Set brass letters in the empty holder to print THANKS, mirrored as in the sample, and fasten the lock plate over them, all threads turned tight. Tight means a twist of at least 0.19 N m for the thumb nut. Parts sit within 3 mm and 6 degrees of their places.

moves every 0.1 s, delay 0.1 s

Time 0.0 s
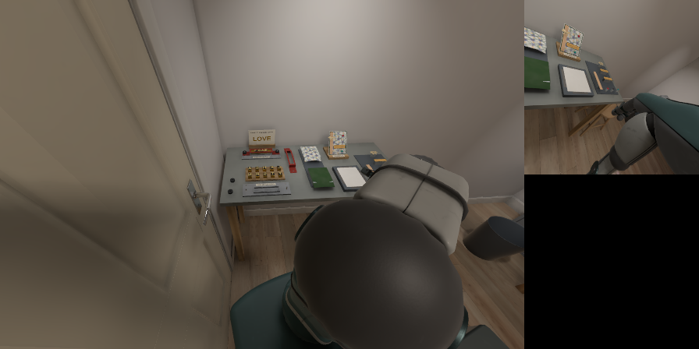C544 R602615337499600500576500565096t515488623i521606624m504606625e520534260

hold
Rm500498500
Ri498500500m500481499
Ri496500500m500456485
Ri495500500m501444462
Ri496500500m502457456
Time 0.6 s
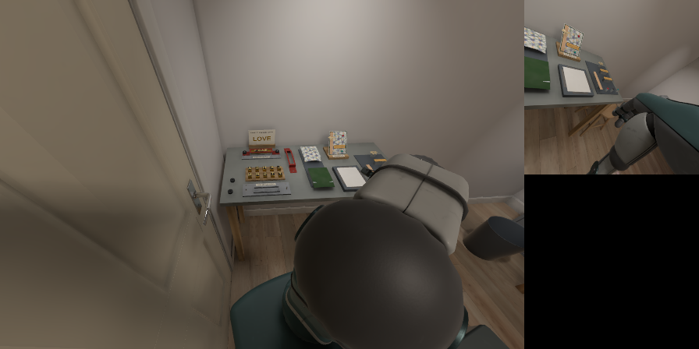C544 R602615337500600501576500565087t515488623i519605624m504575619e520534260

Rm502480467
hold
Rm501498493
Rt500501501i500498501m500500495
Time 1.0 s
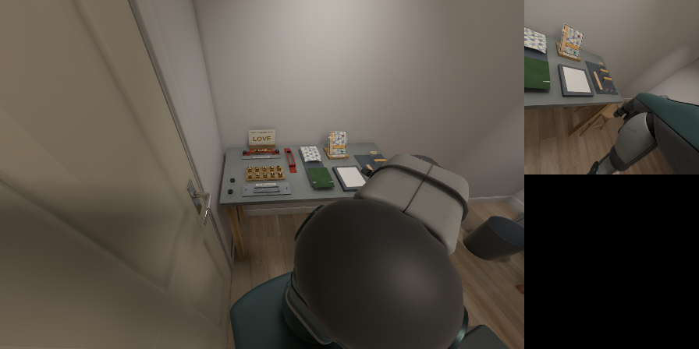C544 R602615337500600501576500565072t515488623i516605624m506544579e520534260

R495502504500498500500t500511501i500483501m500500496
R487505510500496500500t500512501i500484501
R477509517500492500500t500513501i500487500
R467512525500489500500t500509501i500489500
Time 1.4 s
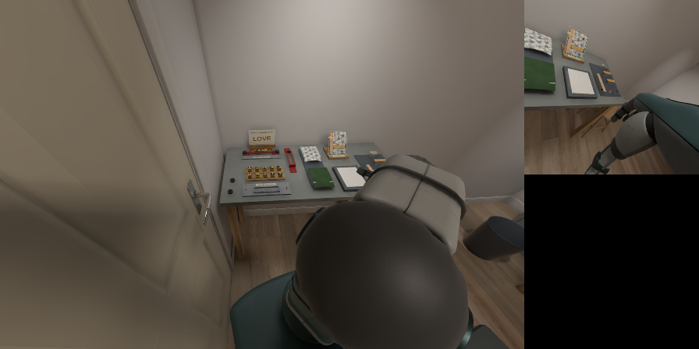C544 R597617341500600501571500570053t515499625i516589625m506544574e520534259

R460515530501487501500i499487500
R456516533501485501500t500503498i500487500
R454517535501485501500t500507499i500490500
R453516536501485501500t500510500i500495500
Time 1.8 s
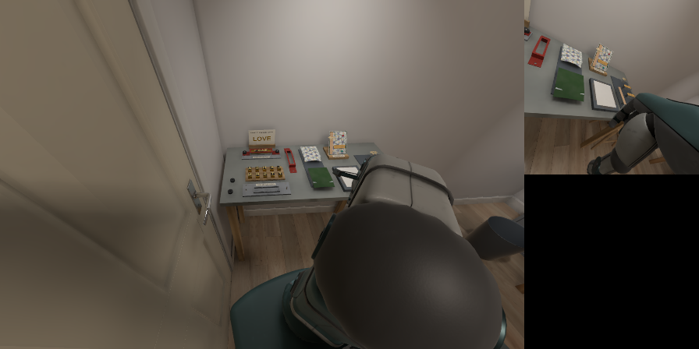C544 R582623352499600501558500582040t515505625i515576625m506544574e523534259

R453517535501485501500t500511500i500497500
R452517535501485501500t500511500
R452517535501486502500t500501500
R452516535501487502500t500508499i501488498m500500499
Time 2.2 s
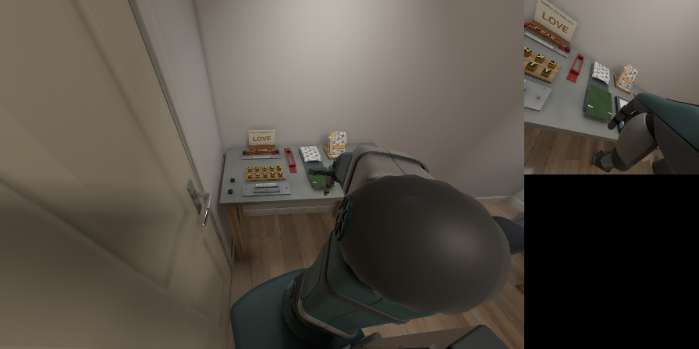C544 R562631368498600501537500593026t515517625i515573625m506544574e531533268

R452516535501487501500t500504500i500499500m500500501
R452517535501487501500m500500501
R452517535501488501500m500500501
R452517535500489502500
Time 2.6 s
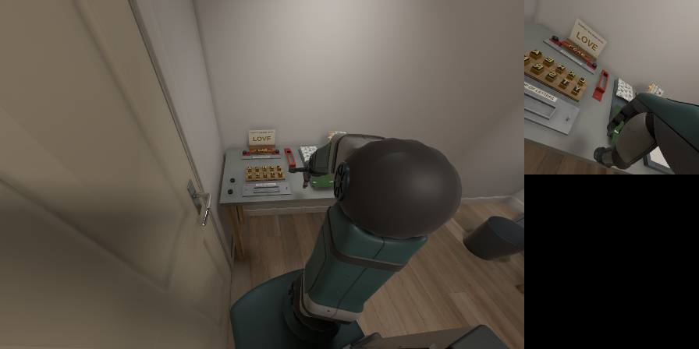C544 R546637380497600501521500598021t515521624i516570625m506544575e533533278

R452517534500490502500
R452517534501490502500
R452516534501491501500
R453516533501491501500
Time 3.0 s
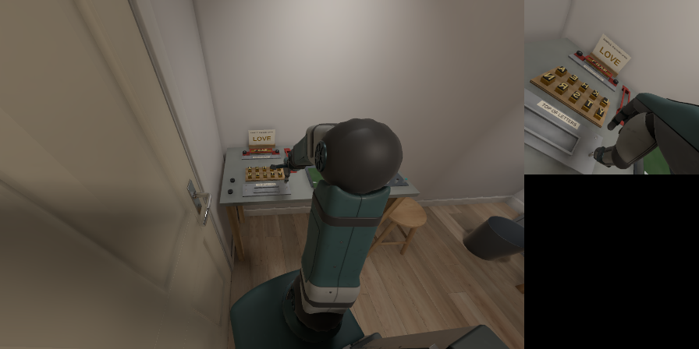C544 R527644394495600500506500600021t515521625i515571625m506544575e532536294

R456516531501492501500
R460514529501494501500
R467511523501496501500
R476508516500497501500
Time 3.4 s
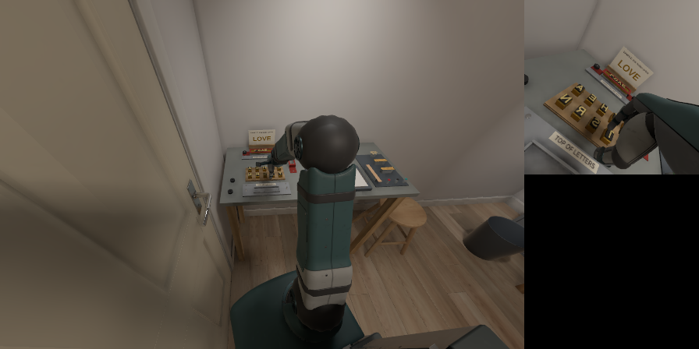C544 R509651408494600499495500600021t515521625i515571625m506544575e527543311

R486504509
R493502504
hold
R500500500501500500500
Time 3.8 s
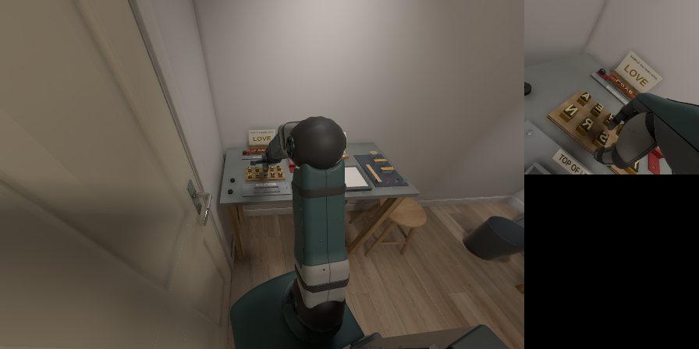C544 R505652410493600499494501600021t515521625i515571625m506544575e525545314

hold
hold
R500502501
R500505502
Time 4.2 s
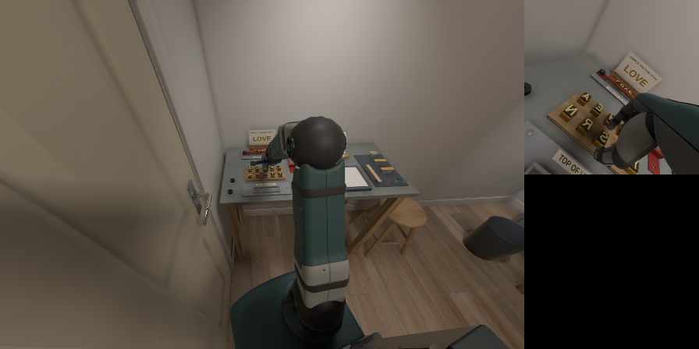C544 R505653411493600500493500600021t515521625i515571625m506544575e525545314

R501509504
R501514506
R501514506
R501510504
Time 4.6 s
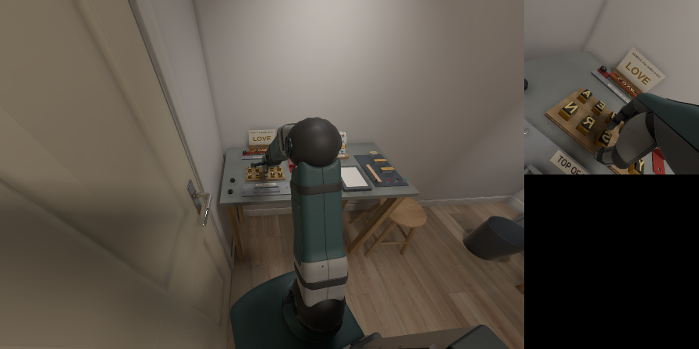C544 R506657412493600500494500600021t515521625i515571625m506544575e525547317

R501505502
hold
hold
hold
Rt500506500i500495500
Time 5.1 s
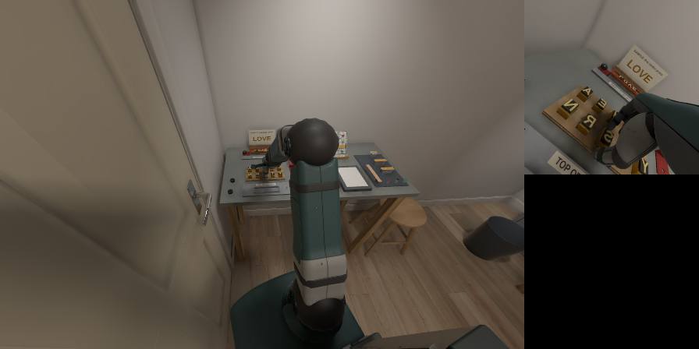C544 R506659413493600500494500600021t515521625i515571625m506544575e525548319

hold
Rt500506500i500495500
Rt500505500i500495500
Rt500502499i500498499m500500499
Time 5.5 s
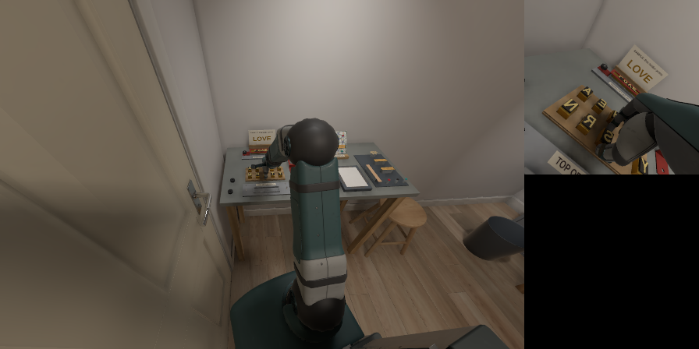C544 R506659413493600500494500600012t516528625i515566626m506543575e525548319

Rt500508498i501492498m500500498
Rt501513496i502487496m500500497
Rt501515496i502485496m500500497
Rt501515496m500500497
Rm500500497
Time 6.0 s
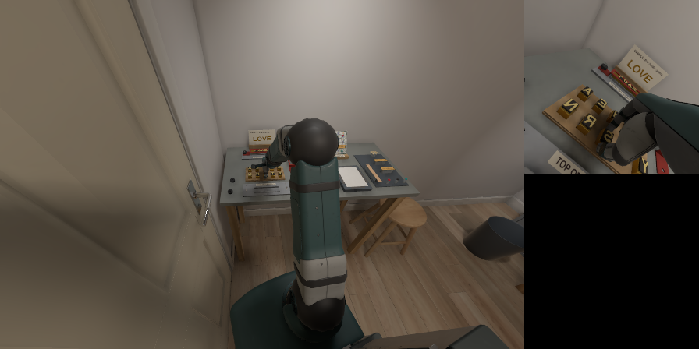C544 R506659413493600500494500600010t515529624i516564625m506544572e525548319

Rm500500497
Rm500500497
hold
R500499500m500500497
R500498500
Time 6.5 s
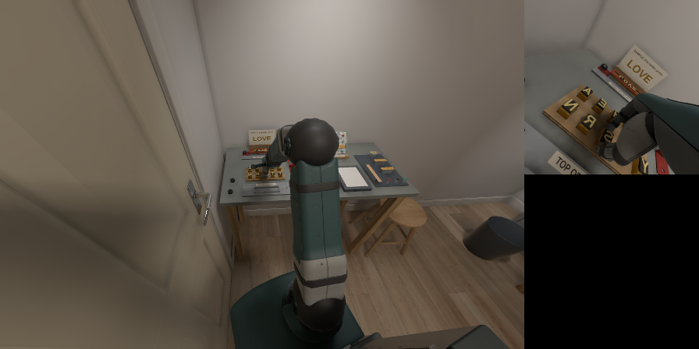C544 R506659413493600500494500600010t515529624i516564625m507544568e525548319

R500493500500501501500
R500487498m500500497
R497480493500502502500
R493477484
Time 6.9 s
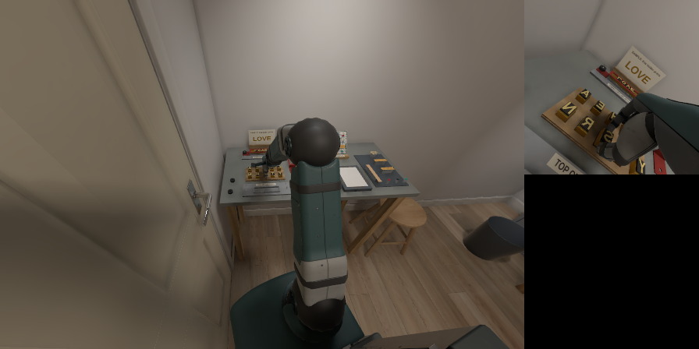C544 R506655412492600500495500600010t515529624i516564625m507544564e525546316

R487484468500500503500t502515496m500501499
R482494456500499503500
R481499456499498503500
R483501463499499503500
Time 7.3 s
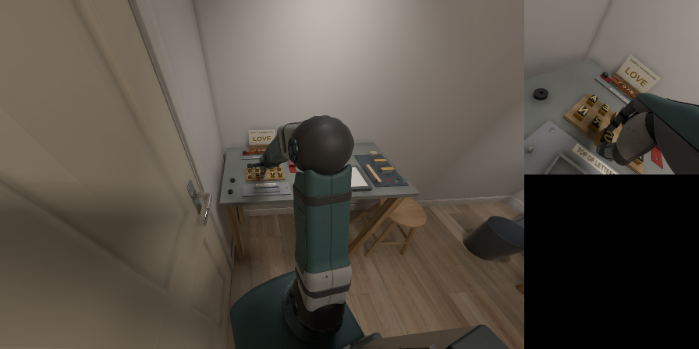C544 R501650401489599500495499600010t515529624i516565625m507545563e525541306

R488504474499499502500
R492506485
R496504494500500501500
hold
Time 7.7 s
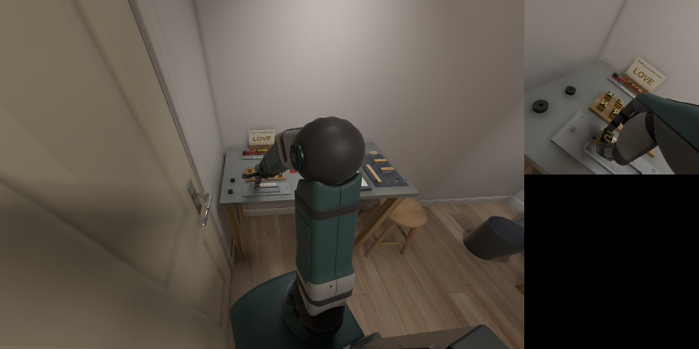C544 R496651389486599499493500600010t516529624i516565625m507545563e525538300

hold
hold
R500505500
R501510500
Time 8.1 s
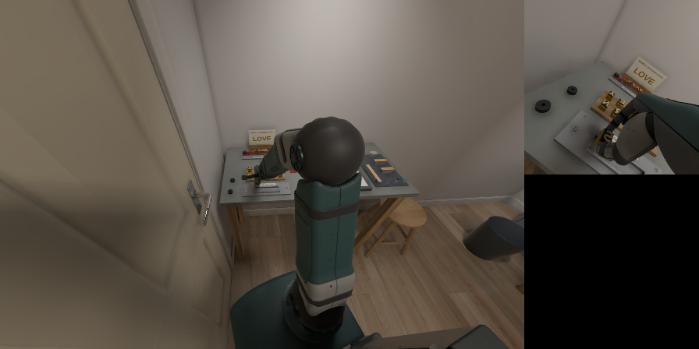C544 R495652389485599500494499600010t516529624i516565625m507545563e524539300

R501511501
R500508501
R500506500
R500505500
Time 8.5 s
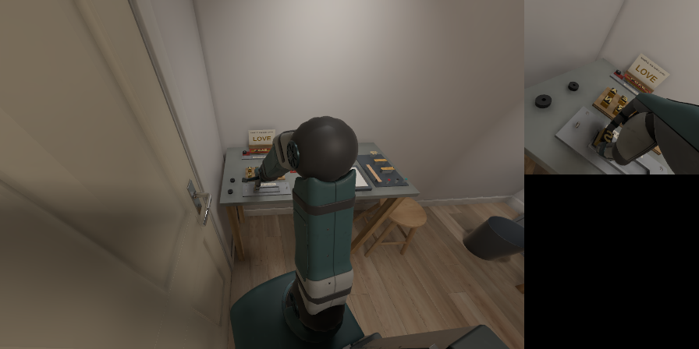C544 R496656389485599500494500600010t516529624i516565625m507545563e524540303

R500505500
R500505500
R499504500
R498502500
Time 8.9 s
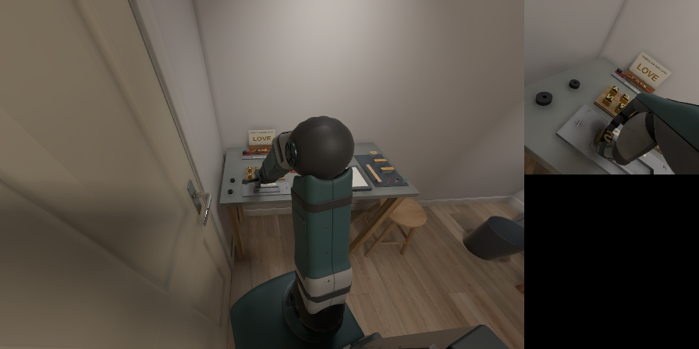C544 R495658389485599500494500600011t516529624i516565625m507545563e523540305

R498500500
R498500500
hold
R500500500
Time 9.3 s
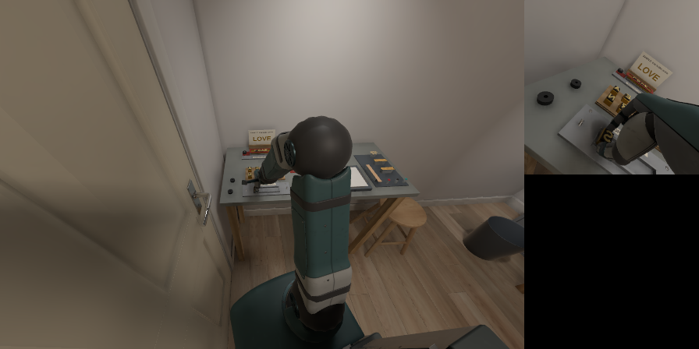C544 R495658389485599500494499600011t516529624i516565625m507545563e523541305

hold
hold
Rt501511497i501489497
Rt500504499i500496499
Rt500499500i500501500
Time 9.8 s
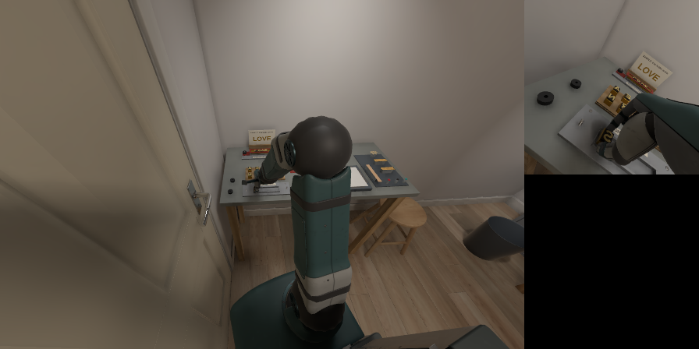C544 R495658389485599500494499600011t516529624i515565625m507545563e523541305

Rt500497500i500503500
Rt500495500i500505500
Rt500494500i500506500m500499505
Ri500504500m500498507
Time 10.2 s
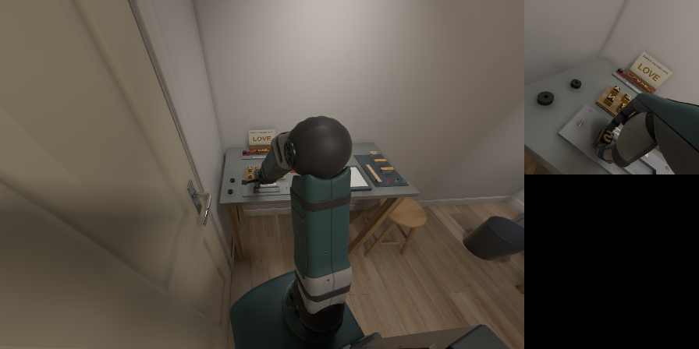C544 R495658389485599500494499600018t515524624i515570625m507544564e523541305

Rt500498500m500499509
hold
Rm500501504
R500499500
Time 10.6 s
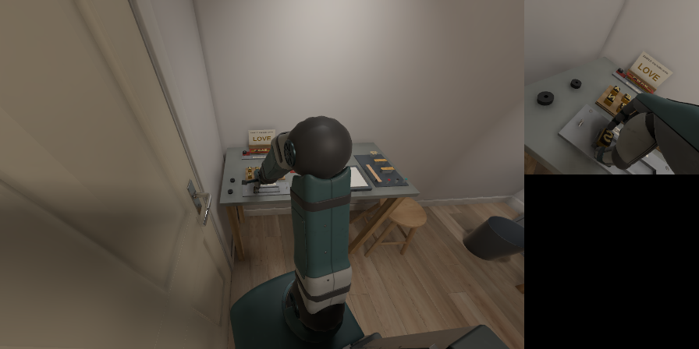C544 R495658389485599500494499600021t515522624i515572625m507543572e523541305

R500494500m500500502
R501488502500499499500
R506485511500499498500
R511486522500500497500
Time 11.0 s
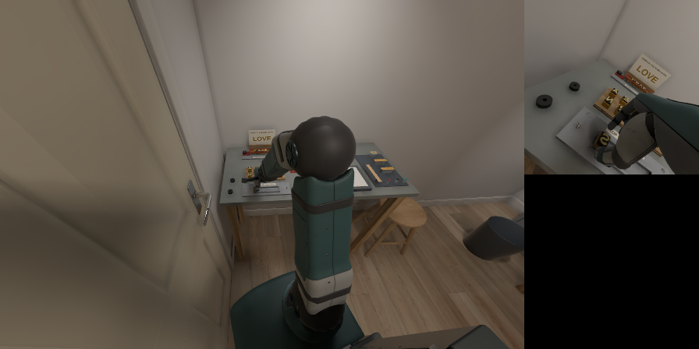C544 R495655390486599500493499600021t515522624i515572625m507543574e523540303

R517491533500501497500
R521497540500502497500
R524500544500502496500
R525500545501501496500
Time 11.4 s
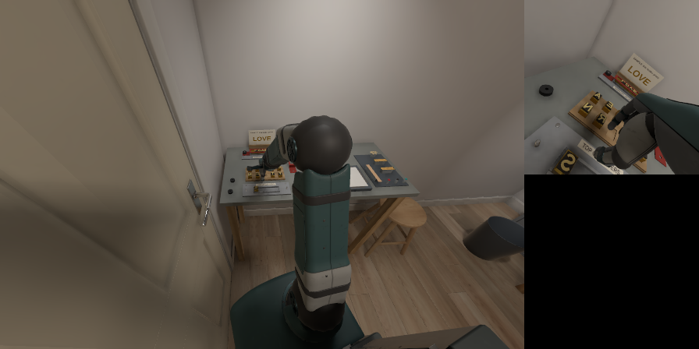C544 R504652407491600499495500600021t515522624i515572625m507543574e525544311

R525500544501501496500
R524501542501501496500
R519509533501500497500
R512516522501499497500
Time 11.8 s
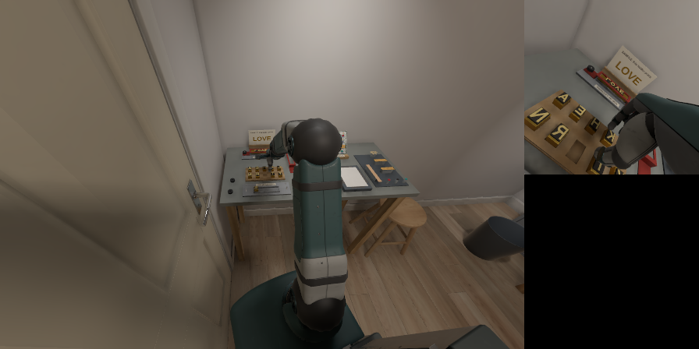C544 R512653422496600500496500600021t515522624i515572625m507543574e527549320

R507516511
R503512504500499499500
R501506500
hold
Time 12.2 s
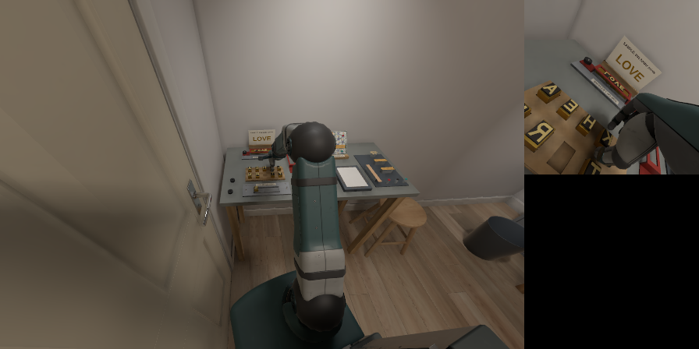C544 R515659426498600500494500600021t515522624i515572625m507543574e527554327

hold
hold
Rt500505500i500495500
hold
hold
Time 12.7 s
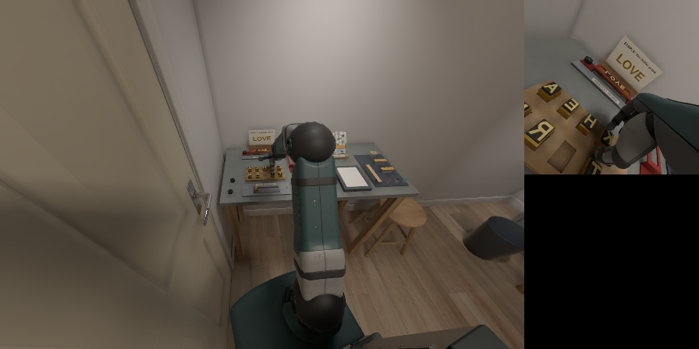C544 R515659426498600500494500600018t515524624i515570625m507543574e527554327

Rt500504500i500495500
Rt500504500i500495500
hold
Rt500504499i501495499m500500499
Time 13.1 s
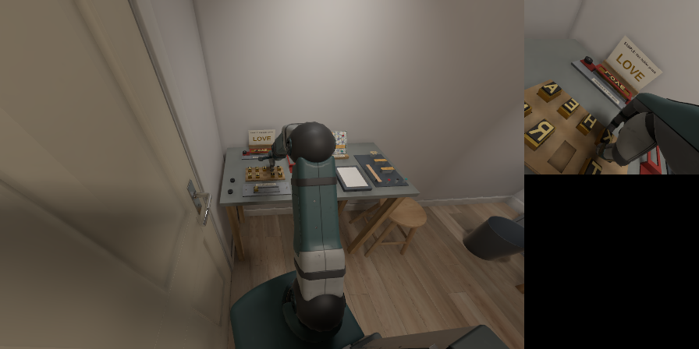C544 R515659426498600500494500600012t515528625i515566626m507543574e527554327

Rt501510497i502490497m500500497
Rt501515495i502485495
Rm500500497
Rt501516495i502485495m500500497
Rt501516496m500500497
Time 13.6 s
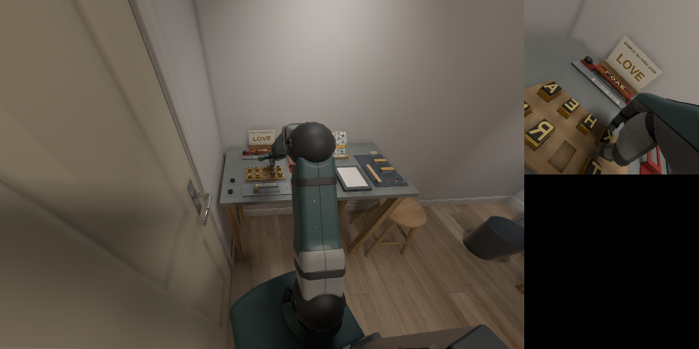C544 R515659426498600500494500600010t516529624i515564625m507543571e527554327

Rm500500497
hold
Rm500500497
hold
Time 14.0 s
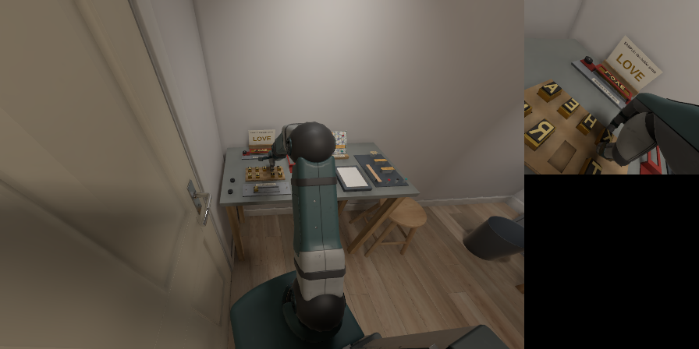C544 R515659426498600500494500600010t515529624i516564625m507544567e527554327

R500497500
R500491500m500500497
R498484496500501501500
R496477489500502502500
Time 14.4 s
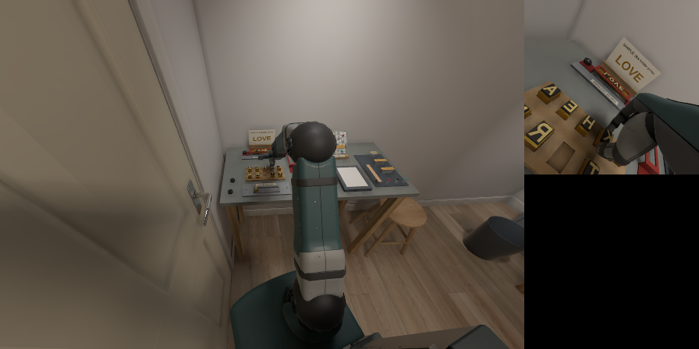C544 R515656426498600500495500600010t515529624i516564625m507544564e527553325

R491478475500502503500m500501499
R485487460500501503500
R480496450500500503500
R478500447500499504500
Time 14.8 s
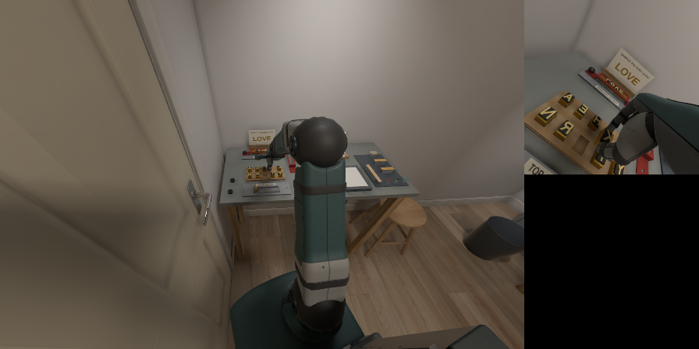C544 R510650414494600500496500600010t515529624i516564625m507544563e527546316

R480501450499499503500
R482500455499499503500
R485502466499499503500
R489505478
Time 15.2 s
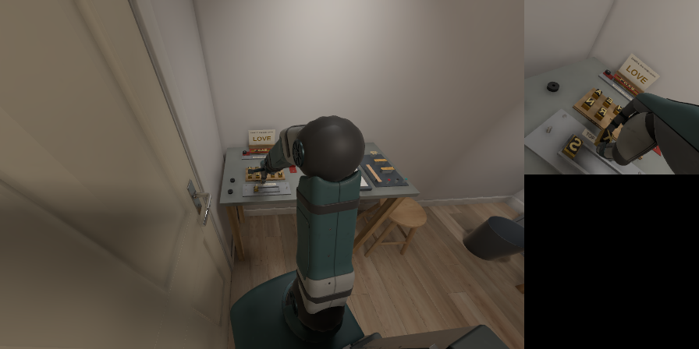C544 R502650392488599500495499600010t515529624i516564625m507545563e526538301

R494505489
R497502496
R499500498499500500500
hold
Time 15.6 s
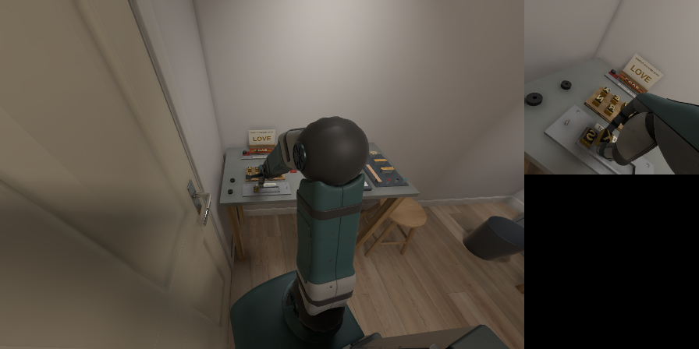C544 R500651389488599499494500600010t515529624i516564625m507545563e526538299

hold
R501505501
R502510501
R501511500500501500500
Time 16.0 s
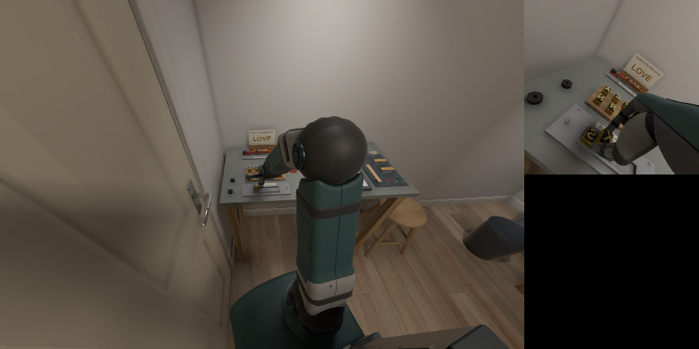C544 R500653389488599499494500600010t515529624i516564625m507545563e525538300

R500508500
R500506500
R500505500
R500505500
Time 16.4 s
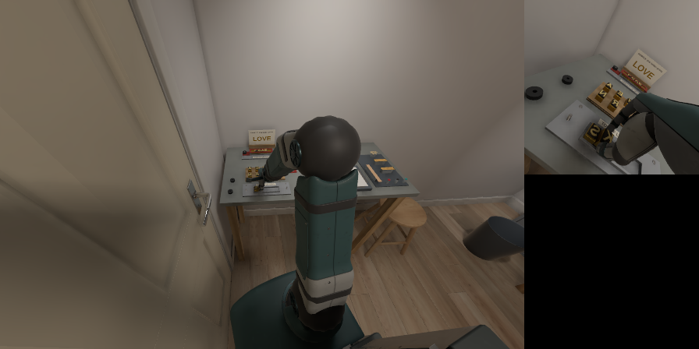C544 R500656389488599499495501600010t515529624i516564625m507545563e525539303

R500505500
R499504500500500500500
R498502500
R497500500
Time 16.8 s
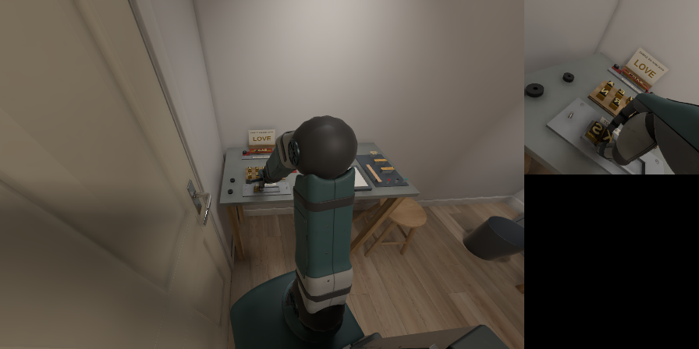C544 R500658389487599499495501600010t515529624i516564625m507545563e524540305

R498500500
hold
R500500500
hold
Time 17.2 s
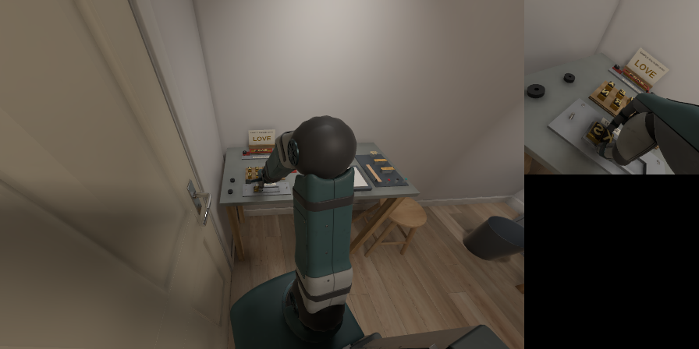C544 R500658389487599499495501600010t515529624i515564625m507545563e524540305

hold
Rt502512497i502489497
Rt501504499i501496499
Rt500499500i500501500
Rt500497500i500503500
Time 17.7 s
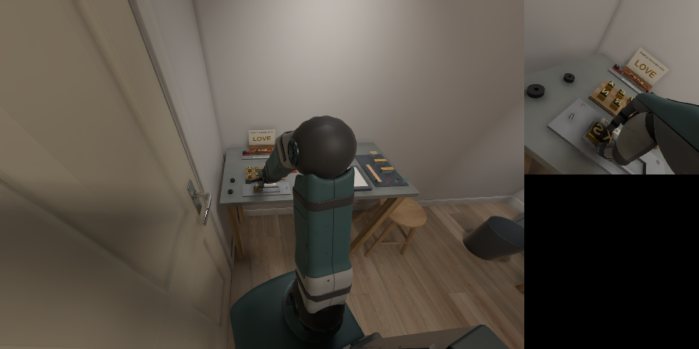C544 R500658389487599499495501600011t516528624i516565625m507545563e524540305

Rt500495500i500505500
Rt500494500i500506500m500499505
Rm500499506
Rt500498500m499501507
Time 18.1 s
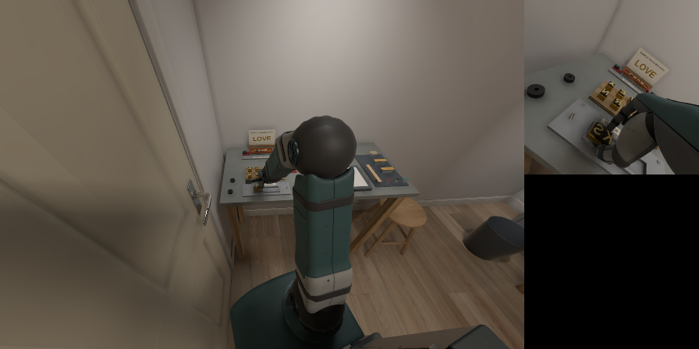C544 R500658389487599499495501600018t515524624i516569625m507544564e524540305

Rm499500506
Rm500500505
R500499500m500500502
R500495500m500500502
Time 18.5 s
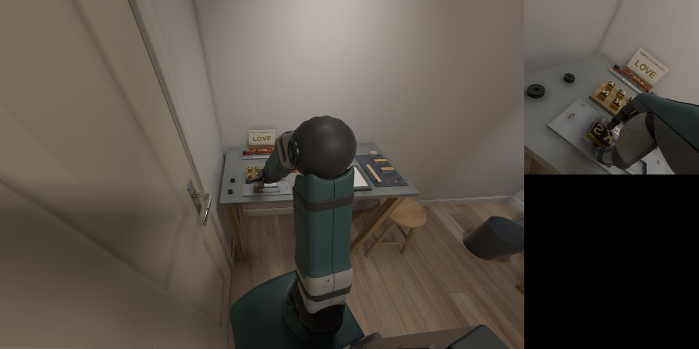C544 R500658389487599499495501600021t515522624i516572625m506544573e524540305

R499490501500501501500
R495486508
R490485517500500501500m500500501
R484490527500499501500
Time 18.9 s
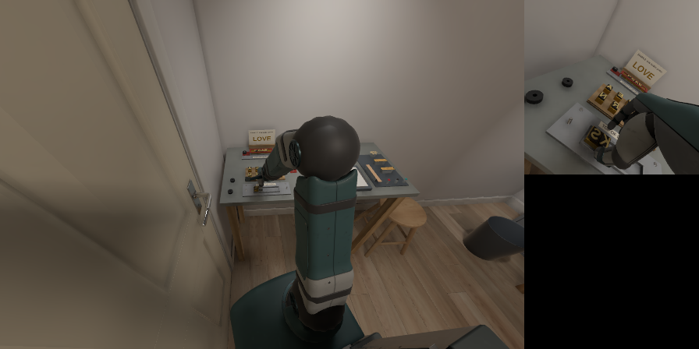C544 R498654392486599499496500600021t515522624i516572625m506544574e524540304

R480497533
R478501536500499501500
R478502535501499501500
R483509527
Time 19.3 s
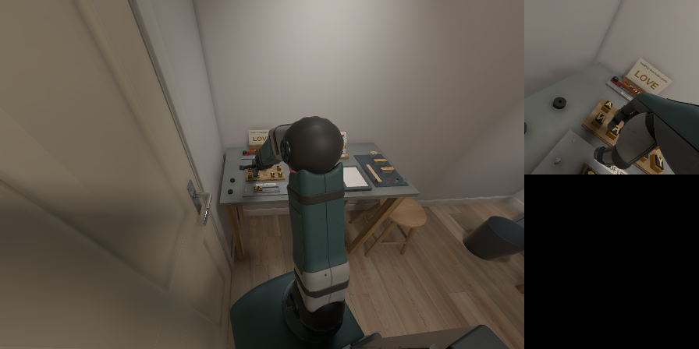C544 R490652406485599498494501600021t515522624i516572625m506544574e520545313

R489517517501500501500
R495516508
R499511502
hold
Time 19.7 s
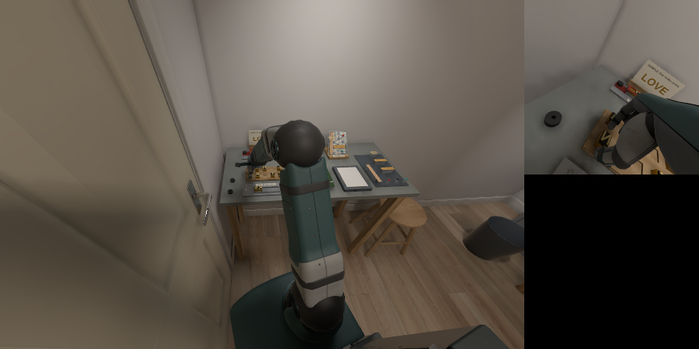C544 R486658412484599499494500600021t515522624i516572625m506544574e518550320

R500502499
hold
hold
Rt500505500i500495500
hold
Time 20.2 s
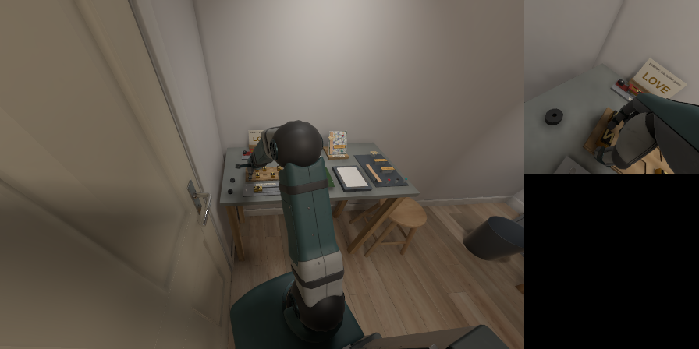C544 R486659412484599499494500600021t515522624i516572625m506544574e518550320

Rt500505500
Rt500504500i500495500
Rt500504500i500495500
Rt500502500i500497500
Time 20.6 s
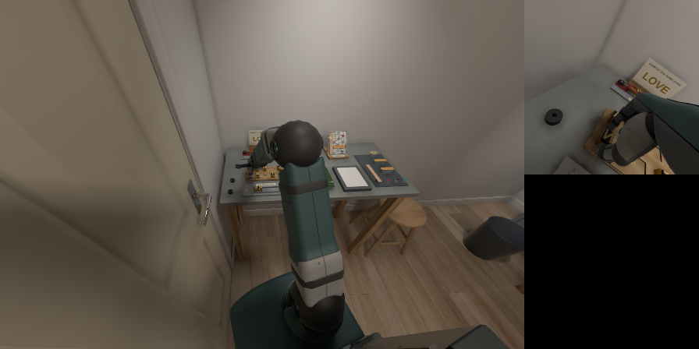C544 R486659412484599499494500600013t516527624i516568626m506544574e518550320

Rt500505498i500495498m500500499
Rt500511497i501490497m500500497
Rt501515495i502486495
Rm500500497
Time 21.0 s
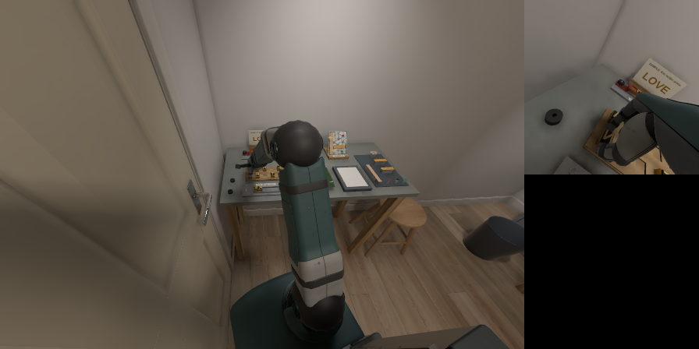C544 R486659412484599499494500600011t515528624i515565625m506544573e518550320

Rt502515496i502485496m500500497
Rm500500497
R500499500m500500497
Rm500500497
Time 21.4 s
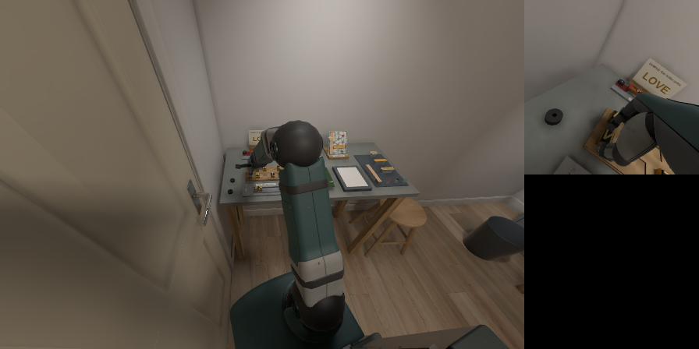C544 R486659412484599499494500600010t515529624i516565625m506544569e518550320

R500499500
R500495500m500500497
R501490500
R502482497500499499500m500500497
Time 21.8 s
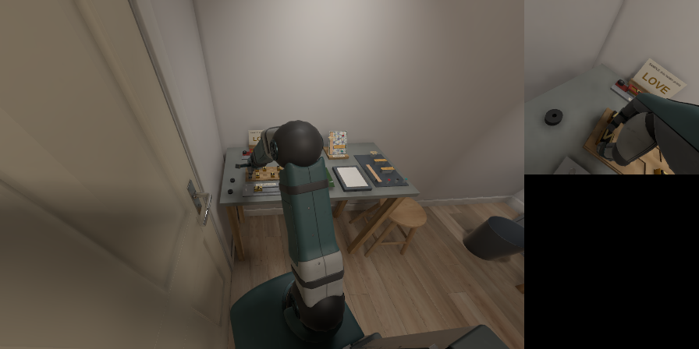C544 R486658412484599499494500600010t515529624i516565625m506544566e518549319

R506477493500498498500
R515481482500499498500
R523490472500500498500m500501499
R528497466500501498500
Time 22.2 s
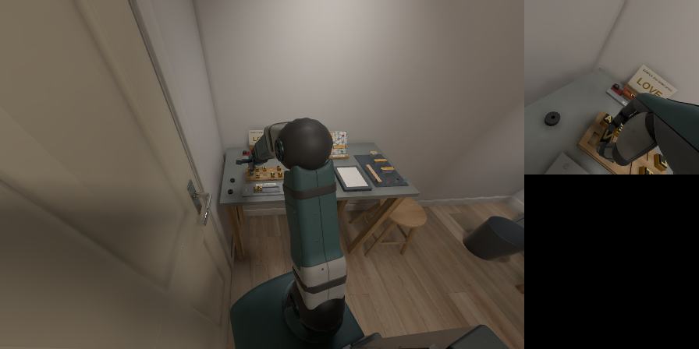C544 R489651408486599499492500600010t516529624i515565625m507544564e521545313

R529500466500501497500
R526500470
R522501474499501498500
R515504483499500498500
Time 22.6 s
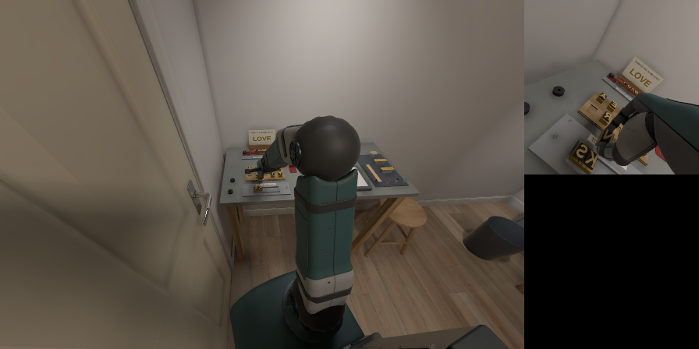C544 R501650393489599500494499600010t516529624i515565625m507545563e526538300

R509506490
hold
R502501499
R501500500500500500500
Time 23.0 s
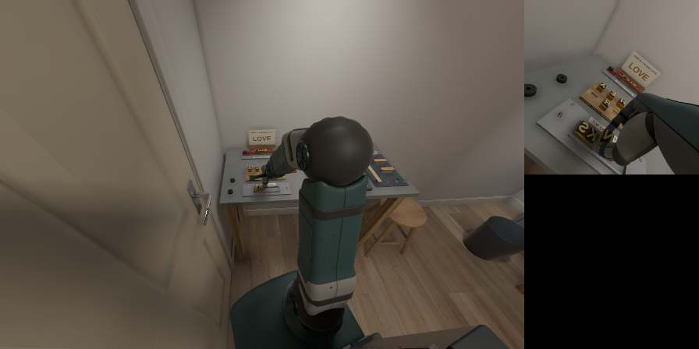C544 R505652389491600499493500600010t516529624i515565625m507545563e527538299

hold
hold
R500505501
R500509501
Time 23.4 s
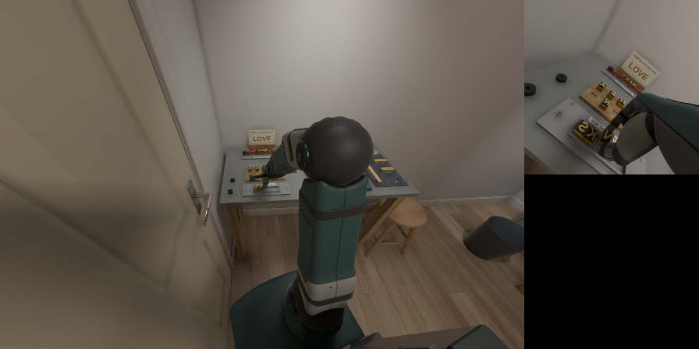C544 R505652389491600500494500600010t516529624i515565625m507545563e527538299

R500510501
R500508500
R500507500
R500506500
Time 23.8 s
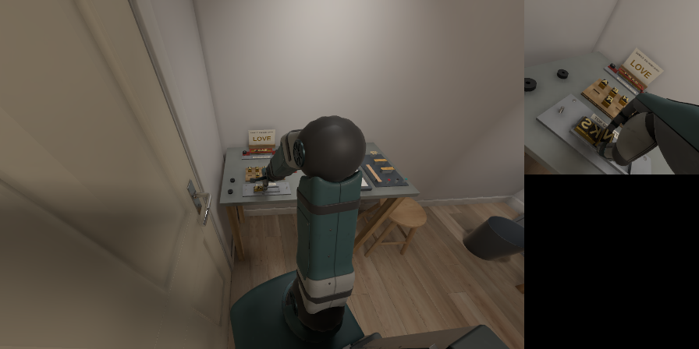C544 R505656389491600499494500600010t516529624i515565625m507545563e526539303

R500505500
R500504500
R501503500
R501502500500499499500
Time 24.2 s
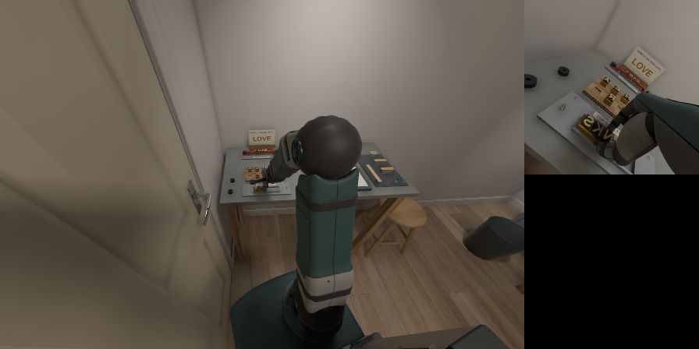C544 R505658390491600500494500600010t516529624i515565625m507545563e526540304

R500500499
R498500499500500500500
hold
R498500500
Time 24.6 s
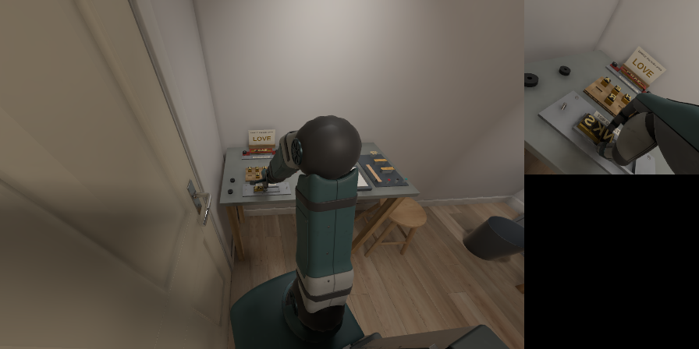C544 R505658389491600500493500600010t516529624i515565625m507545563e526540304

R499500500
hold
hold
R500501500t500507498i501492498
Rt500499500i500499500
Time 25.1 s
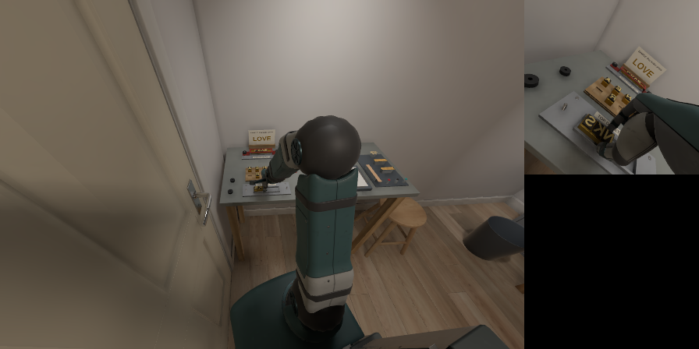C544 R504658389491600500493500600010t516529624i515565625m507545563e526540304

Rt500498500i500502500
Rt500496500i500505500
R500500500t500495500i500507500m500500502
Rt500495500i500507500m500499506
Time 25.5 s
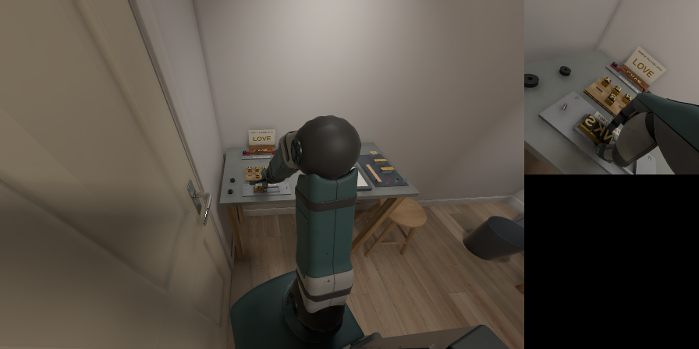C544 R504659389491600500493500600015t515526624i515568625m507545563e526540304

Rt500497500i500503500
Rm500500506
Rm500500506
hold
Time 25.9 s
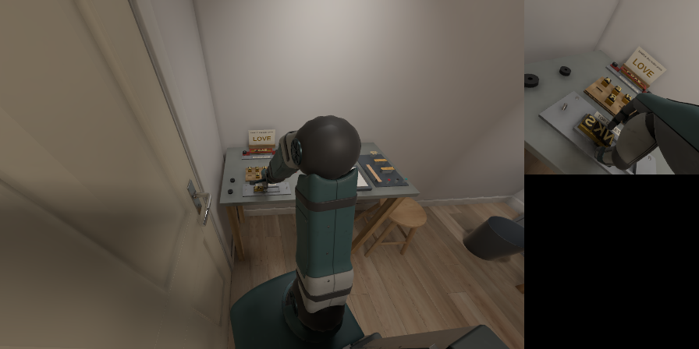C544 R504658389491600499493500600021t515522624i515572625m507544570e526540304

R500497500
R500492500m500500502
R497487506500501501500
R492484515
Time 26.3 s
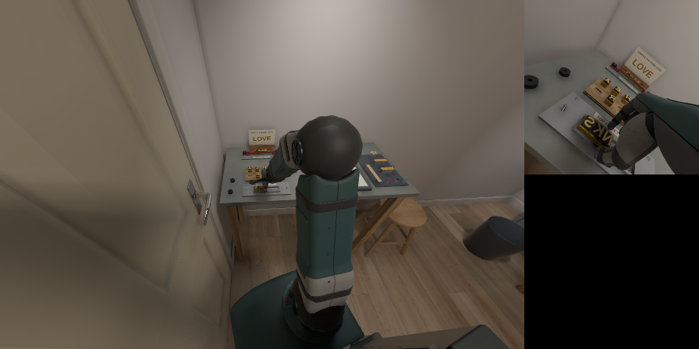C544 R504657389491600499493500600021t515522624i515572625m507544573e526540303

R486487526500500501500
R481494535500499501500
R478499540500500502500
R477500542500500502500
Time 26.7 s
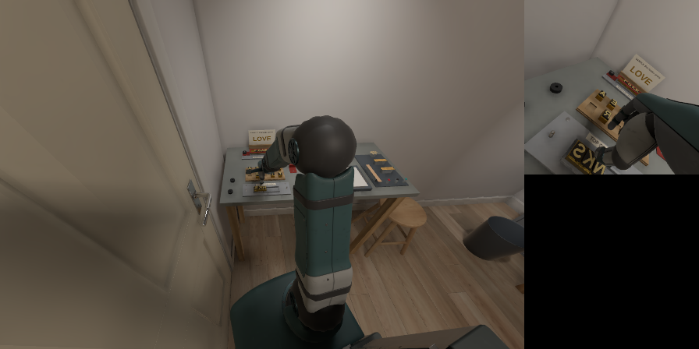C544 R498652402489599499493500600021t515522624i515572625m507544574e523543310

R477500542500500502500
R477500542501500502500
R480505536501500502500
R486514525
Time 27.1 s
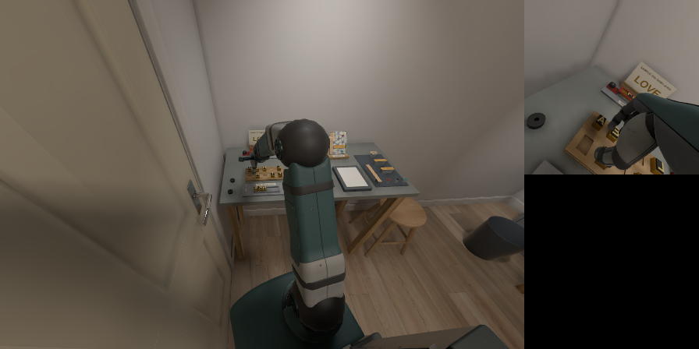C544 R488652419486599499493500600021t515522624i515572625m507544574e519552322

R492517514500501501500
R497514506
R499508501501501501500
hold
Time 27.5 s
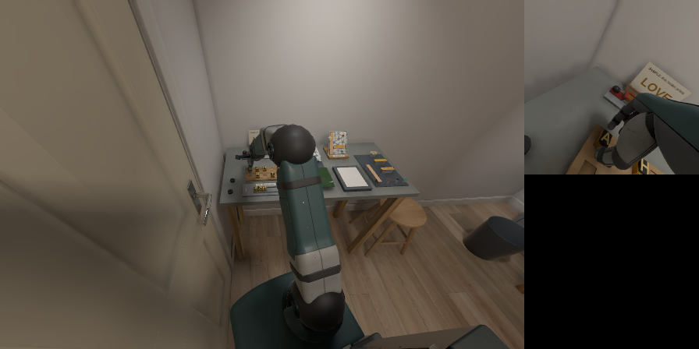C544 R485658425485599498494501600021t515522624i515572625m507544574e517556327

R500501500
hold
hold
Rt500504500i500495500
hold
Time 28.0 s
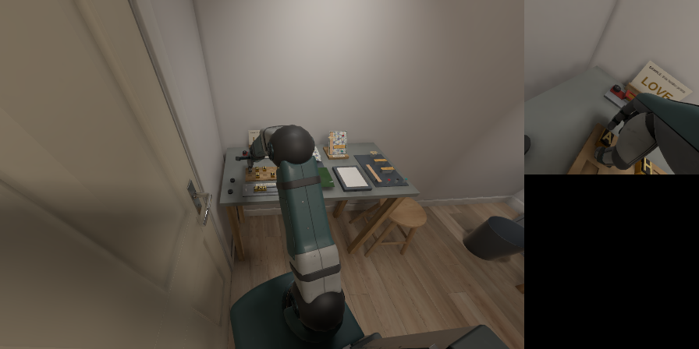C544 R485659425485599499494500600021t515522624i515572625m507544574e517556327

Ri500495500
Rt500503500i500495500
Rt500503500i500495500
Rt500503500
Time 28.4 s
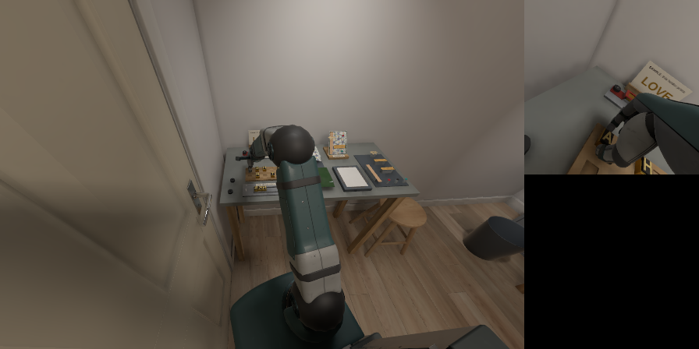C544 R485659425485599499494500600014t515526624i515566626m507544574e517556327

Rt500499500i500498499
Rt500505499i501493498m500500499
Rt501511497i502488496m500500497
Rt501516496i502485496
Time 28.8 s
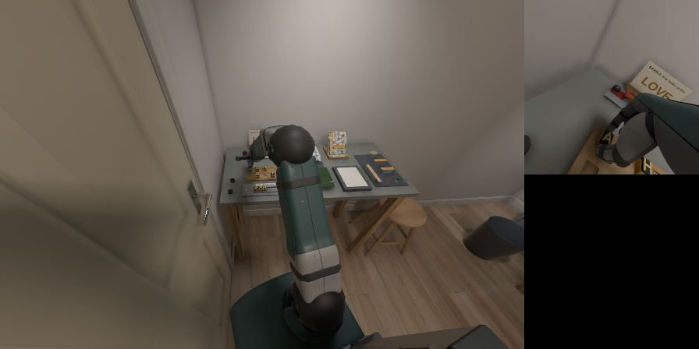C544 R485659425485599499494500600012t515526624i516564625m507544574e517556327

Rm500500497
Rt501515496i502486496m500500497
Rm500500497
Rm500500497
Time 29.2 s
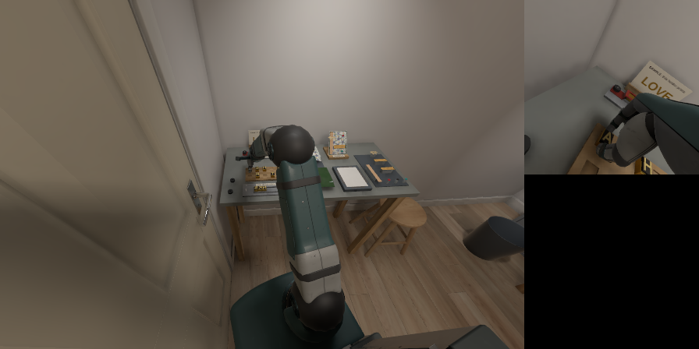C544 R485659425485599499494500600011t515528624i516563625m507544570e517556327

Rm500500497
hold
R500497500m500500497
R500492500
R502485498500499499500m500500497
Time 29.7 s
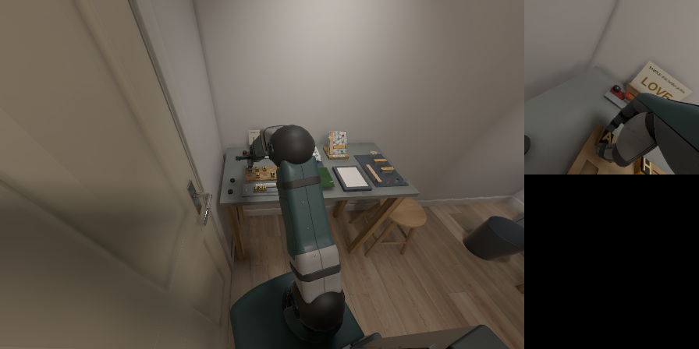C544 R485658425485599499494500600011t515528624i516563625m507544566e517556327

R504477494500498498500
R511478485
R520487472500500498500m500501499
R526495463500500498500
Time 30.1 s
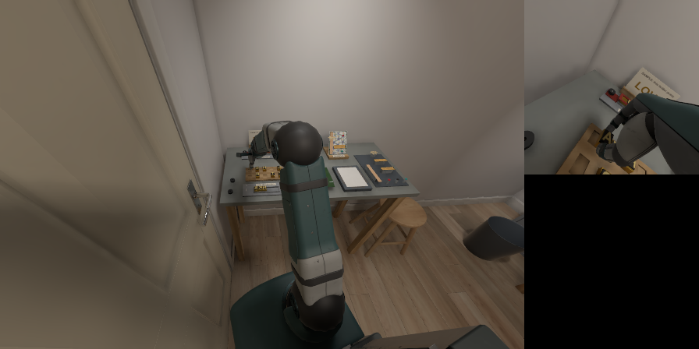C544 R489650420487599499493500600011t515528624i516563625m507544564e519551322

R527499460500500497500
R528500460
R528500461500501497500
R527500463
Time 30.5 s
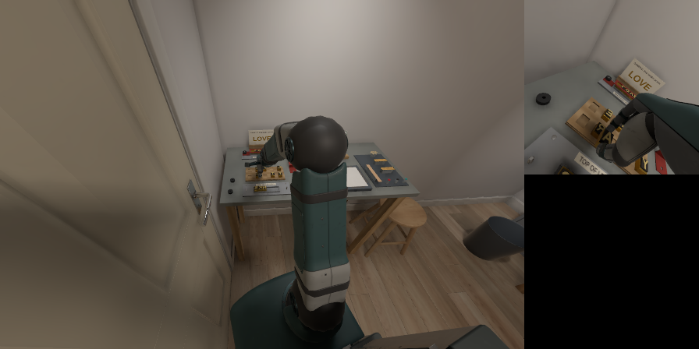C544 R500650403490600500493499600011t515528624i516563625m507545563e524543310

R524500468499501498500
R518502476499501498500
R512505485
R507505492
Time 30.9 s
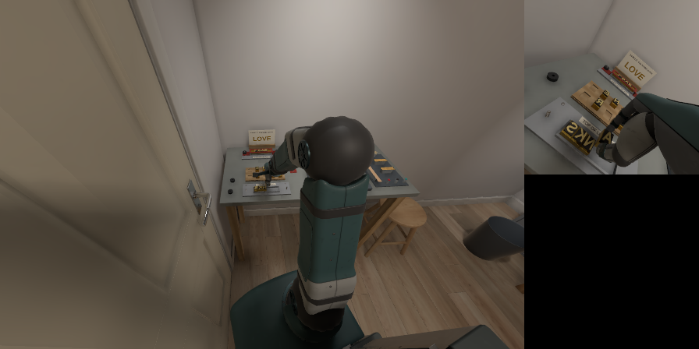C544 R509651391493600500494499600011t515528624i516563625m507545563e528538299

R503503497
hold
hold
R500504501
R500509501
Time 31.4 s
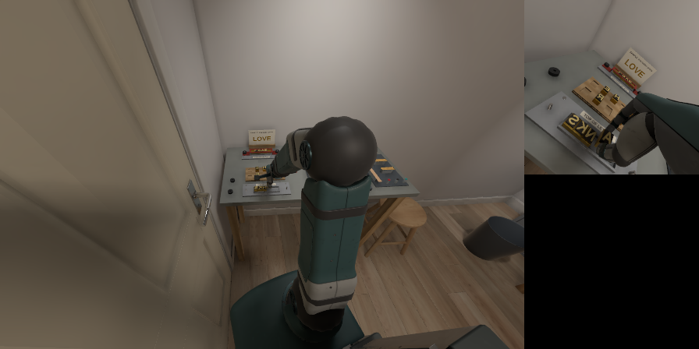C544 R510652390493600500494500600011t515528624i516563625m507545563e528538299

R500510501
R500508500
R500506500
R500506500
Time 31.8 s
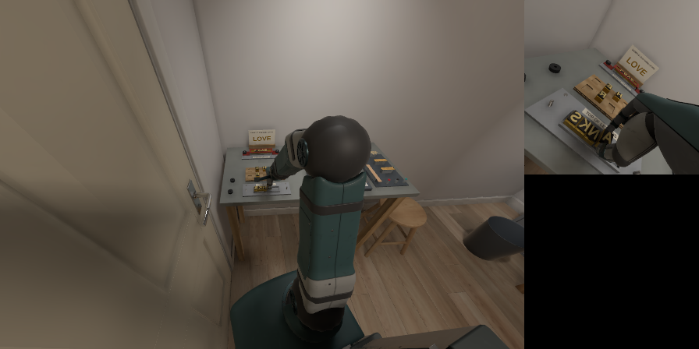C544 R510655390493600500494500600011t515528624i516563625m507545563e528539302

R500505500
R501505500
R501503500
R501502500t503515496
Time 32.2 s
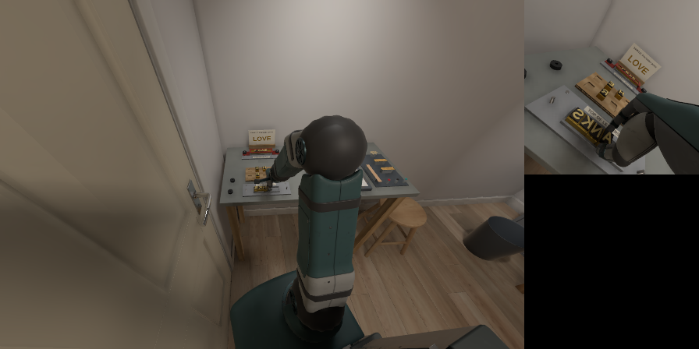C544 R510658390493600500494500600011t515528624i516563625m507545563e527540304

R500501500
R498500500
R498500500500500501500
R498500500
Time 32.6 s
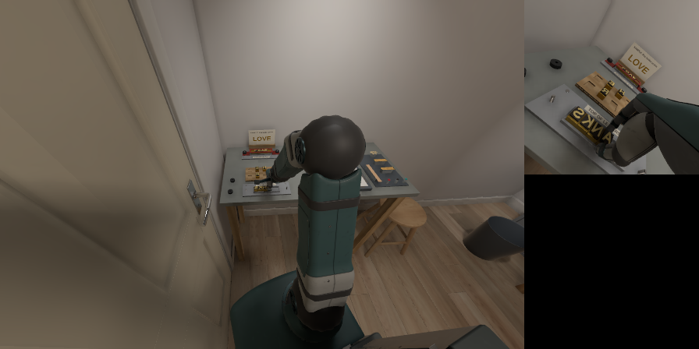C544 R510658390493600500494500600011t516528624i516563625m507545563e527540304

hold
R500500500500500500500
hold
hold
Rt501511497i501489497
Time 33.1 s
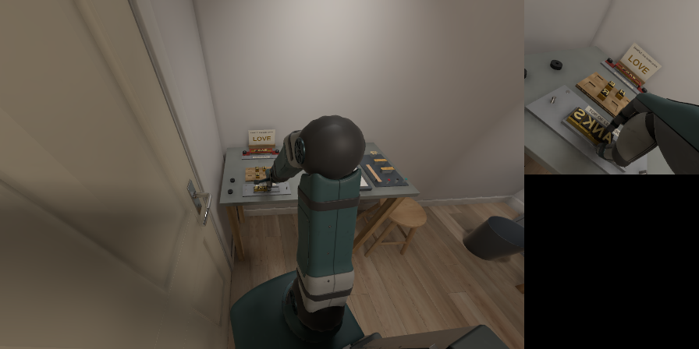C544 R510658390493600500495500600011t516528624i516563625m507545563e527540304

Rt500504499i500496499
Rt500499500i500501500
Rt500497500i500503500
Rt500495500i500505500
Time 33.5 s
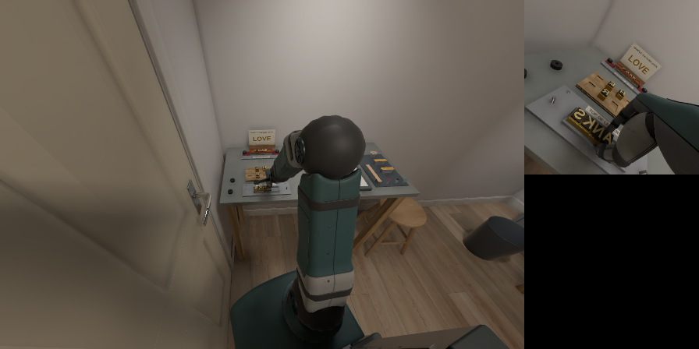C544 R509658390493600500495500600014t515526624i515565626m507545563e527540304

Rt500494500i500508500m500499505
Rt500497500i500506500m500498507
Ri500503500m500498508
Rm499500506
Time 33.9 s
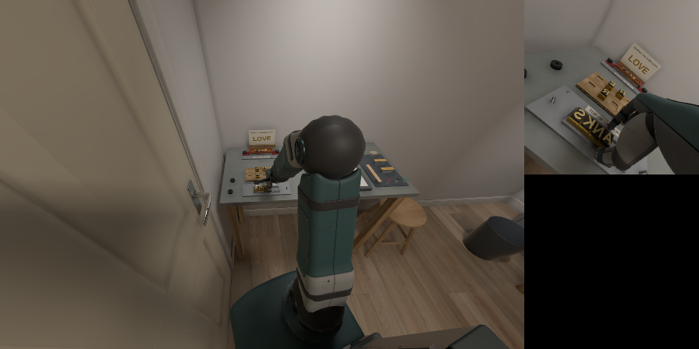C544 R510658390493600500495500600021t515521624i515572626m507543568e527540304

Rm499501504
R500499500
R500494500m500500502
R500488503
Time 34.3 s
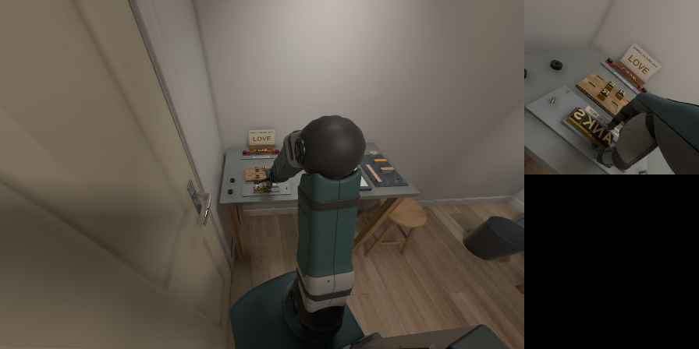C544 R510658390493600500495500600021t515521624i515572626m506544573e527540304

R498485514
R496486529
R495492542
R494497550
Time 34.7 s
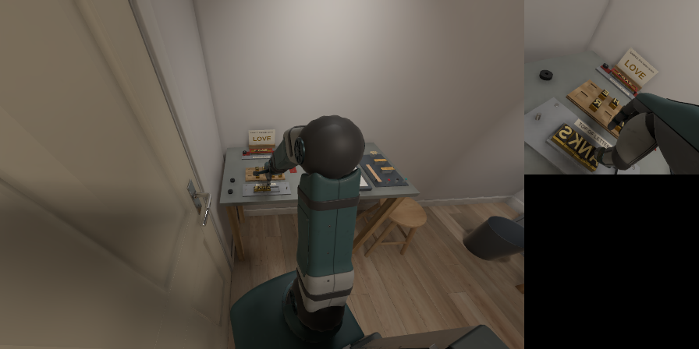C544 R508652398493600500495500600021t515521624i515572626m506543574e527540305

R493500554
R494502553500499499500
R495508542
R497515529501500500500
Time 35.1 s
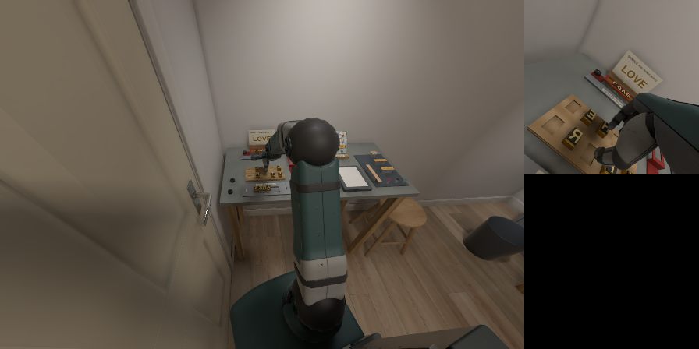C544 R506653422494600499494501600021t515521624i515572626m506543574e525551322

R498516515
R500513505
R500506500
hold
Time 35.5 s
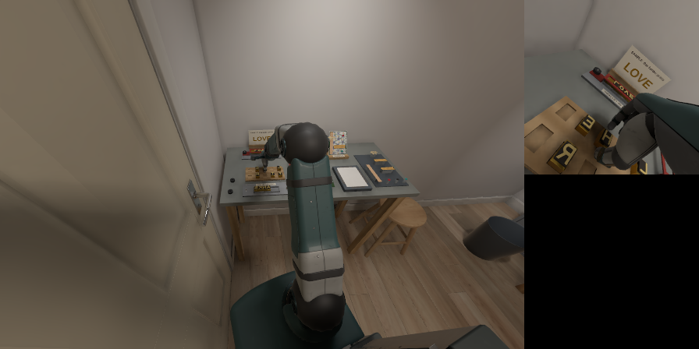C544 R505659426494600499494500600021t515521624i515572626m506543574e524554327

R500500500
hold
Rt500505500i500495500
Rt500509500
Rt500504500i500495500
Rt500503500i500494500
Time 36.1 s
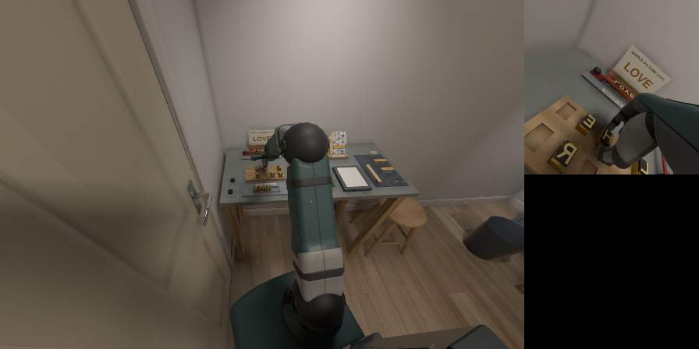C544 R505659426494600500494500600016t515525624i515569626m506543574e524554327

Ri500497500
Rt501506499i501492498m500500499
Rt501513497i502488496m500500497
Rt501515495i502486495
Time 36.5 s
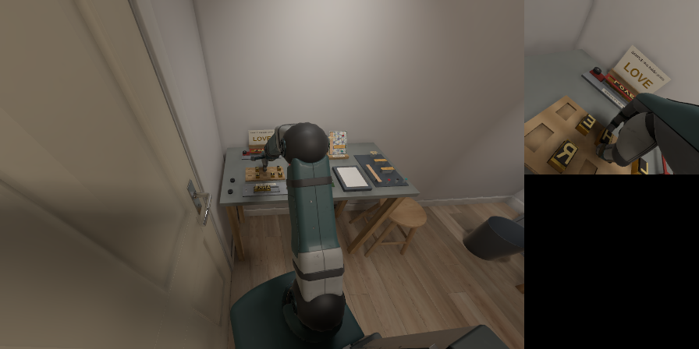C544 R505659426494600500494500600012t515527624i515565626m506543574e524554327

Rt501516495i502486495m500500497
Rm500500497
Rt501515496m500500497
Rm500500497
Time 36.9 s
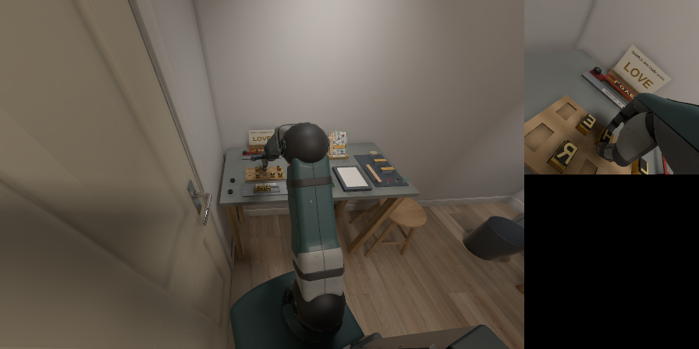C544 R505659426494600500494500600010t515529624i516564625m506543570e524554327

hold
Rm500500497
R500499500
R500494500
R500488499t502515496m500500497
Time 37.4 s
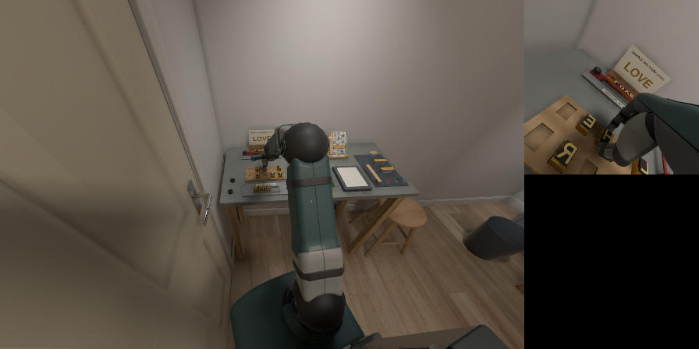C544 R505659426494600500494500600010t515529624i516564625m506543566e524554327

R502481493500499499500
R504476485
R509482469m500501499
R512493456
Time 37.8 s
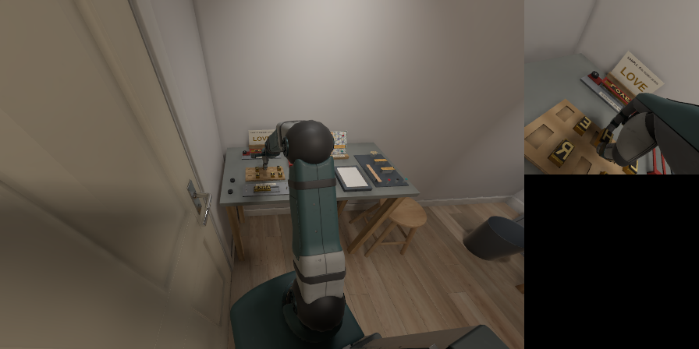C544 R506652423494600500493500600010t515529624i516564625m506543563e525550322

R514499449500500499500
R515500449
R514500454499501499500
R511501461
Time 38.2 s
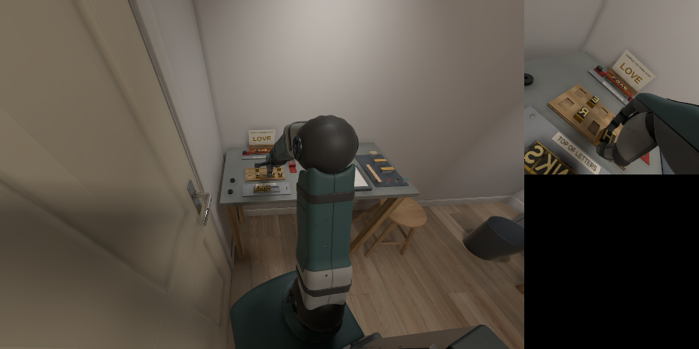C544 R512650400496600501494499600010t515529624i516564625m506544563e528540304

R507504473
R505505484
R503504493
hold
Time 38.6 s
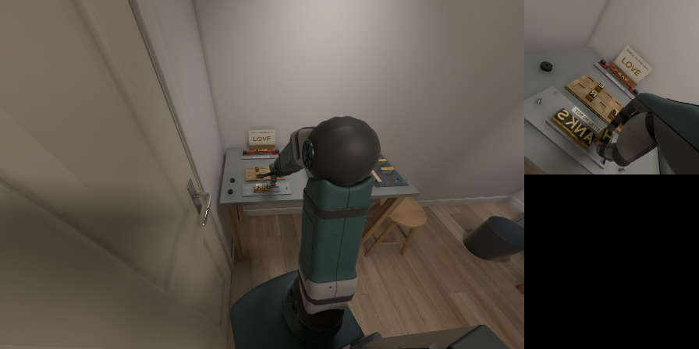C544 R515651390496600500494500600010t515529624i516564625m506544563e529538299

hold
hold
R500505501
R500509501
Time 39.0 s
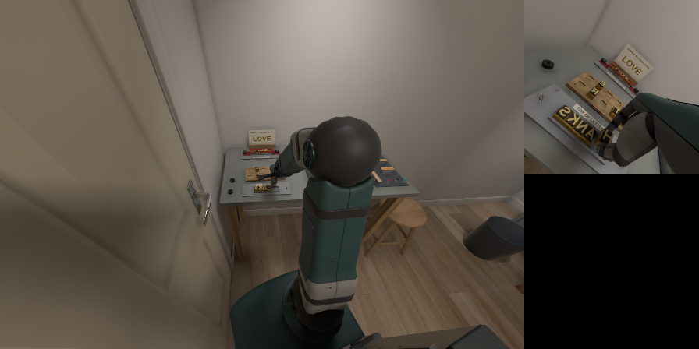C544 R515652390496600500494500600010t515529624i516564625m506544563e529538299

R500510501
R500508500
R500506499
R500506500
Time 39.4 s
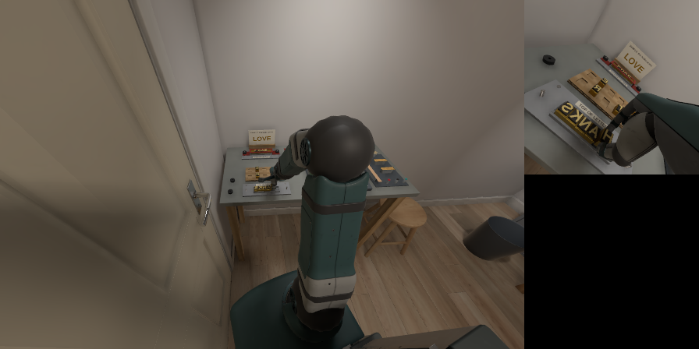C544 R515656390496600500494500600010t515529624i516564625m506544563e529539302

R500506500
R500505500
hold
R499501500
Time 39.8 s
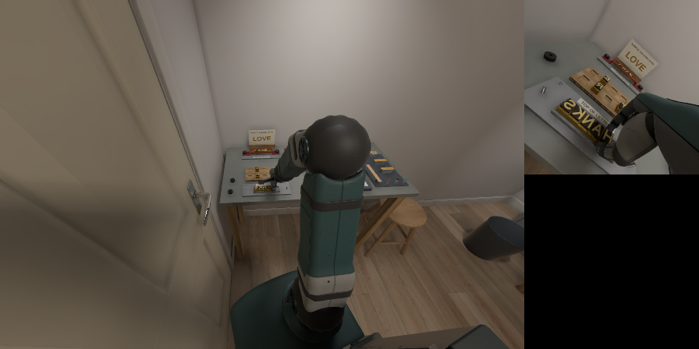C544 R515658390496600500494500600010t516529624i516564625m506544563e529540304

R498500500500501501500
hold
hold
R500500500
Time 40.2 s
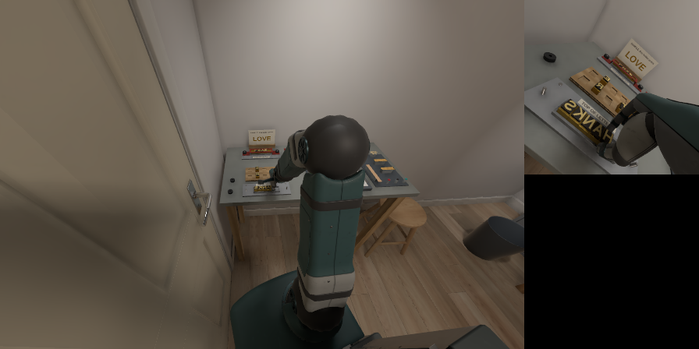C544 R515658390495600500495500600011t515529624i516564625m506544563e528540304

hold
hold
Rt501508498i500493498
Rt499500500i500499500
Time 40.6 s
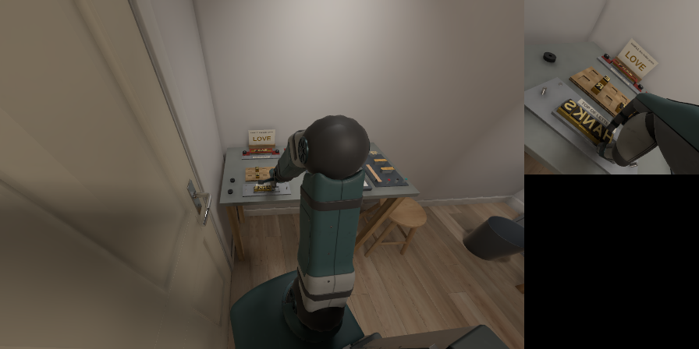C544 R515658390495600500495500600011t515529624i516564625m506544563e528540304

Rt500498500i500502500
Rt500496500i501504500
Rt500496500i500504500
Ri500503500
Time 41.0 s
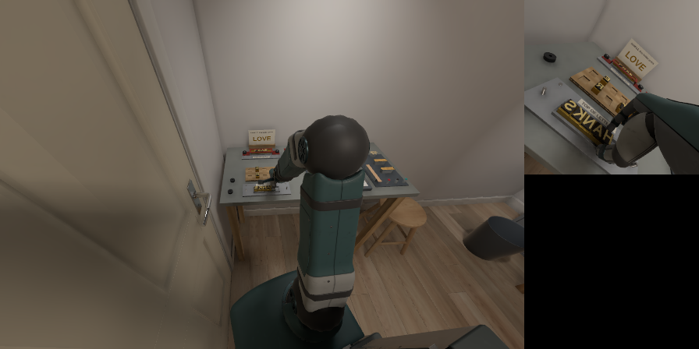C544 R515658390495600500495500600015t515526624i516567625m506544563e528540304

Rt500498500m500499505
Rt500498500i499502500m500498507
Rm500499509
hold
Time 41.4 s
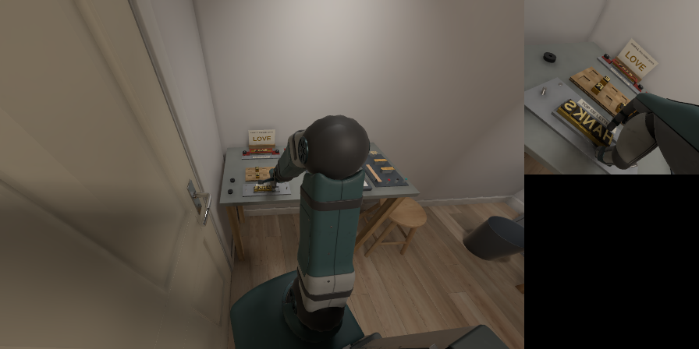C544 R515658390495600500495500600018t515523624i515570625m506543568e528540304

R500497500i500501500m500500502
R500491500500499499500m500500502
R501486508
R501485521
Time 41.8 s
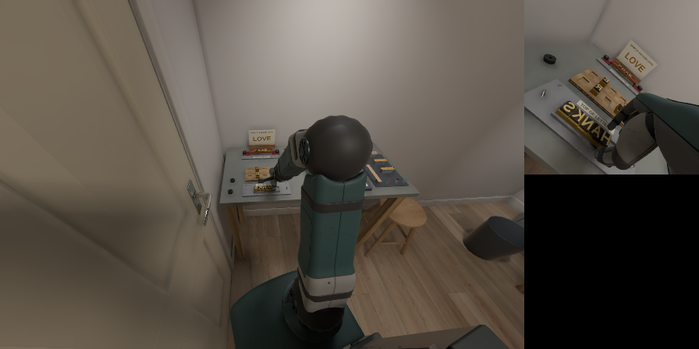C544 R515655391496600500494500600020t515522624i515572625m506543573e529539302

R501489536m500501501
R502495546500500499500m500501501
R503503545
R502513535501500499500
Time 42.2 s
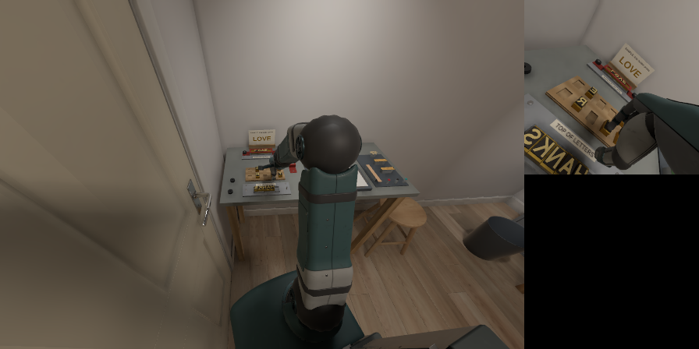C544 R515652406497600499494501600020t515522624i515572625m506543574e528542309

R501517521
R501515509
R501509502
hold
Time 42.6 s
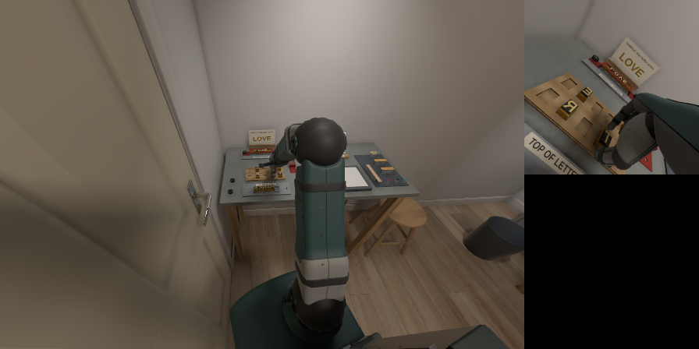C544 R516659414498600500494500600020t515522624i515572625m506543574e528548319

hold
hold
Rt500504500i500491500
hold
Rt500504500i500496500
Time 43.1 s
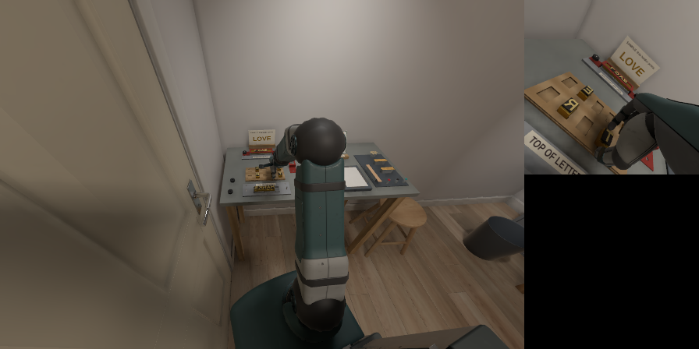C544 R516659414498600500494500600019t515523624i515570625m507543574e528548319

Rt500504500
hold
Rt500499500
Rt501504499i501494499m500500499
Rt501510497i502488497m500500497
Rt501514496i502484495
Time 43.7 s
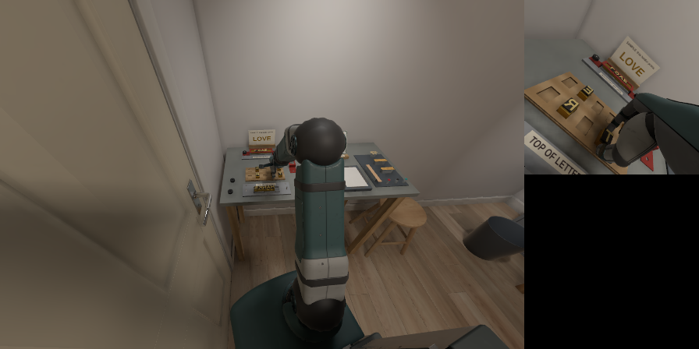C544 R516659414498600500494500600013t515527624i515566625m507544574e528548319

Ri502486496m500500497
Rt501514497i502486496m500500497
Rm500500497
Rm500500497
Rm500500497
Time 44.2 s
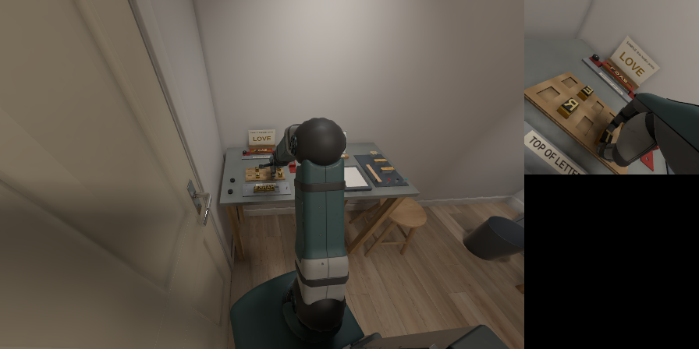C544 R516659414498600500494500600010t515528624i516564625m507544569e528548319

hold
Rm500500497
R500497500
R500492500m500500497
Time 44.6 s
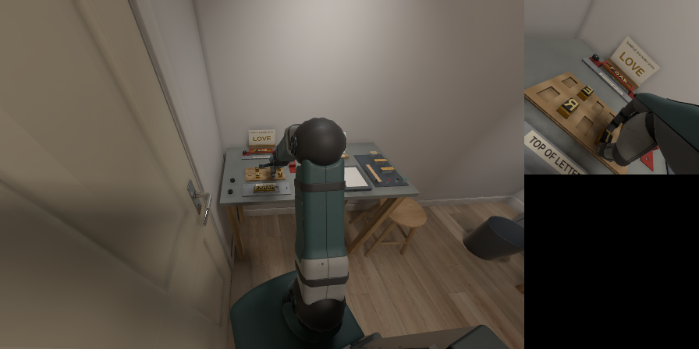C544 R516659414498600500494500600010t515528624i516564625m507544566e528548319

R500485497500499500500
R501477492
R504478479500500500500m500501499
R507488464
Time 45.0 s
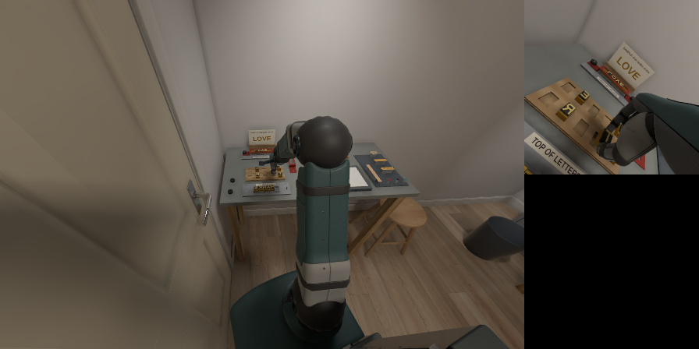C544 R516651411498600500494500600010t515528624i516564625m507544563e528545315

R508496456
R507500458
R506502468499500500500
R504505480
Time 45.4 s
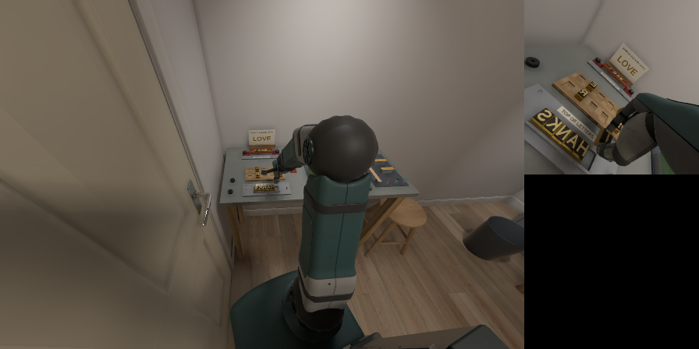C544 R519650394499600501494499600011t515528624i516564625m507545563e530539302

R502505490
R501503496
R501500499500500500500
hold
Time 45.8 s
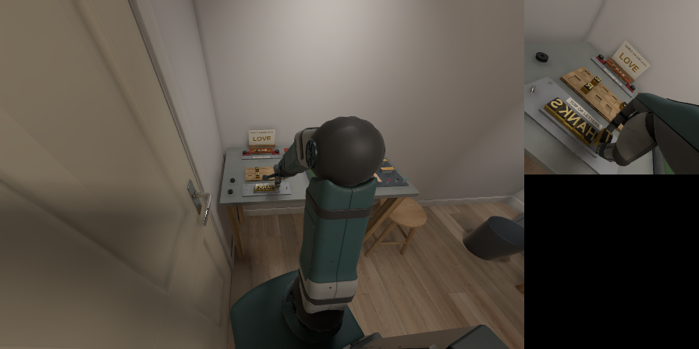C544 R520652390499600500495500600011t515528624i516564625m507545563e530538299

hold
R500503501
R501507502500501500500
R501509502
R500508501
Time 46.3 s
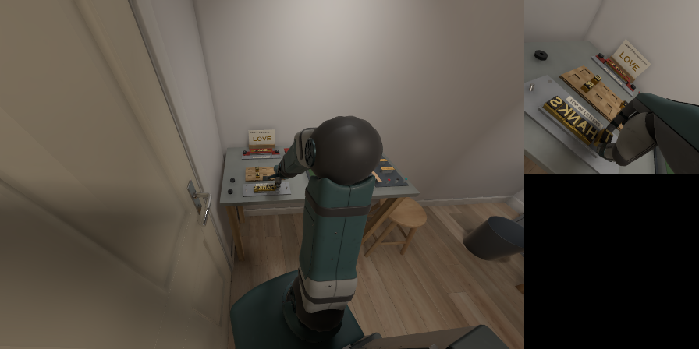C544 R520653391499600500495500600011t515528624i516564625m507545563e530538300

R499505500500500500500
R498503499
R499502499
R500502500
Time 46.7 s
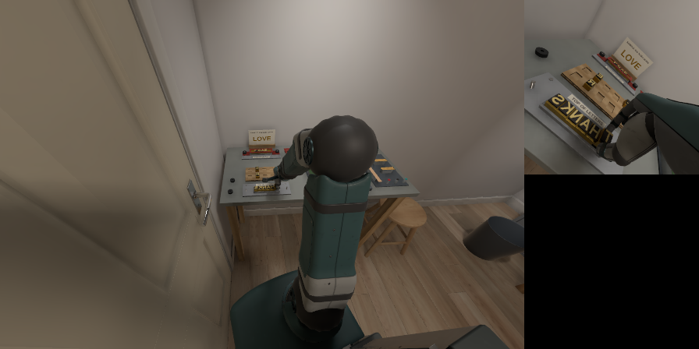C544 R520656391498600500495500600011t515528624i516564625m507545563e530539302

R500503500
R500504500
R500505500
R500506501
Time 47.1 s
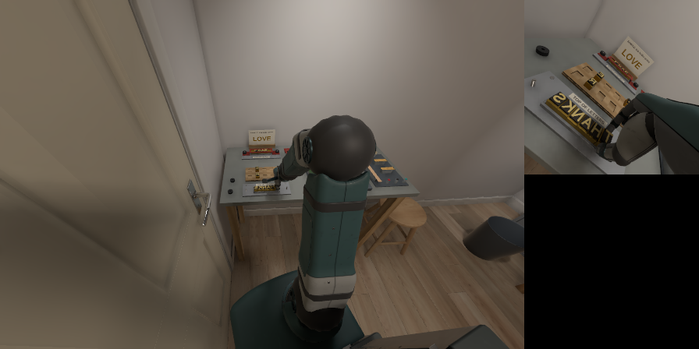C544 R520657391498600500495500600011t515528624i516564625m507545563e530539303

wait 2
R500500500t502514496
hold
Rt502511497i501490497
Rt500504499i500497499
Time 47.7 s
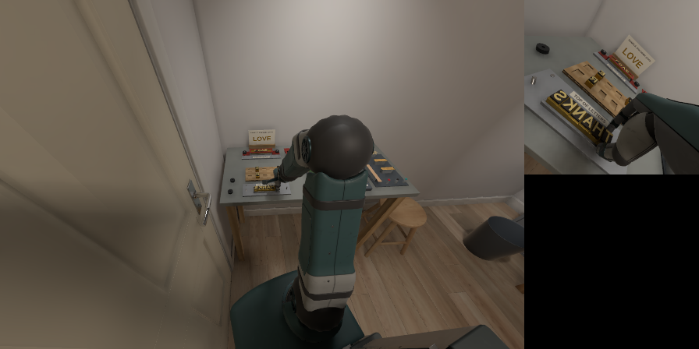C544 R520658391498600500495500600011t515528624i516564625m507545563e530540304

Rt500499500i500501500
Rt500497500i501503500
Rt500495500i501505500
Rt500483500i500518500m500499505
Rt500483500m500499506
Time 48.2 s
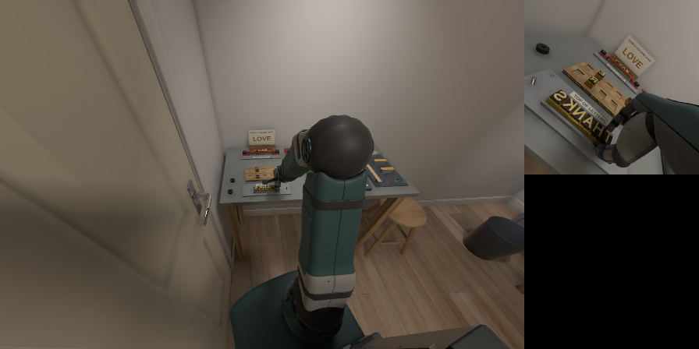C544 R520658391498600500495500600016t515525624i516567625m507545563e530540304

Rt500488500i499513500m500500507
Rm499500506
Rm499500505
Rm500499504
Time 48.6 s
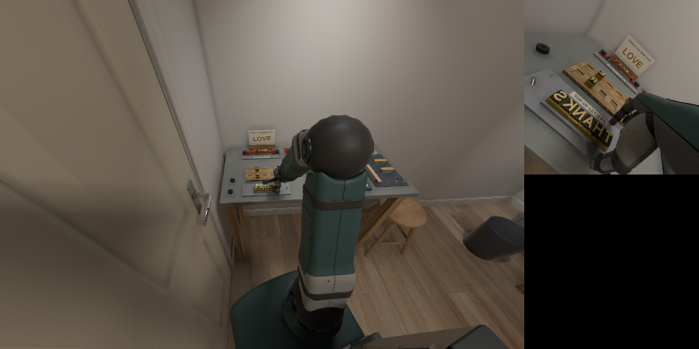C544 R520658391498600500495500600039t515510624i515583625m507544570e530540304

hold
Rm500500501
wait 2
R500497500
R501493500
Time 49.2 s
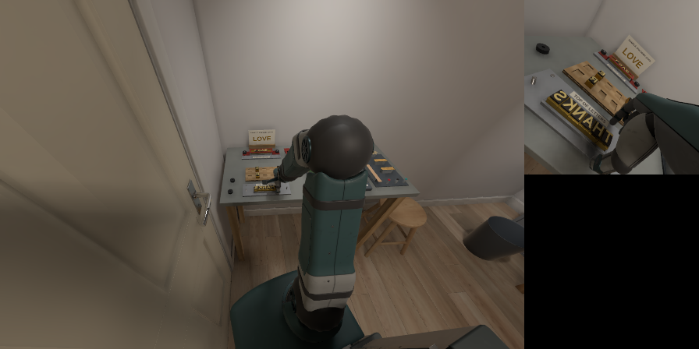C544 R520658391498600500495500600039t515509624i515584625m506543574e530540304

R502487503500501501500
R503483507501503502500
R507485515503508505500
R510490522504512508500
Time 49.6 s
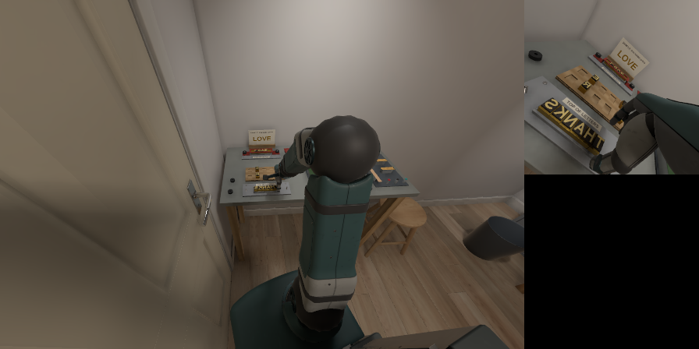C544 R521652394495600502501498600039t515509624i515584625m506544574e531538301

R512497525505514509500
R513500526505514509500
R513500526506514510500
R513501526506514510500
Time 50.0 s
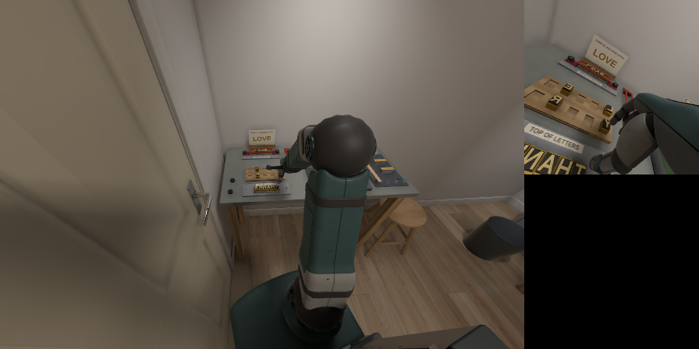C544 R525651404485598510520493598039t515509624i515584625m506544574e532540305

R513501526506514510500
R513501526506513510500
R513501526506513510500
R514502526507513511500
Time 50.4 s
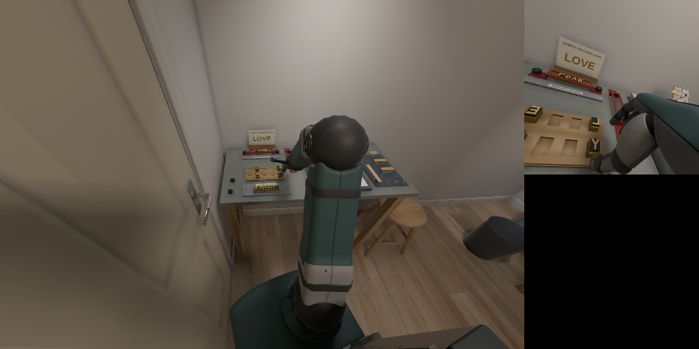C544 R530651415473594522540490591039t515509624i515584625m506544574e533544312

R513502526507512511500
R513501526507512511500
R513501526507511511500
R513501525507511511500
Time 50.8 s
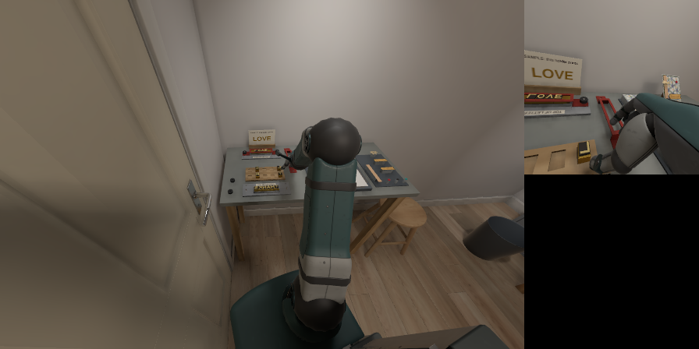C544 R535651429463585538559490580039t515509624i515584625m506544574e536550321

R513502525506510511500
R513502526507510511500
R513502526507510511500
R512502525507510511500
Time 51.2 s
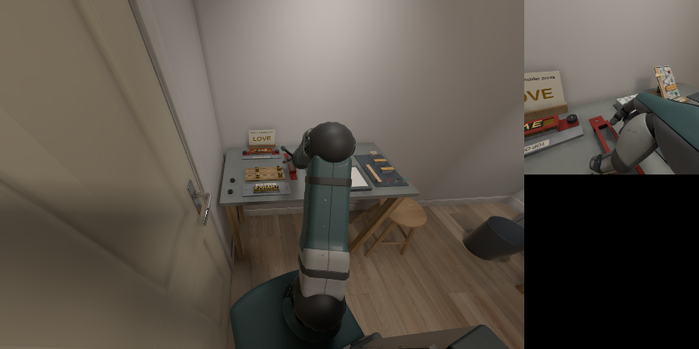C544 R539652439457575550570493571039t515509624i515584625m506544574e537554327

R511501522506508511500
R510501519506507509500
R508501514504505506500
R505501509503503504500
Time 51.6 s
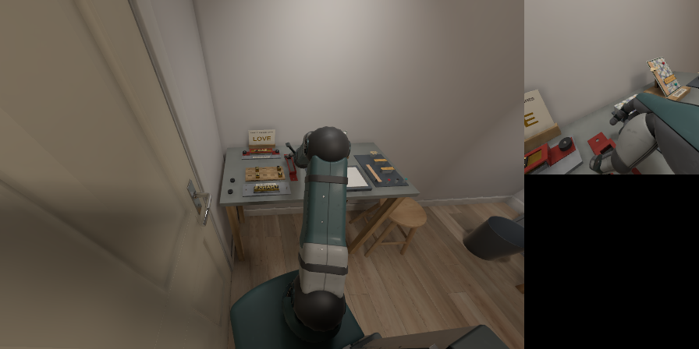C544 R543652448453564561579498562039t515509624i515584625m506544574e539560333

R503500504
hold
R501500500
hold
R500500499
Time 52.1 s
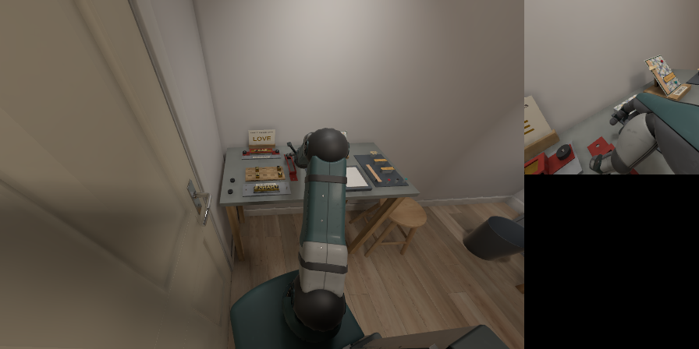C544 R544652450453562563580499560039t515509624i515584625m506544574e540562334

R499499494
R499499486
R498499475
R497502467
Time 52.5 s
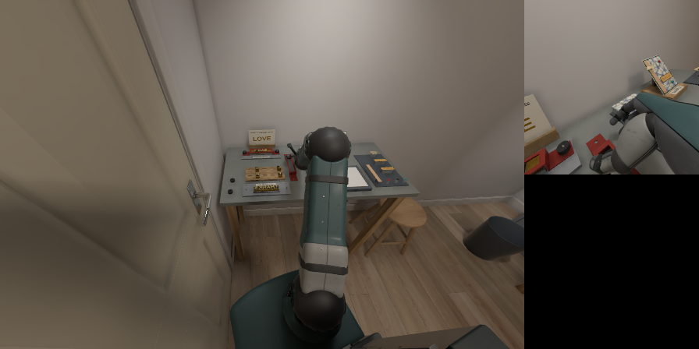C544 R544652446453562563580499560039t515509624i515584625m506544574e540560333

R497512470
R497521480500500501500
R498521491
R499514497
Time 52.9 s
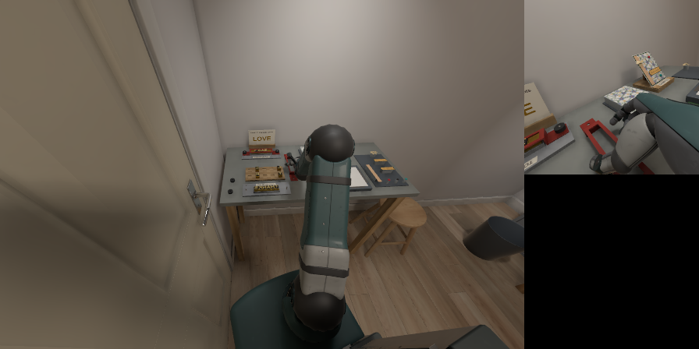C544 R543658435453561564580499560039t515509624i515584625m506544574e539557330

hold
R500502500
hold
R500500500
Rt500506500i500494500
R500499500500500499500t500512500i500488500
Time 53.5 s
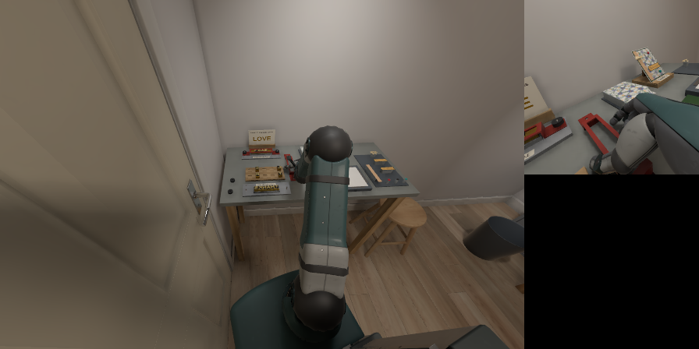C544 R543660435453561564580499560039t515509624i515584625m506544574e539559332

Ri500488500
R501500499t500510500i500488500
R502500499t500499500i500499500
R503500499t500502499i501496499m500500498
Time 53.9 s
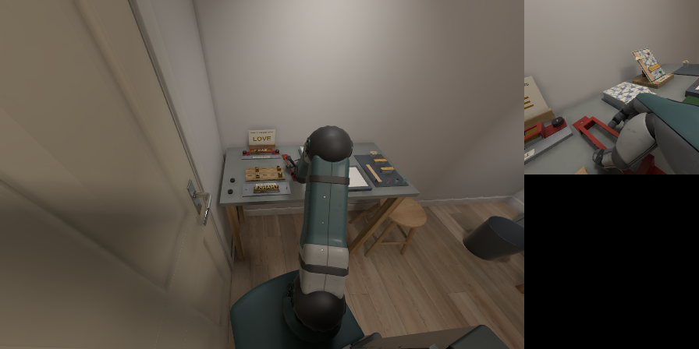C544 R543660435453562563580499560025t515519625i515574626m506543574e540559332

R503500499t500503499m500500497
R504500499501501500500t500508499i501493499m500500497
R504499498i500494499m500500497
R504500498m500500497
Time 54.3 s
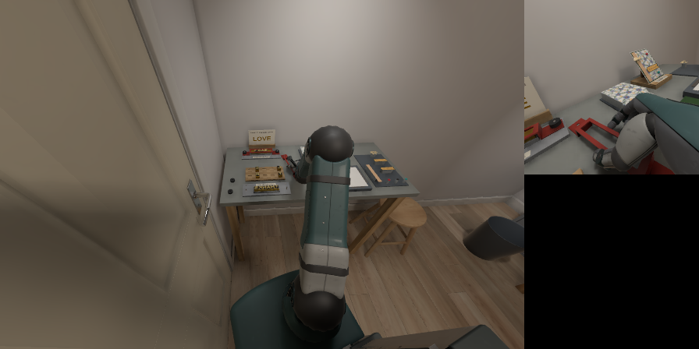C544 R544660434454561564580498559024t515519624i516572625m506544571e540559332

R503500499t500506499i500494499m500500497
R503500499499500500500i500493499m500500497
R503500499m500500497
R502500499499500499500
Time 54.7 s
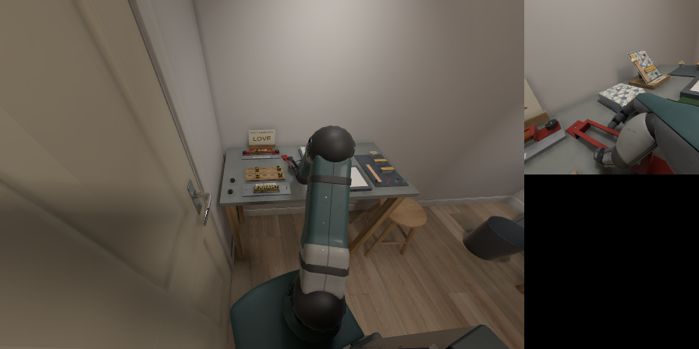C544 R546660434455562564581498559022t515520624i515571625m506544567e541559331

R501500500t501506499i501494499m500501498
R501499500499500499500
R501500500498499499500
hold
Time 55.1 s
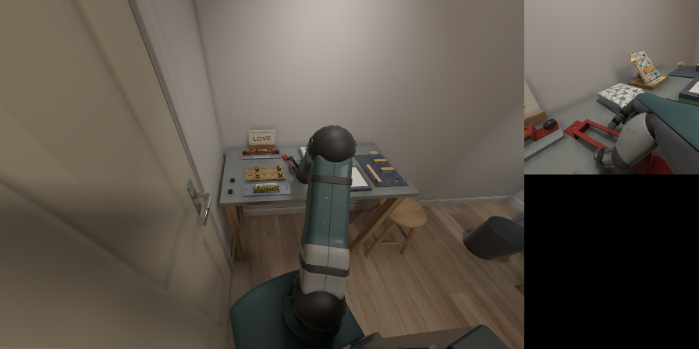C544 R547660433455563564581498559022t515520624i515571625m506544565e541558331

hold
hold
R500499500t500503500i500497500
Rt500499500i500499500
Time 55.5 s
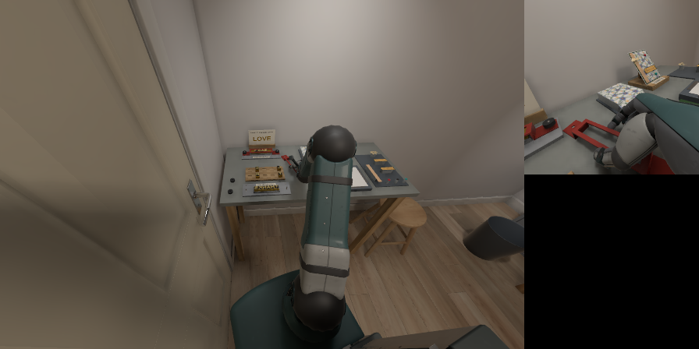C544 R547660433455564562580498559022t515520624i515571625m506545565e541558331

Rt500498500i500502500
Rt500496500i500504500
Rt500495500i500507500m500499502
Rm500499505
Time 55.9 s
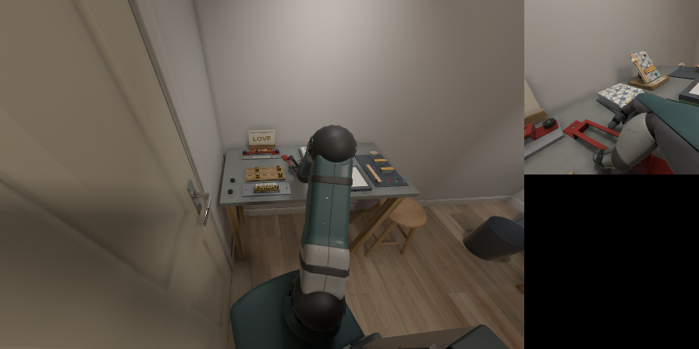C544 R547660433455564562580498559027t515517624i515574625m506545565e541558331

Rt500498500m500500506
Rm500500506
Rm500500504
R499501500502501502500m500500503
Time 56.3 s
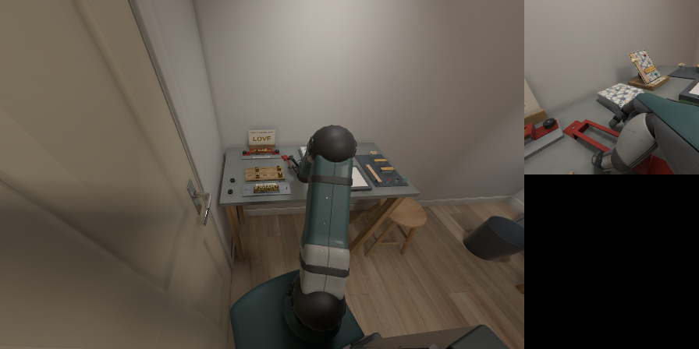C544 R547660433455564562580498559032t515514624i515578625m506544572e541558331

R499501500502502503500m500500502
hold
hold
Rt500506500i500494500
R500500501t500512500i500488500
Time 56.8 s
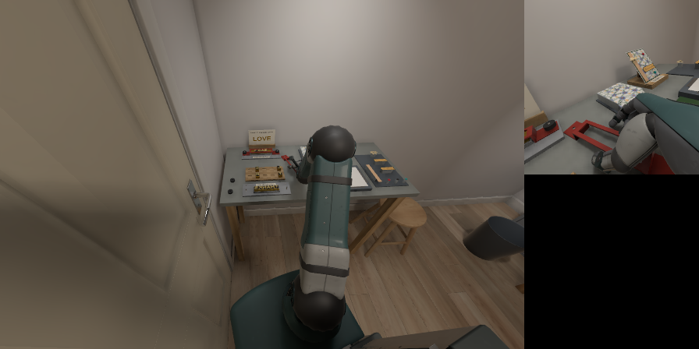C544 R546660433454562564581499558031t515515624i515578625m506544574e541558331

Rt500512500i500488500
Rt500504500i500499500
Ri501496499m500500499
Rt500504499i501494498m500500497
hold
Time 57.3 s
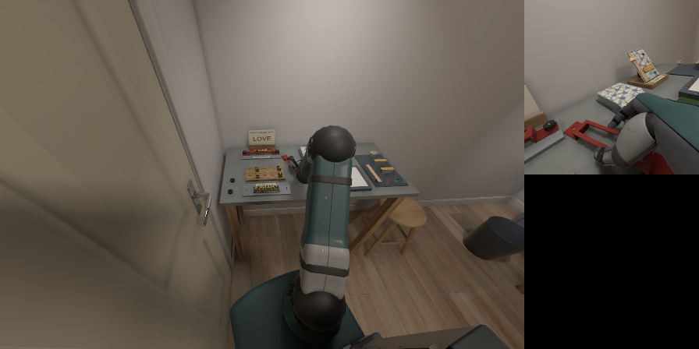C544 R546660434454562564581499558022t515521625i515573626m506544574e541559331

Rt500507499i500492499m500500497
Rm500500497
Ri501493499m500500497
R499500500m500500497
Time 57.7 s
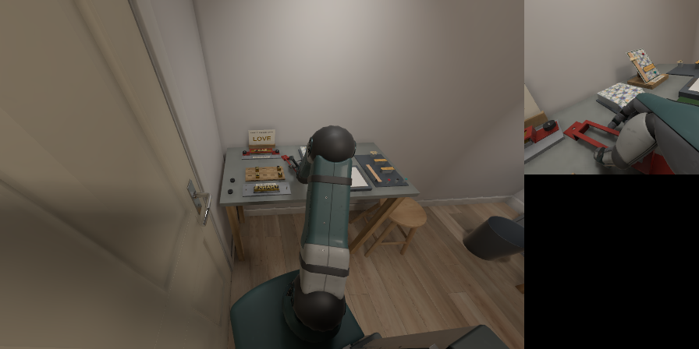C544 R546660434454562564581499558021t515521625i515571626m506544570e541559331

R499499500
R499491500501500499500m500500497
R499481500500499498500
R499470500497497496500
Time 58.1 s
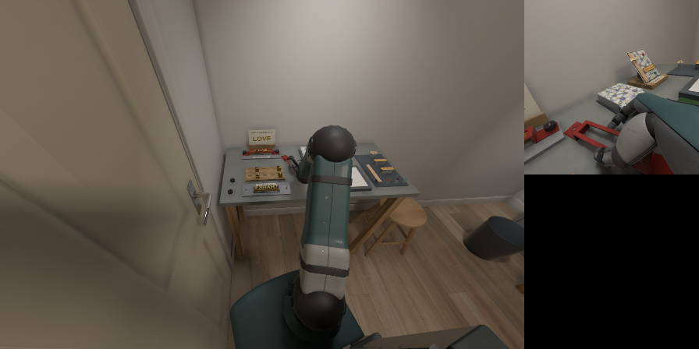C544 R546659434455561564581499558021t515521625i515571625m506544567e541558330

R498464500493496494500m500501498
R497466501490493492500
R495472500488492490500
R494478499488490490500
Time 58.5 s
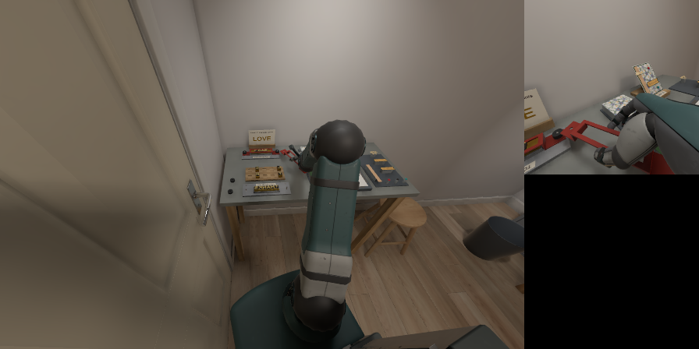C544 R546646434456570556577497563022t515521625i515571625m506545564e539550322

R493481499489489490500
R492484499490489489500
R492486500490488489500
R492489500491487489500
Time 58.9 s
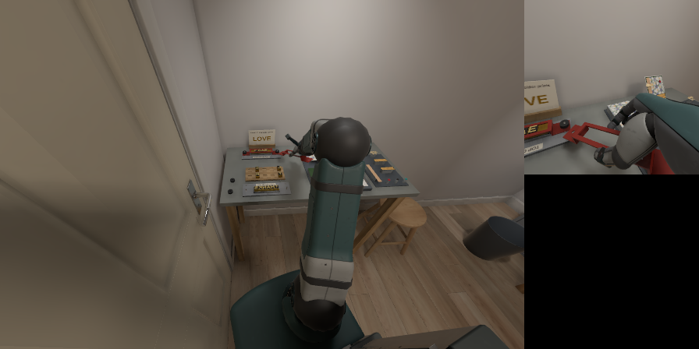C544 R543638432461585537566498575022t515521625i515571625m506545564e538547317

R493493501492487489500
R493500501494487490500
R493507502494487490500t502507499
R493510503495486489500
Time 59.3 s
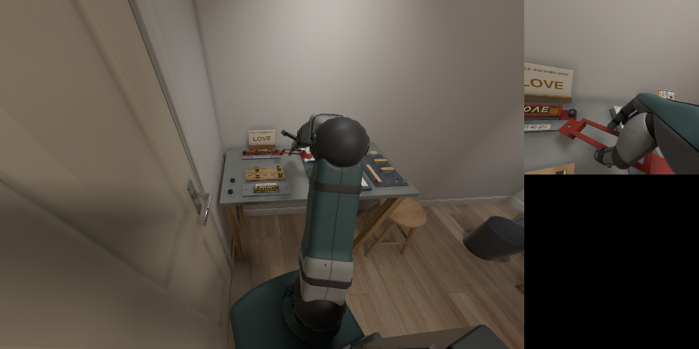C544 R540636432472594518549498587022t515521625i515571625m506545564e537548318

R494510504495485489500
R495510504496486489500
R496509505497486490500
R497507507498486490500
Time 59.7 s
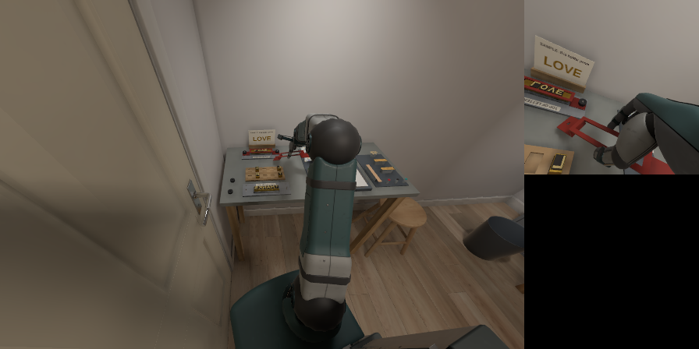C544 R539641433484599507529498596022t516521625i515571625m506545564e536551323

R497506507498485489500
R497505508498485489500
R498505510499485489500
R499505511500485489500
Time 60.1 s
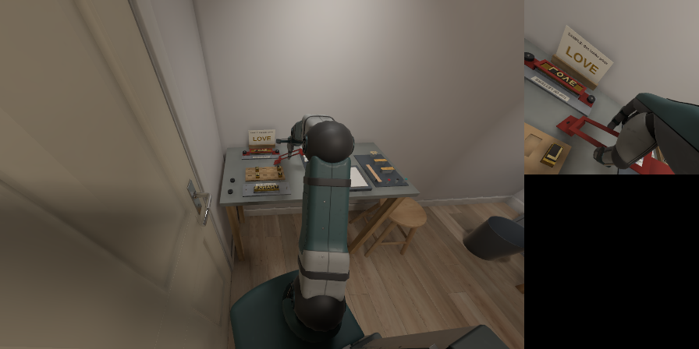C544 R538643436498600502510498600022t516521625i515571625m506545564e535553326

R499505511501486489500
R499505511501486489500
R499506512502486489500
R500507512502486489500
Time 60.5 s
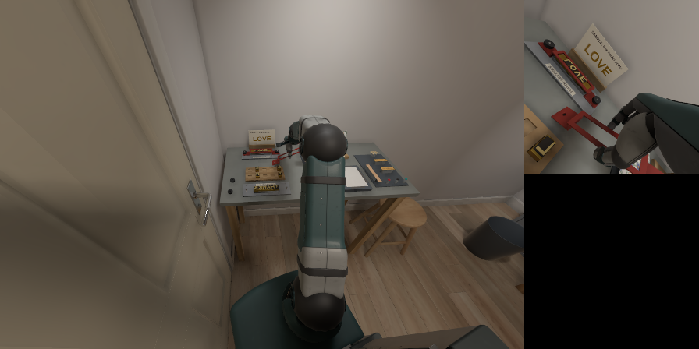C544 R539646441515599504485498599021t516521625i515570625m506545564e535558331

R500507512503486489500
R500507512504486488500
R500508512505486488500
R500509510505487488500
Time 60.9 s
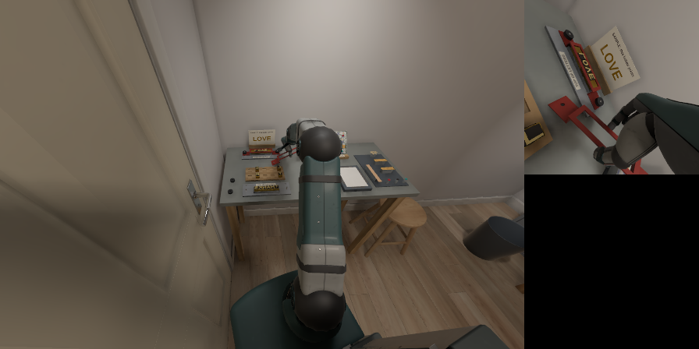C544 R539648446528595512467498594021t516521625i515570625m506545564e534561334

R500509509506487488500
R500510508507488488500t499507499
R500507506507489489500
R499495502
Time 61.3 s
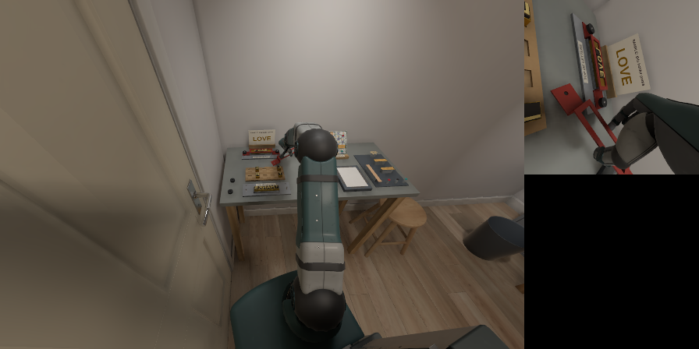C544 R540652451542586528447498585021t516521625i515570625m506545564e534563336

R498481498500501501500
R498464495498507508500
R496457491496511512500
R489470477495512514500
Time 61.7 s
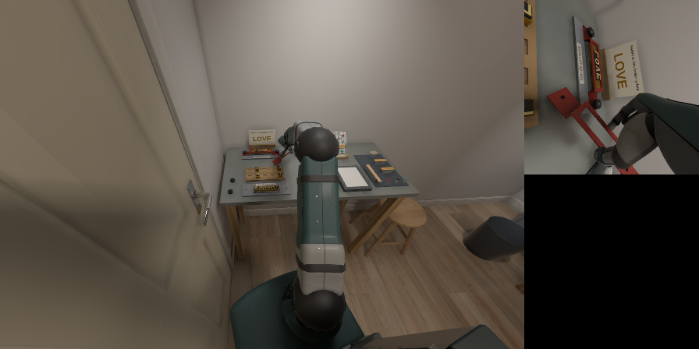C544 R539642450540588527450496587021t515521625i515570625m506545564e533558331

R481490462494512515500
R477505455494512514500
R477511453494512514500
R477514453494512514500t501507499
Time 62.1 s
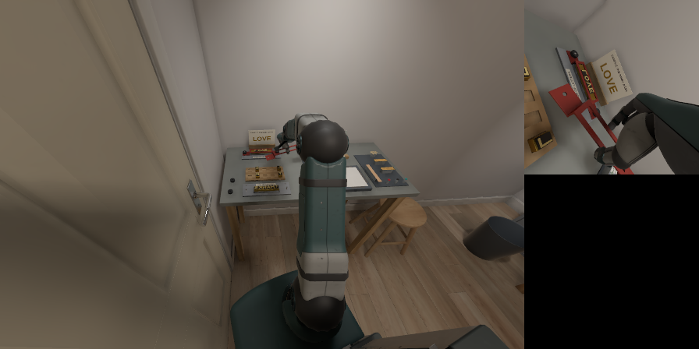C544 R532638437526595516465494594021t515521625i515570625m506545564e532551323

R476514452494512514500
R475511451493512513500
R475507451493510512500
R474503451495504507500
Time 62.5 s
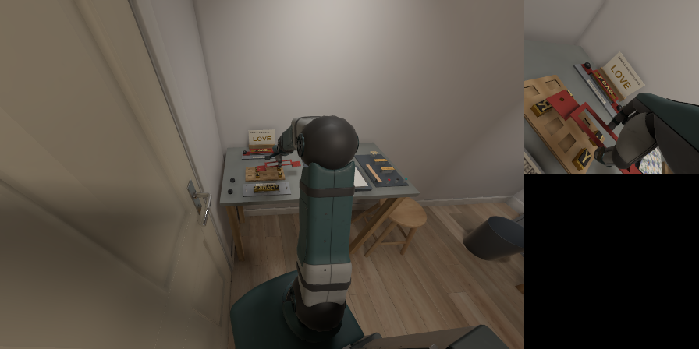C544 R520644413506600504485497599021t515521625i515570625m506545564e529542309

R474503452498498503500
R476505457499495501500
R480507466499495500500
R487509479499496500500
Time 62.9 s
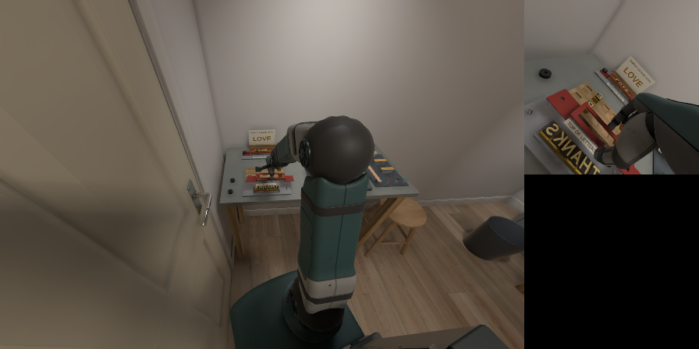C544 R511646396501600501484499599021t515521625i515570625m506545564e528538300

R493508489
R497505496
R498502499
hold
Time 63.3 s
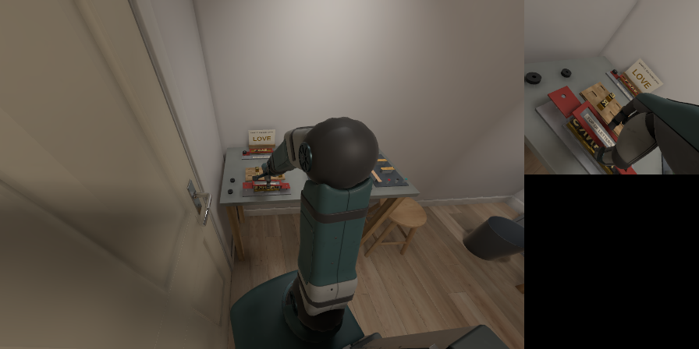C544 R507649390501600501481500598021t515521625i515570625m506545564e527537298

hold
R501500500502503502500
R502501499504505504500
R502502499503504504500
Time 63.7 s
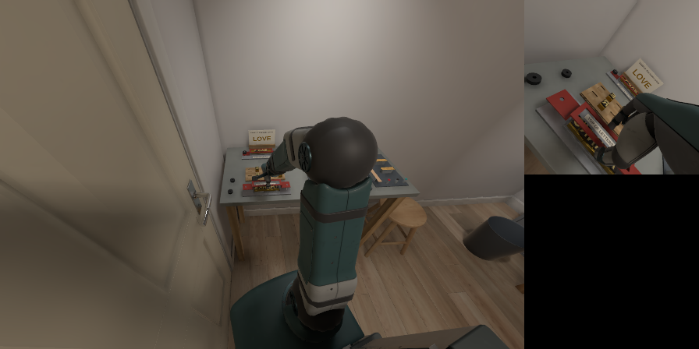C544 R507649390499600502483498599021t515521625i515570625m506545564e527537297

R501503500t502507498i500494499
R500504500
R500505500500500500500
R500505500
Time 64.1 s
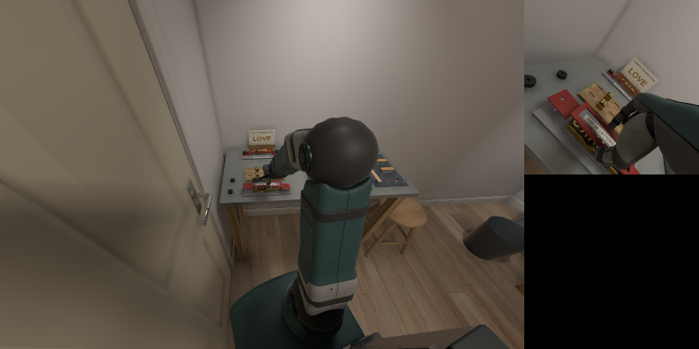C544 R508651390497600504486495599021t516522624i515571625m506545564e527537298

R500504500
hold
hold
hold
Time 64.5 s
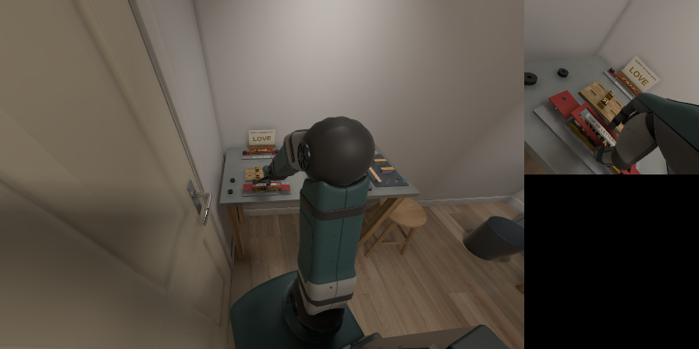C544 R507652390497600504486495599021t516522624i515571625m506545564e527538299

R500500500500497498500
R499500500500495496500t499507499i501493499
hold
R499501500
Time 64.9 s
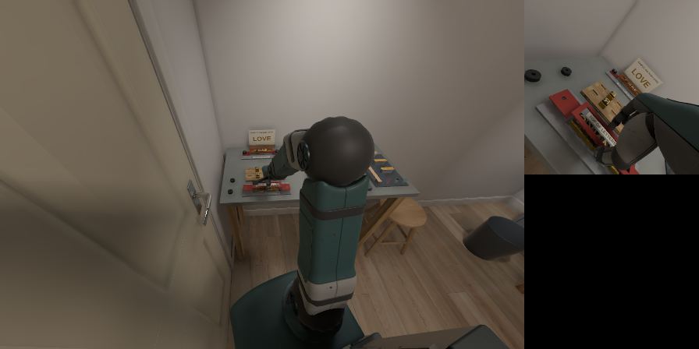C544 R507652390500600504482496598021t516522624i515571625m506545564e527538299

hold
hold
hold
R500503500
R501506500501501501500
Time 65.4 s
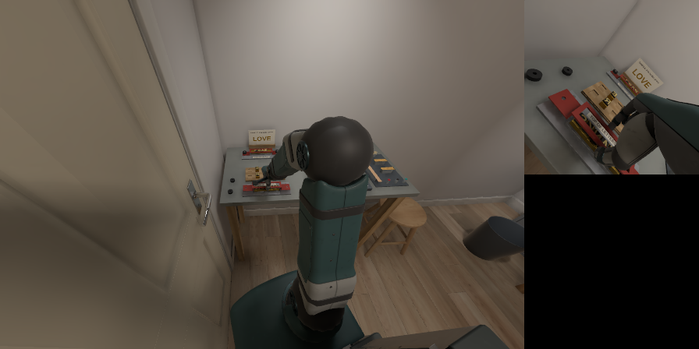C544 R507653390500600504481496598021t515522624i515571625m506545564e527538299

R501507500
R500505500
hold
hold
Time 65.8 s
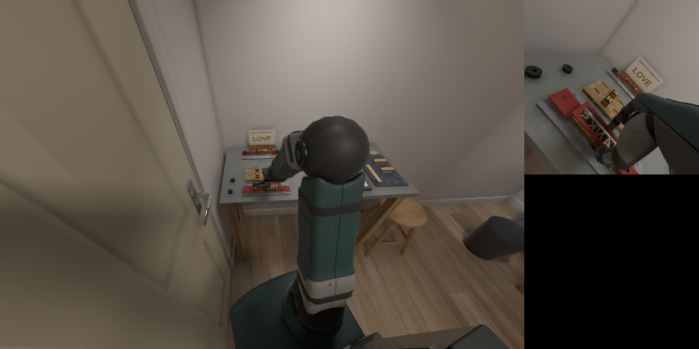C544 R507655390499600505482495598021t515522624i515571625m506545564e527539301

hold
R500502500
R499504499501501501500
R499504499
R499504500
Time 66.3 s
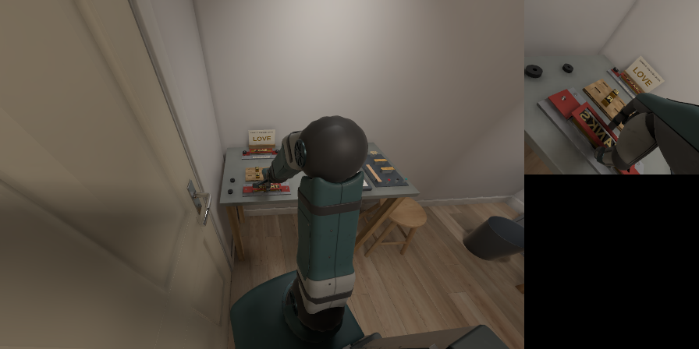C544 R507656389499600506483494598021t515522624i515571625m506545564e527539302

R499503500
R499502500
hold
hold
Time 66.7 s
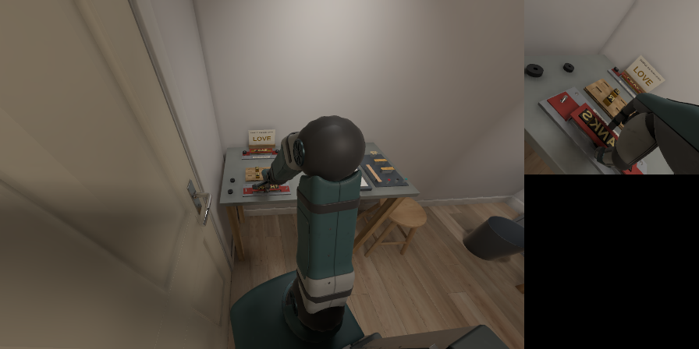C544 R507657390498600506483494598021t515522624i515571626m506545564e526539303

Rt500503500i501496500
Rt500499500i500499500
Rt500498500i500502500
Rt500496500i500504500
Rt500494500i500508500m500499502
Ri500506499m500499505
Rt500497500m500500506
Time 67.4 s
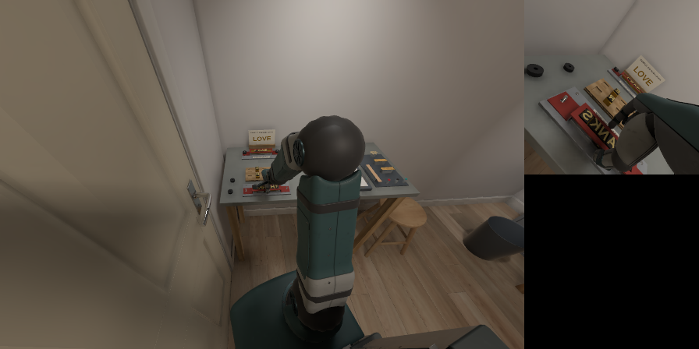C544 R507657389498600506483494598030t515516624i515578626m506544566e526539303

Rm500500506
Ri500500501m500500505
Rm500499504
R500497500i500499500
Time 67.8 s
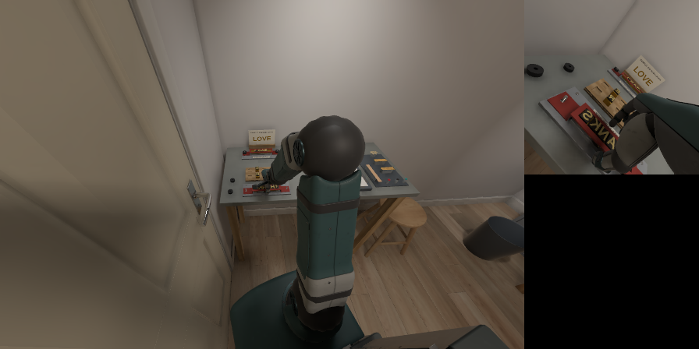C544 R507657389498600506483494598031t515515624i515579625m506544572e526539303

R500492500
R493487500500500501500
R482485499499499502500
R470488499498498504500
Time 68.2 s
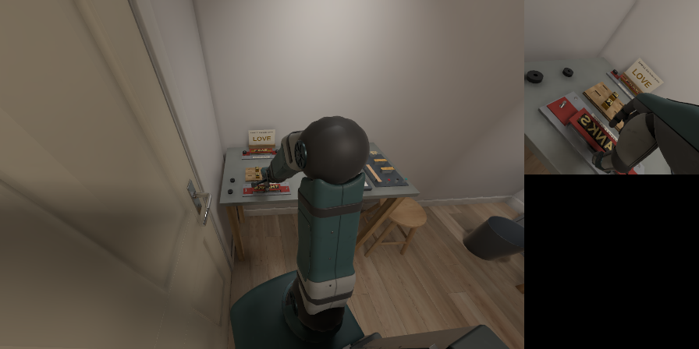C544 R505654389497600506483494598030t515515624i515578625m506543574e526538301

R460494498498498505500
R455499498497498506500
R452500498497499507500
R452501498497499507500
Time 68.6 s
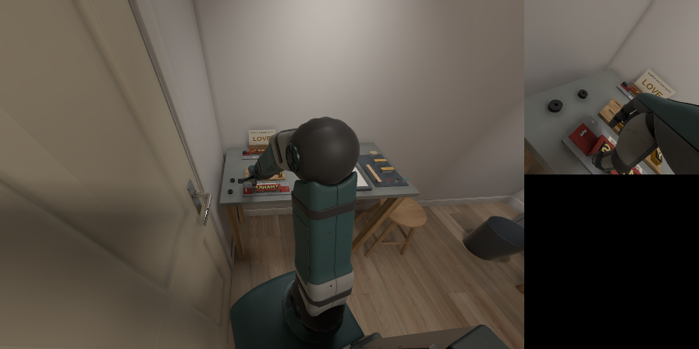C544 R488651389490599502481496598030t515515624i515578625m506543574e523539300

R452503497497499507500
R456508497497500506500
R464514498497500505500
R474516498498501504500
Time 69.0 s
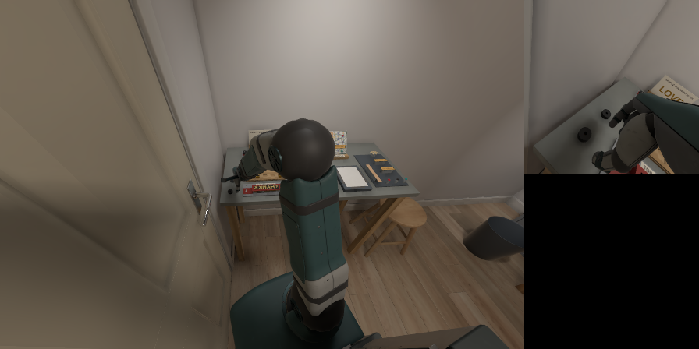C544 R469654388481598497480499598030t515515624i515578625m506543574e517541304

R484513499499501503500
R491507499
R497503499
hold
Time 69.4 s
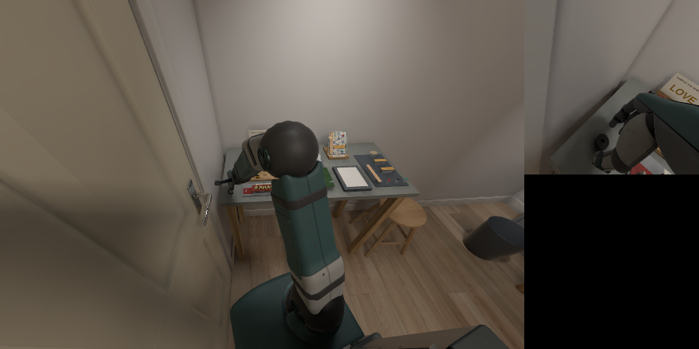C544 R463658388478597496481500598030t515515624i515578625m506543574e512544308

hold
hold
R499504500t500512500i500488500
R499508500
R500510500t500511500i500488500
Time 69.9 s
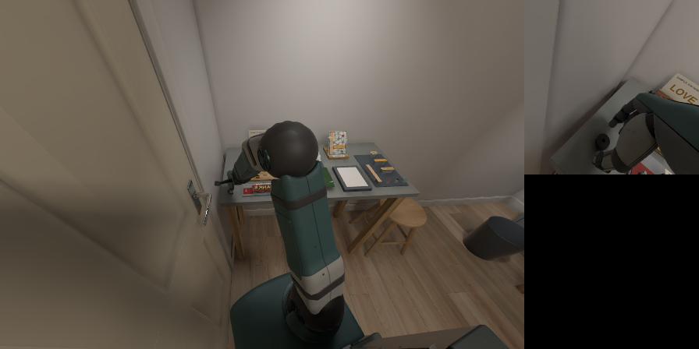C544 R463659388478597496481500598023t515520624i515573625m506543574e512545309

R500508500t500509500i500495500
R500504500t500502500i500495500
Rt500503500
Rt501501499i501496499
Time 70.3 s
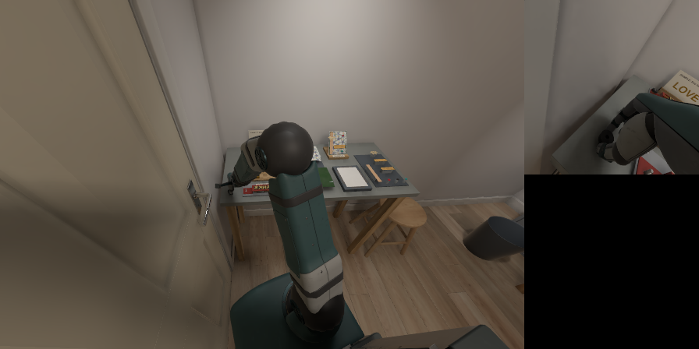C544 R463662388478597496481500598011t515528624i515565626m506543574e511546311

Rt501507498i501493498m500500498
Rt501512496i502489496m500500497
Rt501512497m500500497
Rt501512497i502489497m500500497
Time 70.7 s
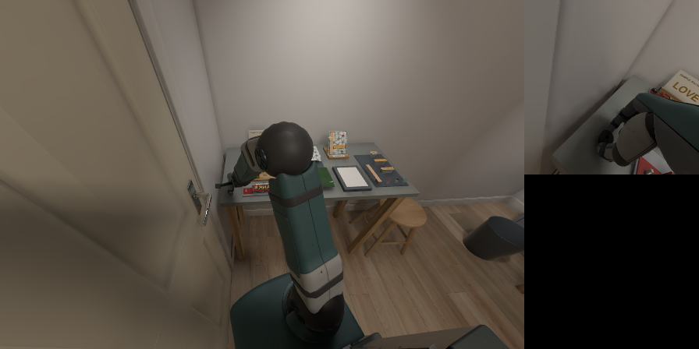C544 R463662388478597496481500598009t515529624i516563625m506543572e511546311

Rm500500497
Rm500500497
Rm500500497
R500495500
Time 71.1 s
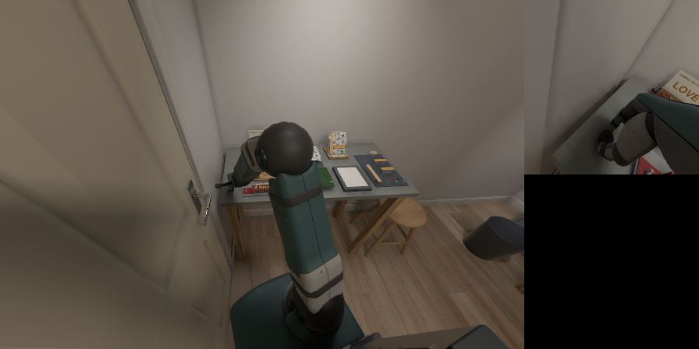C544 R463662388478597496481500598008t515530624i516563625m506543569e511546311

R501488500t502511497m500500497
R505479500500501500500
R511475501500503500500m500500497
R526481501500505500500
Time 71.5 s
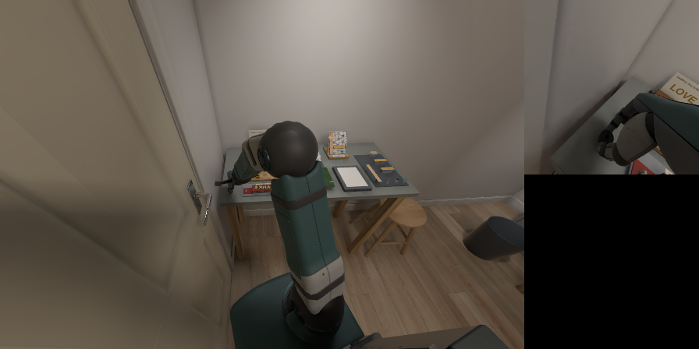C544 R464657388478597496481500598009t515530624i516563625m507543566e513544308

R538491501500508500500
R539498501500508500500m500501499
R533502502500507500500
R521505502
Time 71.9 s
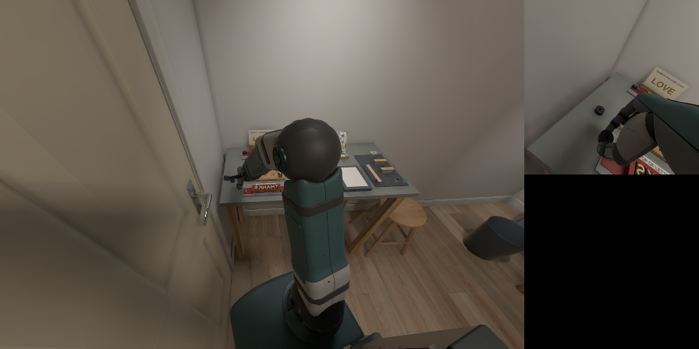C544 R477652388477597498491500600009t515530624i516563625m507544564e519540303

R511507501500502499500
hold
R502502500
hold
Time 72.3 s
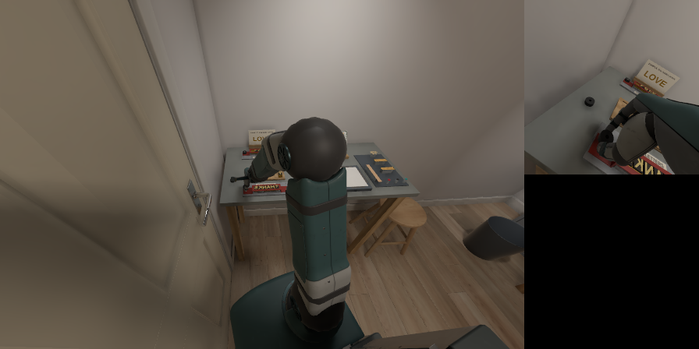C544 R482654388477597499495500600009t515530624i516563625m507544563e520540303

hold
hold
R500501500
R500503500500500500500
R500504500
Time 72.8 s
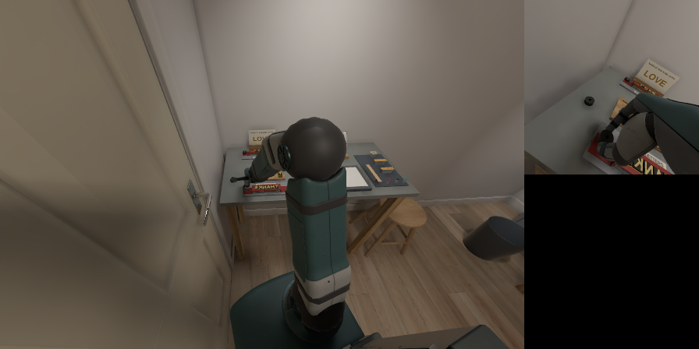C544 R483655388477597499495500600009t515530624i516563625m507544563e520540304

R500503500
R500502501
R500502501
R500503501
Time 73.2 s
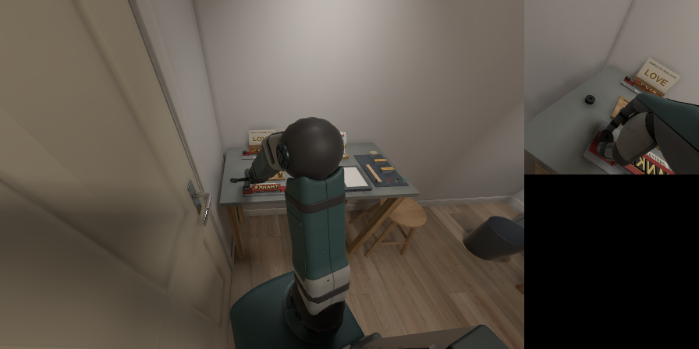C544 R483656388477597499495500600009t515530624i516563625m507544563e520541304

R500504500
R500504500
R500504500t503511497m500501499
R500503500
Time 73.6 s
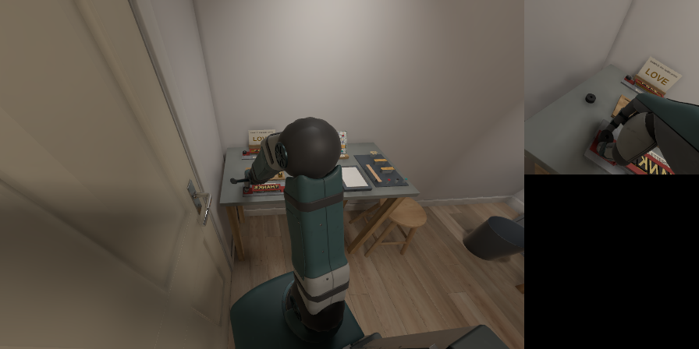C544 R483658388477597499495500600009t515530624i516563625m507545563e519541306

R500502500
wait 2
Rt501506499i500494499
Rt499500500i500499500
Rt500498500i500502500
Rt500497500i500503500
hold
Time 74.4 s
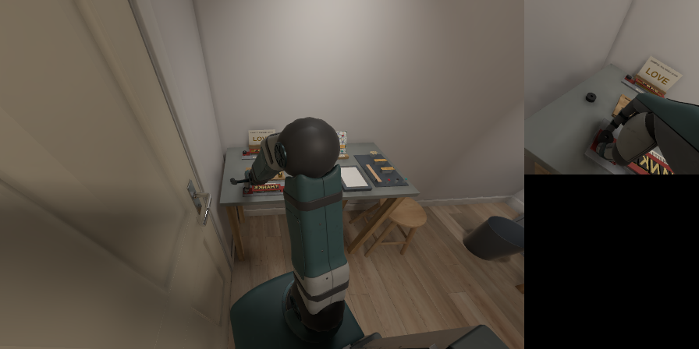C544 R483658388477597499495500600012t515528624i516564625m507545562e519542306

Ri500502500
Ri500502500m500499504
Rt500499500i500502500m500498507
Rm500499508
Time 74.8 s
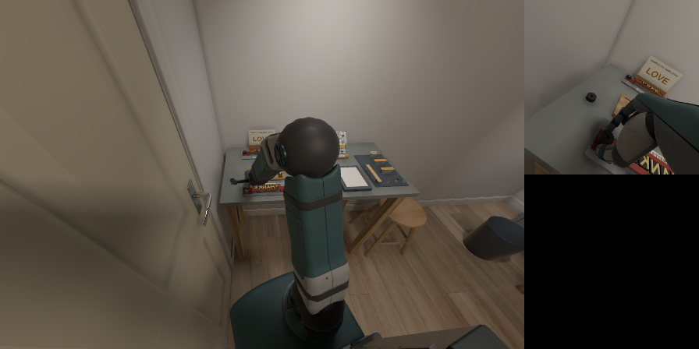C544 R483659388477597499495500600015t515526624i516567625m507544565e519542306

Rm500499507
R504500499500501500500m500500502
R512500497501502500500m500500502
R513500497502502500500i499501500m500500502
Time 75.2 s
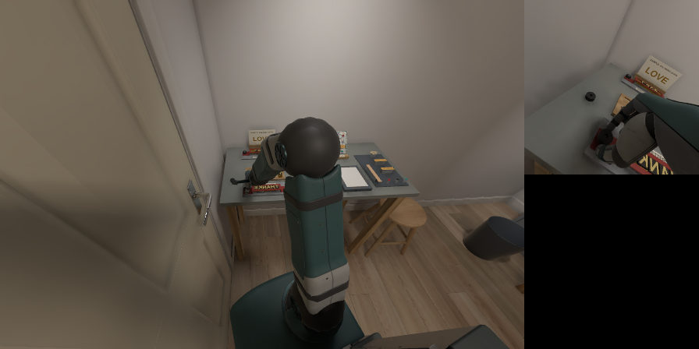C544 R484659388477597499496500600015t515525624i516568625m507543571e520542306

R507501498
R502501500m500500502
hold
hold
R496500510
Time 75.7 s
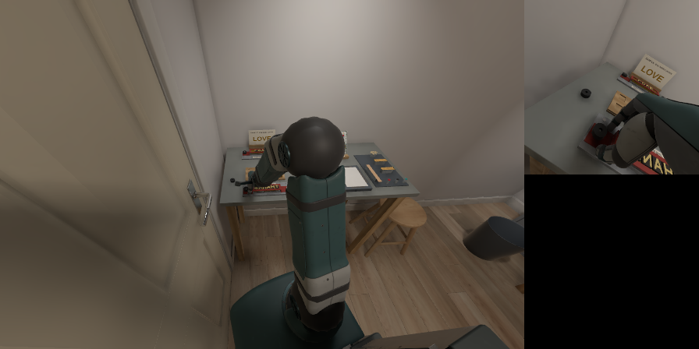C544 R487659388477597501497498600016t515525624i515569625m507543573e521541305

R491500519500499500500
R484500515500498500500
R479499503500496500500
R481500489501495500500t506508500
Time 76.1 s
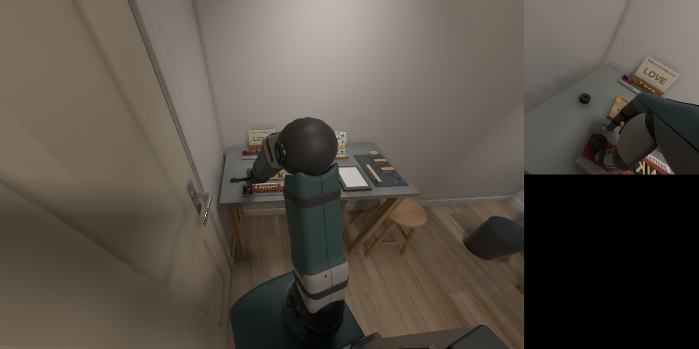C544 R483659392477597500495499600023t510518624i515569625m507543574e519543308

R489501479501496500500t508512500
R501500477
R510500482500501500500t500501500
R516500491500503500500
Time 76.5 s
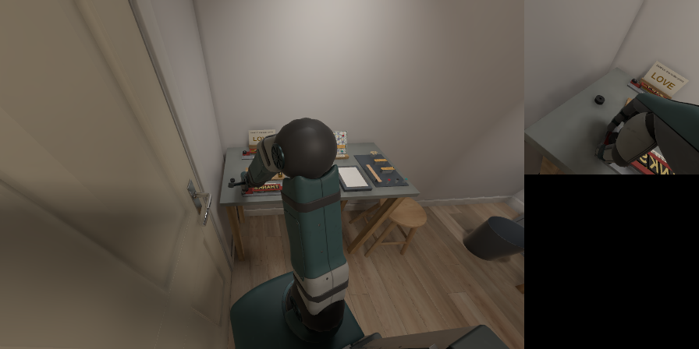C544 R479659385477597500490498599015t516527624i515569625m507543574e518541305

R521501498499505500500i500496499
R520501506499505500500i499490499
R513501514499504500500t500499500i500485498
R501500521i501488498
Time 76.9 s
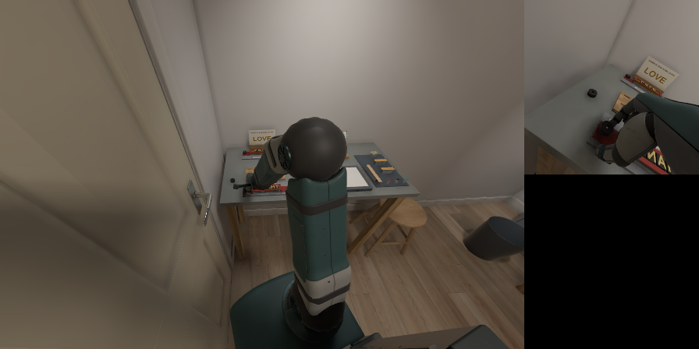C544 R486659385477597501496498600017t515526624i515572626m507543574e520541305

R493500523500500500500i500497499
R485500515500498500500i500502500
R479499504501496500500
R481500490501495500500t505508500i500503501
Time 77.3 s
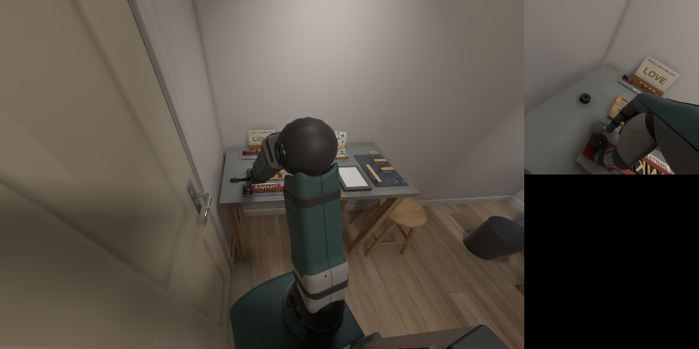C544 R482659392477597500495499600024t510516625i515567625m507543574e518543309

R490500479501496500500t507512499
R501500477t503507499
R510500482500501500500t501501500
R516500491499503500500t499499500
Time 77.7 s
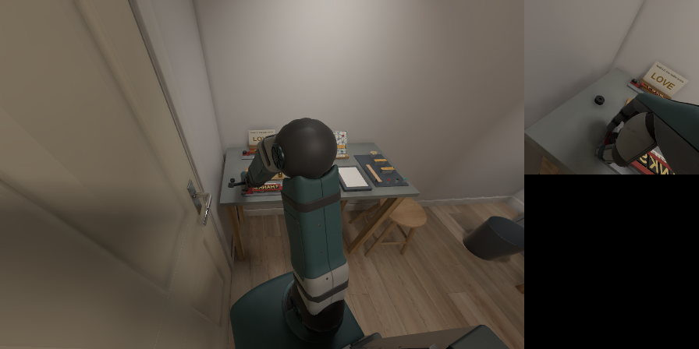C544 R479659385477597500490497599015t516526624i515569625m507543574e518541305

R521501498499505500500t499498500
R520501506499505500500i499491499
R513501514499504500500i499486498
R502500521i500488498
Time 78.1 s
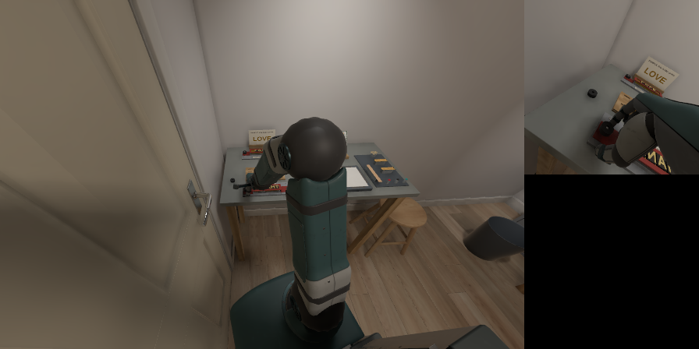C544 R485659385477597501496498600018t516525624i515573626m507543574e520541305

R493500524500500500500i500495499
R485500515500498500500i500501500
R479500504501496500500i500503501
R481500490501495500500t505508500
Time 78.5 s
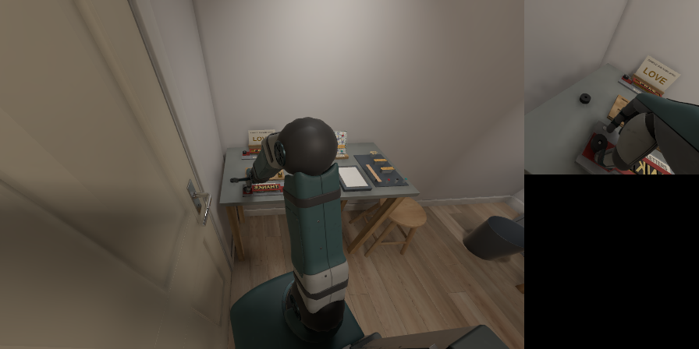C544 R483659392477597500495499600022t510518624i515566625m507543574e519543308

R490500479501496500500t507512499
R501500476
R510500482500501500500t501502500
R516500492499503500500t499499501
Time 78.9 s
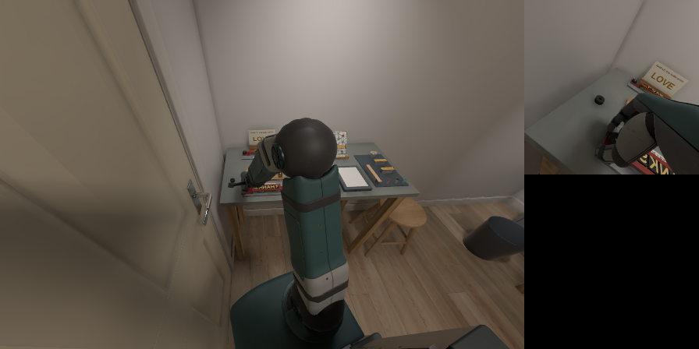C544 R479659385477597500490498599014t516526624i515568626m507543574e518541305

R521501498499505500500i499498499
R520501506499505500500i499492498
R513501514499504500500t499499500i499487498
R502500521i500489498
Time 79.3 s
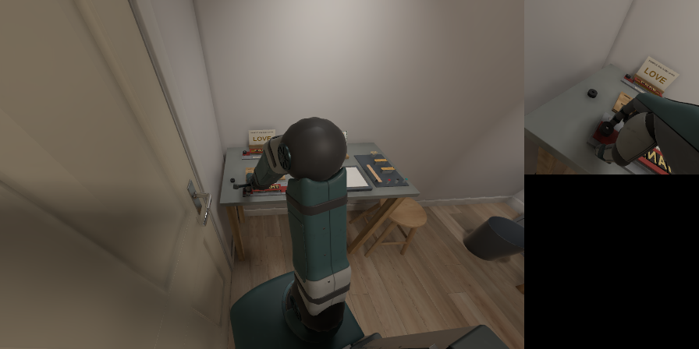C544 R485659385477597501495498600019t516525625i515576626m507543574e520540304

R493500523500500500500i500496500
R485500515500497500500i500501501
R479500504501496500500
R482500490501496500500t506508499
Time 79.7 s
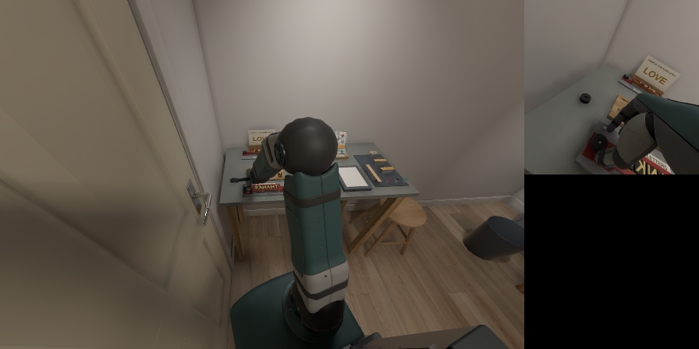C544 R483659392477597500495499600022t510518625i515567625m507543574e519543309

R490500479501496500500t507512499i500501500
R501499477t504508499
R509500482500501500500t500501500
R516500491499503500500
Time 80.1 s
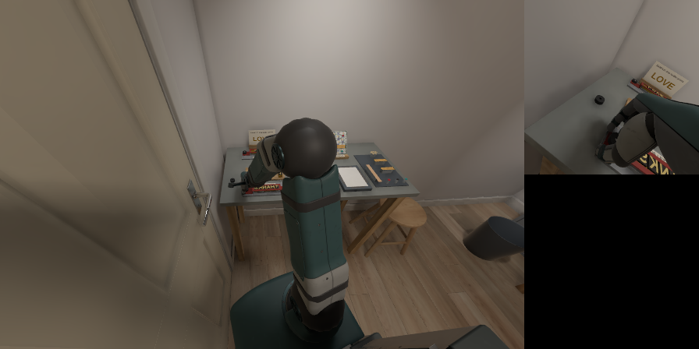C544 R479659385477597500490498599015t516526624i515569626m507543574e518541305

R521501497499505500500t499498500
R520501506499505500500i499491498
R513501514499504500500i499485498
R502500522i500487498
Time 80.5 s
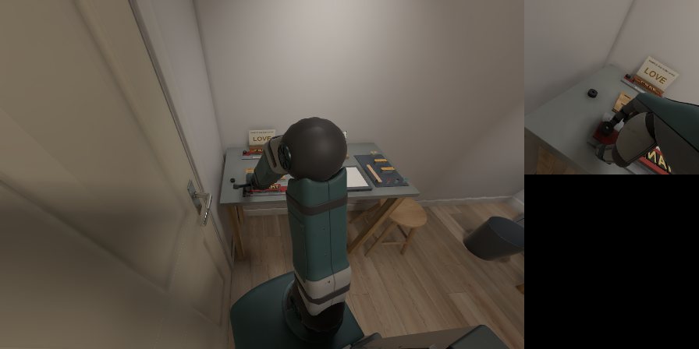C544 R486659385477597501496498600018t516525624i515573626m507543574e520541305

R493500524500500500500i500496499
R485500515500498500500i500501500
R479500503501496500500i500504501
R481500490501495500500t506508500
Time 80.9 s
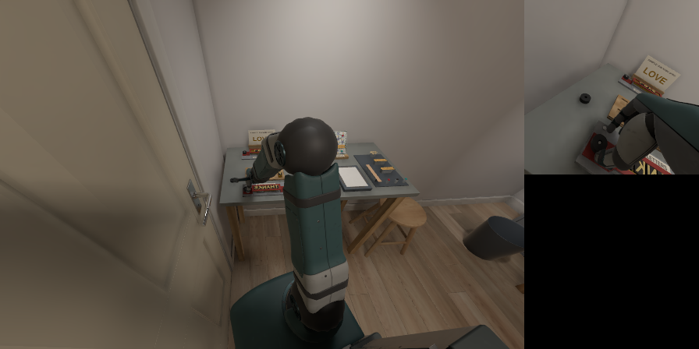C544 R483659392477597500495499600022t510518624i515566624m507543574e519543309

R490500480501496500500t507512500
R501500477
R510500481500501500500t500501500
R516500491500503500500
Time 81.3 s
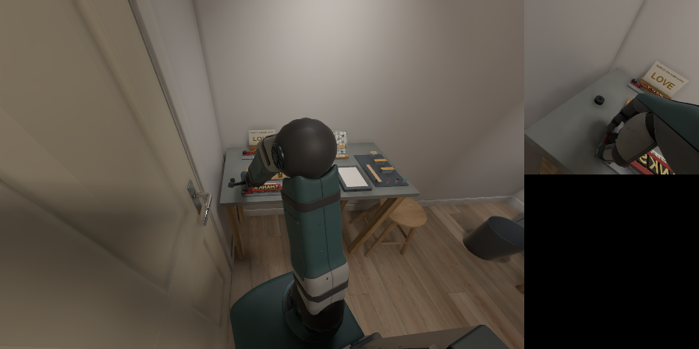C544 R479659386477597500490498599014t516527625i515569625m507543574e518541305

R521501498499505500500
R520501506499505500500i499491499
R513501514499504500500t499499500i499486498
R502500521i500488498
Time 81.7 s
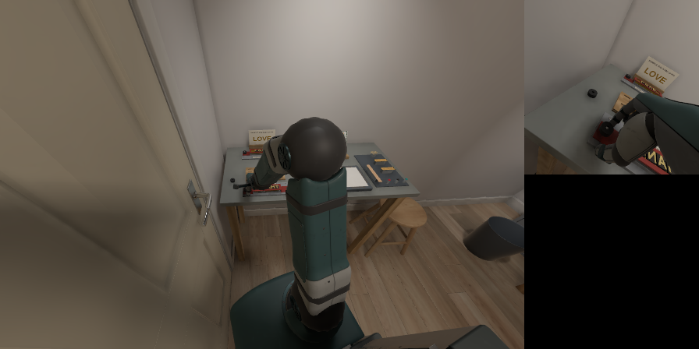C544 R486659385477597501496498600018t516525625i515573626m507543574e520541305

R493500524500500500500i500496499
R485500515500498500500i500501500
R479500503500496500500i500503501
R481500490501495500500t506508499
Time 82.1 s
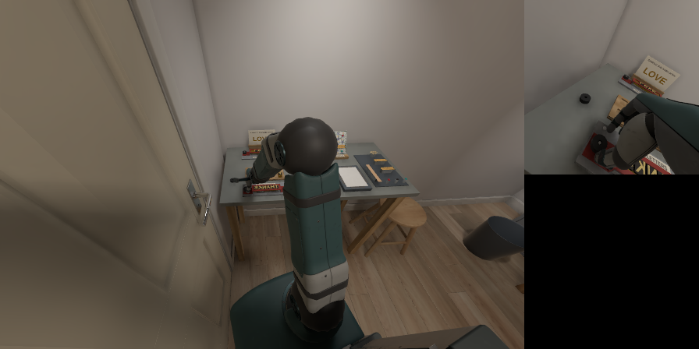C544 R482659392477597500495499600023t509516625i515567625m507543574e518543309

R490500480501496500500t508512499
R502499477
R510500481500501500500t501501500
R516501491500503500500t499498500
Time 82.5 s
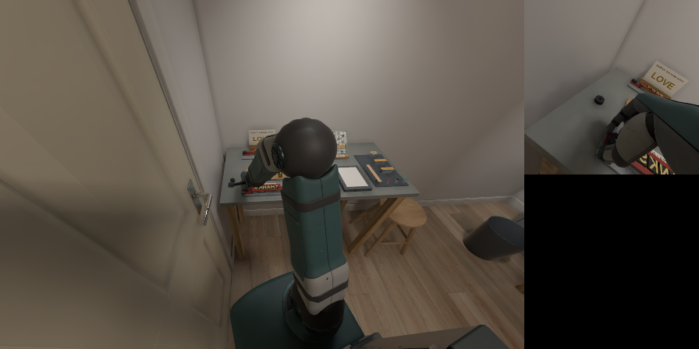C544 R479659385477597500490498599015t517527624i515570626m507543574e519541304

R521501498499505500500
R520501506499505500500i499490498
R513501512499504500500i499486498
R506500511i500488497
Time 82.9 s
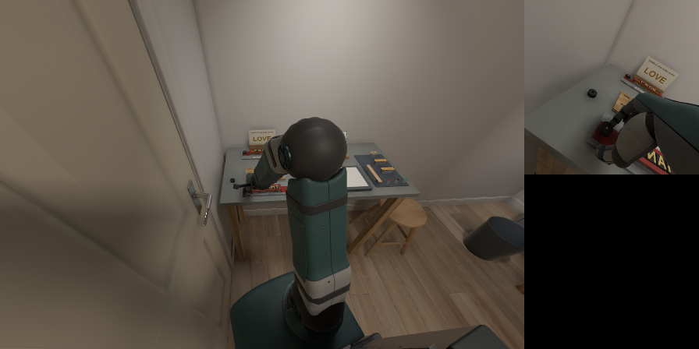C544 R485659385477597501495498600019t516525624i515575626m507543574e520540303

Ri500496499
R502500501i500501500
Ri500504501
Ri500503501
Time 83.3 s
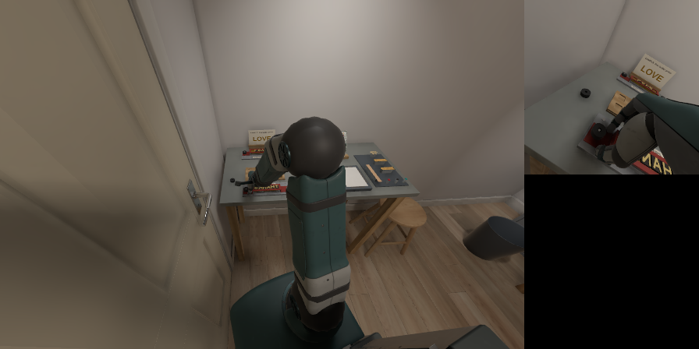C544 R487659387477597501497498600015t516525624i515566624m507543574e521541305

hold
R498500505
R493500515
R487500517500498500500
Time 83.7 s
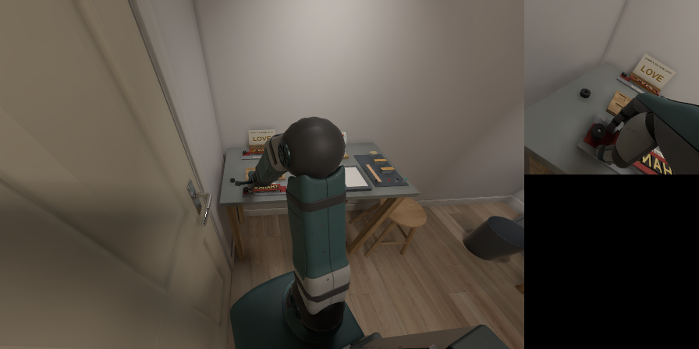C544 R486659388477597501497498600016t516525624i515569625m507543574e520541306

R480500509500496500500
R479500496501495500500t503506500
R484500483501496500500t507511500
R496500477t506511499
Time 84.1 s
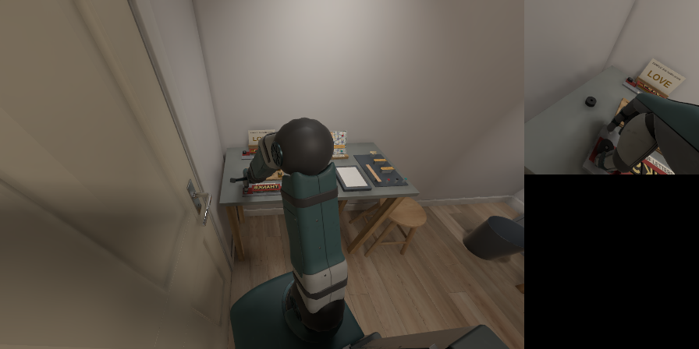C544 R480659391478597500492498600024t512517625i515569625m507543574e518543308

R506499479t502504500
R513500487500502500500t500499500
R519501494500504500500
R521501502499505500500t499498500i499494499
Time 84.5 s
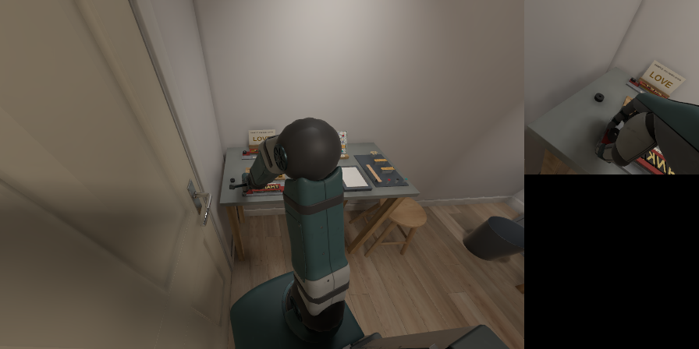C544 R482659384477597501492497600019t516526624i516577626m507543574e520540303

R517501510499504500500i499487498
R507500518i500486498
R497500523i500492499
R489500520500499500500i500499500
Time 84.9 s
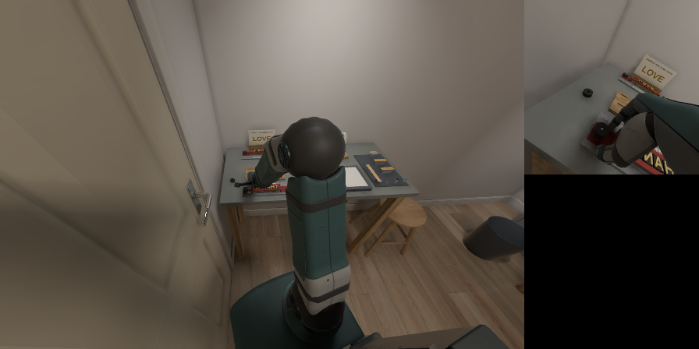C544 R486659388477597501496498600016t516525624i515568625m507543574e520541305

R481500510500497500500i500503501
R480500496500496500500t503506500
R485501483501496500500t507511499
R496500477t505511499
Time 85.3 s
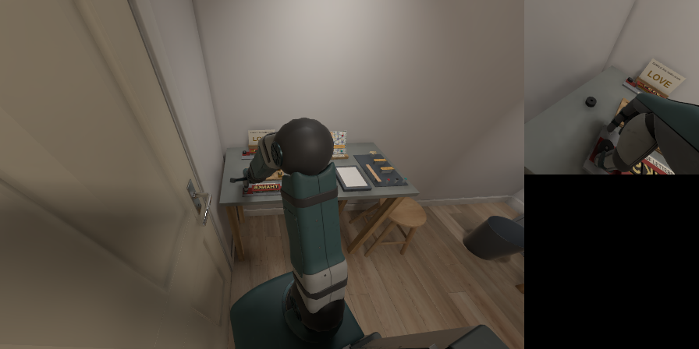C544 R479659390477597500492498600020t514520625i515568625m507543574e518542307

R506499479t501504500
R513500487500502500500t499500500
R519501494499504500500t499498500
R521501502499505500500i499494499
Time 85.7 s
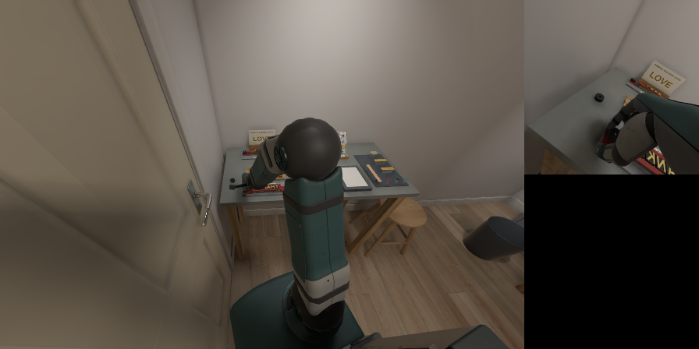C544 R481659384477597501491497600017t516527624i516574626m507543574e519540303

R517501510499504500500i499487498
R507500518i500486498
R497500524i501491498
R490500520500499500500i500499500
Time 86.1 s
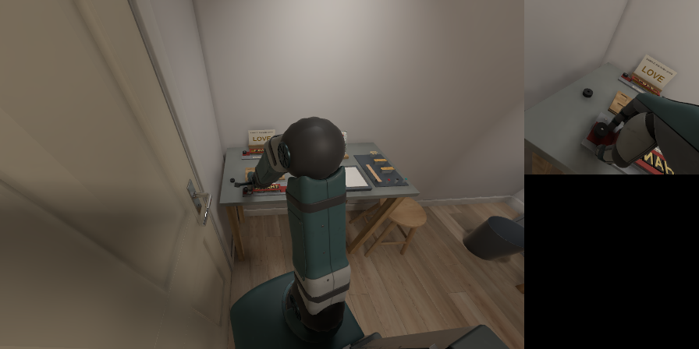C544 R486659388477597501496498600015t515525624i515568625m507543574e520541305

R482500509500497500500i500503500
R479500496500496500500t503506500i500504501
R484501484501496500500t507510500
R496500477501497500500t506511499
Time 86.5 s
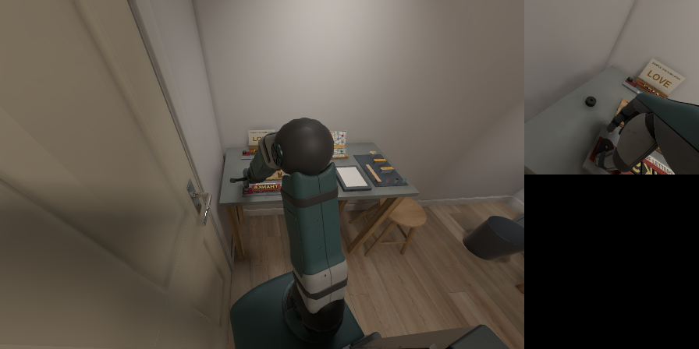C544 R479659390477597500492499600020t513520625i515568625m507543574e518542307

R506499478t502504499
R513500486500502500500t499500500
R519501495499504500500
R521501503499505500500i499493499
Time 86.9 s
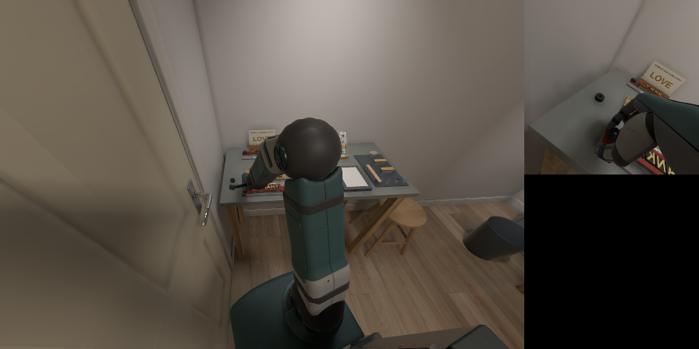C544 R481659384477597501491497600017t516527624i516575626m507543574e519540303

R518501510499505500500t500499500i499487498
R507500518t500499500i499486498
R497500523i500491498
R489500520500499500500i500499500
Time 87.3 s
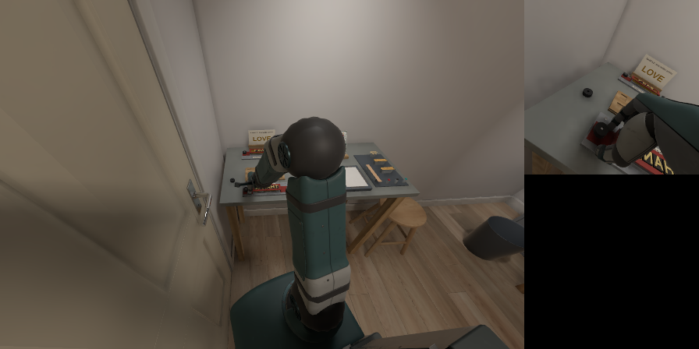C544 R486659388477597501496498600015t515525624i515568625m507543574e520541305

R482500510500497500500i500503501
R479500497501496500500t503506500
R484501483501496500500t508511500
R496500476500497500500t506512499
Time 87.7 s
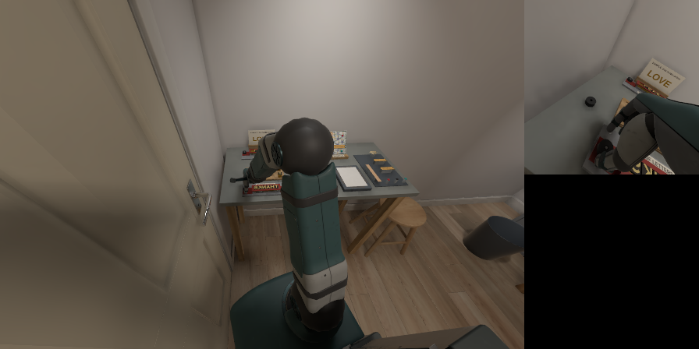C544 R480659391477597500493498600024t511517625i515568625m507543574e518543308

R506499478500499500500t502504499
R513500487500502500500t499500500
R519501495500504500500t499498500
R522501502499505500500t499498500i499494499
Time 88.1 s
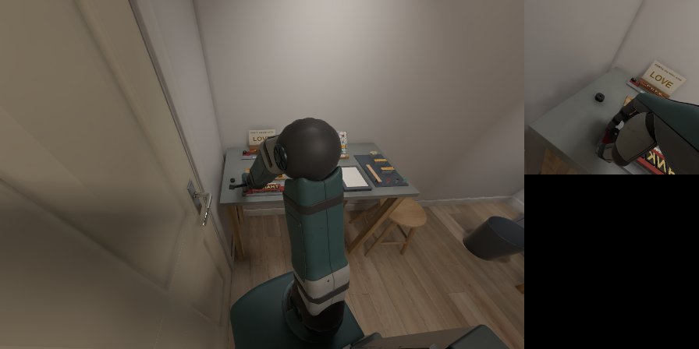C544 R481659384477597500491497600017t516527624i516574626m507543574e519540303

R518501510499504500500i499488498
R507500518500503500500i500486498
R497500524i500491498
R489500520500499500500i500499500
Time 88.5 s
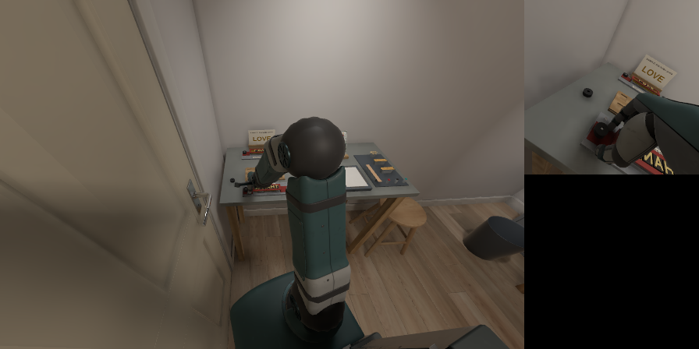C544 R486659389477597501497498600015t516525624i515567625m507543574e520542307

R481500510500497500500i500502500
R479500496500496500500i500504501
R484500483501496500500t507511500
R496500477501497500500t505511499
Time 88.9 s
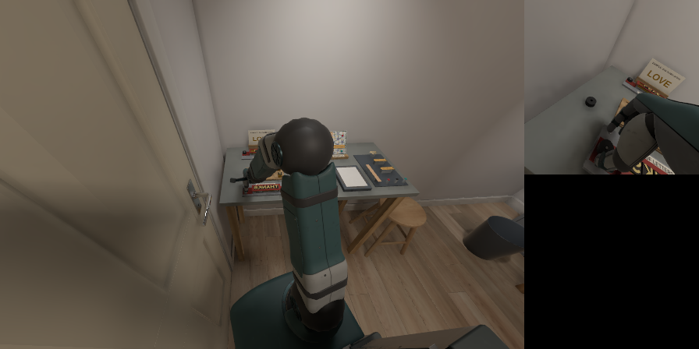C544 R479659390477597500492498600020t514520625i515568625m507543574e518542307

R506499479500499500500t501504500
R513500487500502500500t500499500
R519501494500504500500t499498500
R521501502499505500500i499494499
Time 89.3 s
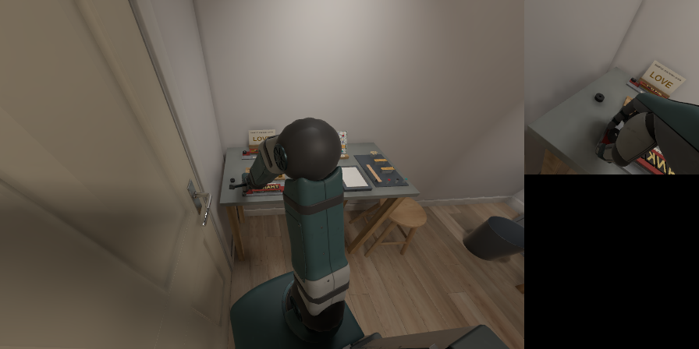C544 R481659384477597501491497600017t516527624i516574626m507543574e519540303

R518501510499504500500i499487498
R507500518499503500500i500485498
R497500524
R489501520500499500500i500499500
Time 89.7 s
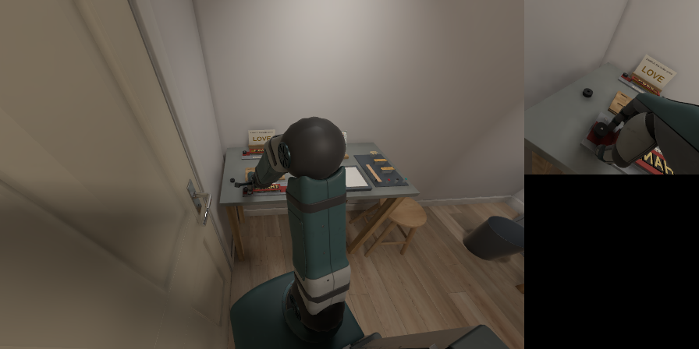C544 R486659389477597501497498600015t515525624i515566625m507543574e520542307

R482500509500496500500i500503501
R480500496501495500500t503506500
R484501484501496500500t507510500
R496500477t506511499
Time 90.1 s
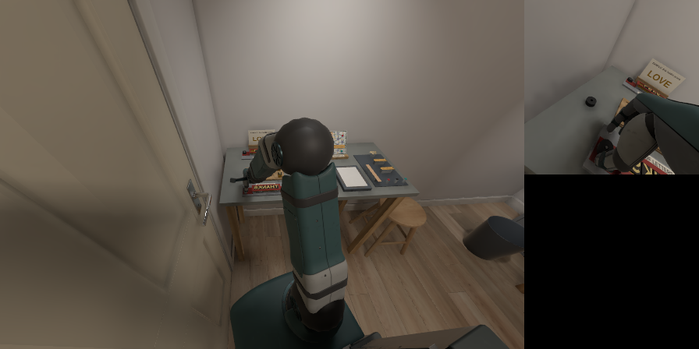C544 R480659391478597500492498600023t512518625i515568625m507543574e518543308

R506499478t502504500
R513500487500502500500t499500500
R519501495500504500500
R521501502499505500500t499498500
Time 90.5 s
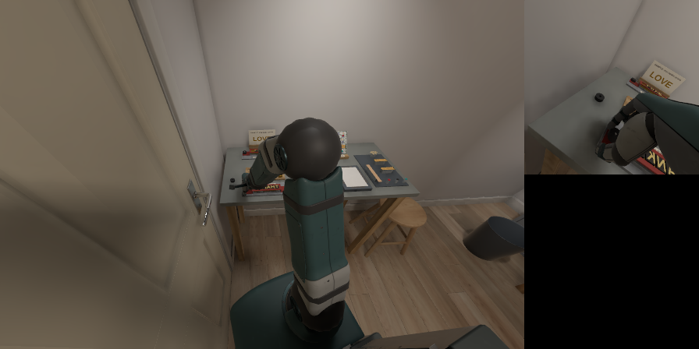C544 R481659384477597501491497600017t516527624i516574626m507543574e519540303

R518501510499504500500i499488498
R510500512i500486498
R504500508500501500500i500491498
R502500503i500499500
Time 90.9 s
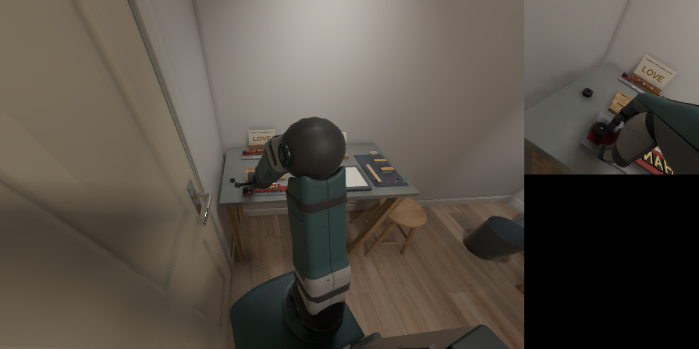C544 R486659387477597501496498600015t515525624i515567625m507543574e521541305

Ri500503501
hold
R498500506
R494500515
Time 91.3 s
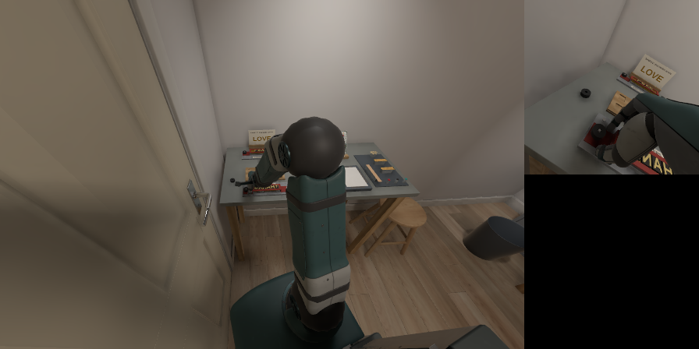C544 R487659388477597502497498600016t515525624i515568626m507543574e521541306

R487500517500498500500
R480500509500496500500
R479500496500496500500t504506500
R484500484500496500500t508510500
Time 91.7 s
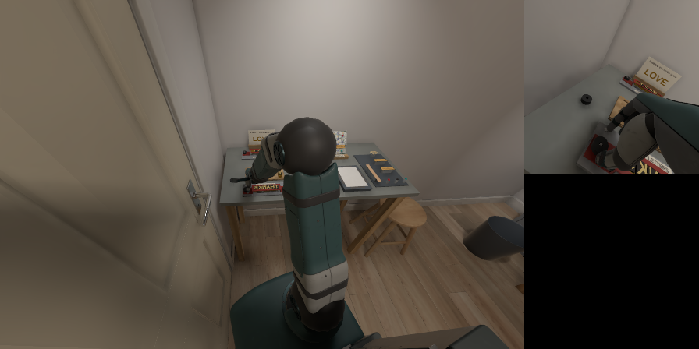C544 R482659392477597500494498600024t509516625i515569626m507543574e518543309

R495500477t506511499
R506499478t502503499
R513500486500502500500t499500500
R519500495500504500500
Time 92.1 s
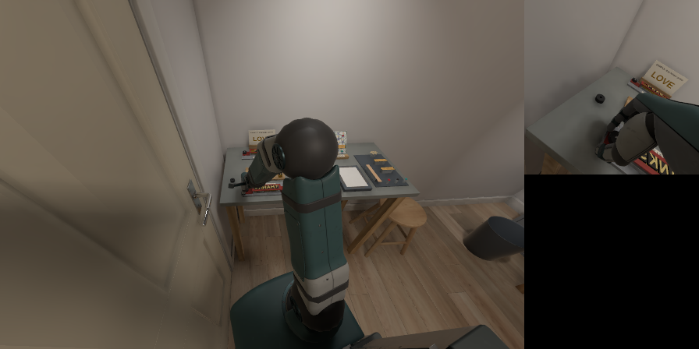C544 R479659384477597500490498600015t517527624i515570626m507543574e519541304

R522500503500505500500i499494498
R518501510499504500500t499499500i499488498
R505501513i500486498
R492501510500499500500i500491499
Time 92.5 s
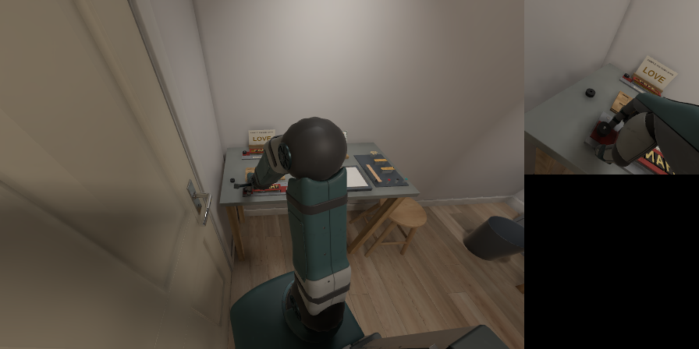C544 R486659385477597501496498600018t515525625i515573626m507543574e520540304

R489500505500497499500i500499500
R493499502501495497500i500502501
R497500501501493495500i500503501
R499500500501492493500i500502500
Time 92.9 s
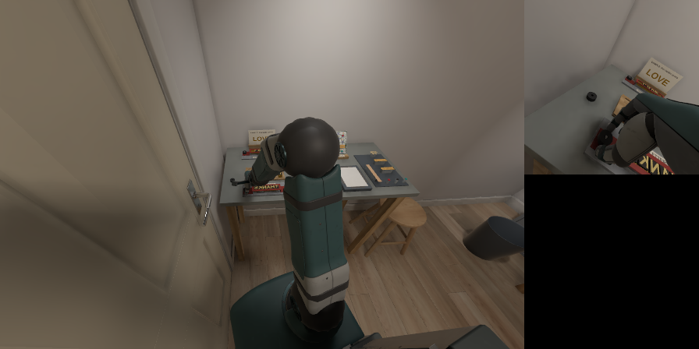C544 R483659388480598500490498600016t515525624i515567625m507543574e519542306

R498500500501490492500
R498499500501488491500
R498500500501488491500
R498500500501489492500
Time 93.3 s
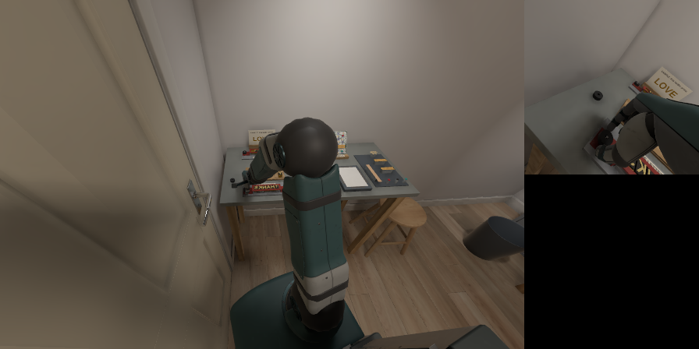C544 R483659388492600499475499597016t515525624i515569625m507543574e519542306

R498500500501492494500
R499500500501495496500
R500500500500497498500
hold
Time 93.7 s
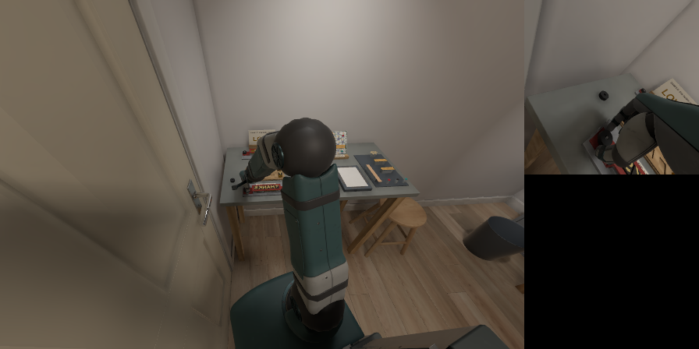C544 R482659388499600500465500594016t515525624i515569625m507543574e518542307

hold
Rt500506500i499496500
hold
Ri500496500
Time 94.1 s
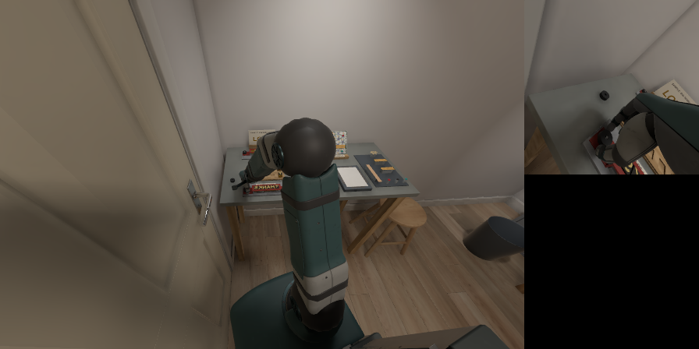C544 R482659388500600500464500593012t515528625i515566625m507543574e518542307

Rt500500499i500495500
R500500500
Rt501504499i501497499
Rt501511498i501492498m500500498
Rt501517496i502487496m500500497
Rt501517495i502486495
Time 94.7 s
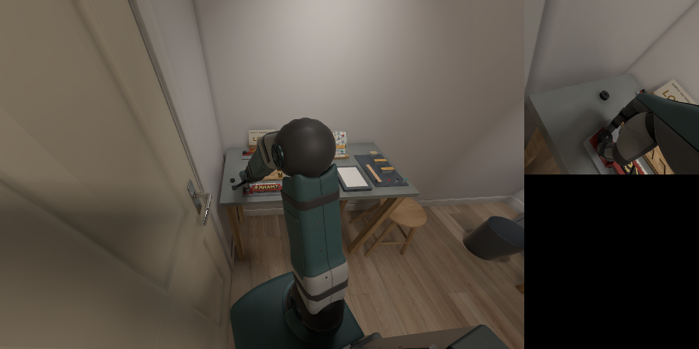C544 R482659388500600500464500593009t515530624i515564625m507543573e518542307

Rt502516495i503485495m500500497
Rm500500497
Rm500500497
Rm500500497
hold
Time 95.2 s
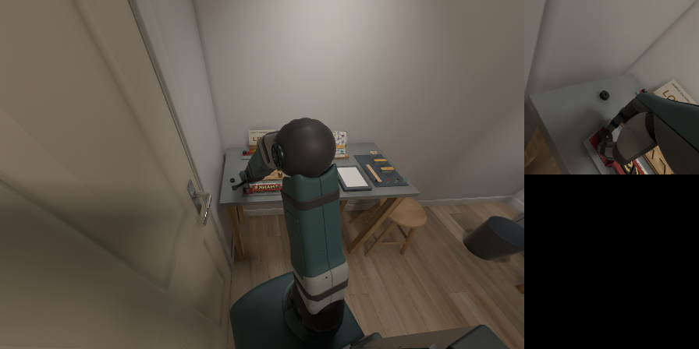C544 R482659388500600500464500593008t515530624i516563625m507544567e518542307

Rm500500497
hold
Rm500500497
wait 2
Ri501485495m500501499
hold
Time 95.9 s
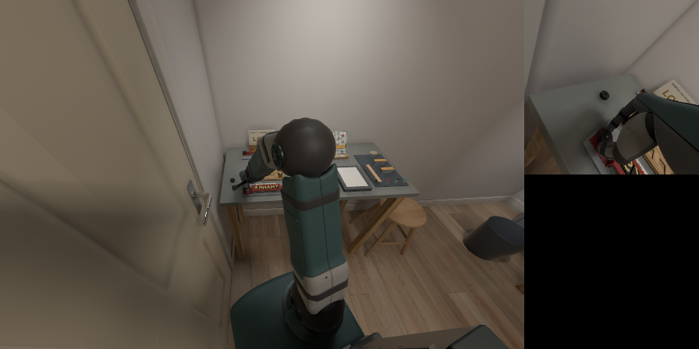C544 R482659388500600500464500593008t515530624i516563625m507544564e518542307

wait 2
Rt501515496m500500501
Rt500501499i500499499m500500502
Rt500495500i500505500m500500503
Rt496496500i504504500
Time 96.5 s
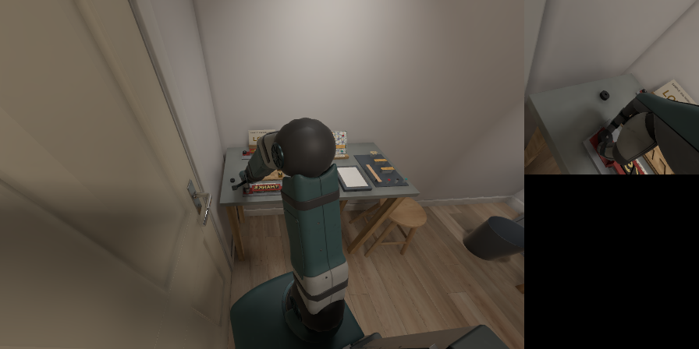C544 R482659388500600500464500593011t515529624i515565625m507544565e518542307

Rt490499500i509501500m500500503
Rt486504500i513496500
Rt487507500i512493500
Rt495509500i506492500m500500501
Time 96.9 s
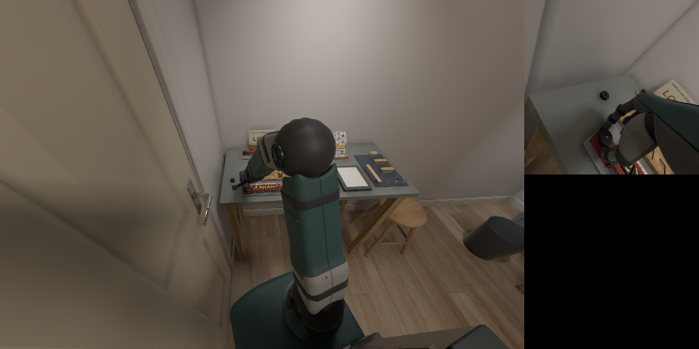C544 R482659388500600500464500593011t503528624i526565625m507544567e518542307

Rt505512499i498488498m500500501
Rt512516498i493485495
Rt515510499i493488496m500500501
hold
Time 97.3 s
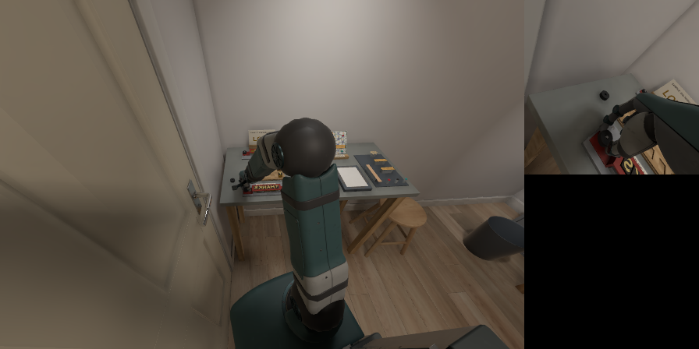C544 R482659388500600500464500593000t502537624i528557625m507544568e518542307

Rt513510498i494489495m500500501
Rt512511497i494488495
Rt513512496i494487494
Rt513514495i494487494
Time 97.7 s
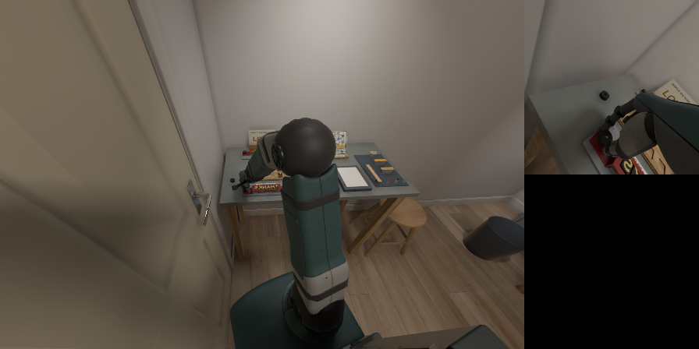C544 R482659388500600500464500593004t506533625i524560625m507544569e518542307

hold
Rt511516494i496485494m500500501
Rt510517494
Rt504500499i497501500
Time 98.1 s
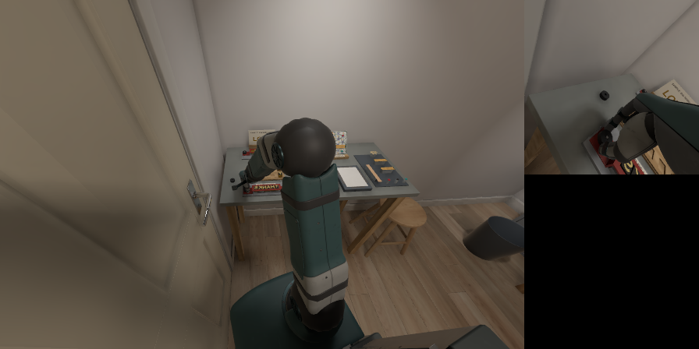C544 R482659388500600500464500593008t513530625i516562625m507544570e518542307

Rt501498499i499503500
Rt500496499i500505500
R500500500t499497500i502504500
Rt493499500i507501500
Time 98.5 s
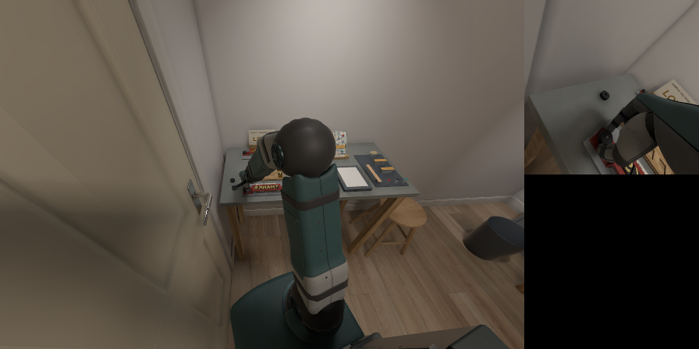C544 R482659388500600500464500593013t514527624i515566625m507544570e518542307

Rt488503500i512497500
Rt486507500i513493500
Rt491508500i508493500
Rt501511499i501490498
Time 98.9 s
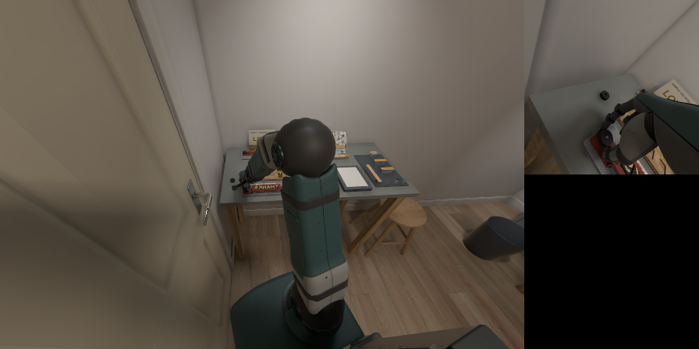C544 R482659388500600500464500593007t500531624i530562625m507544570e518542307

Rt509515498i494486496
Rt513516497i492484494
Rt514510499i494488496
Ri494489496
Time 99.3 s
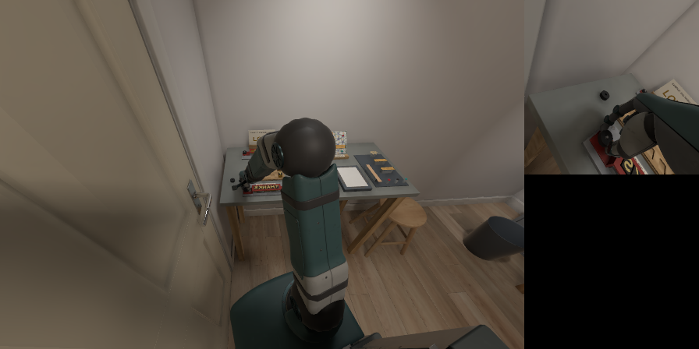C544 R482659388500600500464500593000t503536624i527558625m507544570e518542307

Rt514510497
Rt514512496i494488494
Ri494487494
Rt513515495
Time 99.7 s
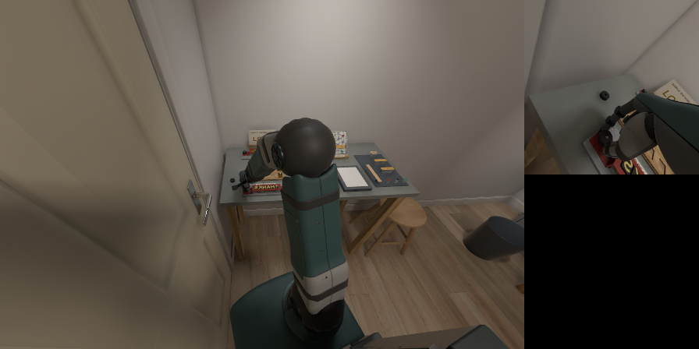C544 R482659388500600500464500593005t507532624i523561625m507544570e518542307

Rt513516494i496486494
Ri497485494
hold
Rt503499500i497502500
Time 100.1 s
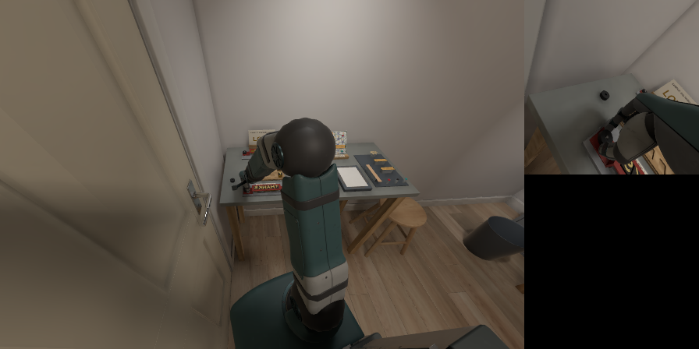C544 R482659388500600500464500593008t513530624i517563625m507544570e518542307

Rt501496500i499505500
Ri501505500
Rt496498500i505502500
Rt490502500i510499500
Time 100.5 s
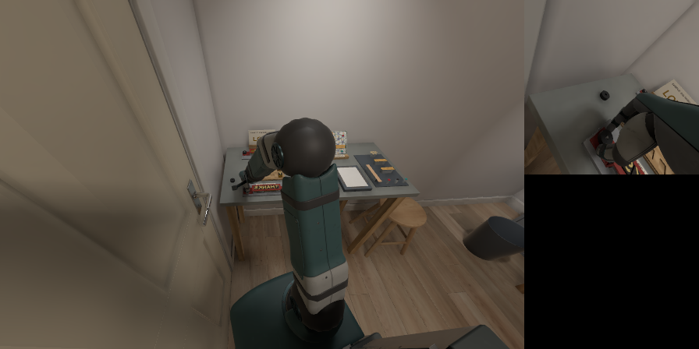C544 R482659388500600500464500593014t514526624i516567625m507544570e518542307

Rt486506500i513495500
Rt487507500i511493500
Rt496509499i504491499
Rt506513498i496487497
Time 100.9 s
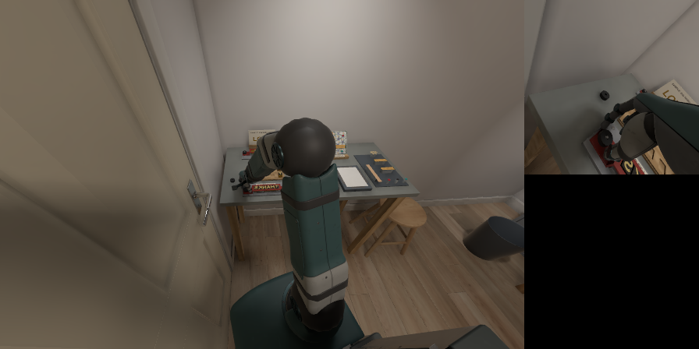C544 R482659388500600500464500593007t499531625i530562625m507544570e518542307

Rt513516497i492484495
Rt514510499i493488496
Rt514510499
Rt514510498
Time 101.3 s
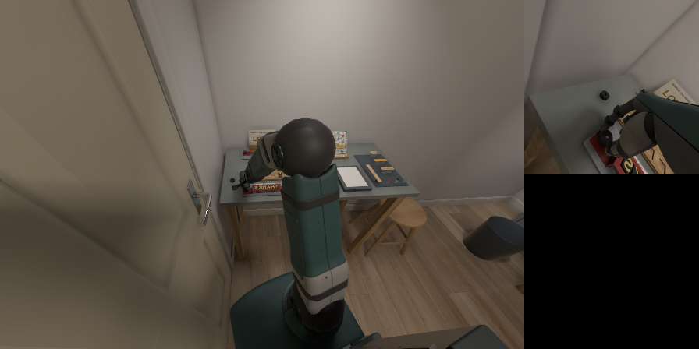C544 R482659388500600500464500593001t503535624i526559625m507544570e518542307

Rt514512497i495488495
Rt514513495i495487494
Rt514514495i494487494
Rt514515494
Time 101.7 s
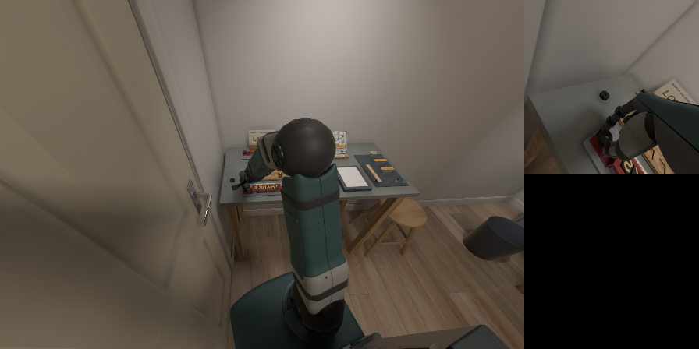C544 R482659388500600500464500593005t506532625i523561625m507544570e518542307

Ri496485494
Rt511518494
Rt503500500i497501500
Rt501498500i498504500
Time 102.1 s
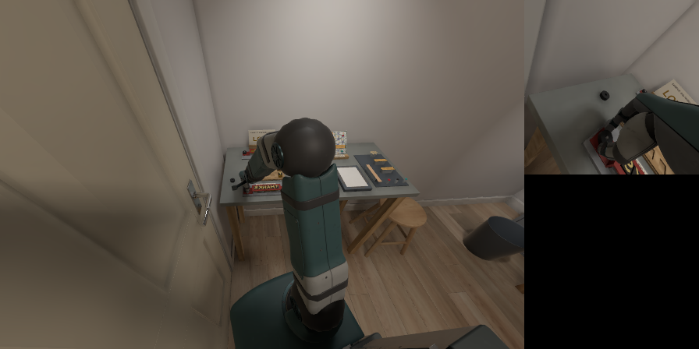C544 R482659388500600500464500593009t514530625i517563625m507544570e518542307

Rt501496500i499505500
Rt498497499i502503499
Rt492500499i508500499
Rt487504500i512496500
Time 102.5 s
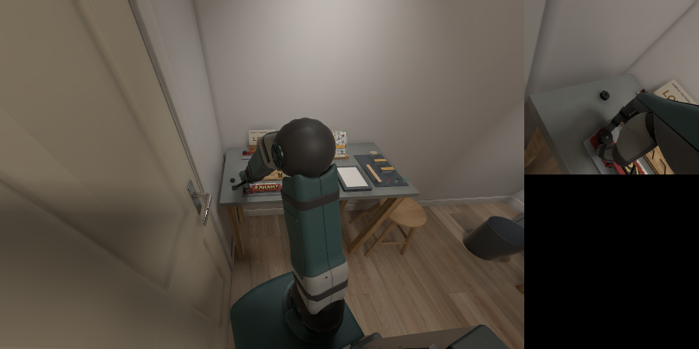C544 R482659388500600500464500593014t512526624i518567625m507544570e518542307

Rt486507500i512494500
Rt492508500i507493500
Rt502512499i499489498
Rt511515498i494485496
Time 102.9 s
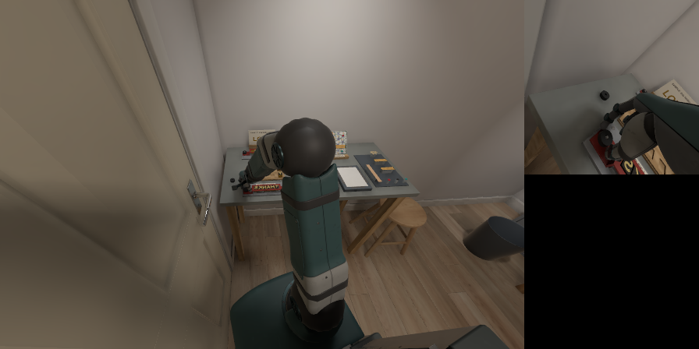C544 R482659388500600500464500593004t500533624i530561625m507544570e518542307

Rt513515497i493484495
Rt514510499i494489496
Ri494489496
hold
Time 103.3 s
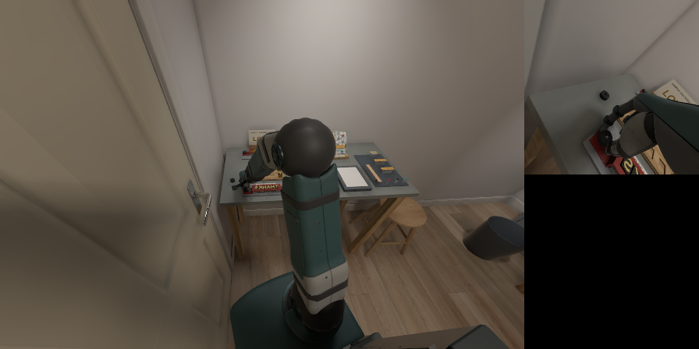C544 R482659388500600500464500593000t503536624i527558625m507544570e518542307

Rt513510498
Rt513511497i495488495
hold
Rt513512497
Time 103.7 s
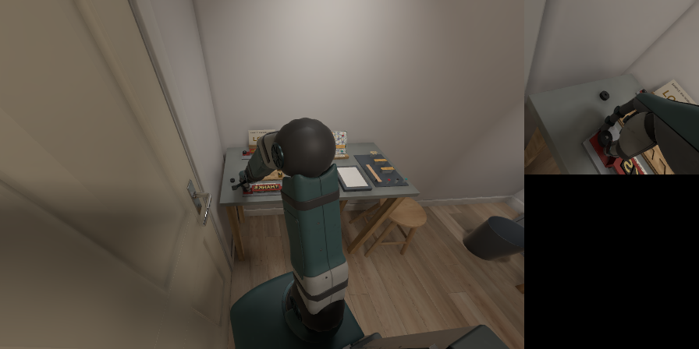C544 R482659388500600500464500593002t504534624i525559625m507544570e518542307

Ri496488495
Rt513513497
Rt500498500i501502500
Rt498496500i503504500
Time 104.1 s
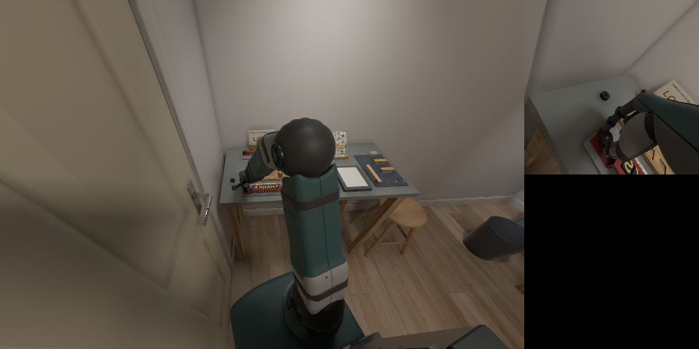C544 R482659388500600500464500593004t505533624i523560625m507544570e518542307

Ri504504500
Rt497499500i504502500
Rt496502500i504499500
Rt496504500i504497500
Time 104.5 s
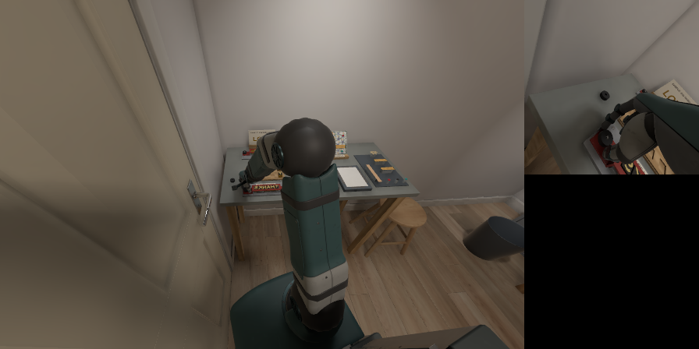C544 R482659388500600500464500593009t501530624i528564625m507544570e518542307

Rt497504500i502496500
Rt503507500i499493499
Rt509512498i494488496
Rt513515497i492484494
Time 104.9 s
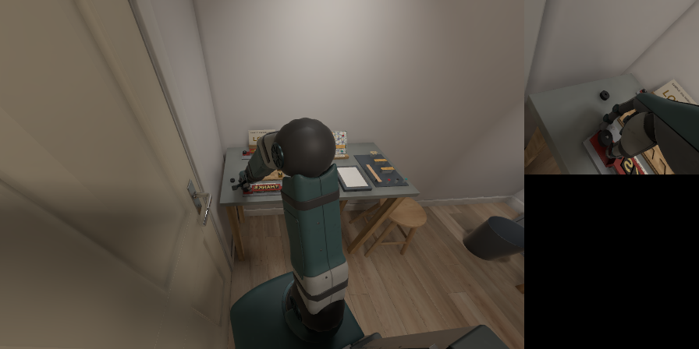C544 R482659388500600500464500593001t500535624i530559625m507544570e518542307

Rt515510499i493488496
Rt514509499
hold
Ri495488496
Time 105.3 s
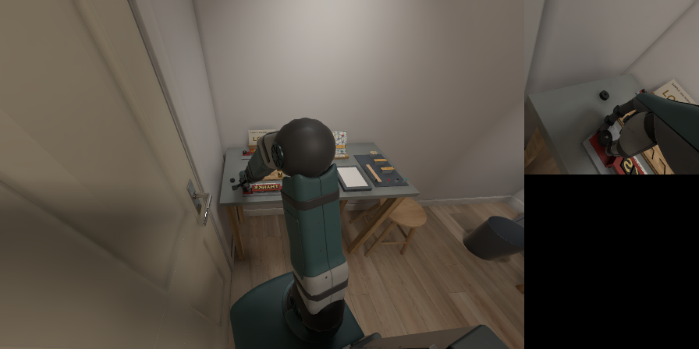C544 R482659388500600500464500593001t503536624i527559626m507544570e518542307

hold
Ri496488495
Rt512511498
hold
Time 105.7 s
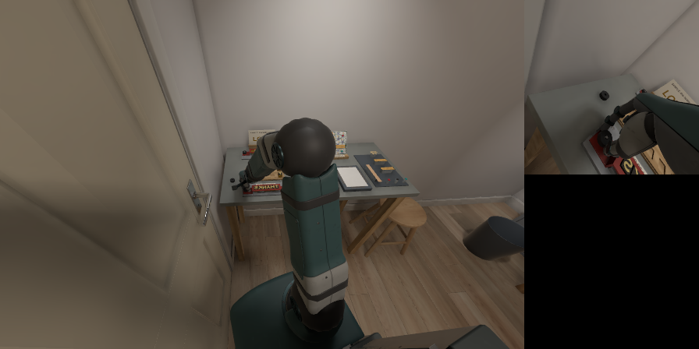C544 R482659388500600500464500593003t505534625i526560626m507544570e518542307

hold
Rt508515497i496486495
Rt502508498i499493497
Rt496500499i503501499
Rt495498499i503503499
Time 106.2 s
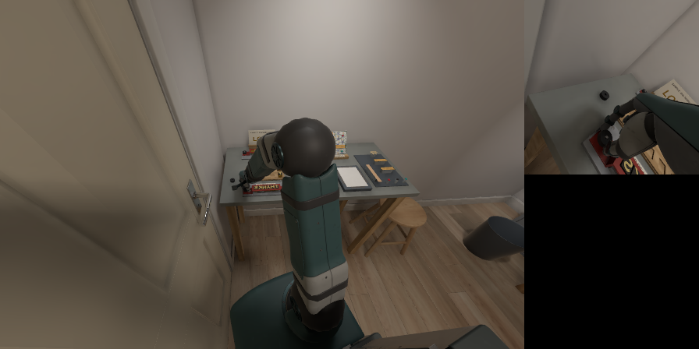C544 R482659388500600500464500593003t504534625i527559625m507544570e518542307

Rt499495500i499505500
Rt506493500i493507500
Rt512493500i489506500
Rt512495500i488504500
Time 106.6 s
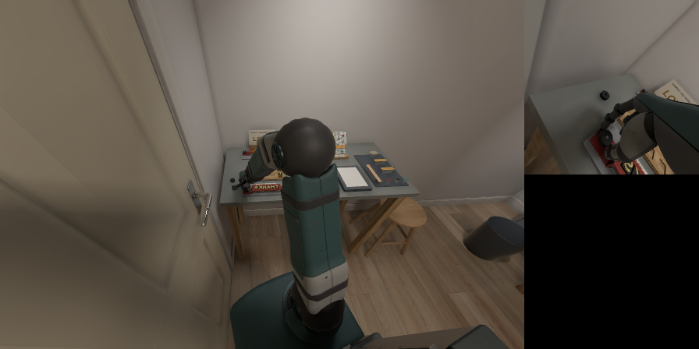C544 R482659388500600500464500593011t504529624i525565625m507544570e518542307

Rt500501500i500500501m500500501
Rt504499500i497501500m499499504
Ri498500500
Rt505507500i496498500
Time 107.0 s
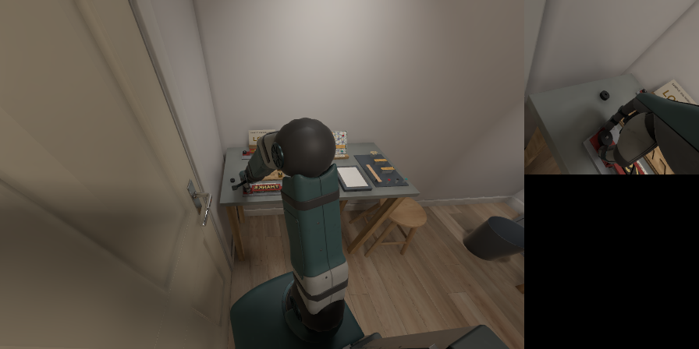C544 R482659388500600500464500593014t511527624i518568625m506544573e518542307

Rt502505500m500500501
Ri499496500
Rt501499500i500495500
Ri500495500
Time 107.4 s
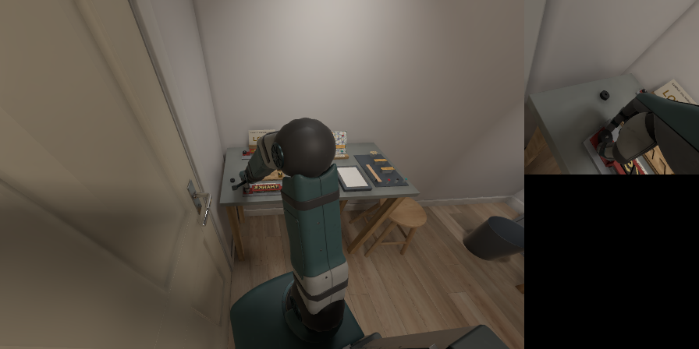C544 R482659388500600500464500593010t515529625i515566625m506543574e518542307

Rt501505499i501497499
Rt501512497i501493497m500500498
Rt501517496i501489496m500500497
Rt501515496
Ri502488497m500500497
Rt502514496m500500497
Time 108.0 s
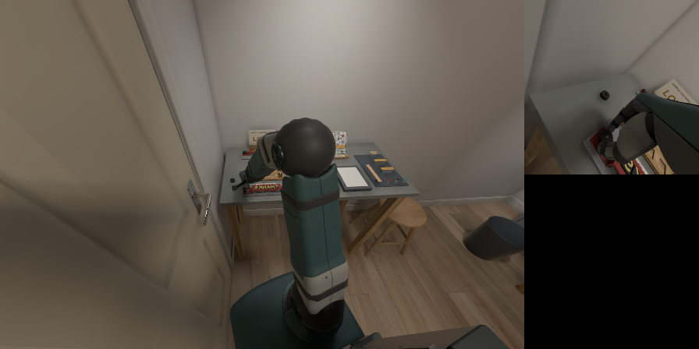C544 R482659388500600500464500593008t514531624i515564625m506544572e518542307

Ri502487496m500500497
Rm500500497
Rt502515495m500500497
Rt502516495m500500497
Ri502487496m500500497
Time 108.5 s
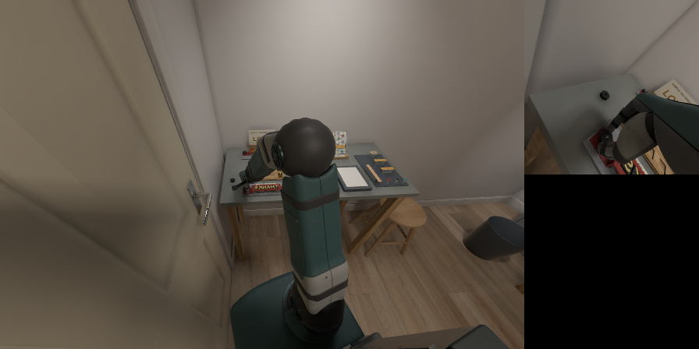C544 R482659388500600500464500593008t514530624i515563625m506544567e518542307

Rm500500497
hold
hold
Rm500501499
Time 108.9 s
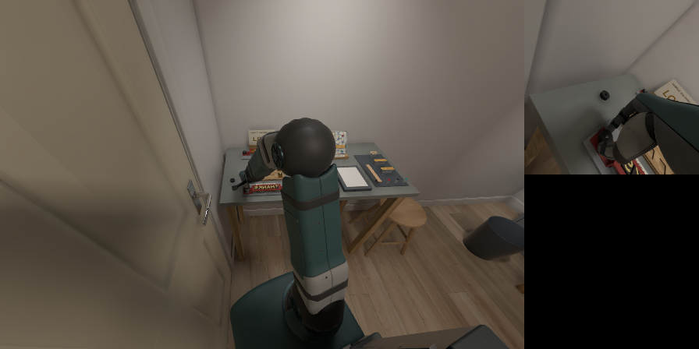C544 R482659388500600500464500593008t514531624i516563625m506544563e518542307

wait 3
Rt501508498i501492498m500500501
Rt500496500i500504500m500500502
Rt498495500i502505500m500499503
Rt493498500i506503500m500499503
Rt488502500i511498500m500500503
Rt486507500i513494500
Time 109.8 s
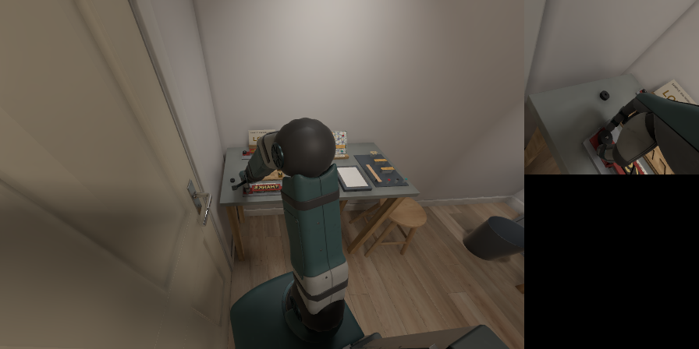C544 R482659388500600500464500593014t510527624i519567625m506544566e518542307

Rt490508500i509492500m500500502
Rt500511500i502490499
Rt509514499i495486497
Rt514516497i492484494m500500501
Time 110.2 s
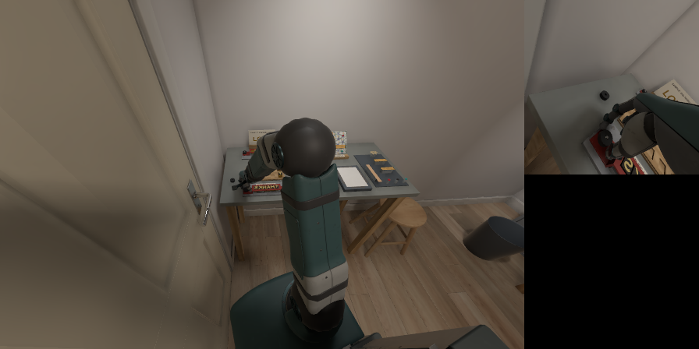C544 R482659388500600500464500593002t499534625i530559625m506544568e518542307

Rt514509499i493489496
Rt514509498
Ri494489495m500500501
Rt514512496i494489494
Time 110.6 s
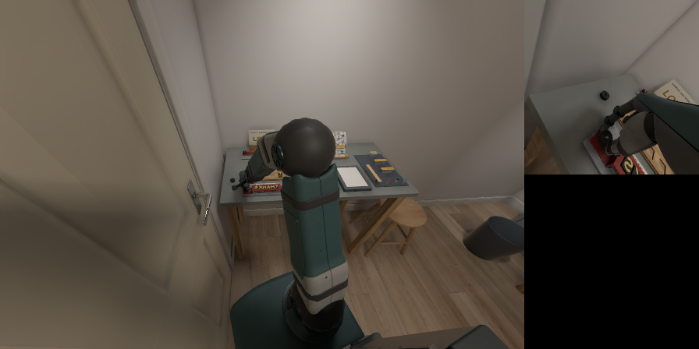C544 R482659388500600500464500593001t504535625i526558625m506544569e518542307

Rt514513496i494488494
Rt515514495
Ri495486494
Rt514516494
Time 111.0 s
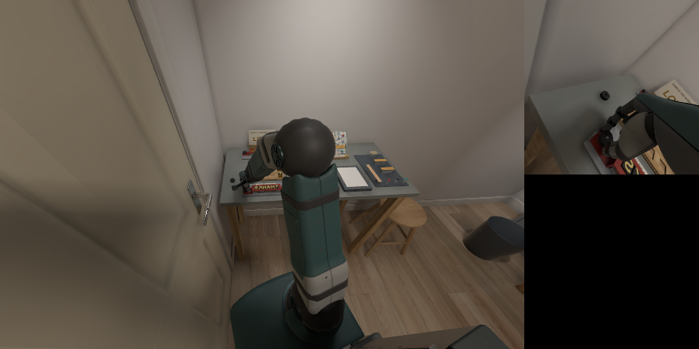C544 R482659388500600500464500593005t506533625i521561625m506544570e518542307

Rt513517494i498485495
Rt507499500i498502500
Rt506496500i499505500
Rt505496500i499506500
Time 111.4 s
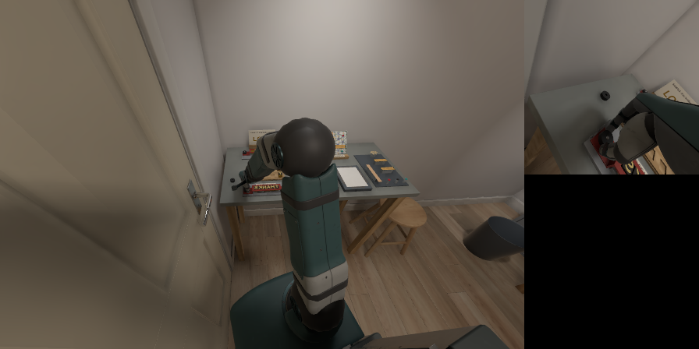C544 R482659388500600500464500593008t511530624i516563625m506544570e518542307

Rt498498500i503503500
Rt490501500i509500500
Rt485505500i514495500
Rt486508500i513493500
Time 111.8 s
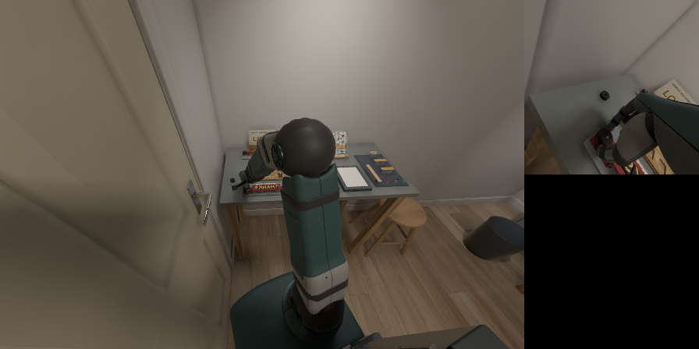C544 R482659388500600500464500593014t512527625i518567625m506544570e518542307

Rt495509499i506491499
Rt505513499i497488498
Rt513516497i492484495
Rt515510499i493488496
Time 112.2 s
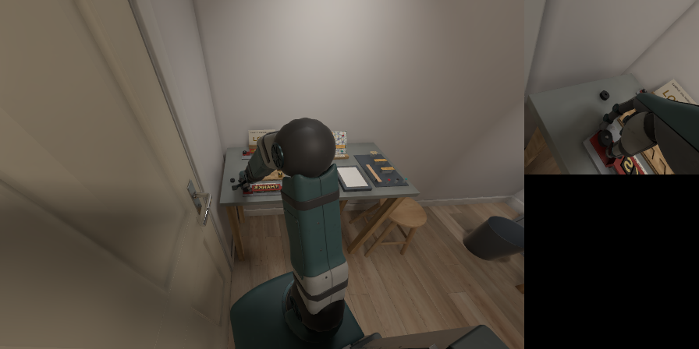C544 R482659388500600500464500593000t501536624i529558625m506544570e518542307

hold
Rt514509498i494489495
Rt515510497
Rt516511496i494488494
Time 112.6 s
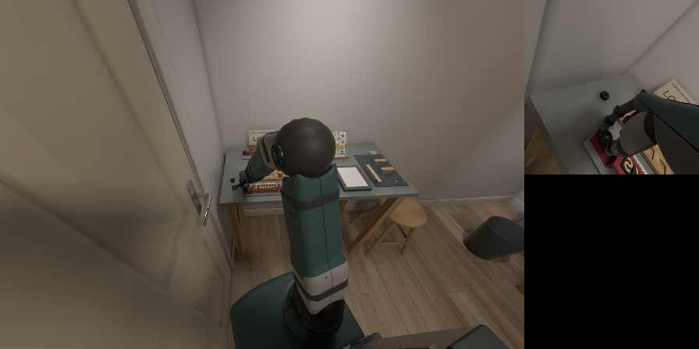C544 R482659388500600500464500593000t502536624i526558625m506544570e518542307

Rt516512496i494488495
Rt517513496
Rt517515496i495487495
hold
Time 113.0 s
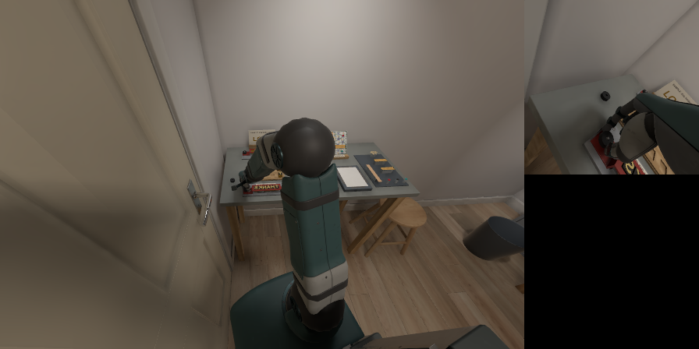C544 R482659388500600500464500593004t503533623i521560625m506544570e518542307

Rt513498501i495503500
Rt513495501i497505500
Rt512494501i497507500
Rt504497500i501504500
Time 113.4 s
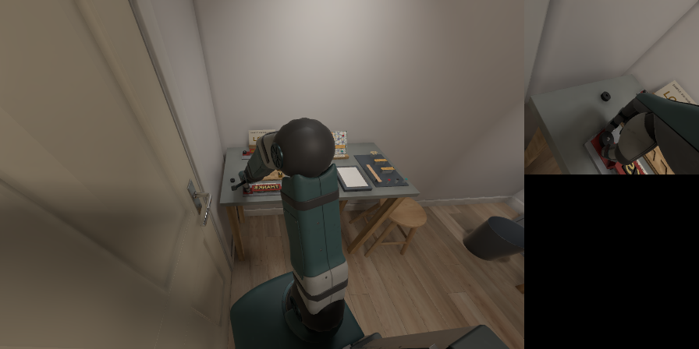C544 R482659388500600500464500593011t510528625i516564625m506544570e518542307

Rt493500500i507501500
Rt487504500i513496500
Rt485508500i514493500
Rt491509499i509492499
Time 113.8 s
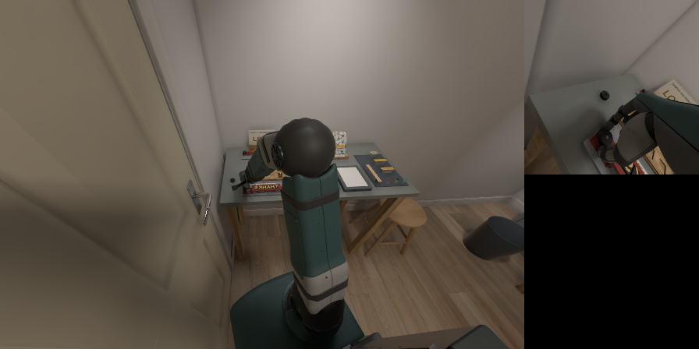C544 R482659388500600500464500593013t509527625i522567625m506544570e518542307

Rt501511499i500489498
Rt510515498i493485496
Rt513515498i492484495
Rt514510499i494489496
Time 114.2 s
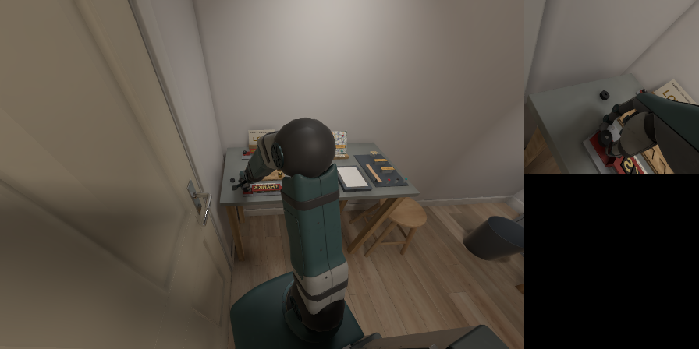C544 R482659388500600500464500593000t502536624i528557625m506544570e518542307

Rt514510498i494489495
Ri493489495
Rt514511496i493488494
Rt515512495i494488494
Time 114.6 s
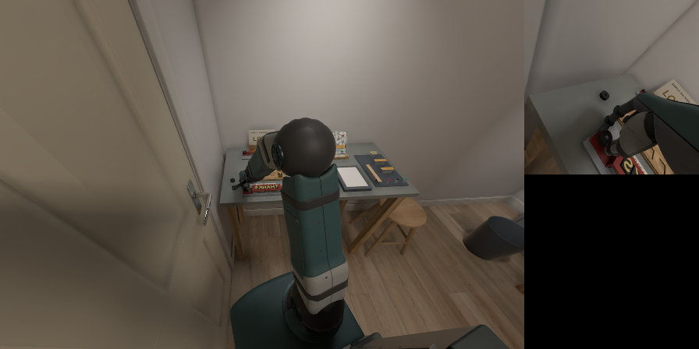C544 R482659388500600500464500593001t503535624i525559625m506544570e518542307

Rt516514495i495487494
Ri496487495
Rt516516495i496486495
Ri498486495
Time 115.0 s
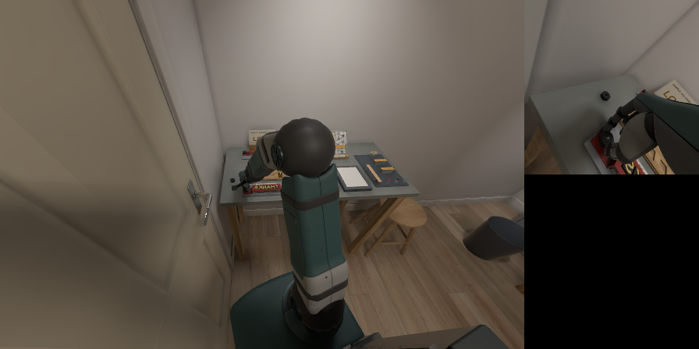C544 R482659388500600500464500593004t504533623i520561625m506544570e518542307

Rt513512497i499489496
Rt512502500i499499499
Rt512494501i497506500
Ri497506500
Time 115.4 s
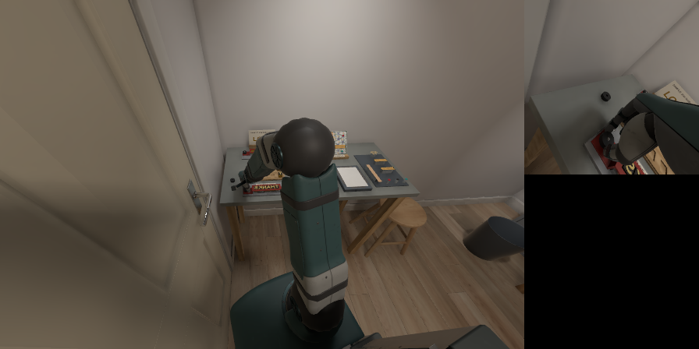C544 R482659388500600500463500593007t504531623i517562625m506544570e518542307

hold
Rt501499500i500502500
Ri501501500
Ri500499500
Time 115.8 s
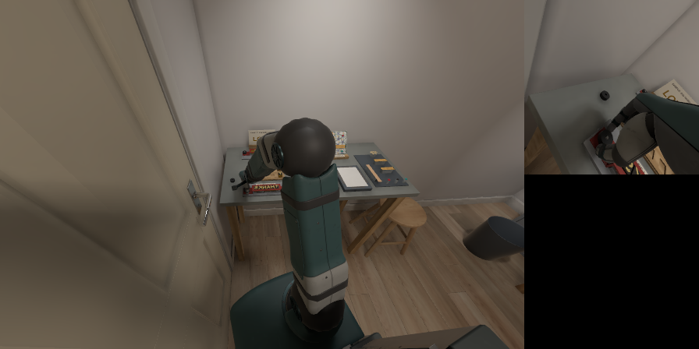C544 R482659388500600500464500593015t515526624i515568626m507544571e518542307

Ri500500501m500500502
hold
Rm500500502
Rt500505500i500493499m500500503
Ri500492499
hold
Rt500501499i500498499
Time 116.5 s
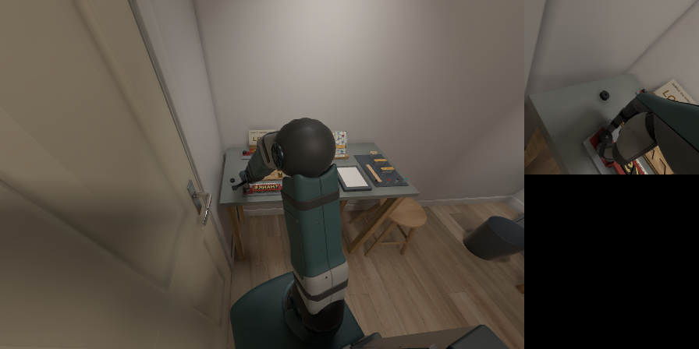C544 R482659388500600500464500593011t515528624i515564625m507544574e518542307

Rt500507498i501492498m500500499
Rt501513496i502487496m500500497
Rt502516496i503484495
Rm500500497
Rt501515496m500500497
Rm500500497
Rm500500497
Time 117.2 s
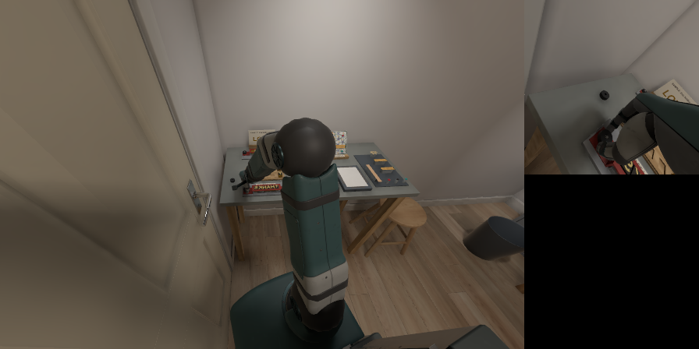C544 R482659388500600500464500593008t516530624i516563625m507544570e518542307

hold
Rm500500497
hold
hold
Rm500500497
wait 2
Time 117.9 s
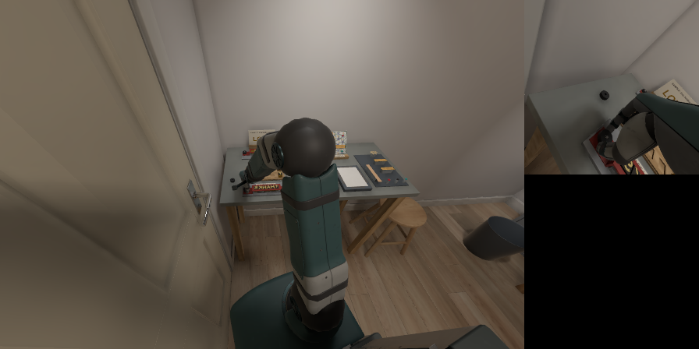C544 R482659388500600500464500593008t516530624i516563625m507544565e518542307

Rm500501499
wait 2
Rt501511497i502489497m500499501
Rt500498500i500502500m500499502
Rt499495500i501505500m500499503
Rt494496500i505503500m500500503
Rt489500500i511500500m500500503
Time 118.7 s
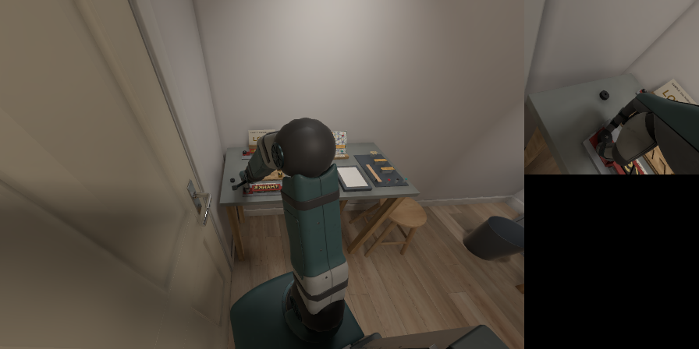C544 R482659388500600500464500593012t516528624i516565626m507544564e518542307

Rt486505500i513495500
Rt489508500i510493500m500500502
Rt497510500i503491499
Rt507514499i496487497
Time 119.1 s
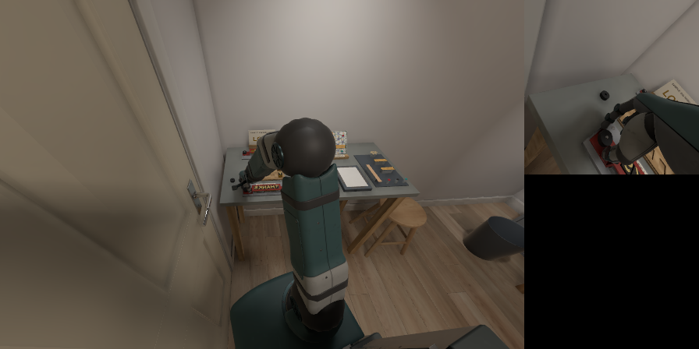C544 R482659388500600500464500593009t502530624i530563626m507544567e518542307

Rt512516498i492484495m500500501
Rt514510499i493488496
Rt513510498
Rt513511497i493488495m500500501
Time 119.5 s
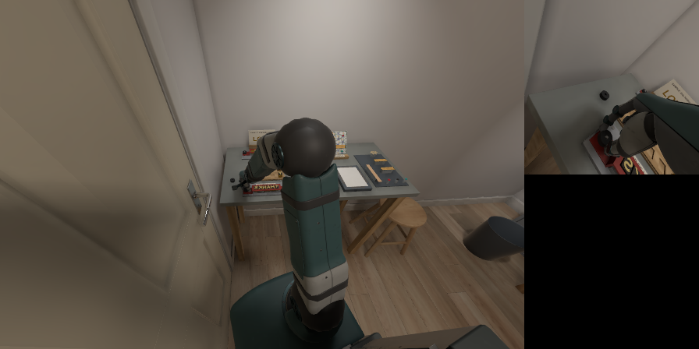C544 R482659388500600500464500593001t504535625i528558626m507544569e518542307

Rt514512496
Rt514512496i493487494
Rt515513495
Rt516515495i495486494
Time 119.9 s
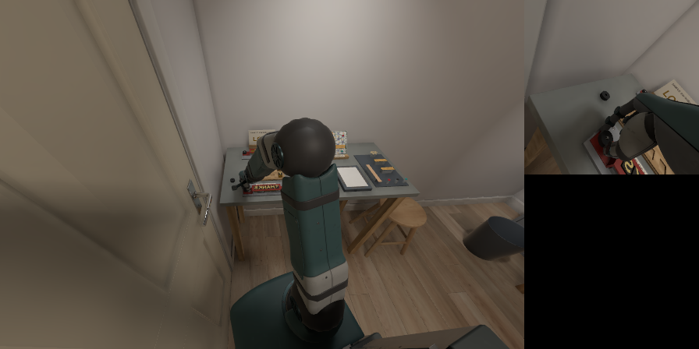C544 R482659388500600500464500593003t505533624i524559626m507544569e518542307

Ri496486494
Rt516516495i497485494
Rt512498501i496503500
Rt512495501i497505500
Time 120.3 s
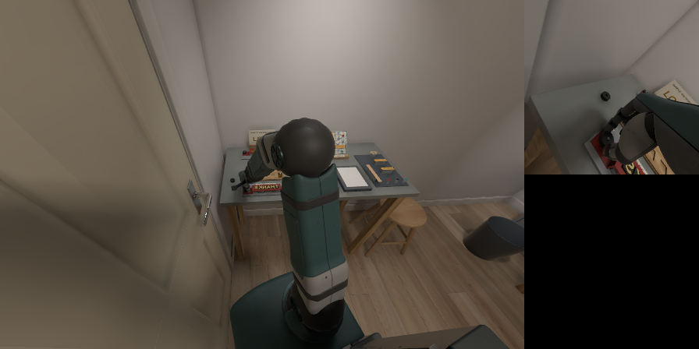C544 R482659388500600500464500593006t505532623i518561626m507544570e518542307

Rt511495501i497506500
Rt502497499i502503499
Rt492499500i509500500
Rt486504500i514496500
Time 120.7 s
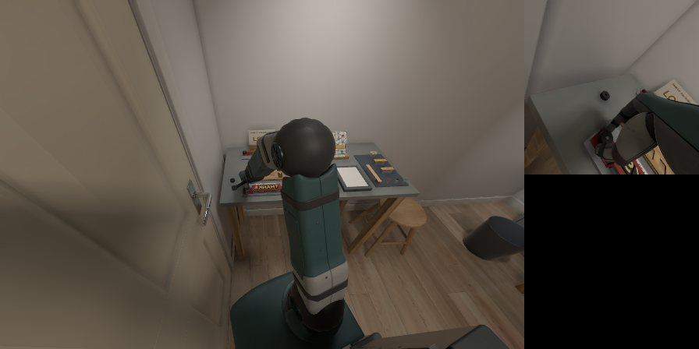C544 R482659388500600500464500593014t516526625i515567625m507544570e518542307

Rt485507500i513493500
Rt492509499i507492499
Rt502512499i498489498
Rt511515498i493485496
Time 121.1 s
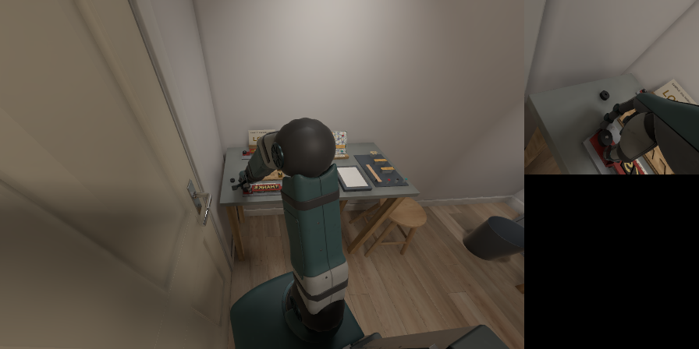C544 R482659388500600500464500593006t501531624i531561625m507544570e518542307

Rt512515498i492484495
Rt514510499i494488496
Rt513510498i493488495
Rt514511497
Rt514512496i493487494
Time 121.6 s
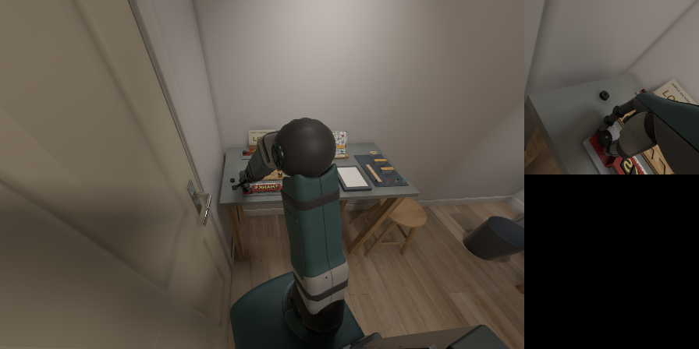C544 R482659388500600500464500593001t505534625i528558626m507544570e518542307

Rt515513495i494487494
Rt515514495i494487494
Ri495486494
Rt515516495
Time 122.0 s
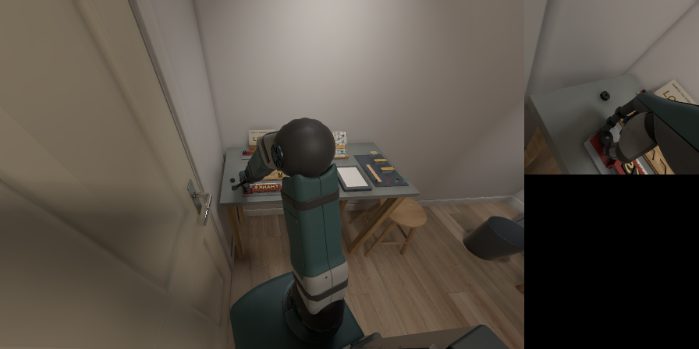C544 R482659388500600500464500593004t505533624i522560626m507544570e518542307

Rt516516495
Rt512510497i498490496
Rt512500500i497501499
Rt512494501i496507500
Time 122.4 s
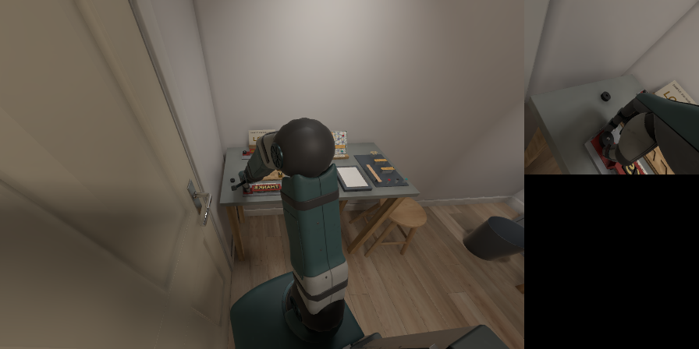C544 R482659388500600500463500593008t506530623i517562625m507544570e518542307

Ri498506500
hold
Rt500498500
Rt499499500i501500500
Rt500501500i500499500
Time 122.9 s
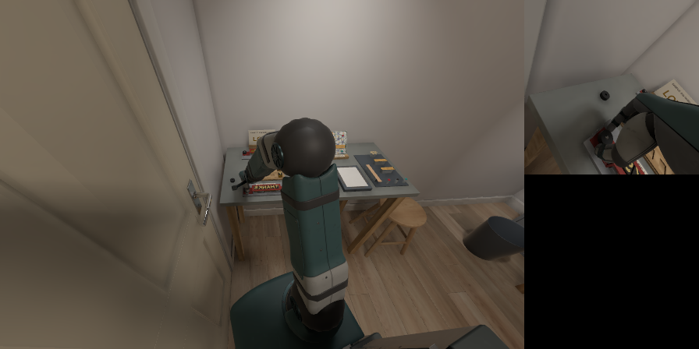C544 R482659388500600500464500593016t516525624i515568625m507544570e518542307

Rt499500500i500501500m500500502
Ri500501500m499500502
hold
Rt499490500i500510500m500500502
Rm500500502
Rm500500502
Rm500500502
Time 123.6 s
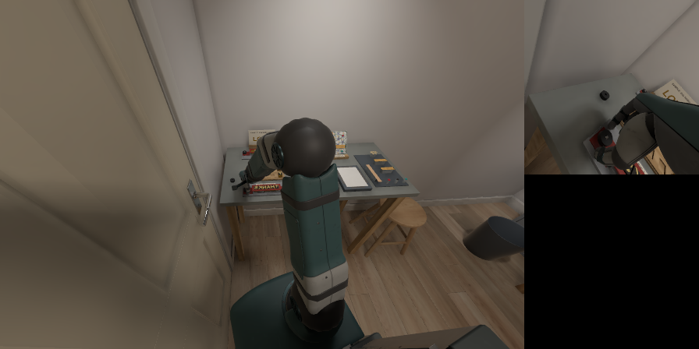C544 R482659388500600500464500593025t515519624i515575625m506544572e518542307

hold
hold
R500496500
R500490500
R495484505501498499500
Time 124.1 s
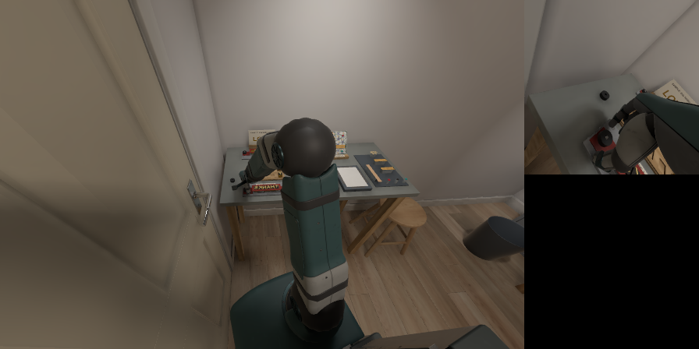C544 R482659388500600500464500593030t515516624i515578625m506544574e518542306

R486481513501496499500
R476485522501494498500
R467494531501492497500
R465504532501492497500
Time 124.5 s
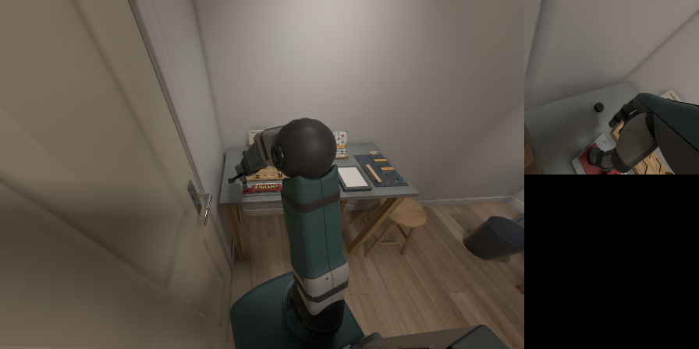C544 R475651395502600501458500591030t515516624i515578625m506544574e515544309

R470514527502493498500
R478516519502495499500
R486514512501497499500
R493509506501498500500
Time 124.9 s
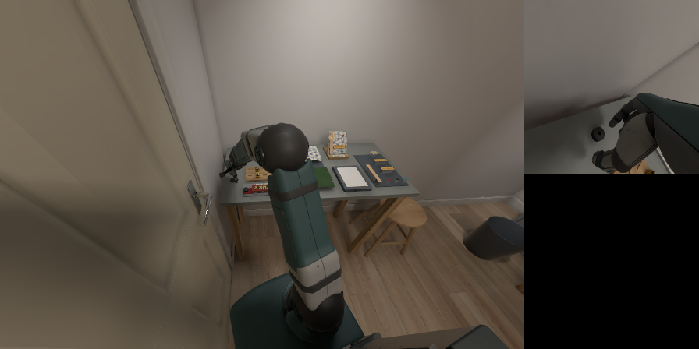C544 R465656405505600503450500587030t515516624i515578625m506544574e510550317

hold
hold
R500500499500500500500
R500500500
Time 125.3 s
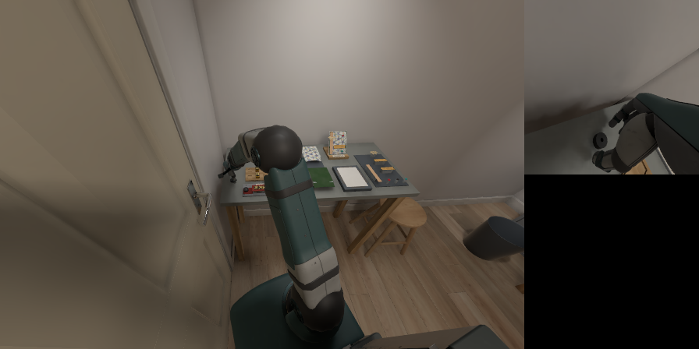C544 R463658407506600504449500586030t515516624i515578625m506544574e509552319

hold
R500502500t500513500i500488500
R501506500
R501509500t500512500i500488500
R501510500t501500500i500498500
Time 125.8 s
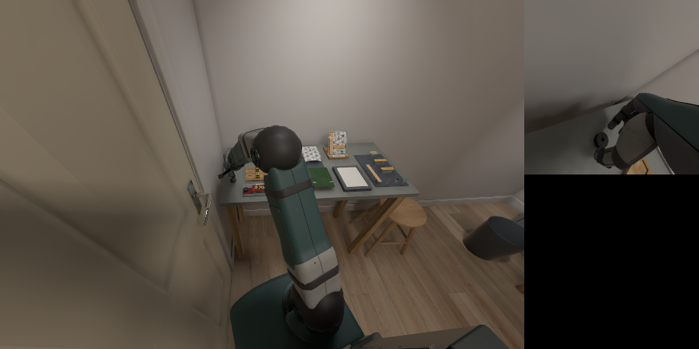C544 R463659407506600504449500586018t515524624i515570626m506544574e508552319

R500507500t501504499i501494499m500500499
Rt500501499i500497499
Rt500506498i501492498m500500498
Rt500510498i501489497m500500497
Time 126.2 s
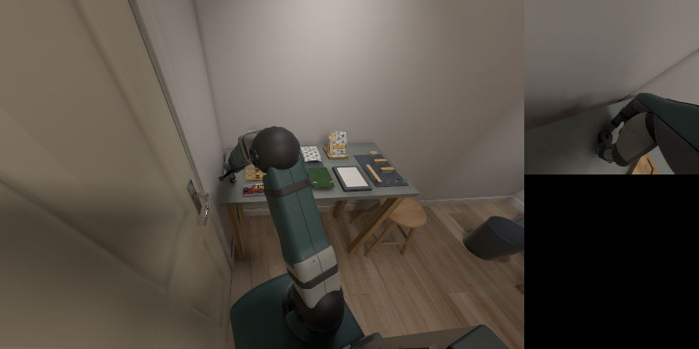C544 R463662407506600504449500586011t515528624i516565625m506544574e508553321

Rt501512497i502488497m500500497
Rm500500497
Rt501507498i501493498m500500497
Rt501504499i500497499m500500497
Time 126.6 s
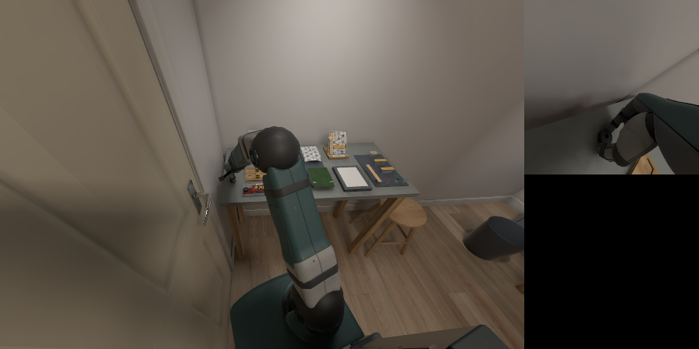C544 R463662407506600504449500586009t515529624i516563625m507544570e508553321

Rm500500497
Rm500500497
R500497500
R500491500
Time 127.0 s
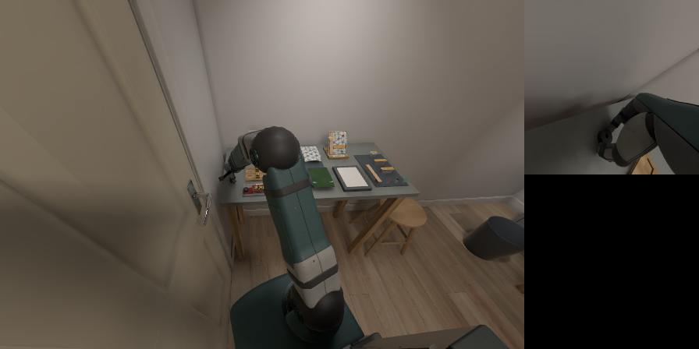C544 R463662407506600504449500586010t516529624i516564625m507544567e508553321

R505482499500501500500
R514475497500502500500
R527478494500504500500
R541487491500507500500
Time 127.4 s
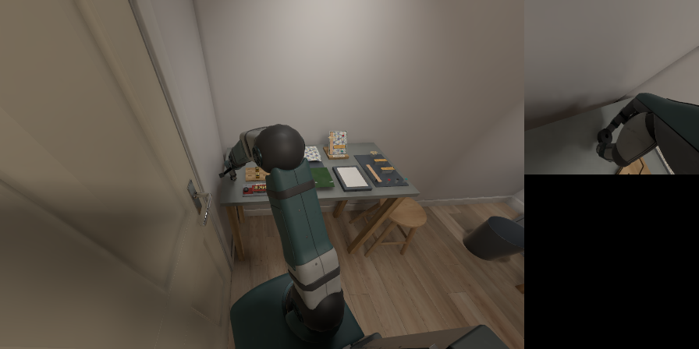C544 R466656406506600504450500586010t516529624i516564625m507544566e511550317

R550496490500508500500
R553499489500509500500
R554500489500510500500m500501499
R554500489499510500500t500505499i501494499
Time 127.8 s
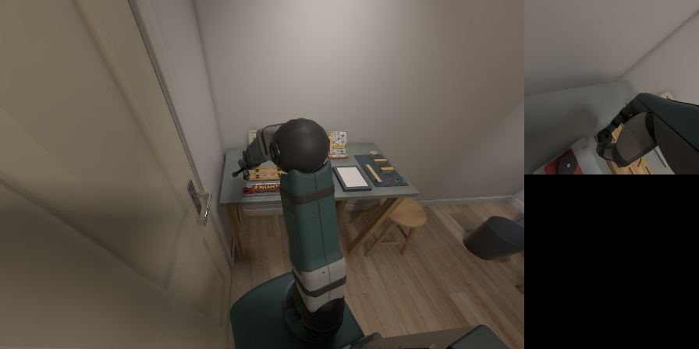C544 R485652402506600504460499592010t516529624i516564625m507544566e519544310

R555500490499510499500t500506499i501493498m500501498
R555500490499511499500t500508499i501491498
R555500489500511500500t500509498i501491497
R555500489500512500500t501511497i501490497m500500499
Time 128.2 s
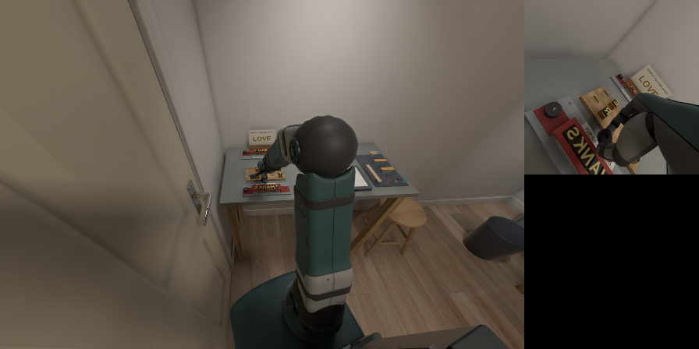C544 R507652397506600502474500597010t515529624i516563625m507545564e526540305

R552501490500511499500t501511497i502489497
R545502492500509499500t501512497
R533503495500507499500i502489497
R520505497
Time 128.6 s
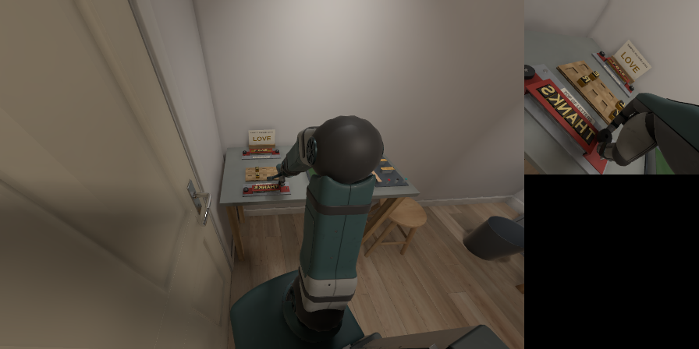C544 R527653392506600501490499599009t515529624i516563625m507545563e531538301

R510505499500502500500t501510497i501490497
R504503499t500505499i500494499
Rt500504499i500495499
R501500500m500500501
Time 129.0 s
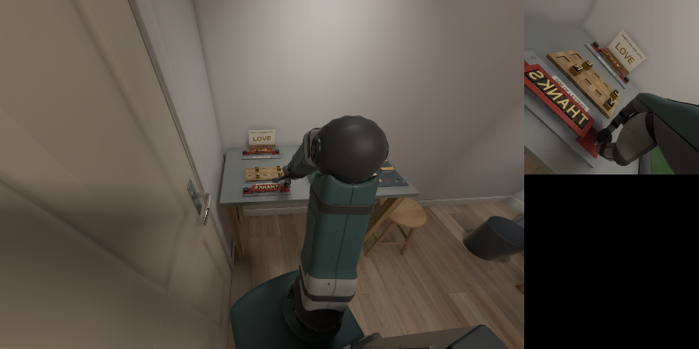C544 R532654391506600501494499600010t515529624i515563625m507545563e533538301

Rm500500502
hold
hold
R501502500
R501504499
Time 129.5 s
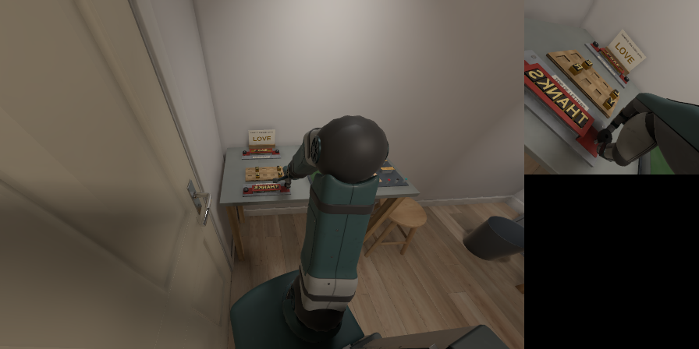C544 R532654391507600501494499600010t515529624i515564625m507545565e533539301

R501504499
R501503500
R501503501
R501502501500500500500
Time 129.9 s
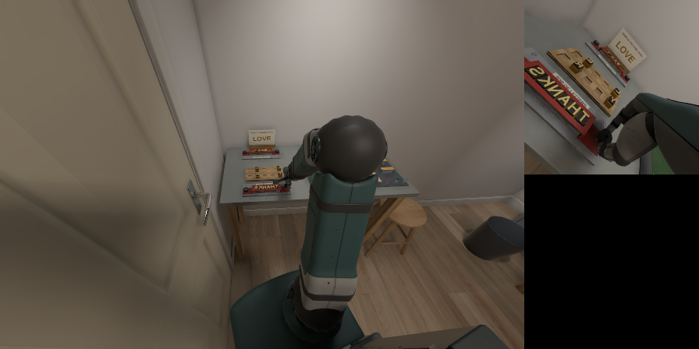C544 R533656391507600501494499600010t515529624i515564625m507545565e533539302

R501503500
R500504500
R500505500
R500504500
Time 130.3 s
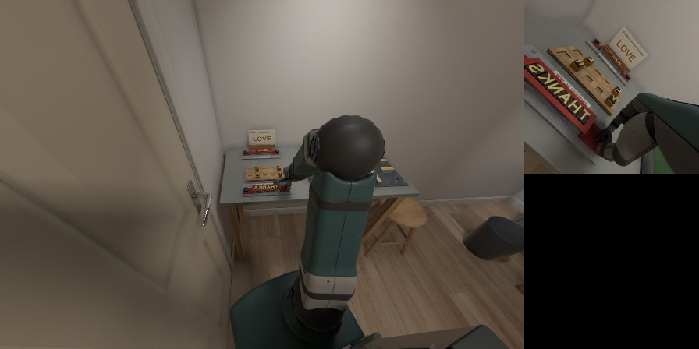C544 R533657391507600501494499600010t515529624i515564625m507545565e533539303

R500503500
R500502500
hold
R500501500
hold
Rt501506499
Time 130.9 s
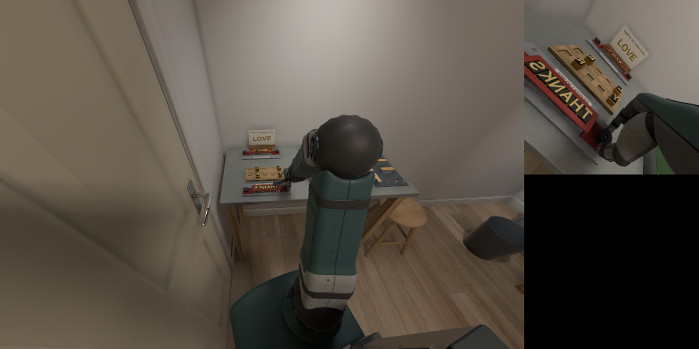C544 R533659391507600501494499600011t515528624i515564625m507545565e533540304

Rt501505499
Rt500502500i500498500
Rt500499500i500501500
Rt500497500i500503500
Rt500497500i500503500
hold
Rt500499500i500503500m500500502
Rm500501503
Rm500499506
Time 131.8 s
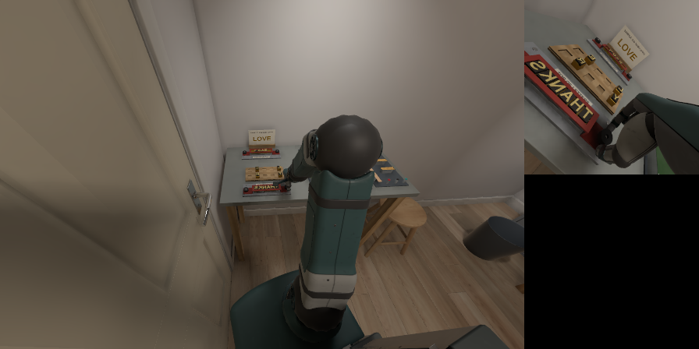C544 R533659391507600501494499600015t515525624i515567625m507545565e533540304

hold
R501500500
R508500499501502500500m499500502
R515500497501504500500m499500502
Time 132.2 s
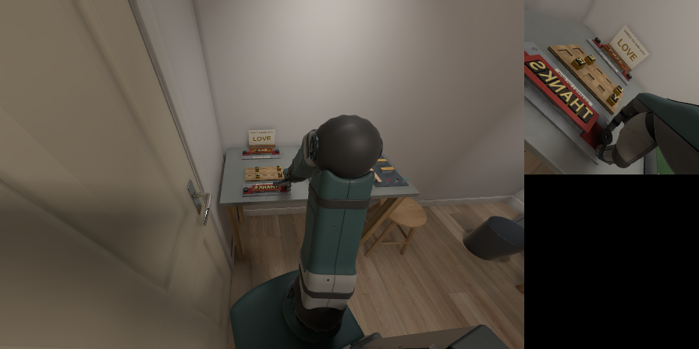C544 R533659391507600501494499600016t515525624i515569625m507544571e533540304

R513500497501503500500
Rm500500502
Rm500500502
hold
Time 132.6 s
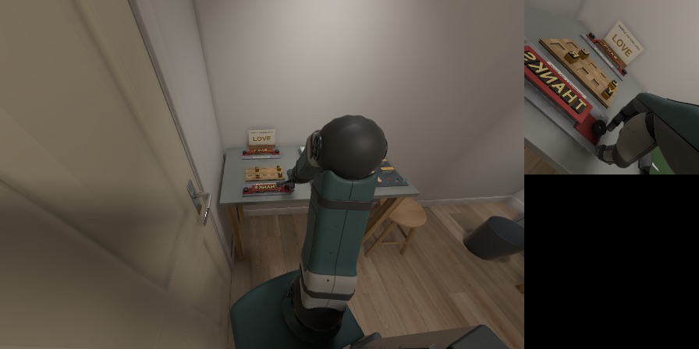C544 R537659390507600502498498600016t515525624i515569625m506544573e534540304

R500499502
R496499510
R491500518500498500500
R484501514500496500500
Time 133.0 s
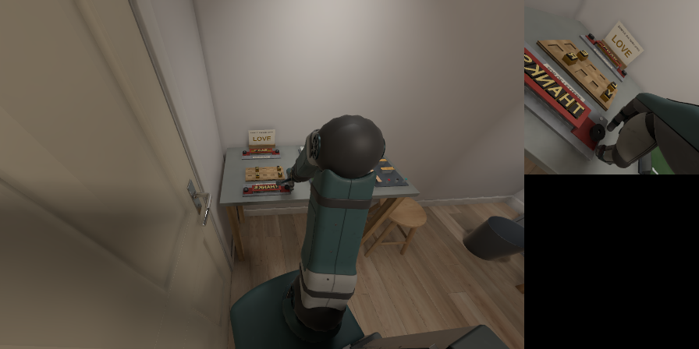C544 R536659393507600502497498600016t515525624i515569625m506543574e534540305

R479500504500495500500
R481499489501496500500t506504500
R488499479t511509500
R499500477t509510499
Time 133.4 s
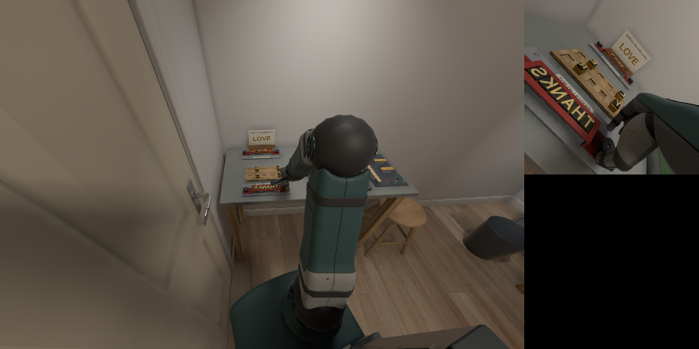C544 R529659392507600503491498600020t513521625i515569625m506543574e532540306

R509500481500502500500t502503500
R516500490499504500500t499500500
R522501497499506500500
R520501505t498499500i499488499
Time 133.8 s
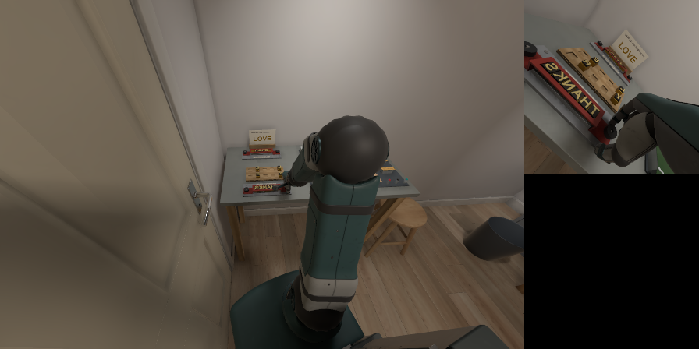C544 R533658387507600503494497600020t517526624i515579626m506544574e533538300

R512501513500503500500i500486498
R502500521500500500500i500492499
R494500524500498500500i500499500
R485500516500496500500i500503500
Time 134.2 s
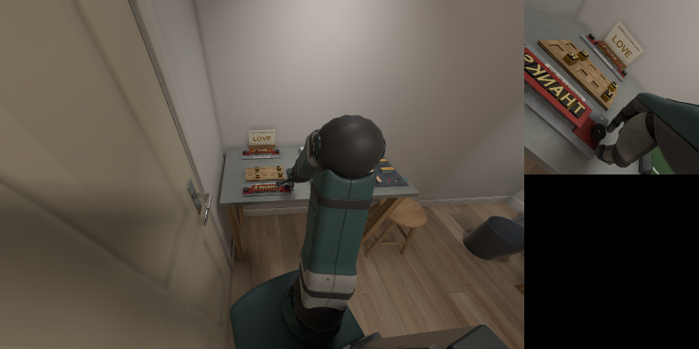C544 R535659394507600502496498600015t515525624i515566625m506544574e534541306

R479500504500495500500i500503500
R481499489500496500500t506504500i500502500
R488499478t511509500
R499500477t509510499
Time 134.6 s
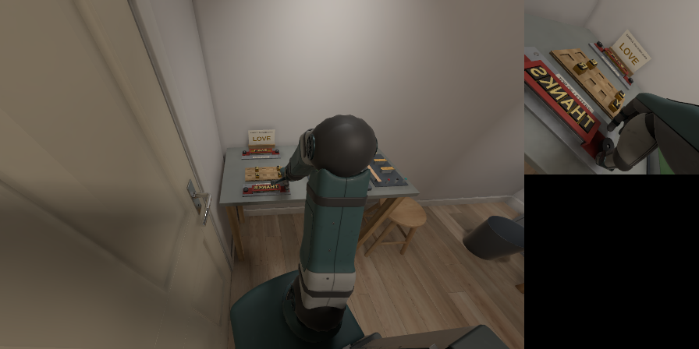C544 R529659392507600502491498600020t513521625i515569625m506544574e532540306

R509500481500502500500t502503499
R516500490500504500500t499500500
R522501497500506500500i499495499
R520501505499505500500i499488499
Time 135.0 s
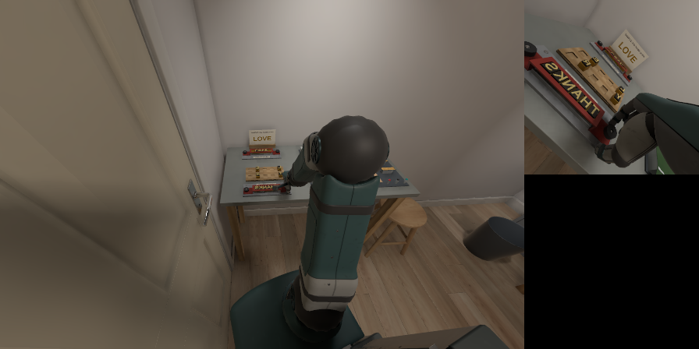C544 R533658387507600503494497600021t516526624i515579626m506544574e533538300

R512501514i500486498
R501500521500500500500i500493499
R494500523500498500500i500499500
R486500515500496500500i500502501
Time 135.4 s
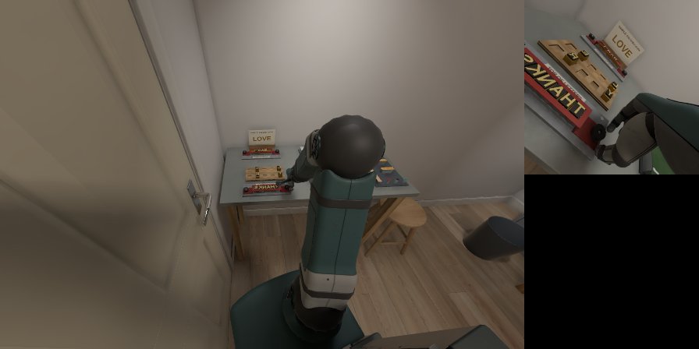C544 R536659393507600502497498600015t516525624i515566625m506544574e534540305

R479499504501495500500i500502501
R480499489501496500500
R488500479t510510500
R499500477t507510499
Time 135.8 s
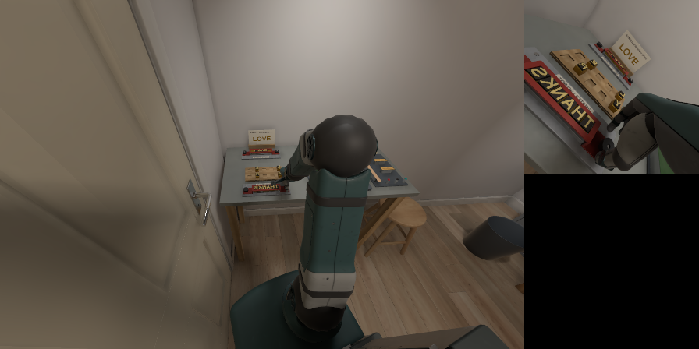C544 R529659391507600503491498600018t514523625i515569626m506544574e532540304

R509500481500502500500t502503500
R516500490500504500500t499499500
R522501497499506500500
R520501505499505500500i500489498
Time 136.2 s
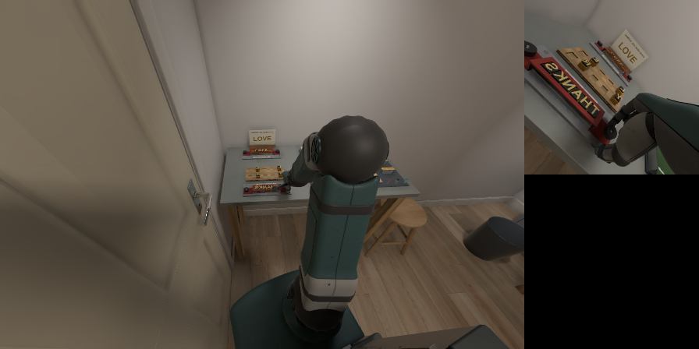C544 R533659387507600504494497600020t516526624i515579627m506544574e533538301

R512500513i500487498
R502500521500500500500i500492498
R494500524500499500500i500499500
R485500515500496500500i500502501
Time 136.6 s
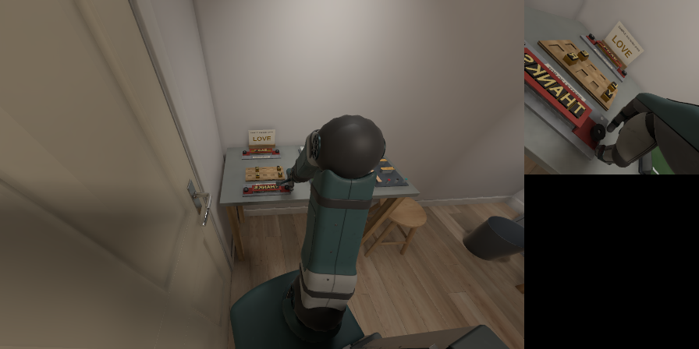C544 R536659393507600503497498600015t516525624i515566625m506544574e534540304

R479499504500495500500i500503501
R481500489500496500500t505505500
R488500479t510510500
R499500477t508510499
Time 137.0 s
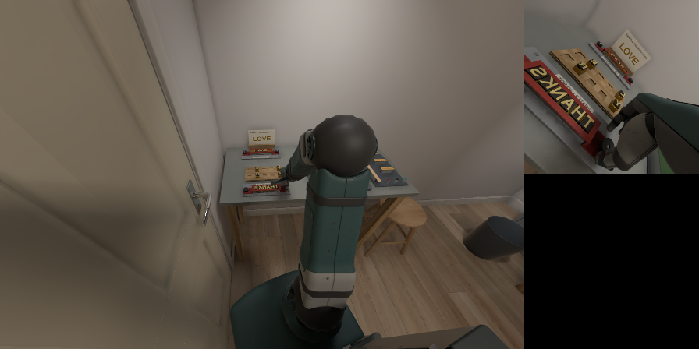C544 R529659392507600502491498600020t513521625i515569626m506544574e532540306

R509500481500502500500t502503500
R516500490500504500500t499500500
R522501497500506500500
R520501505t498499500i499489498
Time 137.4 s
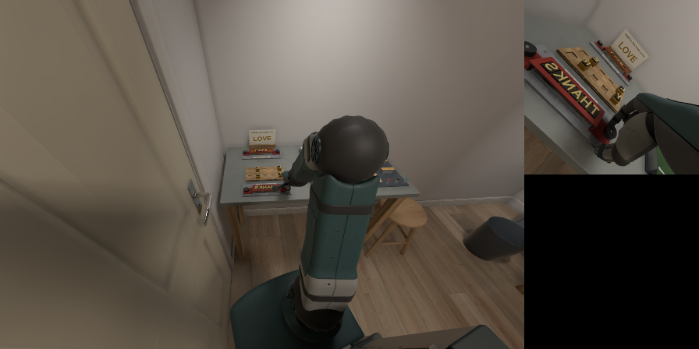C544 R533659387507600503495497600020t516526625i516579627m506544574e533538301

R512500514499502500500t499499500i500487498
R501500521
R494500523500499500500i500499500
R486500515500496500500i500502501
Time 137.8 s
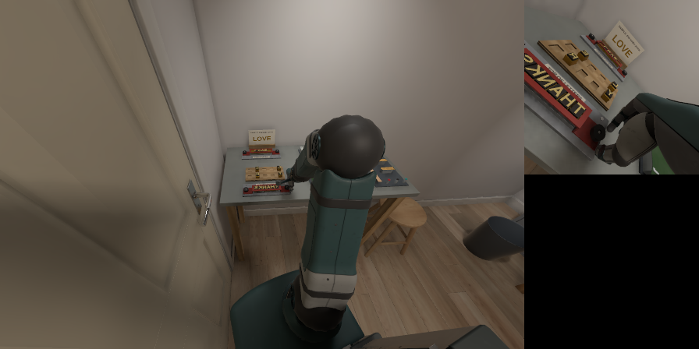C544 R535659394506600502497498600016t515524625i515567625m506544574e534541306

R479499504501495500500
R480499489501496500500
R488499478t510510500
R500500477t508510499
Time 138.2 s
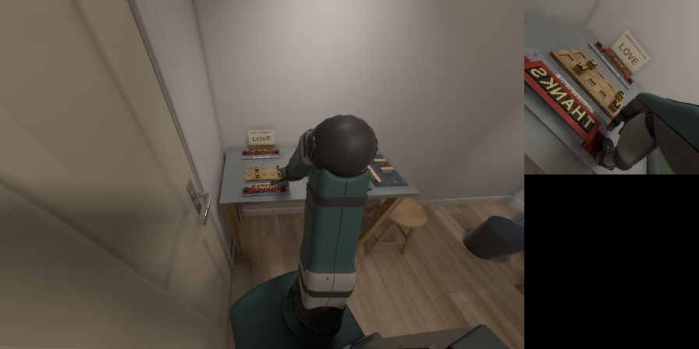C544 R529659392507600503491498600020t513521625i515569626m506544574e532540306

R509501482500502500500t502503499
R516500491500504500500t499500500
R521501496499505500500t498498500
R520501505499505500500i499489498
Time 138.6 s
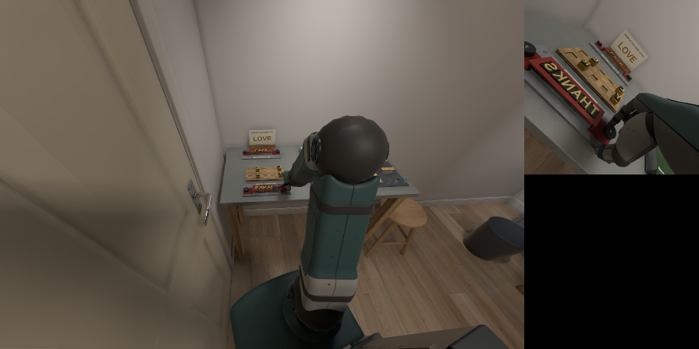C544 R534659387507600503496497600020t516526624i515578627m506544574e533538301

R512501514i500486498
R502500521500500500500
R494500523500498500500i500499500
R485500515500496500500i500502500
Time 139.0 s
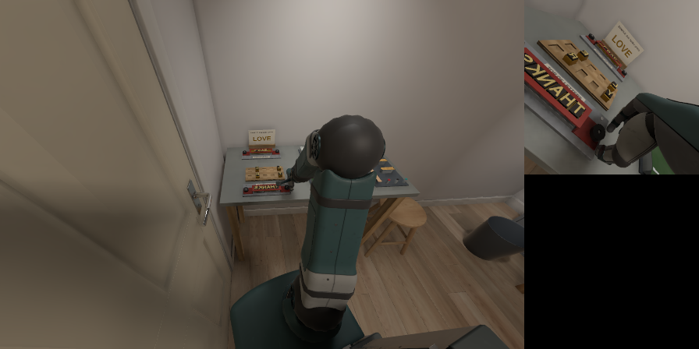C544 R536659393507600503497498600014t515525624i515566625m506544574e534540305

R479499504500495500500
R481499489500496500500i500502500
R488500478t510509500
R499500477t508510499
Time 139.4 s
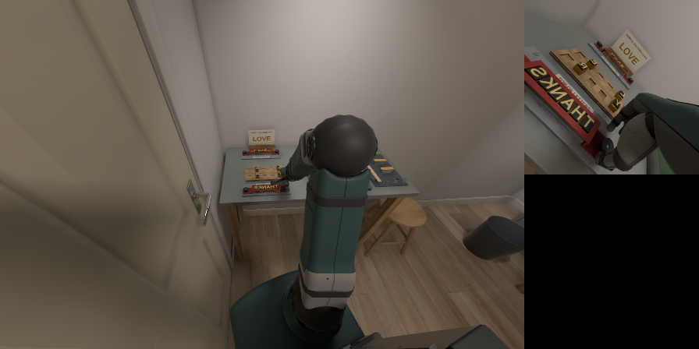C544 R529659391507600502491498600018t514523624i515568625m506544574e532540304

R509500482500502500500t502503500
R516500491500504500500
R522501497500506500500t498498500
R520501505i499489499
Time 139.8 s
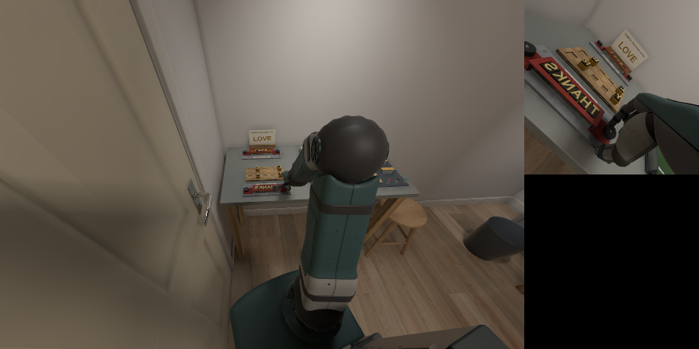C544 R533659387507600503495497600020t516526624i515579626m506544574e533538301

R512500512499503500500t499499500i500487499
R505500511
R503500505i500499500
Ri500502500
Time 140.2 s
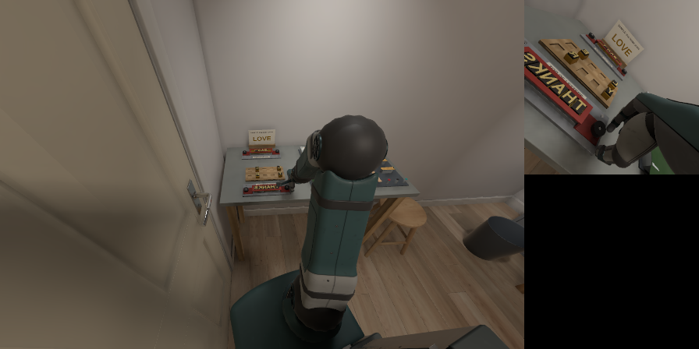C544 R537659390506600502498498600015t515525624i515566625m506544574e534539303

hold
R500500502
R496500510500499500500
R491500518500497500500
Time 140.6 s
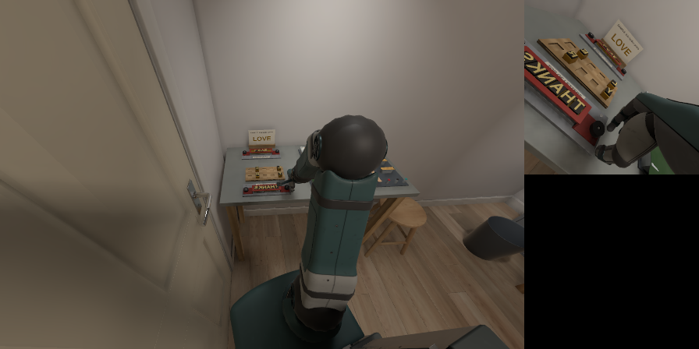C544 R537659392506600502498498600016t515525624i515568625m506544574e534540305

R484501515500496500500
R478500504501495500500
R480499489501496500500t505505500
R487499478t511510500
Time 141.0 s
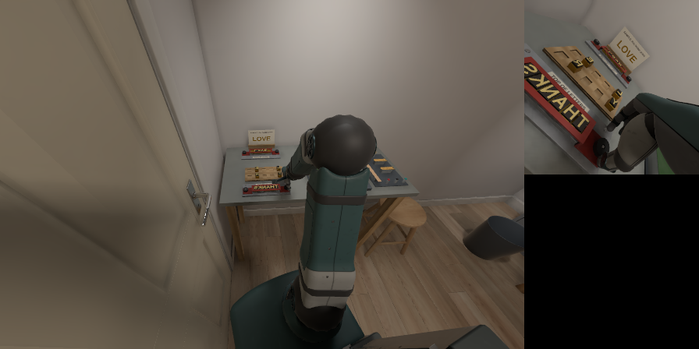C544 R530659394507600503491498600023t510518625i515568625m506544574e532540306

R499500477t509511499
R509500481500502500500t502503499
R517500491500504500500t499500500
R522501497499506500500
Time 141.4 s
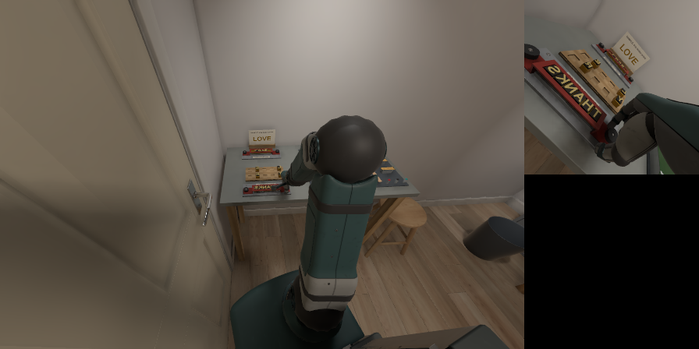C544 R531658387507600504493497600018t517527624i516576626m506544574e533538301

R520501505t498498501i499490499
R513501513499503500500t499499500i500487499
R502500521500500500500i500492499
R494500524500498500500i500499500
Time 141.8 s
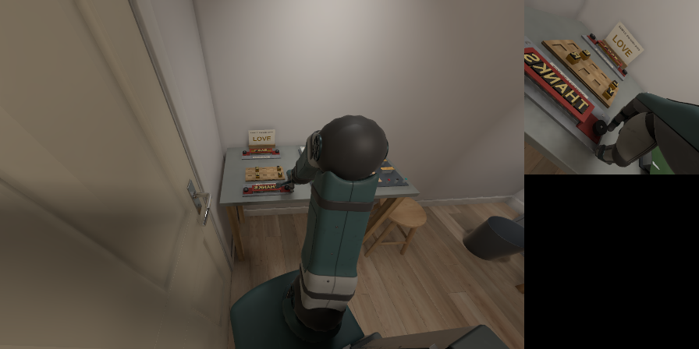C544 R537659392507600502498498600015t515525624i515567625m506544574e534540305

R485500515500496500500i500502500
R479500504500495500500
R481500489501496500500t506505500
R488499478501498500500t511509500
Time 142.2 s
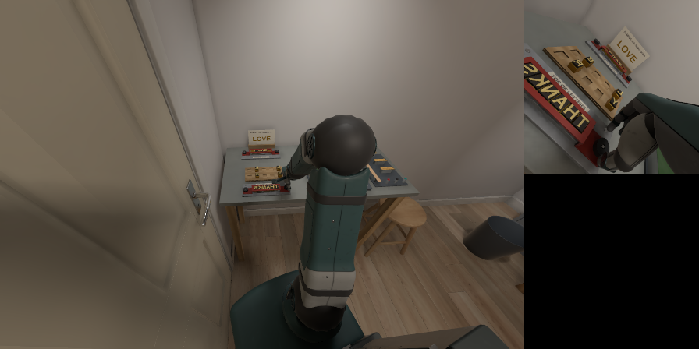C544 R530659395507600502492499600025t507516624i515568625m506544574e532541307

R499499477t509511499
R509500481500502500500t502503500
R516501490500505501500t499500500
R521501497499506500500
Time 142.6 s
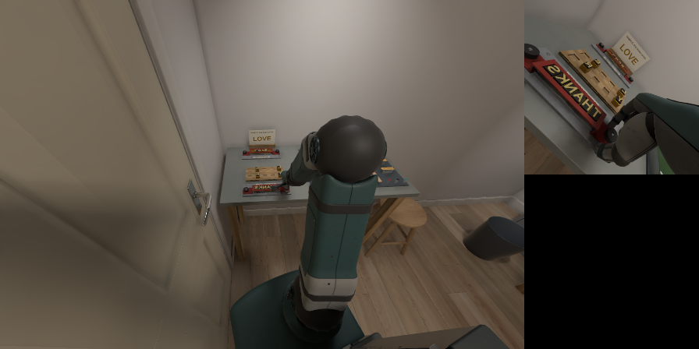C544 R531658387507600504493497600018t517527624i516576626m506544574e533539301

R520501505499504500500i499489499
R512501513499502500500t499499500i500487498
R502500521
R494500524500498500500i500499500
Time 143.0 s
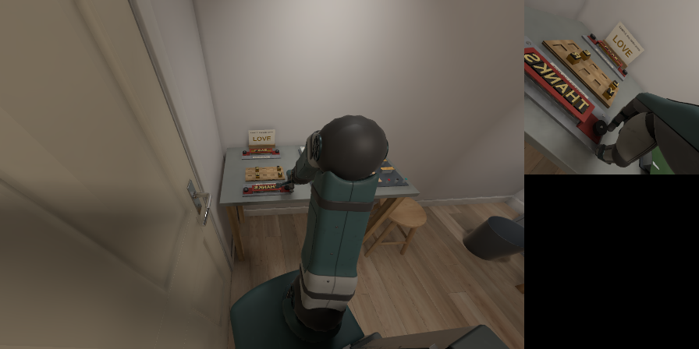C544 R536659392506600502498498600015t515525624i515567625m506544574e534540305

R485500515500496500500i500502501
R479500504501495500500
R481499489501496500500t506505500
R488499478t511510500
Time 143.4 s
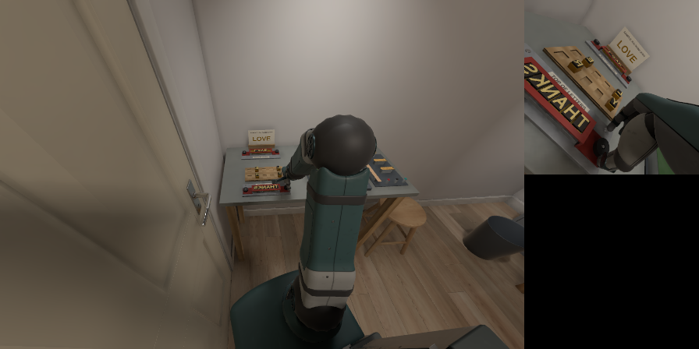C544 R530659395507600502492498600025t507516624i515569626m506544574e532541307

R499500477t509511499
R509500481500502500500t502503500
R516500491500504500500t499500500
R522501497499506500500
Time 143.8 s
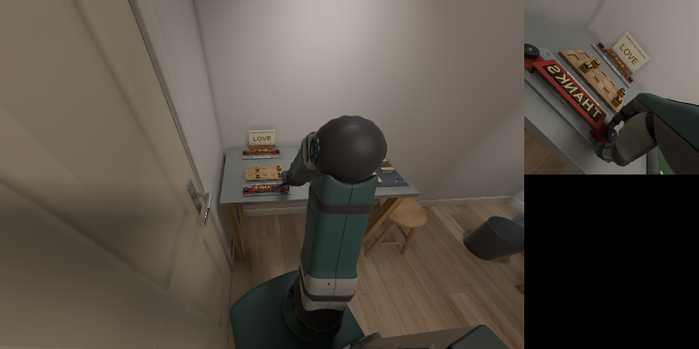C544 R531658387507600504493497600018t517527624i516576627m506544574e533538301

R520501505t498498500i499489498
R512501513499503500500t499499500i500487498
R501500521500500500500
R494500524500498500500i500499500
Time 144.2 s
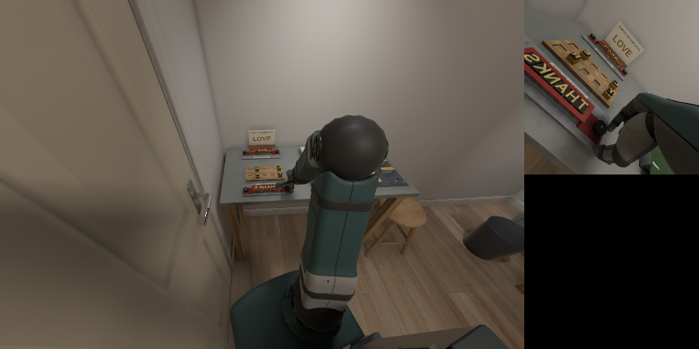C544 R536659392507600502497498600015t515525624i515566625m506544574e534540305

R486500515500496500500i500502501
R479499504500495500500
R480499489501496500500
R488500478501498500500t510510500
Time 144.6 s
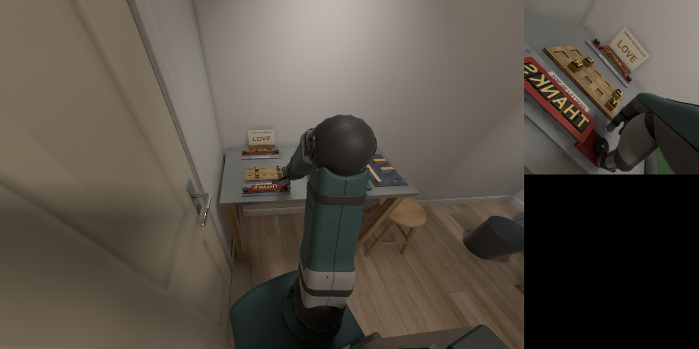C544 R530659395507600502492499600025t507516625i515569626m506544574e532541307

R499500477500500500500t508511499
R509500482500502500500t502503500
R516500491500504500500
R522501496499506500500t498498500i499495499
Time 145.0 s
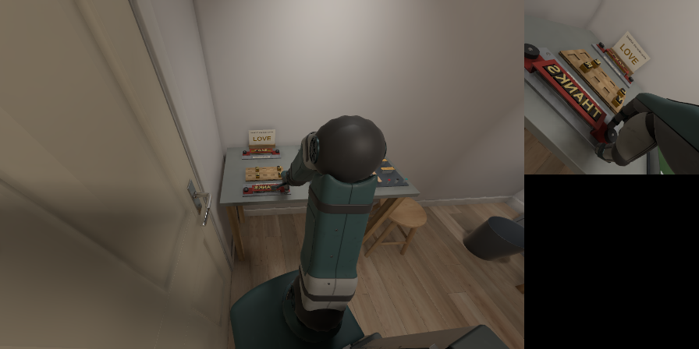C544 R531659387507600503493497600018t517527624i516576627m506544574e533539301

R520501505499505500500i499490498
R512500513i500487498
R501500521500500500500
R494500523500498500500i500499500
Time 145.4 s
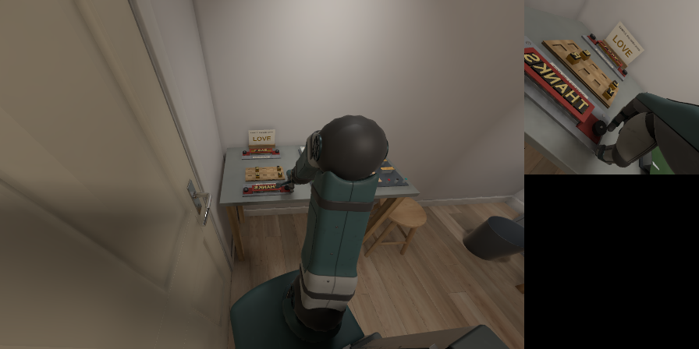C544 R537659391507600502497498600015t515525624i515568625m506544574e534539303

R486500515500496500500i500502500
R479499504500495500500
R480500490501496500500t505505500
R488500479t511509500
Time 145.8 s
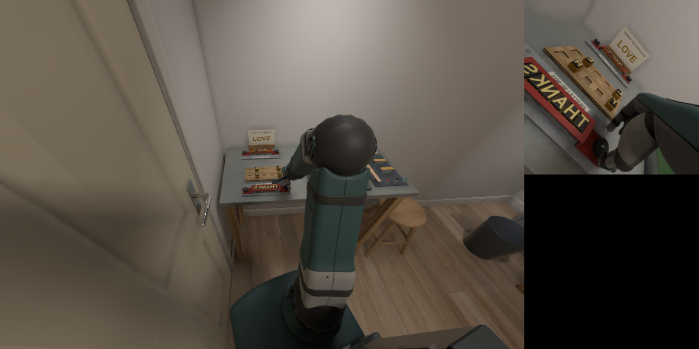C544 R530659395507600502492499600025t507516624i515568625m506544574e532541307

R499500476t509511499
R509500481500502500500t502503499
R516500491499504500500t499500500
R522501497499506500500
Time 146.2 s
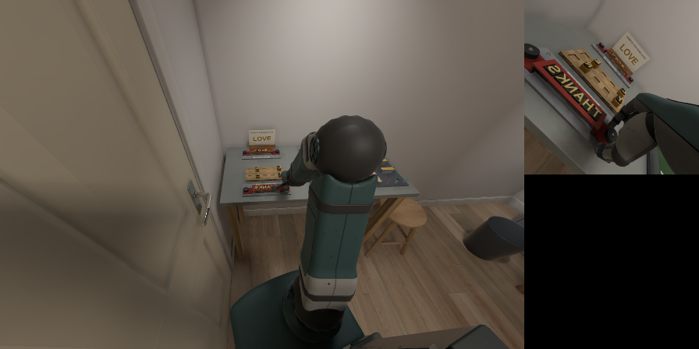C544 R531659387507600504492497600018t517527624i516576626m506544574e533539301

R520501505i499489499
R512500512499503500500t499499500i500487499
R497500513500499500500
R486500508500497500500i500499500
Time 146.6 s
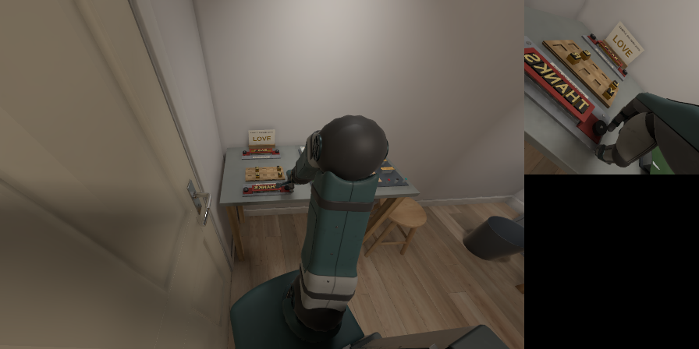C544 R536659391507600502497498600015t515525624i515567625m506544574e534540304

R487500502499501503500i500502500
R495501501498507506500
R500501501499507505500
hold
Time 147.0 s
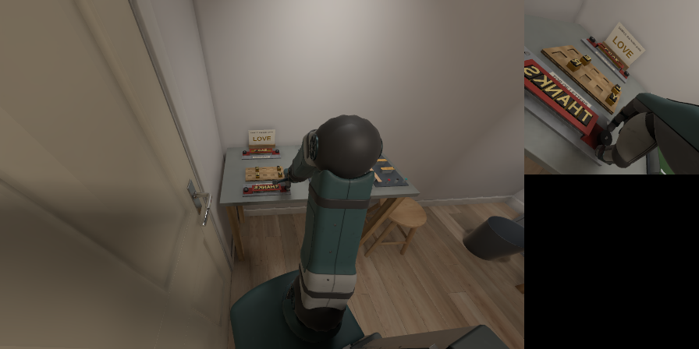C544 R532659391501600500502499600016t515525624i515568625m506544574e533540305

R499500499500501501500
hold
R500500500
Rt500505500i500496500
hold
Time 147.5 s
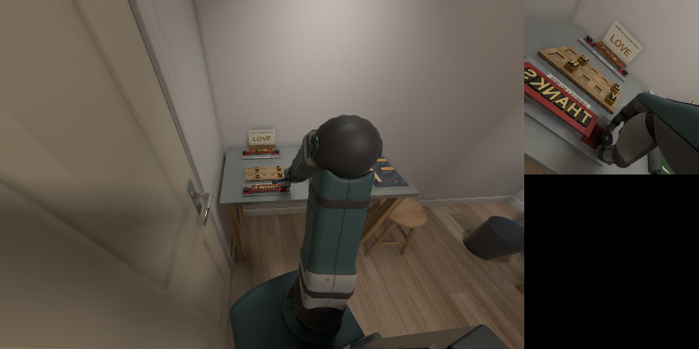C544 R532659391500600500503500600016t515525624i515568625m506544574e533540305

Ri500496500
Rt500499500i500496500
Rt500499500i500496500
Ri500495500
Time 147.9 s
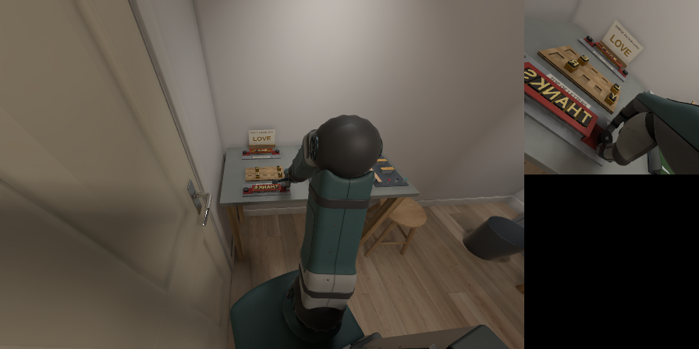C544 R532659391500600501503499600012t515527624i515564625m506544574e533540305

Rt500504499i500497499
Rt501510497i501492497m500500498
Rt501516496i502487495m500500497
Rt501516496i502486495
Rm500500497
Rm500500497
Rm500500497
Rm500500497
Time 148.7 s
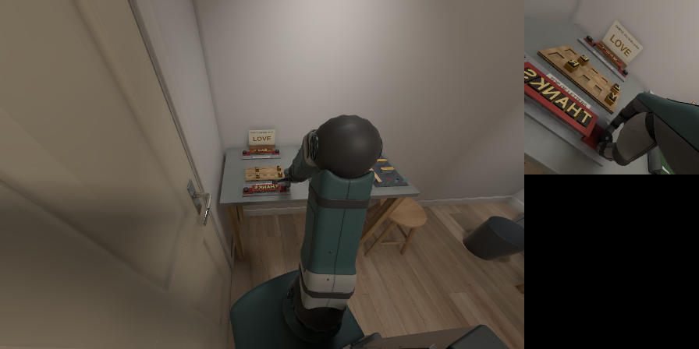C544 R532659391500600500503500600009t515529624i515562625m506544570e533540305

hold
Rm500500497
hold
Rm500500497
hold
Rm500501497
hold
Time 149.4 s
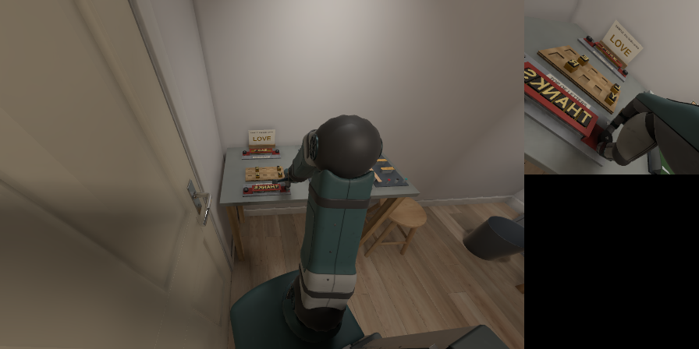C544 R532659391500600500503500600009t515529624i515562625m506544564e533540305

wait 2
Rt501510497i502491497m500500501
Rt500497500i500503500m500500502
Rt499495500i501505500m500500503
Rt494497500i505503500m500500503
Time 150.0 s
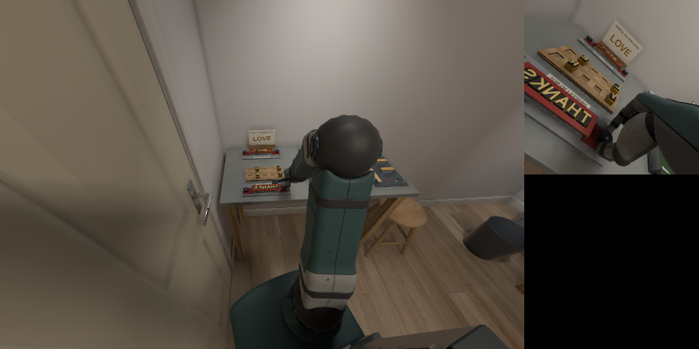C544 R532659391500600500503500600011t515528624i516563625m506545564e533540305

Rt489501500i511499500m500500503
Rt486506500i514495500
Rt489507500i510493500m500500502
Rt498510500i502491499
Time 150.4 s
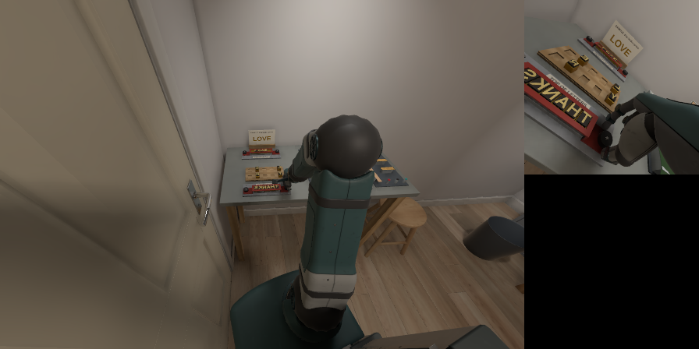C544 R532659391500600501503499600009t502530624i530562625m506545567e533540305

Rt507513499i494486497
Rt513516497i492484494m500500501
Rt514510499i494488496
Rt514510498
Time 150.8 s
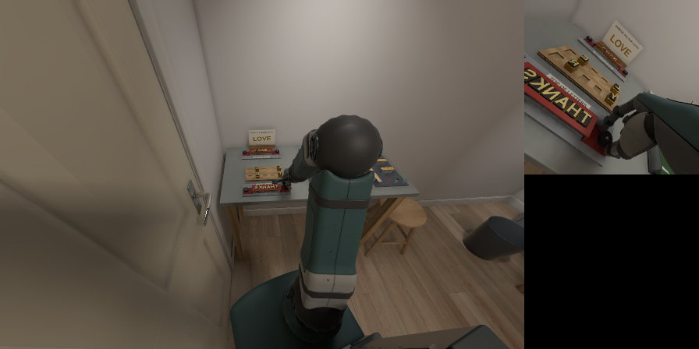C544 R532659391500600500503500600001t503535624i527556625m506545568e533540305

Ri494488495
Rt513512497i493488494m500500501
Rt514513496
Rt515514495i494487493
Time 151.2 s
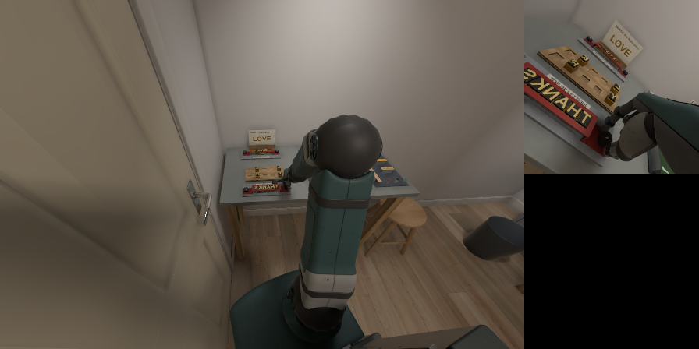C544 R532659391500600501503499600004t504532624i524558625m506545569e533540305

Ri496486494
Ri496486494
Rt514517494
Rt508499500i496502500
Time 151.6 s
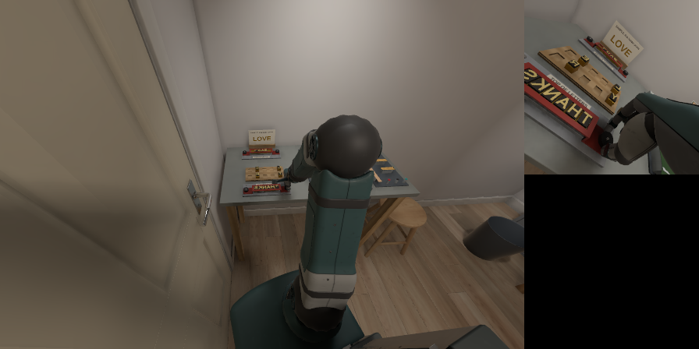C544 R532659391500600501503499600008t508530624i518560625m506545570e533540305

Rt507496500i498505500
Rt505495500i499506500
Rt499497500i503503500
Rt492501500i509500500
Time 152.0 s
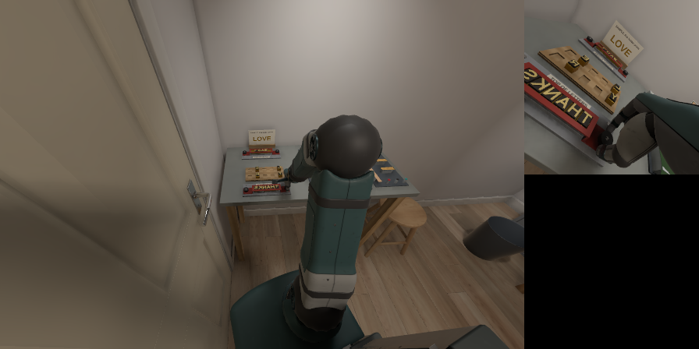C544 R532659391500600500503500600015t514525624i515565625m506545570e533540305

Rt487505500i513496500
Rt487507500i512493500
Rt494509500i506492499
Rt504512499i498488497
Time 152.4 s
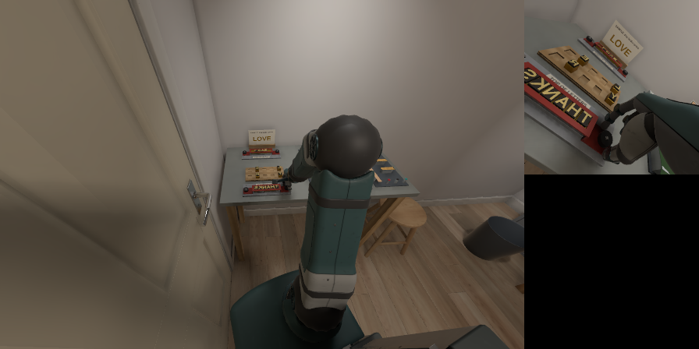C544 R532659391500600500503500600009t501529624i529561625m506545570e533540305

Rt512516498i493485495
Rt515511499i493487496
hold
Rt514510498
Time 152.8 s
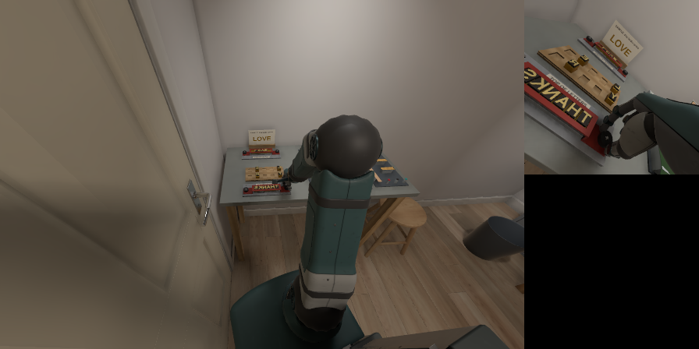C544 R532659391500600501503499600001t503534624i528556625m506545570e533540305

Rt515511497i494488494
Rt515512496i493488494
Rt516513496
Rt517514495i494488494
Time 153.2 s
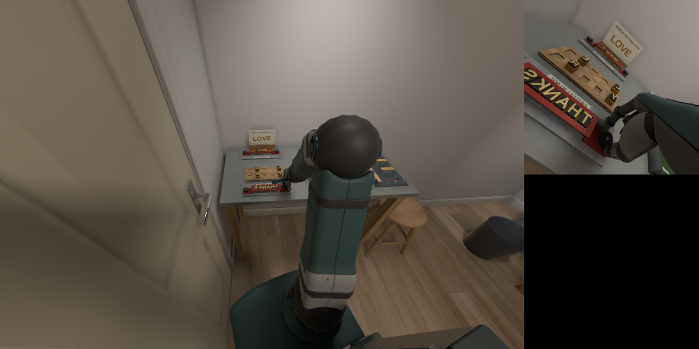C544 R532659391500600501503499600003t502533624i524557625m506545570e533540305

Ri495487494
hold
Rt512498501i495503500
Rt512497501i497505500
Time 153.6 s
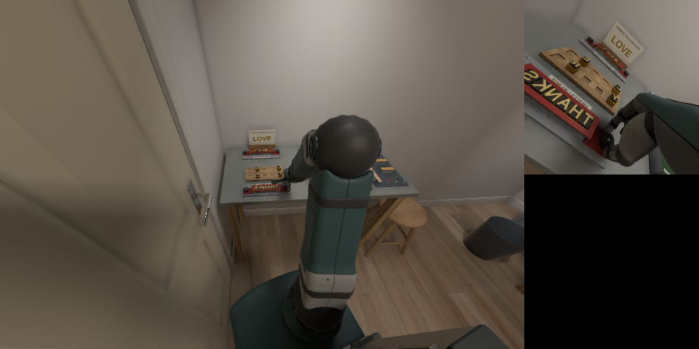C544 R531659392500600501502499600007t503530623i518560625m506545570e533540305

Rt512495501i498506500
Rt504497500i501504500
Rt495499500i507501500
Rt488503500i512497500
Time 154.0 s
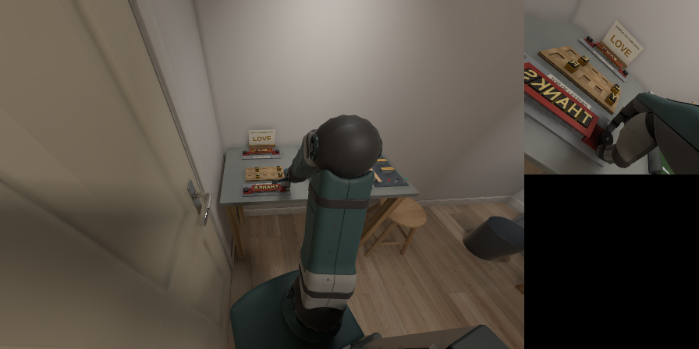C544 R532659391500600500503499600015t514525624i516566625m506545570e533540305

Rt486507500i513494500
Rt491508500i509493500
Rt500511500i501490499
Rt509514498i494486496
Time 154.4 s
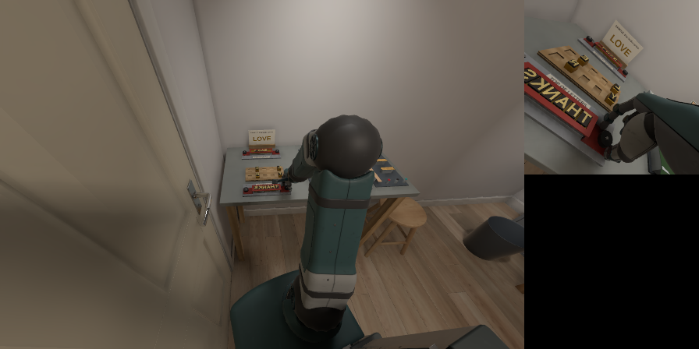C544 R532659391500600500503500600006t500531624i530560625m506545570e533540305

Rt512516497i491484494
Rt514510498i493488495
hold
Rt514510497i495488495
Rt515512497
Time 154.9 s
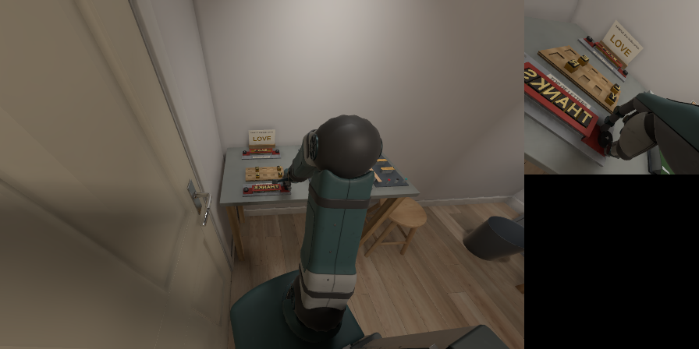C544 R532659391500600500503500600002t503534624i526557625m506545570e533540305

Rt515512496i494488494
Rt516513496
Rt516514495i495487494
hold
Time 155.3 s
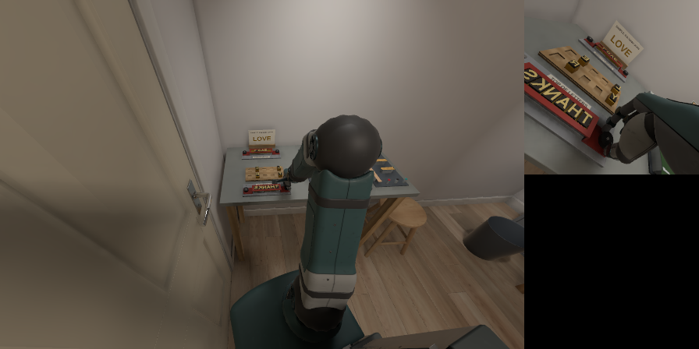C544 R532659391500600501503499600004t503532623i522559625m506545570e533540305

Rt517516496
Rt513513497i498489496
Rt512503500i497498499
Rt512494501i497506500
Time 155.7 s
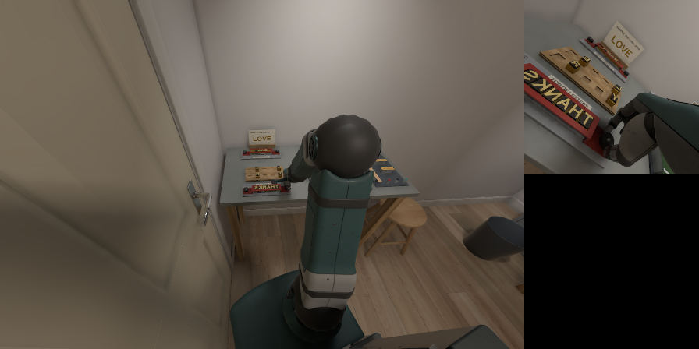C544 R531659392500600501502499600006t503531623i519559625m506545570e533540305

Ri498507500
hold
hold
Rt501499500
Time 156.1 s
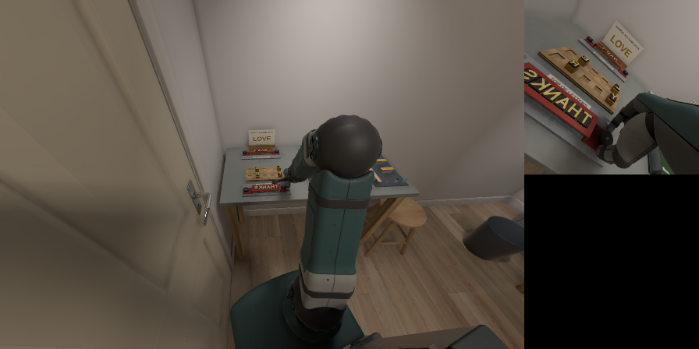C544 R532659391500600501503499600015t514525624i516566625m506545570e533540305

R501500500t499500500
Rt500501500m500500501
Ri499501501m500499504
hold
R500498500t501490500i500510500m500499503
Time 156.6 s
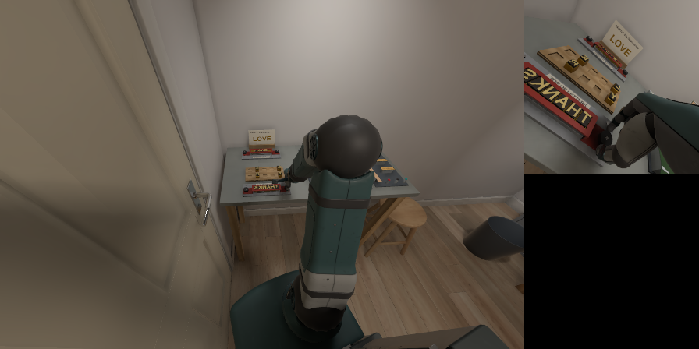C544 R532659391500600500503500600015t515526624i515568626m506544573e533540305

R500493500t500482501i500517500
R500485499m500500501
R500474498
R500465494
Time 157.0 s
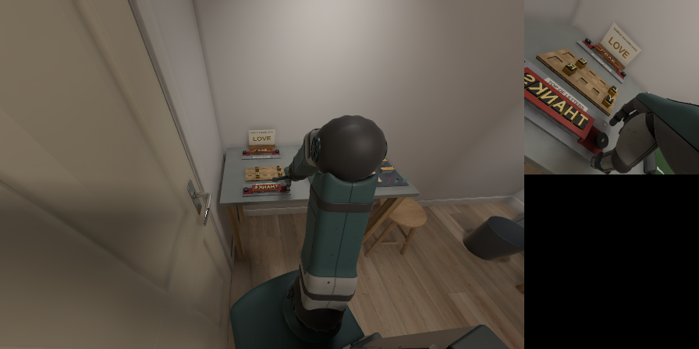C544 R532655391500600501503499600038t515510625i515584626m506544574e533539302

R500458487
R500456481
R500458478
R500464480
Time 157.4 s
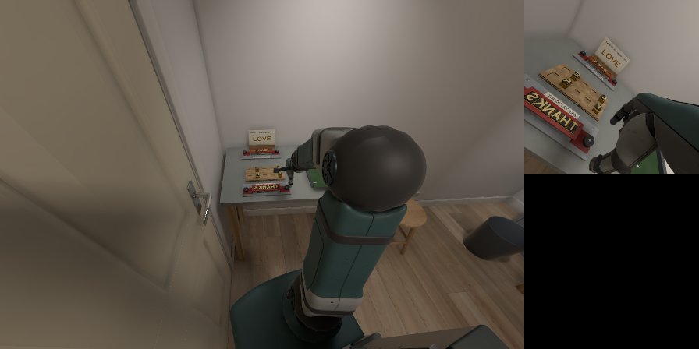C544 R532635384500600501503499600041t515508625i515585626m506544574e532534282

R501472484
R501482489499500500500
R500491495
hold
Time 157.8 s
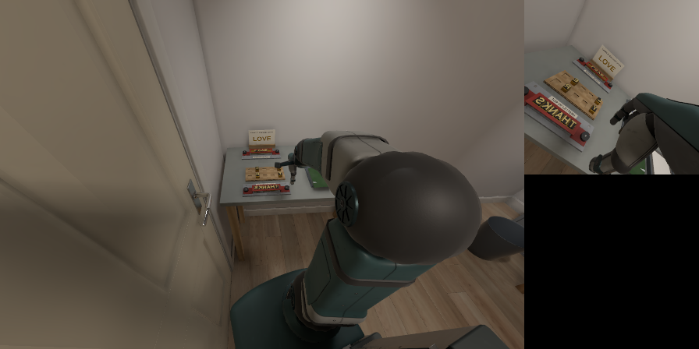C544 R532627379500600501503499600041t515508625i515585626m506544574e532533273

hold
hold
hold
hold
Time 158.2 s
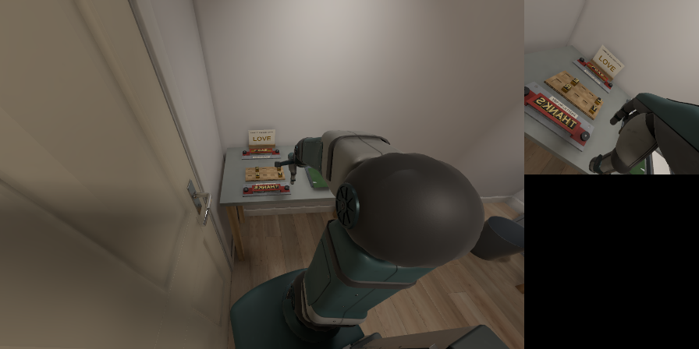C544 R532627379500600500503500600041t515508625i515585626m506544574e532533272

hold
hold
hold
hold
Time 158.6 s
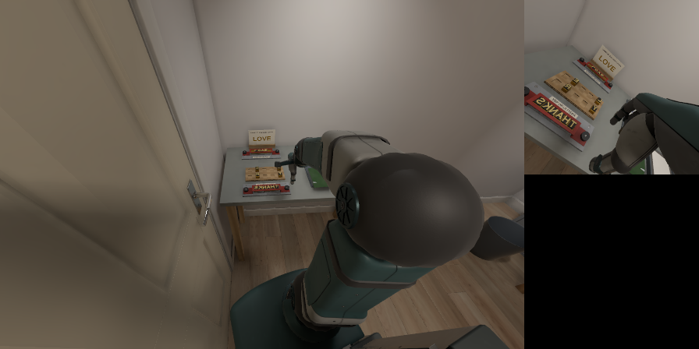C544 R532627379500600500503500600041t515508625i515585626m506544574e532533272

done
